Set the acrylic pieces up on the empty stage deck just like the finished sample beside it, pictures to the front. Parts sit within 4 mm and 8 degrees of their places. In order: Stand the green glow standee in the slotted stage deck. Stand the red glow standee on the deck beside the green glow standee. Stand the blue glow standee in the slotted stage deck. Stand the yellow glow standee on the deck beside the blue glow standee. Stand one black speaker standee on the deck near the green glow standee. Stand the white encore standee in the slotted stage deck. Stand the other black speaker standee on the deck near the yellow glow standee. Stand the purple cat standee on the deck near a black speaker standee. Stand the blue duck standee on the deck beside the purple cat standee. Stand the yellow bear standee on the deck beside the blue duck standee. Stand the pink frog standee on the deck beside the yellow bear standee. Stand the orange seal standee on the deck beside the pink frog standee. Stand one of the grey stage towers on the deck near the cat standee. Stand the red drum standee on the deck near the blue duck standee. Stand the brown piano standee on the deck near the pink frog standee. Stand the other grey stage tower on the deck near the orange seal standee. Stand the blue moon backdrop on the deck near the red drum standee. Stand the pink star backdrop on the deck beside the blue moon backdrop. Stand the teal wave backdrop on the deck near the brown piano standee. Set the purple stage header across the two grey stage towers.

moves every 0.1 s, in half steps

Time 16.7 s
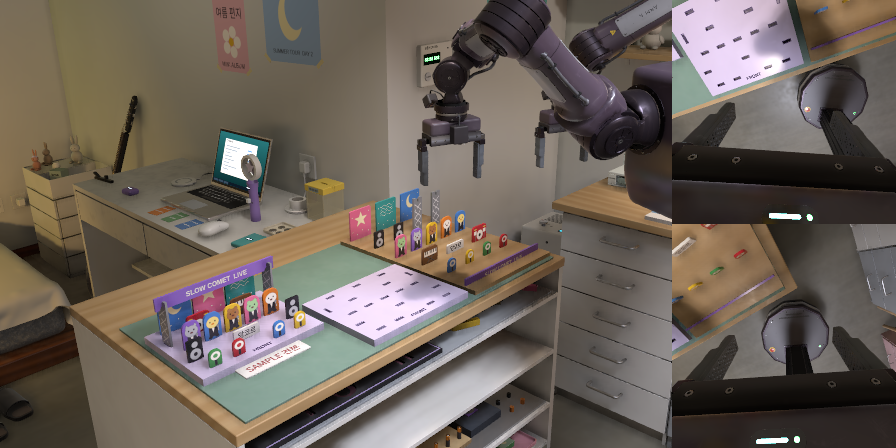C520 R627620664500600500595500530110e694514635 L551609606500600500595500530110e564523533

R503498498 L503498498
R503494498 L503494498
R502482499e496486500 L502482499e498484504
R502466499e495470503 L502466499e496466505
R503454498e497460502 L503454498e498456504
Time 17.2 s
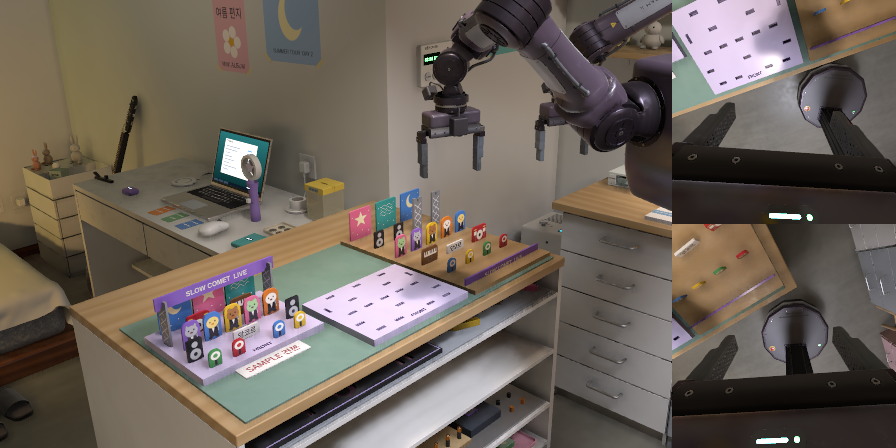C520 R627614664500600500595500530110e694510635 L551604606500600500595500530110e564519533

R503448498e499456498 L505446497e502454503
R504448500e498458497 L503448498e502454503
R504458500e496462500 L502456499e499460506
R502462499e495464503 L502460499e496462505
R502462499e495464503 L503462498e496460505
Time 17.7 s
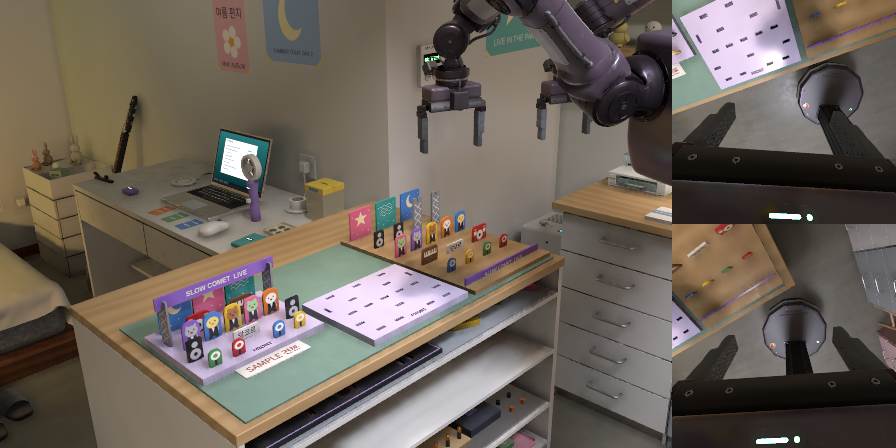C520 R627602664500600500595500530110e694498634 L551591607500600500595500530110e565507533

R503460498e497462502 L503462498e498460504
R503462498e497464502 L503462498e496462505
R503472498e492468505 L503470498e493464507
R503488498
hold
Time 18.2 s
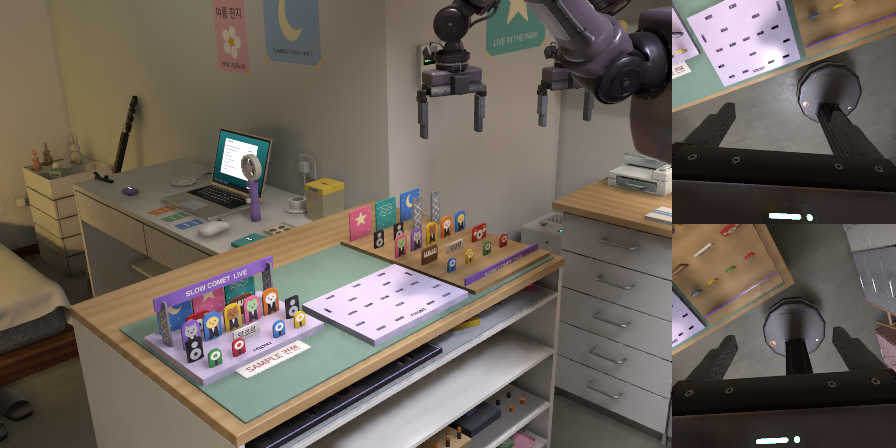C520 R627595664500600500595500530110e694489635 L551585606500600500595500530110e564498533

hold
hold
hold
hold
B501500504
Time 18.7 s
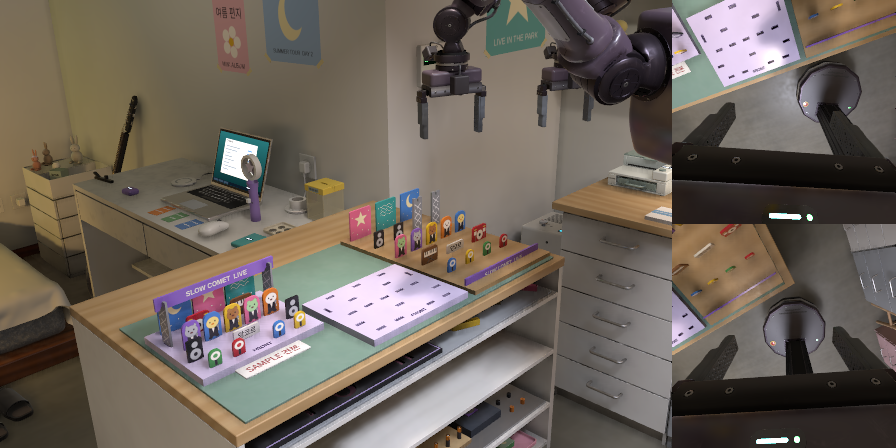C520 R627595664500600500595500530110e694489635 L551585606500600500595500530110e564498533

B502501511
B503502518
B504502526
B505503533
B506503540
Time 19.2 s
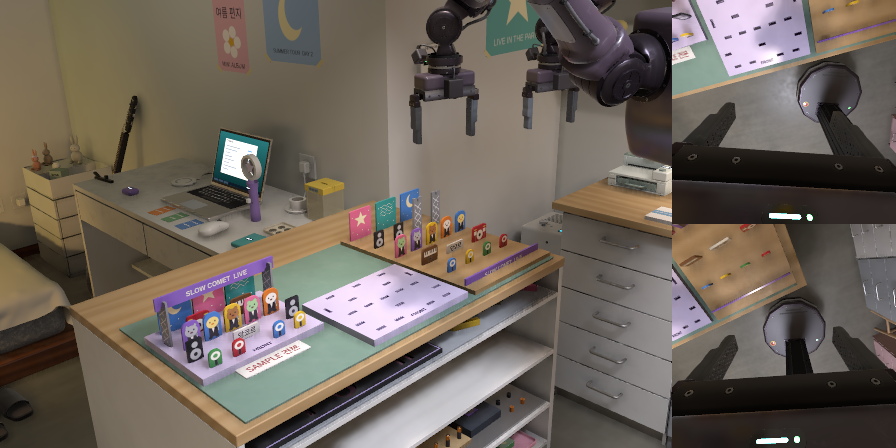C520 R615595661500600500592500539110e686489638 L546585596500600500592500539110e565498526

B507504546
B508505552
B509505557
B510505562
B511506568
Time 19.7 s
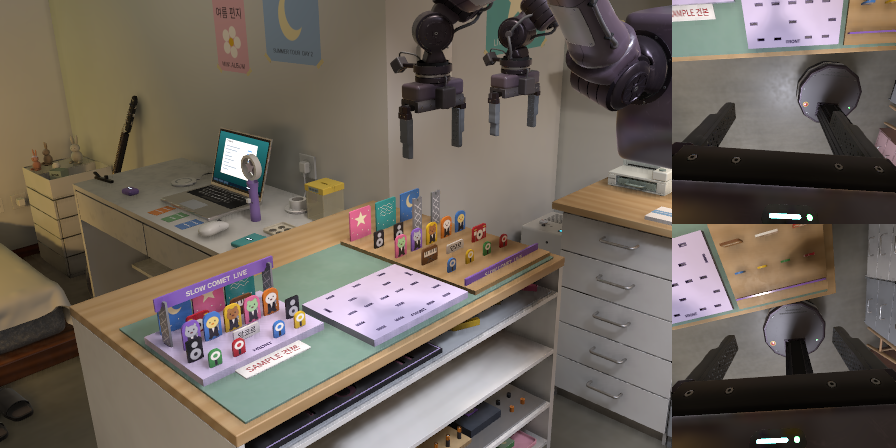C520 R591595650500600500581500558110e666489643 L537585572500600500581500558110e571498508

B511507572
B511507575
B512507577
B512507579
B512508581
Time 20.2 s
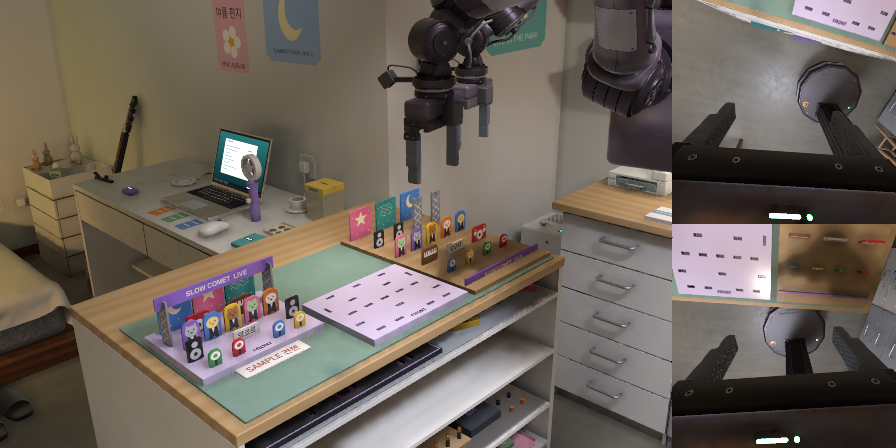C520 R562595626500600500561500580110e637489643 L534585536500600500561500580110e585498486

B513508581
B513507581
B512507581
B512507579
B512507577
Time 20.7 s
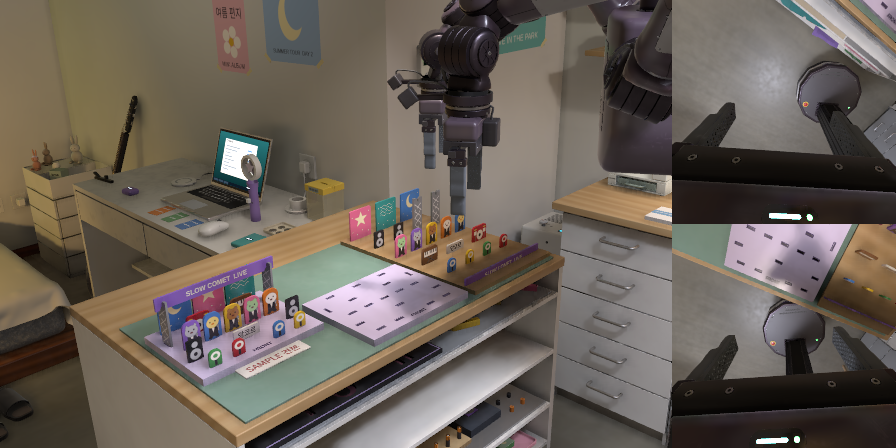C520 R541595595500600500533500594110e607489633 L542585500500600500533500594110e607498468

B512507574
B511507570
B510506566
B509505562
B509505557
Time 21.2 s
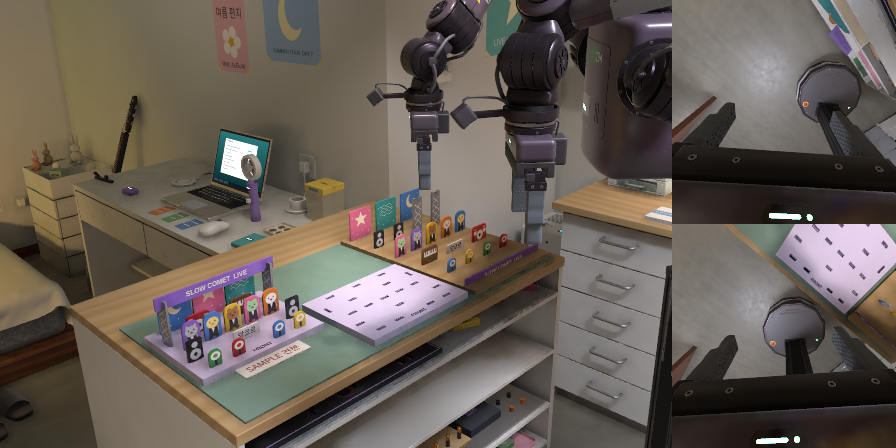C520 R532595564500600500507500600110e586489618 L558585473500600500508500600110e629498458

B508505551
B507504545
B506503539
B505502532
B504502524
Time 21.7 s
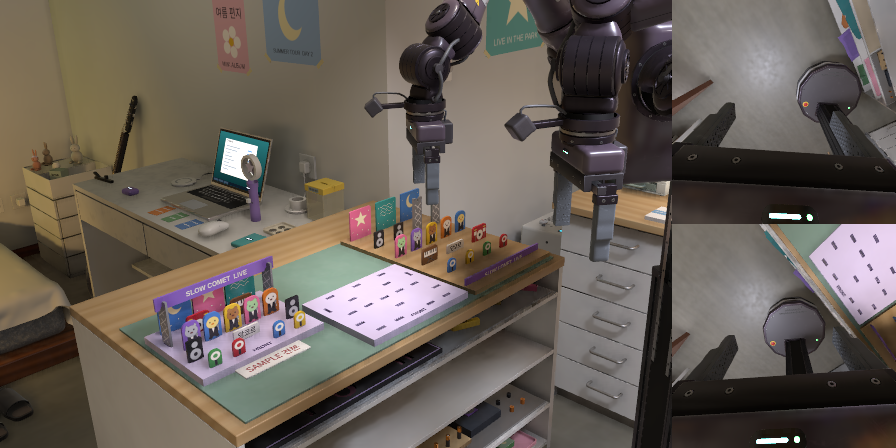C520 R531595545500600500492500600110e574489605 L570585459500600500492500600110e643498455

B503501517
B502501509
hold
hold
hold
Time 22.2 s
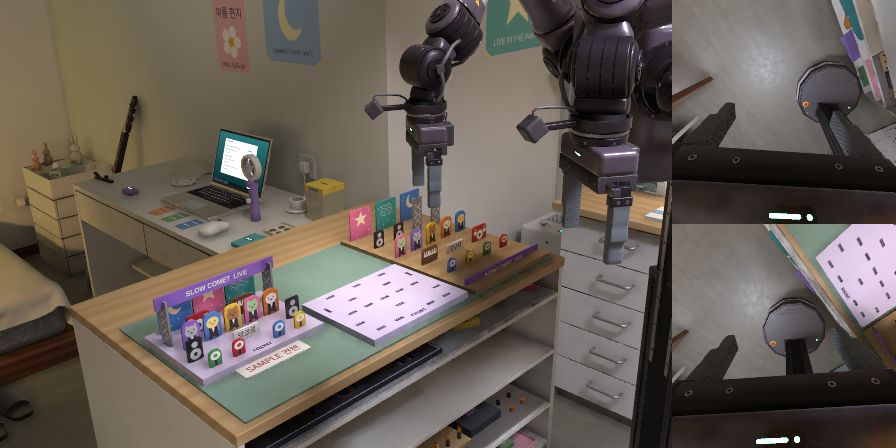C520 R531595542500600500490500599110e572489603 L572585457500600500490500599110e646498455

hold
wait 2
R502500503500502500500
R502500503500506500500
R502500503497510499500
R502502503494516499500
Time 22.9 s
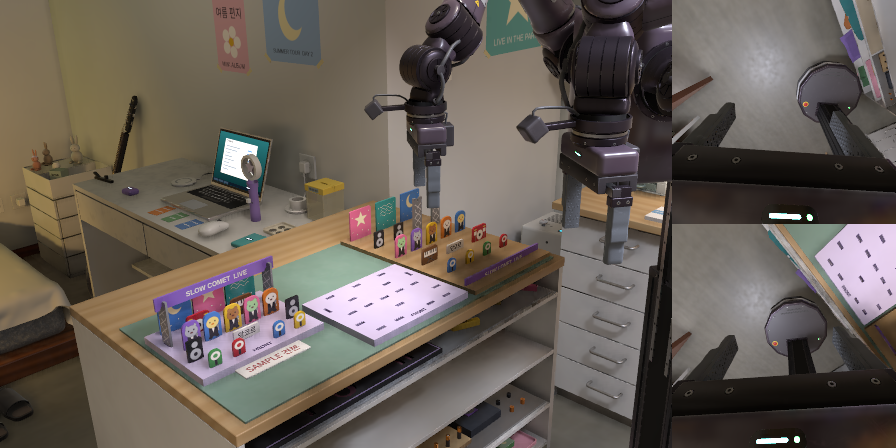C520 R531595542500600499494501600110e572489603 L572585457500600500490500599110e646498455

R504504502496520498500
R504506502496524498500
R501506502494530499500
R502506503493534497500
R503508505494538494500
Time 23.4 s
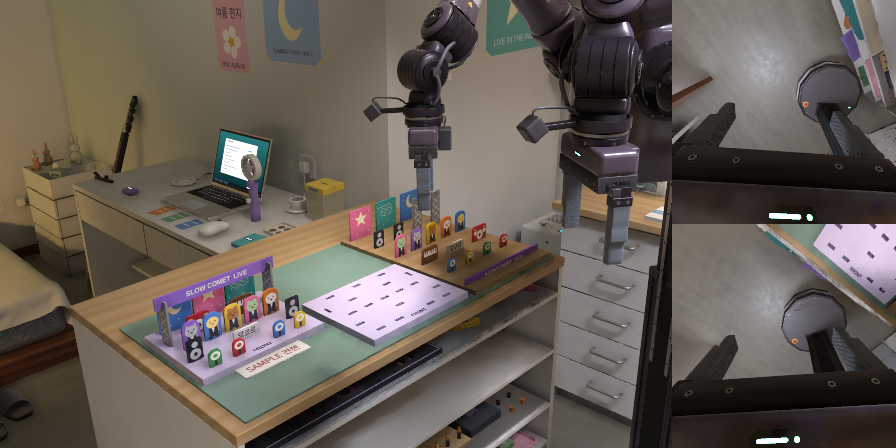C520 R531597542502600494520505598110e567492608 L572585457500600500490500599110e646498455

R502510506494544494500
R500510504494548494500
R500510504493552493500
R502512506494556490500e478520526
R499514510494560490500
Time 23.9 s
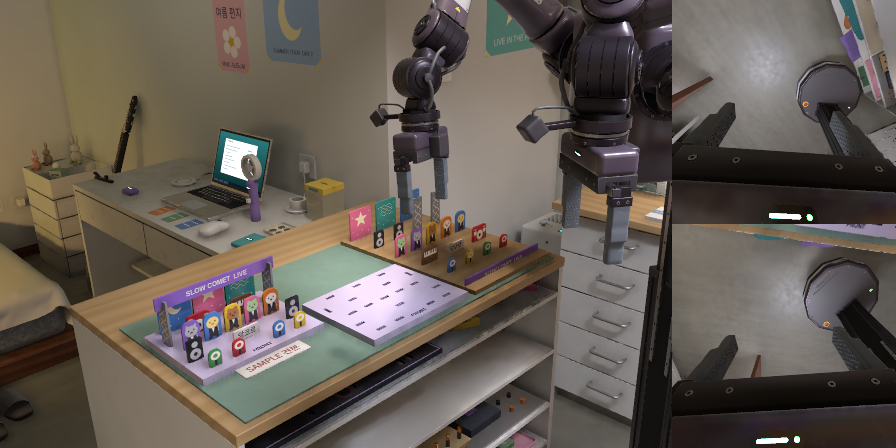C520 R530600543505599487564507577110e561497615 L572585457500600500490500599110e646498455

R499514513494562490500
R500514514494566487500
R498516515496570486500
R496518519498574485500
R496518519497576483500
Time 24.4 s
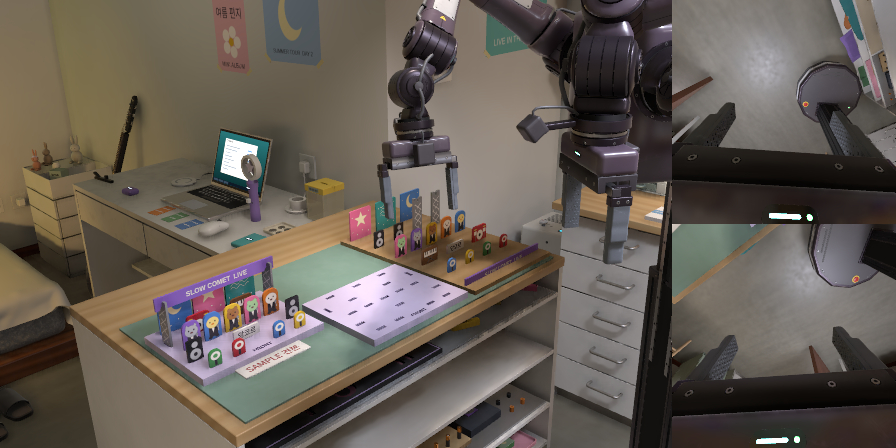C520 R529605547506598479598499521110e554505626 L572585457500600500490500599110e646498455

R496520524495578482500
R495520527497580481500
R496522531499582479500
R495524534501582478500
R495526536501584478500
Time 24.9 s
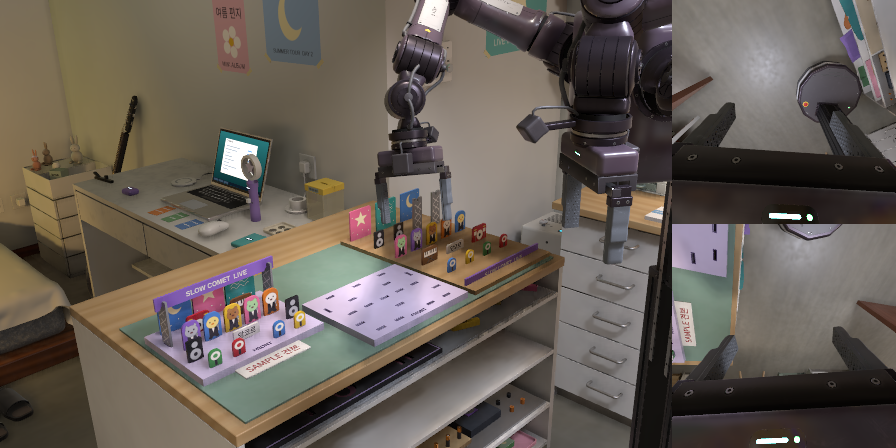C520 R527612554505596473583480447110e550516639 L572585457500600500490500599110e646498455

R494528539501586478500
R495530544502586477500e496552545
R497528547502586477500e500552545
R499530550502586477500e504548544
R500532552504586476500e507546541
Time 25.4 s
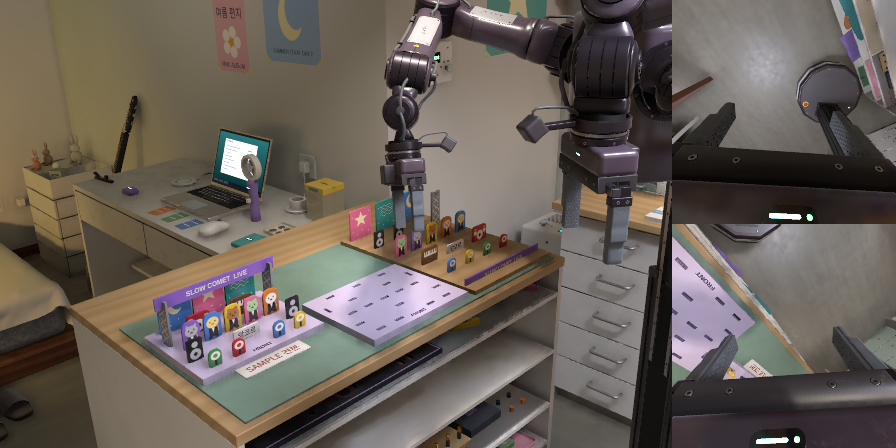C520 R525620566503596471511471405110e550529652 L572585457500600500490500599110e646498455

R502532556505586478500e511544540
R503532557506584480500e515542543
R504532559506582480500e516540537
R505532561507580481500e518536536
R509532563507578481500e521536534
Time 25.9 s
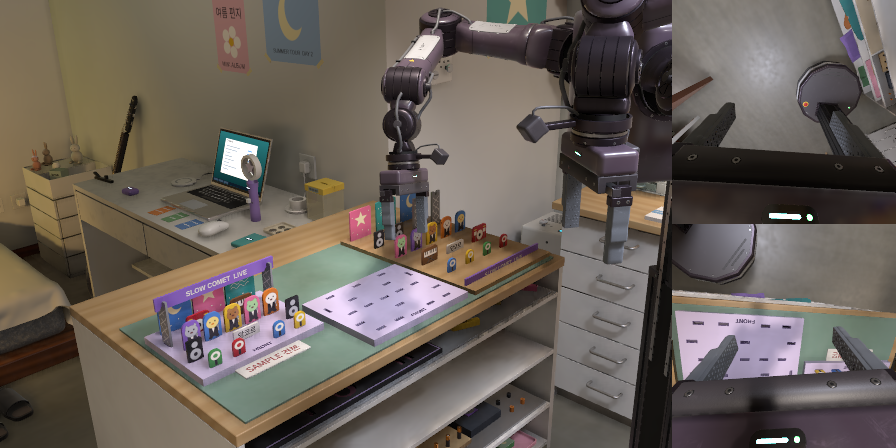C520 R525629582500597475434481427110e555541664 L572585457500600500490500599110e646498455

R511530562506578484500e524532534
R514528562508574486500e525526532
R514526562509570487500e524524530
R517526560509568487500e523526526
R518524558509564487500e525522524
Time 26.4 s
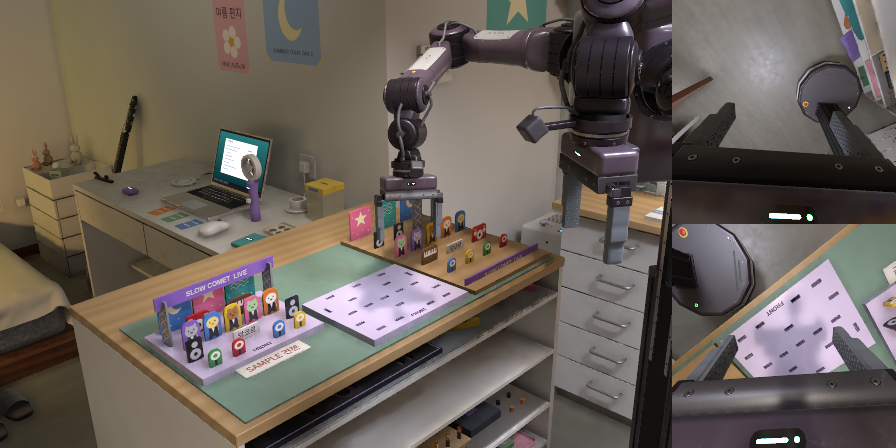C520 R529637599499598483401496488110e563549673 L572585457500600500490500599110e646498455

R518522558508562490500e522516519
R517520553510558494500e521514518
R519518552510552494500e520516516
R517516549508548495500e523516518
R517512546507544496500
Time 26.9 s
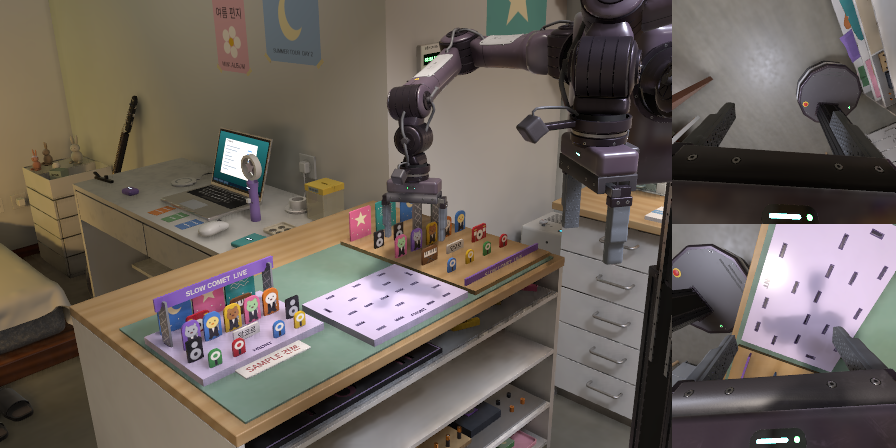C520 R533643613499600492409502541110e570553679 L572585457500600500490500599110e646498455

R517510541507540496500
R516510537508534497500
R514508529506530498500
R512506526506526498500
R511504521504520500500
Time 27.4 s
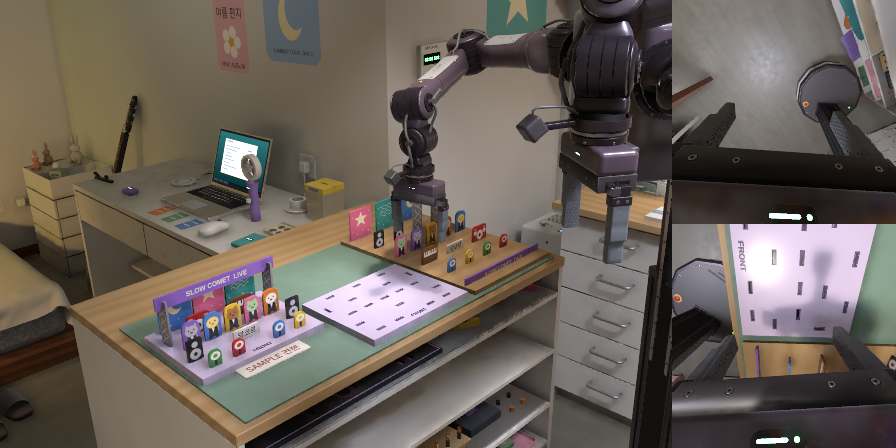C520 R536646623500600498427501568110e574554683 L572585457500600500490500599110e646498455

R511504517503514501500
R507502512502510499500
R504500507
hold
hold
hold
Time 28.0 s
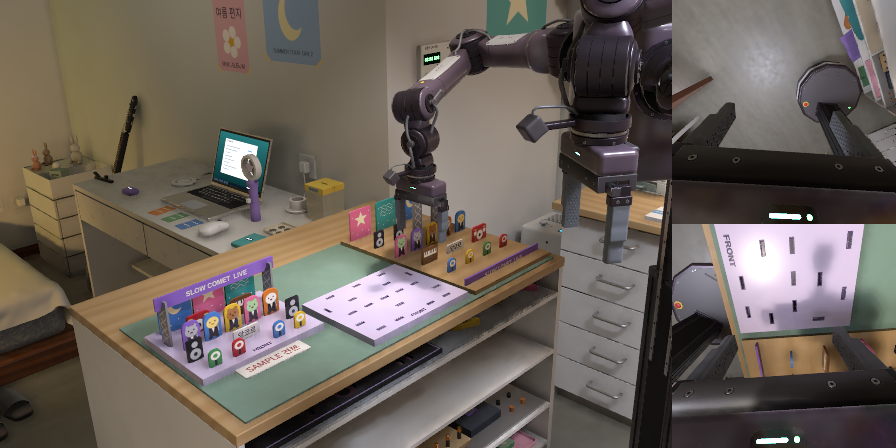C520 R538647626500600500433500574110e576554684 L572585457500600500490500599110e646498455

hold
hold
R503498501
hold
R503498501
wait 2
R503486501500500500460
R508476505500500500460
R521482518500500500460
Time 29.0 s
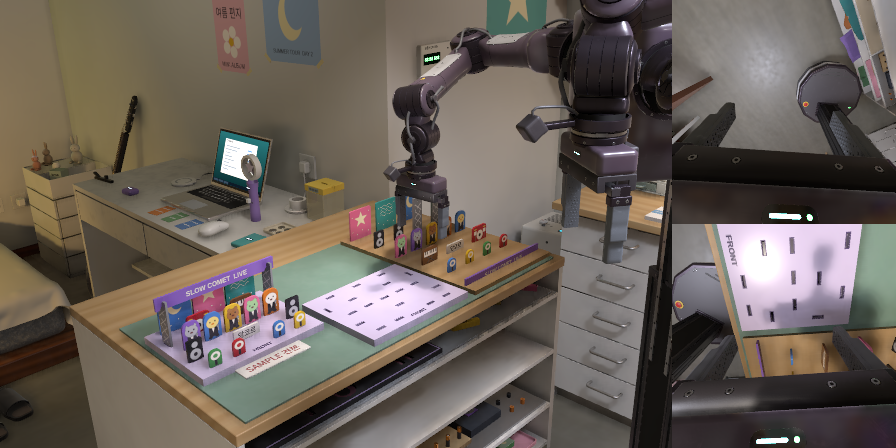C520 R538644626500600500433500574110e577553684 L572585457500600500490500599110e646498455

R536494534
R551510546500500500460
R559526552500502500460
R562536558500502500460
R567540562500500500460
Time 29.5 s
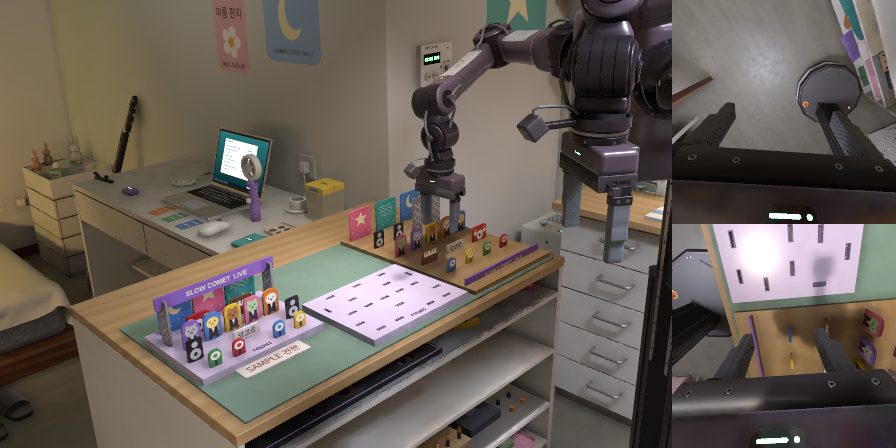C520 R552648639500600500433500575065e594552692 L572585458500600500490500599110e646498455

R567540562500500500461
R567538562
R567538562
R567538562
R565538561e564480500
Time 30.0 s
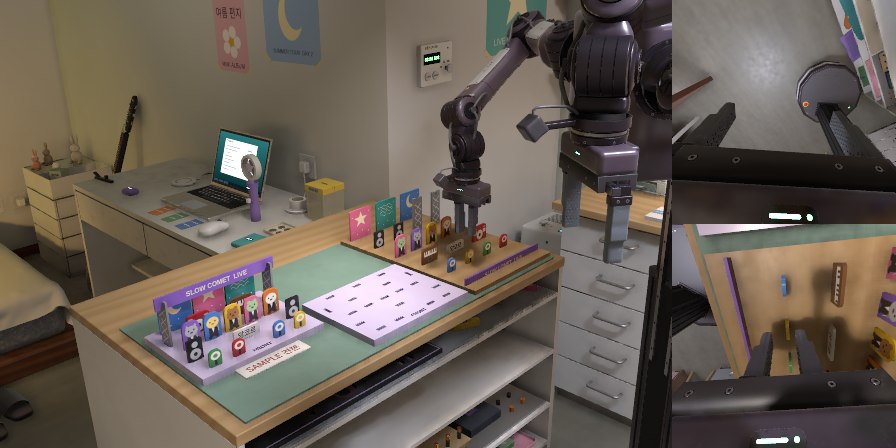C520 R570659656501600500433500574026e615546695 L572585458500600500490500599110e646498455

R561538556
R554536548
R546534542
R534534531
R524534520
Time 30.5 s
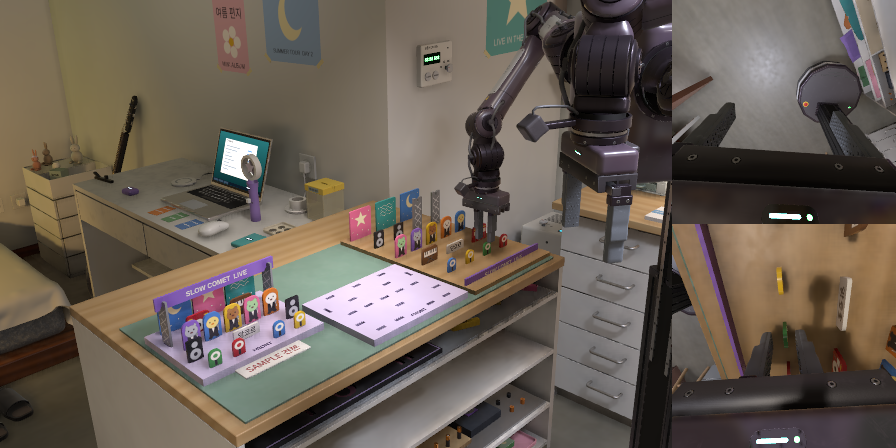C520 R583670669501600500433500575026e624542695 L572585458500600500490500599110e645498455

R513530509
R507522503
R502512499
hold
hold
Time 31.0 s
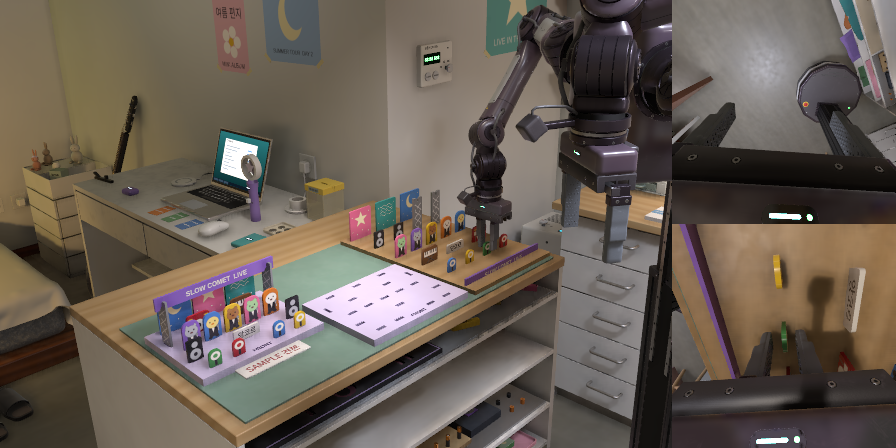C520 R585675670500600500433500575026e620544695 L572585458500600500490500599110e646498455

R503498501
R503498501500500500474
hold
hold
hold
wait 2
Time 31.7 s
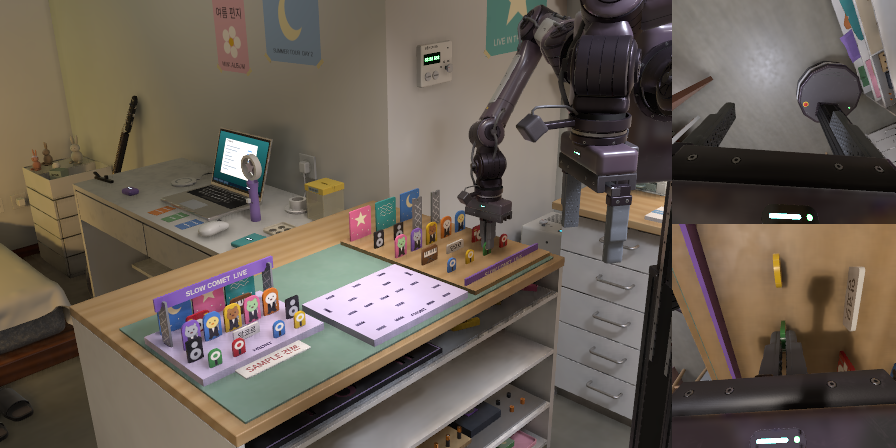C520 R585675670501600500433500575004e620544695 L572585458500600500490500599110e646498455

R502498499
R502486499
R500472496
R492466484
R485466469
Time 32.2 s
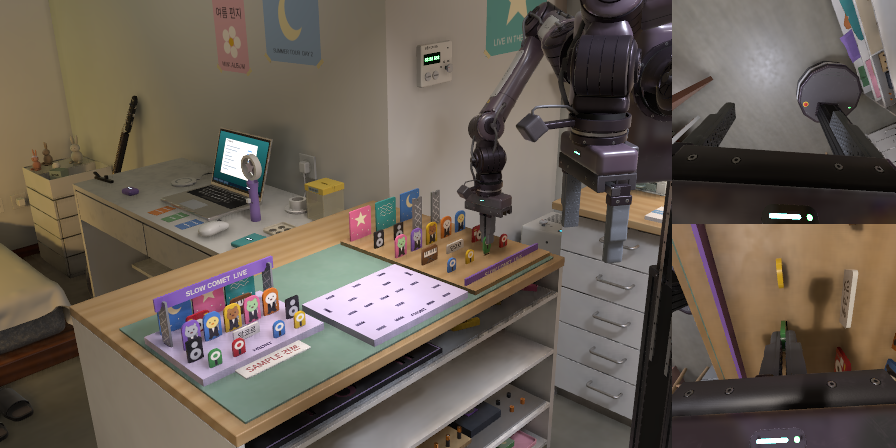C520 R584670669500600500433500574004e623542695 L572584458500600500490500599110e646498455

R471472447
R461482428
R455492417
R453496414
R452496412
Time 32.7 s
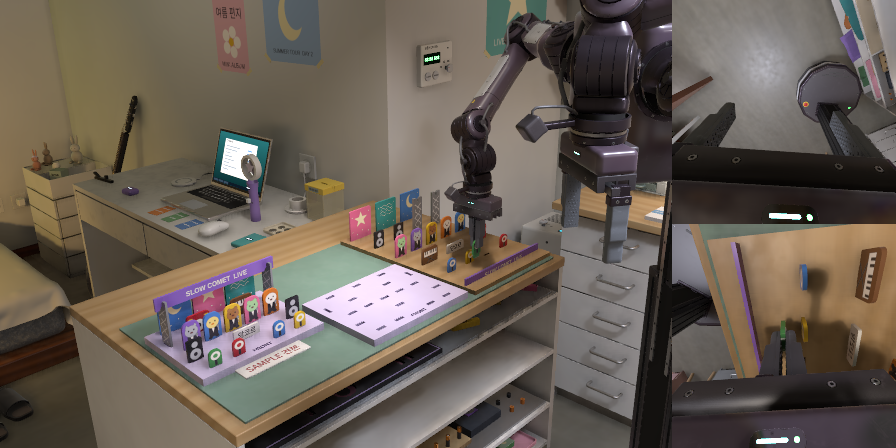C520 R573666649501600500433500575004e609549695 L571585458500600500490500599110e645498455

R452496412
R448498414e393538469
R444498415e393532461
R441496419e398528451
R441498419e404524445
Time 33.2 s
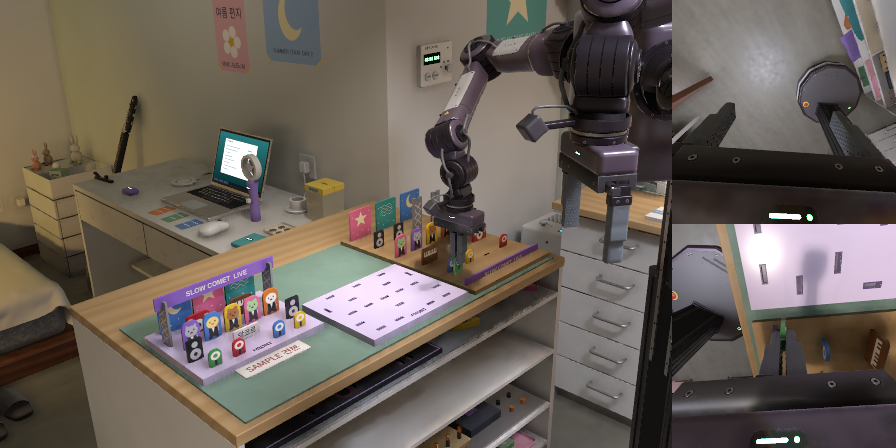C520 R558665625501600500433501575004e581559686 L572585457500600500490500599110e646498455

R440498420
R438496421
R436496425499500503500
R433498429
R429498429
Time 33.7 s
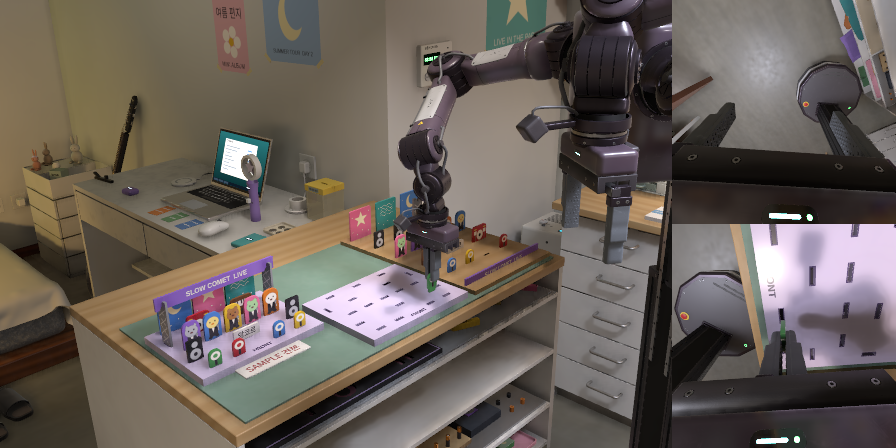C520 R539665604500600500433500575004e560565668 L572585457500600500490500599110e646498455

R429496429
R429498433500500500500e451504420
R431500440e458500422
R440502446
R448504452
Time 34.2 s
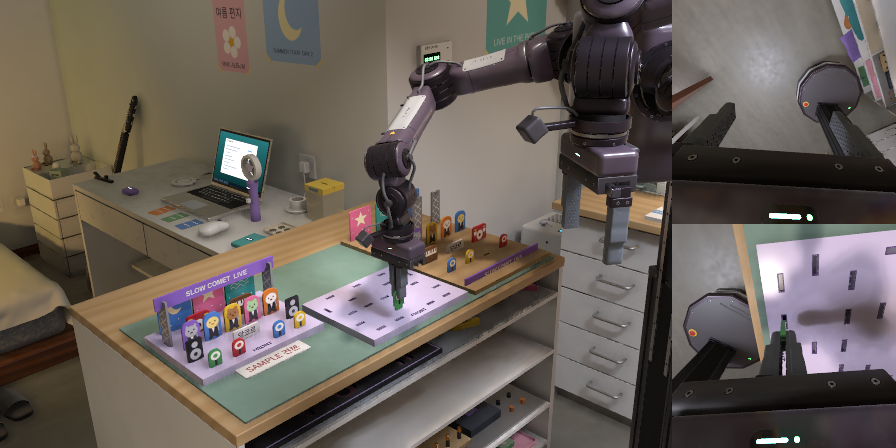C520 R520665585501600500433500575004e548567647 L572585457500600500490500599110e646499455

R457506461
R466510472
R480516484
R490518492
R497510499
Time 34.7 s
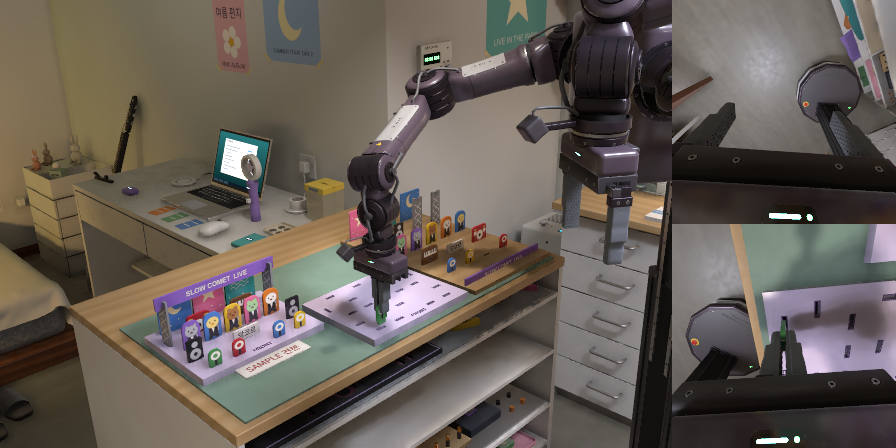C520 R511669578500600500433500575004e545569636 L572585457500600500490500599110e646498455

R501502502
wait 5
R502498503
hold
hold
hold
R502502503
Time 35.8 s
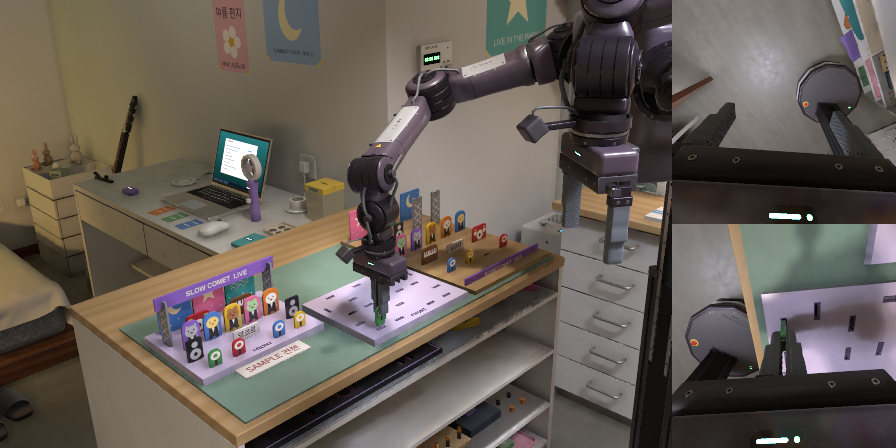C520 R511669578500600500433500575004e545569636 L572585457500600500490500599110e646498455

R502508503
R504512502
R503514501
R501514502
R502514503
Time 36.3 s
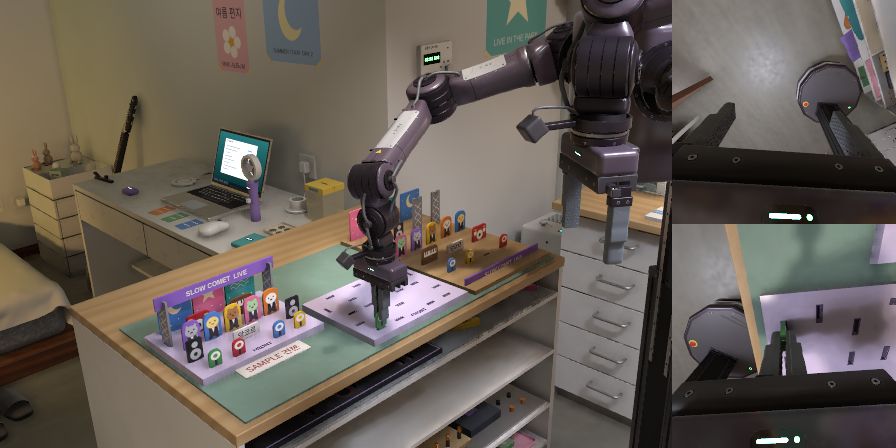C520 R511673578500600500433500575004e546571635 L572585457500600500490500599110e646498455

R502510503
hold
hold
R501502502500500500522
hold
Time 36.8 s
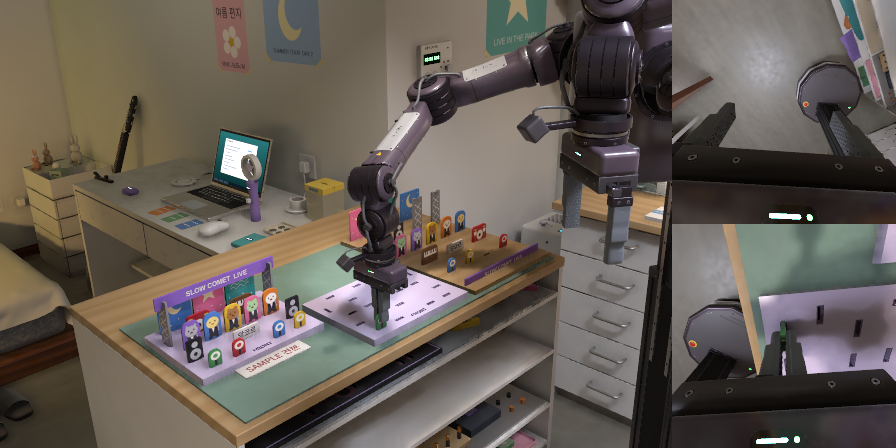C520 R511674578500600500433500575004e546572634 L572585457500600500490500599110e646498455

hold
hold
hold
hold
R504490502
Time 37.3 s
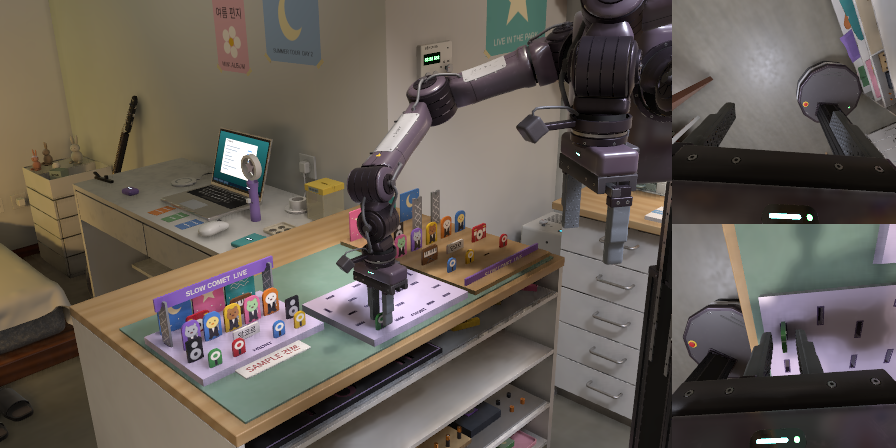C520 R511674578500600500433500575026e546572634 L572585457500600500490500599110e646499455

R505478504
R512472516
R526474533
R542480551e513484558
R555486565e522482572
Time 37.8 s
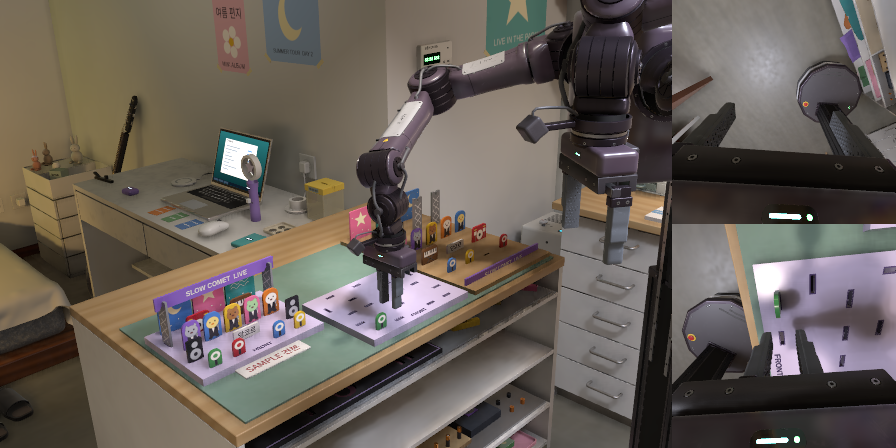C520 R518668586500600500433500575026e548568644 L572585457500600500490500599110e646498455

R561490575
R566496579
R569500582
R569500582
R569498582
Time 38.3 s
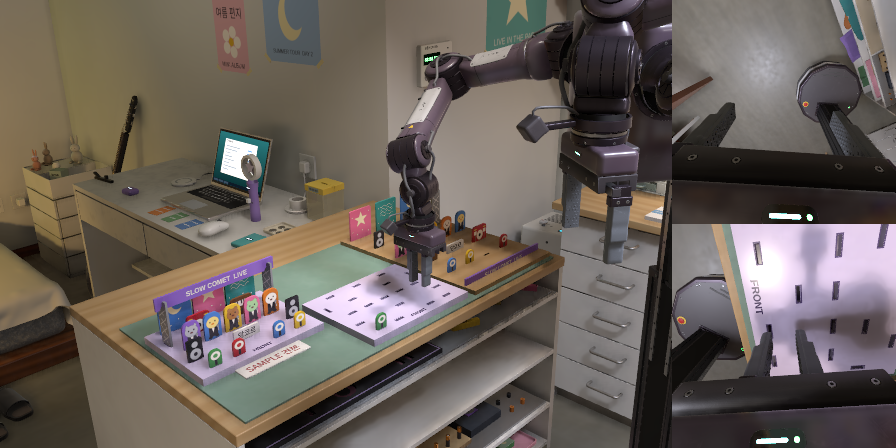C520 R536667608500600500433500575026e560565667 L572585457500600500490500599110e646498455

R570498581
R570500581
R569500582
R569500582
R569498579
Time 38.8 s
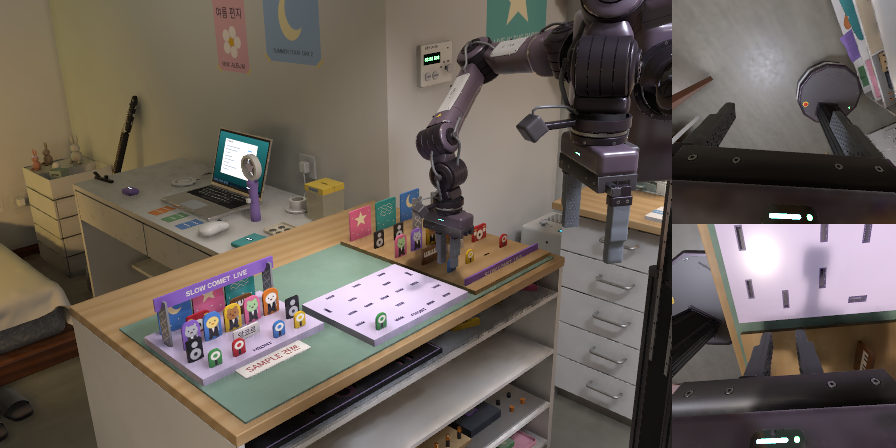C520 R555667631500600500433500575026e582560686 L572585457500600500490500599110e646498455

R567498580
R567500580
R569500579
R570498581
R569498582e601458510
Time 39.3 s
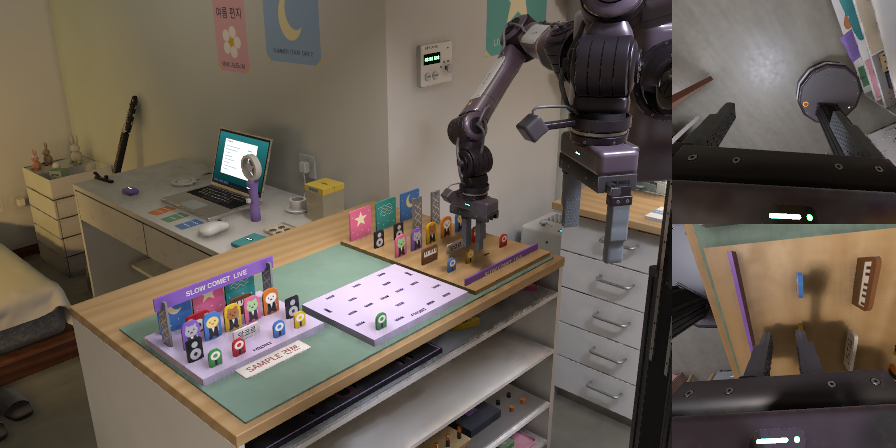C520 R574667654500600500433500575026e609549695 L572585458500600500490500599110e646498455

R567500580e597464500
R565502577e586464493
R567504576e566460489
R562506572e554466487
R552510564
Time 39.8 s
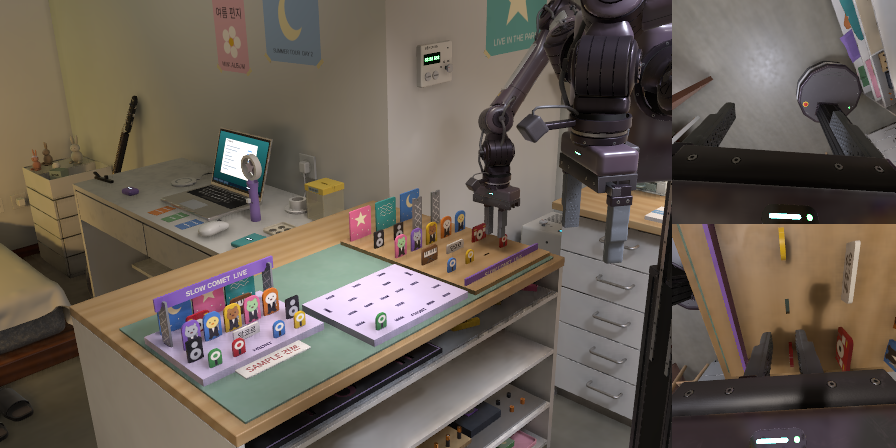C520 R591668675500600500433500575026e631539693 L572585458500600500490500599110e645498455

R544516550
R536522539
R523526526
R509526511
R504518502
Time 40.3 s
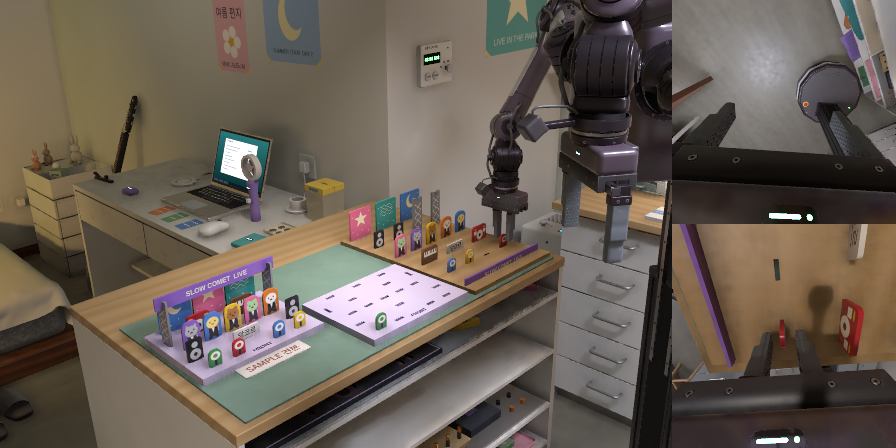C520 R598675683500600500433500574026e631538693 L572585458500600500490500599110e645498455

hold
R502500499
hold
hold
hold
hold
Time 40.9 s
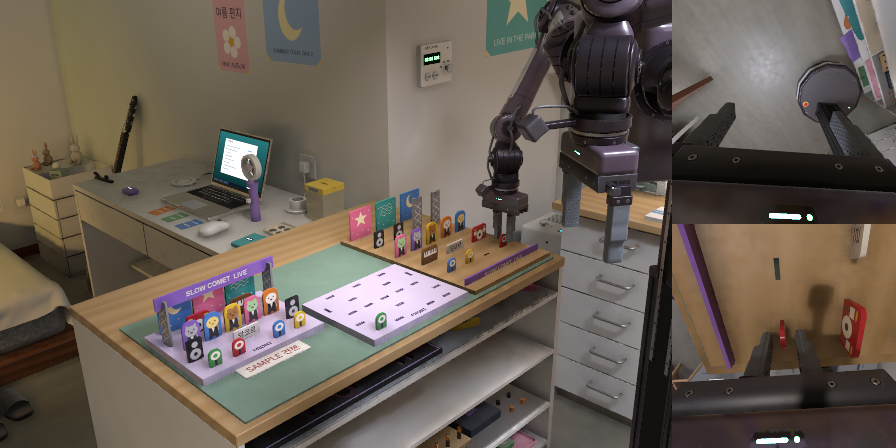C520 R598675682500600500433500575026e631539693 L572585458500600500490500599110e645498455

R500500496
hold
hold
hold
R502498499500500500474
hold
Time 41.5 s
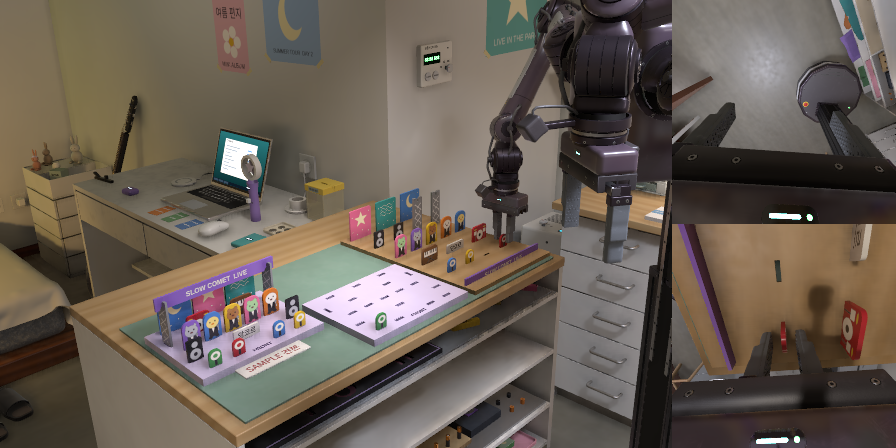C520 R598675682500600500433500575026e630539693 L572585458500600500490500599110e645498455

hold
hold
hold
R503500501
R503492501
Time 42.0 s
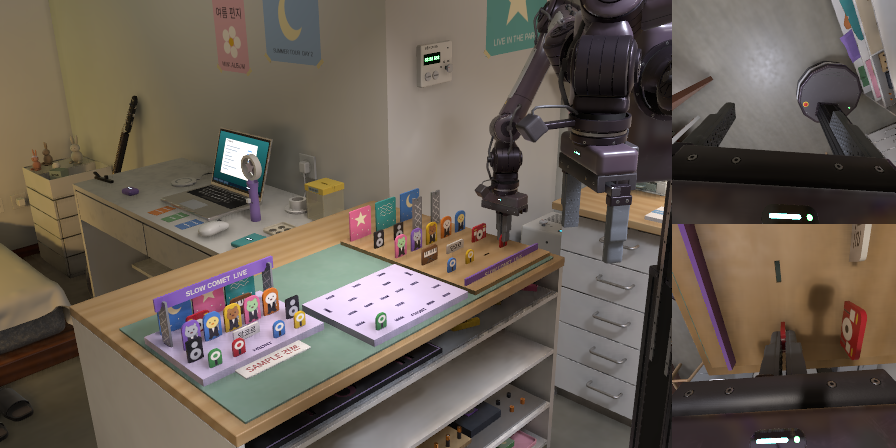C520 R597675682500600500433500575004e630539693 L572585458500600500490500599110e645498455

R503480501
R496468490
R486464478
R470468460
R454478442
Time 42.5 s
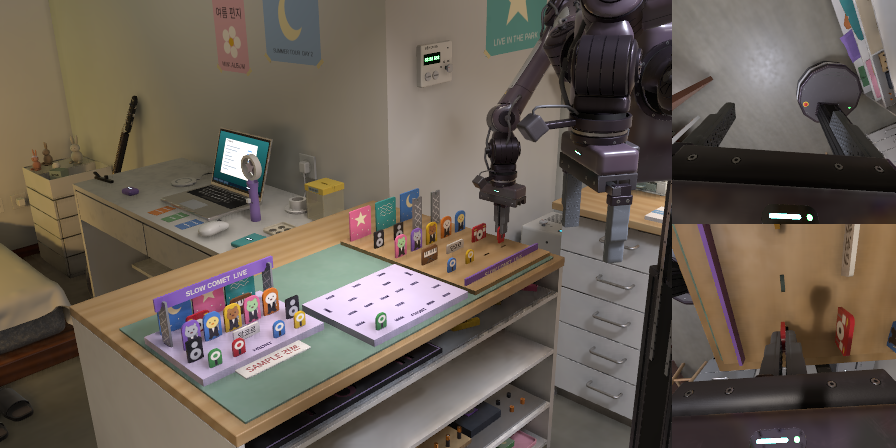C520 R594668677500600500433500575004e634536692 L572584458500600500490500599110e645498455

R443488429
R439494423
R437496419
R437498419
R437498419
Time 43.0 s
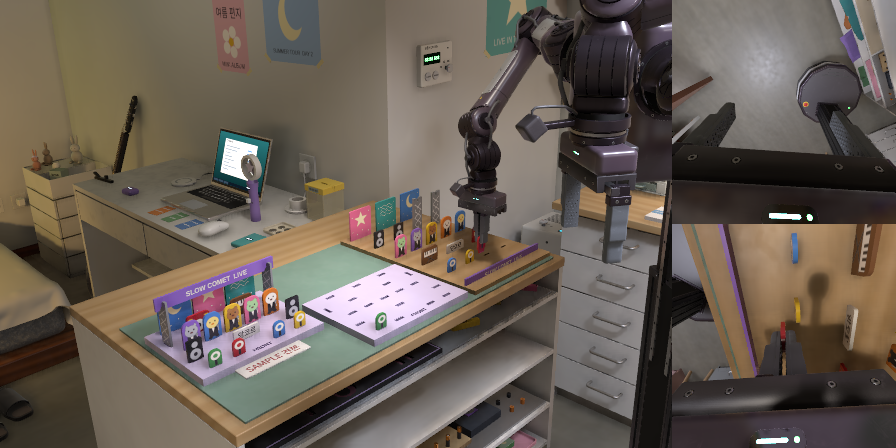C520 R576666656500600500433500575004e616546695 L571585458500600500490500599110e645498455

R439498418
R437498419
R437498419
R437496419e395530465
R437496419e396524455
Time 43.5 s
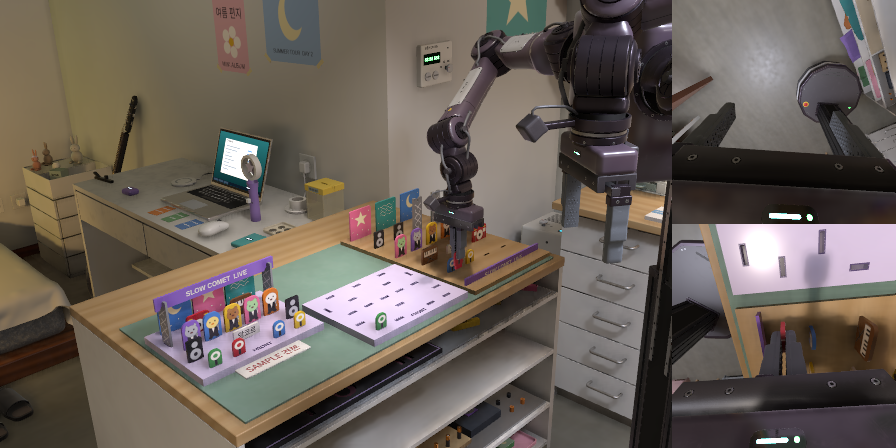C520 R559665633500600500433500575004e588557689 L572585458500600500490500599110e646498455

R435498420
R437498419
R439496418
R438496421
R438498421
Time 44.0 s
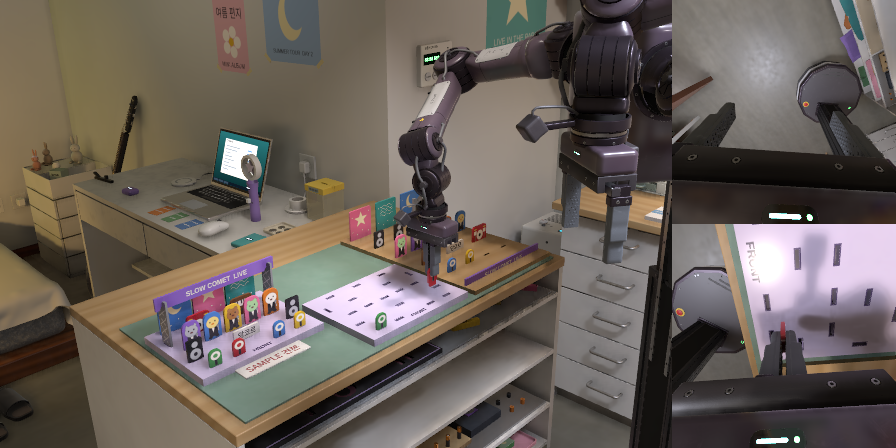C520 R540665610501600500433500575004e564564672 L572585457500600500490500599110e646498455

R439500423e439510425
R443500429e447506427
R449502438
R460506447
R469510458
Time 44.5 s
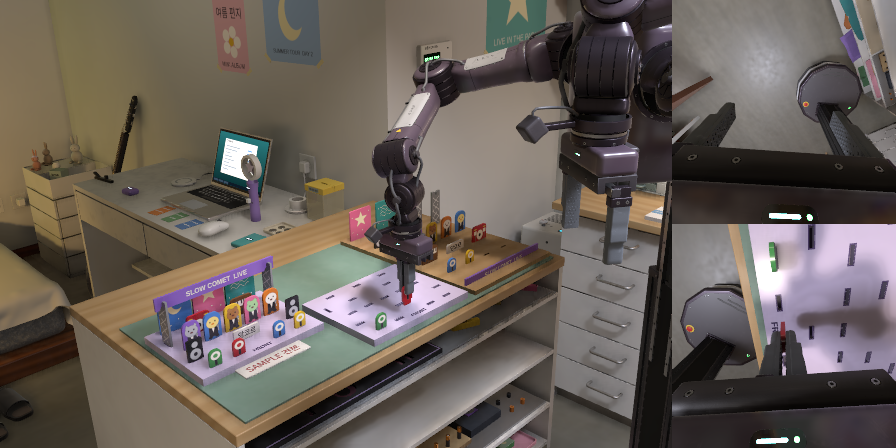C520 R525666591501600500433500575004e551566653 L572585457500600500490500599110e646498455

R477514472
R486518485
R494514494
hold
hold
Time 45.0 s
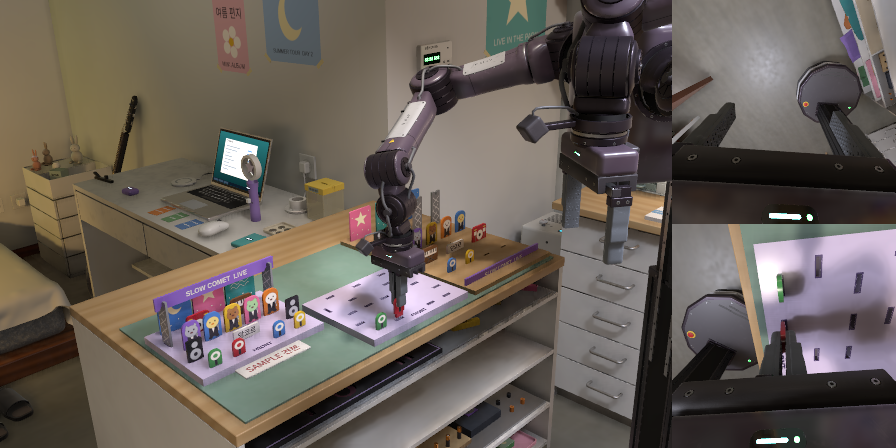C520 R521670586500600500433500575004e549569647 L572585457500600500490500599110e646498455

hold
hold
hold
R503500505
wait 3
R501502502
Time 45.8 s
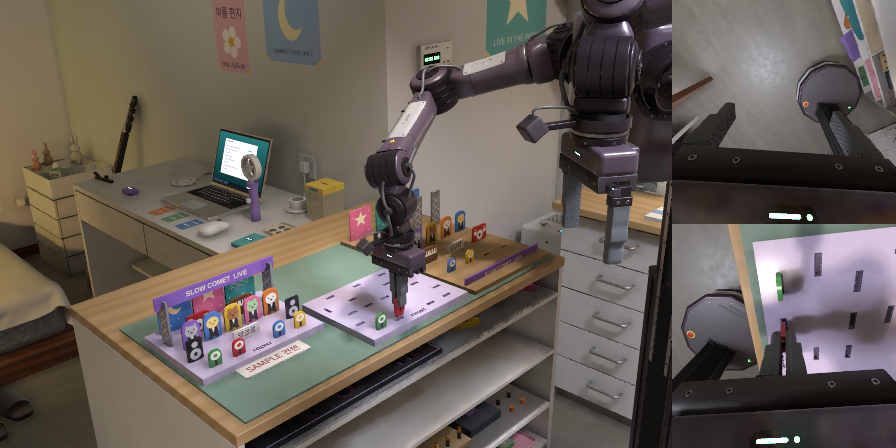C520 R521670587500600500433500575004e549569648 L572585457500600500490500599110e646498455

R501506502
R501510502
R502514503
R502516503
R501516502
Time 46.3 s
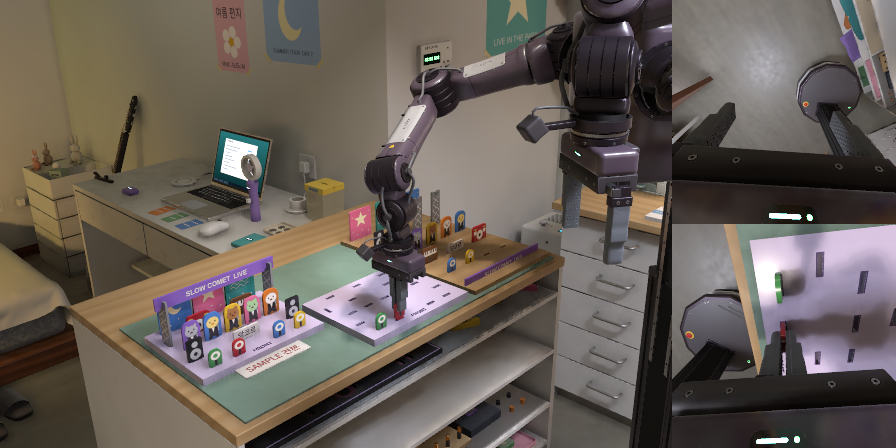C520 R521673587500600500433500575004e549570647 L572585457500600500490500599110e646498455

hold
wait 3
R502502503500500500522
hold
hold
hold
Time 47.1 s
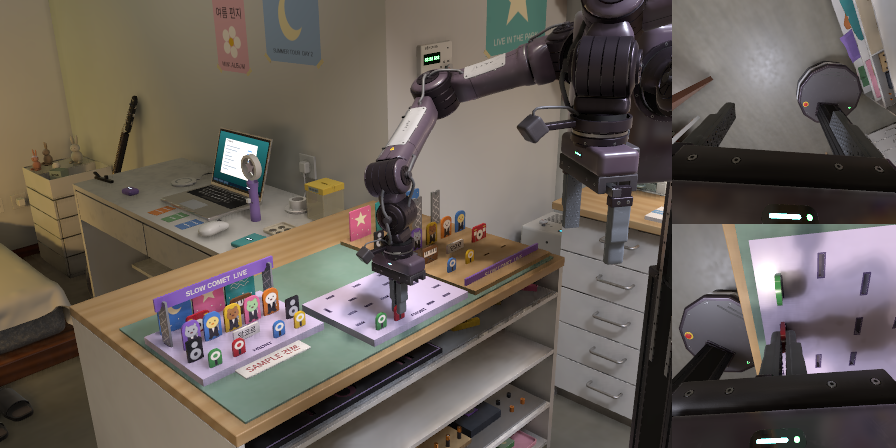C520 R521674587500600500433500575010e549571646 L572585457500600500490500599110e646498455

hold
hold
R503498501
hold
R501490502
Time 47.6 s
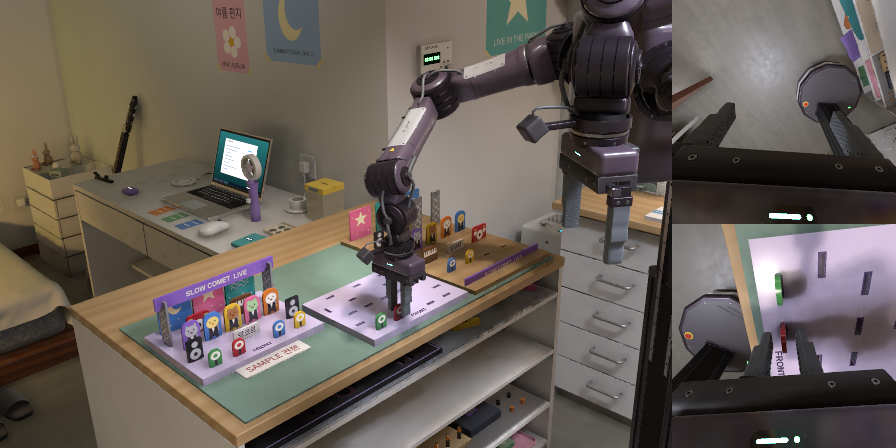C520 R522674587500600500433500575026e549571646 L572585457500600500490500599110e646499455

R502478503
R507468512
R517464527
R530468547e518476550
R542478566e529476564
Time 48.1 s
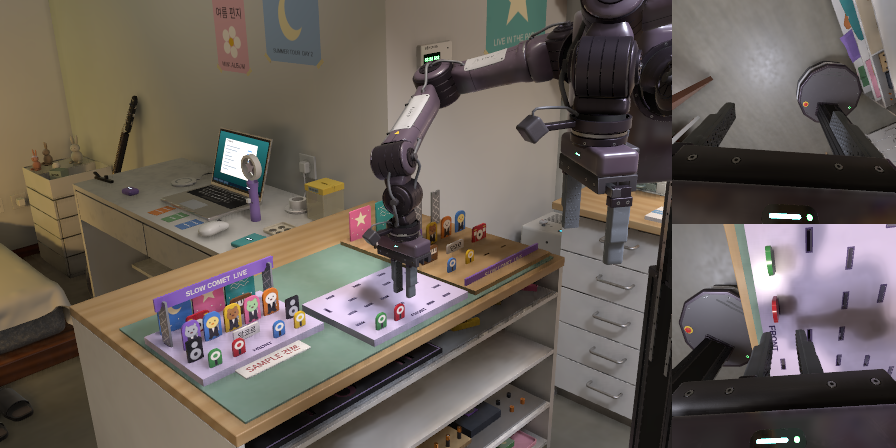C520 R526666594500600500433500575026e552567654 L572585457500600500490500599110e646498455

R549488578
R555494586
R557498590500500500500
R558498588
R556498588
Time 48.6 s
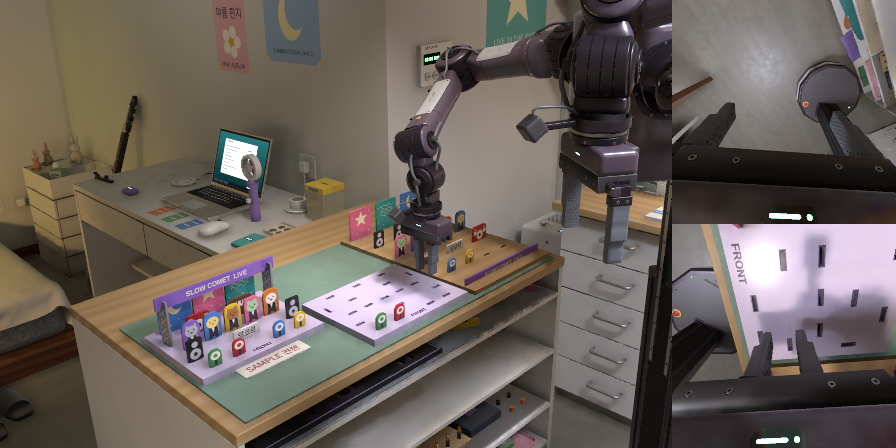C520 R541665618500600500433500575026e567562676 L572585457500600500490500599110e646498455

R556498588
R555498586
R555500583
R550508575
R542518566
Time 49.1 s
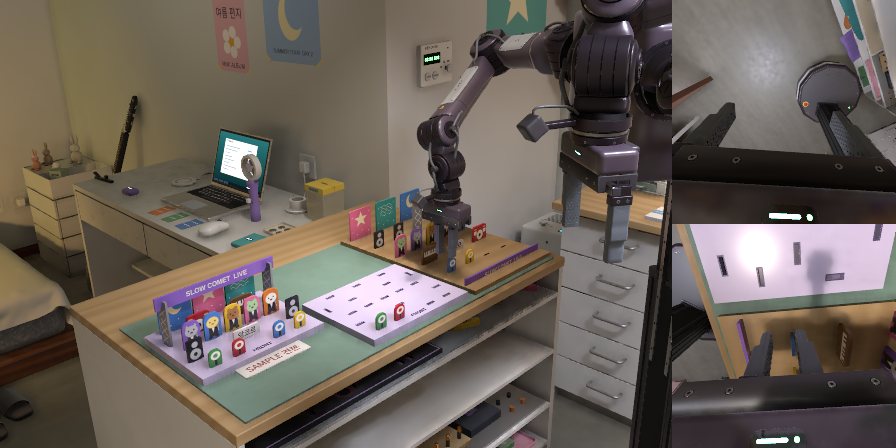C520 R555666641500600500433500575026e590556690 L572584458500600500490500599110e646498455

R532526551
R521536534
R511536517
R505530504
R503518501
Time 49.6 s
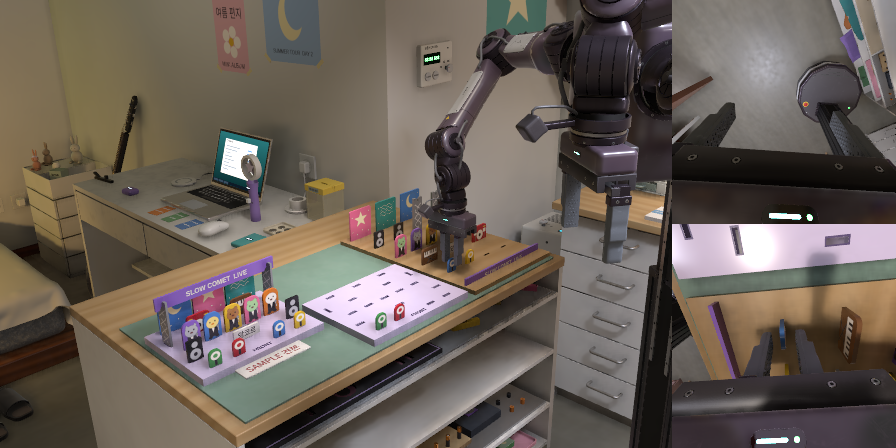C520 R559675647500600500433500574026e595556692 L571585458500600500490500599110e646498455

R503506501
hold
hold
hold
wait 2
R501500497
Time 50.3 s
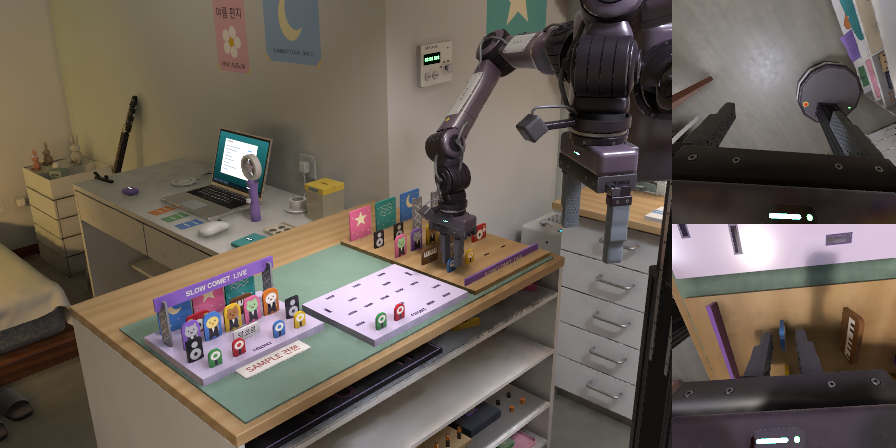C520 R559675647500600500433500575026e594556692 L572585458500600500490500599110e646498455

R501500497
hold
hold
R500498500500500500474
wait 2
R503500501
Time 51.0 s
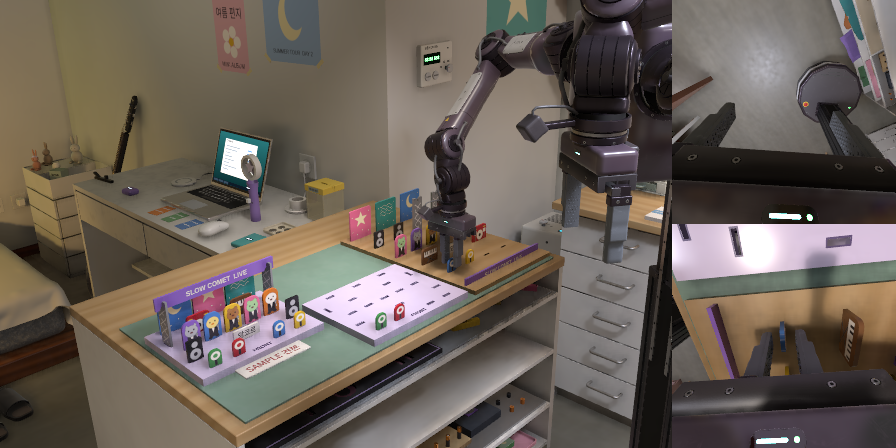C520 R558675647500600500433500575019e594557691 L572585458500600500490500599110e646498455

hold
hold
hold
hold
R500492500
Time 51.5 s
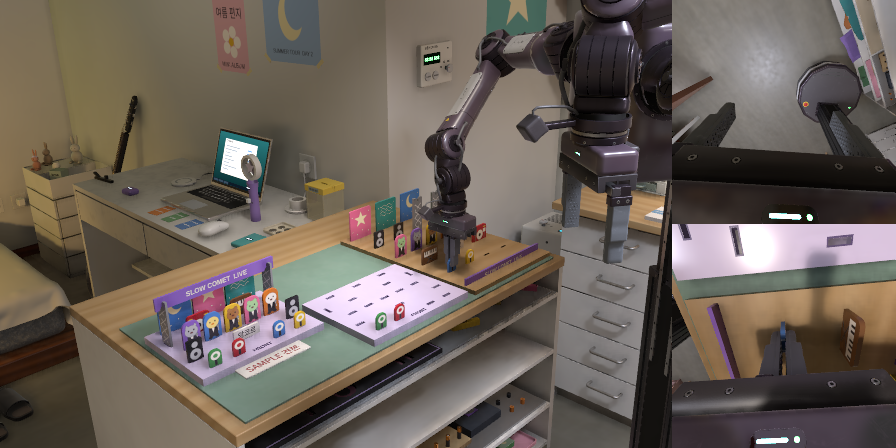C520 R559675647500600500433500575004e594557692 L572585457500600500490500599110e646498455

R500480500
R498468494
R495460484
R489464464
R476476440e447508484
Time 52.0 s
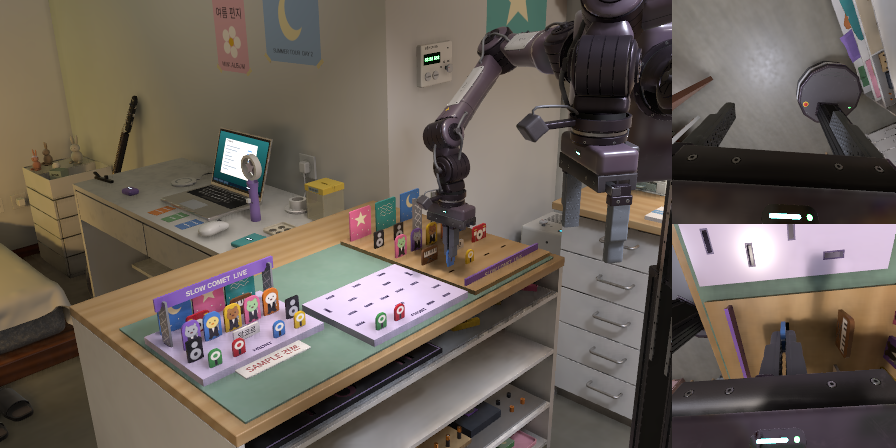C520 R557667643500600500433500575004e594555692 L572584458500600500490500599110e646498455

R467488422500500500500
R463492412
R464494409
R467496414
R471496421
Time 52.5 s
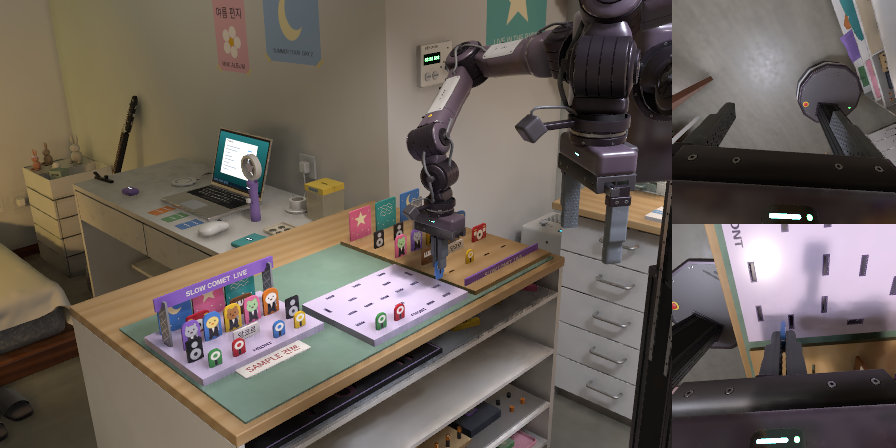C520 R547665619500600500433500575004e572562680 L571585457500600500490500599110e646498455

R473498432e441514448
R477504441e451512453
R483512454e462512458
R490516469
R495518484
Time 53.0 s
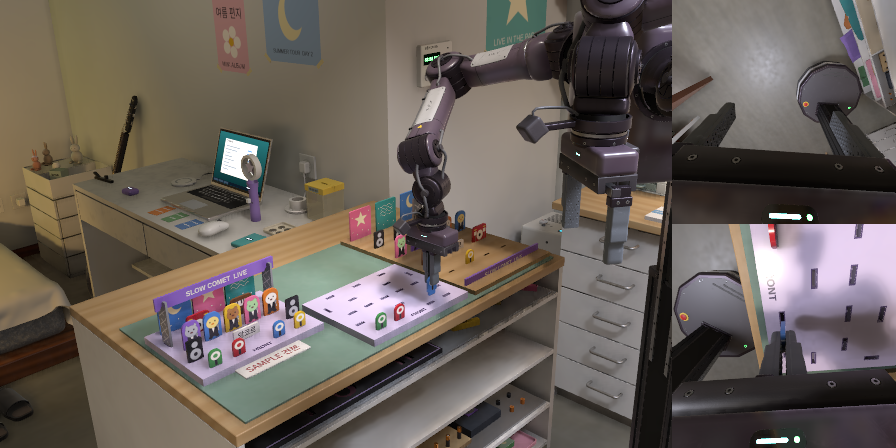C520 R541667604500600500433500575004e560565668 L572585457500600500490500599110e646499455

R500516496
hold
R501500502
hold
hold
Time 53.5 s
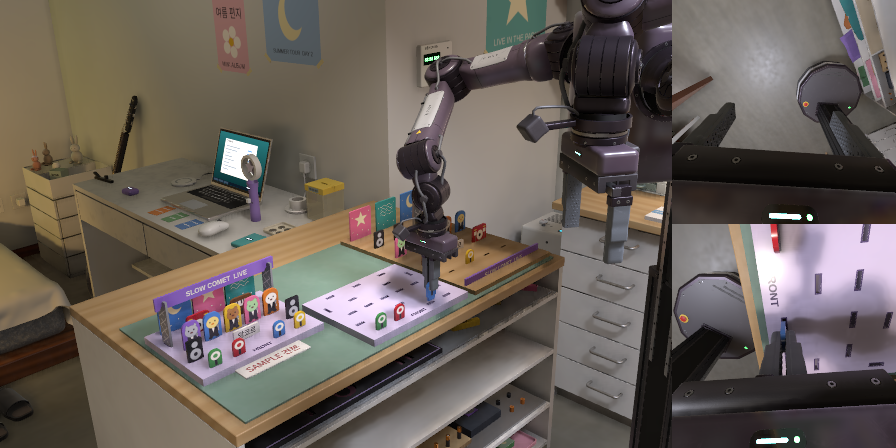C520 R540670604500600500433500575004e560567667 L572585457500600500490500599110e646498455

R500502500
R500506500
R501512502
R501514502
R503516501
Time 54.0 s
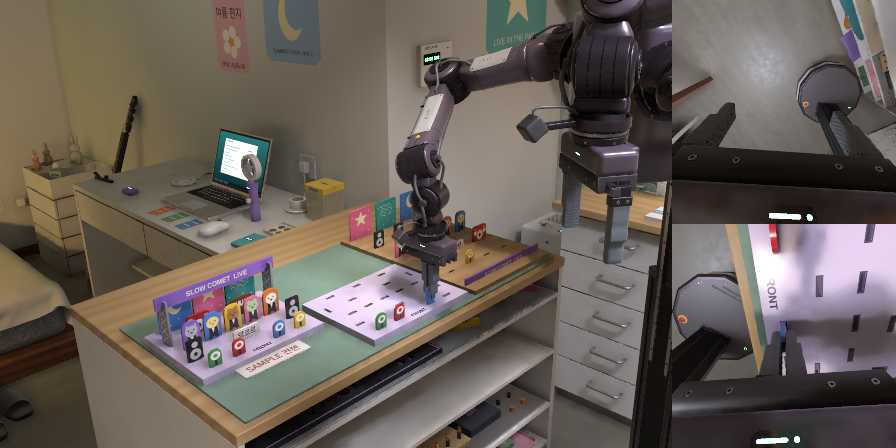C520 R540672604500600500433500575004e560568666 L572585457500600500490500599110e646498455

R503516501
hold
R501502502
hold
hold
R501500502500500500522
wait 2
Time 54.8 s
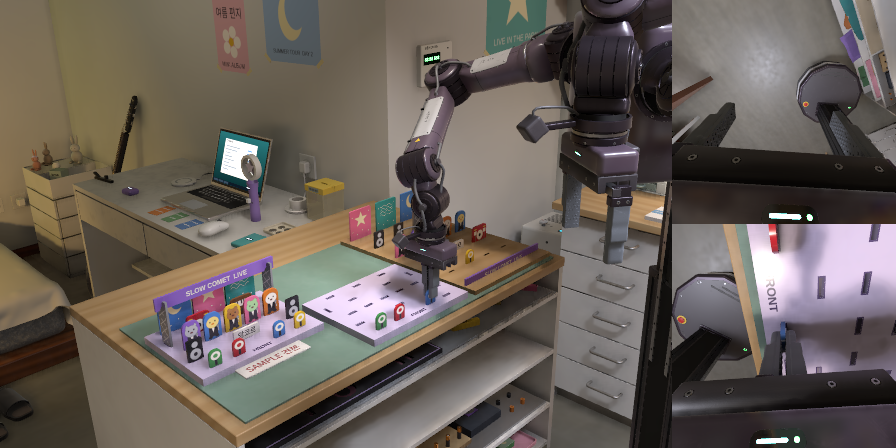C520 R540674603500600500433500575004e560569665 L572585457500600500490500599110e646498455

hold
hold
hold
R503496501
R504484502
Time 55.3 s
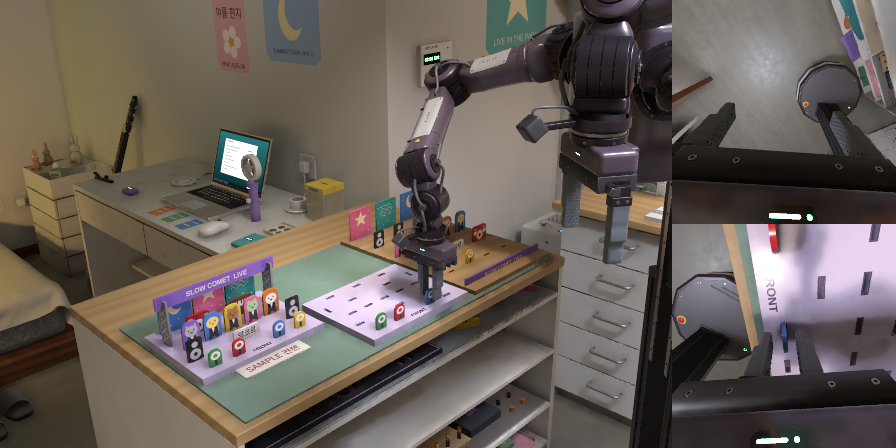C520 R540674603500600500433500575026e560569665 L572585457500600500490500599110e646499455

R504470507
R514464522
R524466542
R537478562
R546490580
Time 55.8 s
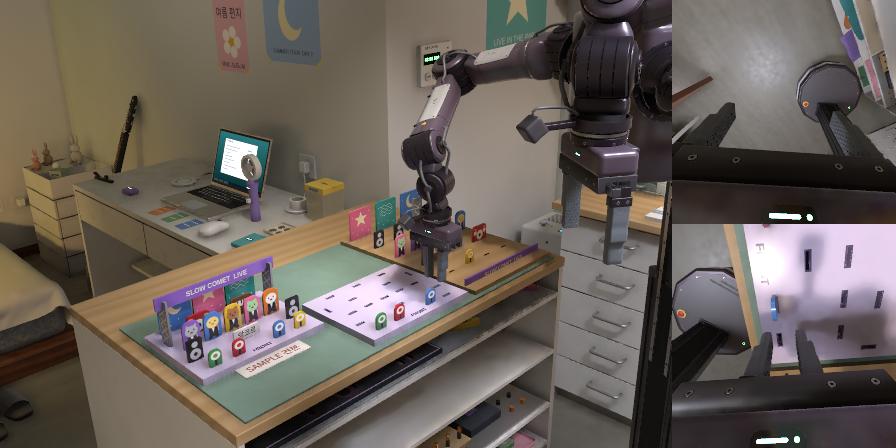C520 R545666612500600500433500575026e567564675 L572585457500600500490500599110e646499455

R552498590
R555500591
R555502591
R555502591
R552502590
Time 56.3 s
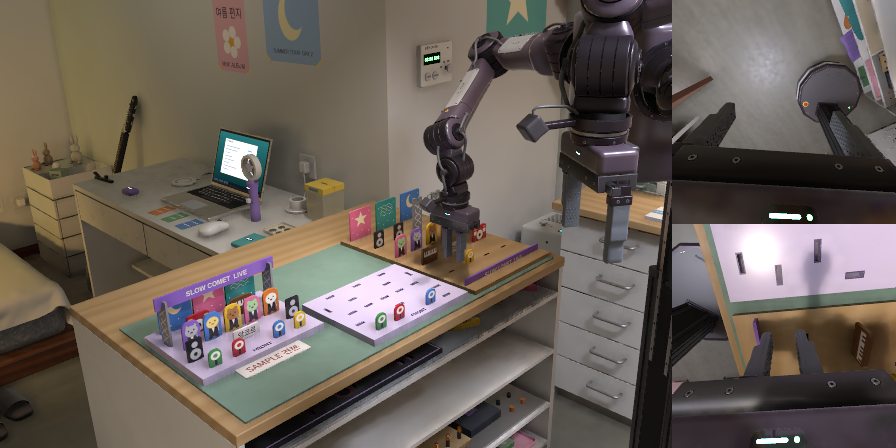C520 R559666637500600500433500575026e592556691 L572585458500600500490500599110e646498455

R552504586
R545508575
R539514565
R528524548
R519532530
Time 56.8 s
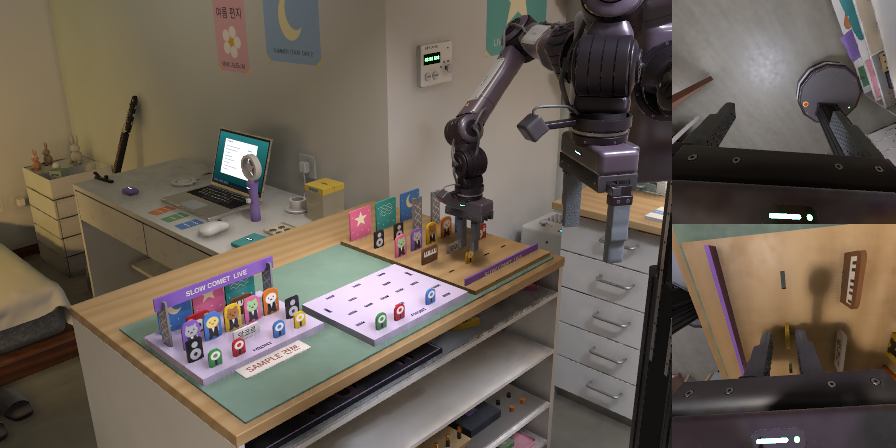C520 R570670657500600500433500575026e610549695 L572584458500600500490500599110e646498455

R510530515
R503524505
hold
R502502499
hold
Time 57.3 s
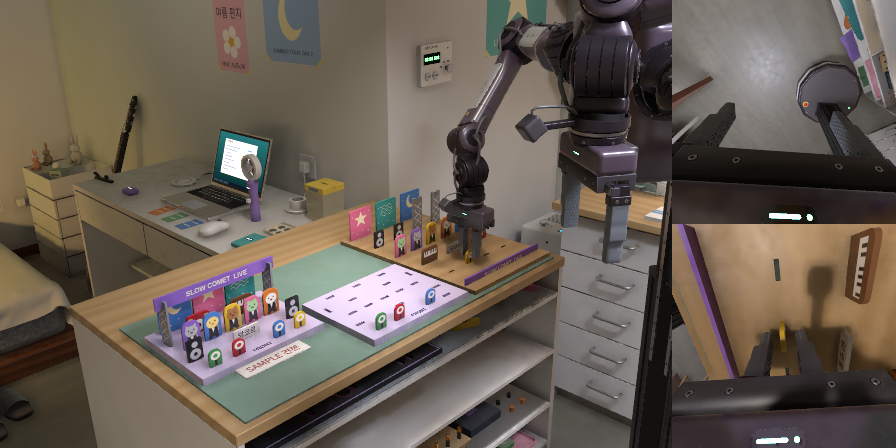C520 R572675659500600500433500575026e608550695 L572585458500600500490500599110e646498455

hold
R502498499500500500474
hold
hold
hold
hold
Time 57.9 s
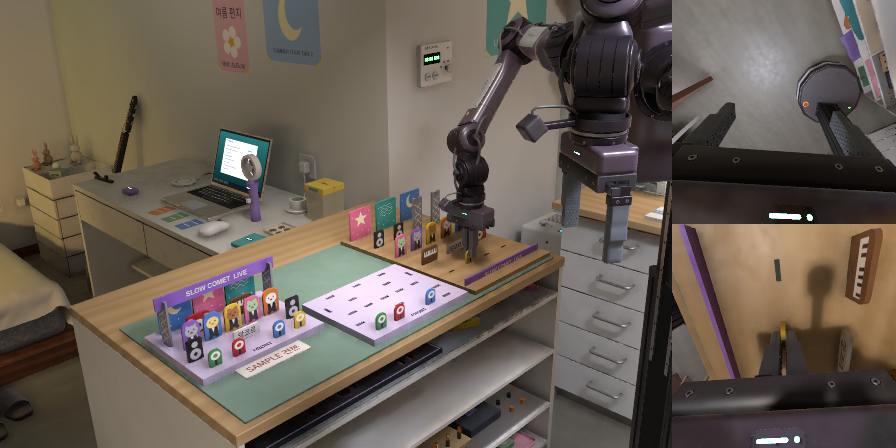C520 R572675659500600500433500575004e608550695 L572585458500600500490500599110e646498455

hold
R501496502
R500484500
R498472497
R496464486
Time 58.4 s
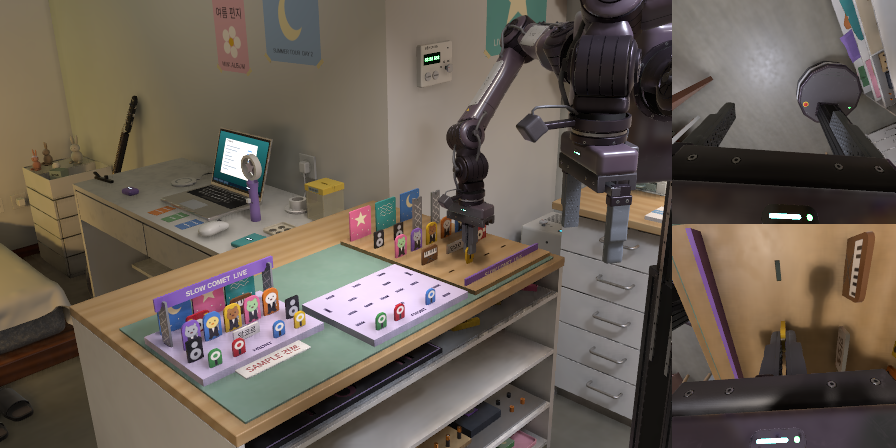C520 R571672659500600500433500575004e610549695 L572585458500600500490500599110e646498455

R490462469
R476472444
R465484423
R460492411e411534483
R458494408e399530472
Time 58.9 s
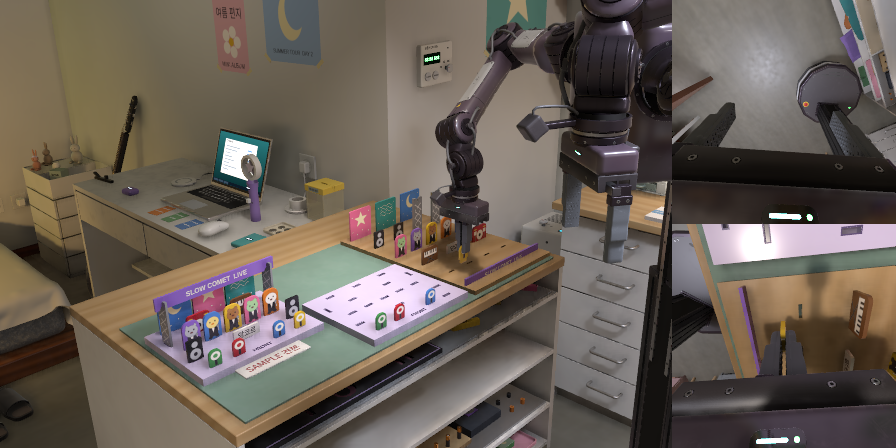C520 R564666642500600500433500575004e598554693 L572585458500600500490500599110e646498455

R459494410
R464496414
R468498423
R472502433
R477508446
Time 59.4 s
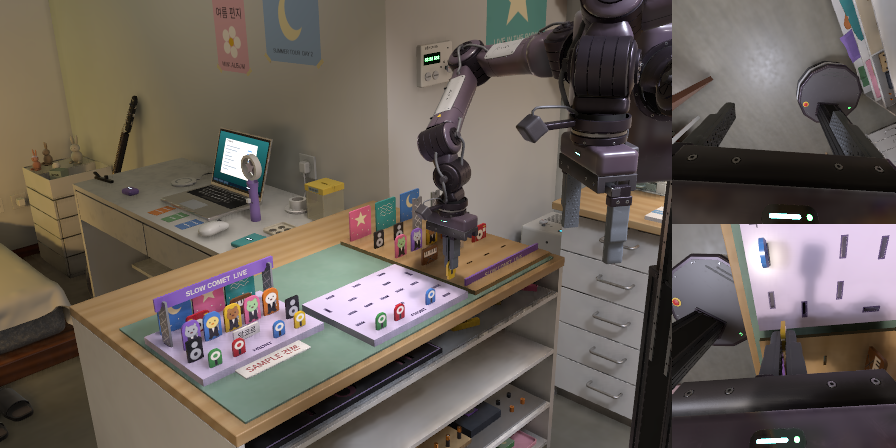C520 R553665619500600500433500575004e574561681 L572585457500600500490500599110e646498455

R483514459
R491518478
R496518490
R501512497
hold
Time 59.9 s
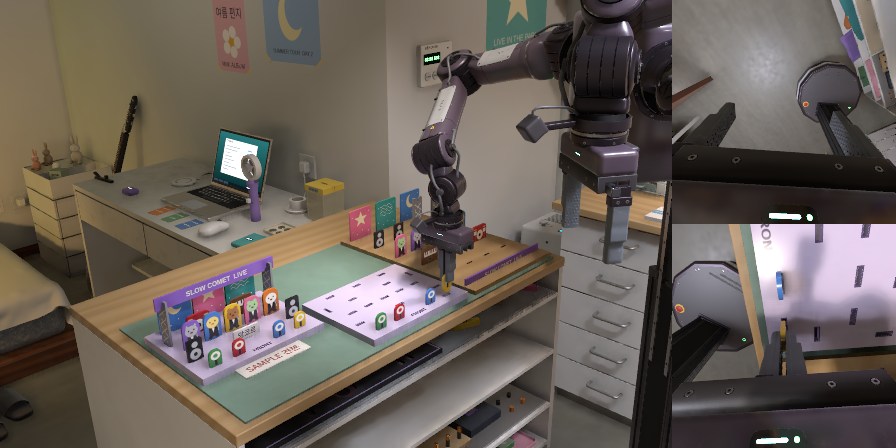C520 R551670613500600500433500575004e568565676 L572585457500600500490500599110e646498455

hold
hold
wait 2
R502498503
hold
hold
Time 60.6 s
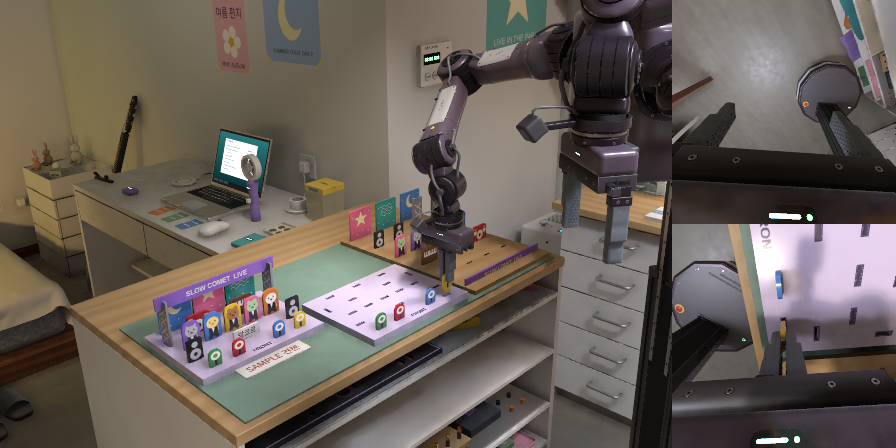C520 R551670613500600500433500575004e569565676 L572585457500600500490500599110e646498455

hold
R501504502
R500508500
R503512501
R503514501
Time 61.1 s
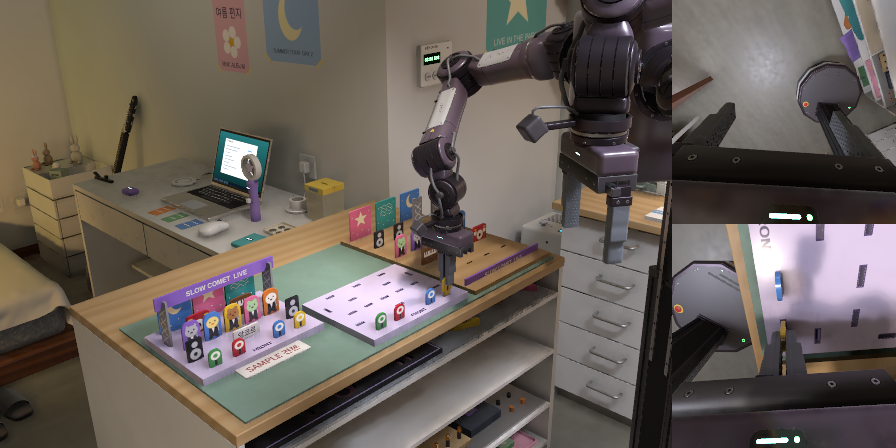C520 R551672613500600500433500575004e568566676 L572585457500600500490500599110e646498455

R501516502
R501514502
R501508502e494500494
Re493494497
hold
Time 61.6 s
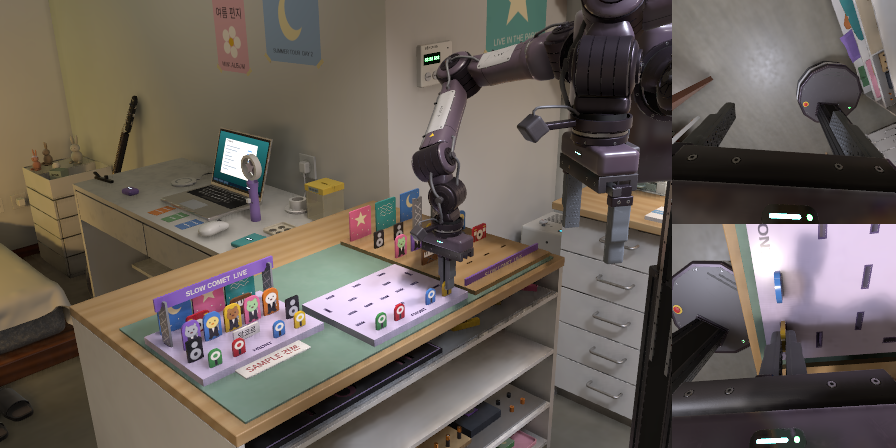C520 R551674613500600500433500575004e568566675 L572585457500600500490500599110e646498455

hold
R501502502501500502522
hold
hold
hold
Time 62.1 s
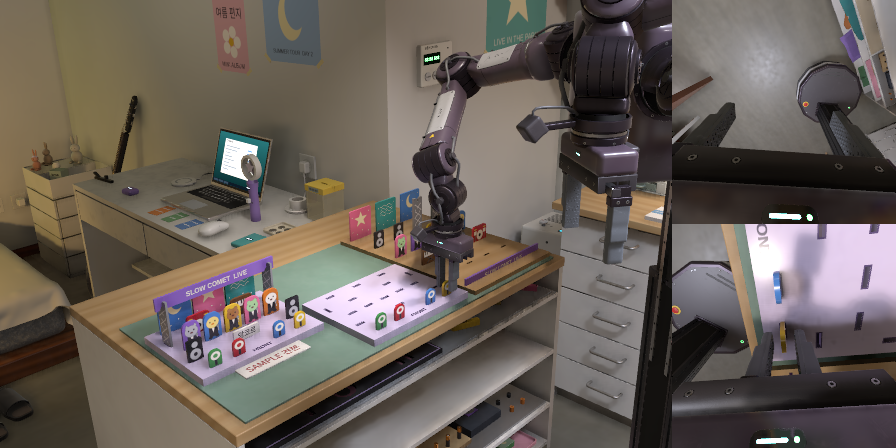C520 R550674613500600501433499575026e567566675 L572585457500600500490500599110e646498455

hold
hold
R503496501
R503486501
R501472502
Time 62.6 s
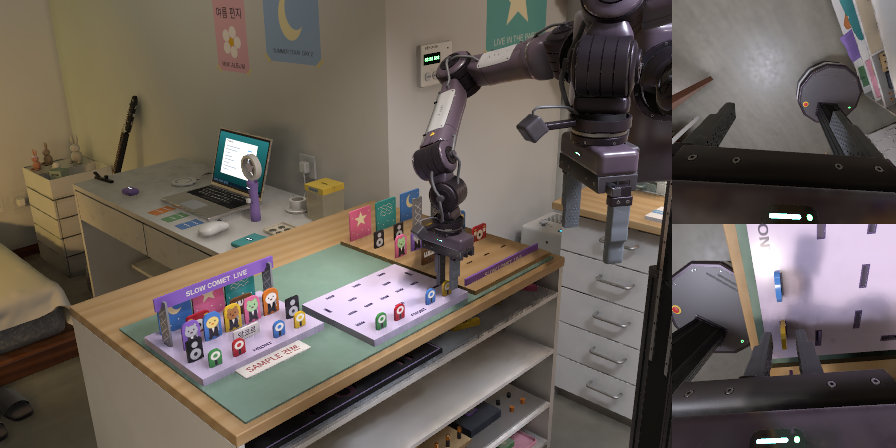C520 R551672613500600501433499575026e568566675 L572585457500600500490500599110e646498455

R499458506
R494448516
R485450540
R477458562
R469476579
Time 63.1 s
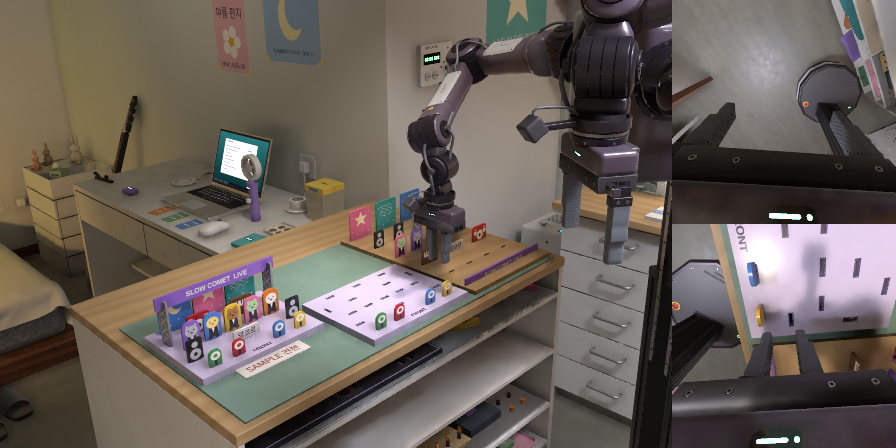C520 R546660623499600500433499575026e574559682 L572585457500600500490500599110e646498455

R462490590
R460496594
R462498593
R462498593500500500500
R462498593
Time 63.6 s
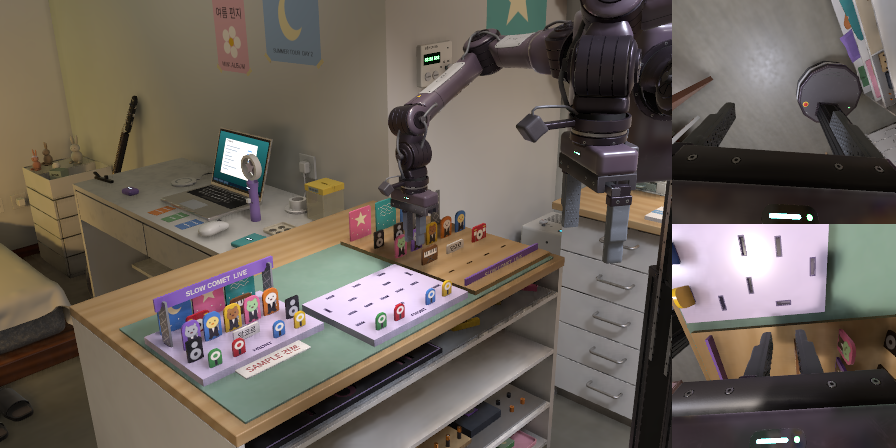C520 R535659649500600500433500574026e586555689 L572585458500600500490500599110e646498455

R462498593
R463496592e501490502
R463496592
R461498591
R464504589
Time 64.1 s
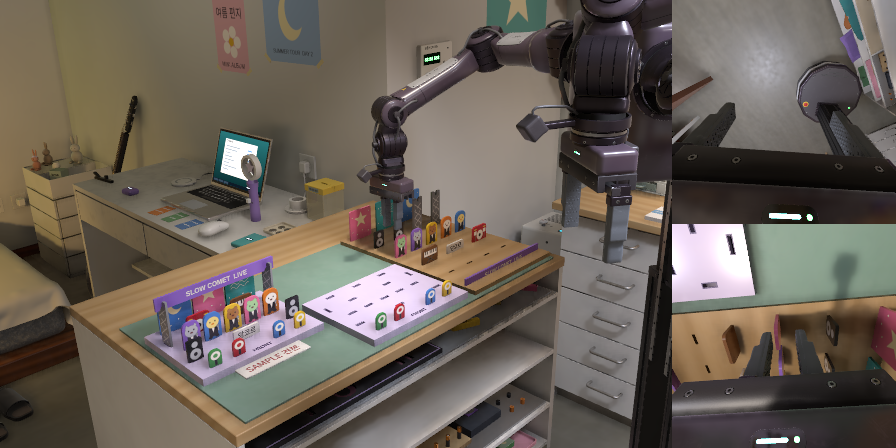C520 R524659675500600500433500575026e587553689 L572585458500600500490500599110e646498455

R467510582
R472524568
R479534553
R488540534
R494540516
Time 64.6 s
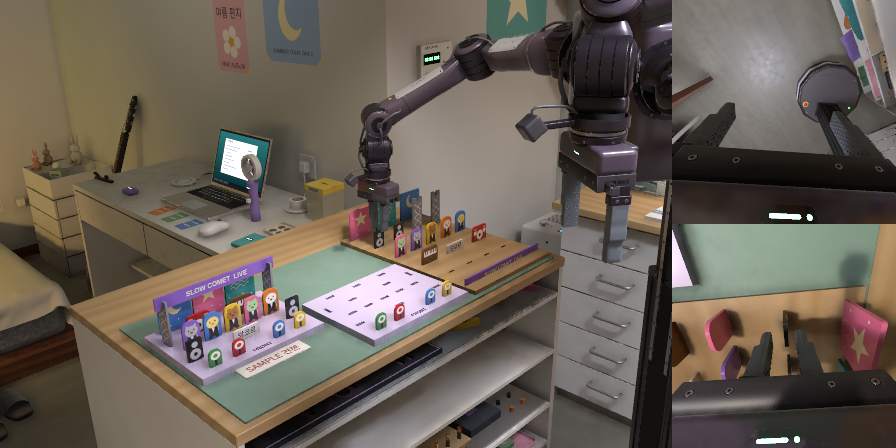C520 R517668690500600500433500574026e580557686 L571585458500600500490500599110e646498455

R499532506
R503524501
R503512498
R502502499
hold
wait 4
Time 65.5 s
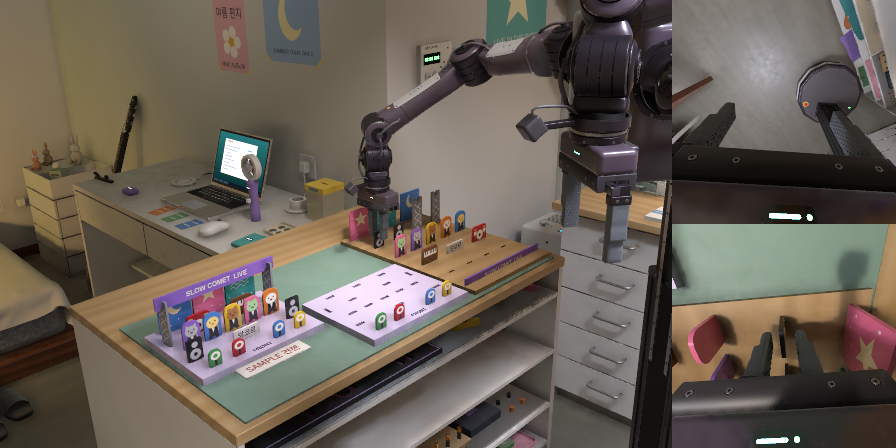C520 R517673691500600500433500575026e578560684 L572585458500600500490500599110e646498455

R503496498
hold
hold
R502498499
hold
R502498499500500500474
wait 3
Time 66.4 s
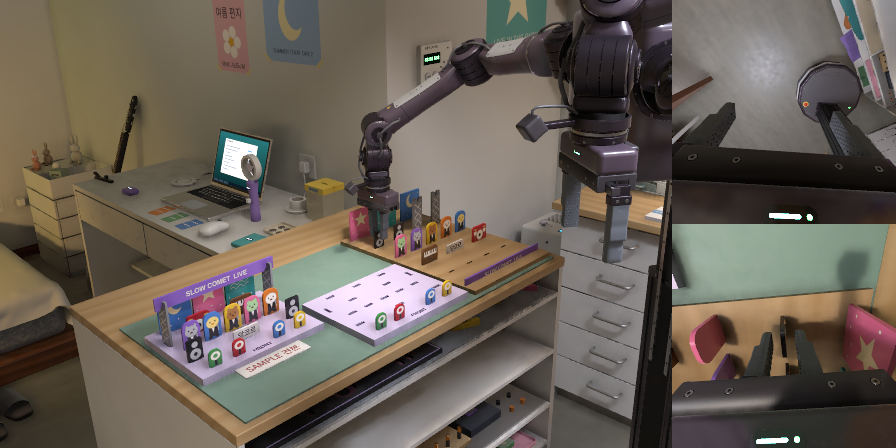C520 R517672690500600500433500575018e578560684 L572585458500600500490500599110e646498455

hold
hold
hold
hold
R502492499
R502478499
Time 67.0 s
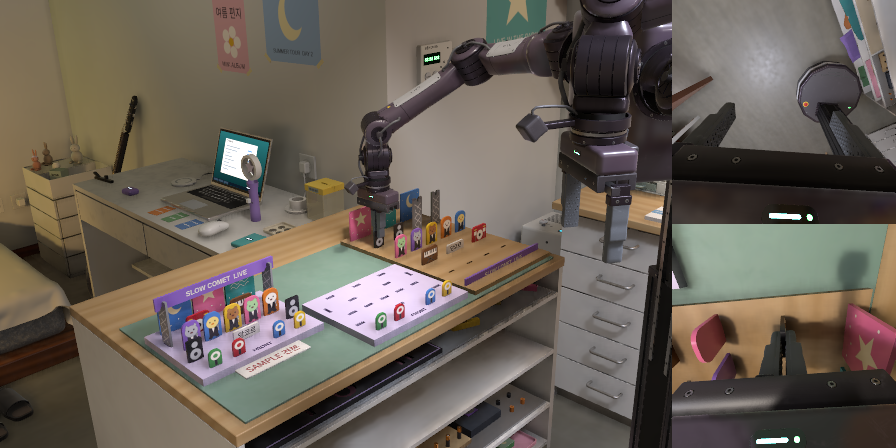C520 R517672690500600500433500574004e578560684 L572585458500600500490500599110e646498455

R501468490
R498462475
R495466451e498486501
R492476427e487486494
R488486410e478498488
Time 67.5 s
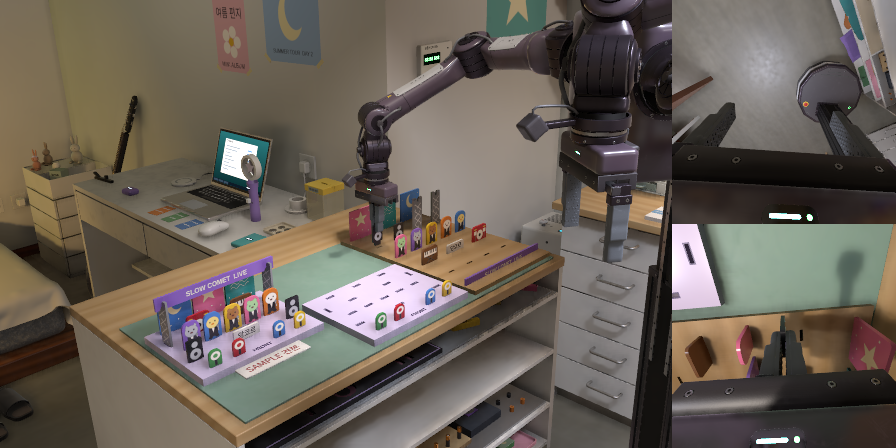C520 R515664678500600500433500575004e579556685 L572584458500600500490500599110e646498455

R486492403e472506482
R487496397e467508478
R488496399e465508475
R486496400e459508469
R486496400
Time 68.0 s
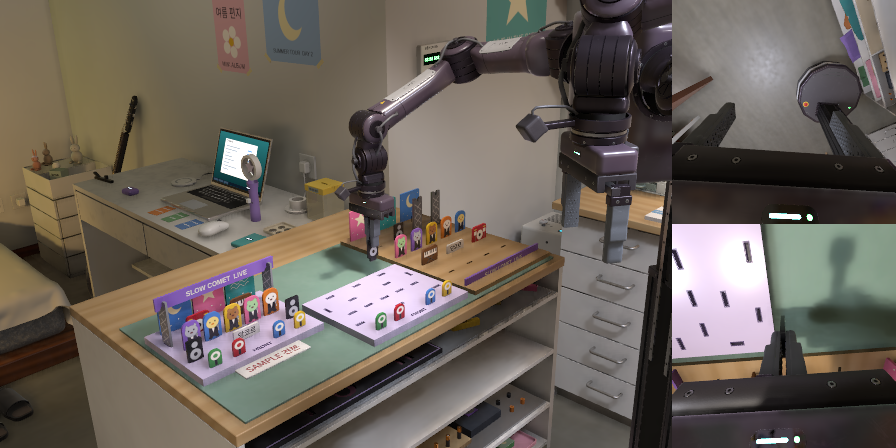C520 R511663650500600500433500575004e570557679 L572585458500600500490500599110e646498455

R486498400
R488498399
R488496399
R486496400
R486496400e454508439
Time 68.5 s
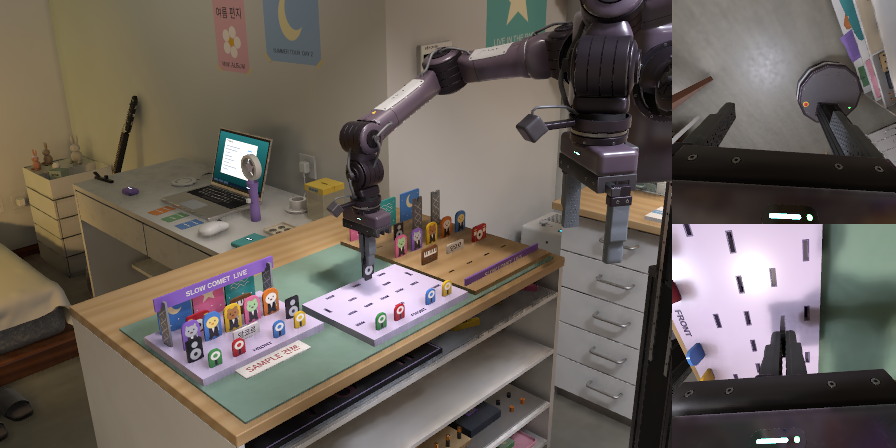C520 R507662621500600500433500575004e558561667 L572585457500600500490500599110e646499455

R486498400e454506432
R485498401
R487498404498500501500
R489500412
R490502424
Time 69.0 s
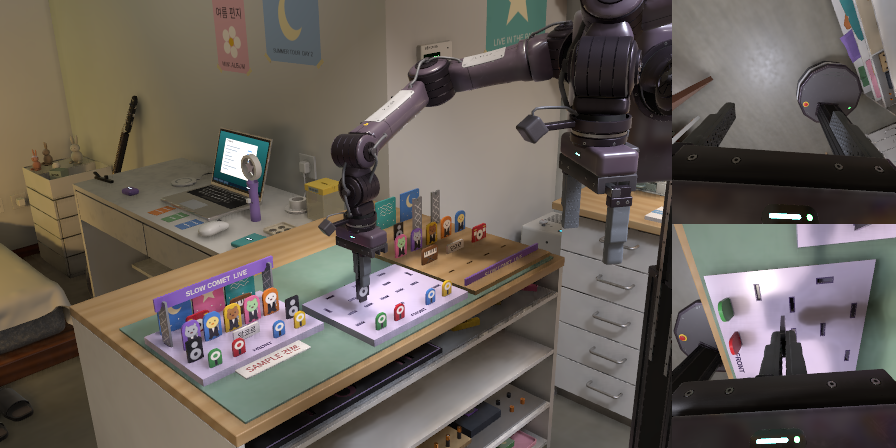C520 R503662595500600500433500575004e548564648 L572585457500600500490500599110e646498455

R492506434
R494510449
R496514464
R499516479
R500514493
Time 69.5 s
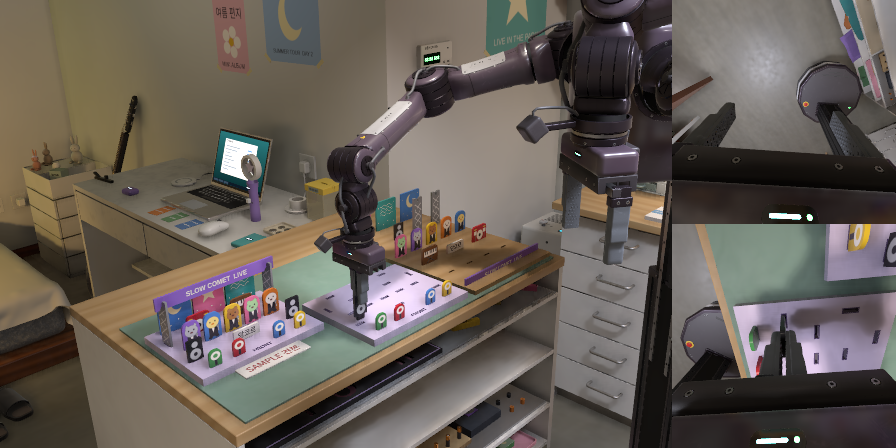C520 R501666583500600500433500575004e545567636 L572585457500600500490500599110e646498455

hold
hold
hold
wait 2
R502498503
R503498505
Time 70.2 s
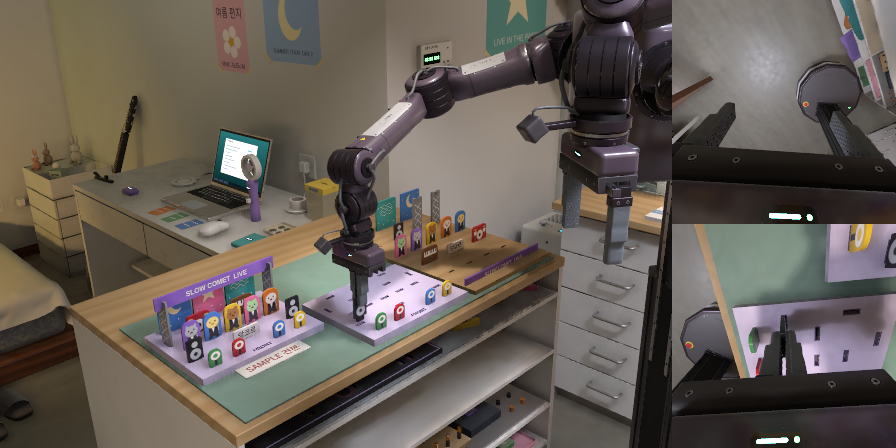C520 R501667583500600500433500575004e545568635 L572585457500600500490500599110e646498455

hold
hold
hold
R501504502
R501508502
R504510502
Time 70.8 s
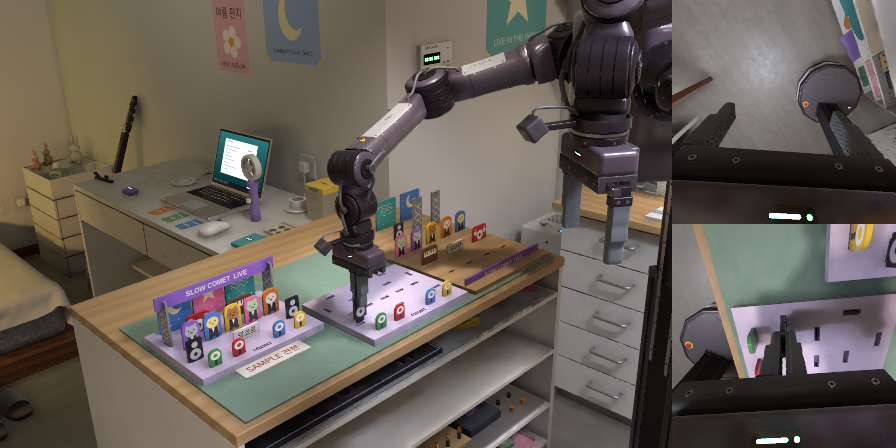C520 R501668584500600500433500575004e545568635 L572585457500600500490500599110e646498455

R502512503
R502514503
R503514501
R503510501
hold
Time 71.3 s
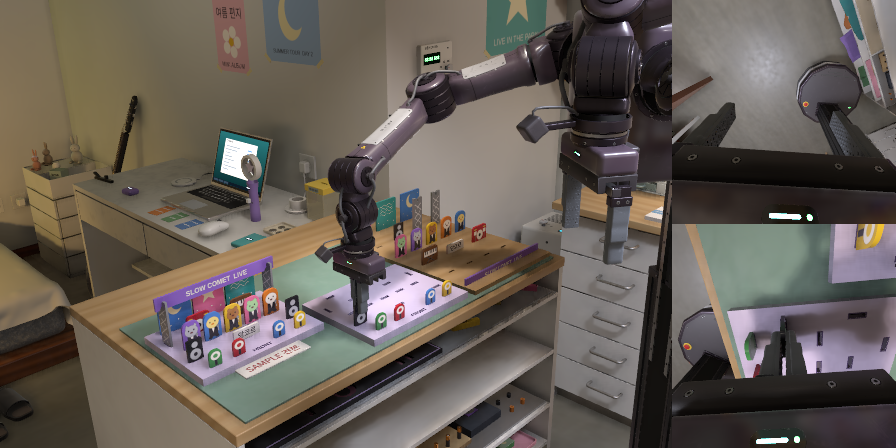C520 R501671584500600500433500575004e546570634 L572585457500600500490500599110e646498455

hold
R502500503500500500522
hold
hold
hold
hold
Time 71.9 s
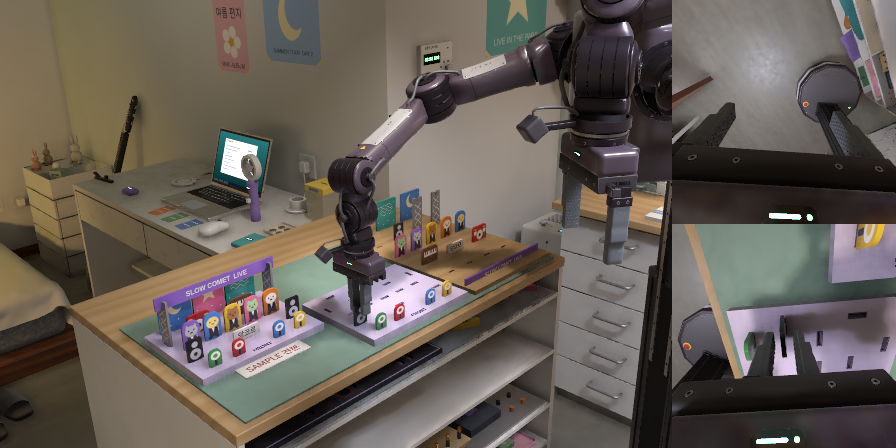C520 R501671584500600500433500575026e546570634 L572585457500600500490500599110e646498455

hold
R503490501
R503478501e496484500
R506468510
R516462525
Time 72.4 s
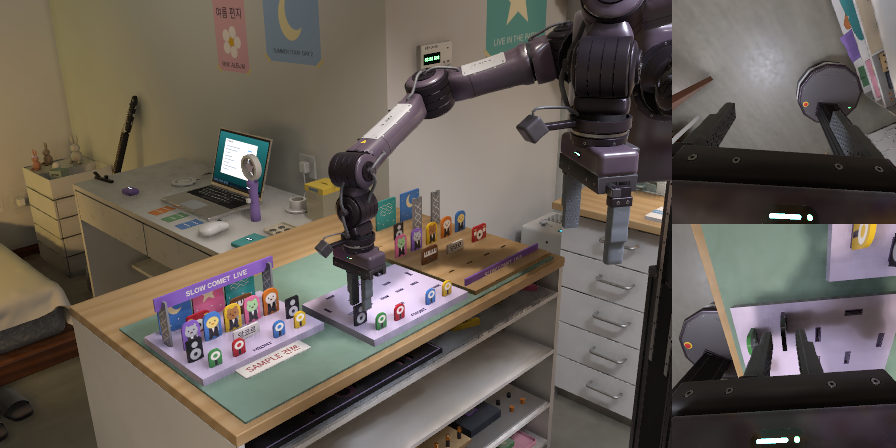C520 R501667584500600500433500574026e545567636 L572585457500600500490500599110e646498455

R531464545
R542472563
R553484576
R557494582
R560500583
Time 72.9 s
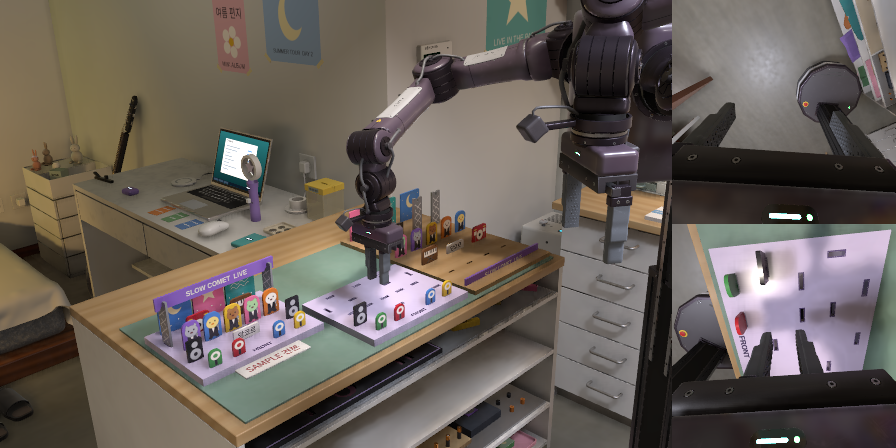C520 R513661602499600500433500575026e553564657 L572585457500600500490500599110e646498455

R560504583e550490575
R559504586e555486572
R559504586e560484569
R560506583
R560504583
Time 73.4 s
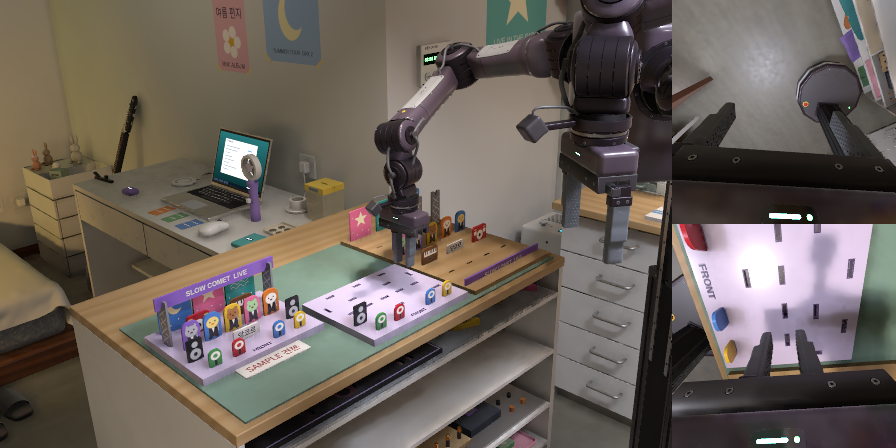C520 R529663625500600500433500575026e569560678 L572585457500600500490500599110e646498455

R559504586
R559506586
R560506583
R560504583
R560504583
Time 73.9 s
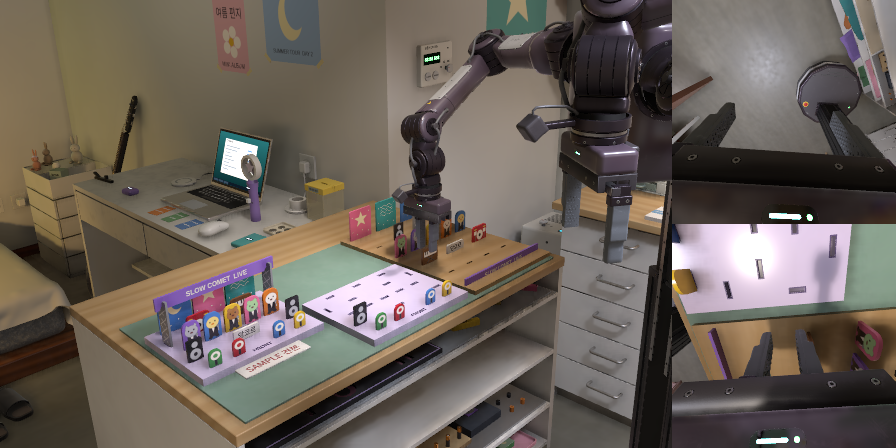C520 R545664649500600500433500575026e592555691 L572585458500600500490500599110e646498455

R560506583
R559508581
R555510579
R550516572
R544524562
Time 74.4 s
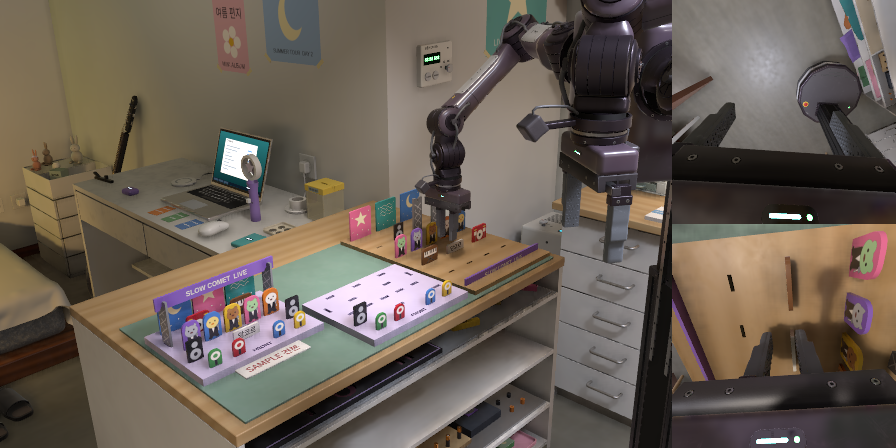C520 R560667671500600500433500574026e611548695 L572584458500600500490500599110e646498455

R534530547
R525534532
R515532519
R506526506
R503518501
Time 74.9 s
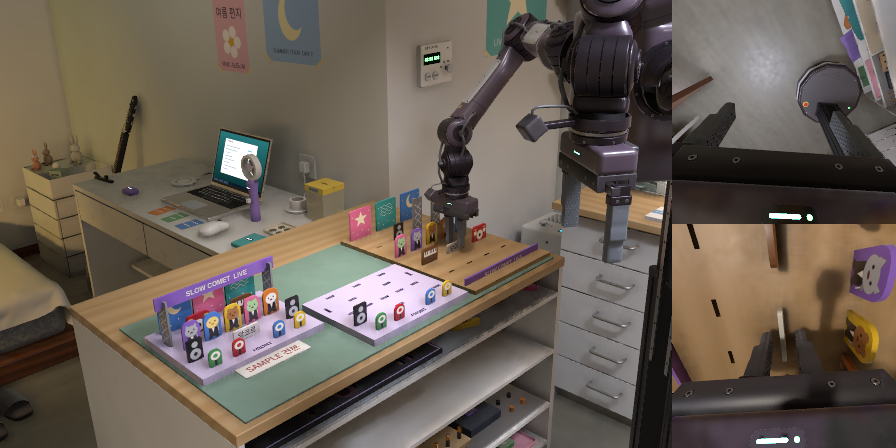C520 R566676679500600500433500574026e611549695 L572585458500600500490500599110e646498455

hold
R502500499
hold
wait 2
R501498497
R500498496
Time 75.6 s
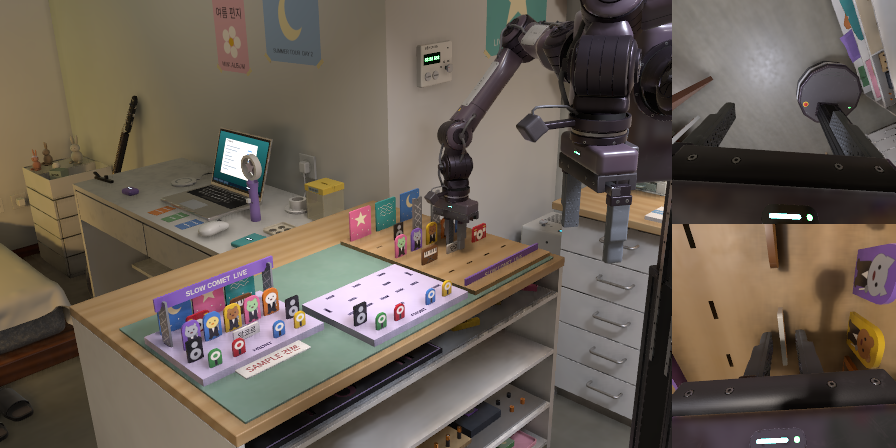C520 R566677679500600500433500575026e610549695 L572585458500600500490500599110e646498455

hold
hold
hold
R502500499500500500474
hold
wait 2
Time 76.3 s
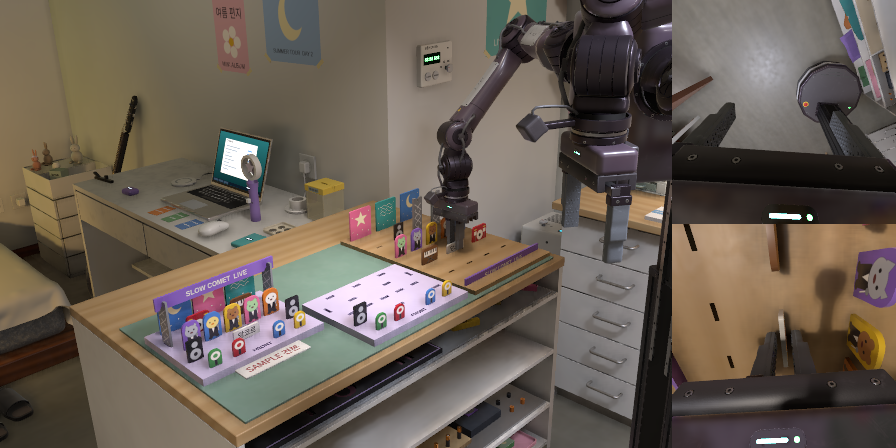C520 R565677678500600500433500575009e609549695 L572585458500600500490500599110e646498455

hold
hold
hold
hold
R502490499
R502476499
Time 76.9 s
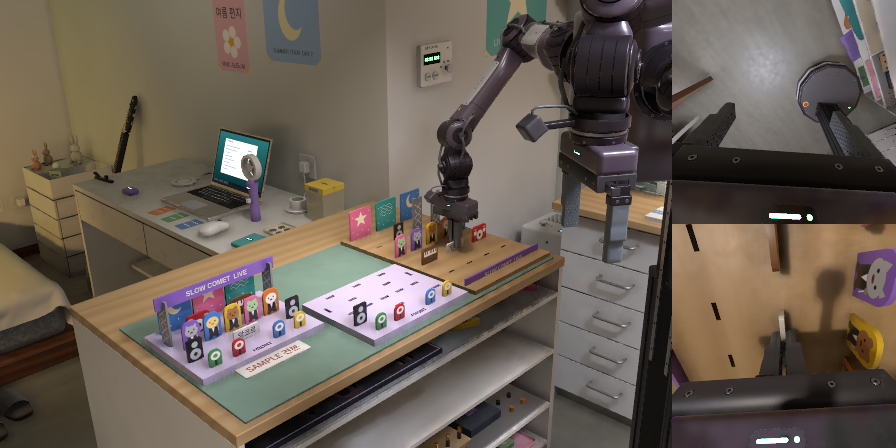C520 R565676678500600500433500574004e610549695 L572585458500600500490500599110e646498455

R497466492
R489462476
R477464456
R464474435
R456484419
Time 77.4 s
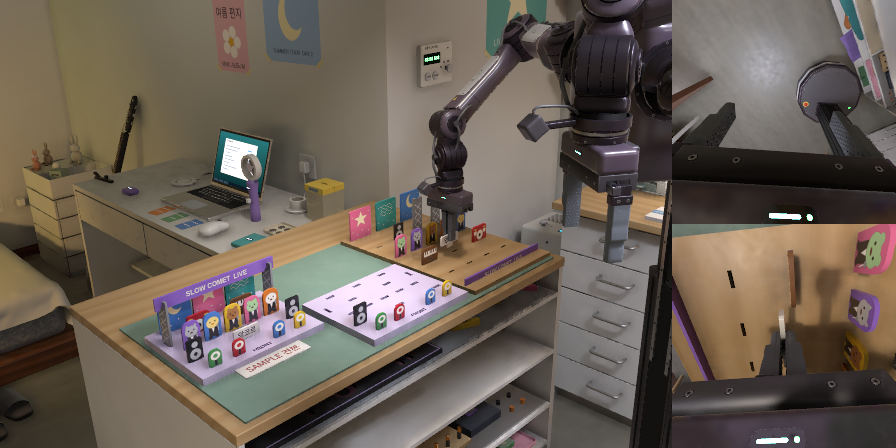C520 R559668667500600500433500575004e610549695 L572584458500600500490500599110e646498455

R451488411
R449490409
R451490408e417526477
R451490408e411522468
R449490409e410518462
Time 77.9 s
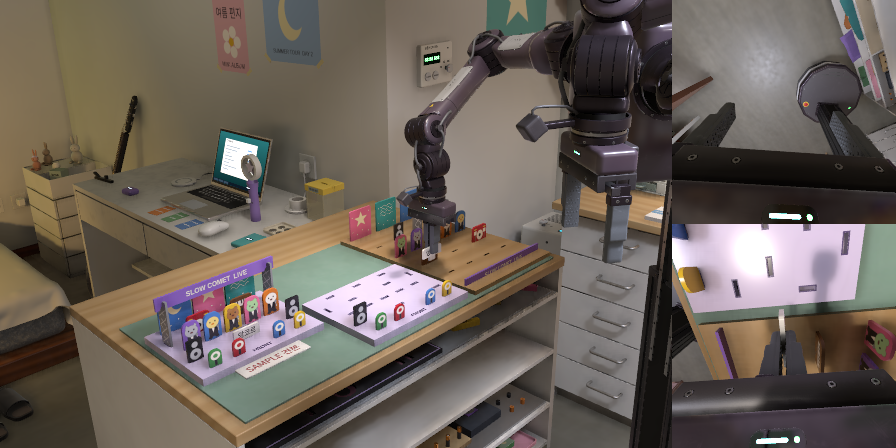C520 R545665641500600500433500575004e589556690 L572584458500600500490500599110e646498455

R451492408
R449490409
R451492411
R452494412
R456500419
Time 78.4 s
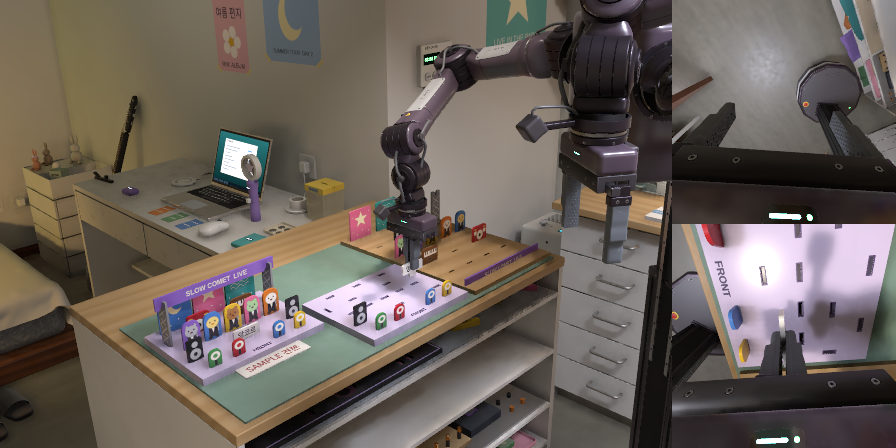C520 R530663616500600500433500575004e566561675 L572585457500600500490500599110e646498455

R462506429
R471516443
R478526457
R487530475
R495526489
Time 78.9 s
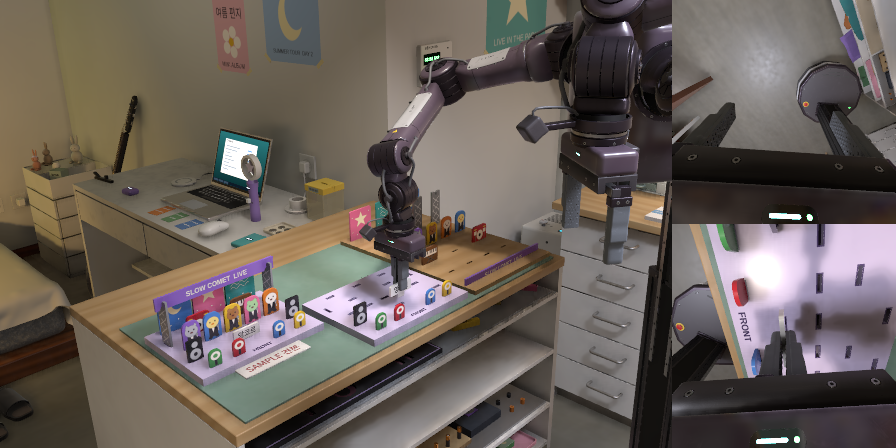C520 R523670604500600500433500575004e556567662 L572585457500600500490500599110e646498455

R501518497
R501508502
Re495494496
hold
hold
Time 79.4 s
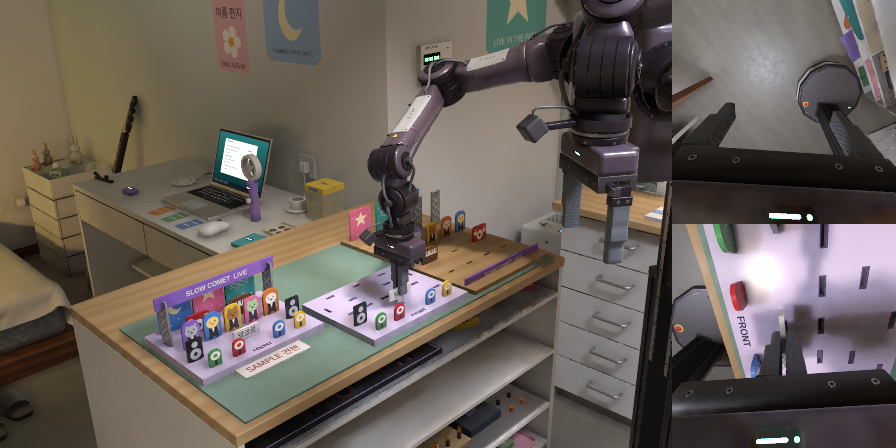C520 R523671603500600500433500575004e555567661 L572585457500600500490500599110e646499455

hold
hold
hold
R502498503
R503498505
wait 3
R501504502
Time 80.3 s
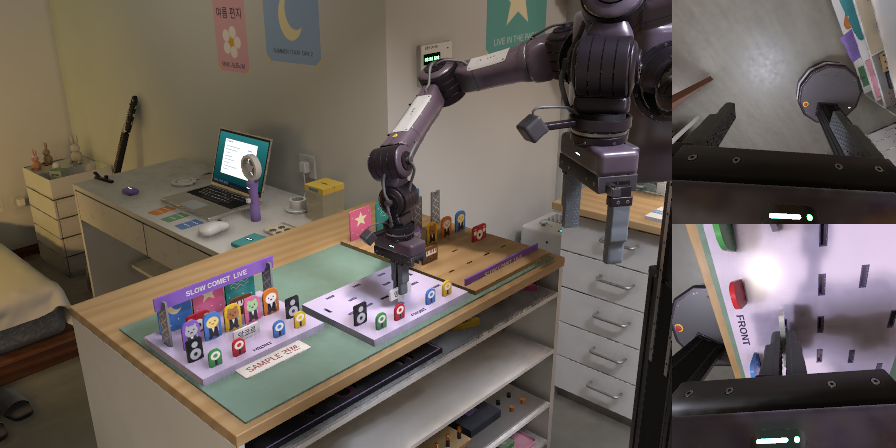C520 R524671604500600500433500575004e556567661 L572585457500600500490500599110e646499455

R501508502
R503510501
R503512501
R501516502
R501516502
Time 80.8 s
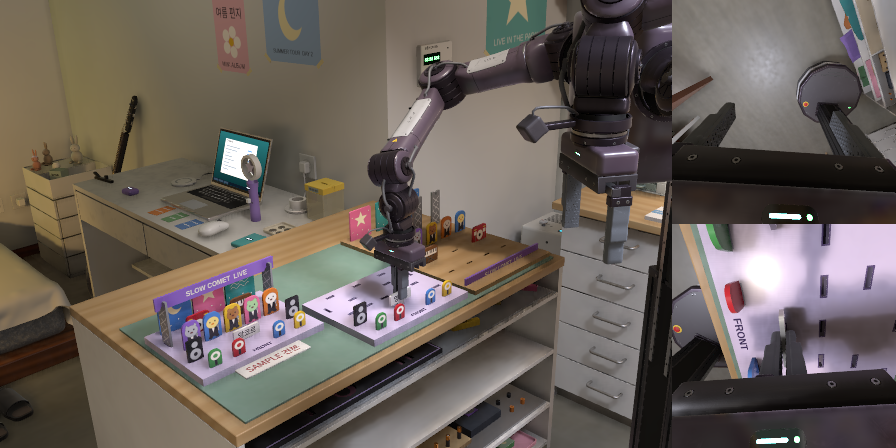C520 R523675604500600500433500575004e556569660 L572585457500600500490500599110e646499455

R503510501
hold
hold
R503498501500500500522
hold
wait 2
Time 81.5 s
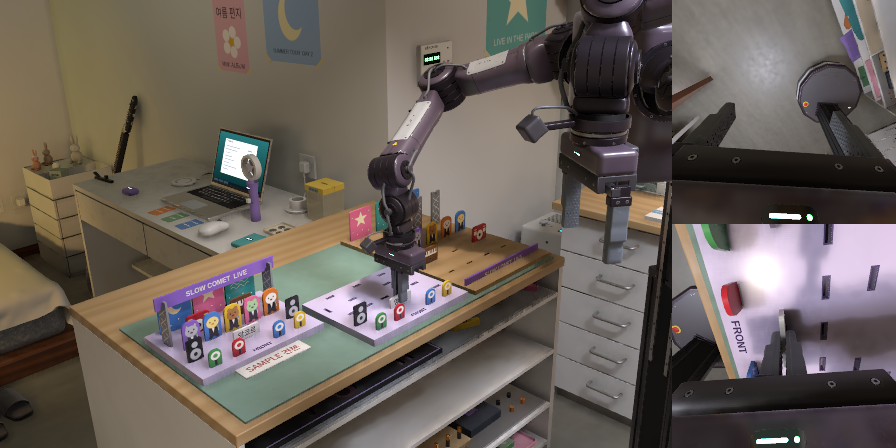C520 R523676604500600500433500575009e556570659 L572585457500600500490500599110e646499455

hold
hold
hold
hold
R502494503
R502480503
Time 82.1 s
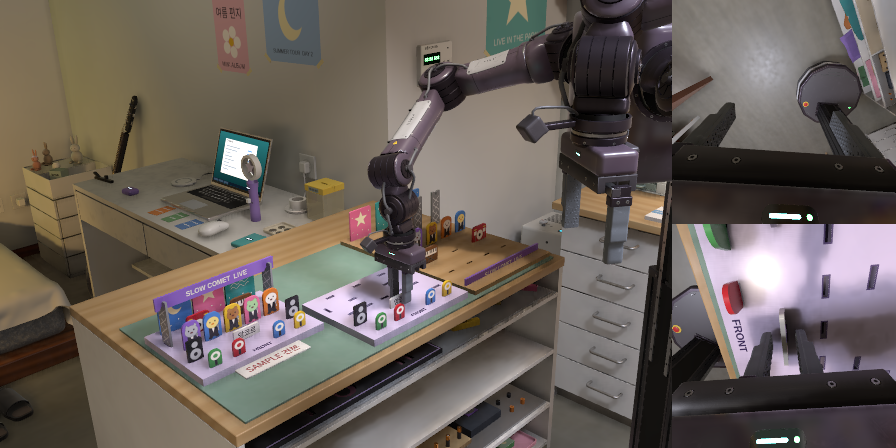C520 R524675604500600500433500575026e556569660 L572585457500600500490500599110e646499455

R502466511
R503458524
R504460544
R507466567
R510474586
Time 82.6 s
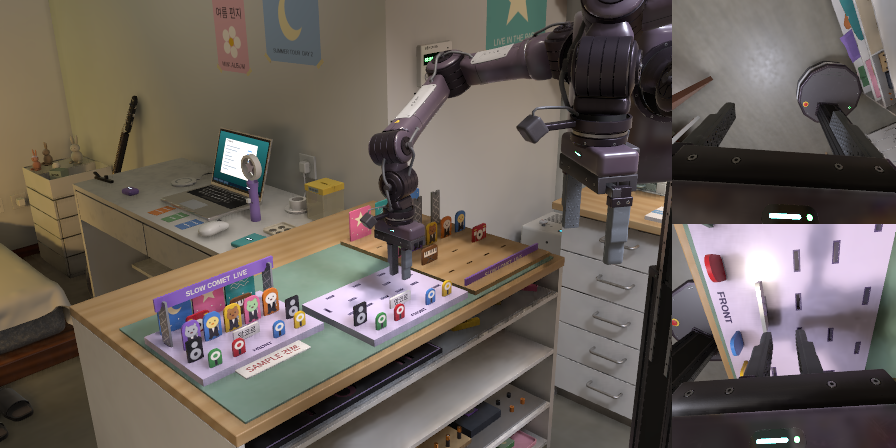C520 R524665616500600500433500575026e561564669 L572585457500600500490500599110e646499455

R509482596e550474556
R509488601e551474551
R509492601e552480545
R509494601e551484539
R511492600e550484534
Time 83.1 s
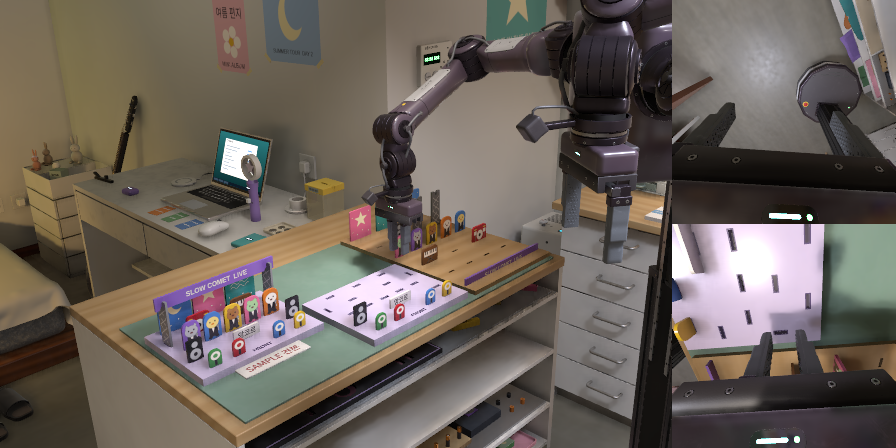C520 R526662644500600500433500575026e576557683 L572585458500600500490500599110e646498455

R511492600e547482529
R511492600
R508492599
R509494601
R511494600
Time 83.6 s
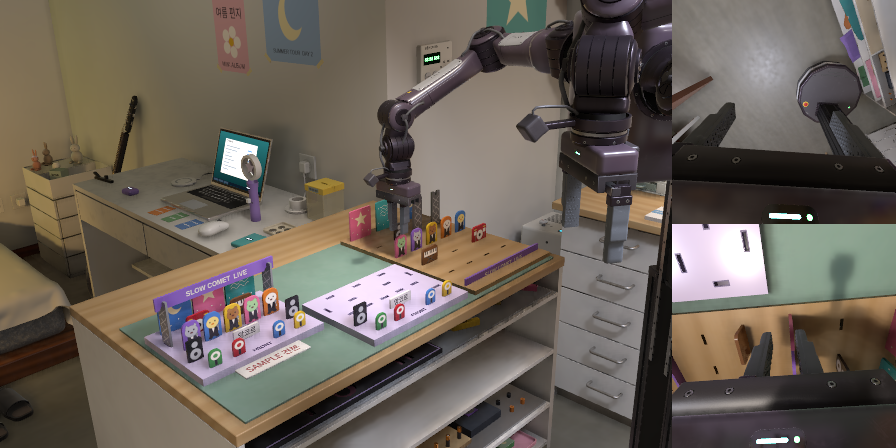C520 R529661672500600500433500574026e589554690 L572585458500600500490500599110e646498455

R511492600
R510496598
R509504593
R507514583
R508524568
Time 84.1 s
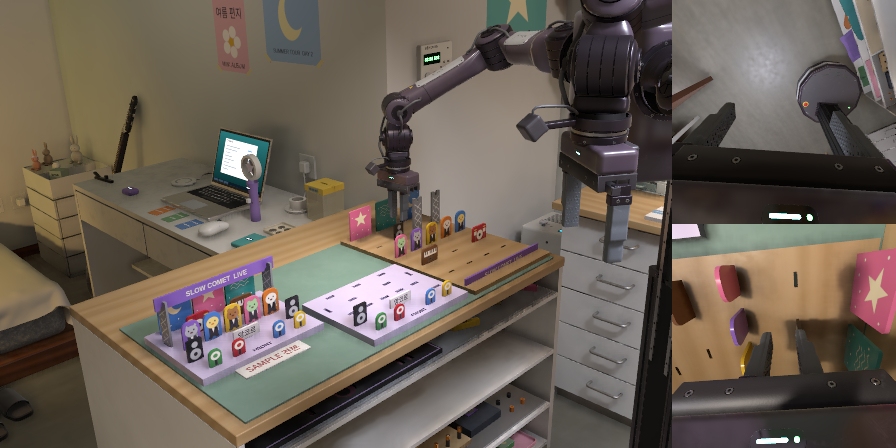C520 R531662697500600500433500574026e594553692 L572584458500600500490500599110e646498455

R505534549
R504540528
R503536512
R502528503
R503516501
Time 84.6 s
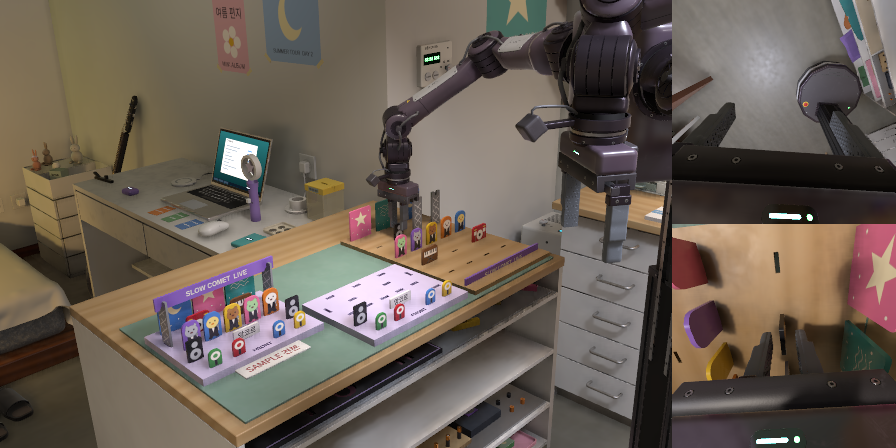C520 R531672703500600500433500574026e589557690 L572585458500600500490500599110e646498455

hold
hold
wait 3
R502498496
hold
hold
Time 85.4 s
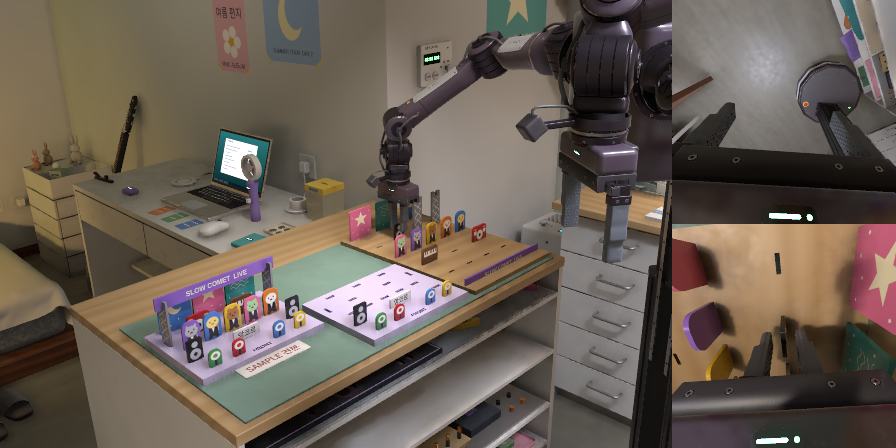C520 R531672703500600500433500575026e589557690 L572584458500600500490500599110e646498455

hold
R502498499500500500474
hold
hold
hold
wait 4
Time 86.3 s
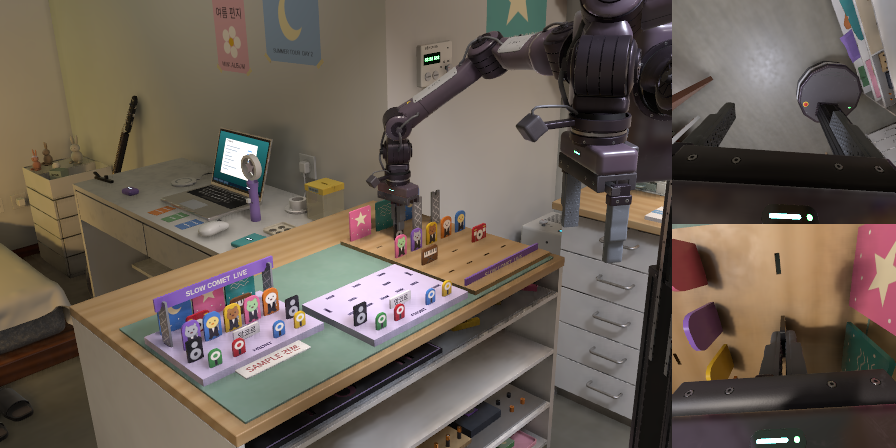C520 R531672703500600500433500575004e589557690 L572585458500600500490500599110e646498455

R502490499
R502476499
R502460496
R501444494
R505430482
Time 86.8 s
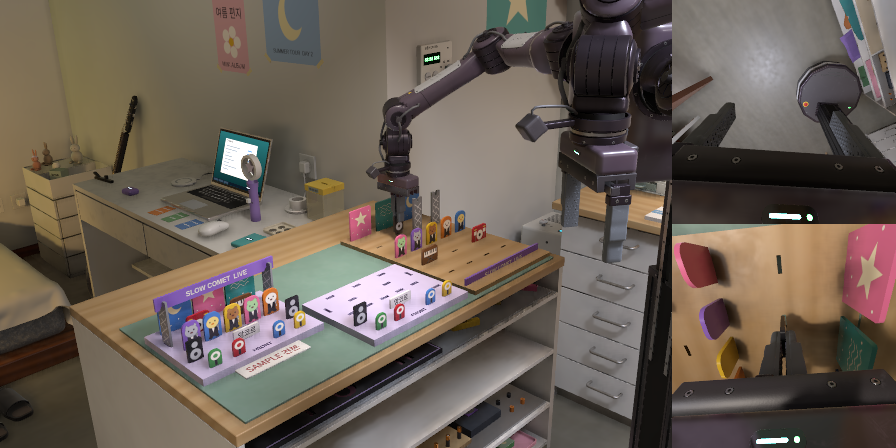C520 R531664703500600500433500574004e593554691 L572584458500600500490500599110e646498455

R510424463
R514438437
R518464413
R521490399
R521506395
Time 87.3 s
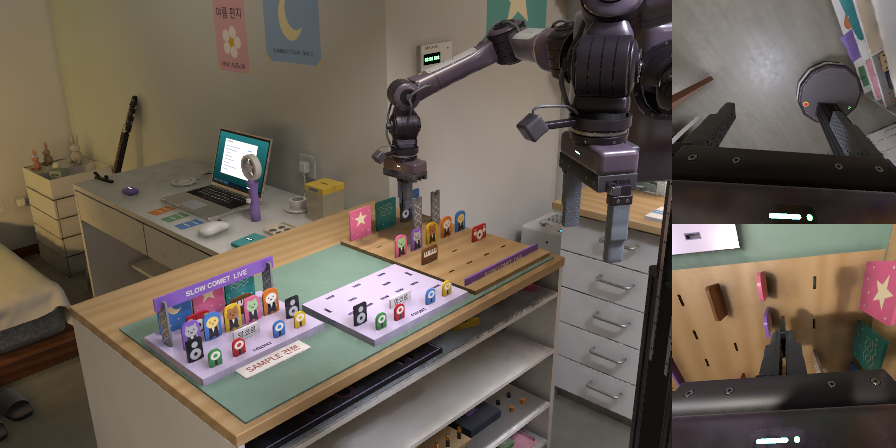C520 R535652684500600500433499575004e601550694 L572584458500600500490500599110e646498455

R521514395
R521516395
R521516395e465504494
R522516393
R522516396
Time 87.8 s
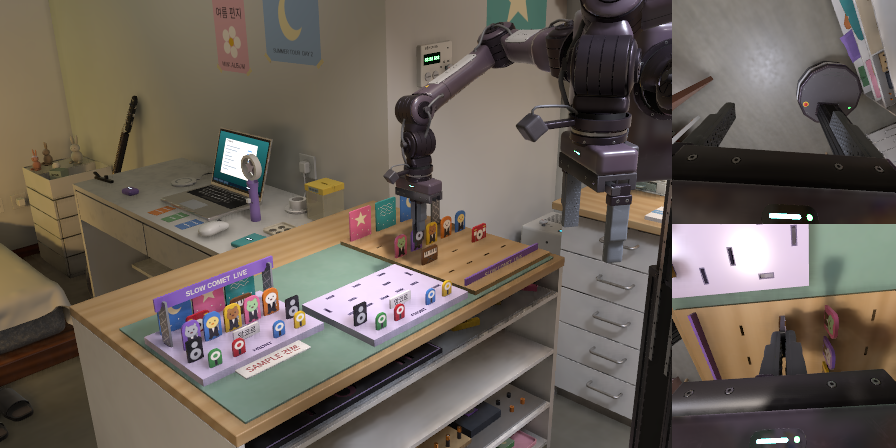C520 R540656654500600500433500575004e594552692 L572584458500600500490500599110e646498455

R523518398
R518516406
R517516418e445516473
R516518431e449516471
R512520445e459516476
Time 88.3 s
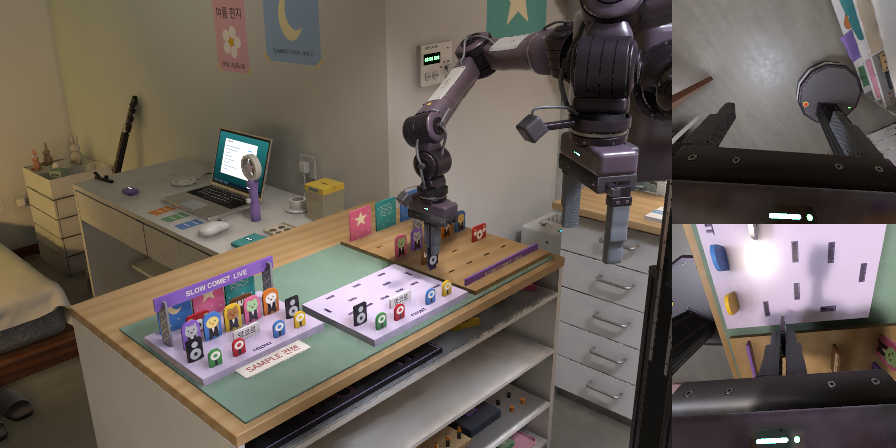C520 R545661630500600500433500575004e580557685 L572585457500600500490500599110e646498455

R511522462
R506522480
R504518491
hold
hold
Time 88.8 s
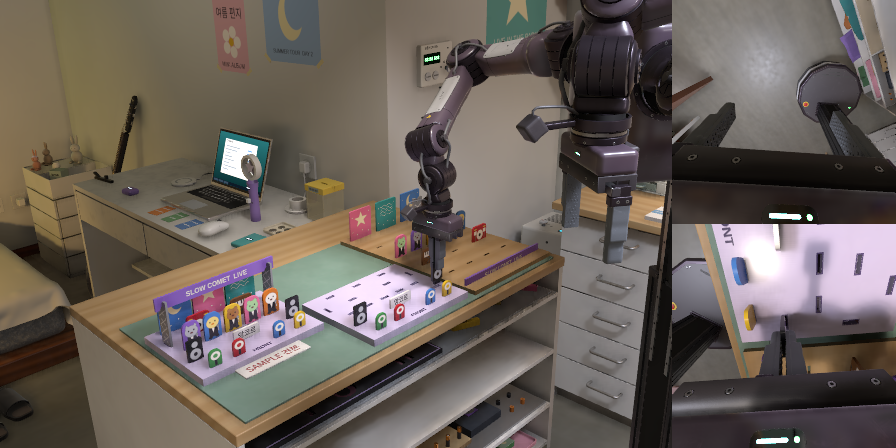C520 R546667624500600500433500575004e575560682 L572585457500600500490500599110e646498455

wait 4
R501500502
hold
hold
hold
R501504502
R501508502
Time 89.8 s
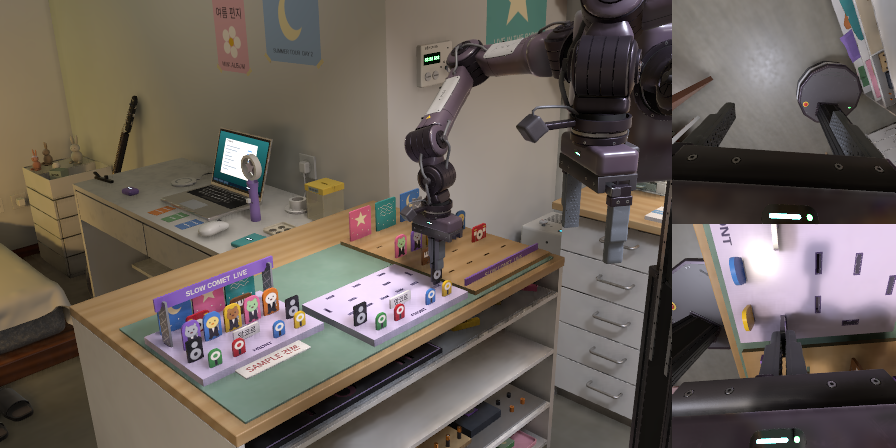C520 R546667624500600500433500575004e575560682 L572585457500600500490500599110e646498455

R503510501
R503514501
R501516502
R503514501
R503508501
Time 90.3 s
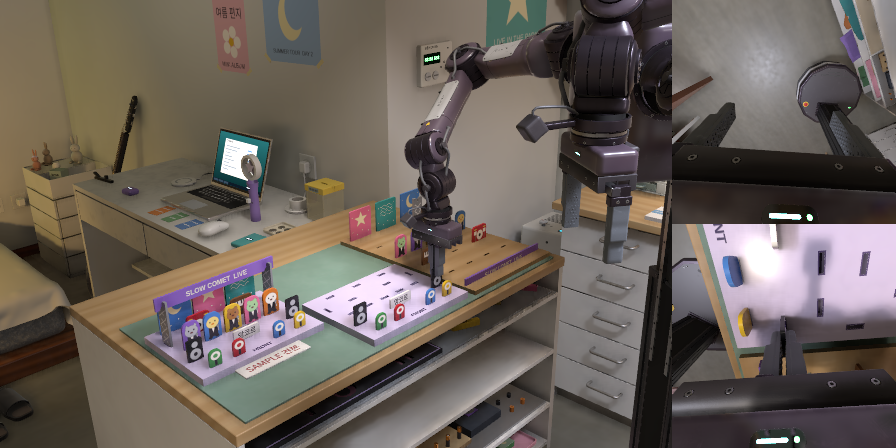C520 R546671624500600500433500575004e574562681 L572585457500600500490500599110e646498455

hold
hold
R501500502500500500522
hold
hold
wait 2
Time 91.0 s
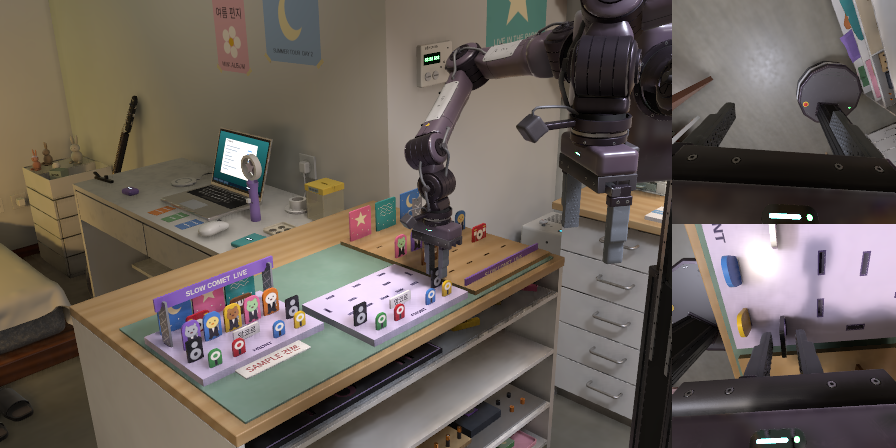C520 R546671624500600500433500575026e574562681 L572585457500600500490500599110e646498455

hold
R502496499
R503484501
R502470503
R500454512
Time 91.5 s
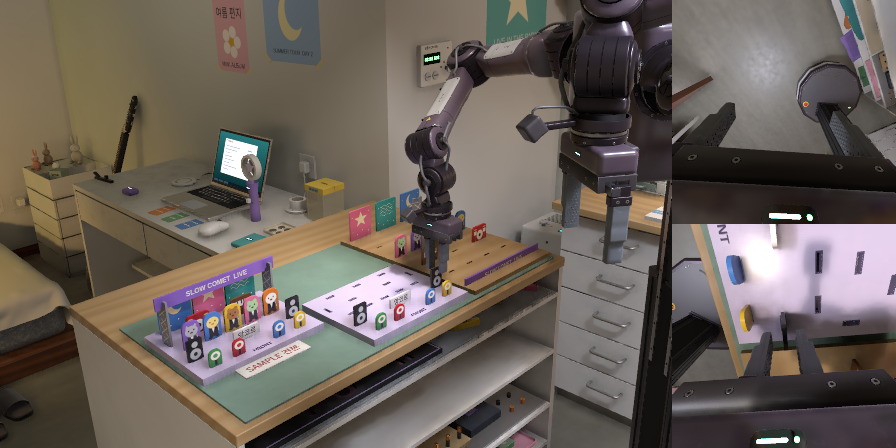C520 R546667625500600500433500575026e575561682 L572585457500600500490500599110e646498455

R500444526
R498452553
R495468581
R494484599
R492498607
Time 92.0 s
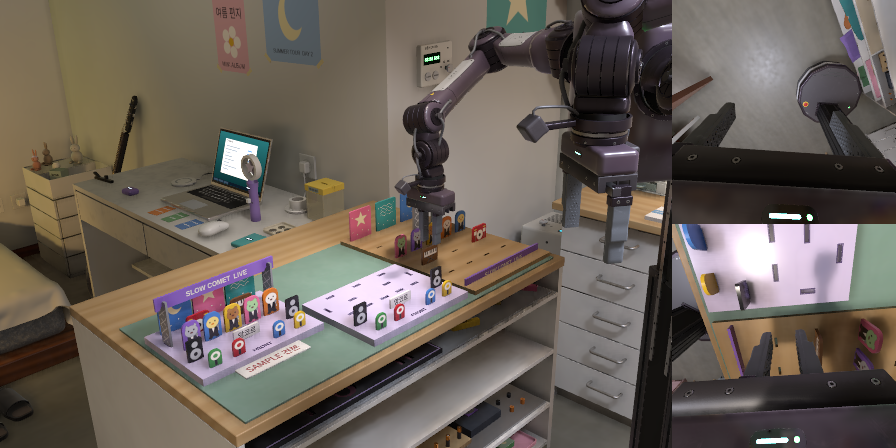C520 R545658645500600500433500575026e589554690 L572585457500600500490500599110e646498455

R491504610
R492502607
R493502604
R493504601
R496512590
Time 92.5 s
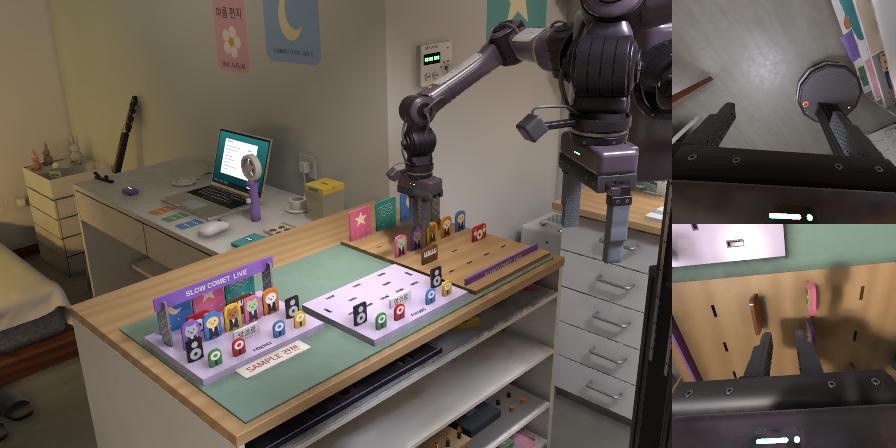C520 R542659674500600500433500575026e601551694 L572585458500600500490500599110e646498455

R496522576
R498534549
R499542524
R501536509
R502526503
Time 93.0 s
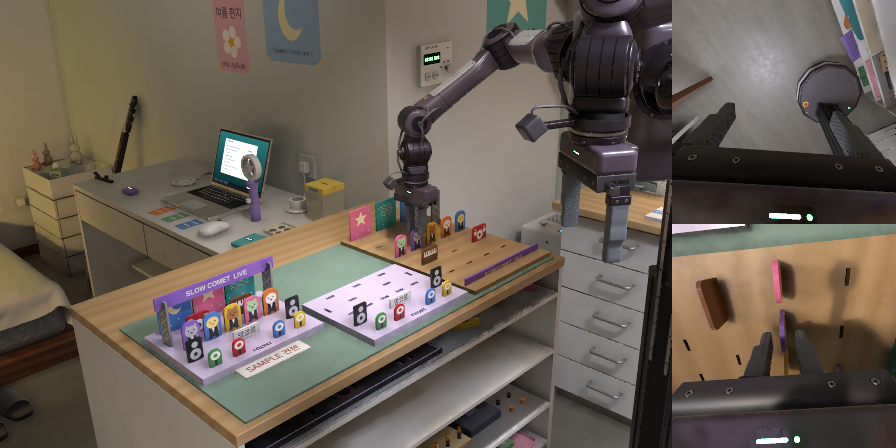C520 R541669684500600500433500574026e599553693 L571585458500600500490500599110e646498455

R503514501
hold
hold
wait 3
R502498496
hold
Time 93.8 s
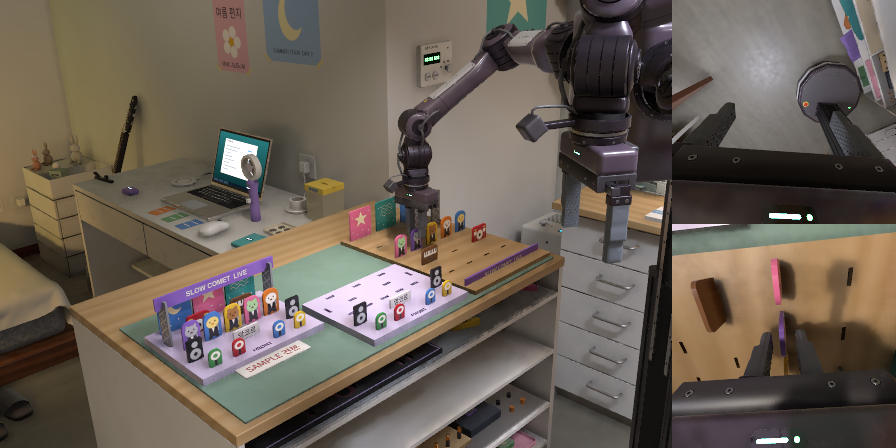C520 R541670684500600500433500575026e598553693 L572585458500600500490500599110e646498455

hold
R502498499
hold
hold
R502498499500500500474
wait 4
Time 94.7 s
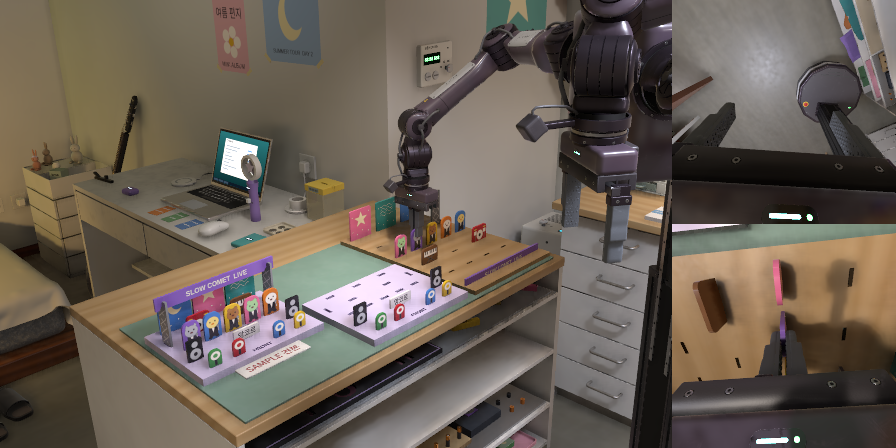C520 R541670683500600500433500575004e598553693 L572585458500600500490500599110e646498455

hold
R502490499
R502478499
R500466493
R501456478
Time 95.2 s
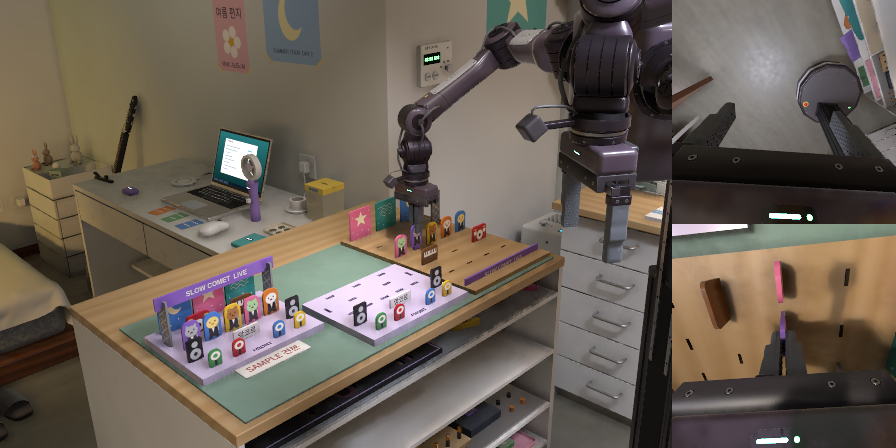C520 R541666683500600500433500575004e600552694 L572585458500600500490500599110e646498455

R497462454
R492480427
R484492408e459508491
R473496401e440510484
R463496400e431512477
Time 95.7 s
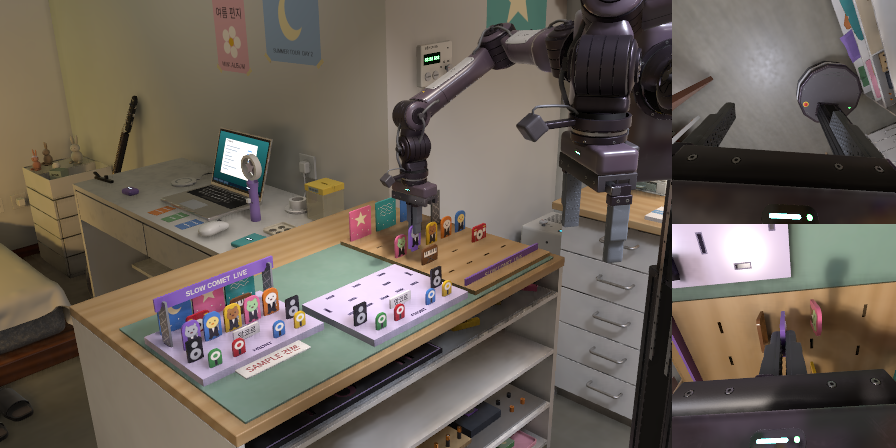C520 R537661663500600500433500575004e593553692 L572585458500600500490500599110e646498455

R460496402e427516471
R456498405e423512464
R454498408
R451496411
R448496410
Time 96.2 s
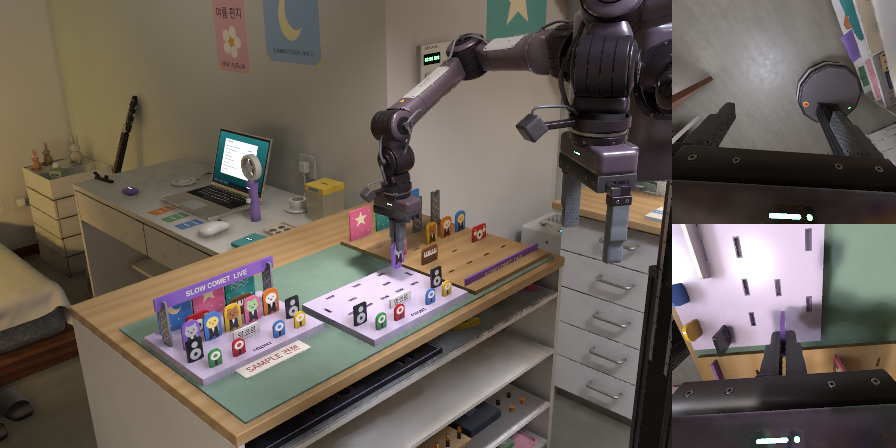C520 R524660636500600500433500575004e572557681 L572585458500600500490500599110e646498455

R446498411
R444496412
R445496417
R445498417e440506420
R449500423
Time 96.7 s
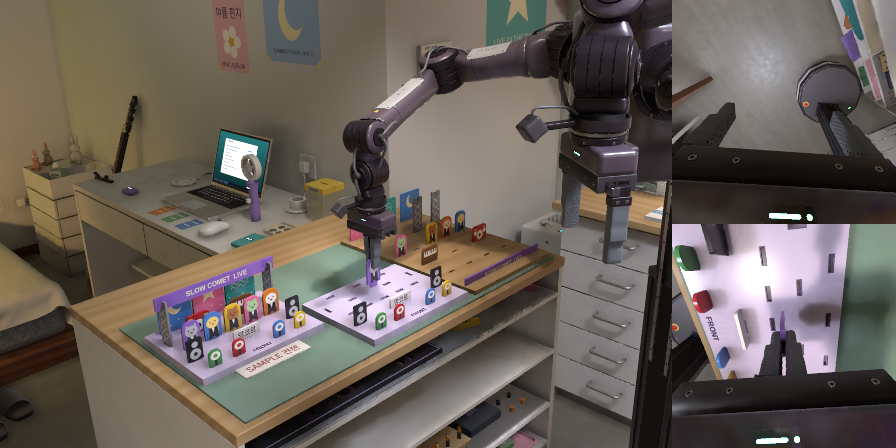C520 R508660612501600500433501575004e554560661 L572585457500600500490500599110e646498455

R454500432
R462506444
R469510455
R480512468
R488516481499500503500
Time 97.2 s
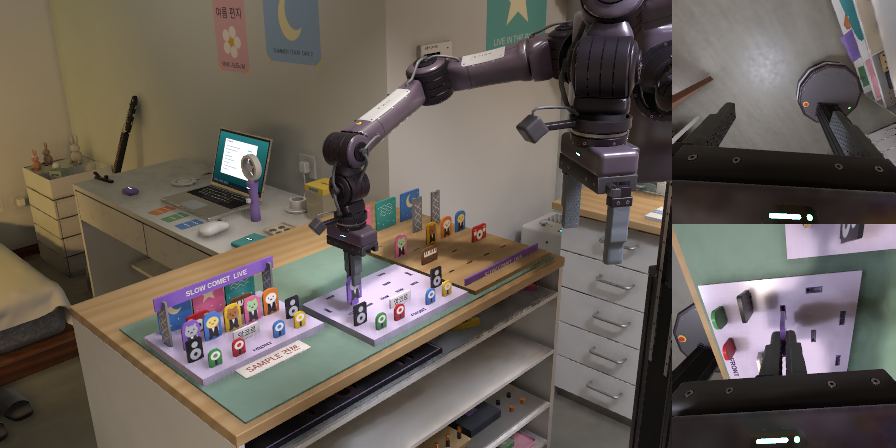C520 R498662597500600500433500575004e546563644 L572585457500600500490500599110e646498455

R496514493
R501506502
hold
hold
hold
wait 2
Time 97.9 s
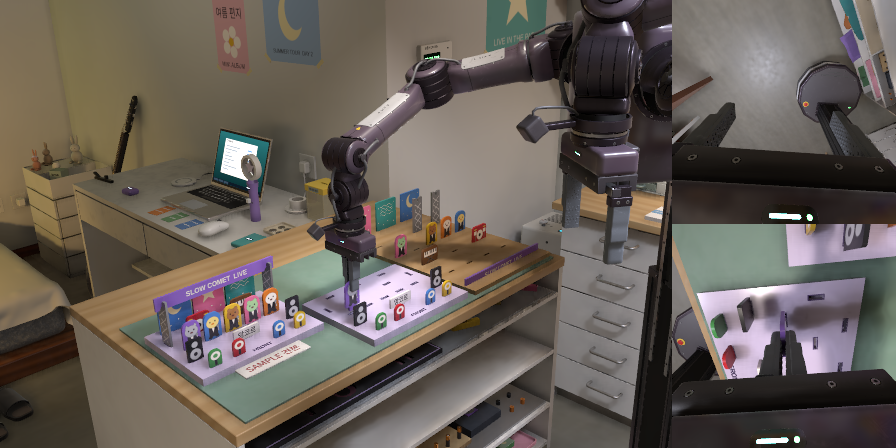C520 R497664596499600500433500575004e546564643 L572585457500600500490500599110e646498455

R502500503
hold
hold
R502498503
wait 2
R503502501
R503506501
R503510501
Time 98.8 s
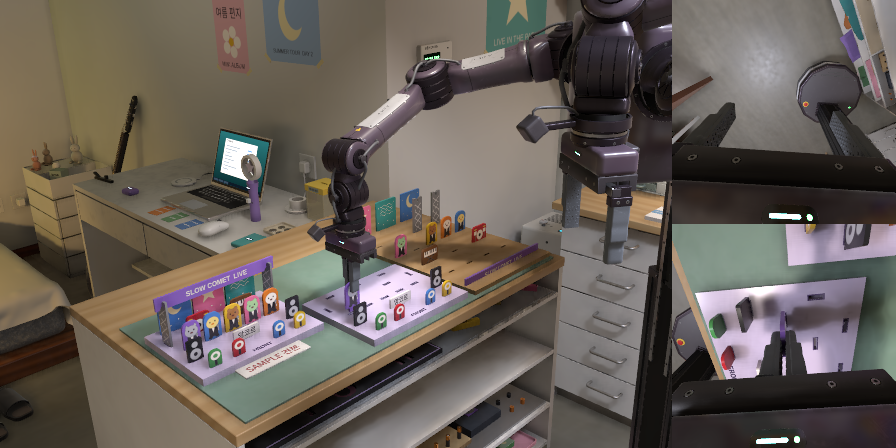C520 R497665596500600500433500575004e546565643 L572585457500600500490500599110e646498455

R501514502
R502516503
R504514502
R504508502
hold
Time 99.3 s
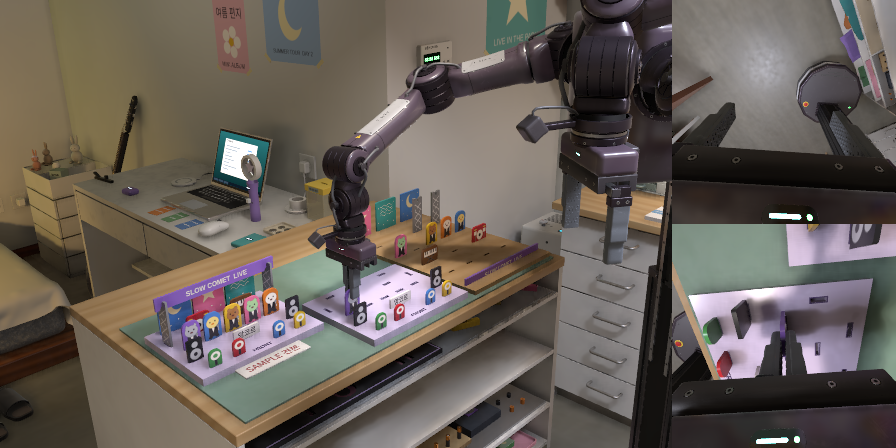C520 R497669596499600500433500575004e546567642 L572585457500600500490500599110e646498455

hold
R502500503500500500522
hold
hold
hold
hold
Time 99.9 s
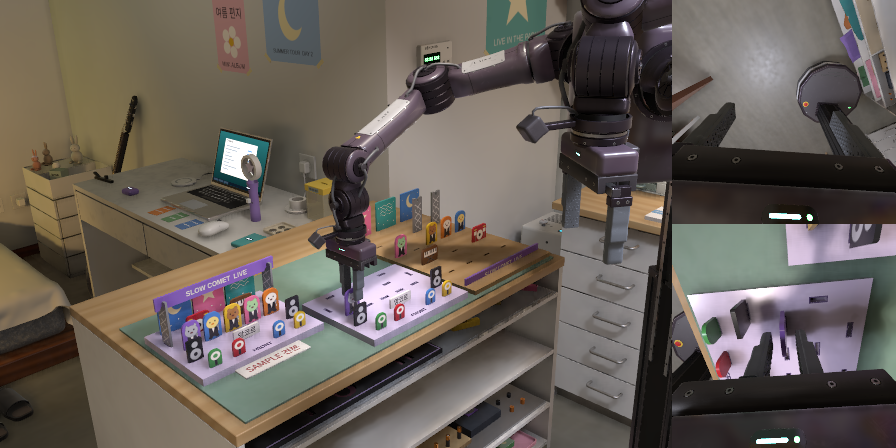C520 R497669596499600500433500575026e546567642 L572585457500600500490500599110e646499455

hold
R503490501
R503478501
R507468512
R519462526
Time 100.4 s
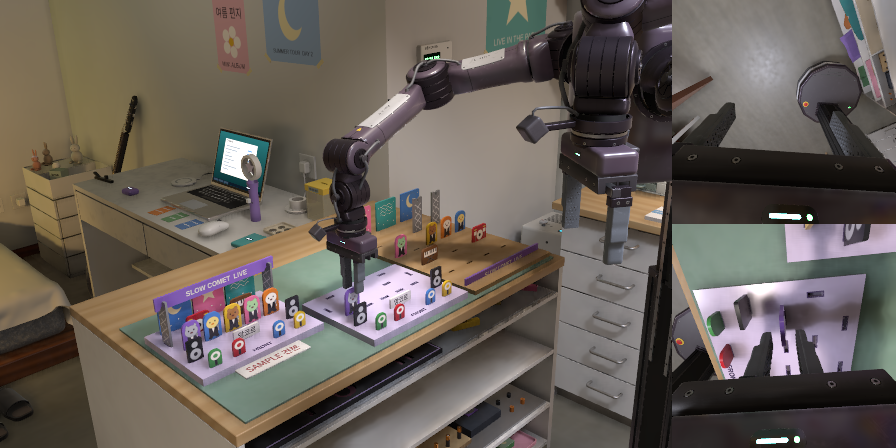C520 R498664598499600500433500575026e547565644 L572585457500600500490500599110e646498455

R531464545e512474549
R543472565
R552482578
R556488585
R559494586
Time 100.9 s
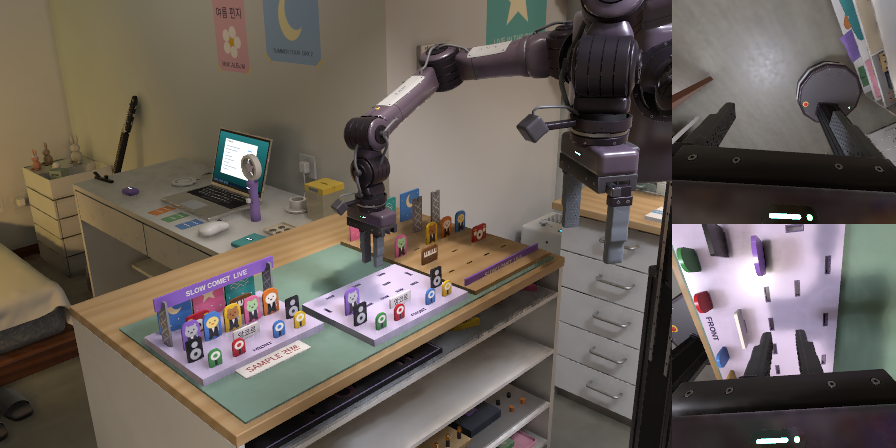C520 R511658617499600500433499575026e556559664 L572585457500600500490500599110e646499455

R560498587
R559500586
R558500584
R559500586
R559500586
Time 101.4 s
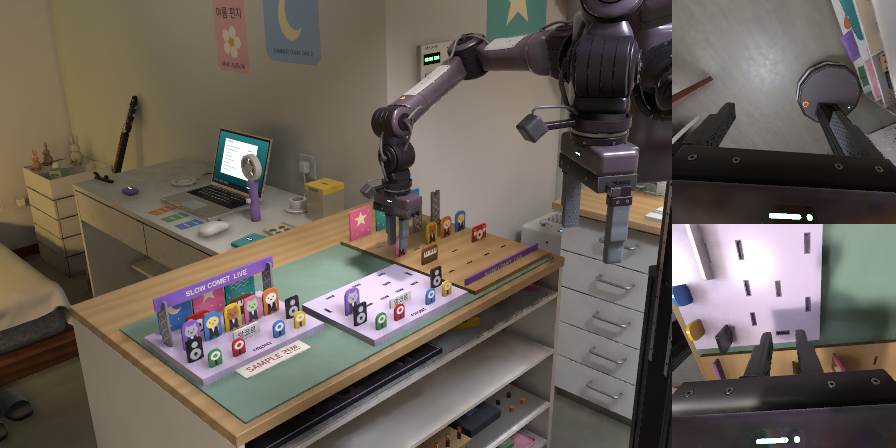C520 R527658641499600500433500575026e575556683 L572585457500600500490500599110e646498455

R559500586
R559500586
R559500586
R558500584
R558500584
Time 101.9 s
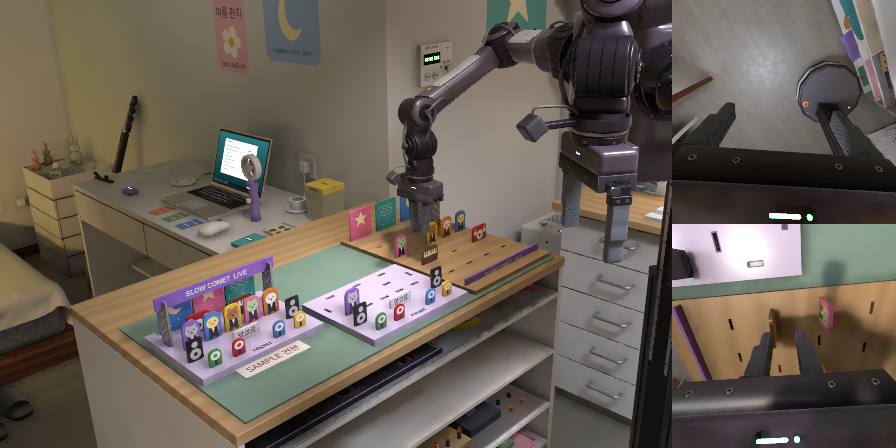C520 R543658665499600500433500574026e598552693 L572585458500600500490500599110e646498455

R559500586
R559498586
R559500586
R556500585e559488503
R558502584e554492499
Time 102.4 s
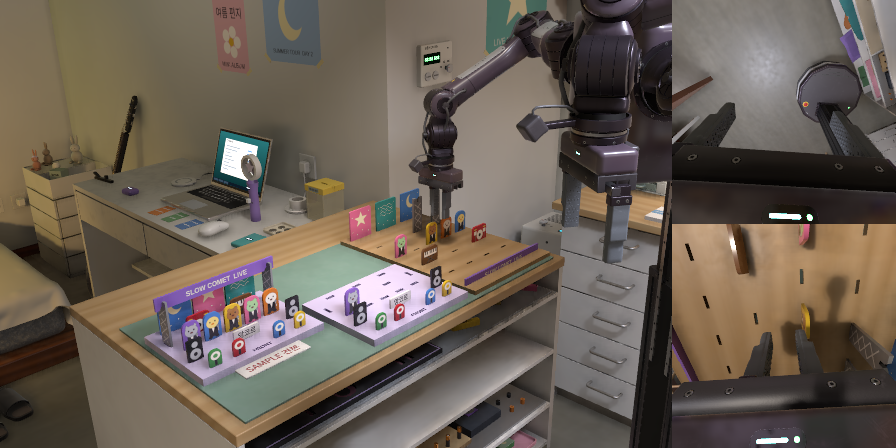C520 R558659689499600500433500575026e618547695 L572585458500600500490500599110e646499455

R557504582e543492497
R556508581e533490496
R552512574e524494497
R545518564
R537524550
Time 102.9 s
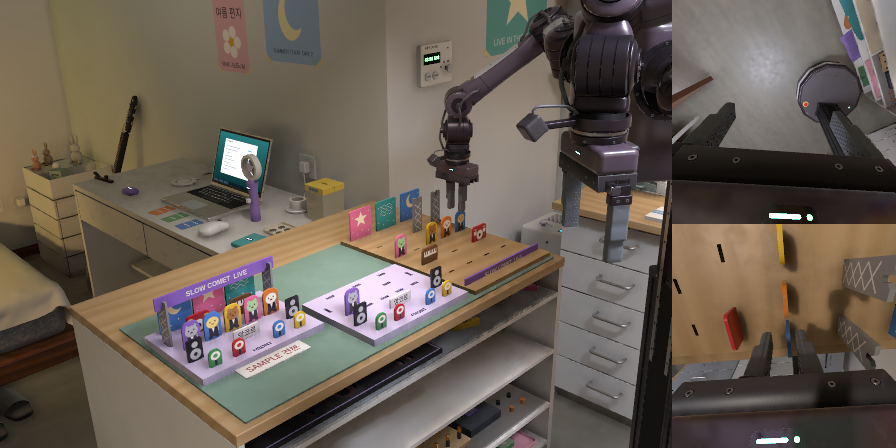C520 R572663710499600500433500575026e627544695 L572584458500600500490500599110e646498455

R527530535
R515530519
R507526507
R503518501
hold
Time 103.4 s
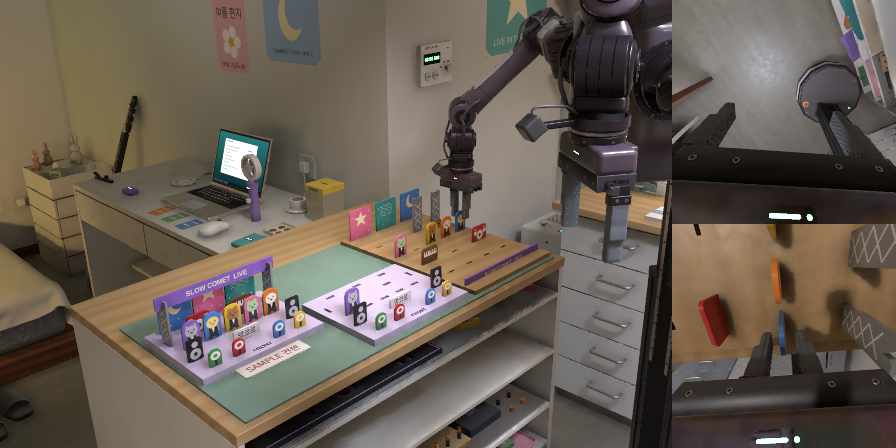C520 R575670714499600500433500574026e623545695 L571585458500600500490500599110e645498455

hold
R501498497500500500500
R501498497
R502498499
R504498500
R504498500500500500474
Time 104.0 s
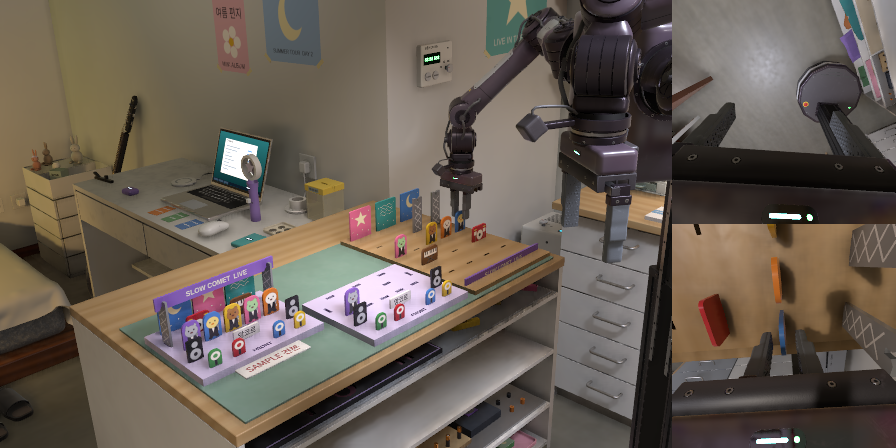C520 R575670714500600500433500575026e623545695 L572585458500600500490500599110e646498455

hold
hold
R502498499
hold
hold
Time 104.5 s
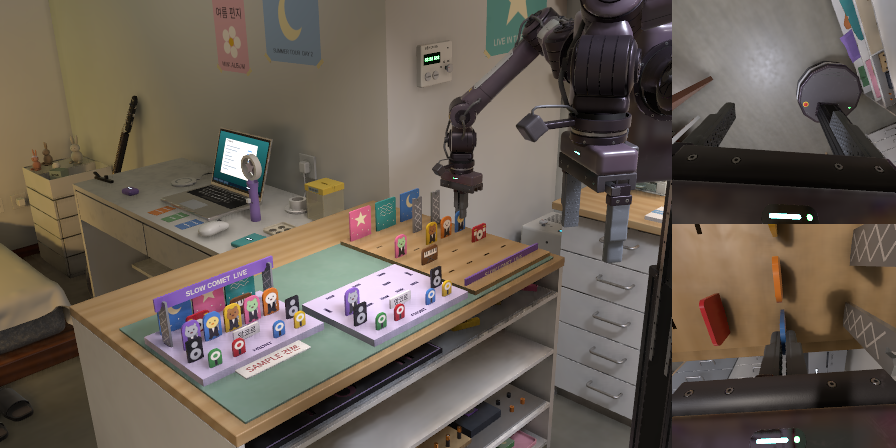C520 R575670714500600500433500575004e623545695 L572584458500600500490500599110e646498455

hold
hold
R502490499
R502478499
R502466492
R502458480
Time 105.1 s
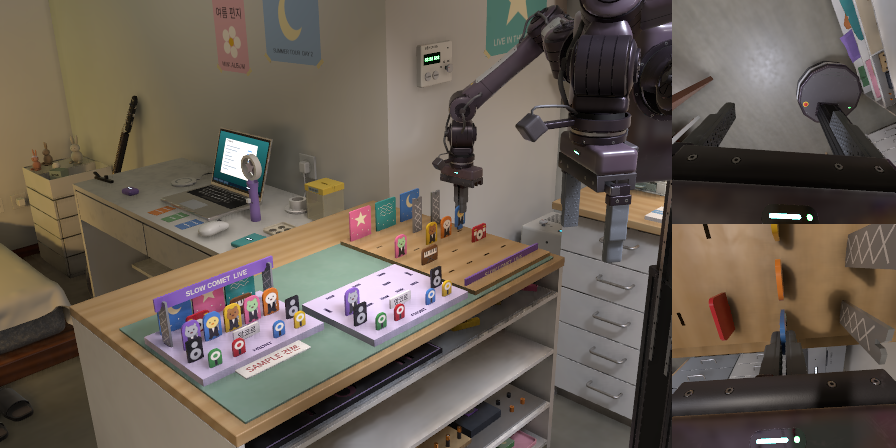C520 R575665713500600500433500574004e626544695 L572584458500600500490500599110e646498455

R500464455
R499478427e526498496
R492490408
R482496400
R470498401
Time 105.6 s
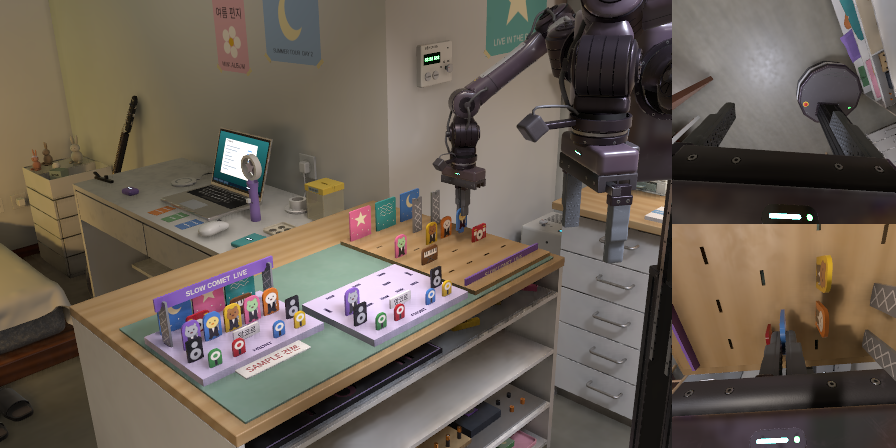C520 R572660691500600500433500575004e630543694 L572585458500600500490500599110e645498455

R462498403
R459498405
R454498408
R449498412
R445498414
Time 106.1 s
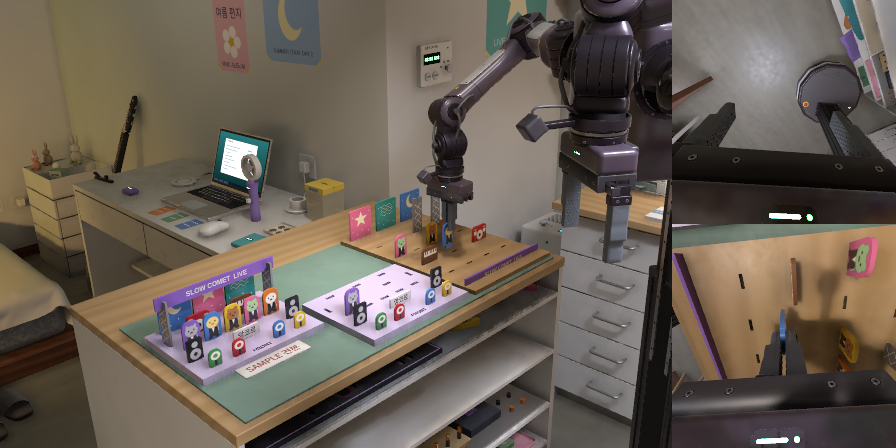C520 R558660665500600500433500575004e614548695 L572585458500600500490500599110e645498455

R444498415
R439496415
R439496418
R437496419
R435498420e399514457
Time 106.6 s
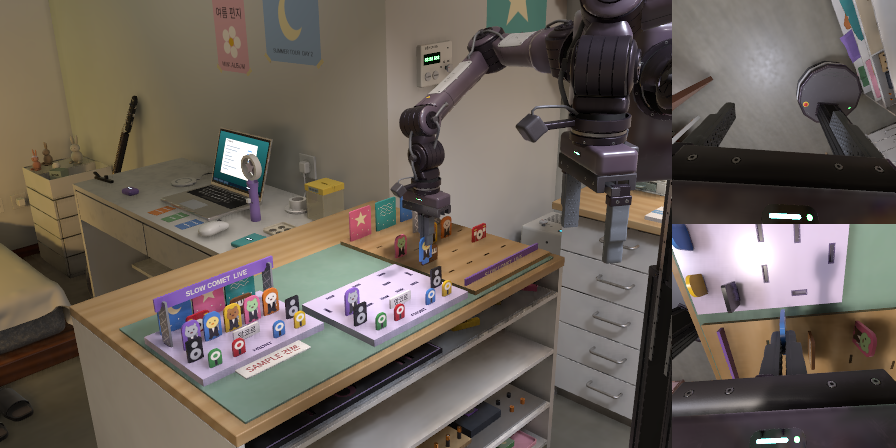C520 R541660642500600500433500575004e589554690 L572585458500600500490500599110e646498455

R434498421
R431496425
R433496424
R434498426
R436500429
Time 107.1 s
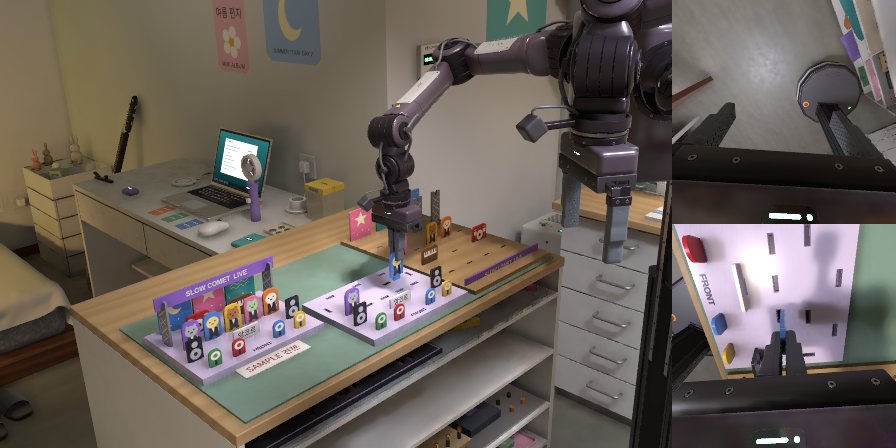C520 R522660621500600500433500575004e565558675 L572585457500600500490500599110e646498455

R437500434
R445502443
R455506451
R464510461
R474514474
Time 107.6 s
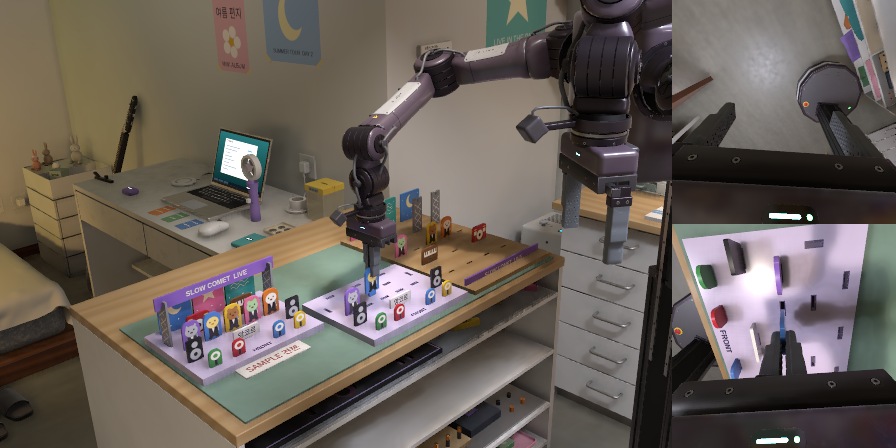C520 R508662606500600500433500575004e552561658 L572585457500600500490500599110e646498455

R486516485e484504470
R494514494
hold
hold
hold
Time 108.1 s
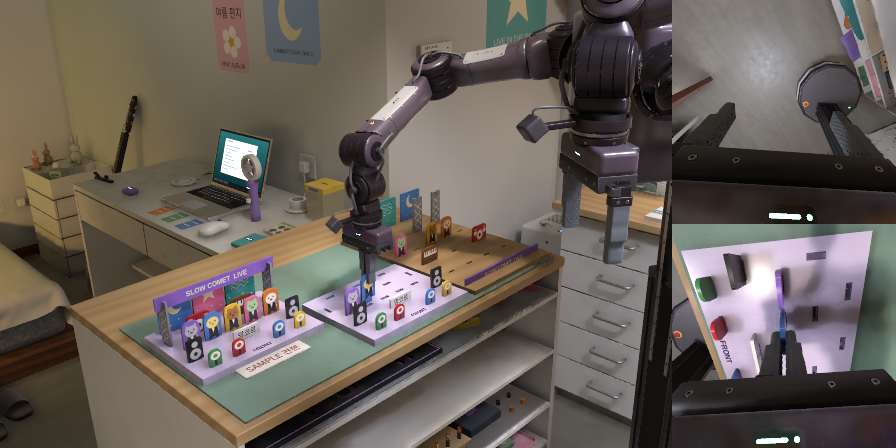C520 R506664605500600500433500575004e550562654 L572585457500600500490500599110e646498455

R504502502
R504506502
R504512502
R503514501
R503516501
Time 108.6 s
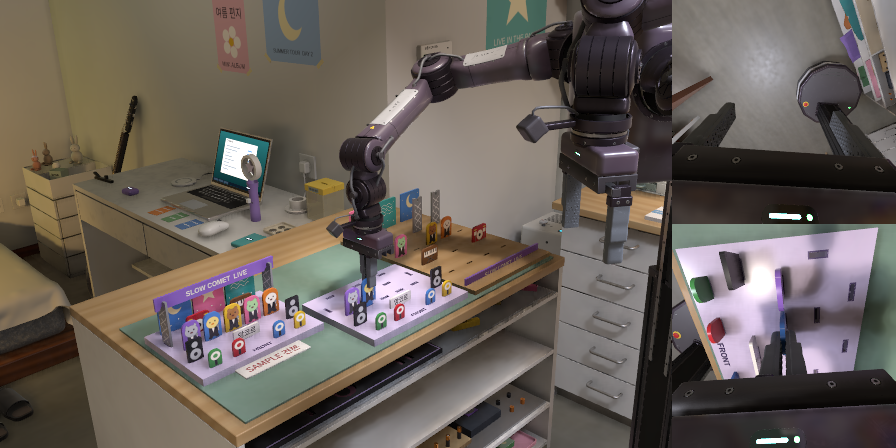C520 R507667605500600500433500575004e550563654 L572585457500600500490500599110e646498455

R501514502
R501508502
hold
hold
R503500501500500500522
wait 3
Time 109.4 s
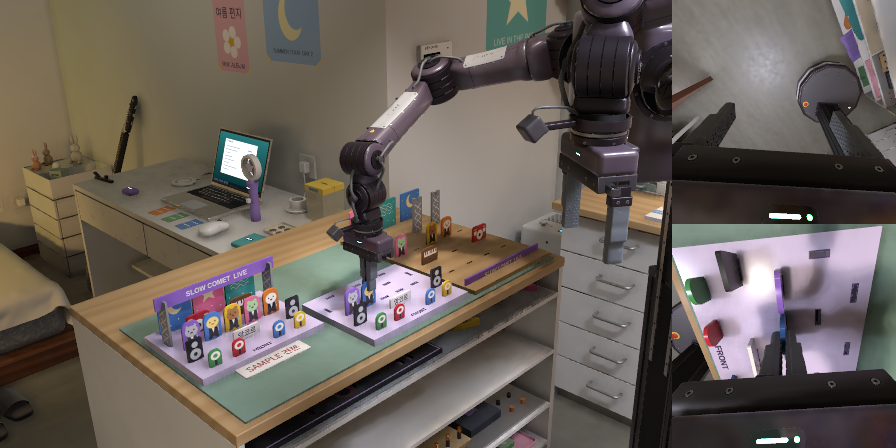C520 R507669605500600500433500575004e550564653 L572585457500600500490500599110e646498455

hold
hold
hold
hold
R502492503
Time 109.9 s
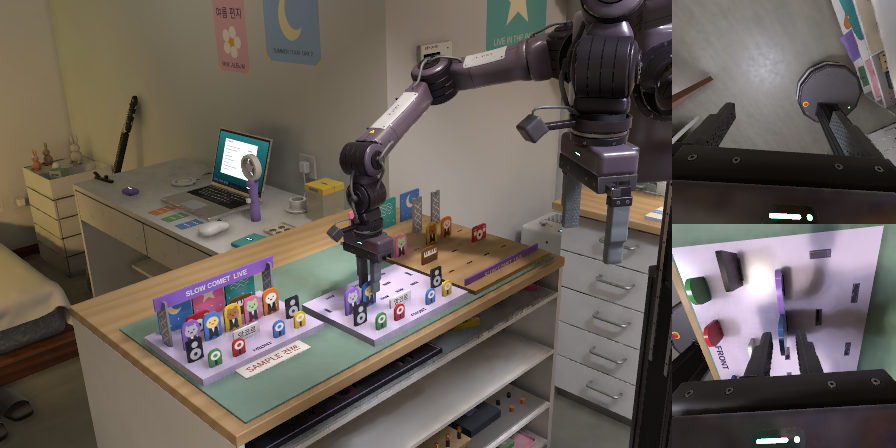C520 R507669605500600500433500574026e550564653 L572585457500600500490500599110e646498455

R502478503
R506464513
R515458528
R528462551
R539470572
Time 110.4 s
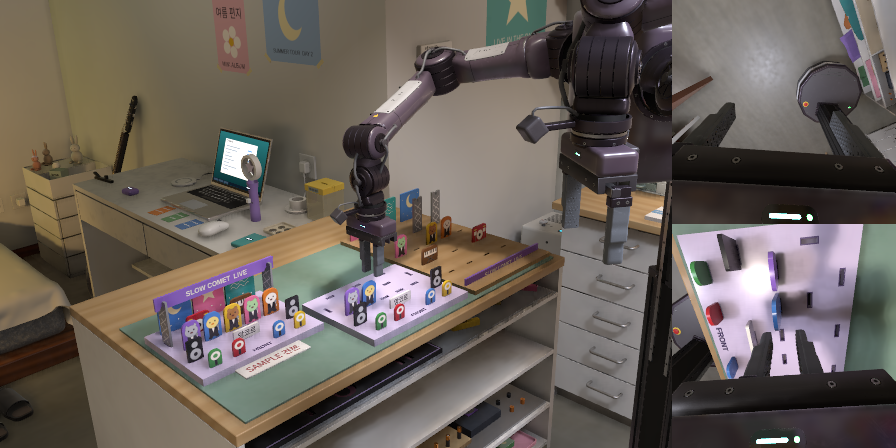C520 R510660611500600500433500575026e554560661 L572585457500600500490500599110e646498455

R547482589
R550492594e556480566
R551498596
R551500596
R552502597
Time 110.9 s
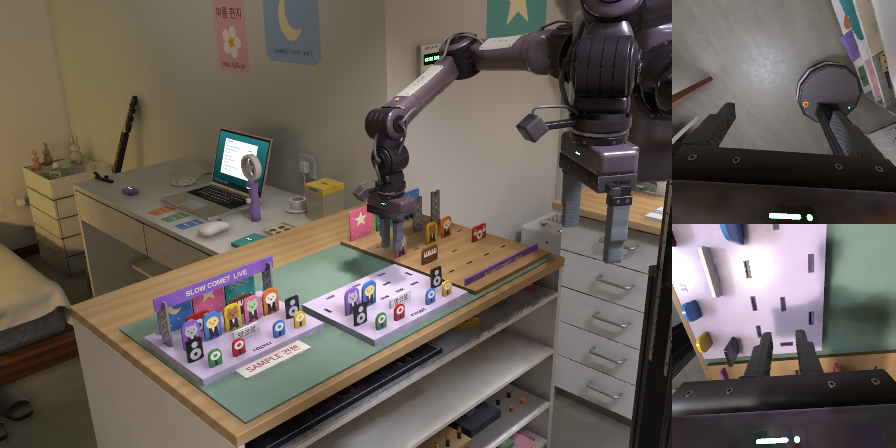C520 R523658636500600500433500575026e572555681 L572585458500600500490500599110e646498455

R551502596
R552502597
R551500596
R553500594
R552500593
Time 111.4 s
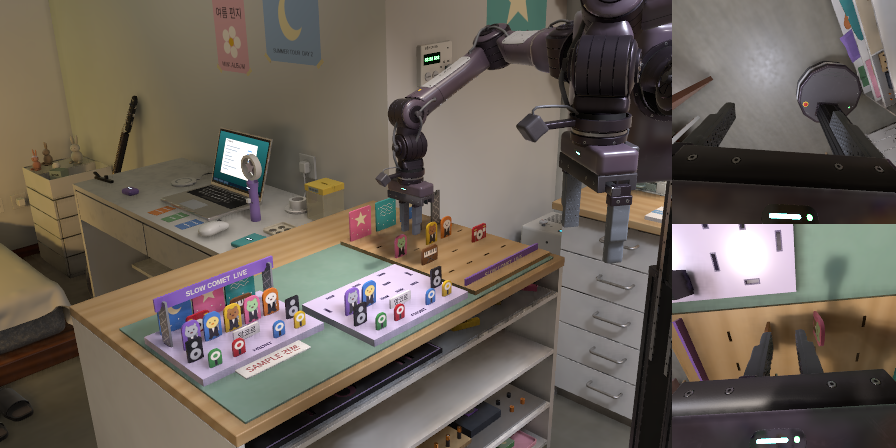C520 R537658663500600500433500574026e594552692 L572585458500600500490500599110e646498455

R550502594
R549504592
R545510585
R540518574
R532526558
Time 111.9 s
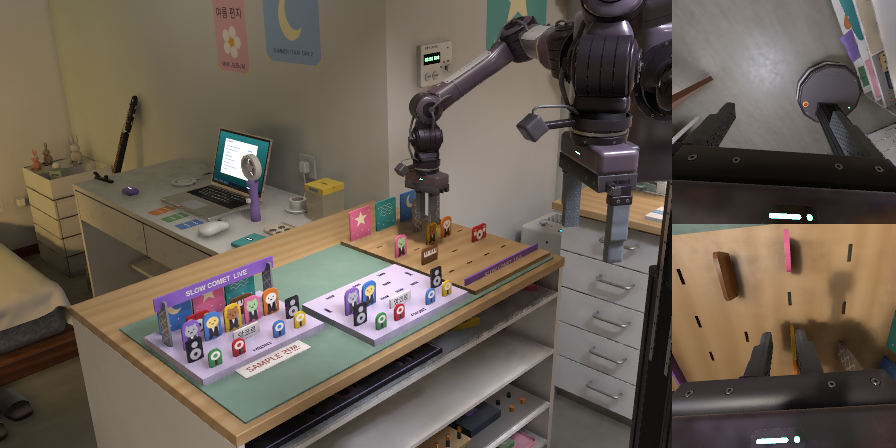C520 R549661688500600500433500574026e610549695 L572584458500600500490500599110e646498455

R523534540
R515536524
R507530507
R503520501
hold
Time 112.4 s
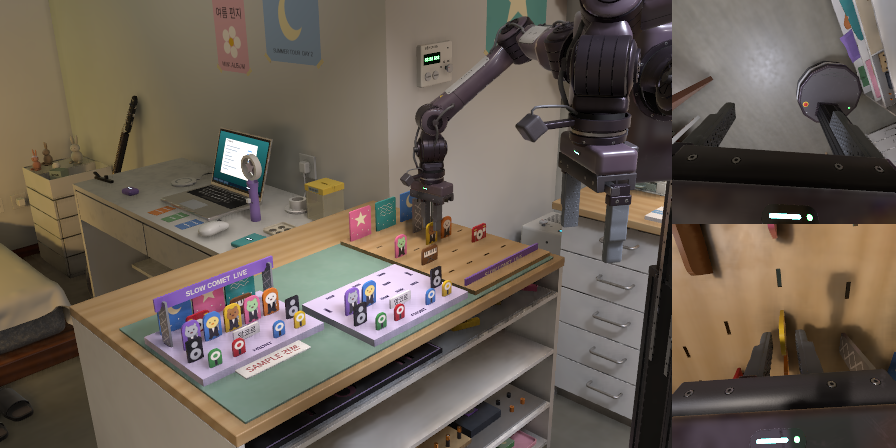C520 R552670694500600500433500574026e608550695 L571585458500600500490500599110e646498455

hold
hold
hold
hold
R500498496
hold
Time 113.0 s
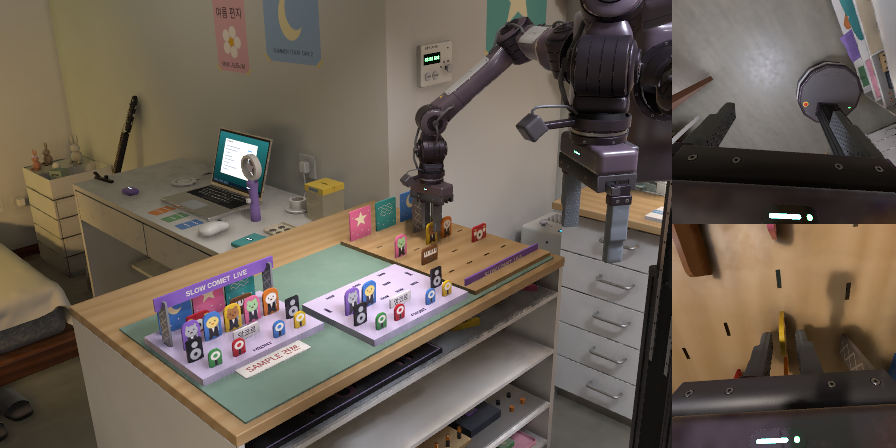C520 R552670694500600500433500575026e607550695 L572585458500600500490500599110e646498455

hold
hold
R503498498500500500474
hold
hold
hold
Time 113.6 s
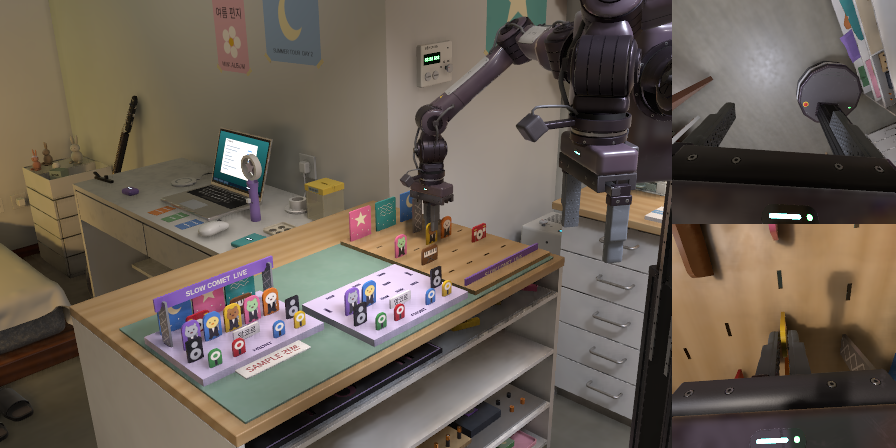C520 R552670693500600500433500575004e607550695 L572584458500600500490500599110e646498455

hold
hold
R502490499
R502478499
R496468490
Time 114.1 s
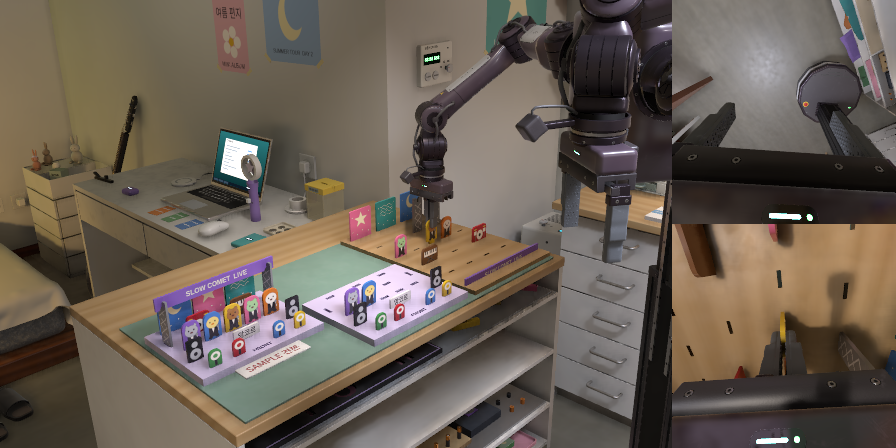C520 R552667693500600500433500575004e609549695 L572585458500600500490500599110e646498455

R491462475
R482466452
R469478429
R460486414
R459492405
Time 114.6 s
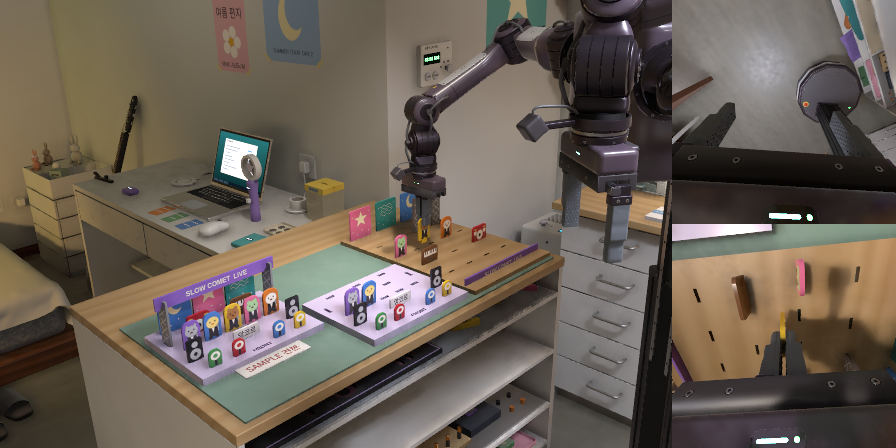C520 R544660676500600500433500575004e605550695 L572585458500600500490500599110e646498455

R458496404
R458498404e424510482
R460496402e420506475
R456494405
R459496405
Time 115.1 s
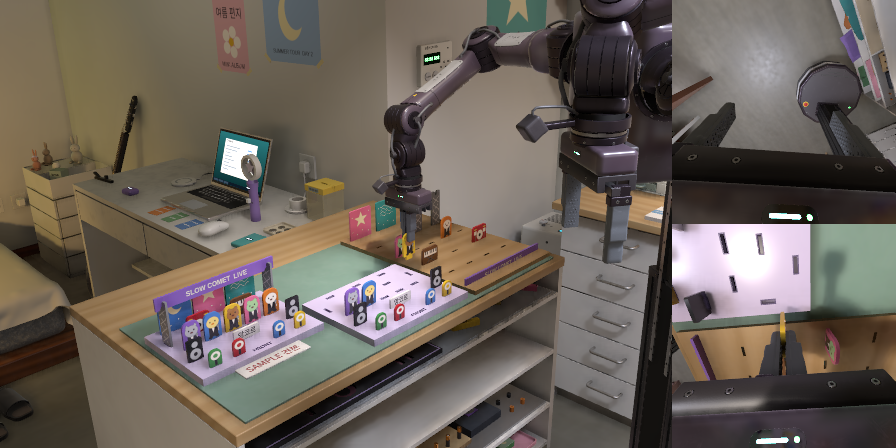C520 R532660649500600500433500575004e585553689 L572585458500600500490500599110e646499455

R458496404
R459498405
R460498407
R463498415
R468502423e440508443
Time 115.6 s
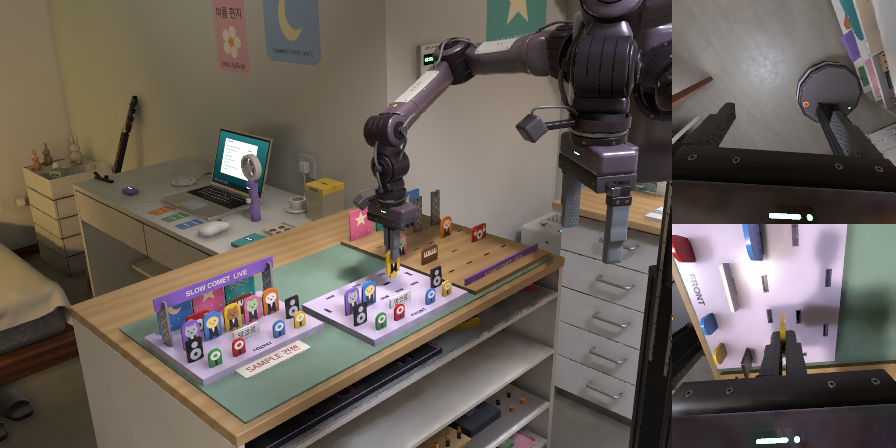C520 R520660624500600500433500575004e565557675 L572585457500600500490500599110e646498455

R473506434
R477508448
R485514465
R492518479
R497514492
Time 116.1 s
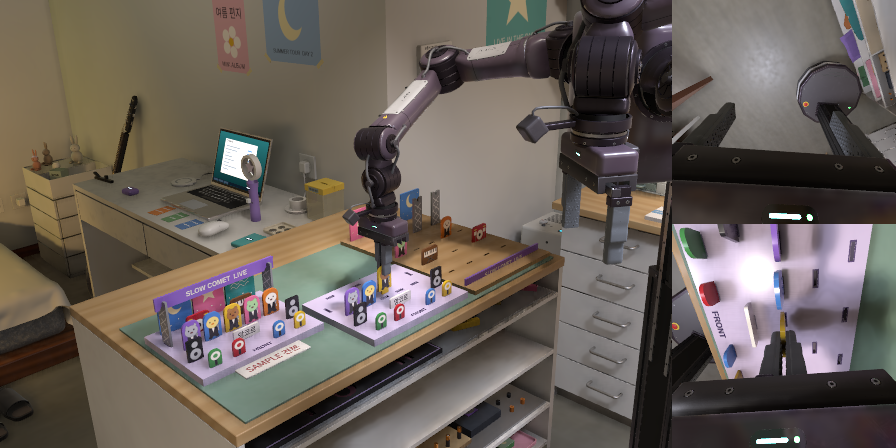C520 R515664612500600500433500575004e556560664 L572585457500600500490500599110e646499455

R500506500
hold
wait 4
R502500503
hold
R504498502
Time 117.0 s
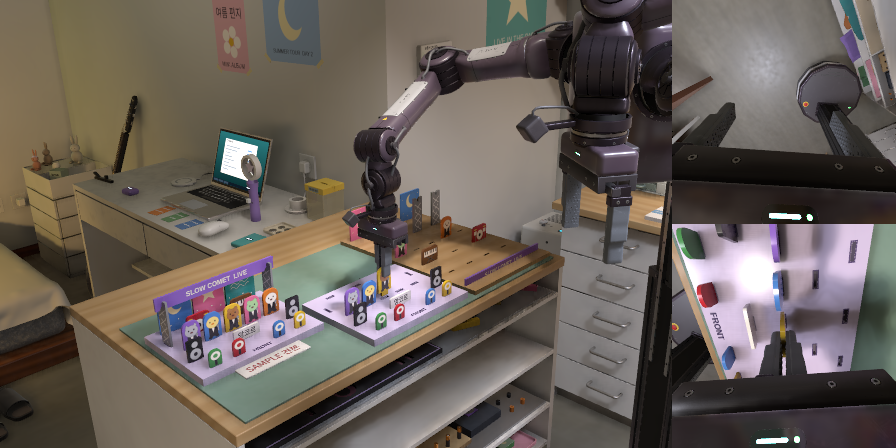C520 R515664613500600500433500575004e556561664 L572585457500600500490500599110e646499455

hold
hold
R501502502
R501506502
R504512502
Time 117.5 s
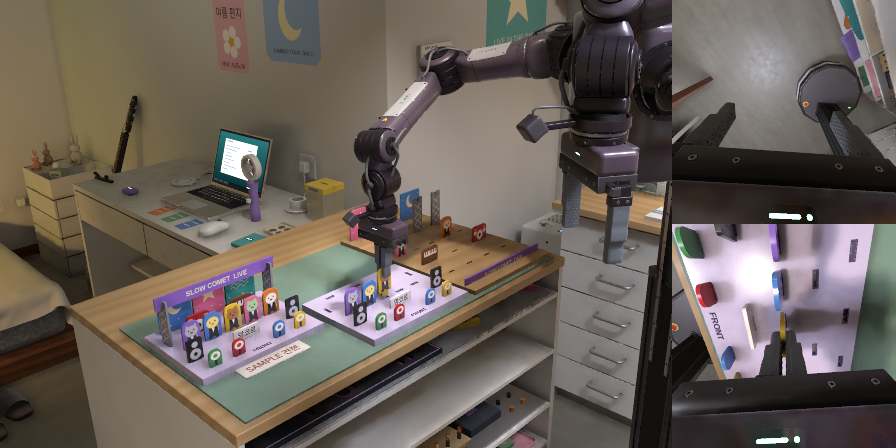C520 R515665613500600500433500575004e556561664 L572585457500600500490500599110e646499455

R504514502
R501516502
R501516502
hold
R501502502
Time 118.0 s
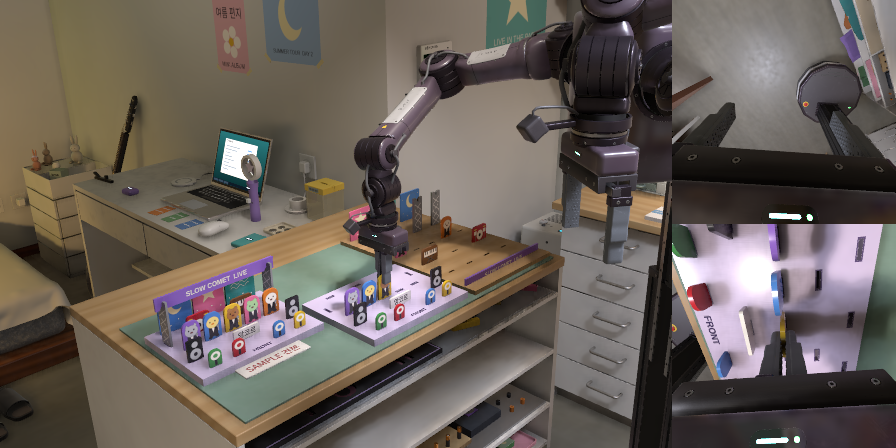C520 R515669613500600500433500575004e556563663 L572585457500600500490500599110e646499455

hold
hold
R501500502500500500522
hold
hold
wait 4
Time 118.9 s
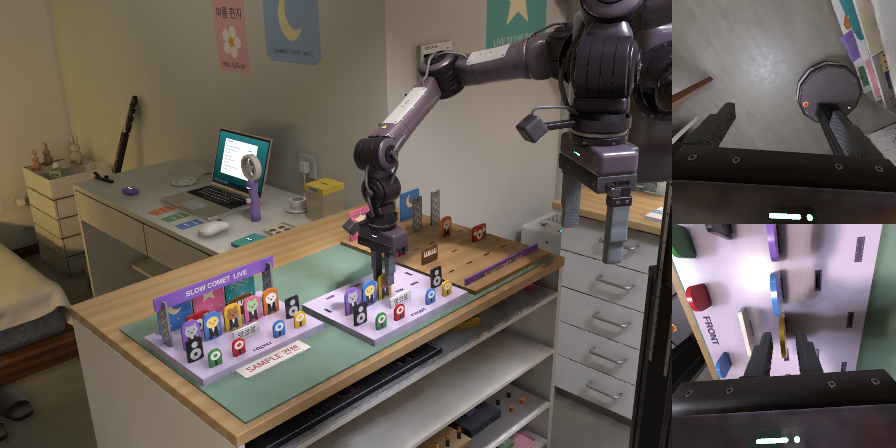C520 R515669613500600500433500575026e556563663 L572585457500600500490500599110e646499455

hold
R503492501
R503480501
R504466507
R505456516
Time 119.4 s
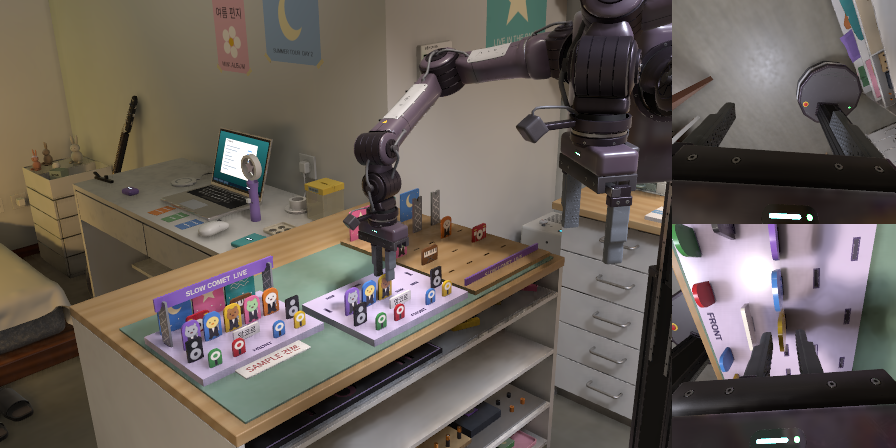C520 R515665613500600500433500575026e557561665 L572585457500600500490500599110e646499455

R510458534
R516468559e530476540
R521484579e543480549
R524494591e551488551
R526500597e553490547
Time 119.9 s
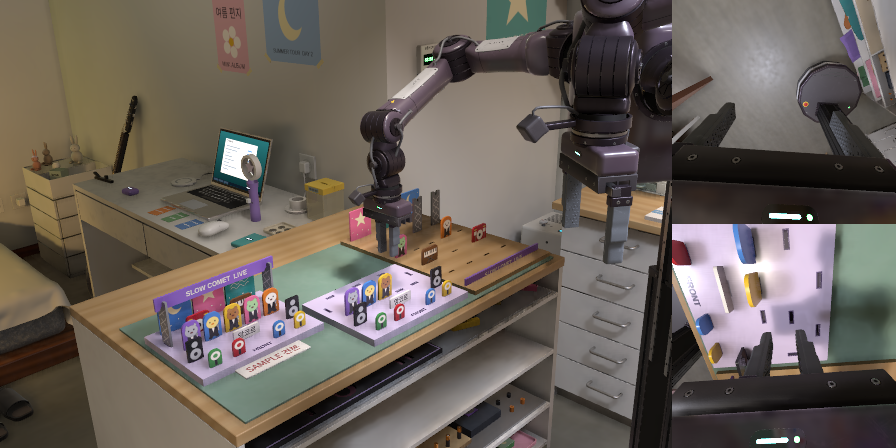C520 R519658630500600500433500575026e567556677 L572585457500600500490500599110e646498455

R525502595e552490541
R524502594e551490536
R525502595
R524502594
R523504589
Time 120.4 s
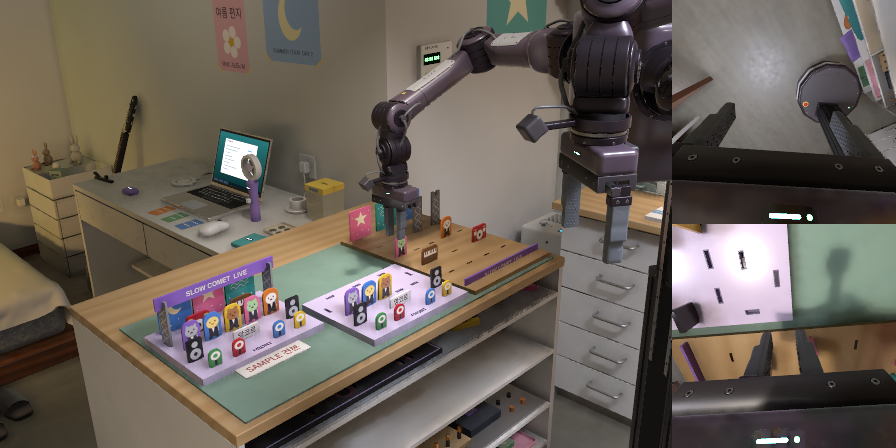C520 R526659657500600500433500574026e583553688 L572585458500600500490500599110e646498455

R521512579
R518522566
R514530548
R508534528
R506534513
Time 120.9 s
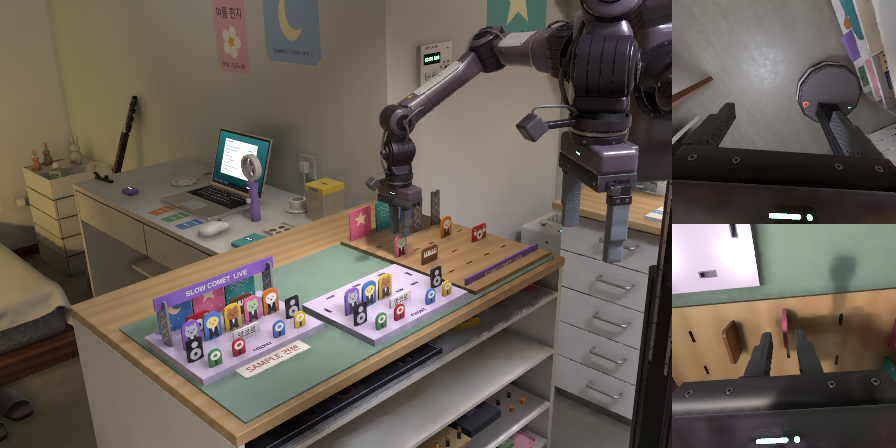C520 R530666673500600500433500575026e589554690 L572584458500600500490500599110e646498455

R502528503
R503518501
hold
hold
hold
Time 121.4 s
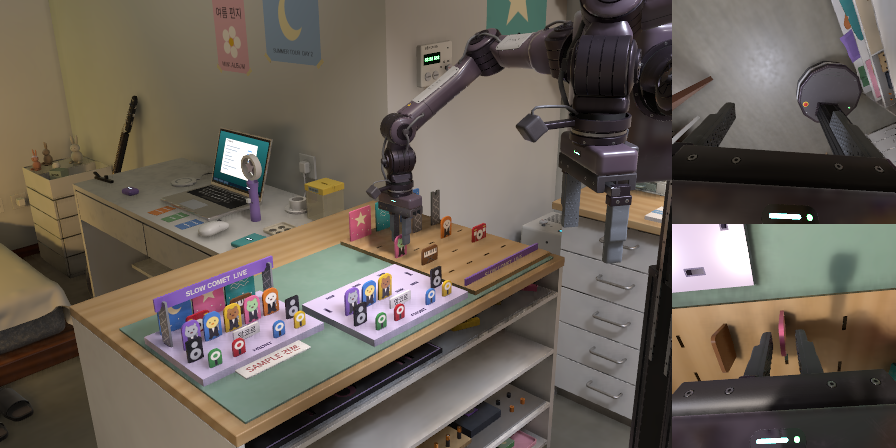C520 R530670674500600500433500574026e587555689 L572585458500600500490500599110e646498455

hold
hold
R501498497
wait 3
R502498499500500500474
hold
hold
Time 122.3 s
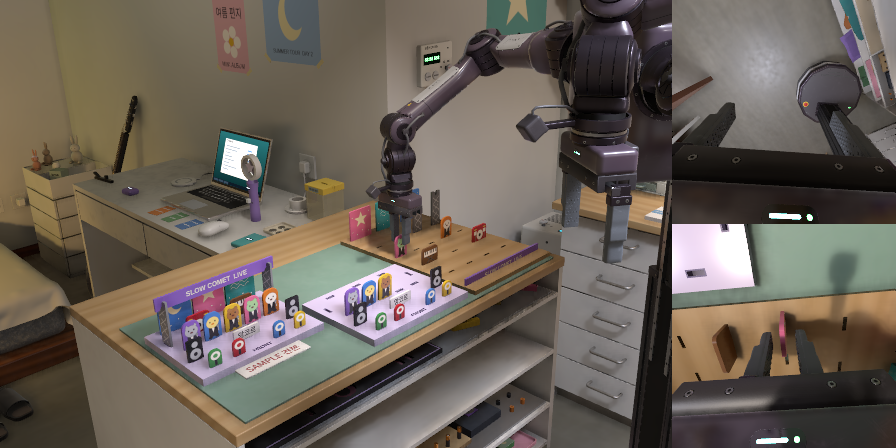C520 R530670674500600500433500575026e587555689 L572585458500600500490500599110e646498455

hold
hold
hold
hold
hold
R502492499
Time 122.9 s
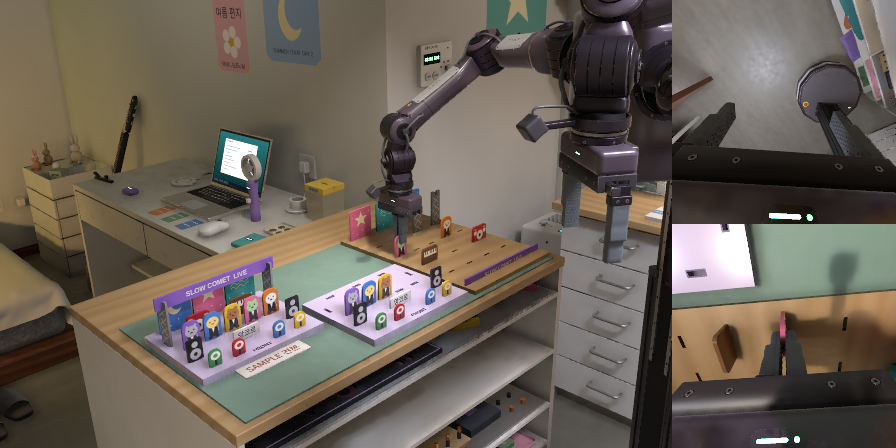C520 R530670673500600500433500575004e587555689 L572585458500600500490500599110e646498455

R502478499
R502466492
R499458477
R497462450
R494478423e472496489
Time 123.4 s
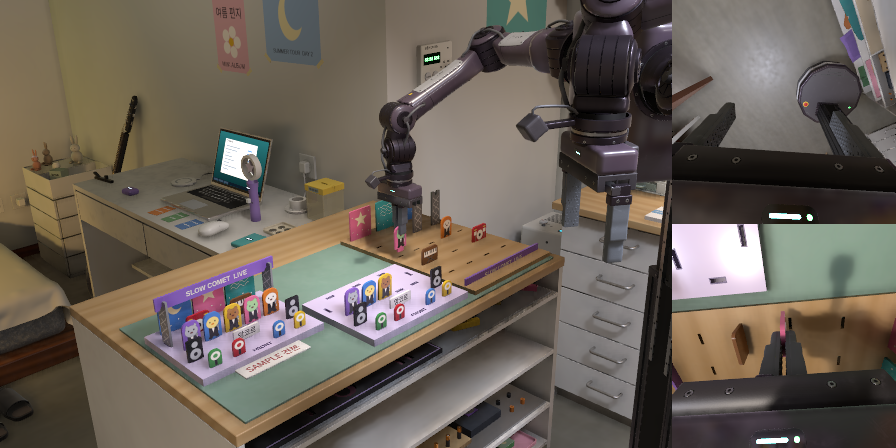C520 R529662668500600500433500575004e589553690 L572584458500600500490500599110e646498455

R491488407e458500482
R491492399e449504475
R493496396
R492496398
R495496406
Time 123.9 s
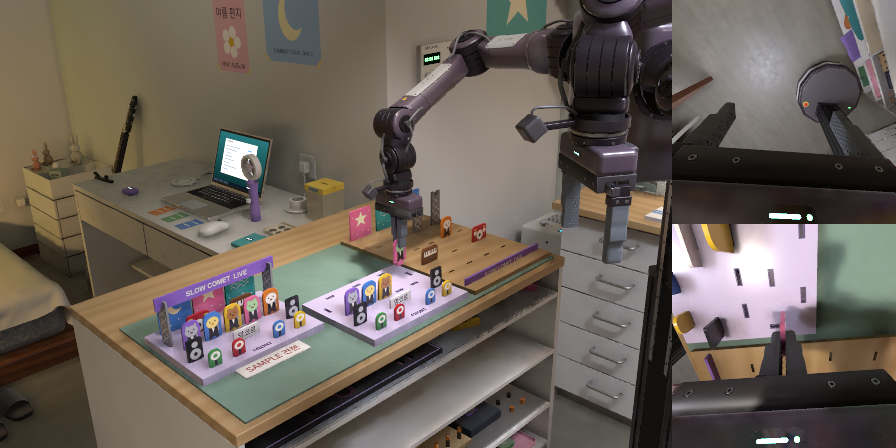C520 R526660640500600500433500575004e575555683 L571585457500600500490500599110e646498455

R494498416
R494502428
R495510444
R497516462
R499520479e481506481
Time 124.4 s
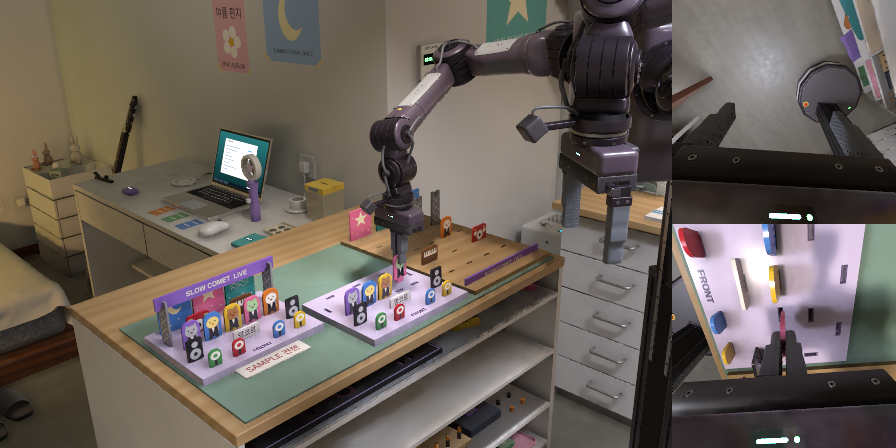C520 R525662622500600500433500575004e565559674 L572585457500600500490500599110e646498455

R502516492
hold
hold
hold
hold
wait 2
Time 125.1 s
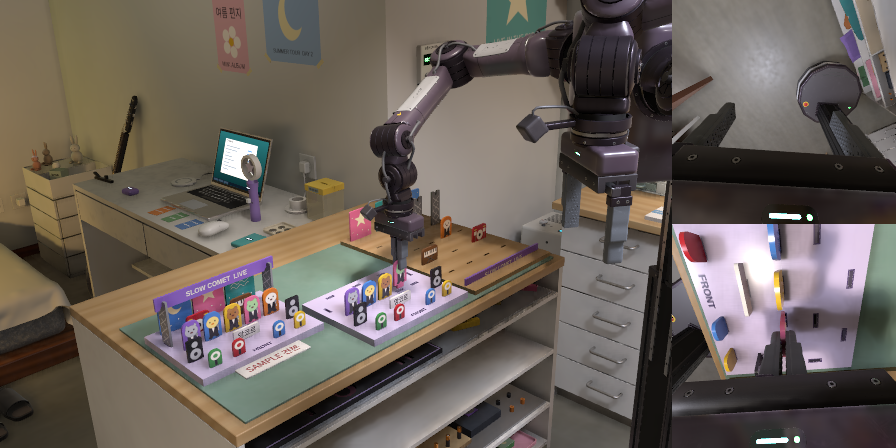C520 R525664621500600500433500575004e564559673 L572585457500600500490500599110e646498455

R502500503
hold
hold
hold
R500502500
R500506500
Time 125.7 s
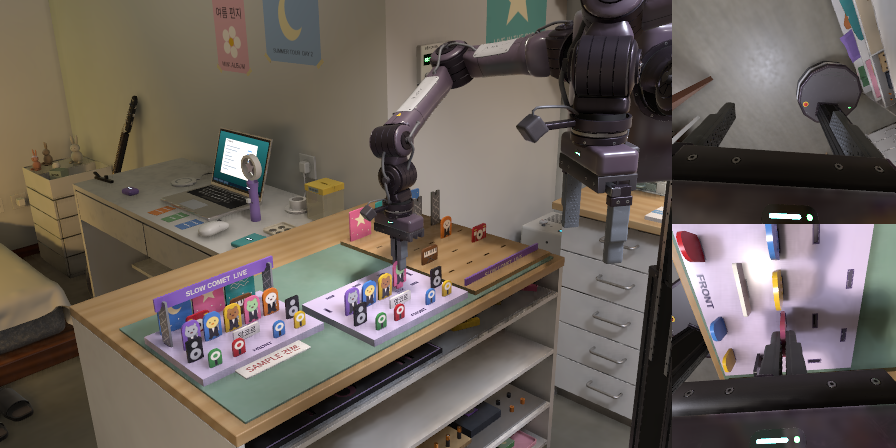C520 R525665621500600500433500575004e564559673 L572585457500600500490500599110e646498455

R503512501
R503514501
R503516501
R501516502
hold
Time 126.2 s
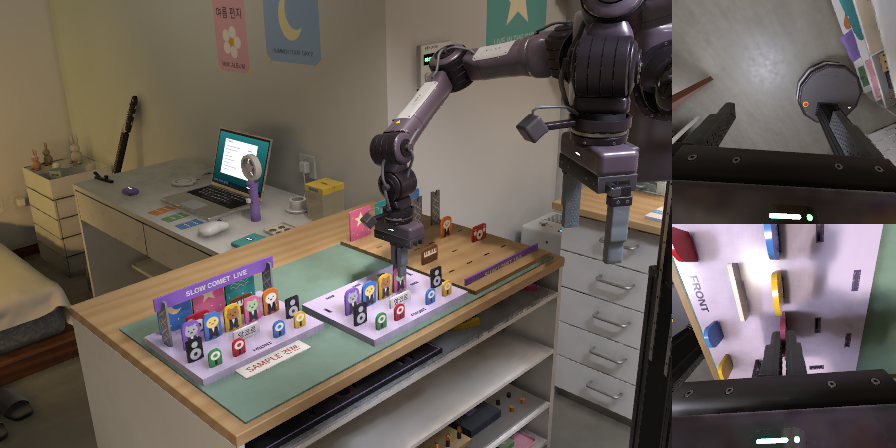C520 R525669621500600500433500574004e563561672 L572585457500600500490500599110e646498455

hold
hold
hold
R503502501501500502522
hold
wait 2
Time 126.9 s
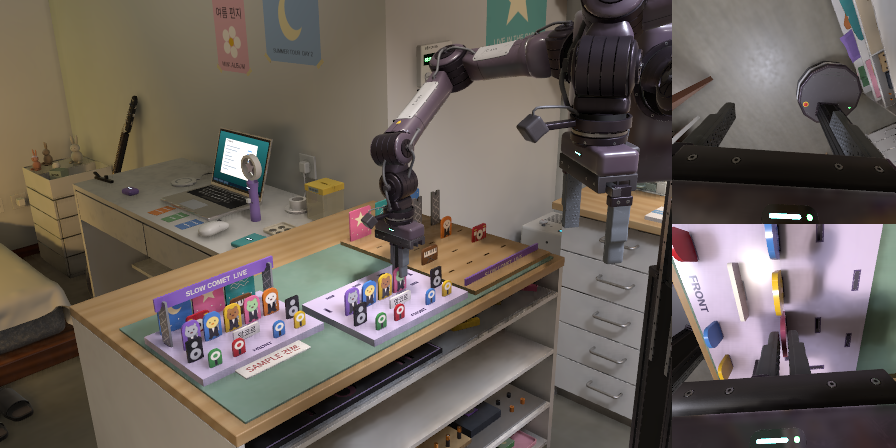C520 R525669621500600500433500575016e563561672 L572585457500600500490500599110e646498455

hold
hold
R501490502
R501478502
R505466508
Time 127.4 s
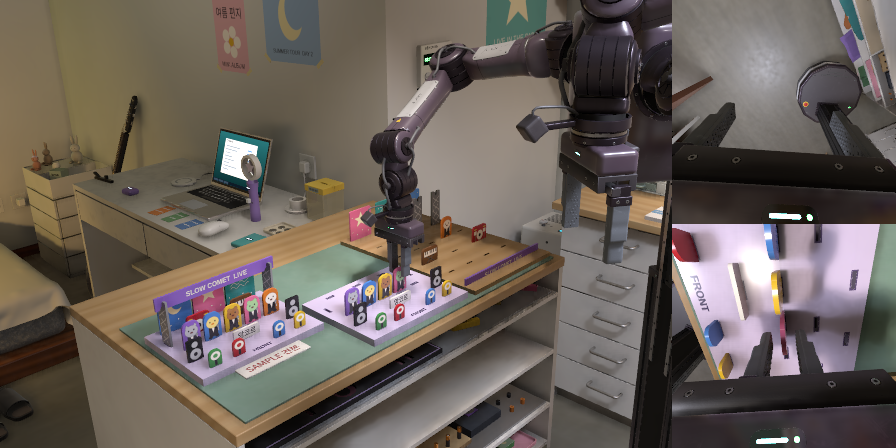C520 R525667621500600500433500575026e563560672 L572585457500600500490500599110e646498455

R512458523
R521462541
R532472562
R539482580
R544490588
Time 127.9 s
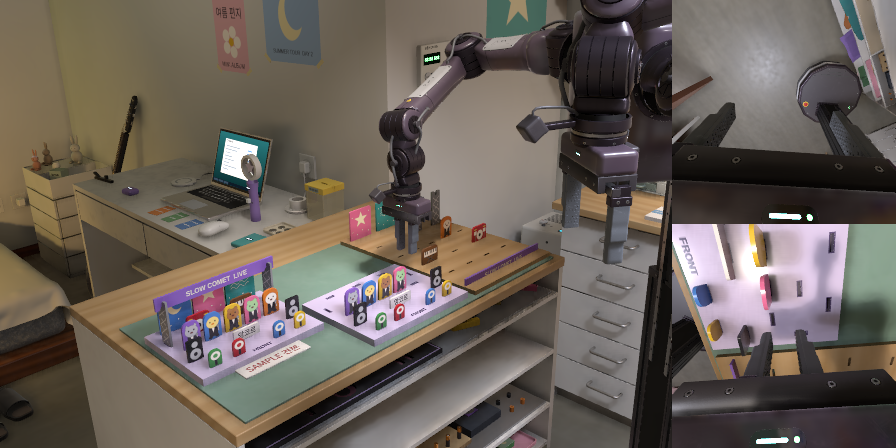C520 R531658635499600500433499575026e576555683 L572585457500600500490500599110e646498455

R546496592
R547500593
R546502592
R543500591
R543500591
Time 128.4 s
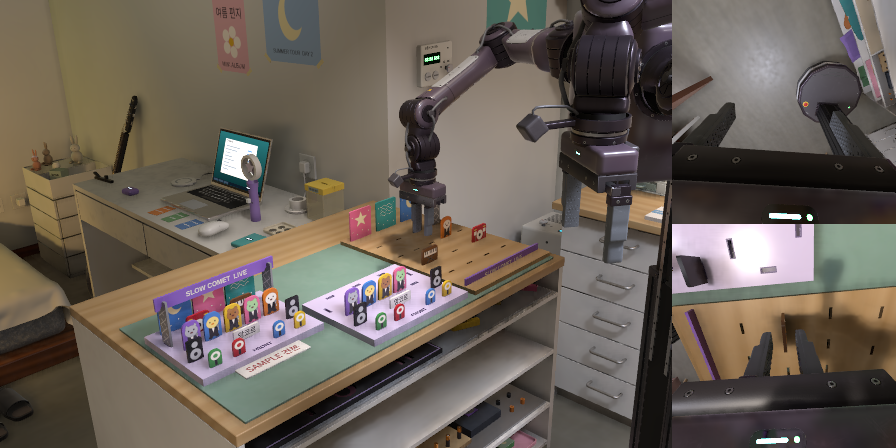C520 R543658660500600500433500574026e598551693 L572585458500600500490500599110e646498455

R546500592
R546500592
R543500591e558490506
R545504590e553496502 Le498500501
R543506586
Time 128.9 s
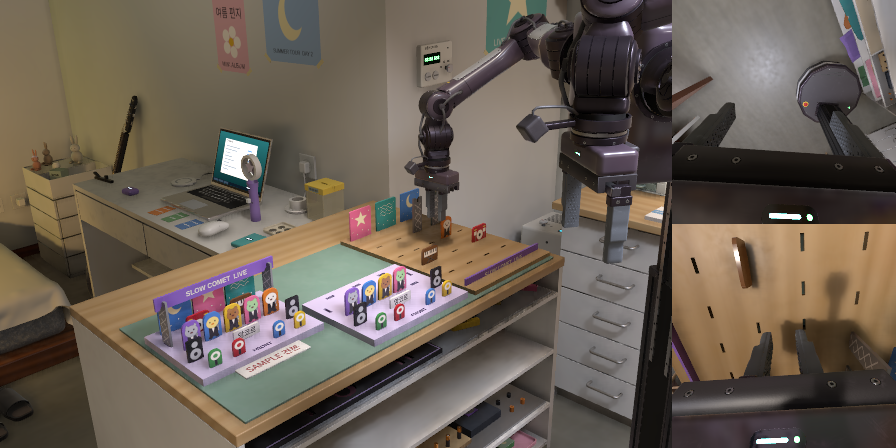C520 R555659686500600500433500574026e616548695 L572585458500600500490500599110e646499455

R536510576
R535520566
R528526551500500500500
R517532534
R509534518
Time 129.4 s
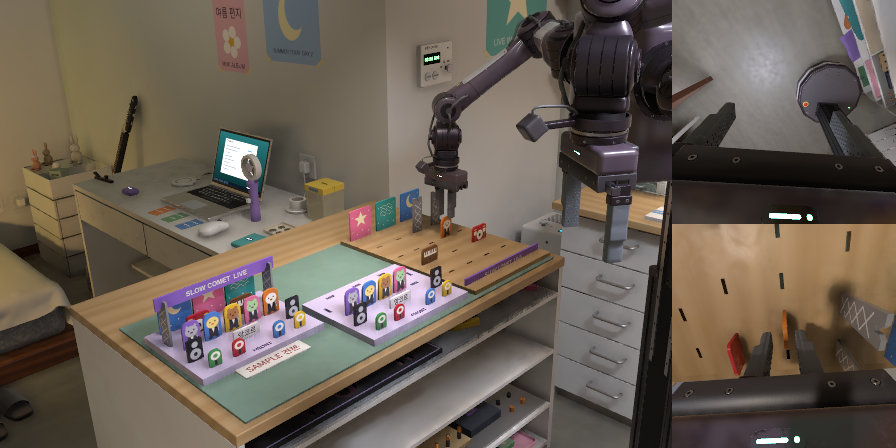C520 R563665703500600500433500574026e619547695 L572584458500600500490500599110e646498455

R506528506
R502518499
hold
hold
hold
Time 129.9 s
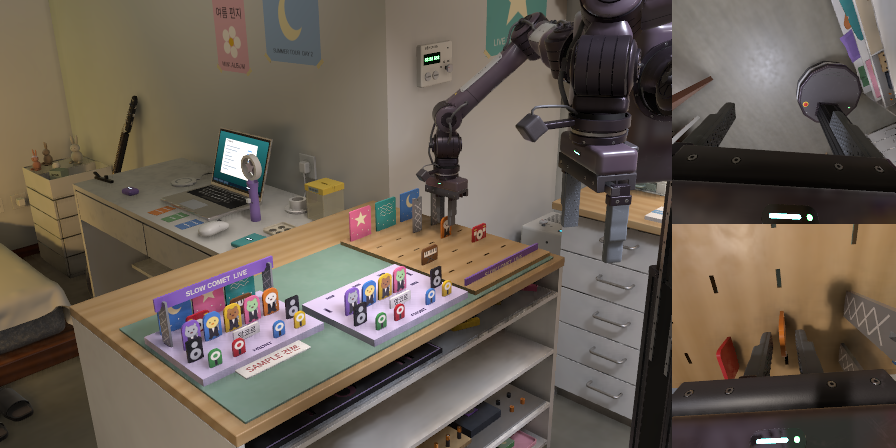C520 R563670704500600500433500574026e616548695 L572585458500600500490500599110e646498455

R502498499
hold
R501498497
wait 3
R503498498500500500474
hold
hold
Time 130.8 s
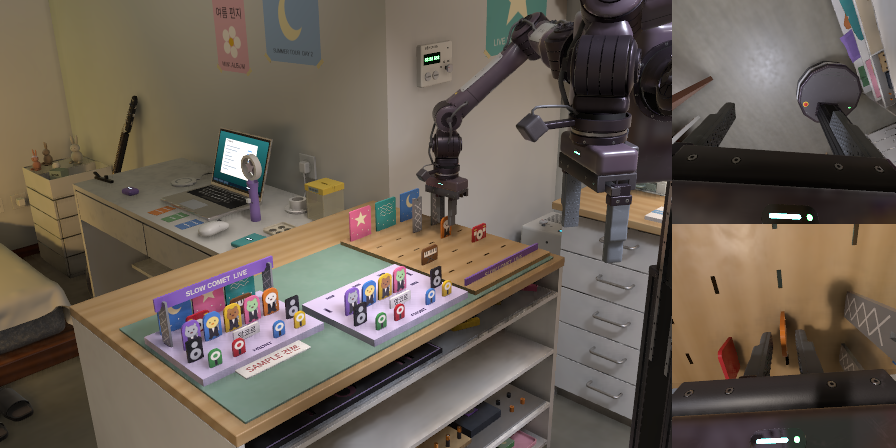C520 R563670703500600500433500574026e616548695 L572584458500600500490500599110e646498455

hold
hold
hold
hold
hold
R502492499
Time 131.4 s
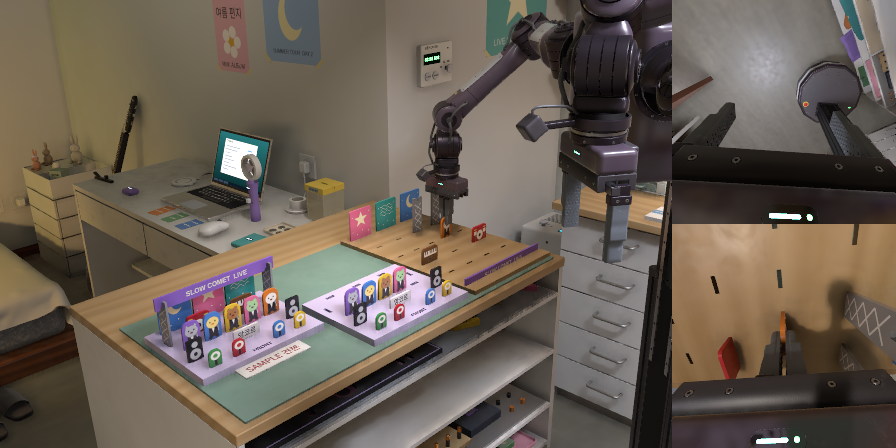C520 R563670703500600500433500574004e616548695 L572585458500600500490500599110e646498455

R502480499
R497468492
R490462480
R478466462
R465476441
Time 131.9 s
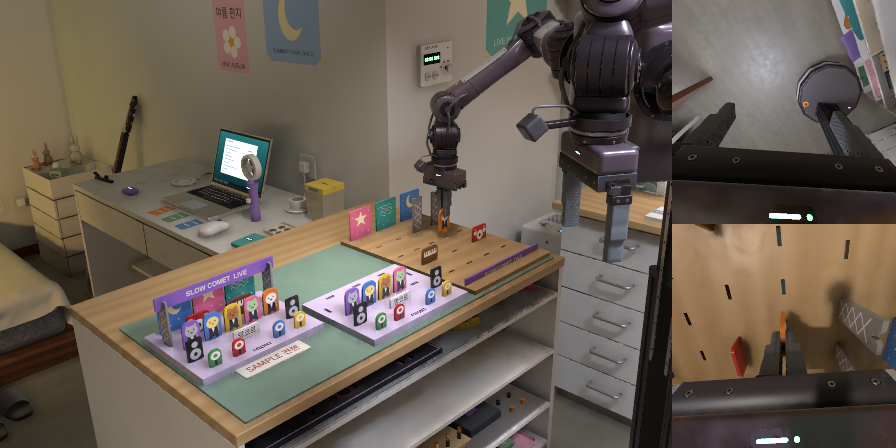C520 R561662699500600500433500575004e619547695 L572584458500600500490500599110e646498455

R455486425
R452492417
R451496415
R452496412
R452496412
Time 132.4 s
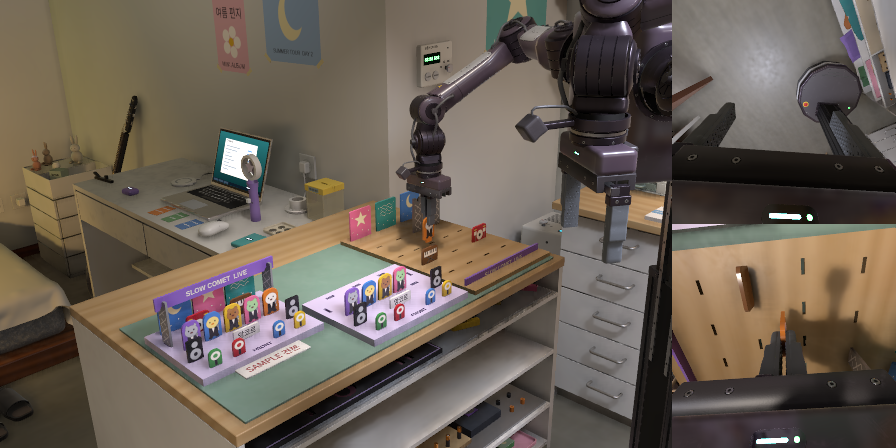C520 R547660676500600500433500574004e606550695 L571585458500600500490500599110e646498455

R453496414
R453496411e420508482
R453496411
R459496412
R479498411
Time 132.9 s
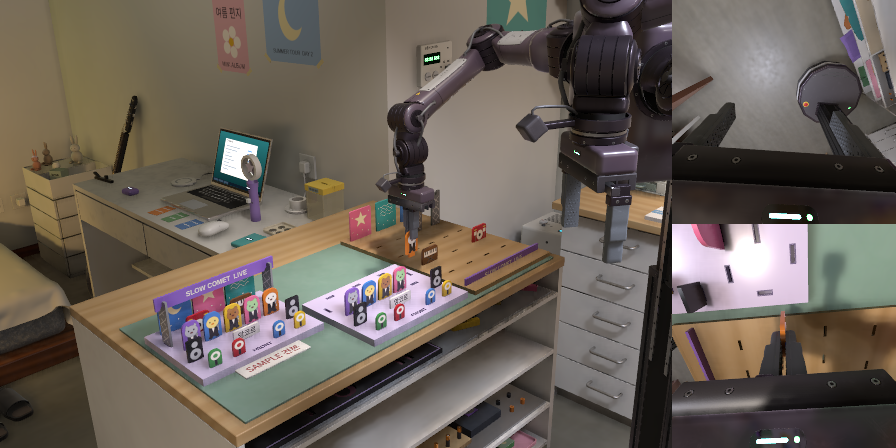C520 R534660652500600500433500575004e586553689 L571585458500600500490500599110e646498455

R493498414
R504502424
R507506436
R507510448
R505514464
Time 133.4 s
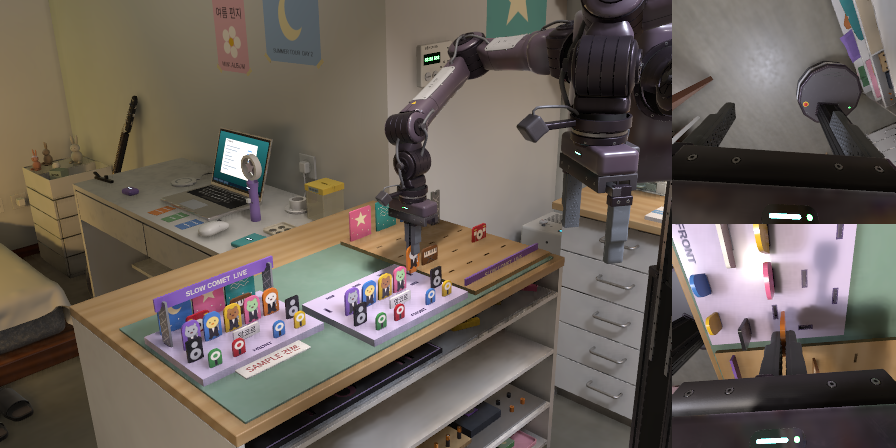C520 R534661632500600500433500575004e575556683 L572585457500600500490500599110e646498455

R503518479
R502514492
R503506501
R503500501
hold
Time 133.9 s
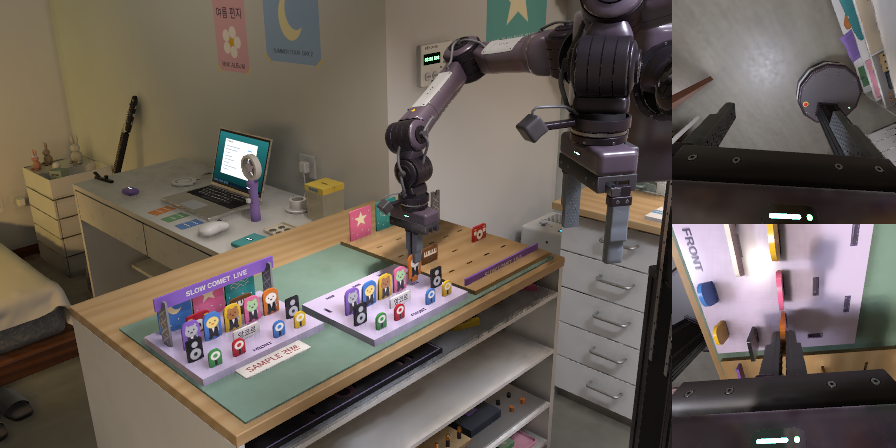C520 R534664629500600500433500575004e573558681 L572585457500600500490500599110e646498455

hold
R503502501
R503508501
R503512501e490500492
R501514502
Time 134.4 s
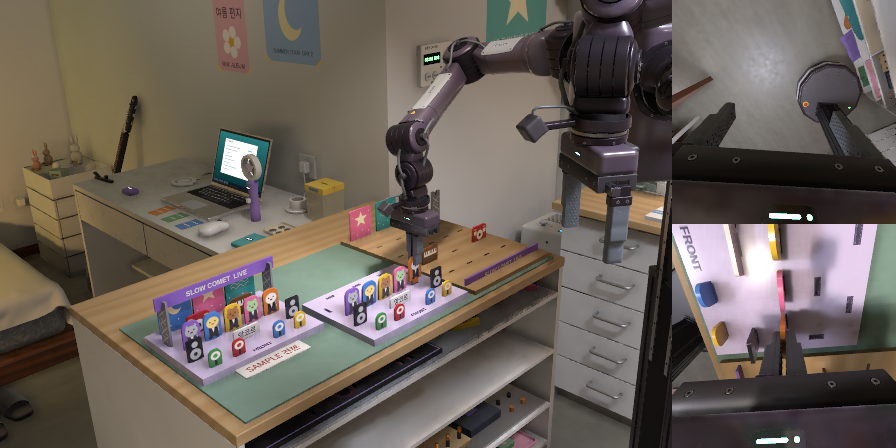C520 R534666629500600500433500574004e572558680 L572585457500600500490500599110e646498455

R500514500
R503516501
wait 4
R503502501
hold
hold
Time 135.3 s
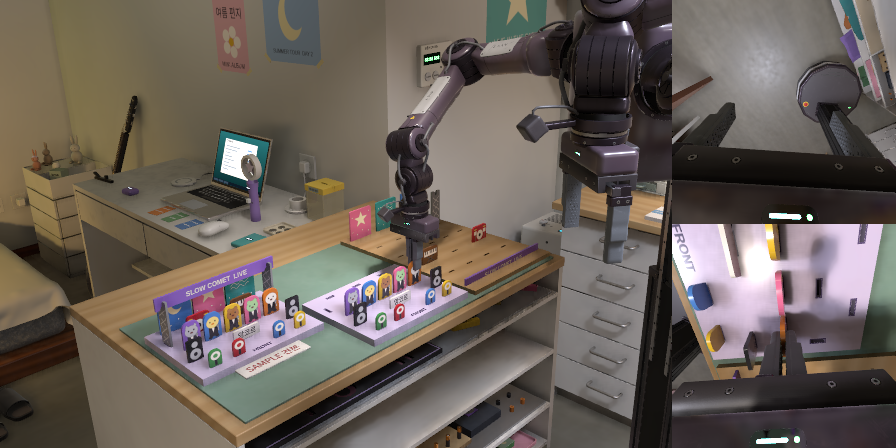C520 R534669629500600500433500575004e571559680 L572585457500600500490500599110e646498455

R503502501500500500522
hold
hold
hold
hold
hold
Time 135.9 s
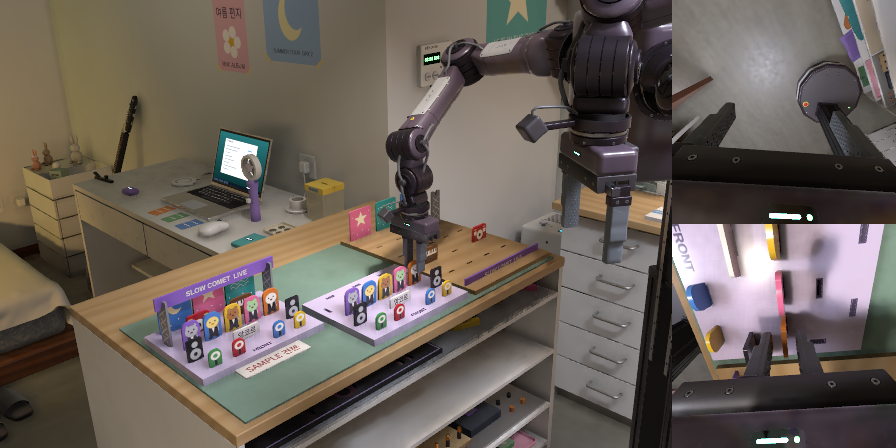C520 R534669629500600500433500575026e571559680 L572585457500600500490500599110e646498455

R503490501
R501478502
R502464506
R503454517
R505448535
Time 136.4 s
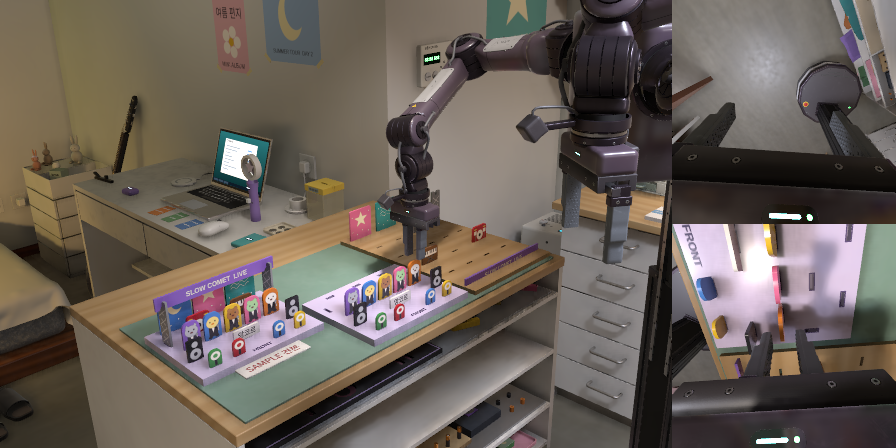C520 R534661632500600500433500574026e574556682 L572585457500600500490500599110e646498455

R509450558
R514460579
R516472592
R515482599
R515488602
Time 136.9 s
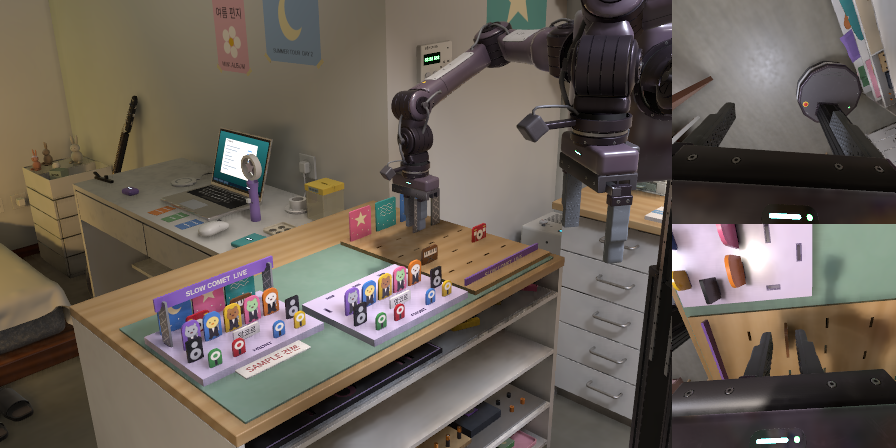C520 R538652656500600500433500575026e592551691 L572584458500600500490500599110e646498455

R514490600
R514490600
R515488599
R515488599
R515490599
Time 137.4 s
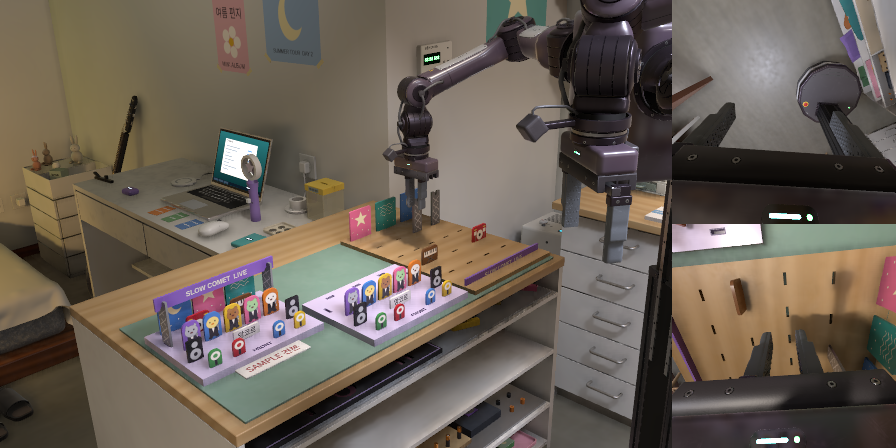C520 R541649684500600500433500574026e607549695 L572585458500600500490500599110e646498455

R515490599
R514492597
R512498594e504504500
R511508585e494506499
R512522571e485504498
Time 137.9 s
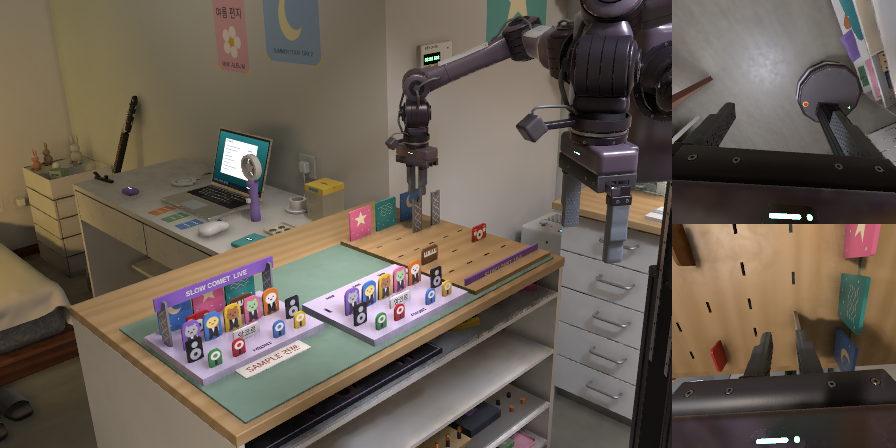C520 R544650710500600499433500575026e610549695 L572584458500600500490500599110e646498455

R509532551e479504497
R507540529
R503536512
R502528503
R502518499
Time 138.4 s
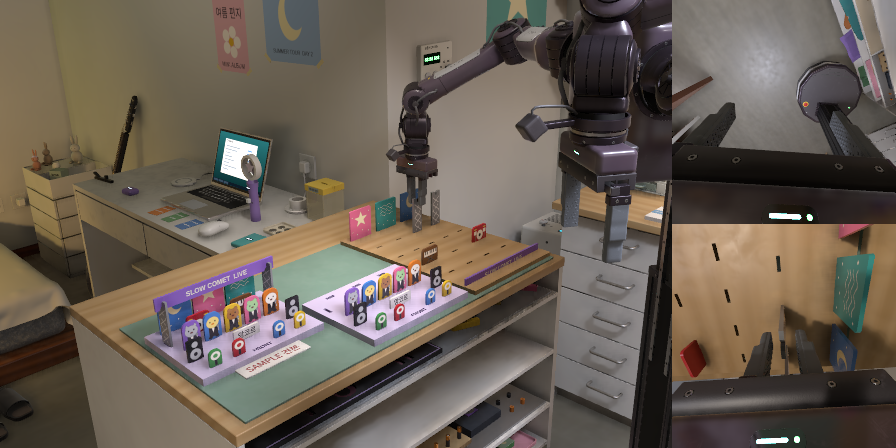C520 R545660716500600500433500574026e605550695 L572585458500600500490500599110e646498455

hold
hold
hold
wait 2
R501496497
hold
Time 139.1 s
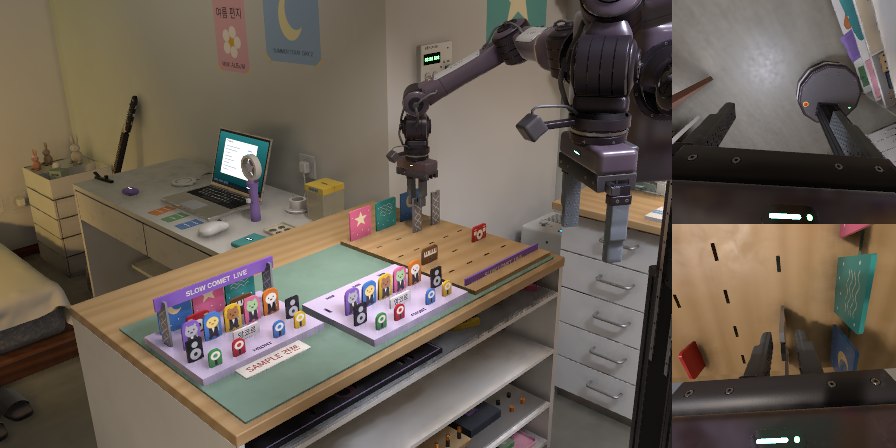C520 R545660716500600500433500574026e605550694 L572584458500600500490500599110e646498455

hold
hold
R503498498500500500474
hold
hold
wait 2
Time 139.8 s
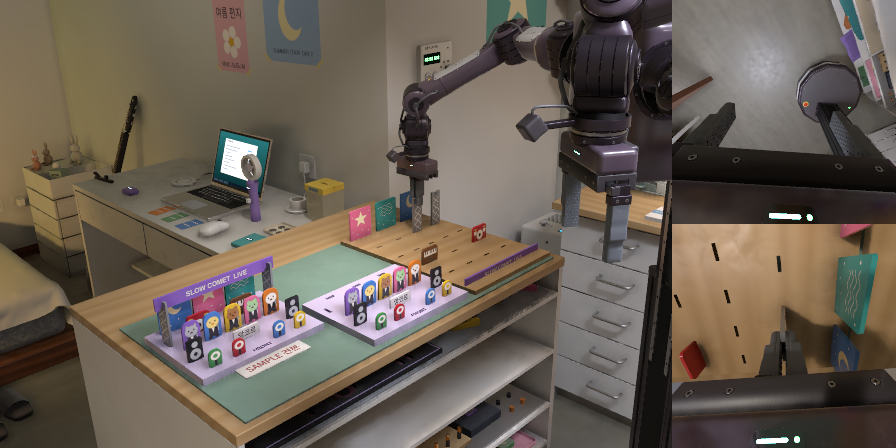C520 R545660716500600500433500574004e605550695 L572584458500600500490500599110e646498455

hold
R502490499
R502478499
R495468489
R488462474
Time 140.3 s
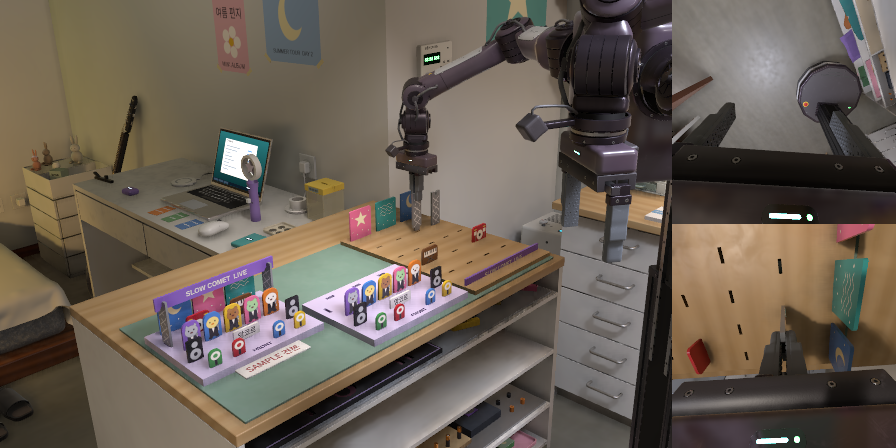C520 R544655714500600500433500575004e606550695 L572584458500600500490500599110e646498455

R476466451500494500500
R466476432500486500500
R459486420500476500500
R456492416500468500500
R459496417500464500500
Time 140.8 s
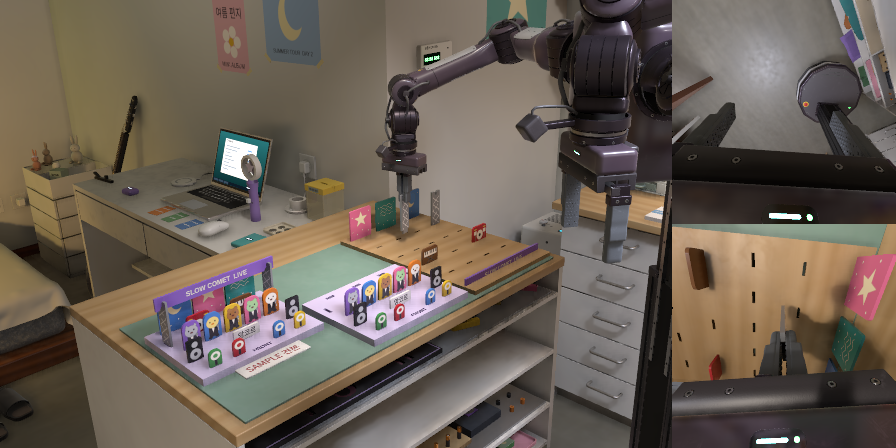C520 R534651694500600500419500559004e602550694 L571585458500600500490500599110e646498455

R460498419500464500500
R461496420500464500500e448500488
R461496420500464500500e444496486
R459496420498464501500
R459496420498464501500
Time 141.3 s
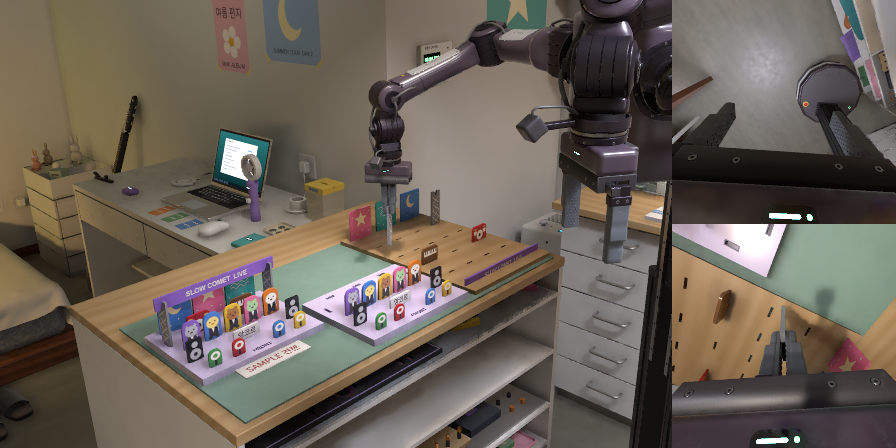C520 R522650672500600500404500527004e589550690 L572585458500600500490500599110e646498455

R459496420500464500500
R460498421500464500500
R460498421500464500500
R461498420500466500500
R461496420498466501500
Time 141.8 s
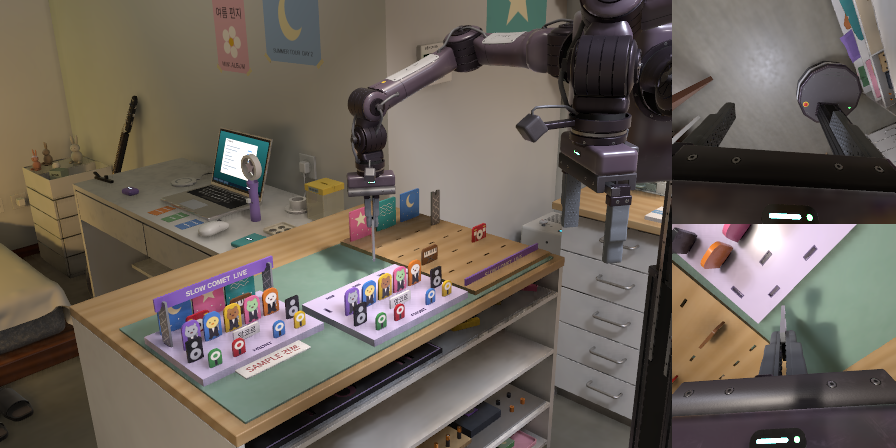C520 R510650650500600500400500493004e572551681 L572585458500600500490500599110e646498455

R460496421498464501500
R460496421501464502500
R460498421501464502500e438498440
R460498421500464500500e445494435
R459496420498464501500
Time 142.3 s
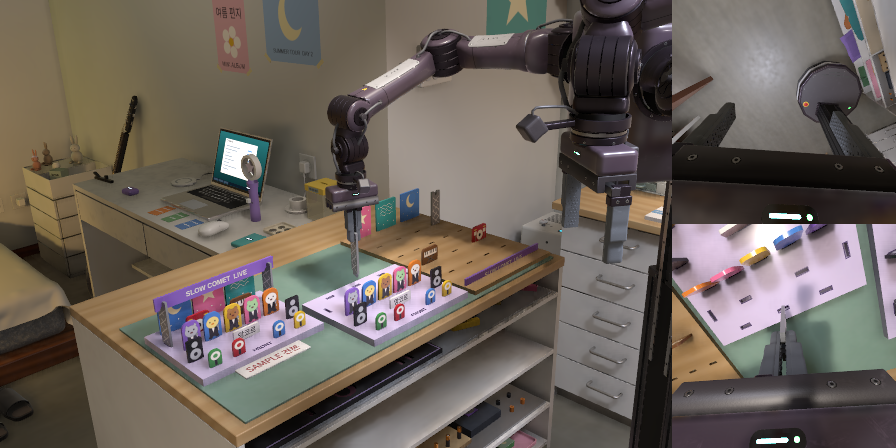C520 R498650628500600500409500459004e557551667 L572585457500600500490500599110e646498455

R460496421500464500500
R460498421500464500500
R462500425499470503500
R465502430499478503500
R469506439500484500500
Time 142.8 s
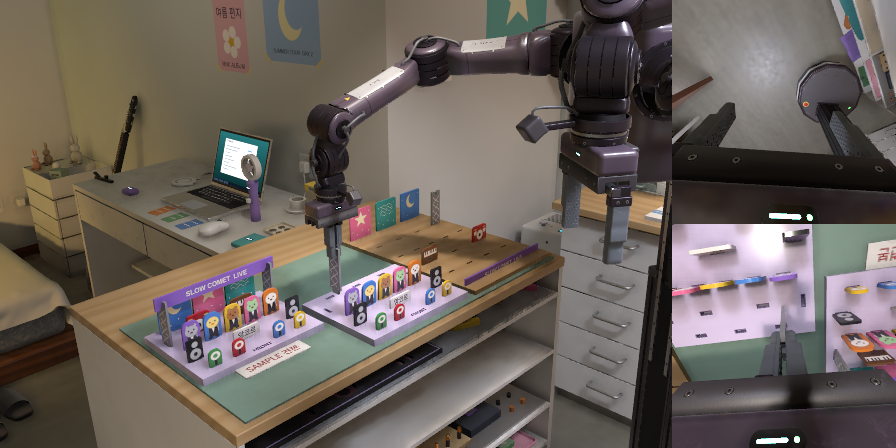C520 R487650606500600500424500435004e546552646 L572585457500600500490500599110e646498455

R473510451500492500500
R483514466
R493516481
R498514494
hold
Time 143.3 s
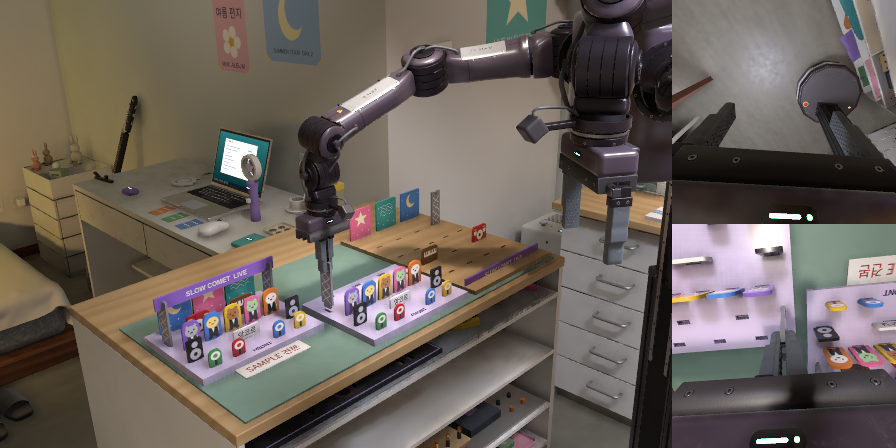C520 R483654599500600500425500434004e542556634 L572585457500600500490500599110e646498455

R502500503
R502498503500498500500
hold
hold
R501502502
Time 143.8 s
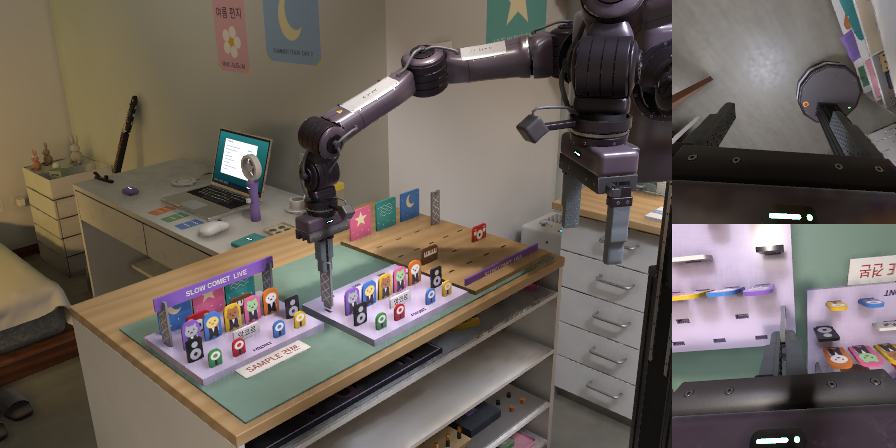C520 R483654599500600500426500433004e542556634 L572585457500600500490500599110e646498455

R501506502
R502512503
R502514503
R502514503
R503514501
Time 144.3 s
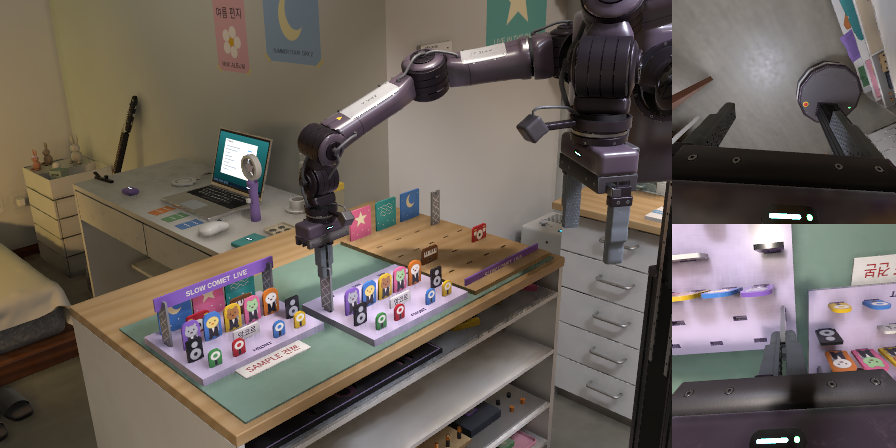C520 R483658600500600500426500433004e542558632 L572585457500600500490500599110e646498455

R503508501
R501502502
hold
hold
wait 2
R503500501498500501510
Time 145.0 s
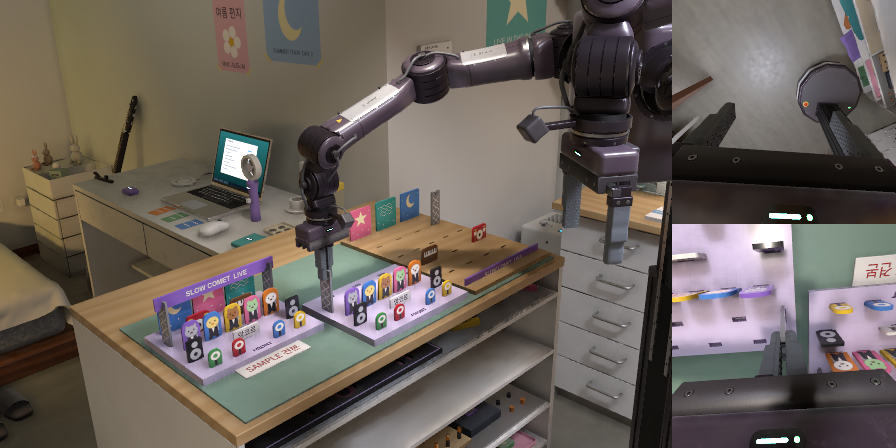C520 R483659600501600500426501433004e542559632 L572585457500600500490500599110e646498455

R503500501498500501508
hold
hold
hold
R502498503
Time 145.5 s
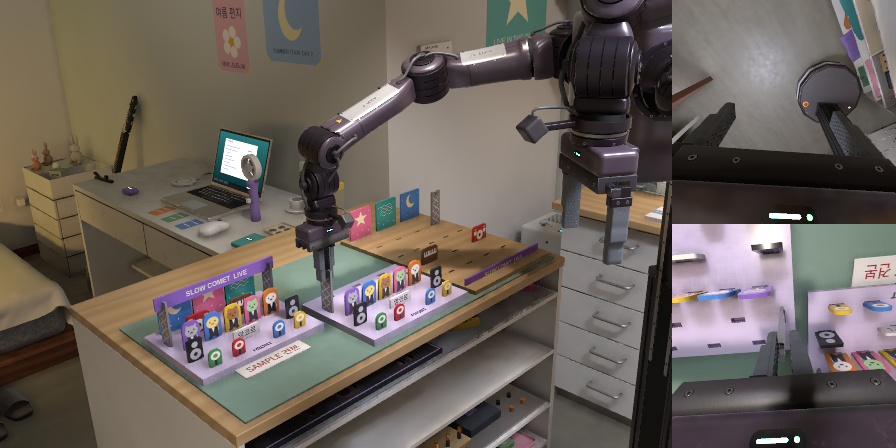C520 R483659599500600500426500433012e542559632 L572585457500600500490500599110e646498455

R502490503
R502476503
R504462502
R504446502
R517446515500502500513
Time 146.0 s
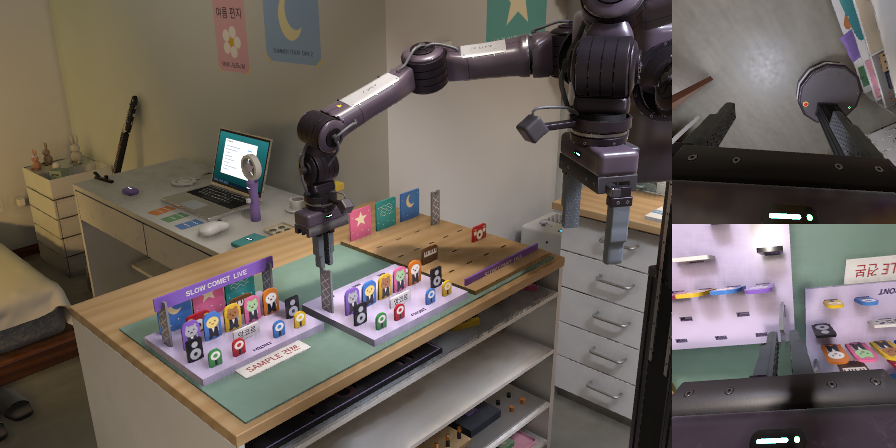C520 R483649600500600499426500433012e543554635 L572585457500600500490500599110e646498455

R542462540500504500500e515468564
R564482559500512500500e526478586
R573500570500522500500
R575510571499528498500
R573514567499534498500
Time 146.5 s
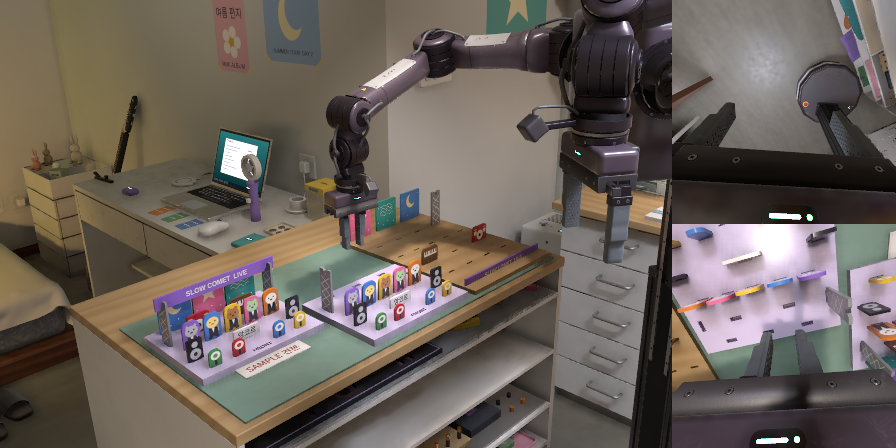C520 R501647616500600500414500448025e551550659 L572585458500600500490500599110e646498455

R571516567500536500500
R569516565500536500500
R571514564500536500500
R571514564502534499500
R572514566499534498500
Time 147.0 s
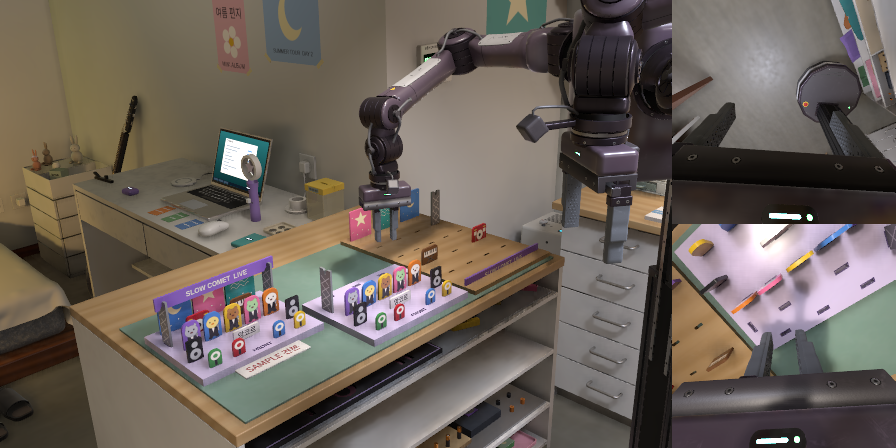C520 R520652634500600500402500480025e568552678 L572585457500600500490500599110e646498455

R572516566499536498500
R569516565500536500500
R571516564500536500500
R571514564500536500500
R571514564500534500500
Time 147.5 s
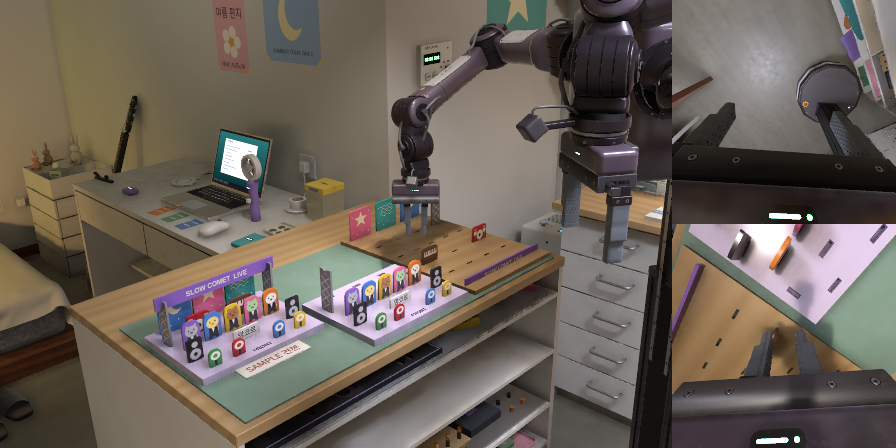C520 R539656653499600499401500516025e590552691 L572585458500600500490500599110e646498455

R569514565500534500500
R571516564502536499500
R571516564502536499500
R570514562500536500500e578490507
R571514564500536500500e579492505
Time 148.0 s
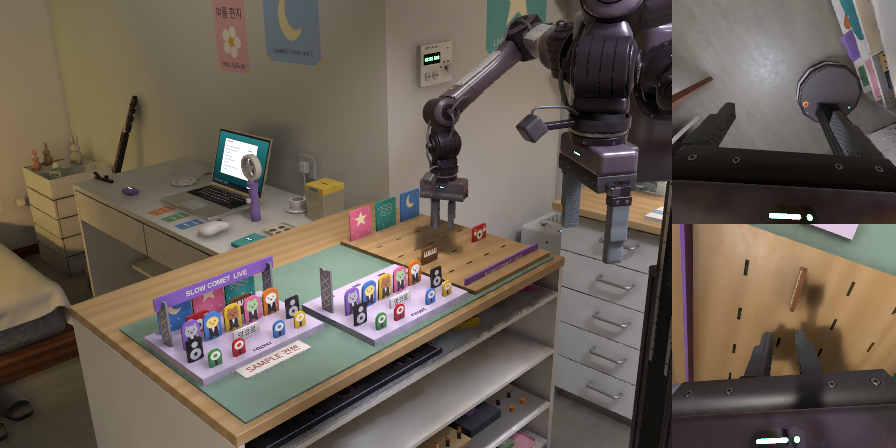C520 R559661671500600500413500549025e612549695 L572585458500600500490500599110e646498455

R571514564500534500500e574488501
R568514563500534500500e566486496
R567516562500534500500
R565518558500528500500
R560520554500518500500
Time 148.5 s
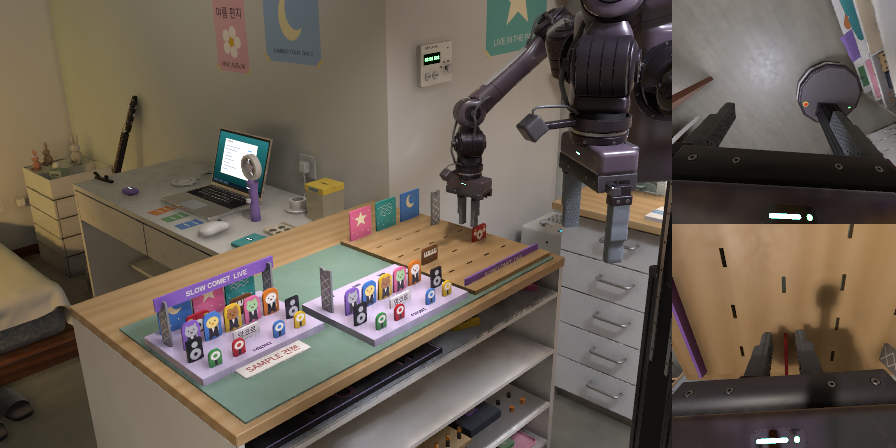C520 R577666688500600500431500572025e630545694 L572585458500600500490500599110e646498455

R551522546500510500500
R539524535
R526524522500502500500
R513524509
R504518502
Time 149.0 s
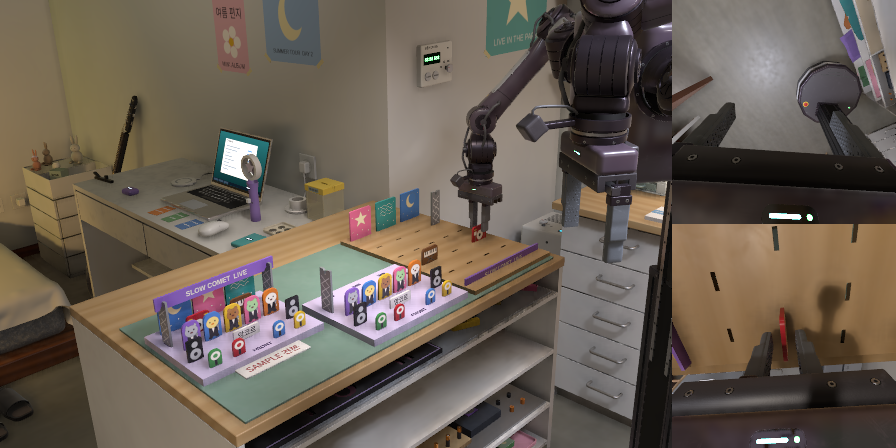C520 R584673695500600500433500575025e631544694 L572585458500600500490500599110e645498455

hold
hold
hold
R503498498500500500475
hold
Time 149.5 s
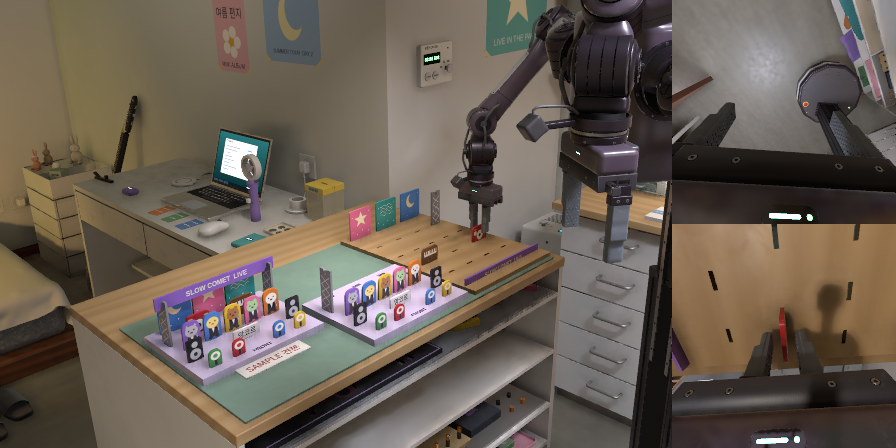C520 R584673695500600500433500575025e630544694 L572584458500600500490500599110e646498455

hold
hold
hold
hold
hold
hold
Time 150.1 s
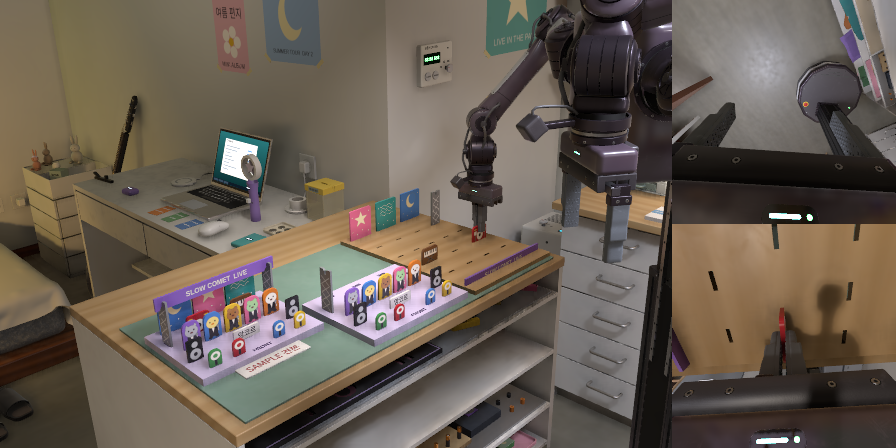C520 R584673695500600500433500575004e630544694 L572585458500600500490500599110e645498455

R502492499e511502498
R501478497e523500495
R493468493
R480464484
R461468472
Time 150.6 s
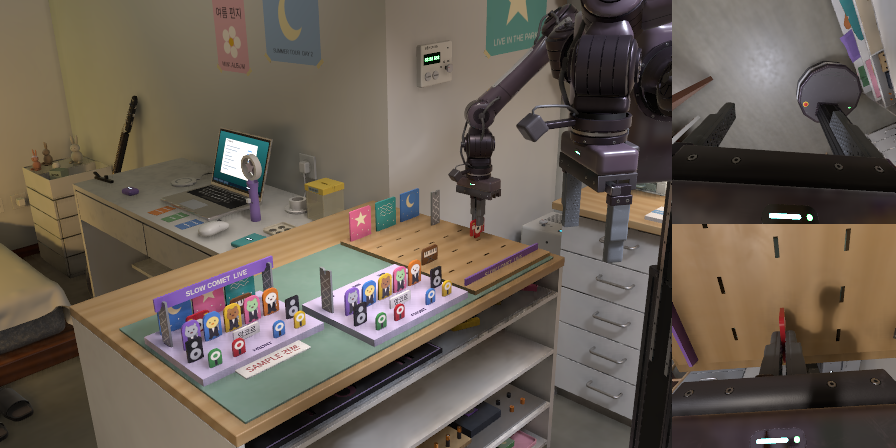C520 R582667694500600500433500575004e634544693 L572584458500600500490500599110e646498455

R441478459
R425488448
R419492443
R418494441
R419496440
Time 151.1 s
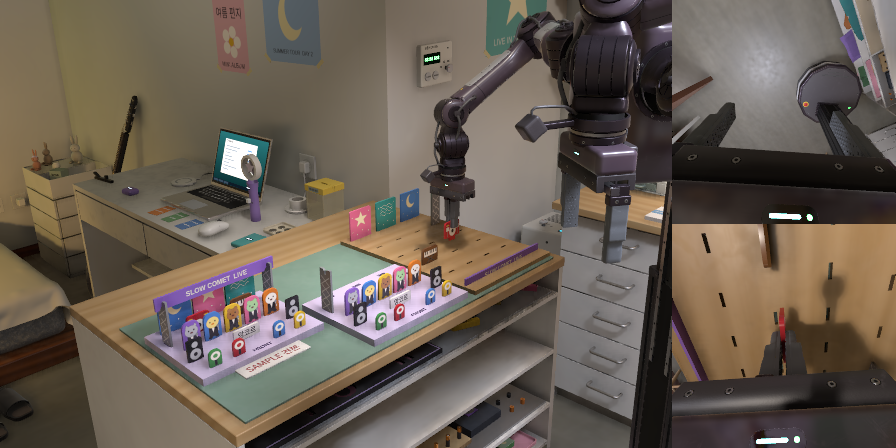C520 R561664680500600500433501575004e618548695 L571585458500600500490500599110e645498455

R421498439
R422498436
R422496433
R424496432e407512476
R426496431501500502500e407506469
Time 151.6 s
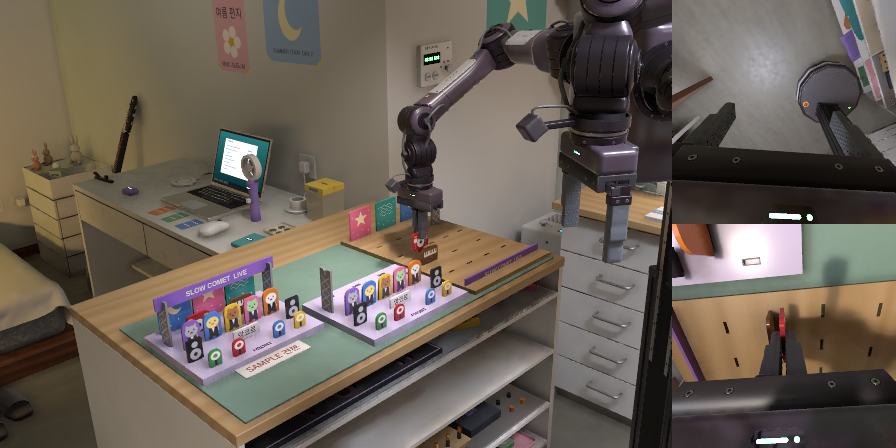C520 R539663661500600499433501575004e593553692 L572584458500600500490500599110e646498455

R426496428
R431498425
R433498424
R435496423
R436496422
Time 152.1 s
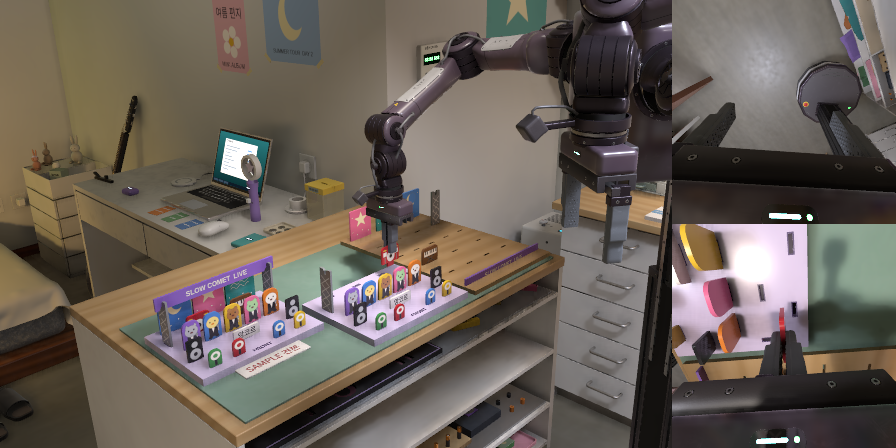C520 R519663641500600500433500575004e570556679 L572585458500600500490500599110e646498455

R441498421e427506433
R443498420e435508430
R447498427e446514433
R455502436e454512435
R461506446
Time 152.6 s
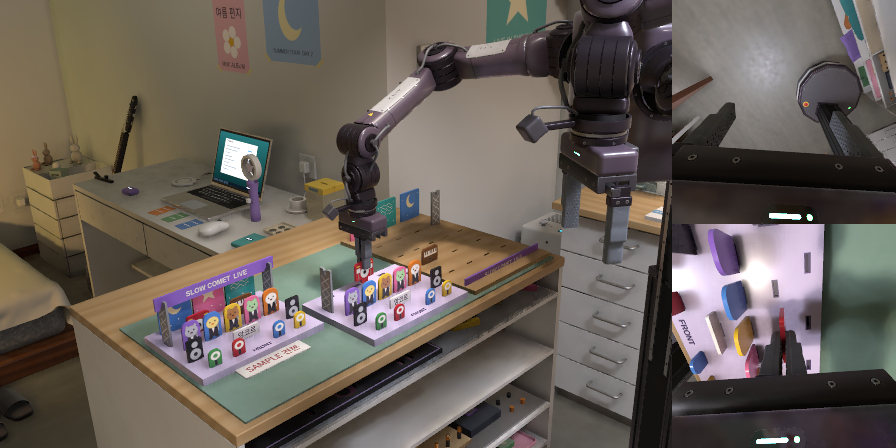C520 R503663620500600500433500575004e554558661 L572585457500600500490500599110e646498455

R468510457
R477514472
R488516484
R496514493
hold
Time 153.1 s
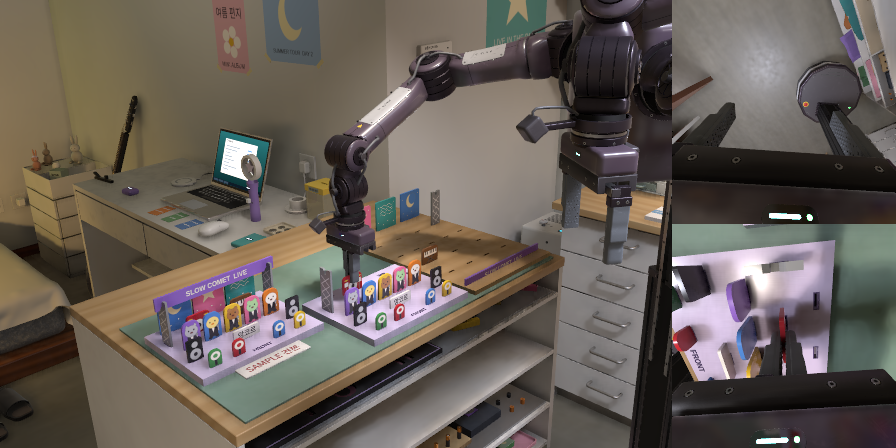C520 R497667612500600500433500575004e549562652 L572585457500600500490500599110e646498455

hold
hold
hold
hold
R502500503
R503500505
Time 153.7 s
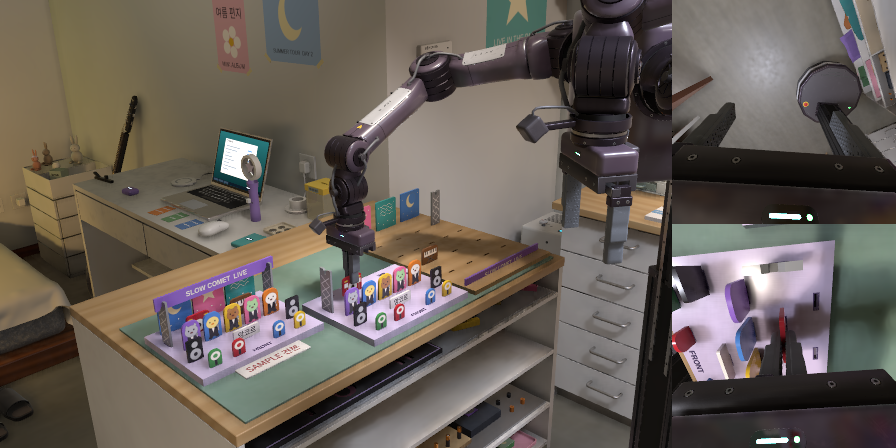C520 R497667612500600500433500575004e549562652 L572585457500600500490500599110e646498455

hold
hold
hold
R503502501
R503506501
R503510501
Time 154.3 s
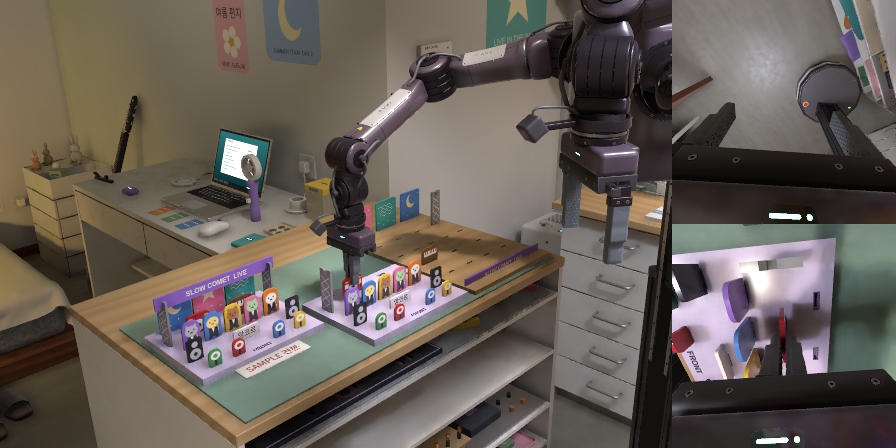C520 R498669612500600500433500575004e549562652 L572585457500600500490500599110e646498455

R503514501
R501516502
R504516502
R504508502
hold
hold
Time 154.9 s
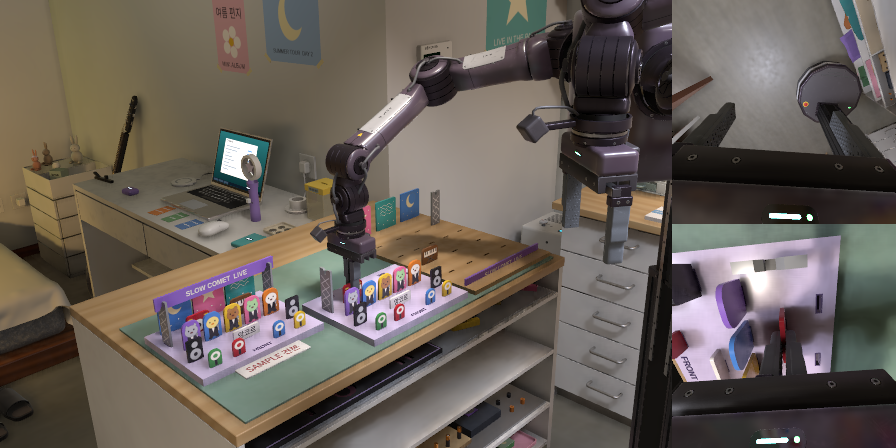C520 R498672612499600500433500575004e549564651 L572585457500600500490500599110e646498455

R501500502500500500522
hold
hold
hold
hold
R503498501
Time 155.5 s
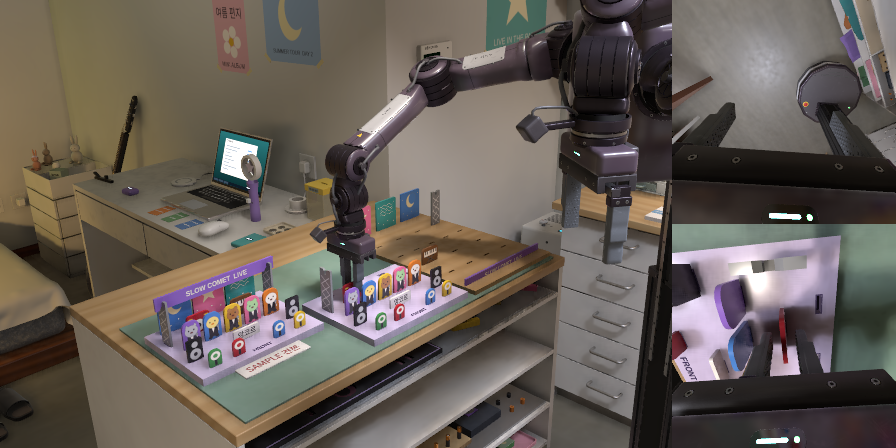C520 R497672612500600500433500575026e549564650 L572585457500600500490500599110e646498455

R503492501
R504480502
R512472511
R526472526
R540480541
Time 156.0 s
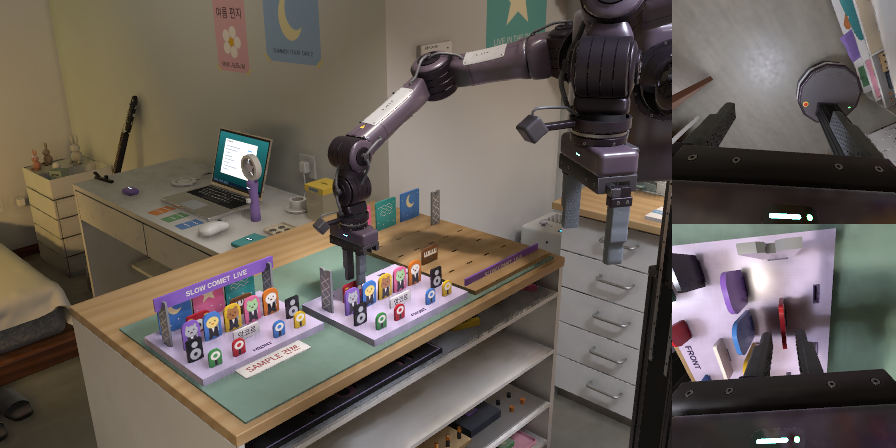C520 R500667615499600500433499575026e551561656 L572585457500600500490500599110e646498455

R552488552
R563494562e539484561
R569498568
R573502570
R573502570
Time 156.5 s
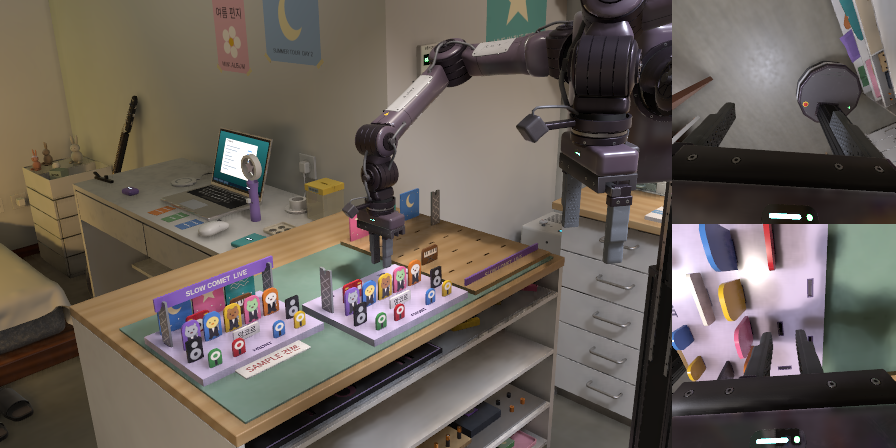C520 R517666632499600500433499575026e565558674 L572585457500600500490500599110e646498455

R573502570
R573502570
R570502569
R567502564
R562504560
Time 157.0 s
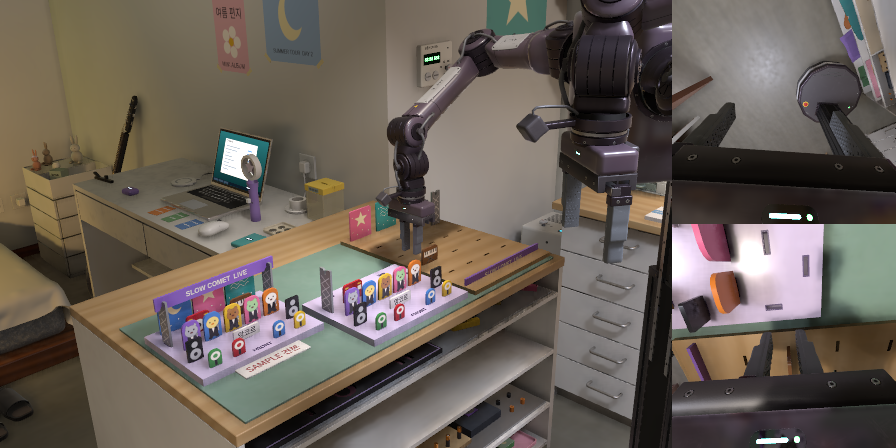C520 R536667651499600500433500575026e585555688 L572585458500600500490500599110e646498455

R555506553
R546512542
R534520531
R522524519
R511524510
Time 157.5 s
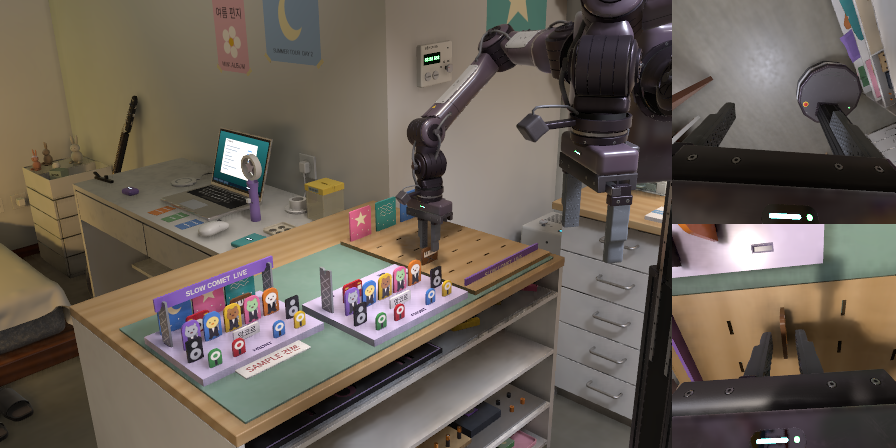C520 R547671662500600500433500575026e595554692 L572585458500600500490500599110e646498455

R501516502
R502506499
hold
hold
hold
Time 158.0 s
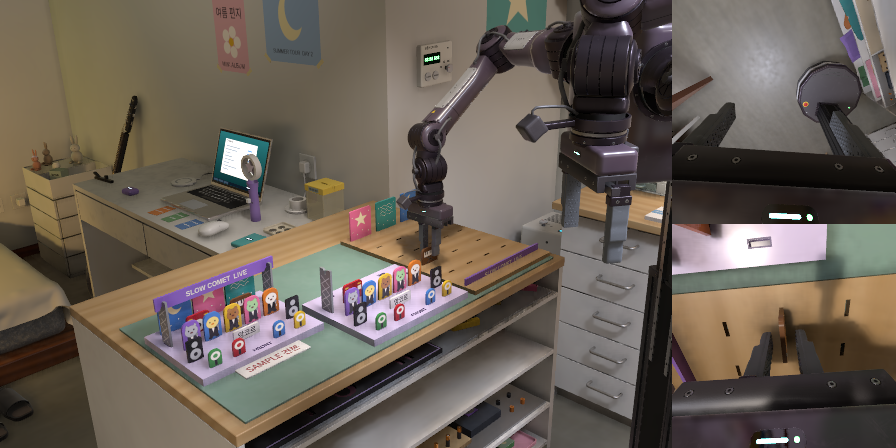C520 R547674662500600500433500575026e595554692 L572585458500600500490500599110e646498455

hold
hold
R499498498
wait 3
R502500499500500500474
hold
hold
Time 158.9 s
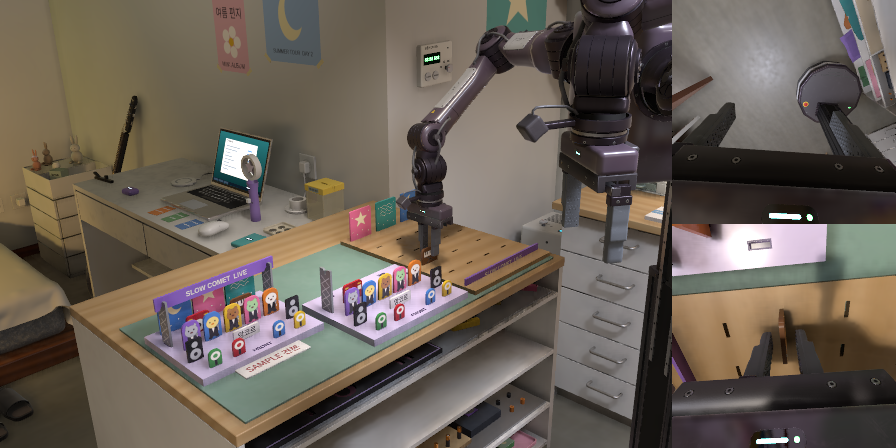C520 R547674662500600500433500575026e594554692 L572585458500600500490500599110e646498455

R503498501
hold
hold
hold
hold
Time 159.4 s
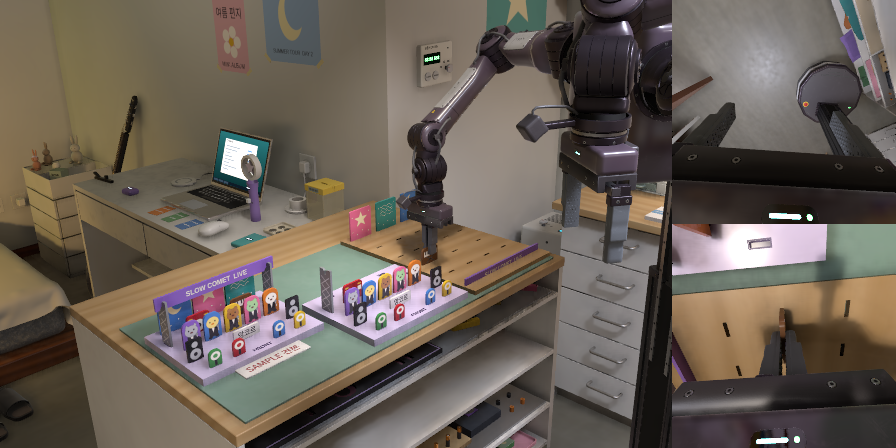C520 R547673662500600500433500575004e594554692 L572585458500600500490500599110e646498455

R502492499
R502478499
R496464493
R484456482
R466464462e466496491
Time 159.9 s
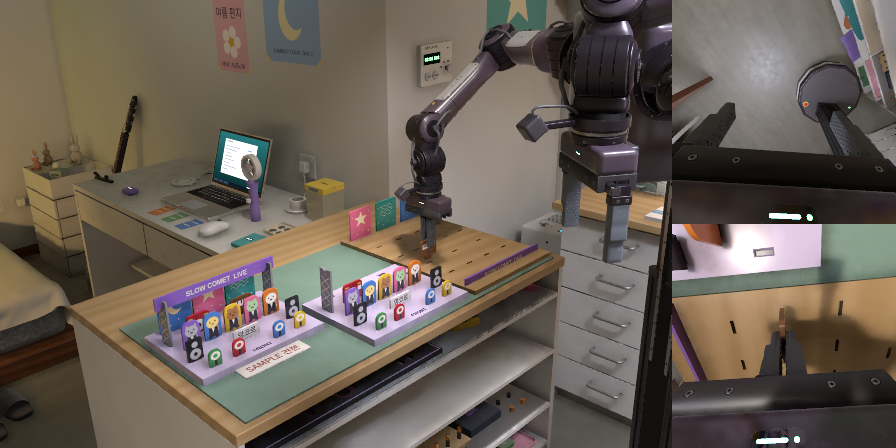C520 R545667660499600500433500575004e596553693 L572584458500600500490500599110e646498455

R448478441e434502478
R433488429e414508465
R430494423
R435496427
R445496435
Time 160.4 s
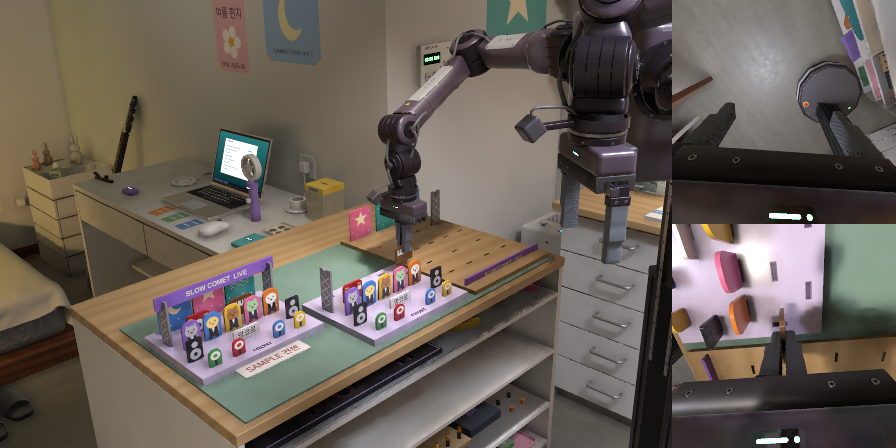C520 R528663641500600500433500575004e575555683 L571585457500600500490500599110e646498455

R454500446
R462506455
R474516469
R485520484
R495518496
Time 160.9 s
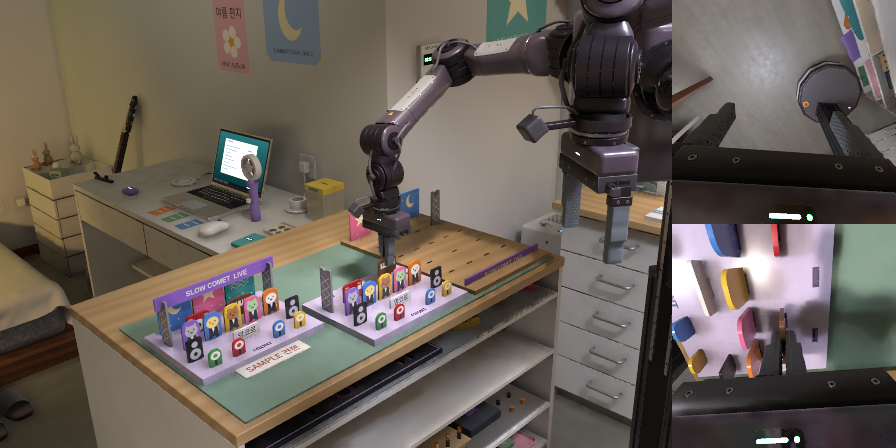C520 R518667631500600500433500575004e564558674 L572585457500600500490500599110e646498455

hold
hold
R503498501
hold
hold
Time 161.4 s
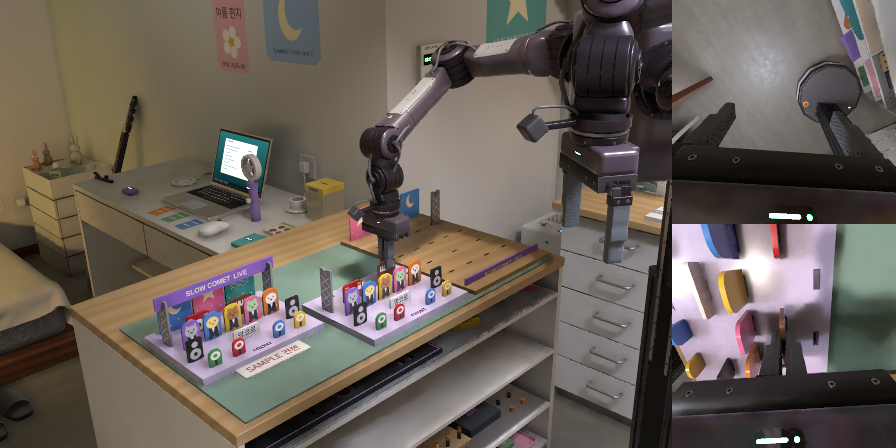C520 R518668631500600500433500575004e564559674 L572585457500600500490500599110e646498455

R503504501
R503510501
R504512502
R504514502
R503516501
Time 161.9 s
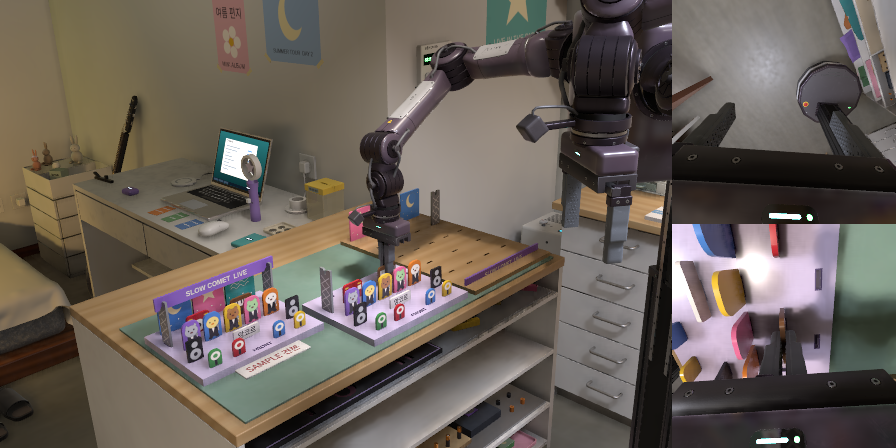C520 R518671631500600500433500575004e564560673 L572585457500600500490500599110e646498455

R502514499
hold
R503500501
hold
hold
R503500501500500500522
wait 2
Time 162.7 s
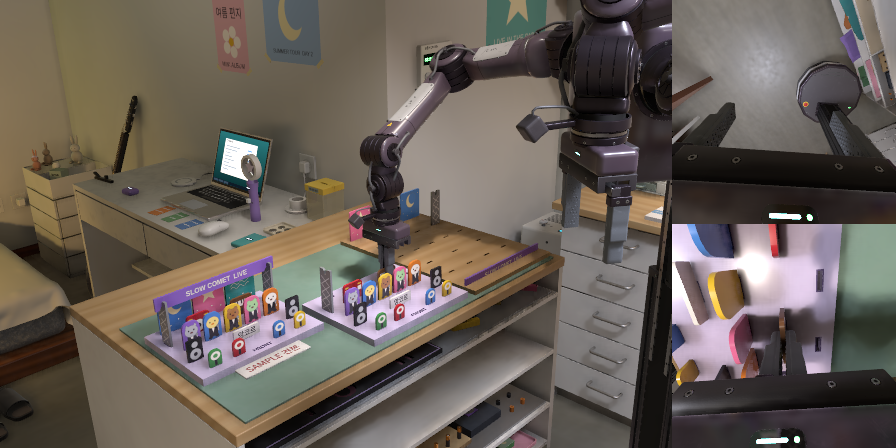C520 R518672631500600500433500575004e563561672 L572585457500600500490500599110e646498455

hold
hold
hold
R501490502
R501478502e499486503
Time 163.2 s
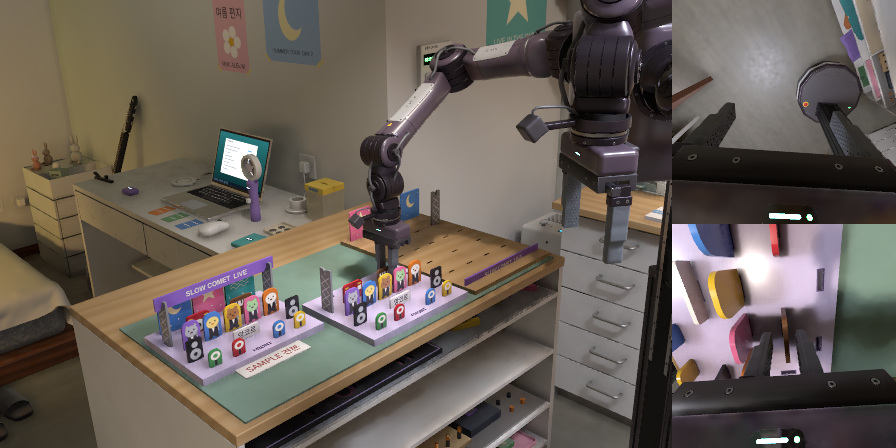C520 R518672631500600500433500575026e564561673 L572585457500600500490500599110e646498455

R506466510e507480512
R512456523e518478522
R519454545e532476532
R530460566
R538468582
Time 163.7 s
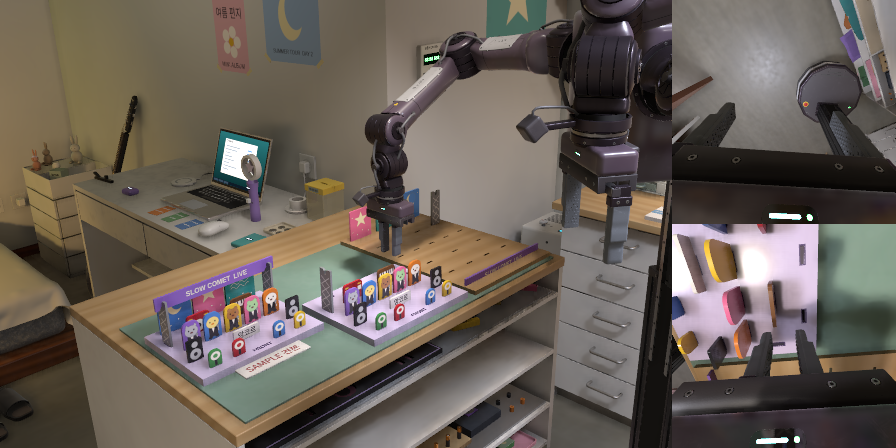C520 R522661640500600500433500575026e572554681 L572585457500600500490500599110e646498455

R540474593
R542480596
R544482595
R542484596
R541484595
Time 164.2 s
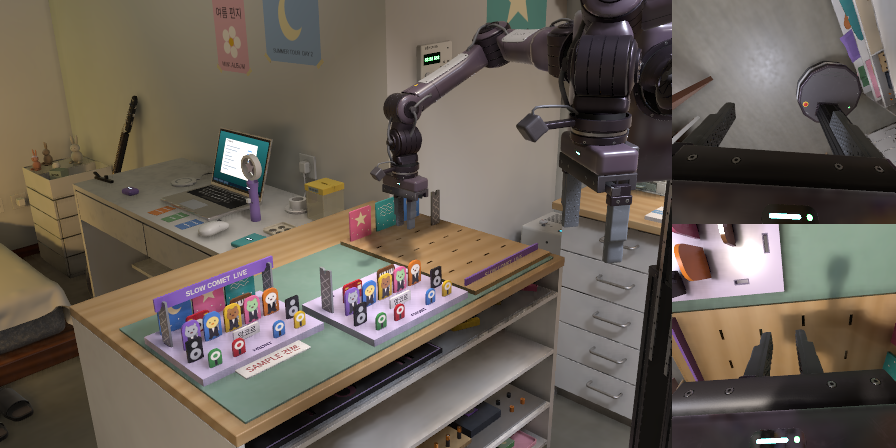C520 R533655667499600500433500575026e594551692 L572585458500600500490500599110e646498455

R543484594
R543484594
R544484595
R542484596
R541484595e540500500
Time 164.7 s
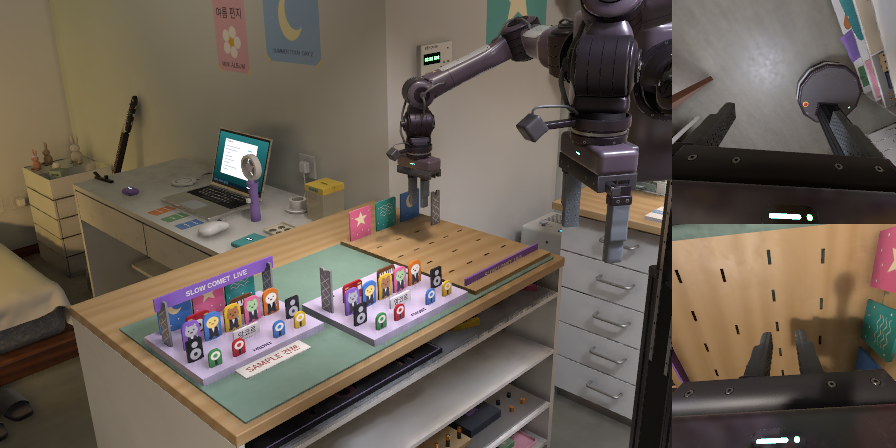C520 R545651694499600500433500574026e611549695 L572584458500600500490500599110e646498455

R543484594e536504501
R543488594500500500500e529502501
R543494591e517498501
R539502584e506500501
R532514572
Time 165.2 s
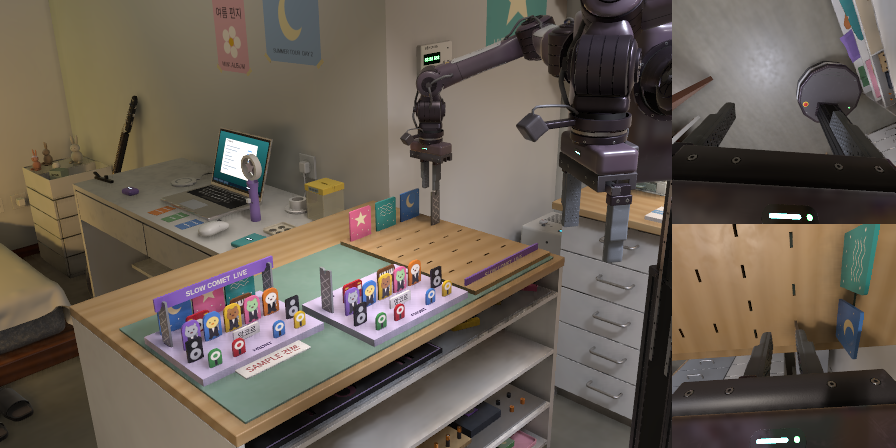C520 R556650719500600499433500574026e618549695 L572584458500600500490500599110e646498455

R524528553
R517538534
R509536518
R505530504
R503518498
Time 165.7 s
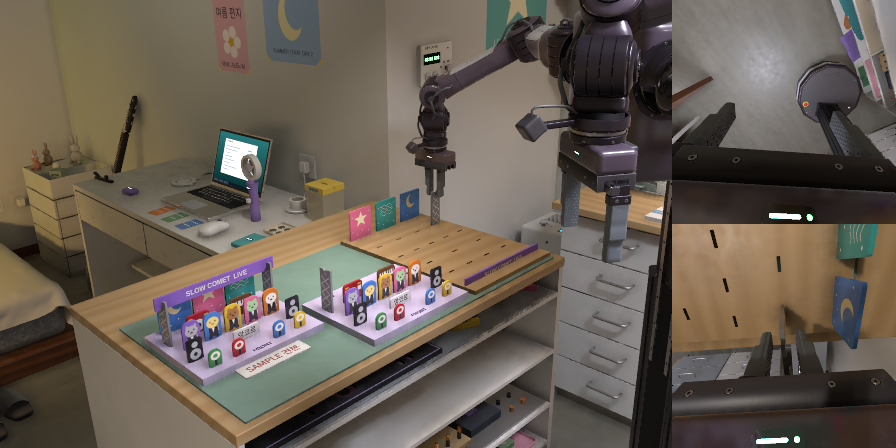C520 R559659729500600500433500574026e613549695 L571584458500600500490500599110e646498455

R503506498
hold
hold
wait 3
R502498496
hold
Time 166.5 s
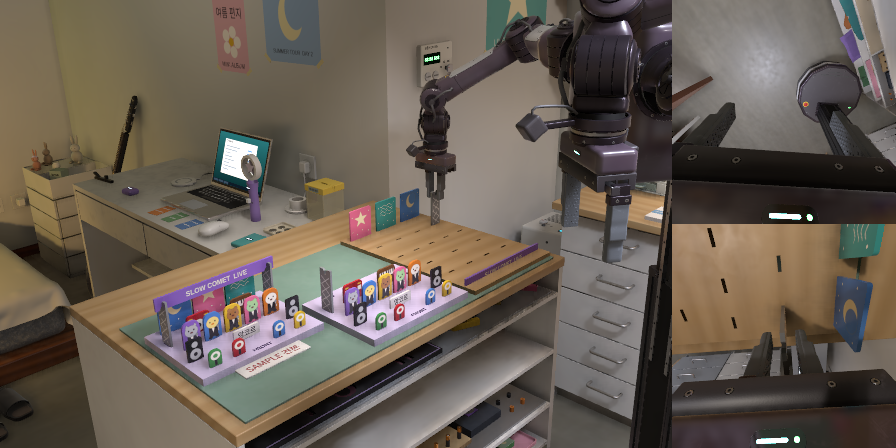C520 R559660728500600500433500574026e613549695 L572584458500600500490500599110e646498455

hold
hold
R502496499500500500474
hold
hold
hold
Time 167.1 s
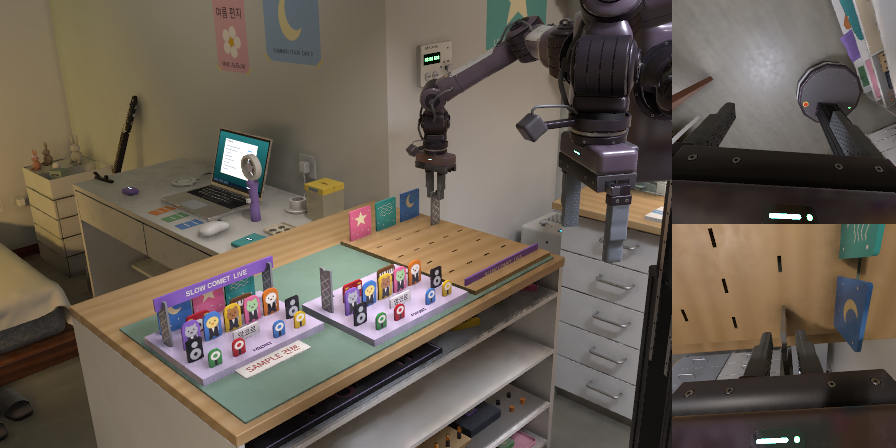C520 R559660728500600500433500574024e613549695 L572584458500600500490500599110e646498455

hold
hold
hold
hold
R502492499
R502478499
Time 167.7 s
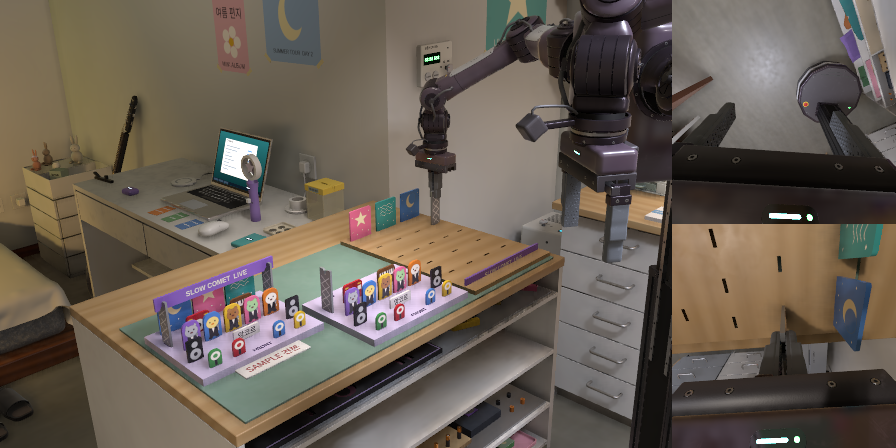C520 R559659728500600500433500574004e613549695 L572584458500600500490500599110e646498455

R500466488
R493460471500498500500
R488466451500490500500
R481478436500476500500
R481488432500468500500
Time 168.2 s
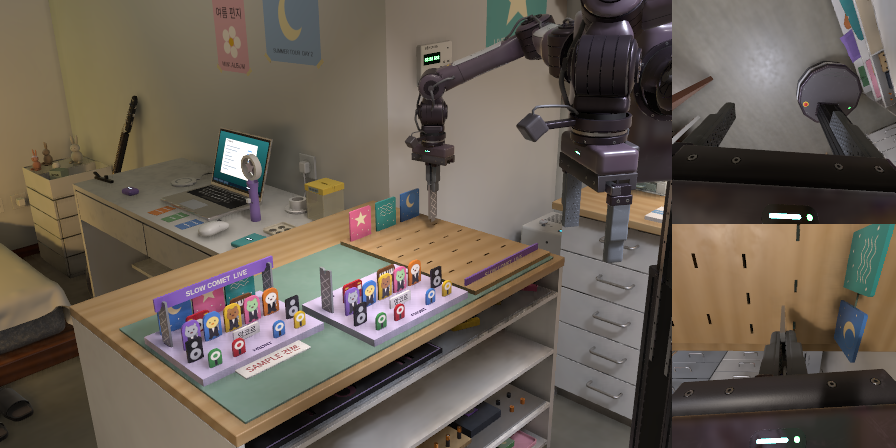C520 R556651717500600500424500565004e618548695 L572584458500600500490500599110e646498455

R481494436500466500500
R483496440500464500500
R483496440500464500500
R483496440500464500500
R483496440498464501500
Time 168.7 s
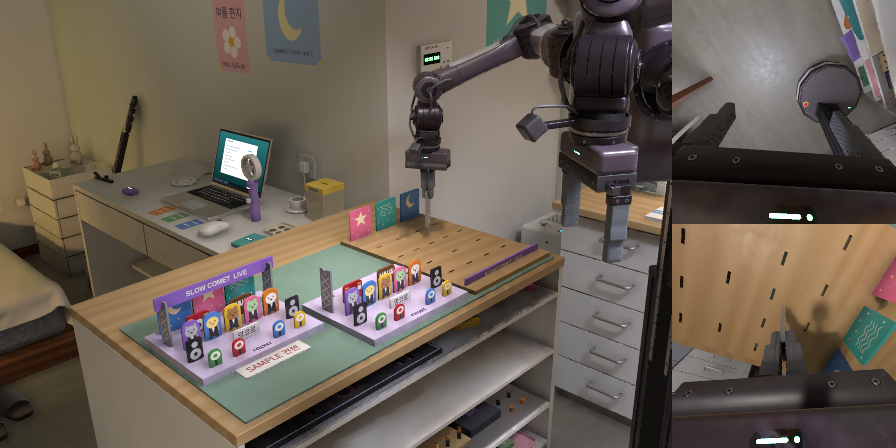C520 R550650700500600500407500536004e617548695 L572584458500600500490500599110e646498455

R483498440498464501500
R482498442500464500500
R482498442500464500500
R483496440500464500500
R483496440500464500500
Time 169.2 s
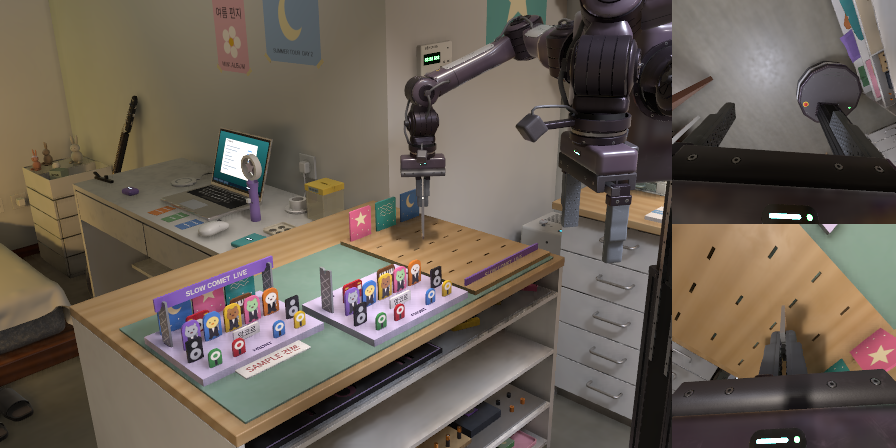C520 R545650684500600500400500501004e611548695 L572585458500600500490500599110e646498455

R484498441500464500500
R483498440500464500500
R481496441500464500500
R482496442498464501500
R484498441498464501500
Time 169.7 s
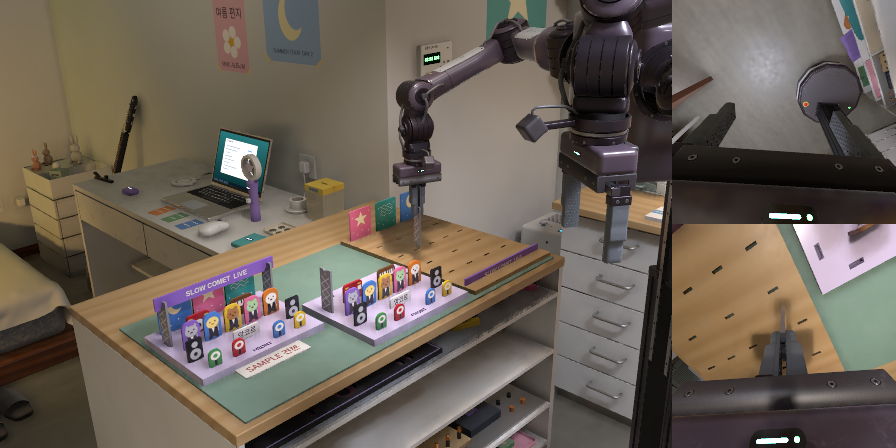C520 R540650667500600500406500467004e603550694 L572585458500600500490500599110e646498455

R484498441500462500500
R482498442500464500500e450500489
R482500438500466500500e449500487
R481502436500466500500e447502484
R484506441500472500500e448502481
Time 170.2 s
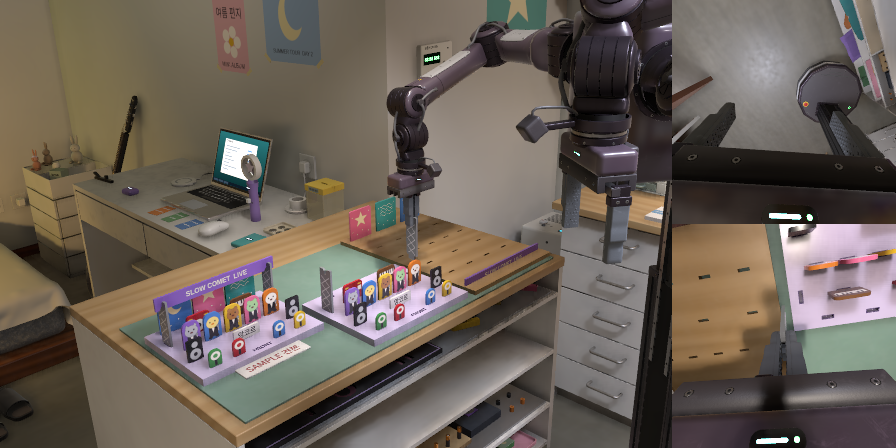C520 R534650650500600500422500437004e590551691 L572585458500600500490500599110e646498455

R486508448500484500500e451504479
R489514460
R495518477
R499514491498500501500
R501506497
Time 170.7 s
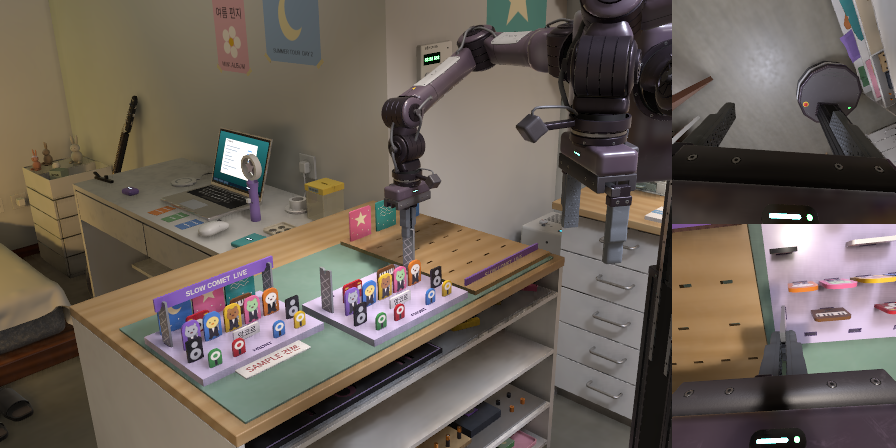C520 R532654643500600500425500433004e582552687 L572585457500600500490500599110e646498455

hold
hold
hold
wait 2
R502498503
hold
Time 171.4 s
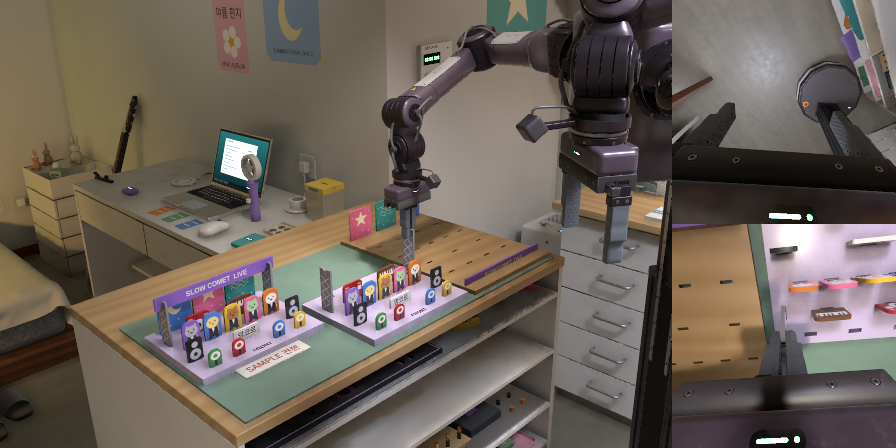C520 R532654643500600499425500433004e582552687 L572585457500600500490500599110e646498455

hold
hold
R500504500
R500508500
R501512502
R503514501
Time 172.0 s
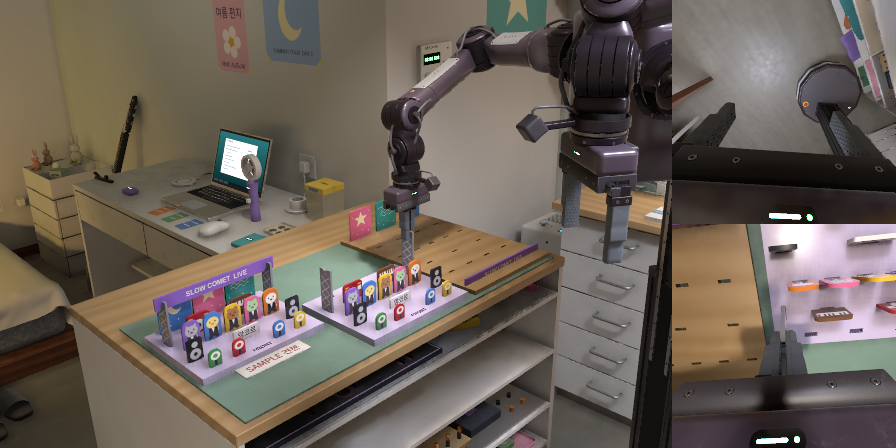C520 R531656643500600499425500433004e581553687 L572585457500600500490500599110e646498455

R503516501
R503514501
R503508501
hold
hold
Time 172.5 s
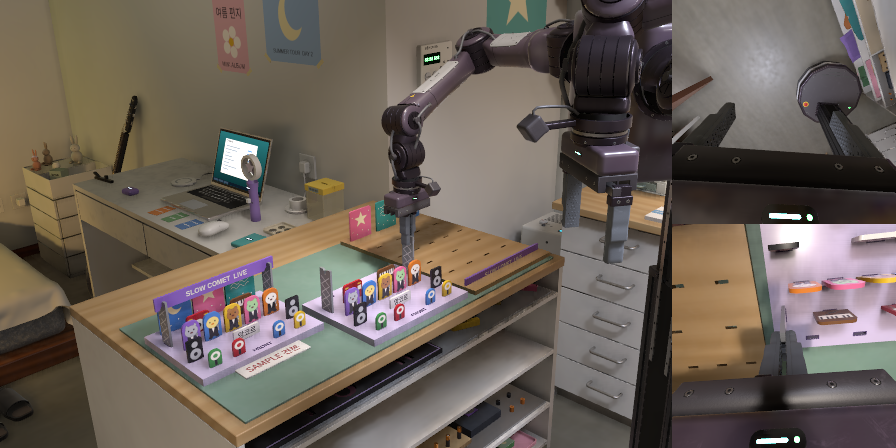C520 R532659643500600500425500433004e580554686 L572585457500600500490500599110e646498455

hold
R503502501500500500510
R503502501500500500508
hold
hold
hold
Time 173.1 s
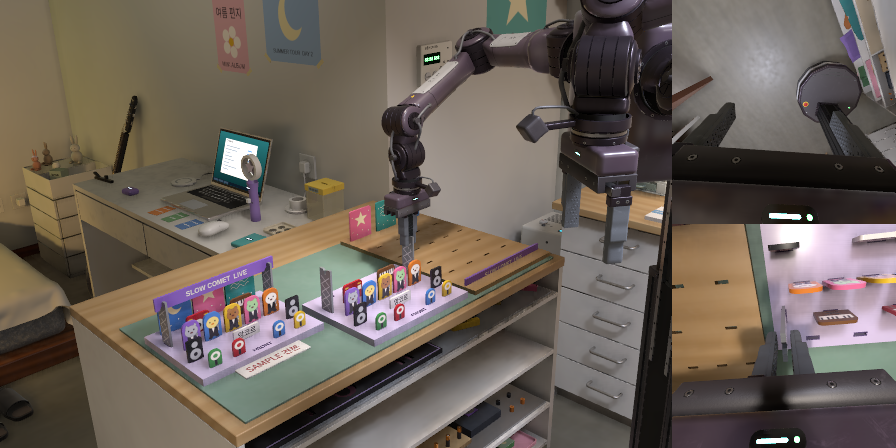C520 R532659643500600500425500433013e580554686 L572585457500600500490500599110e646498455

hold
R502496499
R502486499
R503472501
R503456501
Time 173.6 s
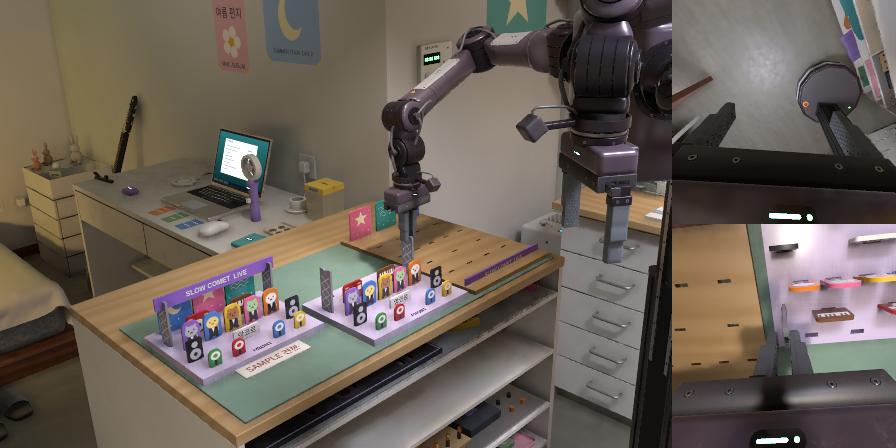C520 R532655643500600500425500433012e581553687 L572585457500600500490500599110e646498455

R502444506500500500513
R504448533500504500500
R510462560500510500500
R511480574500520500500
R509494575500530500500
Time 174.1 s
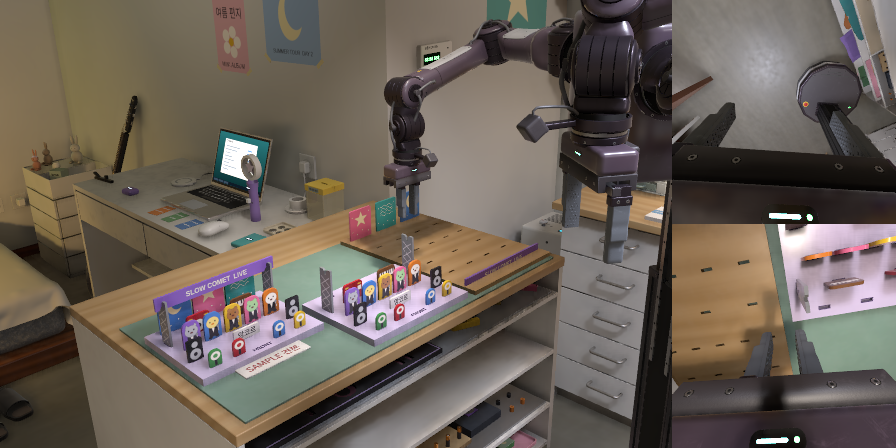C520 R533645656500600500418499442025e591550691 L572585458500600500490500599110e646498455

R510500572502536499500
R510500567502536499500
R509502563500534500500
R509502563500534500500
R510502565500536500500
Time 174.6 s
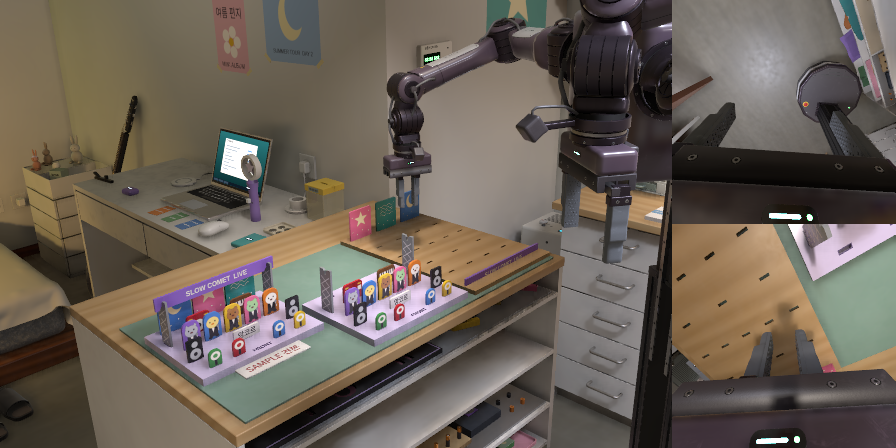C520 R535646675500600500404500473025e600549694 L572585458500600500490500599110e646498455

R510502565500536500500
R508502566501534502500
R508502566501534502500
R510502565500536500500
R509502563502536499500
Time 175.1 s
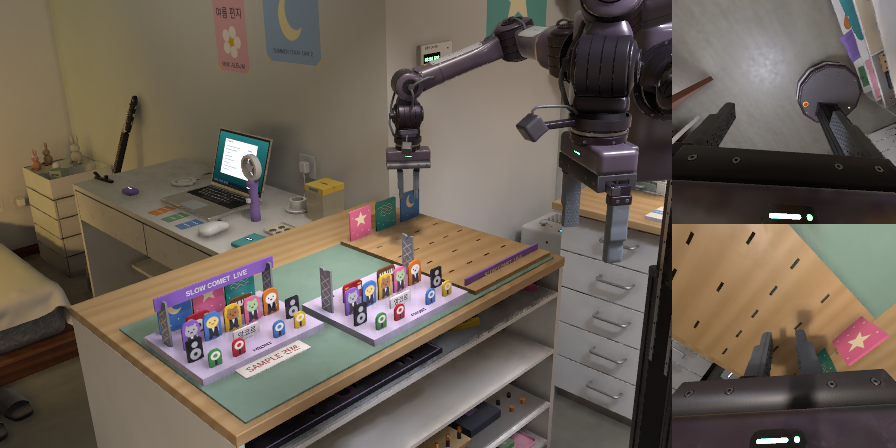C520 R537647694500600499400500508025e605549695 L572584458500600500490500599110e646498455

R509502563502534499500
R509502563500534500500
R510502565500534500500
R510502565501534502500
R509502563501536502500
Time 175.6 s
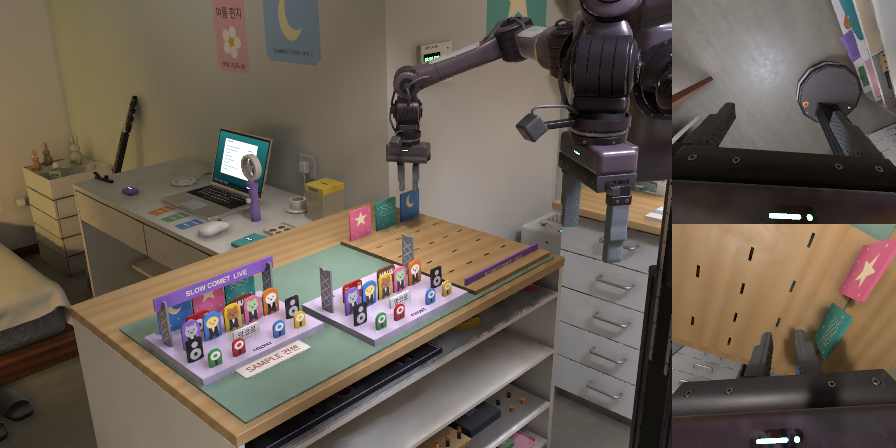C520 R539648712500600500408500540025e605549695 L572584458500600500490500599110e646498455

R509502563502536499500
R509502563502534499500
R509504563500534500500
R510510565501534502500
R511516566501532502500
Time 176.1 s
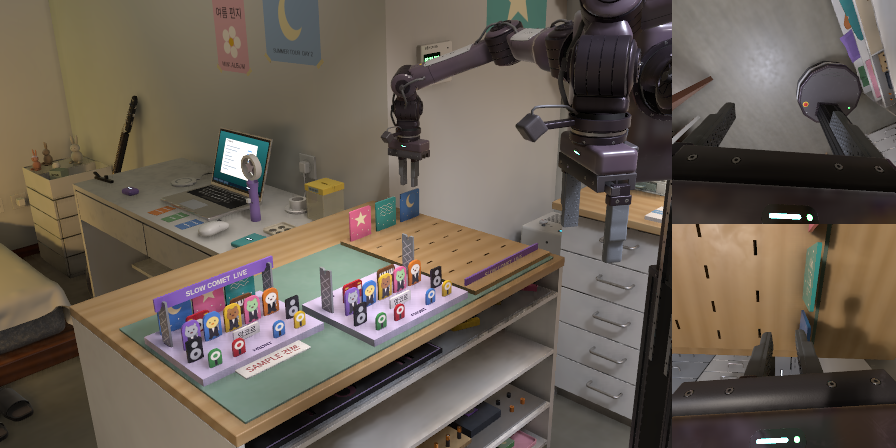C520 R541650730500600500427500568025e599551694 L572584458500600500490500599110e646498455

R510526565500522500500e445514485
R509536556502512499500
R503536538503506501500
R506540520
R504534507
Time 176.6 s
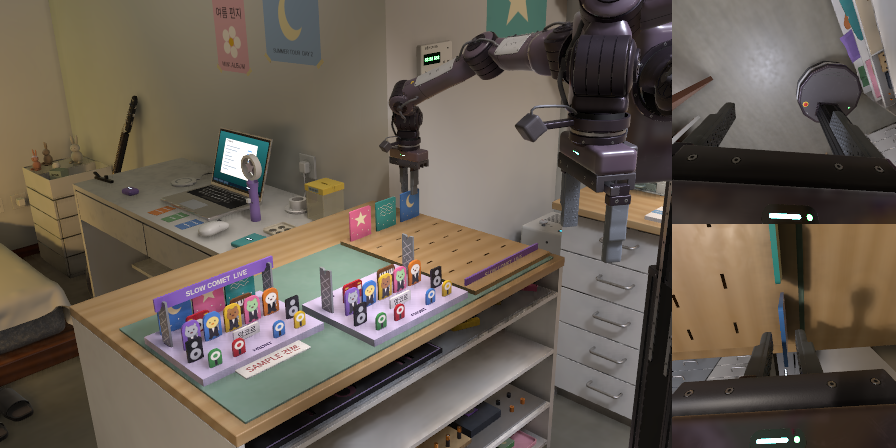C520 R542661742500600500433500574025e587557689 L571584458500600500490500599110e646498455

R503524501
R503512498
R503502498
hold
hold
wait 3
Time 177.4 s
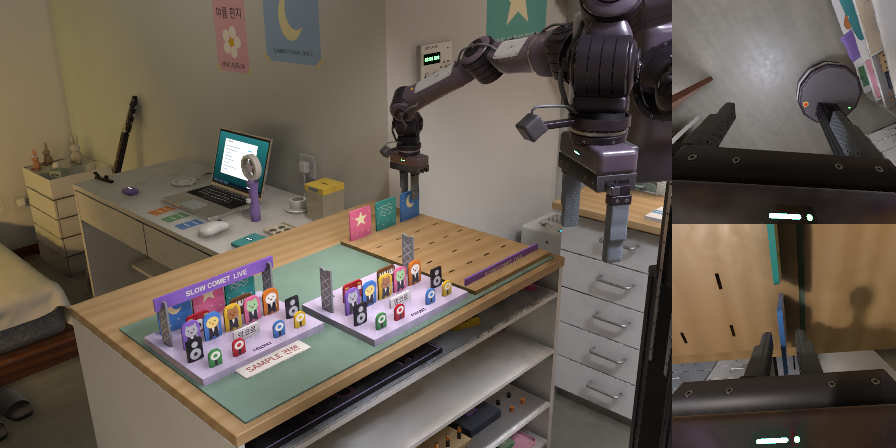C520 R543663742500600500433500574025e585559688 L572584458500600500490500599110e646498455

R502496496
hold
R503496498
hold
hold
R501498497500500500475
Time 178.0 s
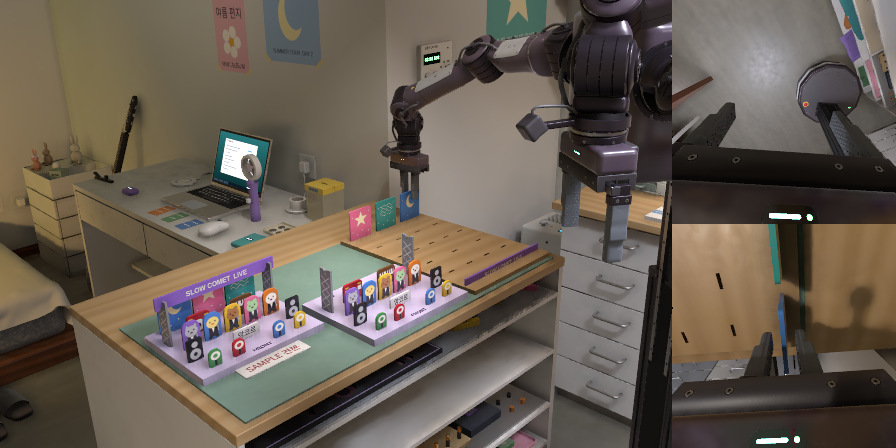C520 R543663742500600500433500574025e585559688 L572584458500600500490500599110e646498455

hold
R503498498
hold
hold
hold
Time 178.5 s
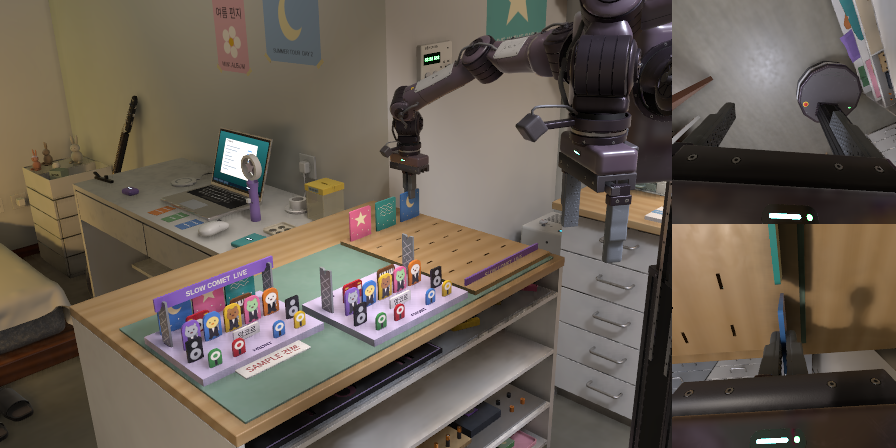C520 R543663742500600500433500574004e585559688 L572584458500600500490500599110e646498455

hold
hold
R503490498
R503476498
R501464487
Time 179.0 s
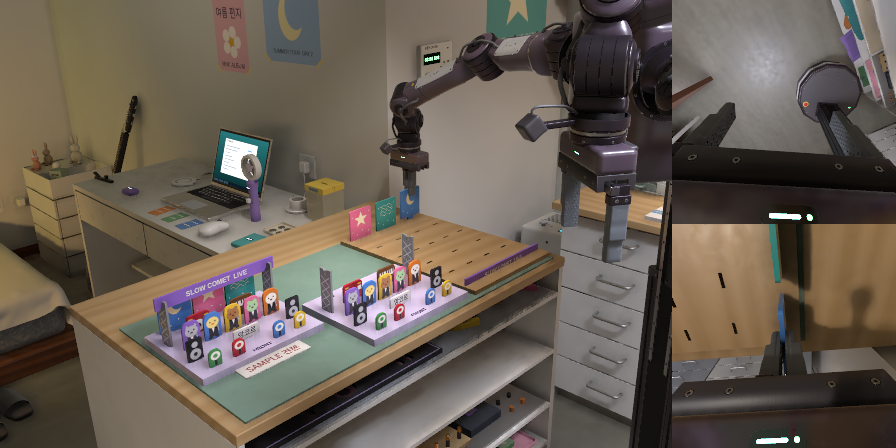C520 R543660742500600500433500574004e586558689 L571584458500600500490500599110e646498455

R496460467
R494466442
R491476418
R486486403
R481492396
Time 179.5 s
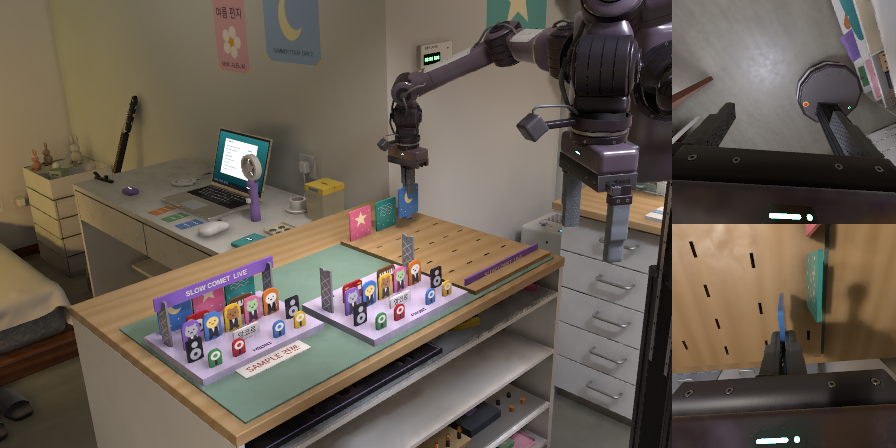C520 R539654722500600500433500575004e599551693 L572584458500600500490500599110e646498455

R476496395
R467498395
R459498398
R457498402
R453496404
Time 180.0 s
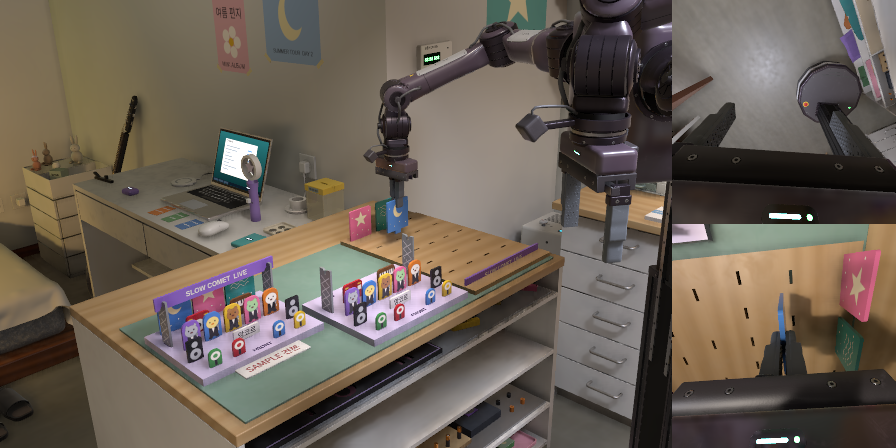C520 R529654694500600500433500575004e596551693 L572585458500600500490500599110e646498455

R452496402e447498484
R451496403
R449496404
R452498405
R450496406
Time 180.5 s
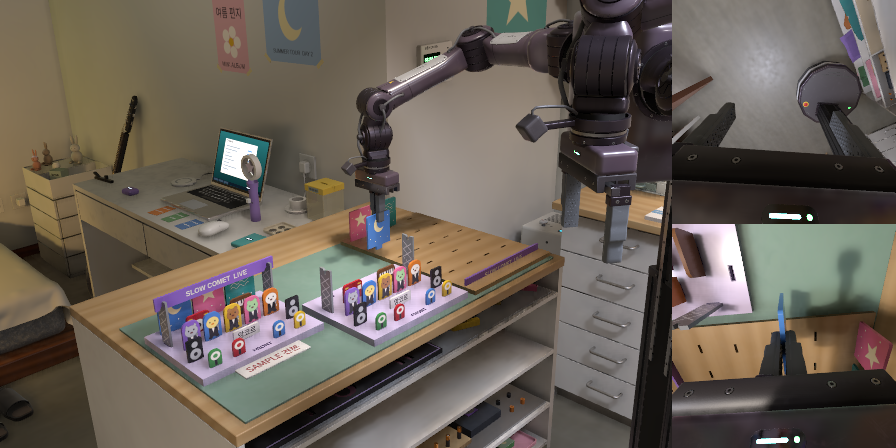C520 R514653667500600500433500575004e580552686 L572585458500600500490500599110e646498455

R450496406
R447496406
R448498407
R448496407e435504439
R449496409e436504432
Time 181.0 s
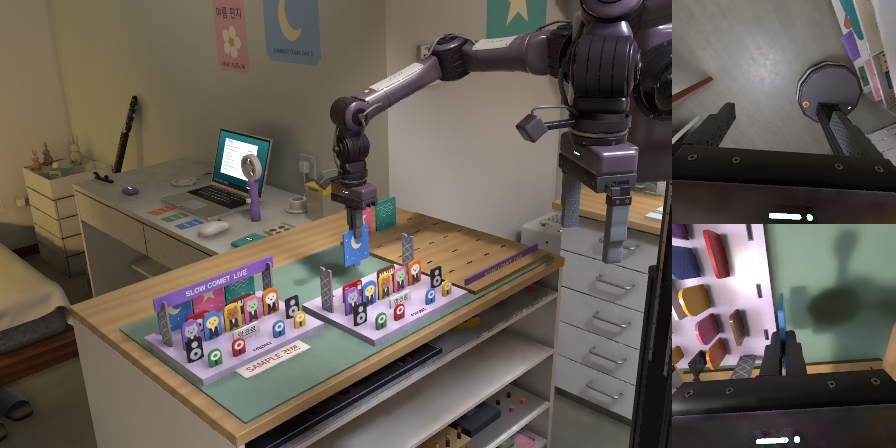C520 R499653641500600500433500575004e562555672 L572585458500600500490500599110e646498455

R451496411e440508427
R454500416e445510424
R459502424
R465504437
R472510449
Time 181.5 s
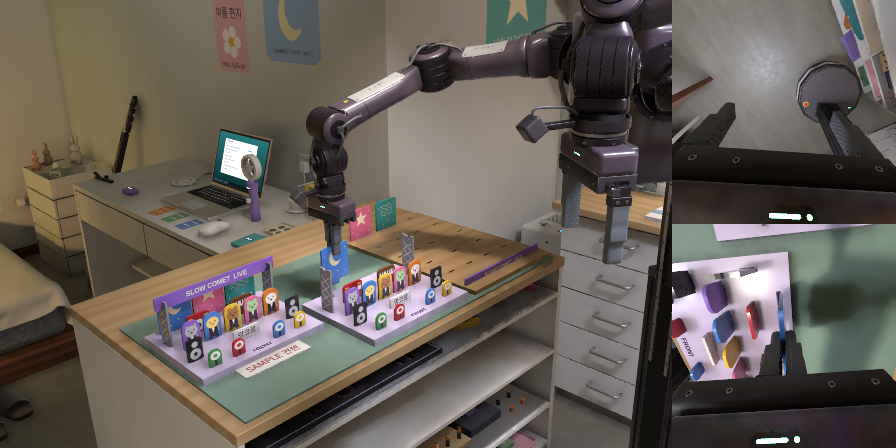C520 R487654620500600500433500575004e549557653 L572585457500600500490500599110e646499455

R482514464
R490516480
R496514493
hold
hold
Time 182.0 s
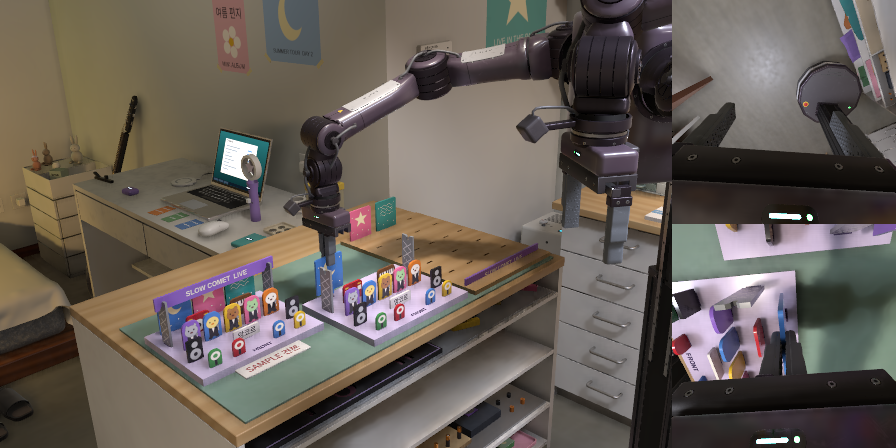C520 R485657615500600500433500575004e546560646 L572585457500600500490500599110e646499455

hold
R503498501
hold
hold
R502500503
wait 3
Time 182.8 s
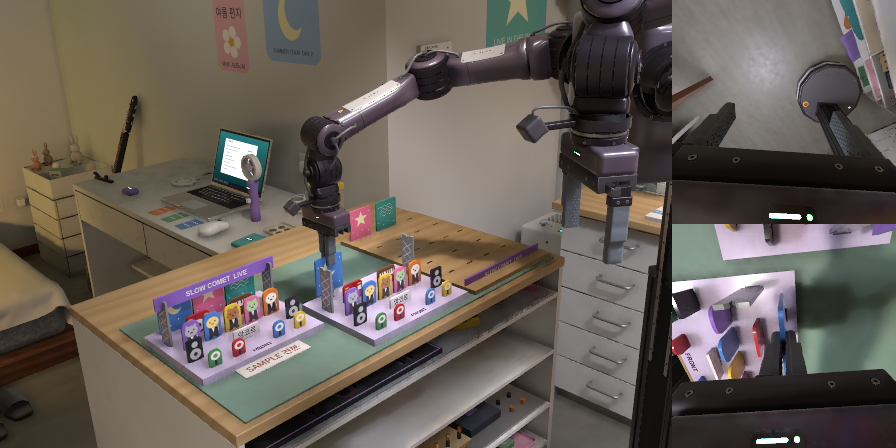C520 R485658616500600500433500575004e546560646 L572585457500600500490500599110e646499455

R504502502
R502506503
R502510503
R503512501
R503514501
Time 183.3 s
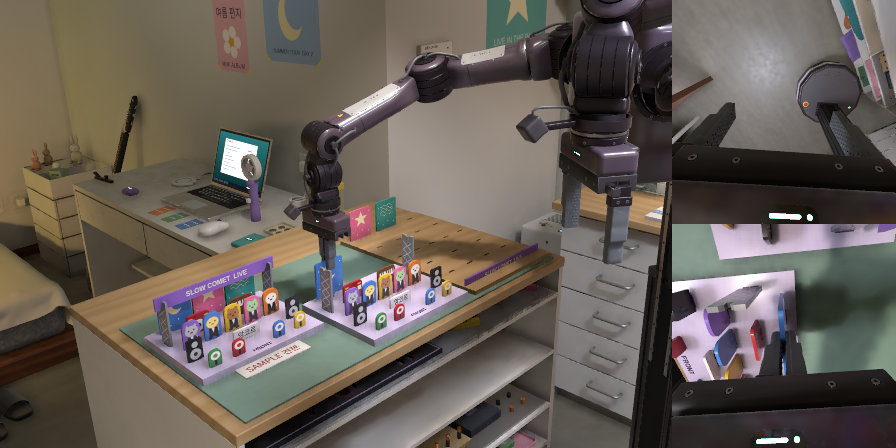C520 R484660616500600500433500575004e546561645 L572585457500600500490500599110e646499455

R504514502
R504510502
hold
hold
R503500501500500500510
R503500501500500500508
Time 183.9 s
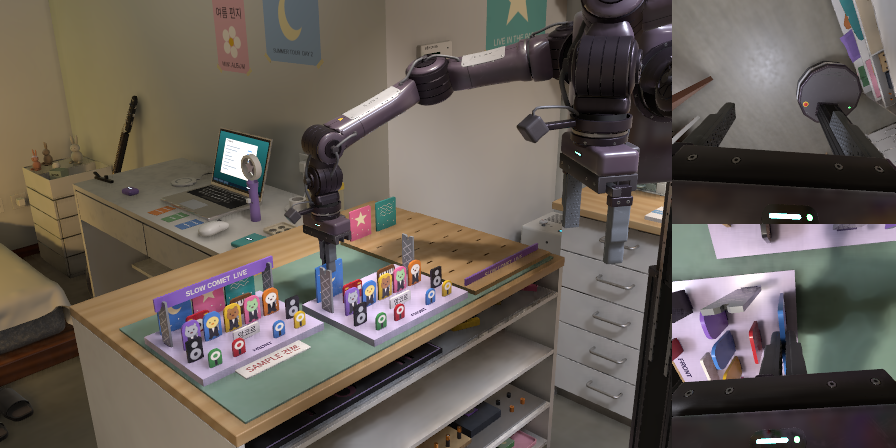C520 R485662616500600500433500575004e546562644 L572585457500600500490500599110e646499455

hold
hold
hold
hold
R503490501
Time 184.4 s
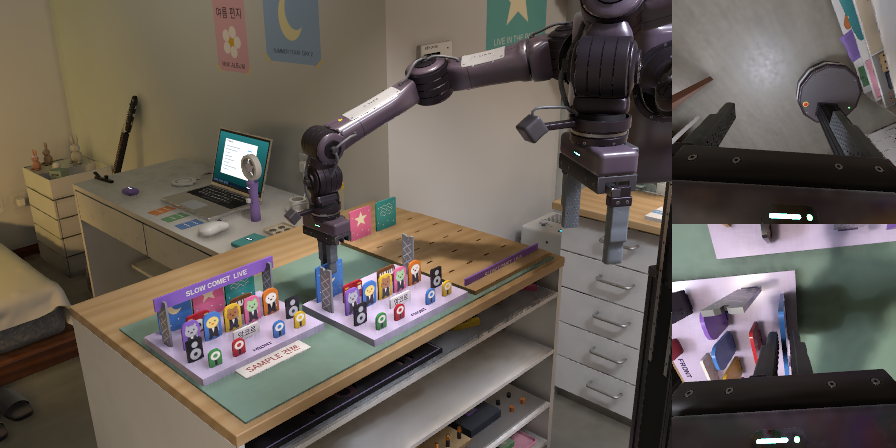C520 R485662616500600500433500575012e546562644 L572585457500600500490500599110e646499455

R503478501
R502462503
R504448502
R506446517500500500514
R513454546
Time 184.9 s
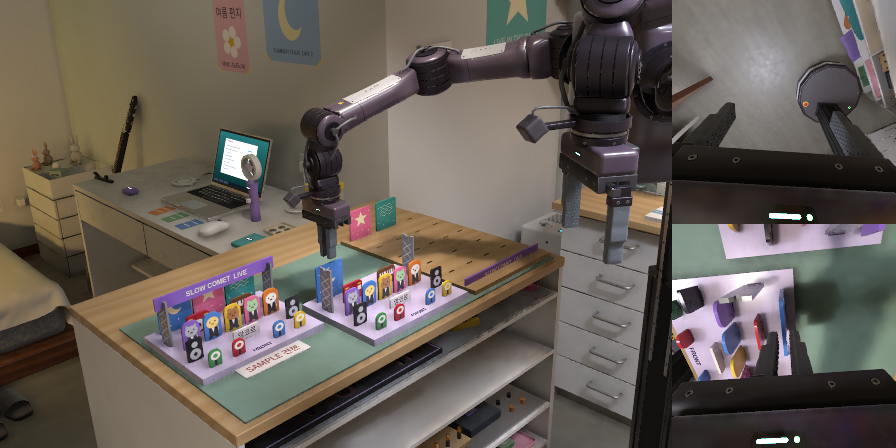C520 R485652617500600500433500575012e547557649 L572585457500600500490500599110e646499455

R518468574e522478550
R523484592e531482556
R525496600e534490554
R525500600e537496550
R525502600e532494543
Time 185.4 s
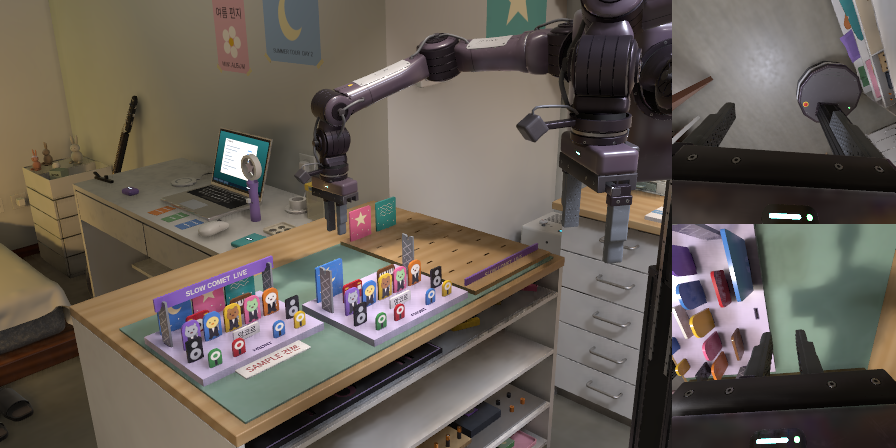C520 R490648642500600500433500575026e556553665 L572585458500600500490500599110e646498455

R524500598
R524500598
R525502600
R525502600
R524500598
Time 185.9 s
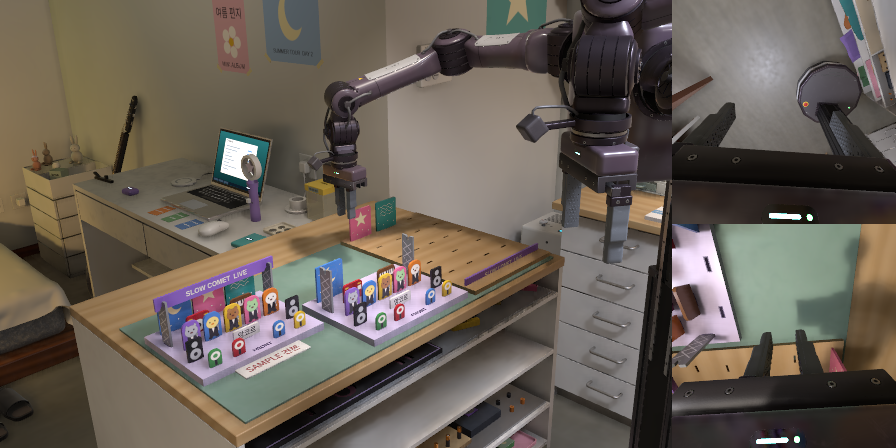C520 R497648669500600500433500575026e565552676 L572585458500600500490500599110e646498455

R524500598
R526502597
R525506595
R523512592
R520520580
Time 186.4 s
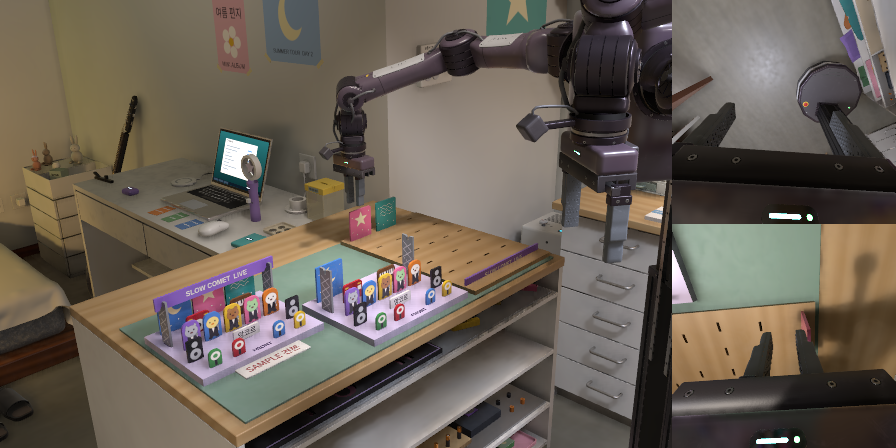C520 R503650697500600500433500575026e569554679 L572584458500600500490500599110e646498455

R517530565
R514538548
R508542528
R505538511
R504528502e488518481
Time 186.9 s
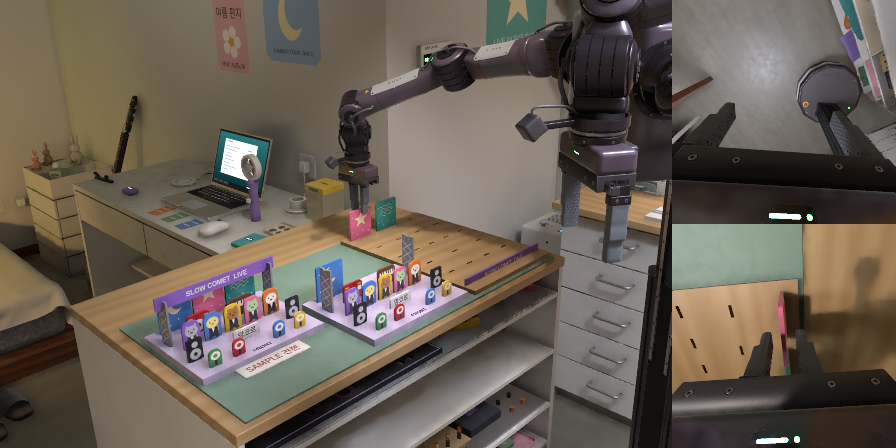C520 R505661709500600500433500574026e565561673 L571585458500600500490500599110e646498455

R504516500
hold
hold
hold
hold
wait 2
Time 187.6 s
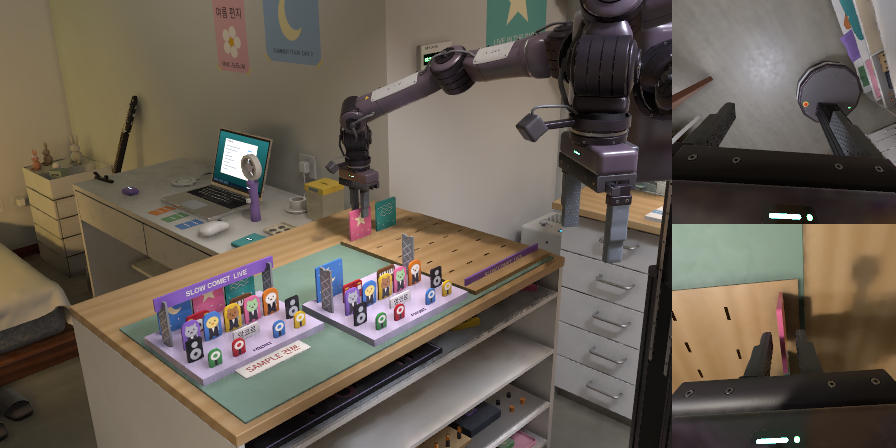C520 R505663709500600500433500575026e564562673 L572585458500600500490500599110e646498455

R502498496
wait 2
R503496498
hold
R503496498498500501474
hold
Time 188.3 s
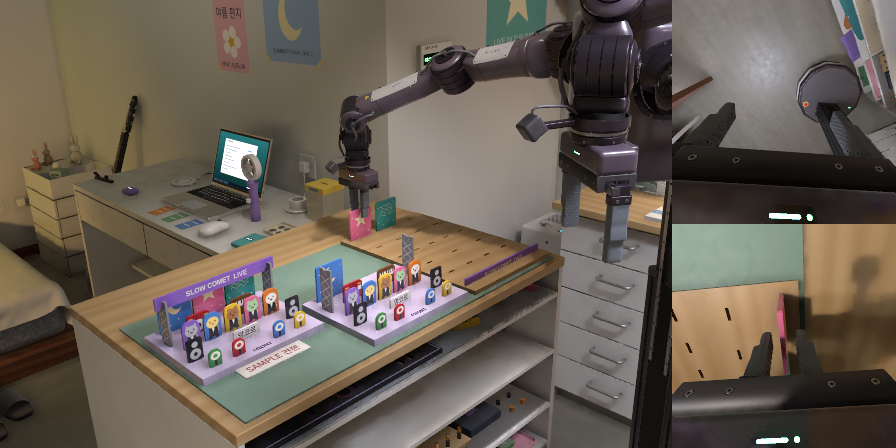C520 R505663708500600500433500575026e564562673 L572585458500600500490500599110e646498455

hold
hold
R503498498
hold
R503496498
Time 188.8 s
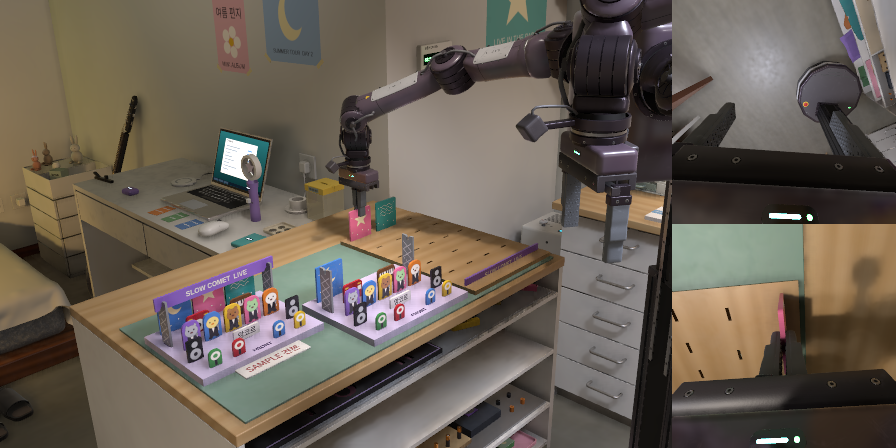C520 R505663709500600500433500575004e564562673 L572585458500600500490500599110e646498455

R503484498
R504470495
R503462479
R500460460
R499470432
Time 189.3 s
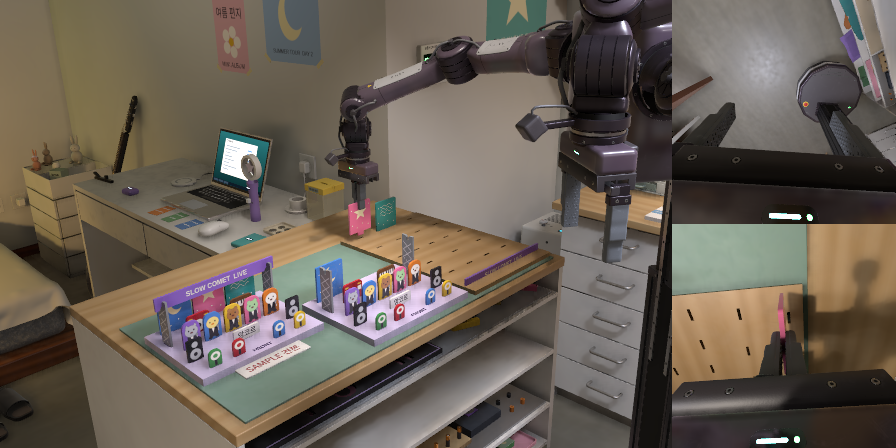C520 R505656704500600500433500575004e569556678 L572584458500600500490500599110e646498455

R497482409
R496490396
R495494392
R495496392e487492491
R495496392500500500500e479494485
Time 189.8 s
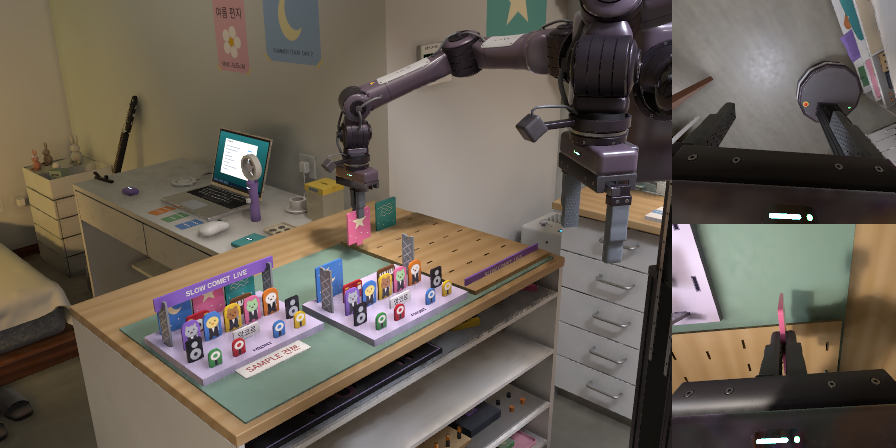C520 R503654676500600500433500575004e571554680 L572585458500600500490500599110e646498455

R494494393
R495496392
R495496394
R495498399
R497500409
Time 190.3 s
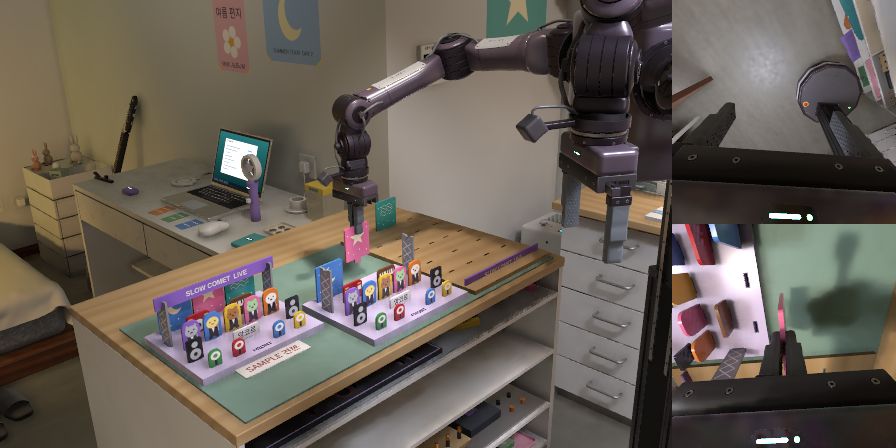C520 R501653647500600500433500575004e564555674 L572585458500600500490500599110e646498455

R497502421
R499506434
R500512448e474506469
R500518467
R499518484
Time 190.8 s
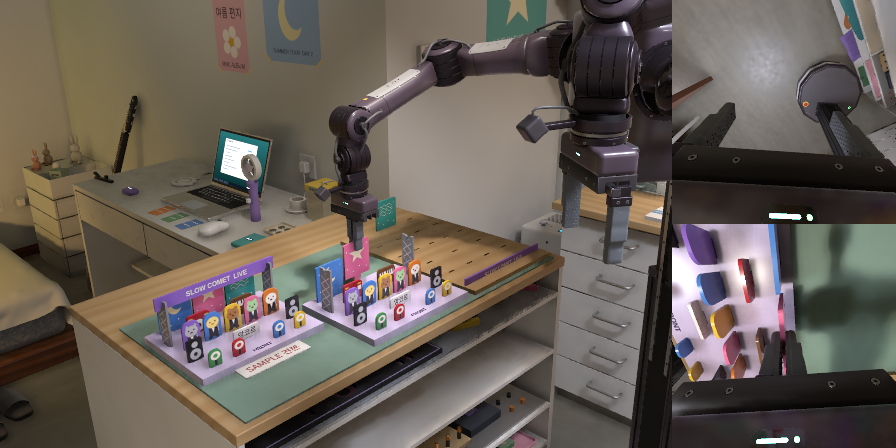C520 R500656630500600500433500575004e558557667 L572585457500600500490500599110e646498455

R502512496
hold
hold
hold
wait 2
R501498502
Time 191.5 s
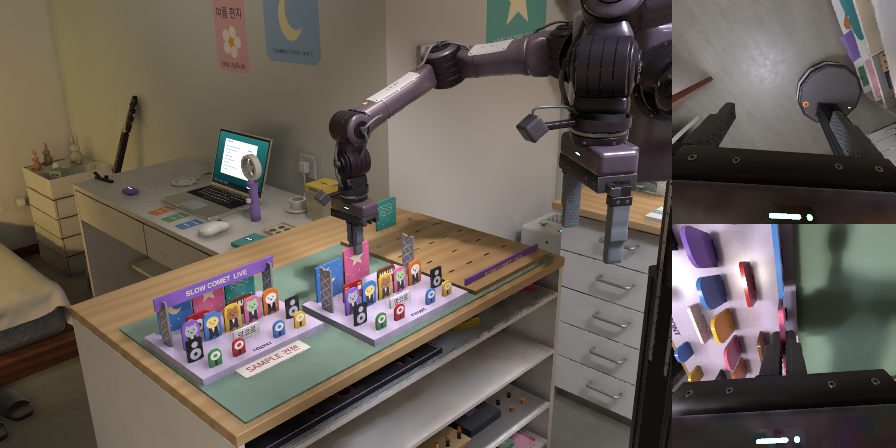C520 R500658630500600500433500575004e557558666 L572585457500600500490500599110e646498455

hold
R501498502
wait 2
R503502501
R503508501
R503512501
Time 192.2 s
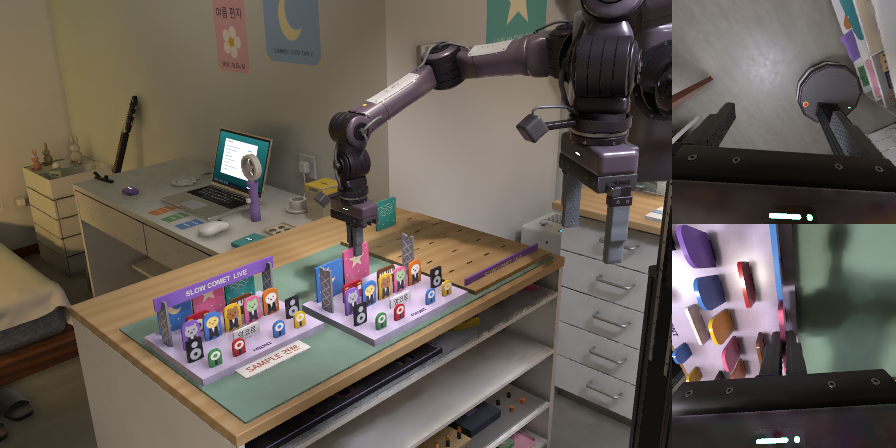C520 R500659630500600500433500575004e557558666 L572585457500600500490500599110e646498455

R500514500
R502516499
R503514501
R503508501
hold
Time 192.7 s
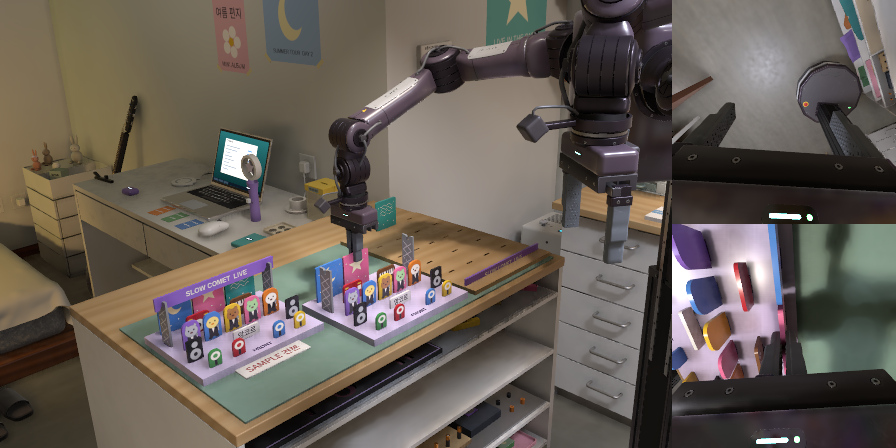C520 R500662630500600500433500575004e557560665 L572585457500600500490500599110e646498455

hold
hold
R503502501500500500510
R503502501500500500508
hold
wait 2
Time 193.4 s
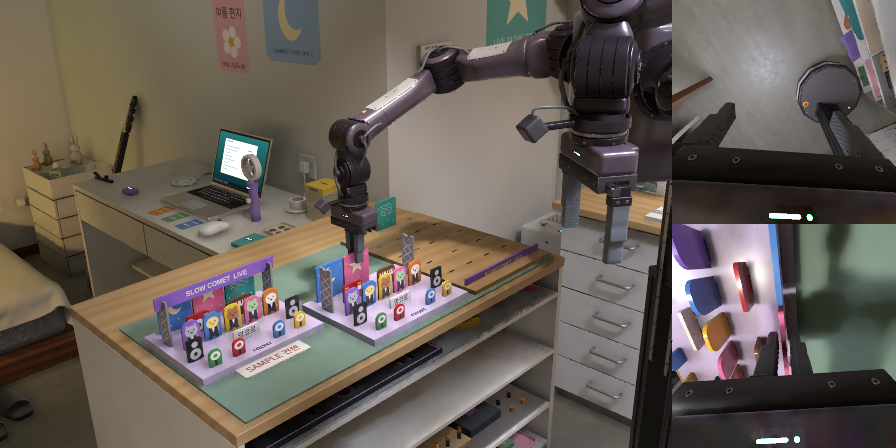C520 R500662630500600500433500575012e557560665 L572585457500600500490500599110e646498455

hold
R503490501
R503478501
R501462502
R501448502
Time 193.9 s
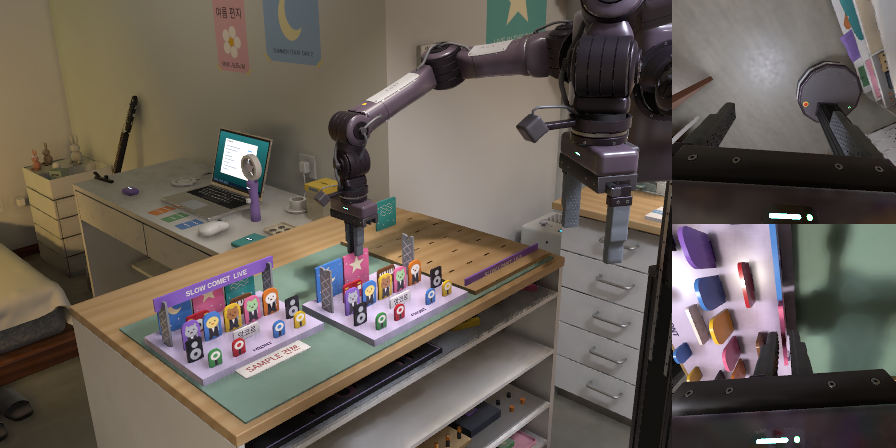C520 R500657630500600500433500575012e557558666 L572585457500600500490500599110e646498455

R506446517500500500514
R514456548
R522474576
R526490593e544484543
R528500601
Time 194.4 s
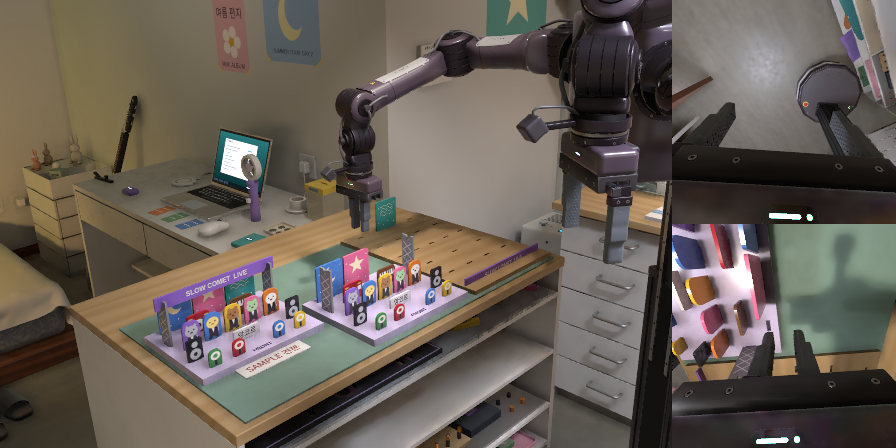C520 R505649647500600500433500575026e566553676 L572585457500600500490500599110e646498455

R528504601
R527508599
R527508599
R527506599
R527506599500500500500
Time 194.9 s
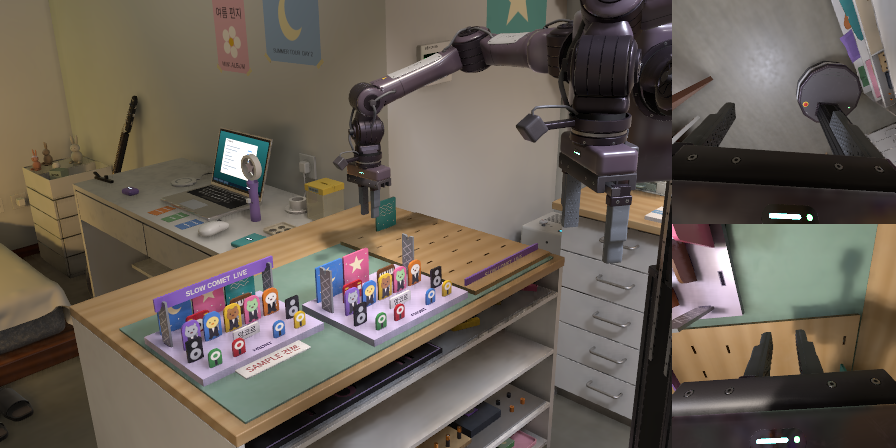C520 R511651675500600500433500575026e578553685 L572585458500600500490500599110e646498455

R527506599
R527506599
R527506599
R526506597e507494503
R527506594
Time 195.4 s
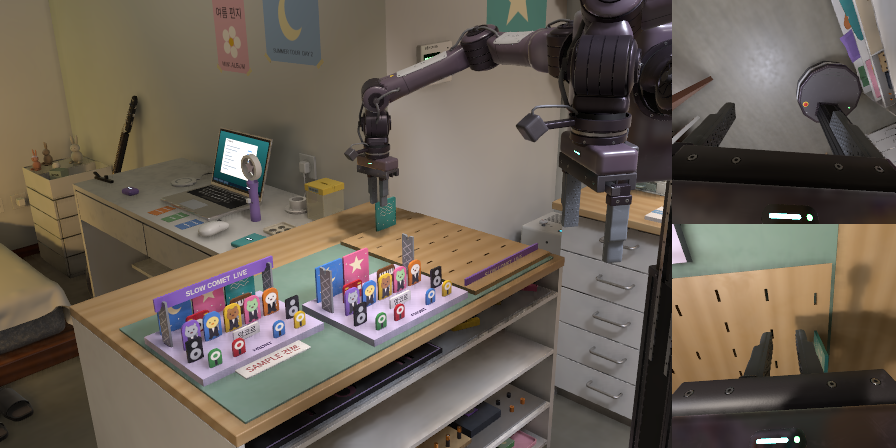C520 R518653703500600500433500574026e584552688 L572584458500600500490500599110e646498455

R526504593
R526508586
R521512574
R516520556
R511530536
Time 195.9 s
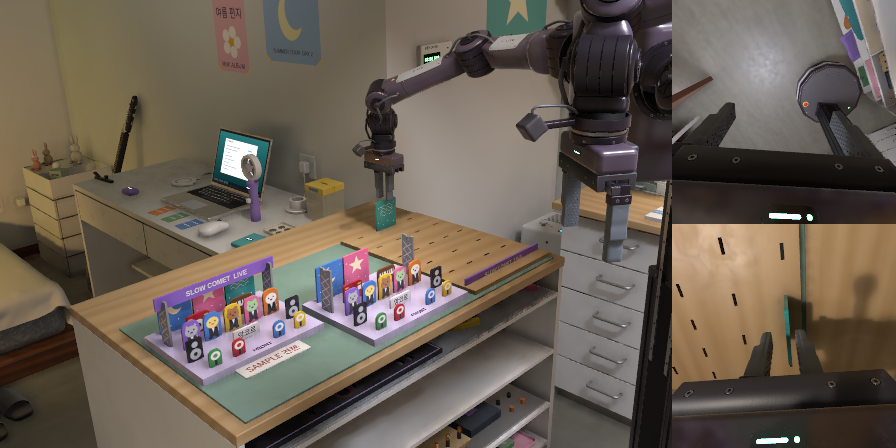C520 R524658724500600500433500574026e580555686 L572584458500600500490500599110e646498455

R507532519
R506528506
R503518498
hold
hold
hold
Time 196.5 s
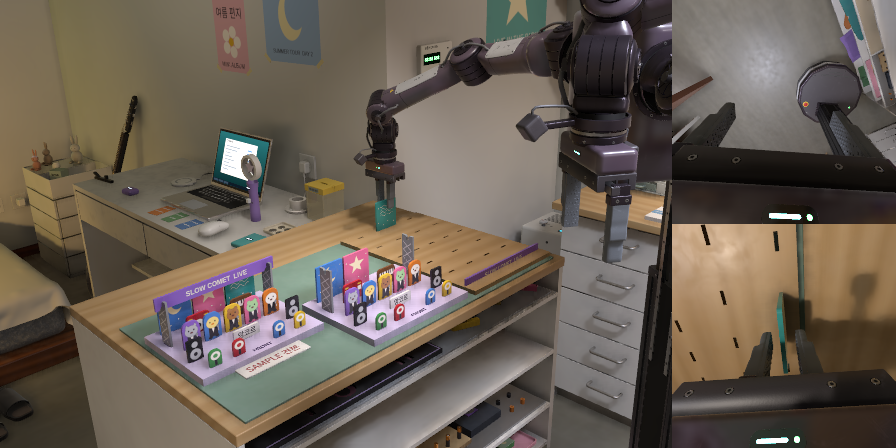C520 R524663725500600500433500574026e577560684 L572584458500600500490500599110e646498455

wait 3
R502498496
hold
hold
R503496498
hold
R502496499500500500474
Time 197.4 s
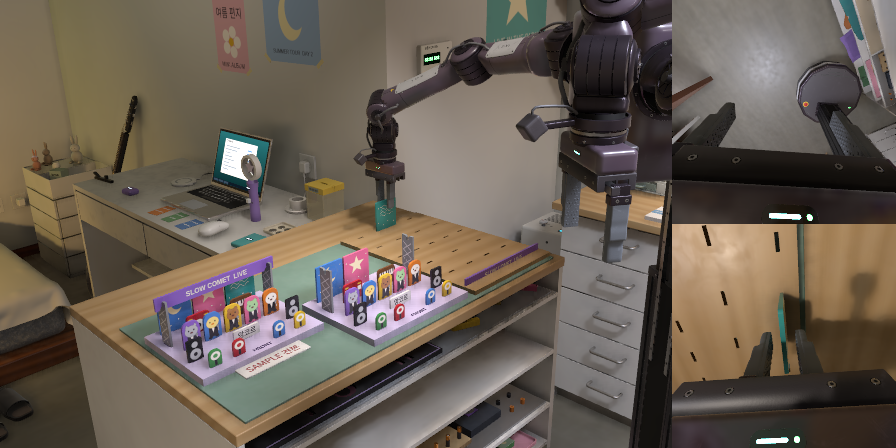C520 R524663725500600500433500575026e578559684 L572584458500600500490500599110e646498455

hold
hold
R502498496
hold
hold
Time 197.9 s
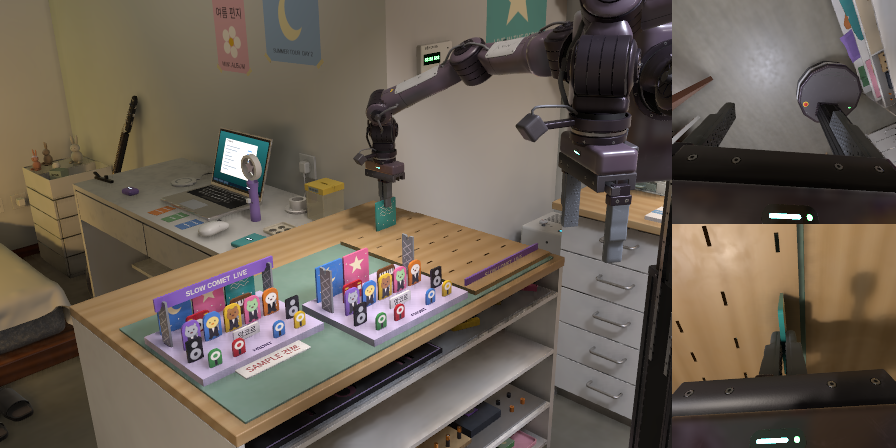C520 R524663725500600500433500574004e577559684 L572584458500600500490500599110e646498455

R503496498
R503484498
R502472496
R502464485
R500460467
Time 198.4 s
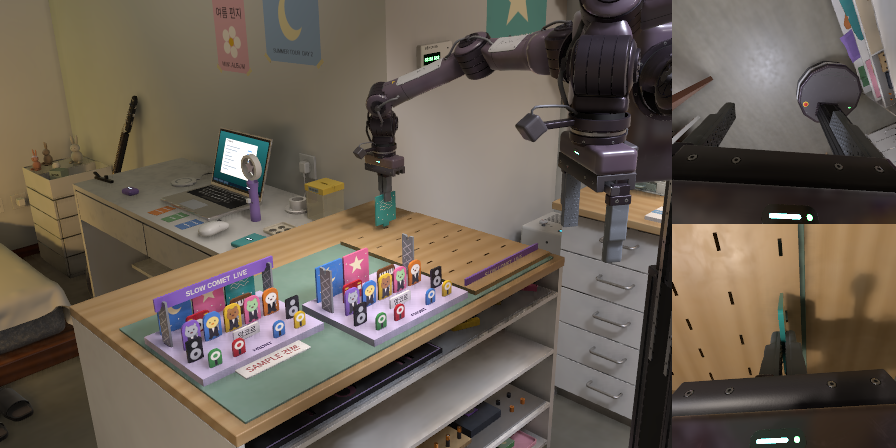C520 R524657723500600500433500575004e580556686 L572584458500600500490500599110e646498455

R497468443
R495480421
R492488405
R492494401
R491496399
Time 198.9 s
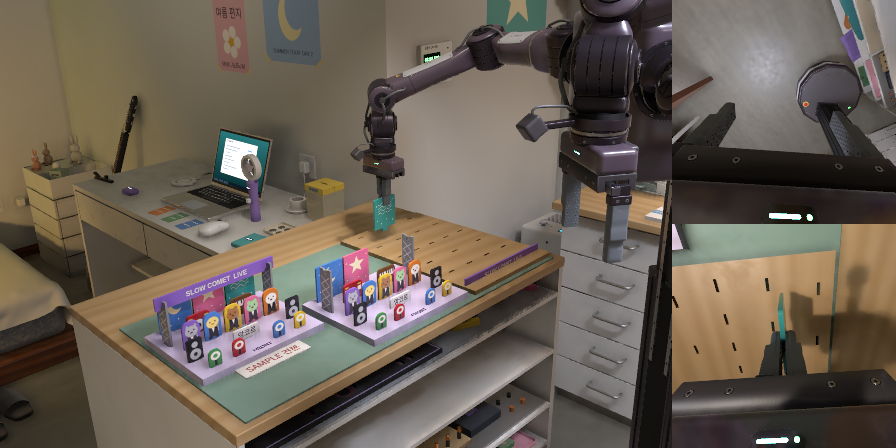C520 R521654700500600500433500575004e588553690 L572584458500600500490500599110e646498455

R491496399
R492496401e482494495
R493496400
R491494399
R493496400
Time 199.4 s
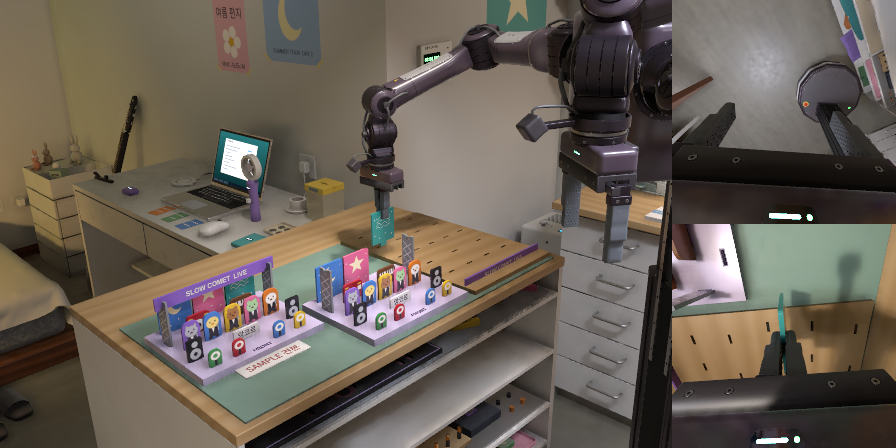C520 R518653672500600500433500575004e584552688 L572585458500600500490500599110e646498455

R493498403
R492500408
R494500419
R494502430
R497508443
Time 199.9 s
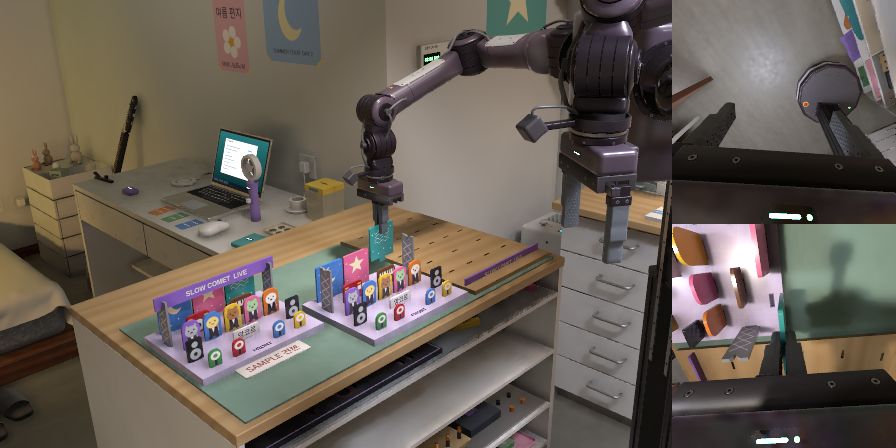C520 R516654649500600500433500575004e575554683 L572585457500600500490500599110e646498455

R497512454e471502480
R499516472
R500516486
R501510494
hold
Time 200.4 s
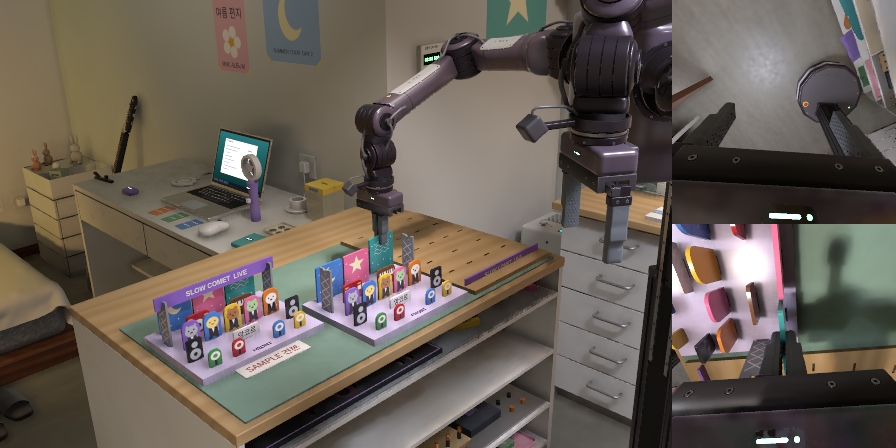C520 R516657643500600500433500575004e571555680 L572585458500600500490500599110e646499455

hold
hold
R503498501
R504498502
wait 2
R503500501
hold
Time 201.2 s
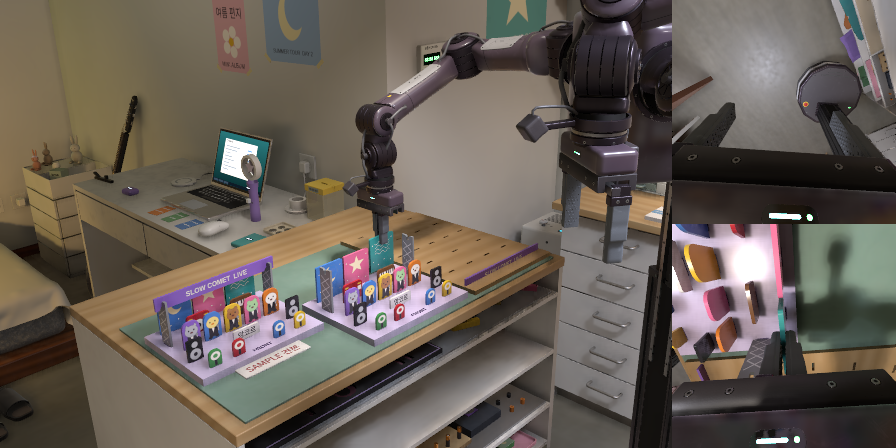C520 R516658644500600500433500575004e571555680 L572585458500600500490500599110e646499455

hold
R500502500
R500508500
R503512501
R503512501
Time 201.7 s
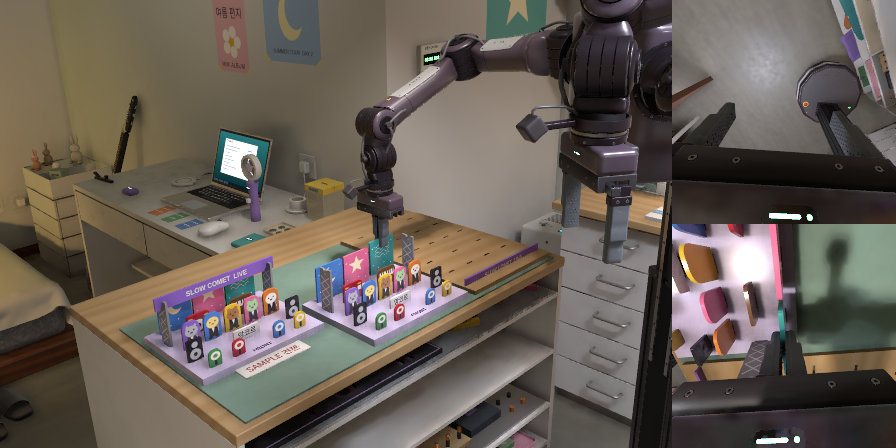C520 R516660644500600500433500575004e571556680 L572585457500600500490500599110e646499455

R503514501
R503516501
hold
R503502501
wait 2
R503502501500500500510
R503502501500500500508
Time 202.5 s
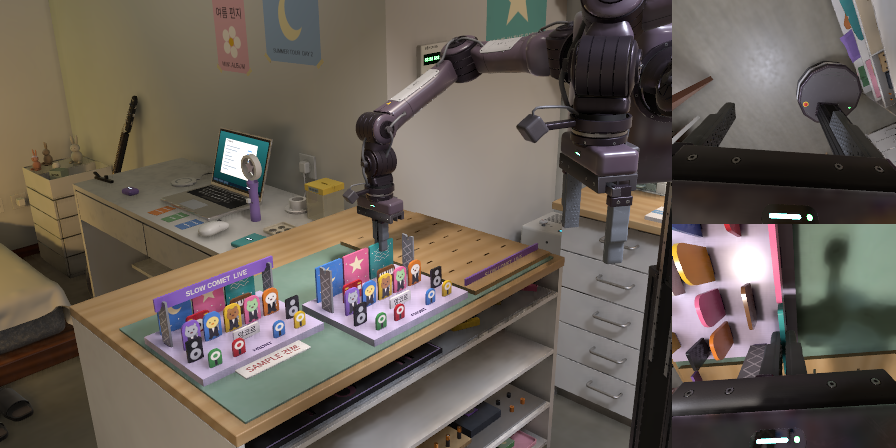C520 R516662644500600500433500575004e570557679 L572585457500600500490500599110e646499455

hold
hold
hold
hold
R503490501
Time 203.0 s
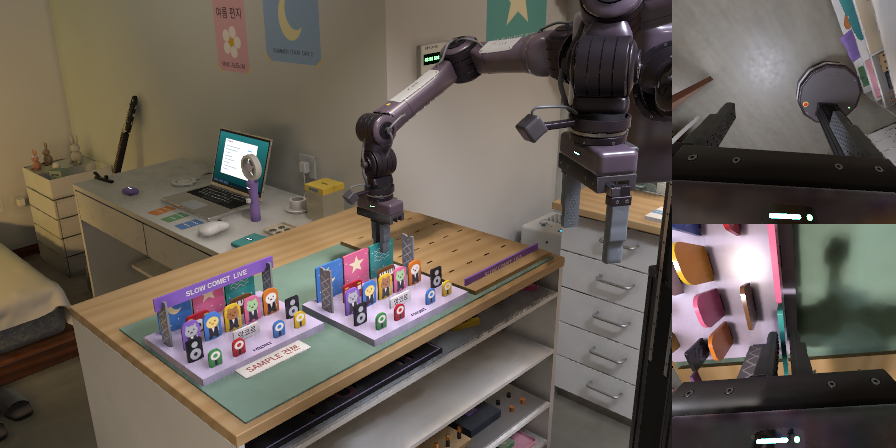C520 R516662644500600500433500575012e570557679 L571585458500600500490500599110e646499455

R503476501
R502460499
R502444499
R520444502500500500514
R554458506
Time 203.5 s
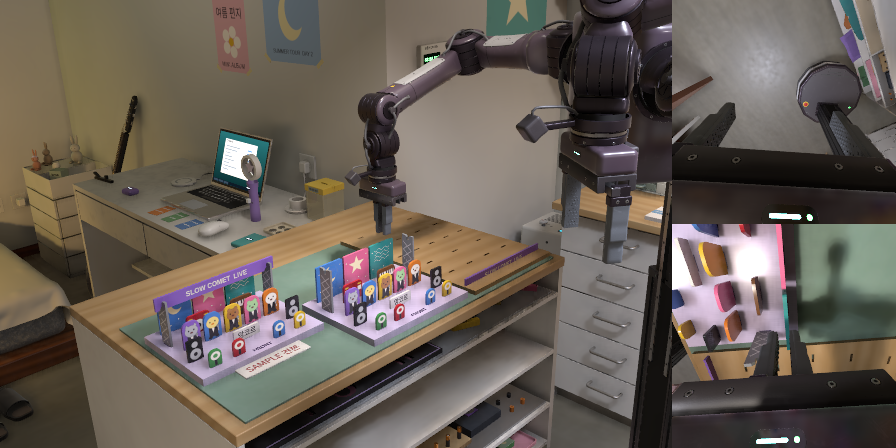C520 R519650644500600500433500574012e574554682 L571585457500600500490500599110e646499455

R584482509
R600506508
R604522510
R604528510
R604532507
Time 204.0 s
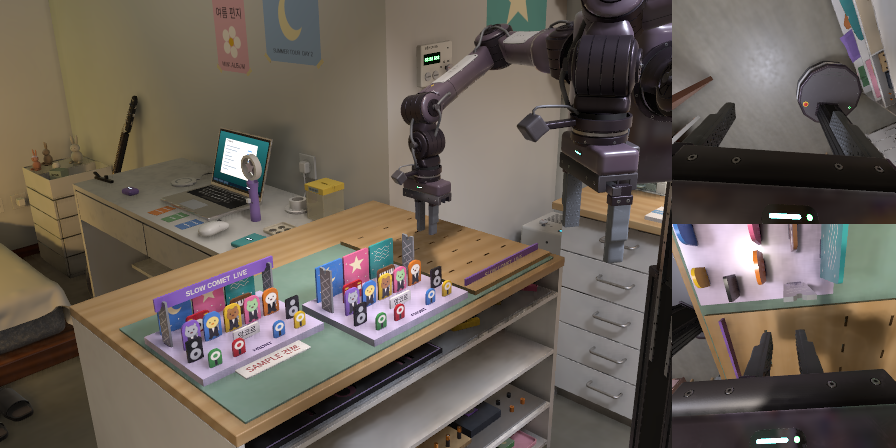C520 R546654647500600500433500575026e593553692 L572584458500600500490500599110e646498455

R602530509
R602528509
R604530507
R602530509
R601532510
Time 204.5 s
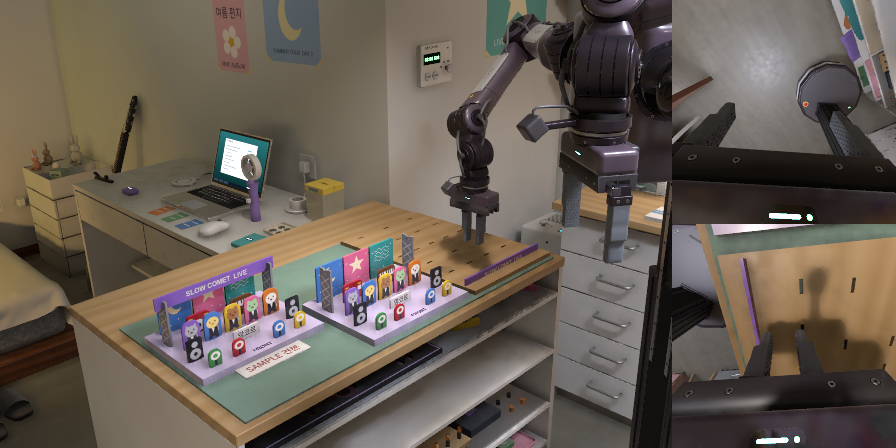C520 R574663649500600500433500575026e611549695 L572585458500600500490500599110e646498455

R590534507e548484501
R574538505e529492501
R555544505e503498501
R536546505e477506501
R520542502e467514500
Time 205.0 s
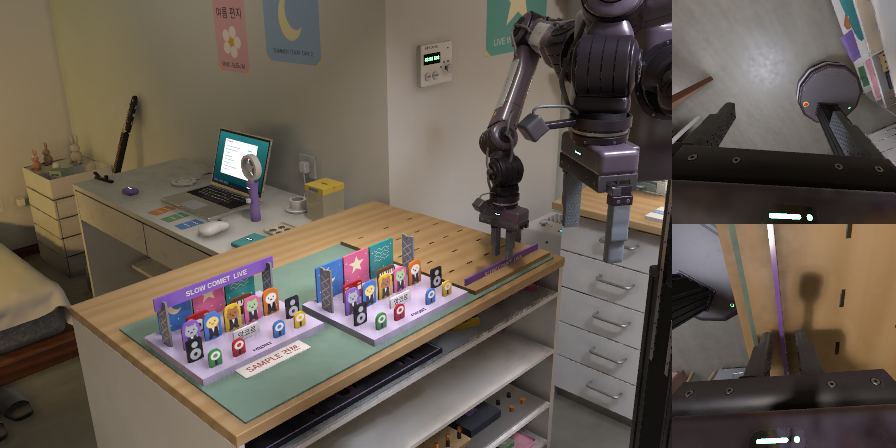C520 R590675651500600500433500575026e615547695 L572585457500600500490500599110e645498455

R509532499e469516500
R503520501
hold
hold
hold
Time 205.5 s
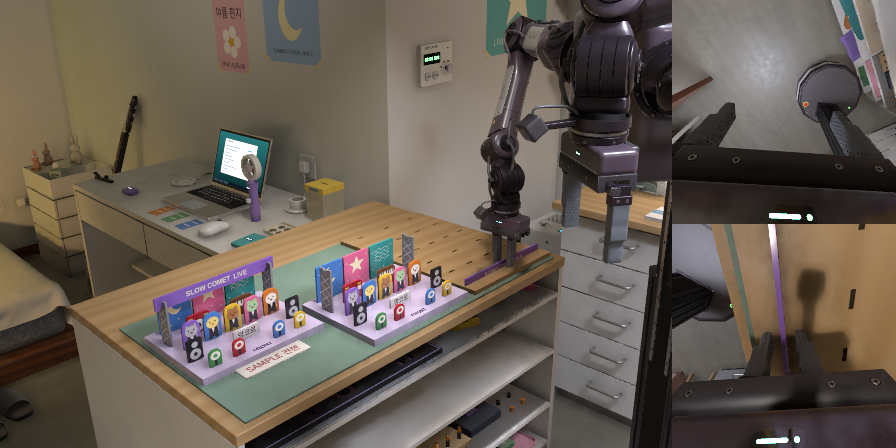C520 R591678651500600500433500575026e611549695 L572585458500600500490500599110e646498455

hold
hold
hold
R499500498
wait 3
R502500499500500500474
hold
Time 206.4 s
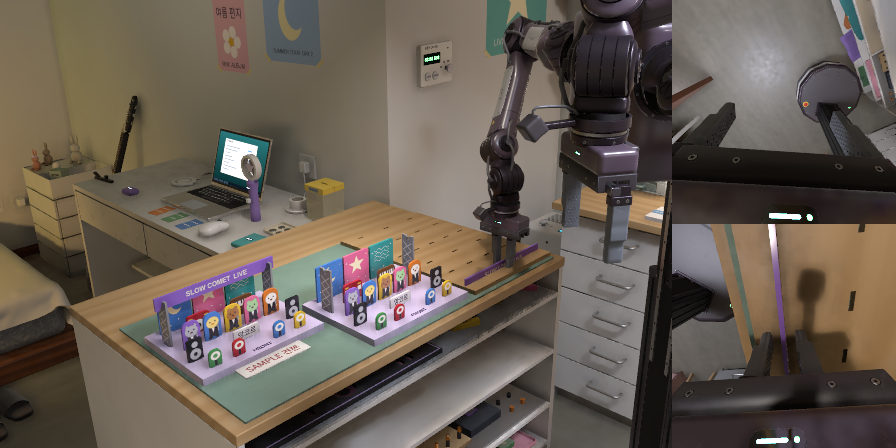C520 R591679651500600500433500575026e611550695 L572585458500600500490500599110e646498455

hold
hold
hold
hold
R503492501
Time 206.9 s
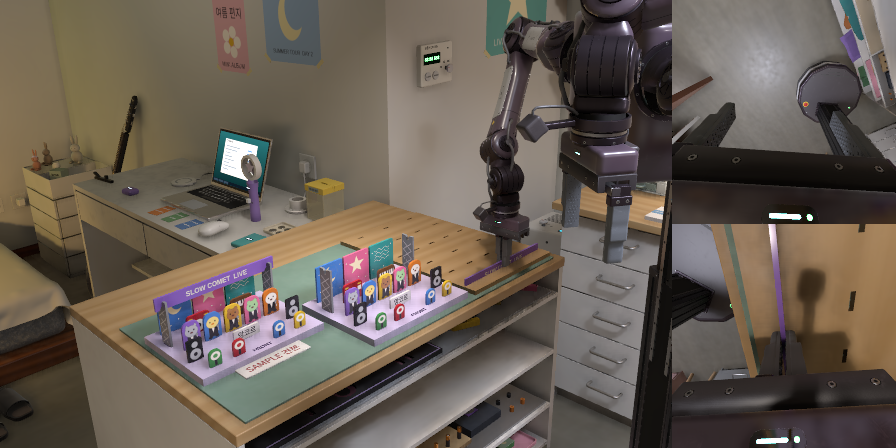C520 R591678651500600500433500575004e610550695 L572585458500600500490500599110e646498455

R503478501
R500460500
R497444499
R488432500
R469422500
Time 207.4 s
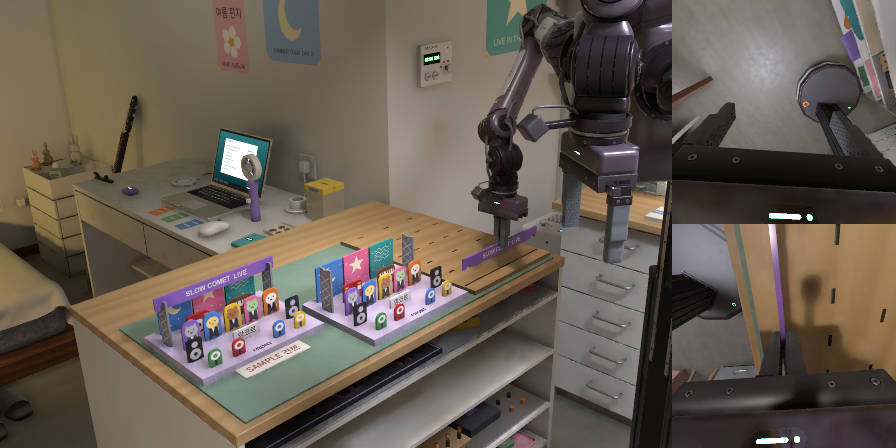C520 R588664651500600500433500575004e620543695 L572585458500600500490500599110e646498455

R445426499
R423440499
R407456499
R397472499
R396482493
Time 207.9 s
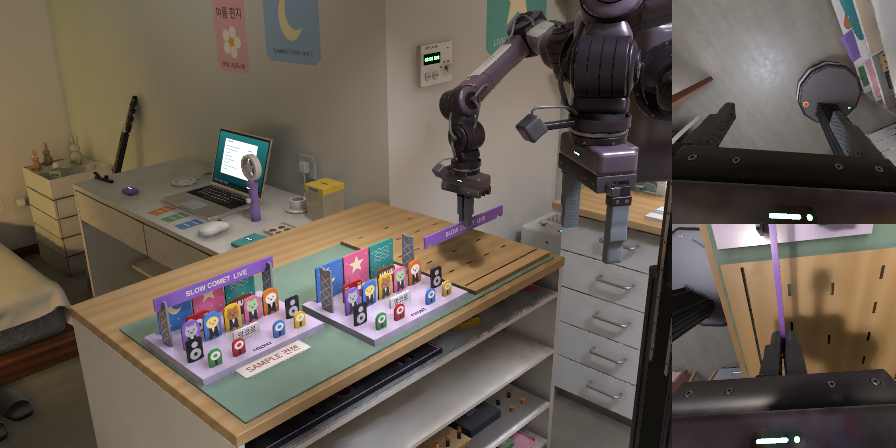C520 R564651650500600500433500575004e614546695 L571585458500600500490500599110e645498455

R399486486
R399486479
R401484470
R403484459e405518470
R406484453e404512461
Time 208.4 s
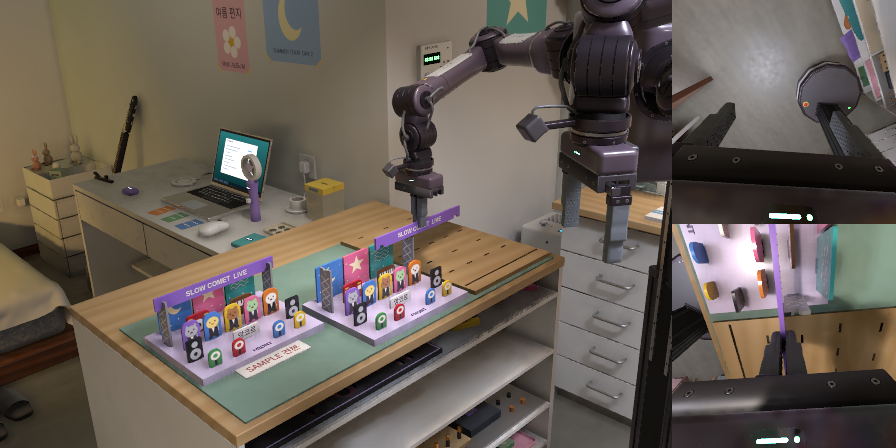C520 R536647642500600500433500575004e589554690 L572585458500600500490500599110e646498455

R410484448
R419486443
R426488443e418494445
R435492446e428482446
R443496455e443484451
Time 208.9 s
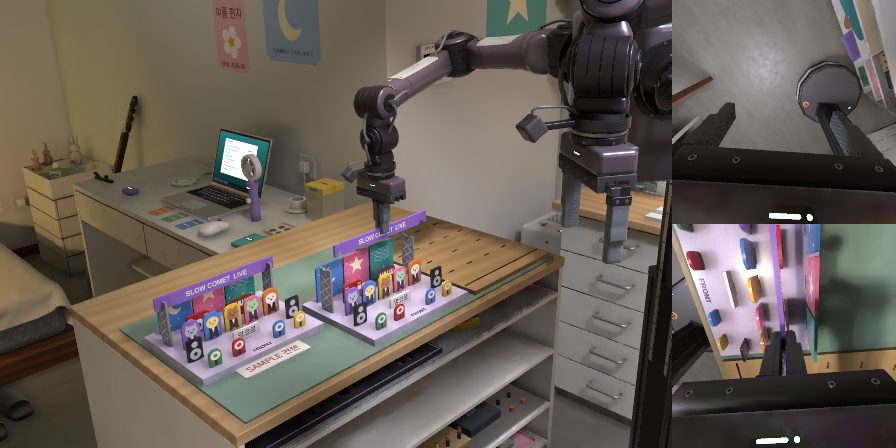C520 R514645627500600500433500575004e566554676 L572585457500600500490500599110e646498455

R456504464e452494454
R467510474
R481514486
R492512495
hold
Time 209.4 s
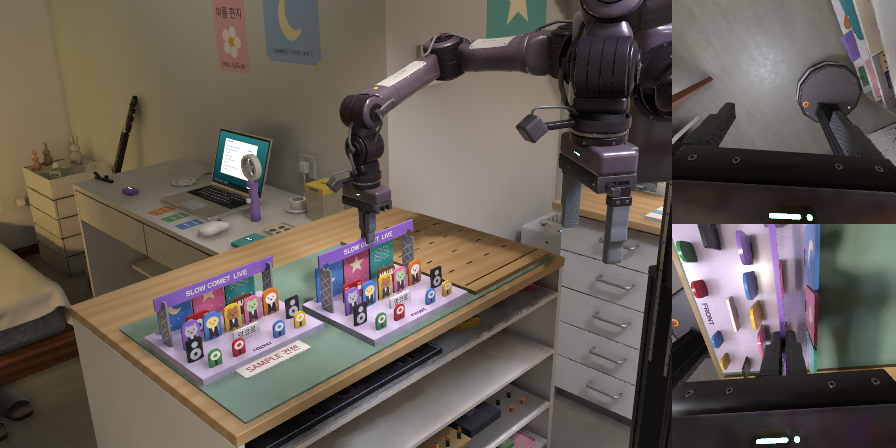C520 R507648621500600500433500574004e558554668 L572585457500600500490500599110e646499455

hold
R503500501
hold
hold
R503506501
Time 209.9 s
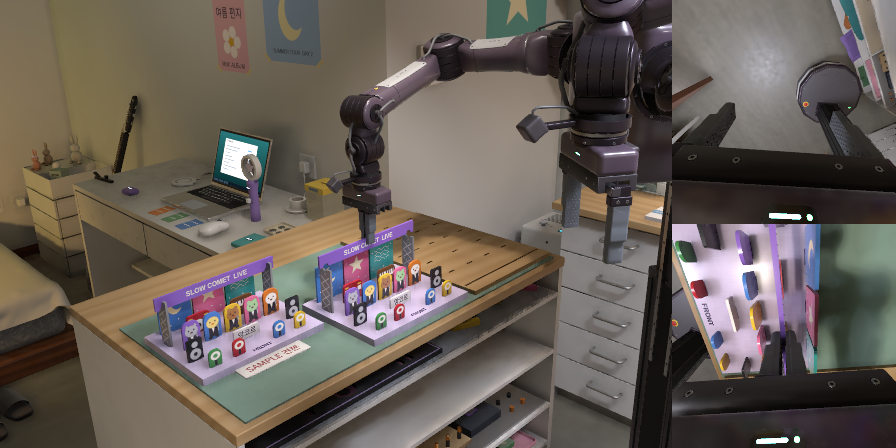C520 R507648621500600500433500575004e558554668 L572585457500600500490500599110e646499455

R503512501
R503516501
R501518502
R503520501
R503522501
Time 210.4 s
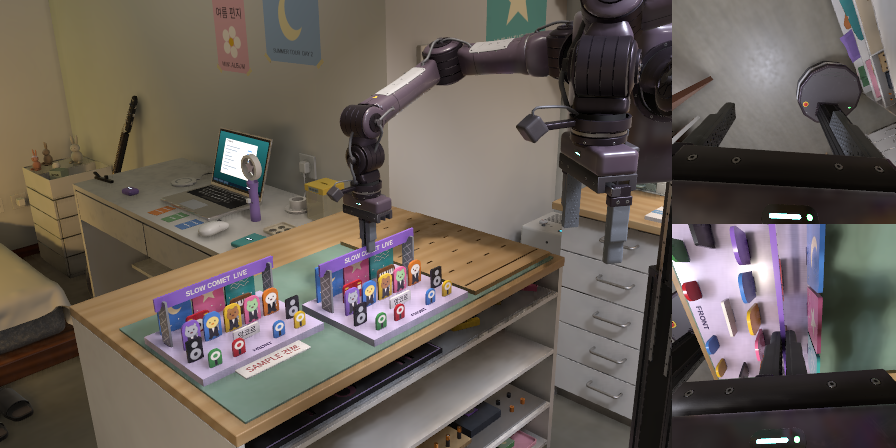C520 R508654621500600500433500575004e558556667 L572585457500600500490500599110e646499455

hold
R503502501
hold
hold
R501502502500500500522
hold
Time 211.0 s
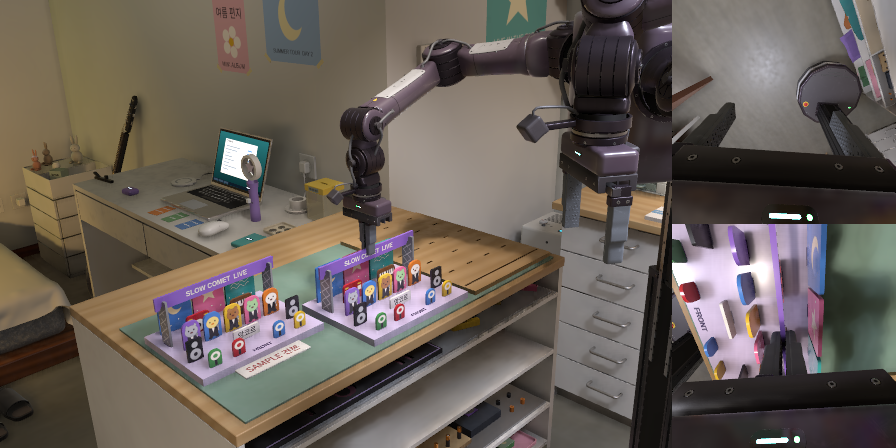C520 R507654621500600500433500575004e558557667 L572585457500600500490500599110e646498455

hold
R504502502
hold
hold
hold
hold
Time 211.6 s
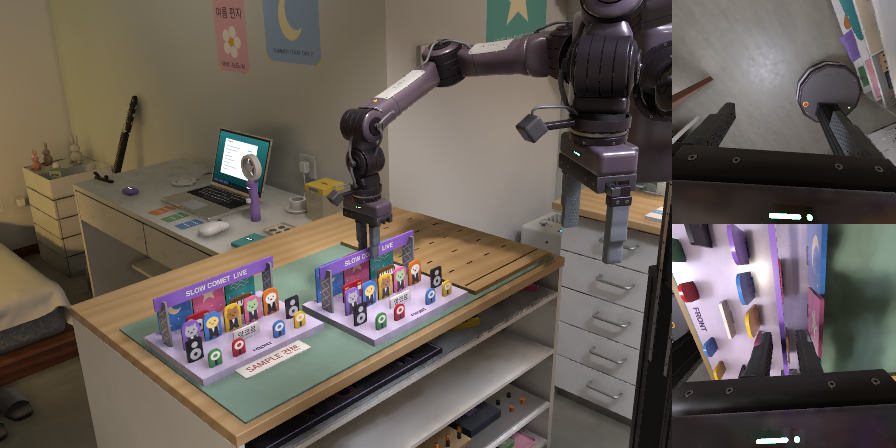C520 R507655621500600500433500575026e558557667 L572585457500600500490500599110e646499455

R503490501
R501476502
R503462501
R510448501
R528444506e515462519
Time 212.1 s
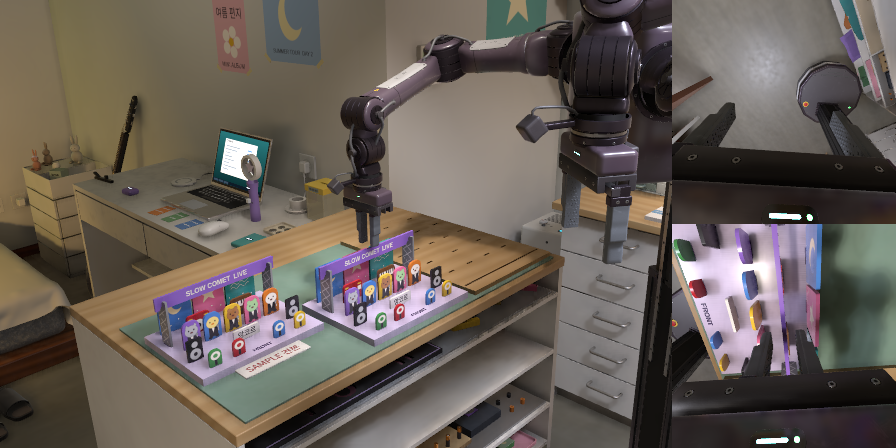C520 R508647621500600500433500574026e559554669 L572585457500600500490500599110e646499455

R554448513e525450532
R569460516e535460537
R569476516
R555486512
R541492509
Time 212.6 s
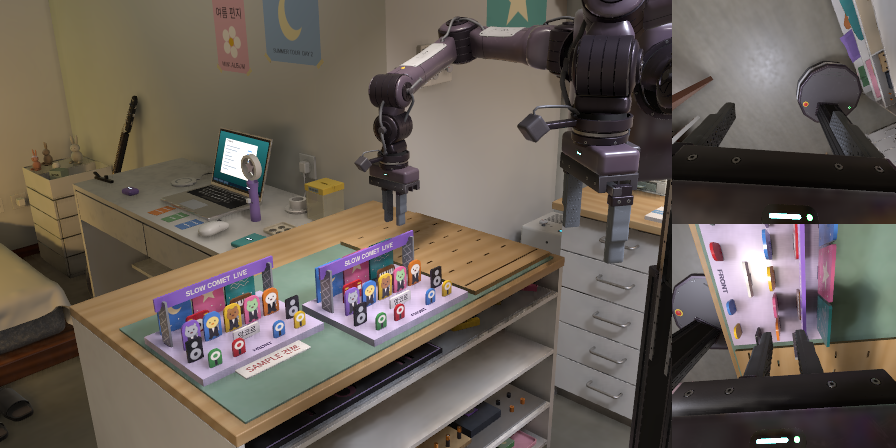C520 R524638625500600500433500575026e569546679 L572585457500600500490500599110e646498455

R525494506
R513498501
hold
hold
hold
hold
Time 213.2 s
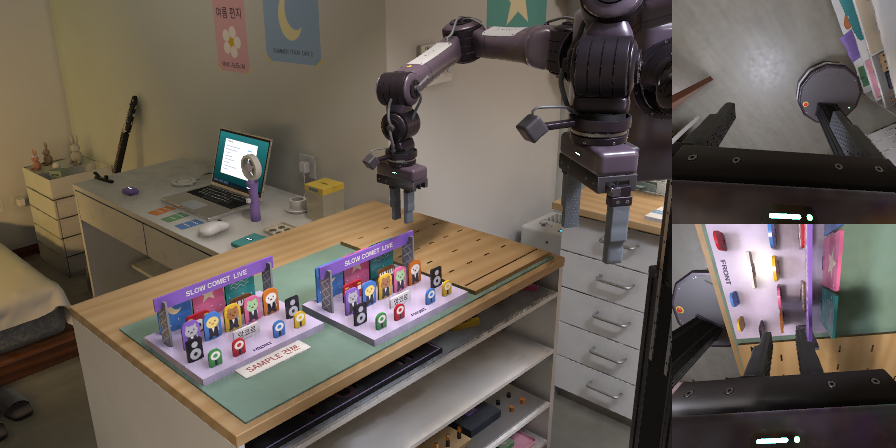C520 R527637626500600500433500575026e571546680 L572585457500600500490500599110e646498455

hold
R504498502
hold
hold
hold
hold
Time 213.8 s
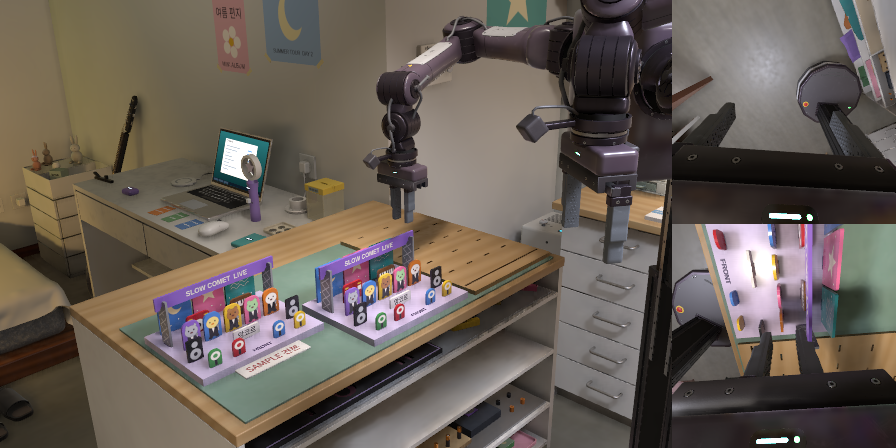C520 R527637626500600500433500575026e571546680 L572585457500600500490500599110e646498455

hold
hold
hold
hold
hold
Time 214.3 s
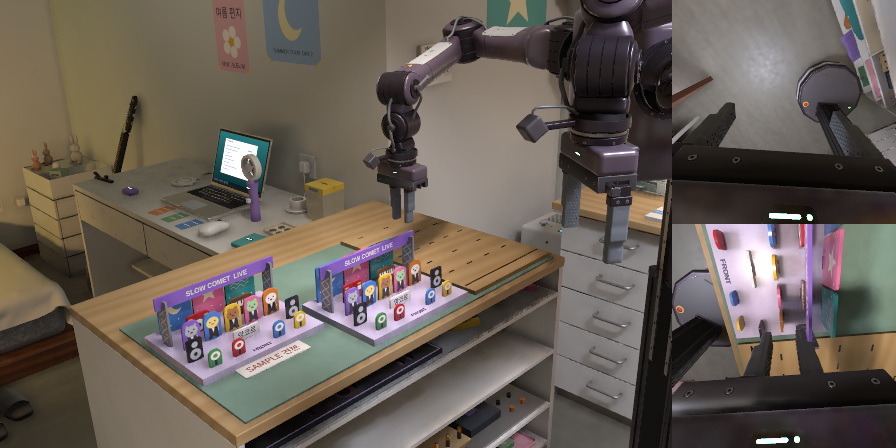C520 R527637626500600500433500575026e571546680 L572585457500600500490500599110e646498455

done
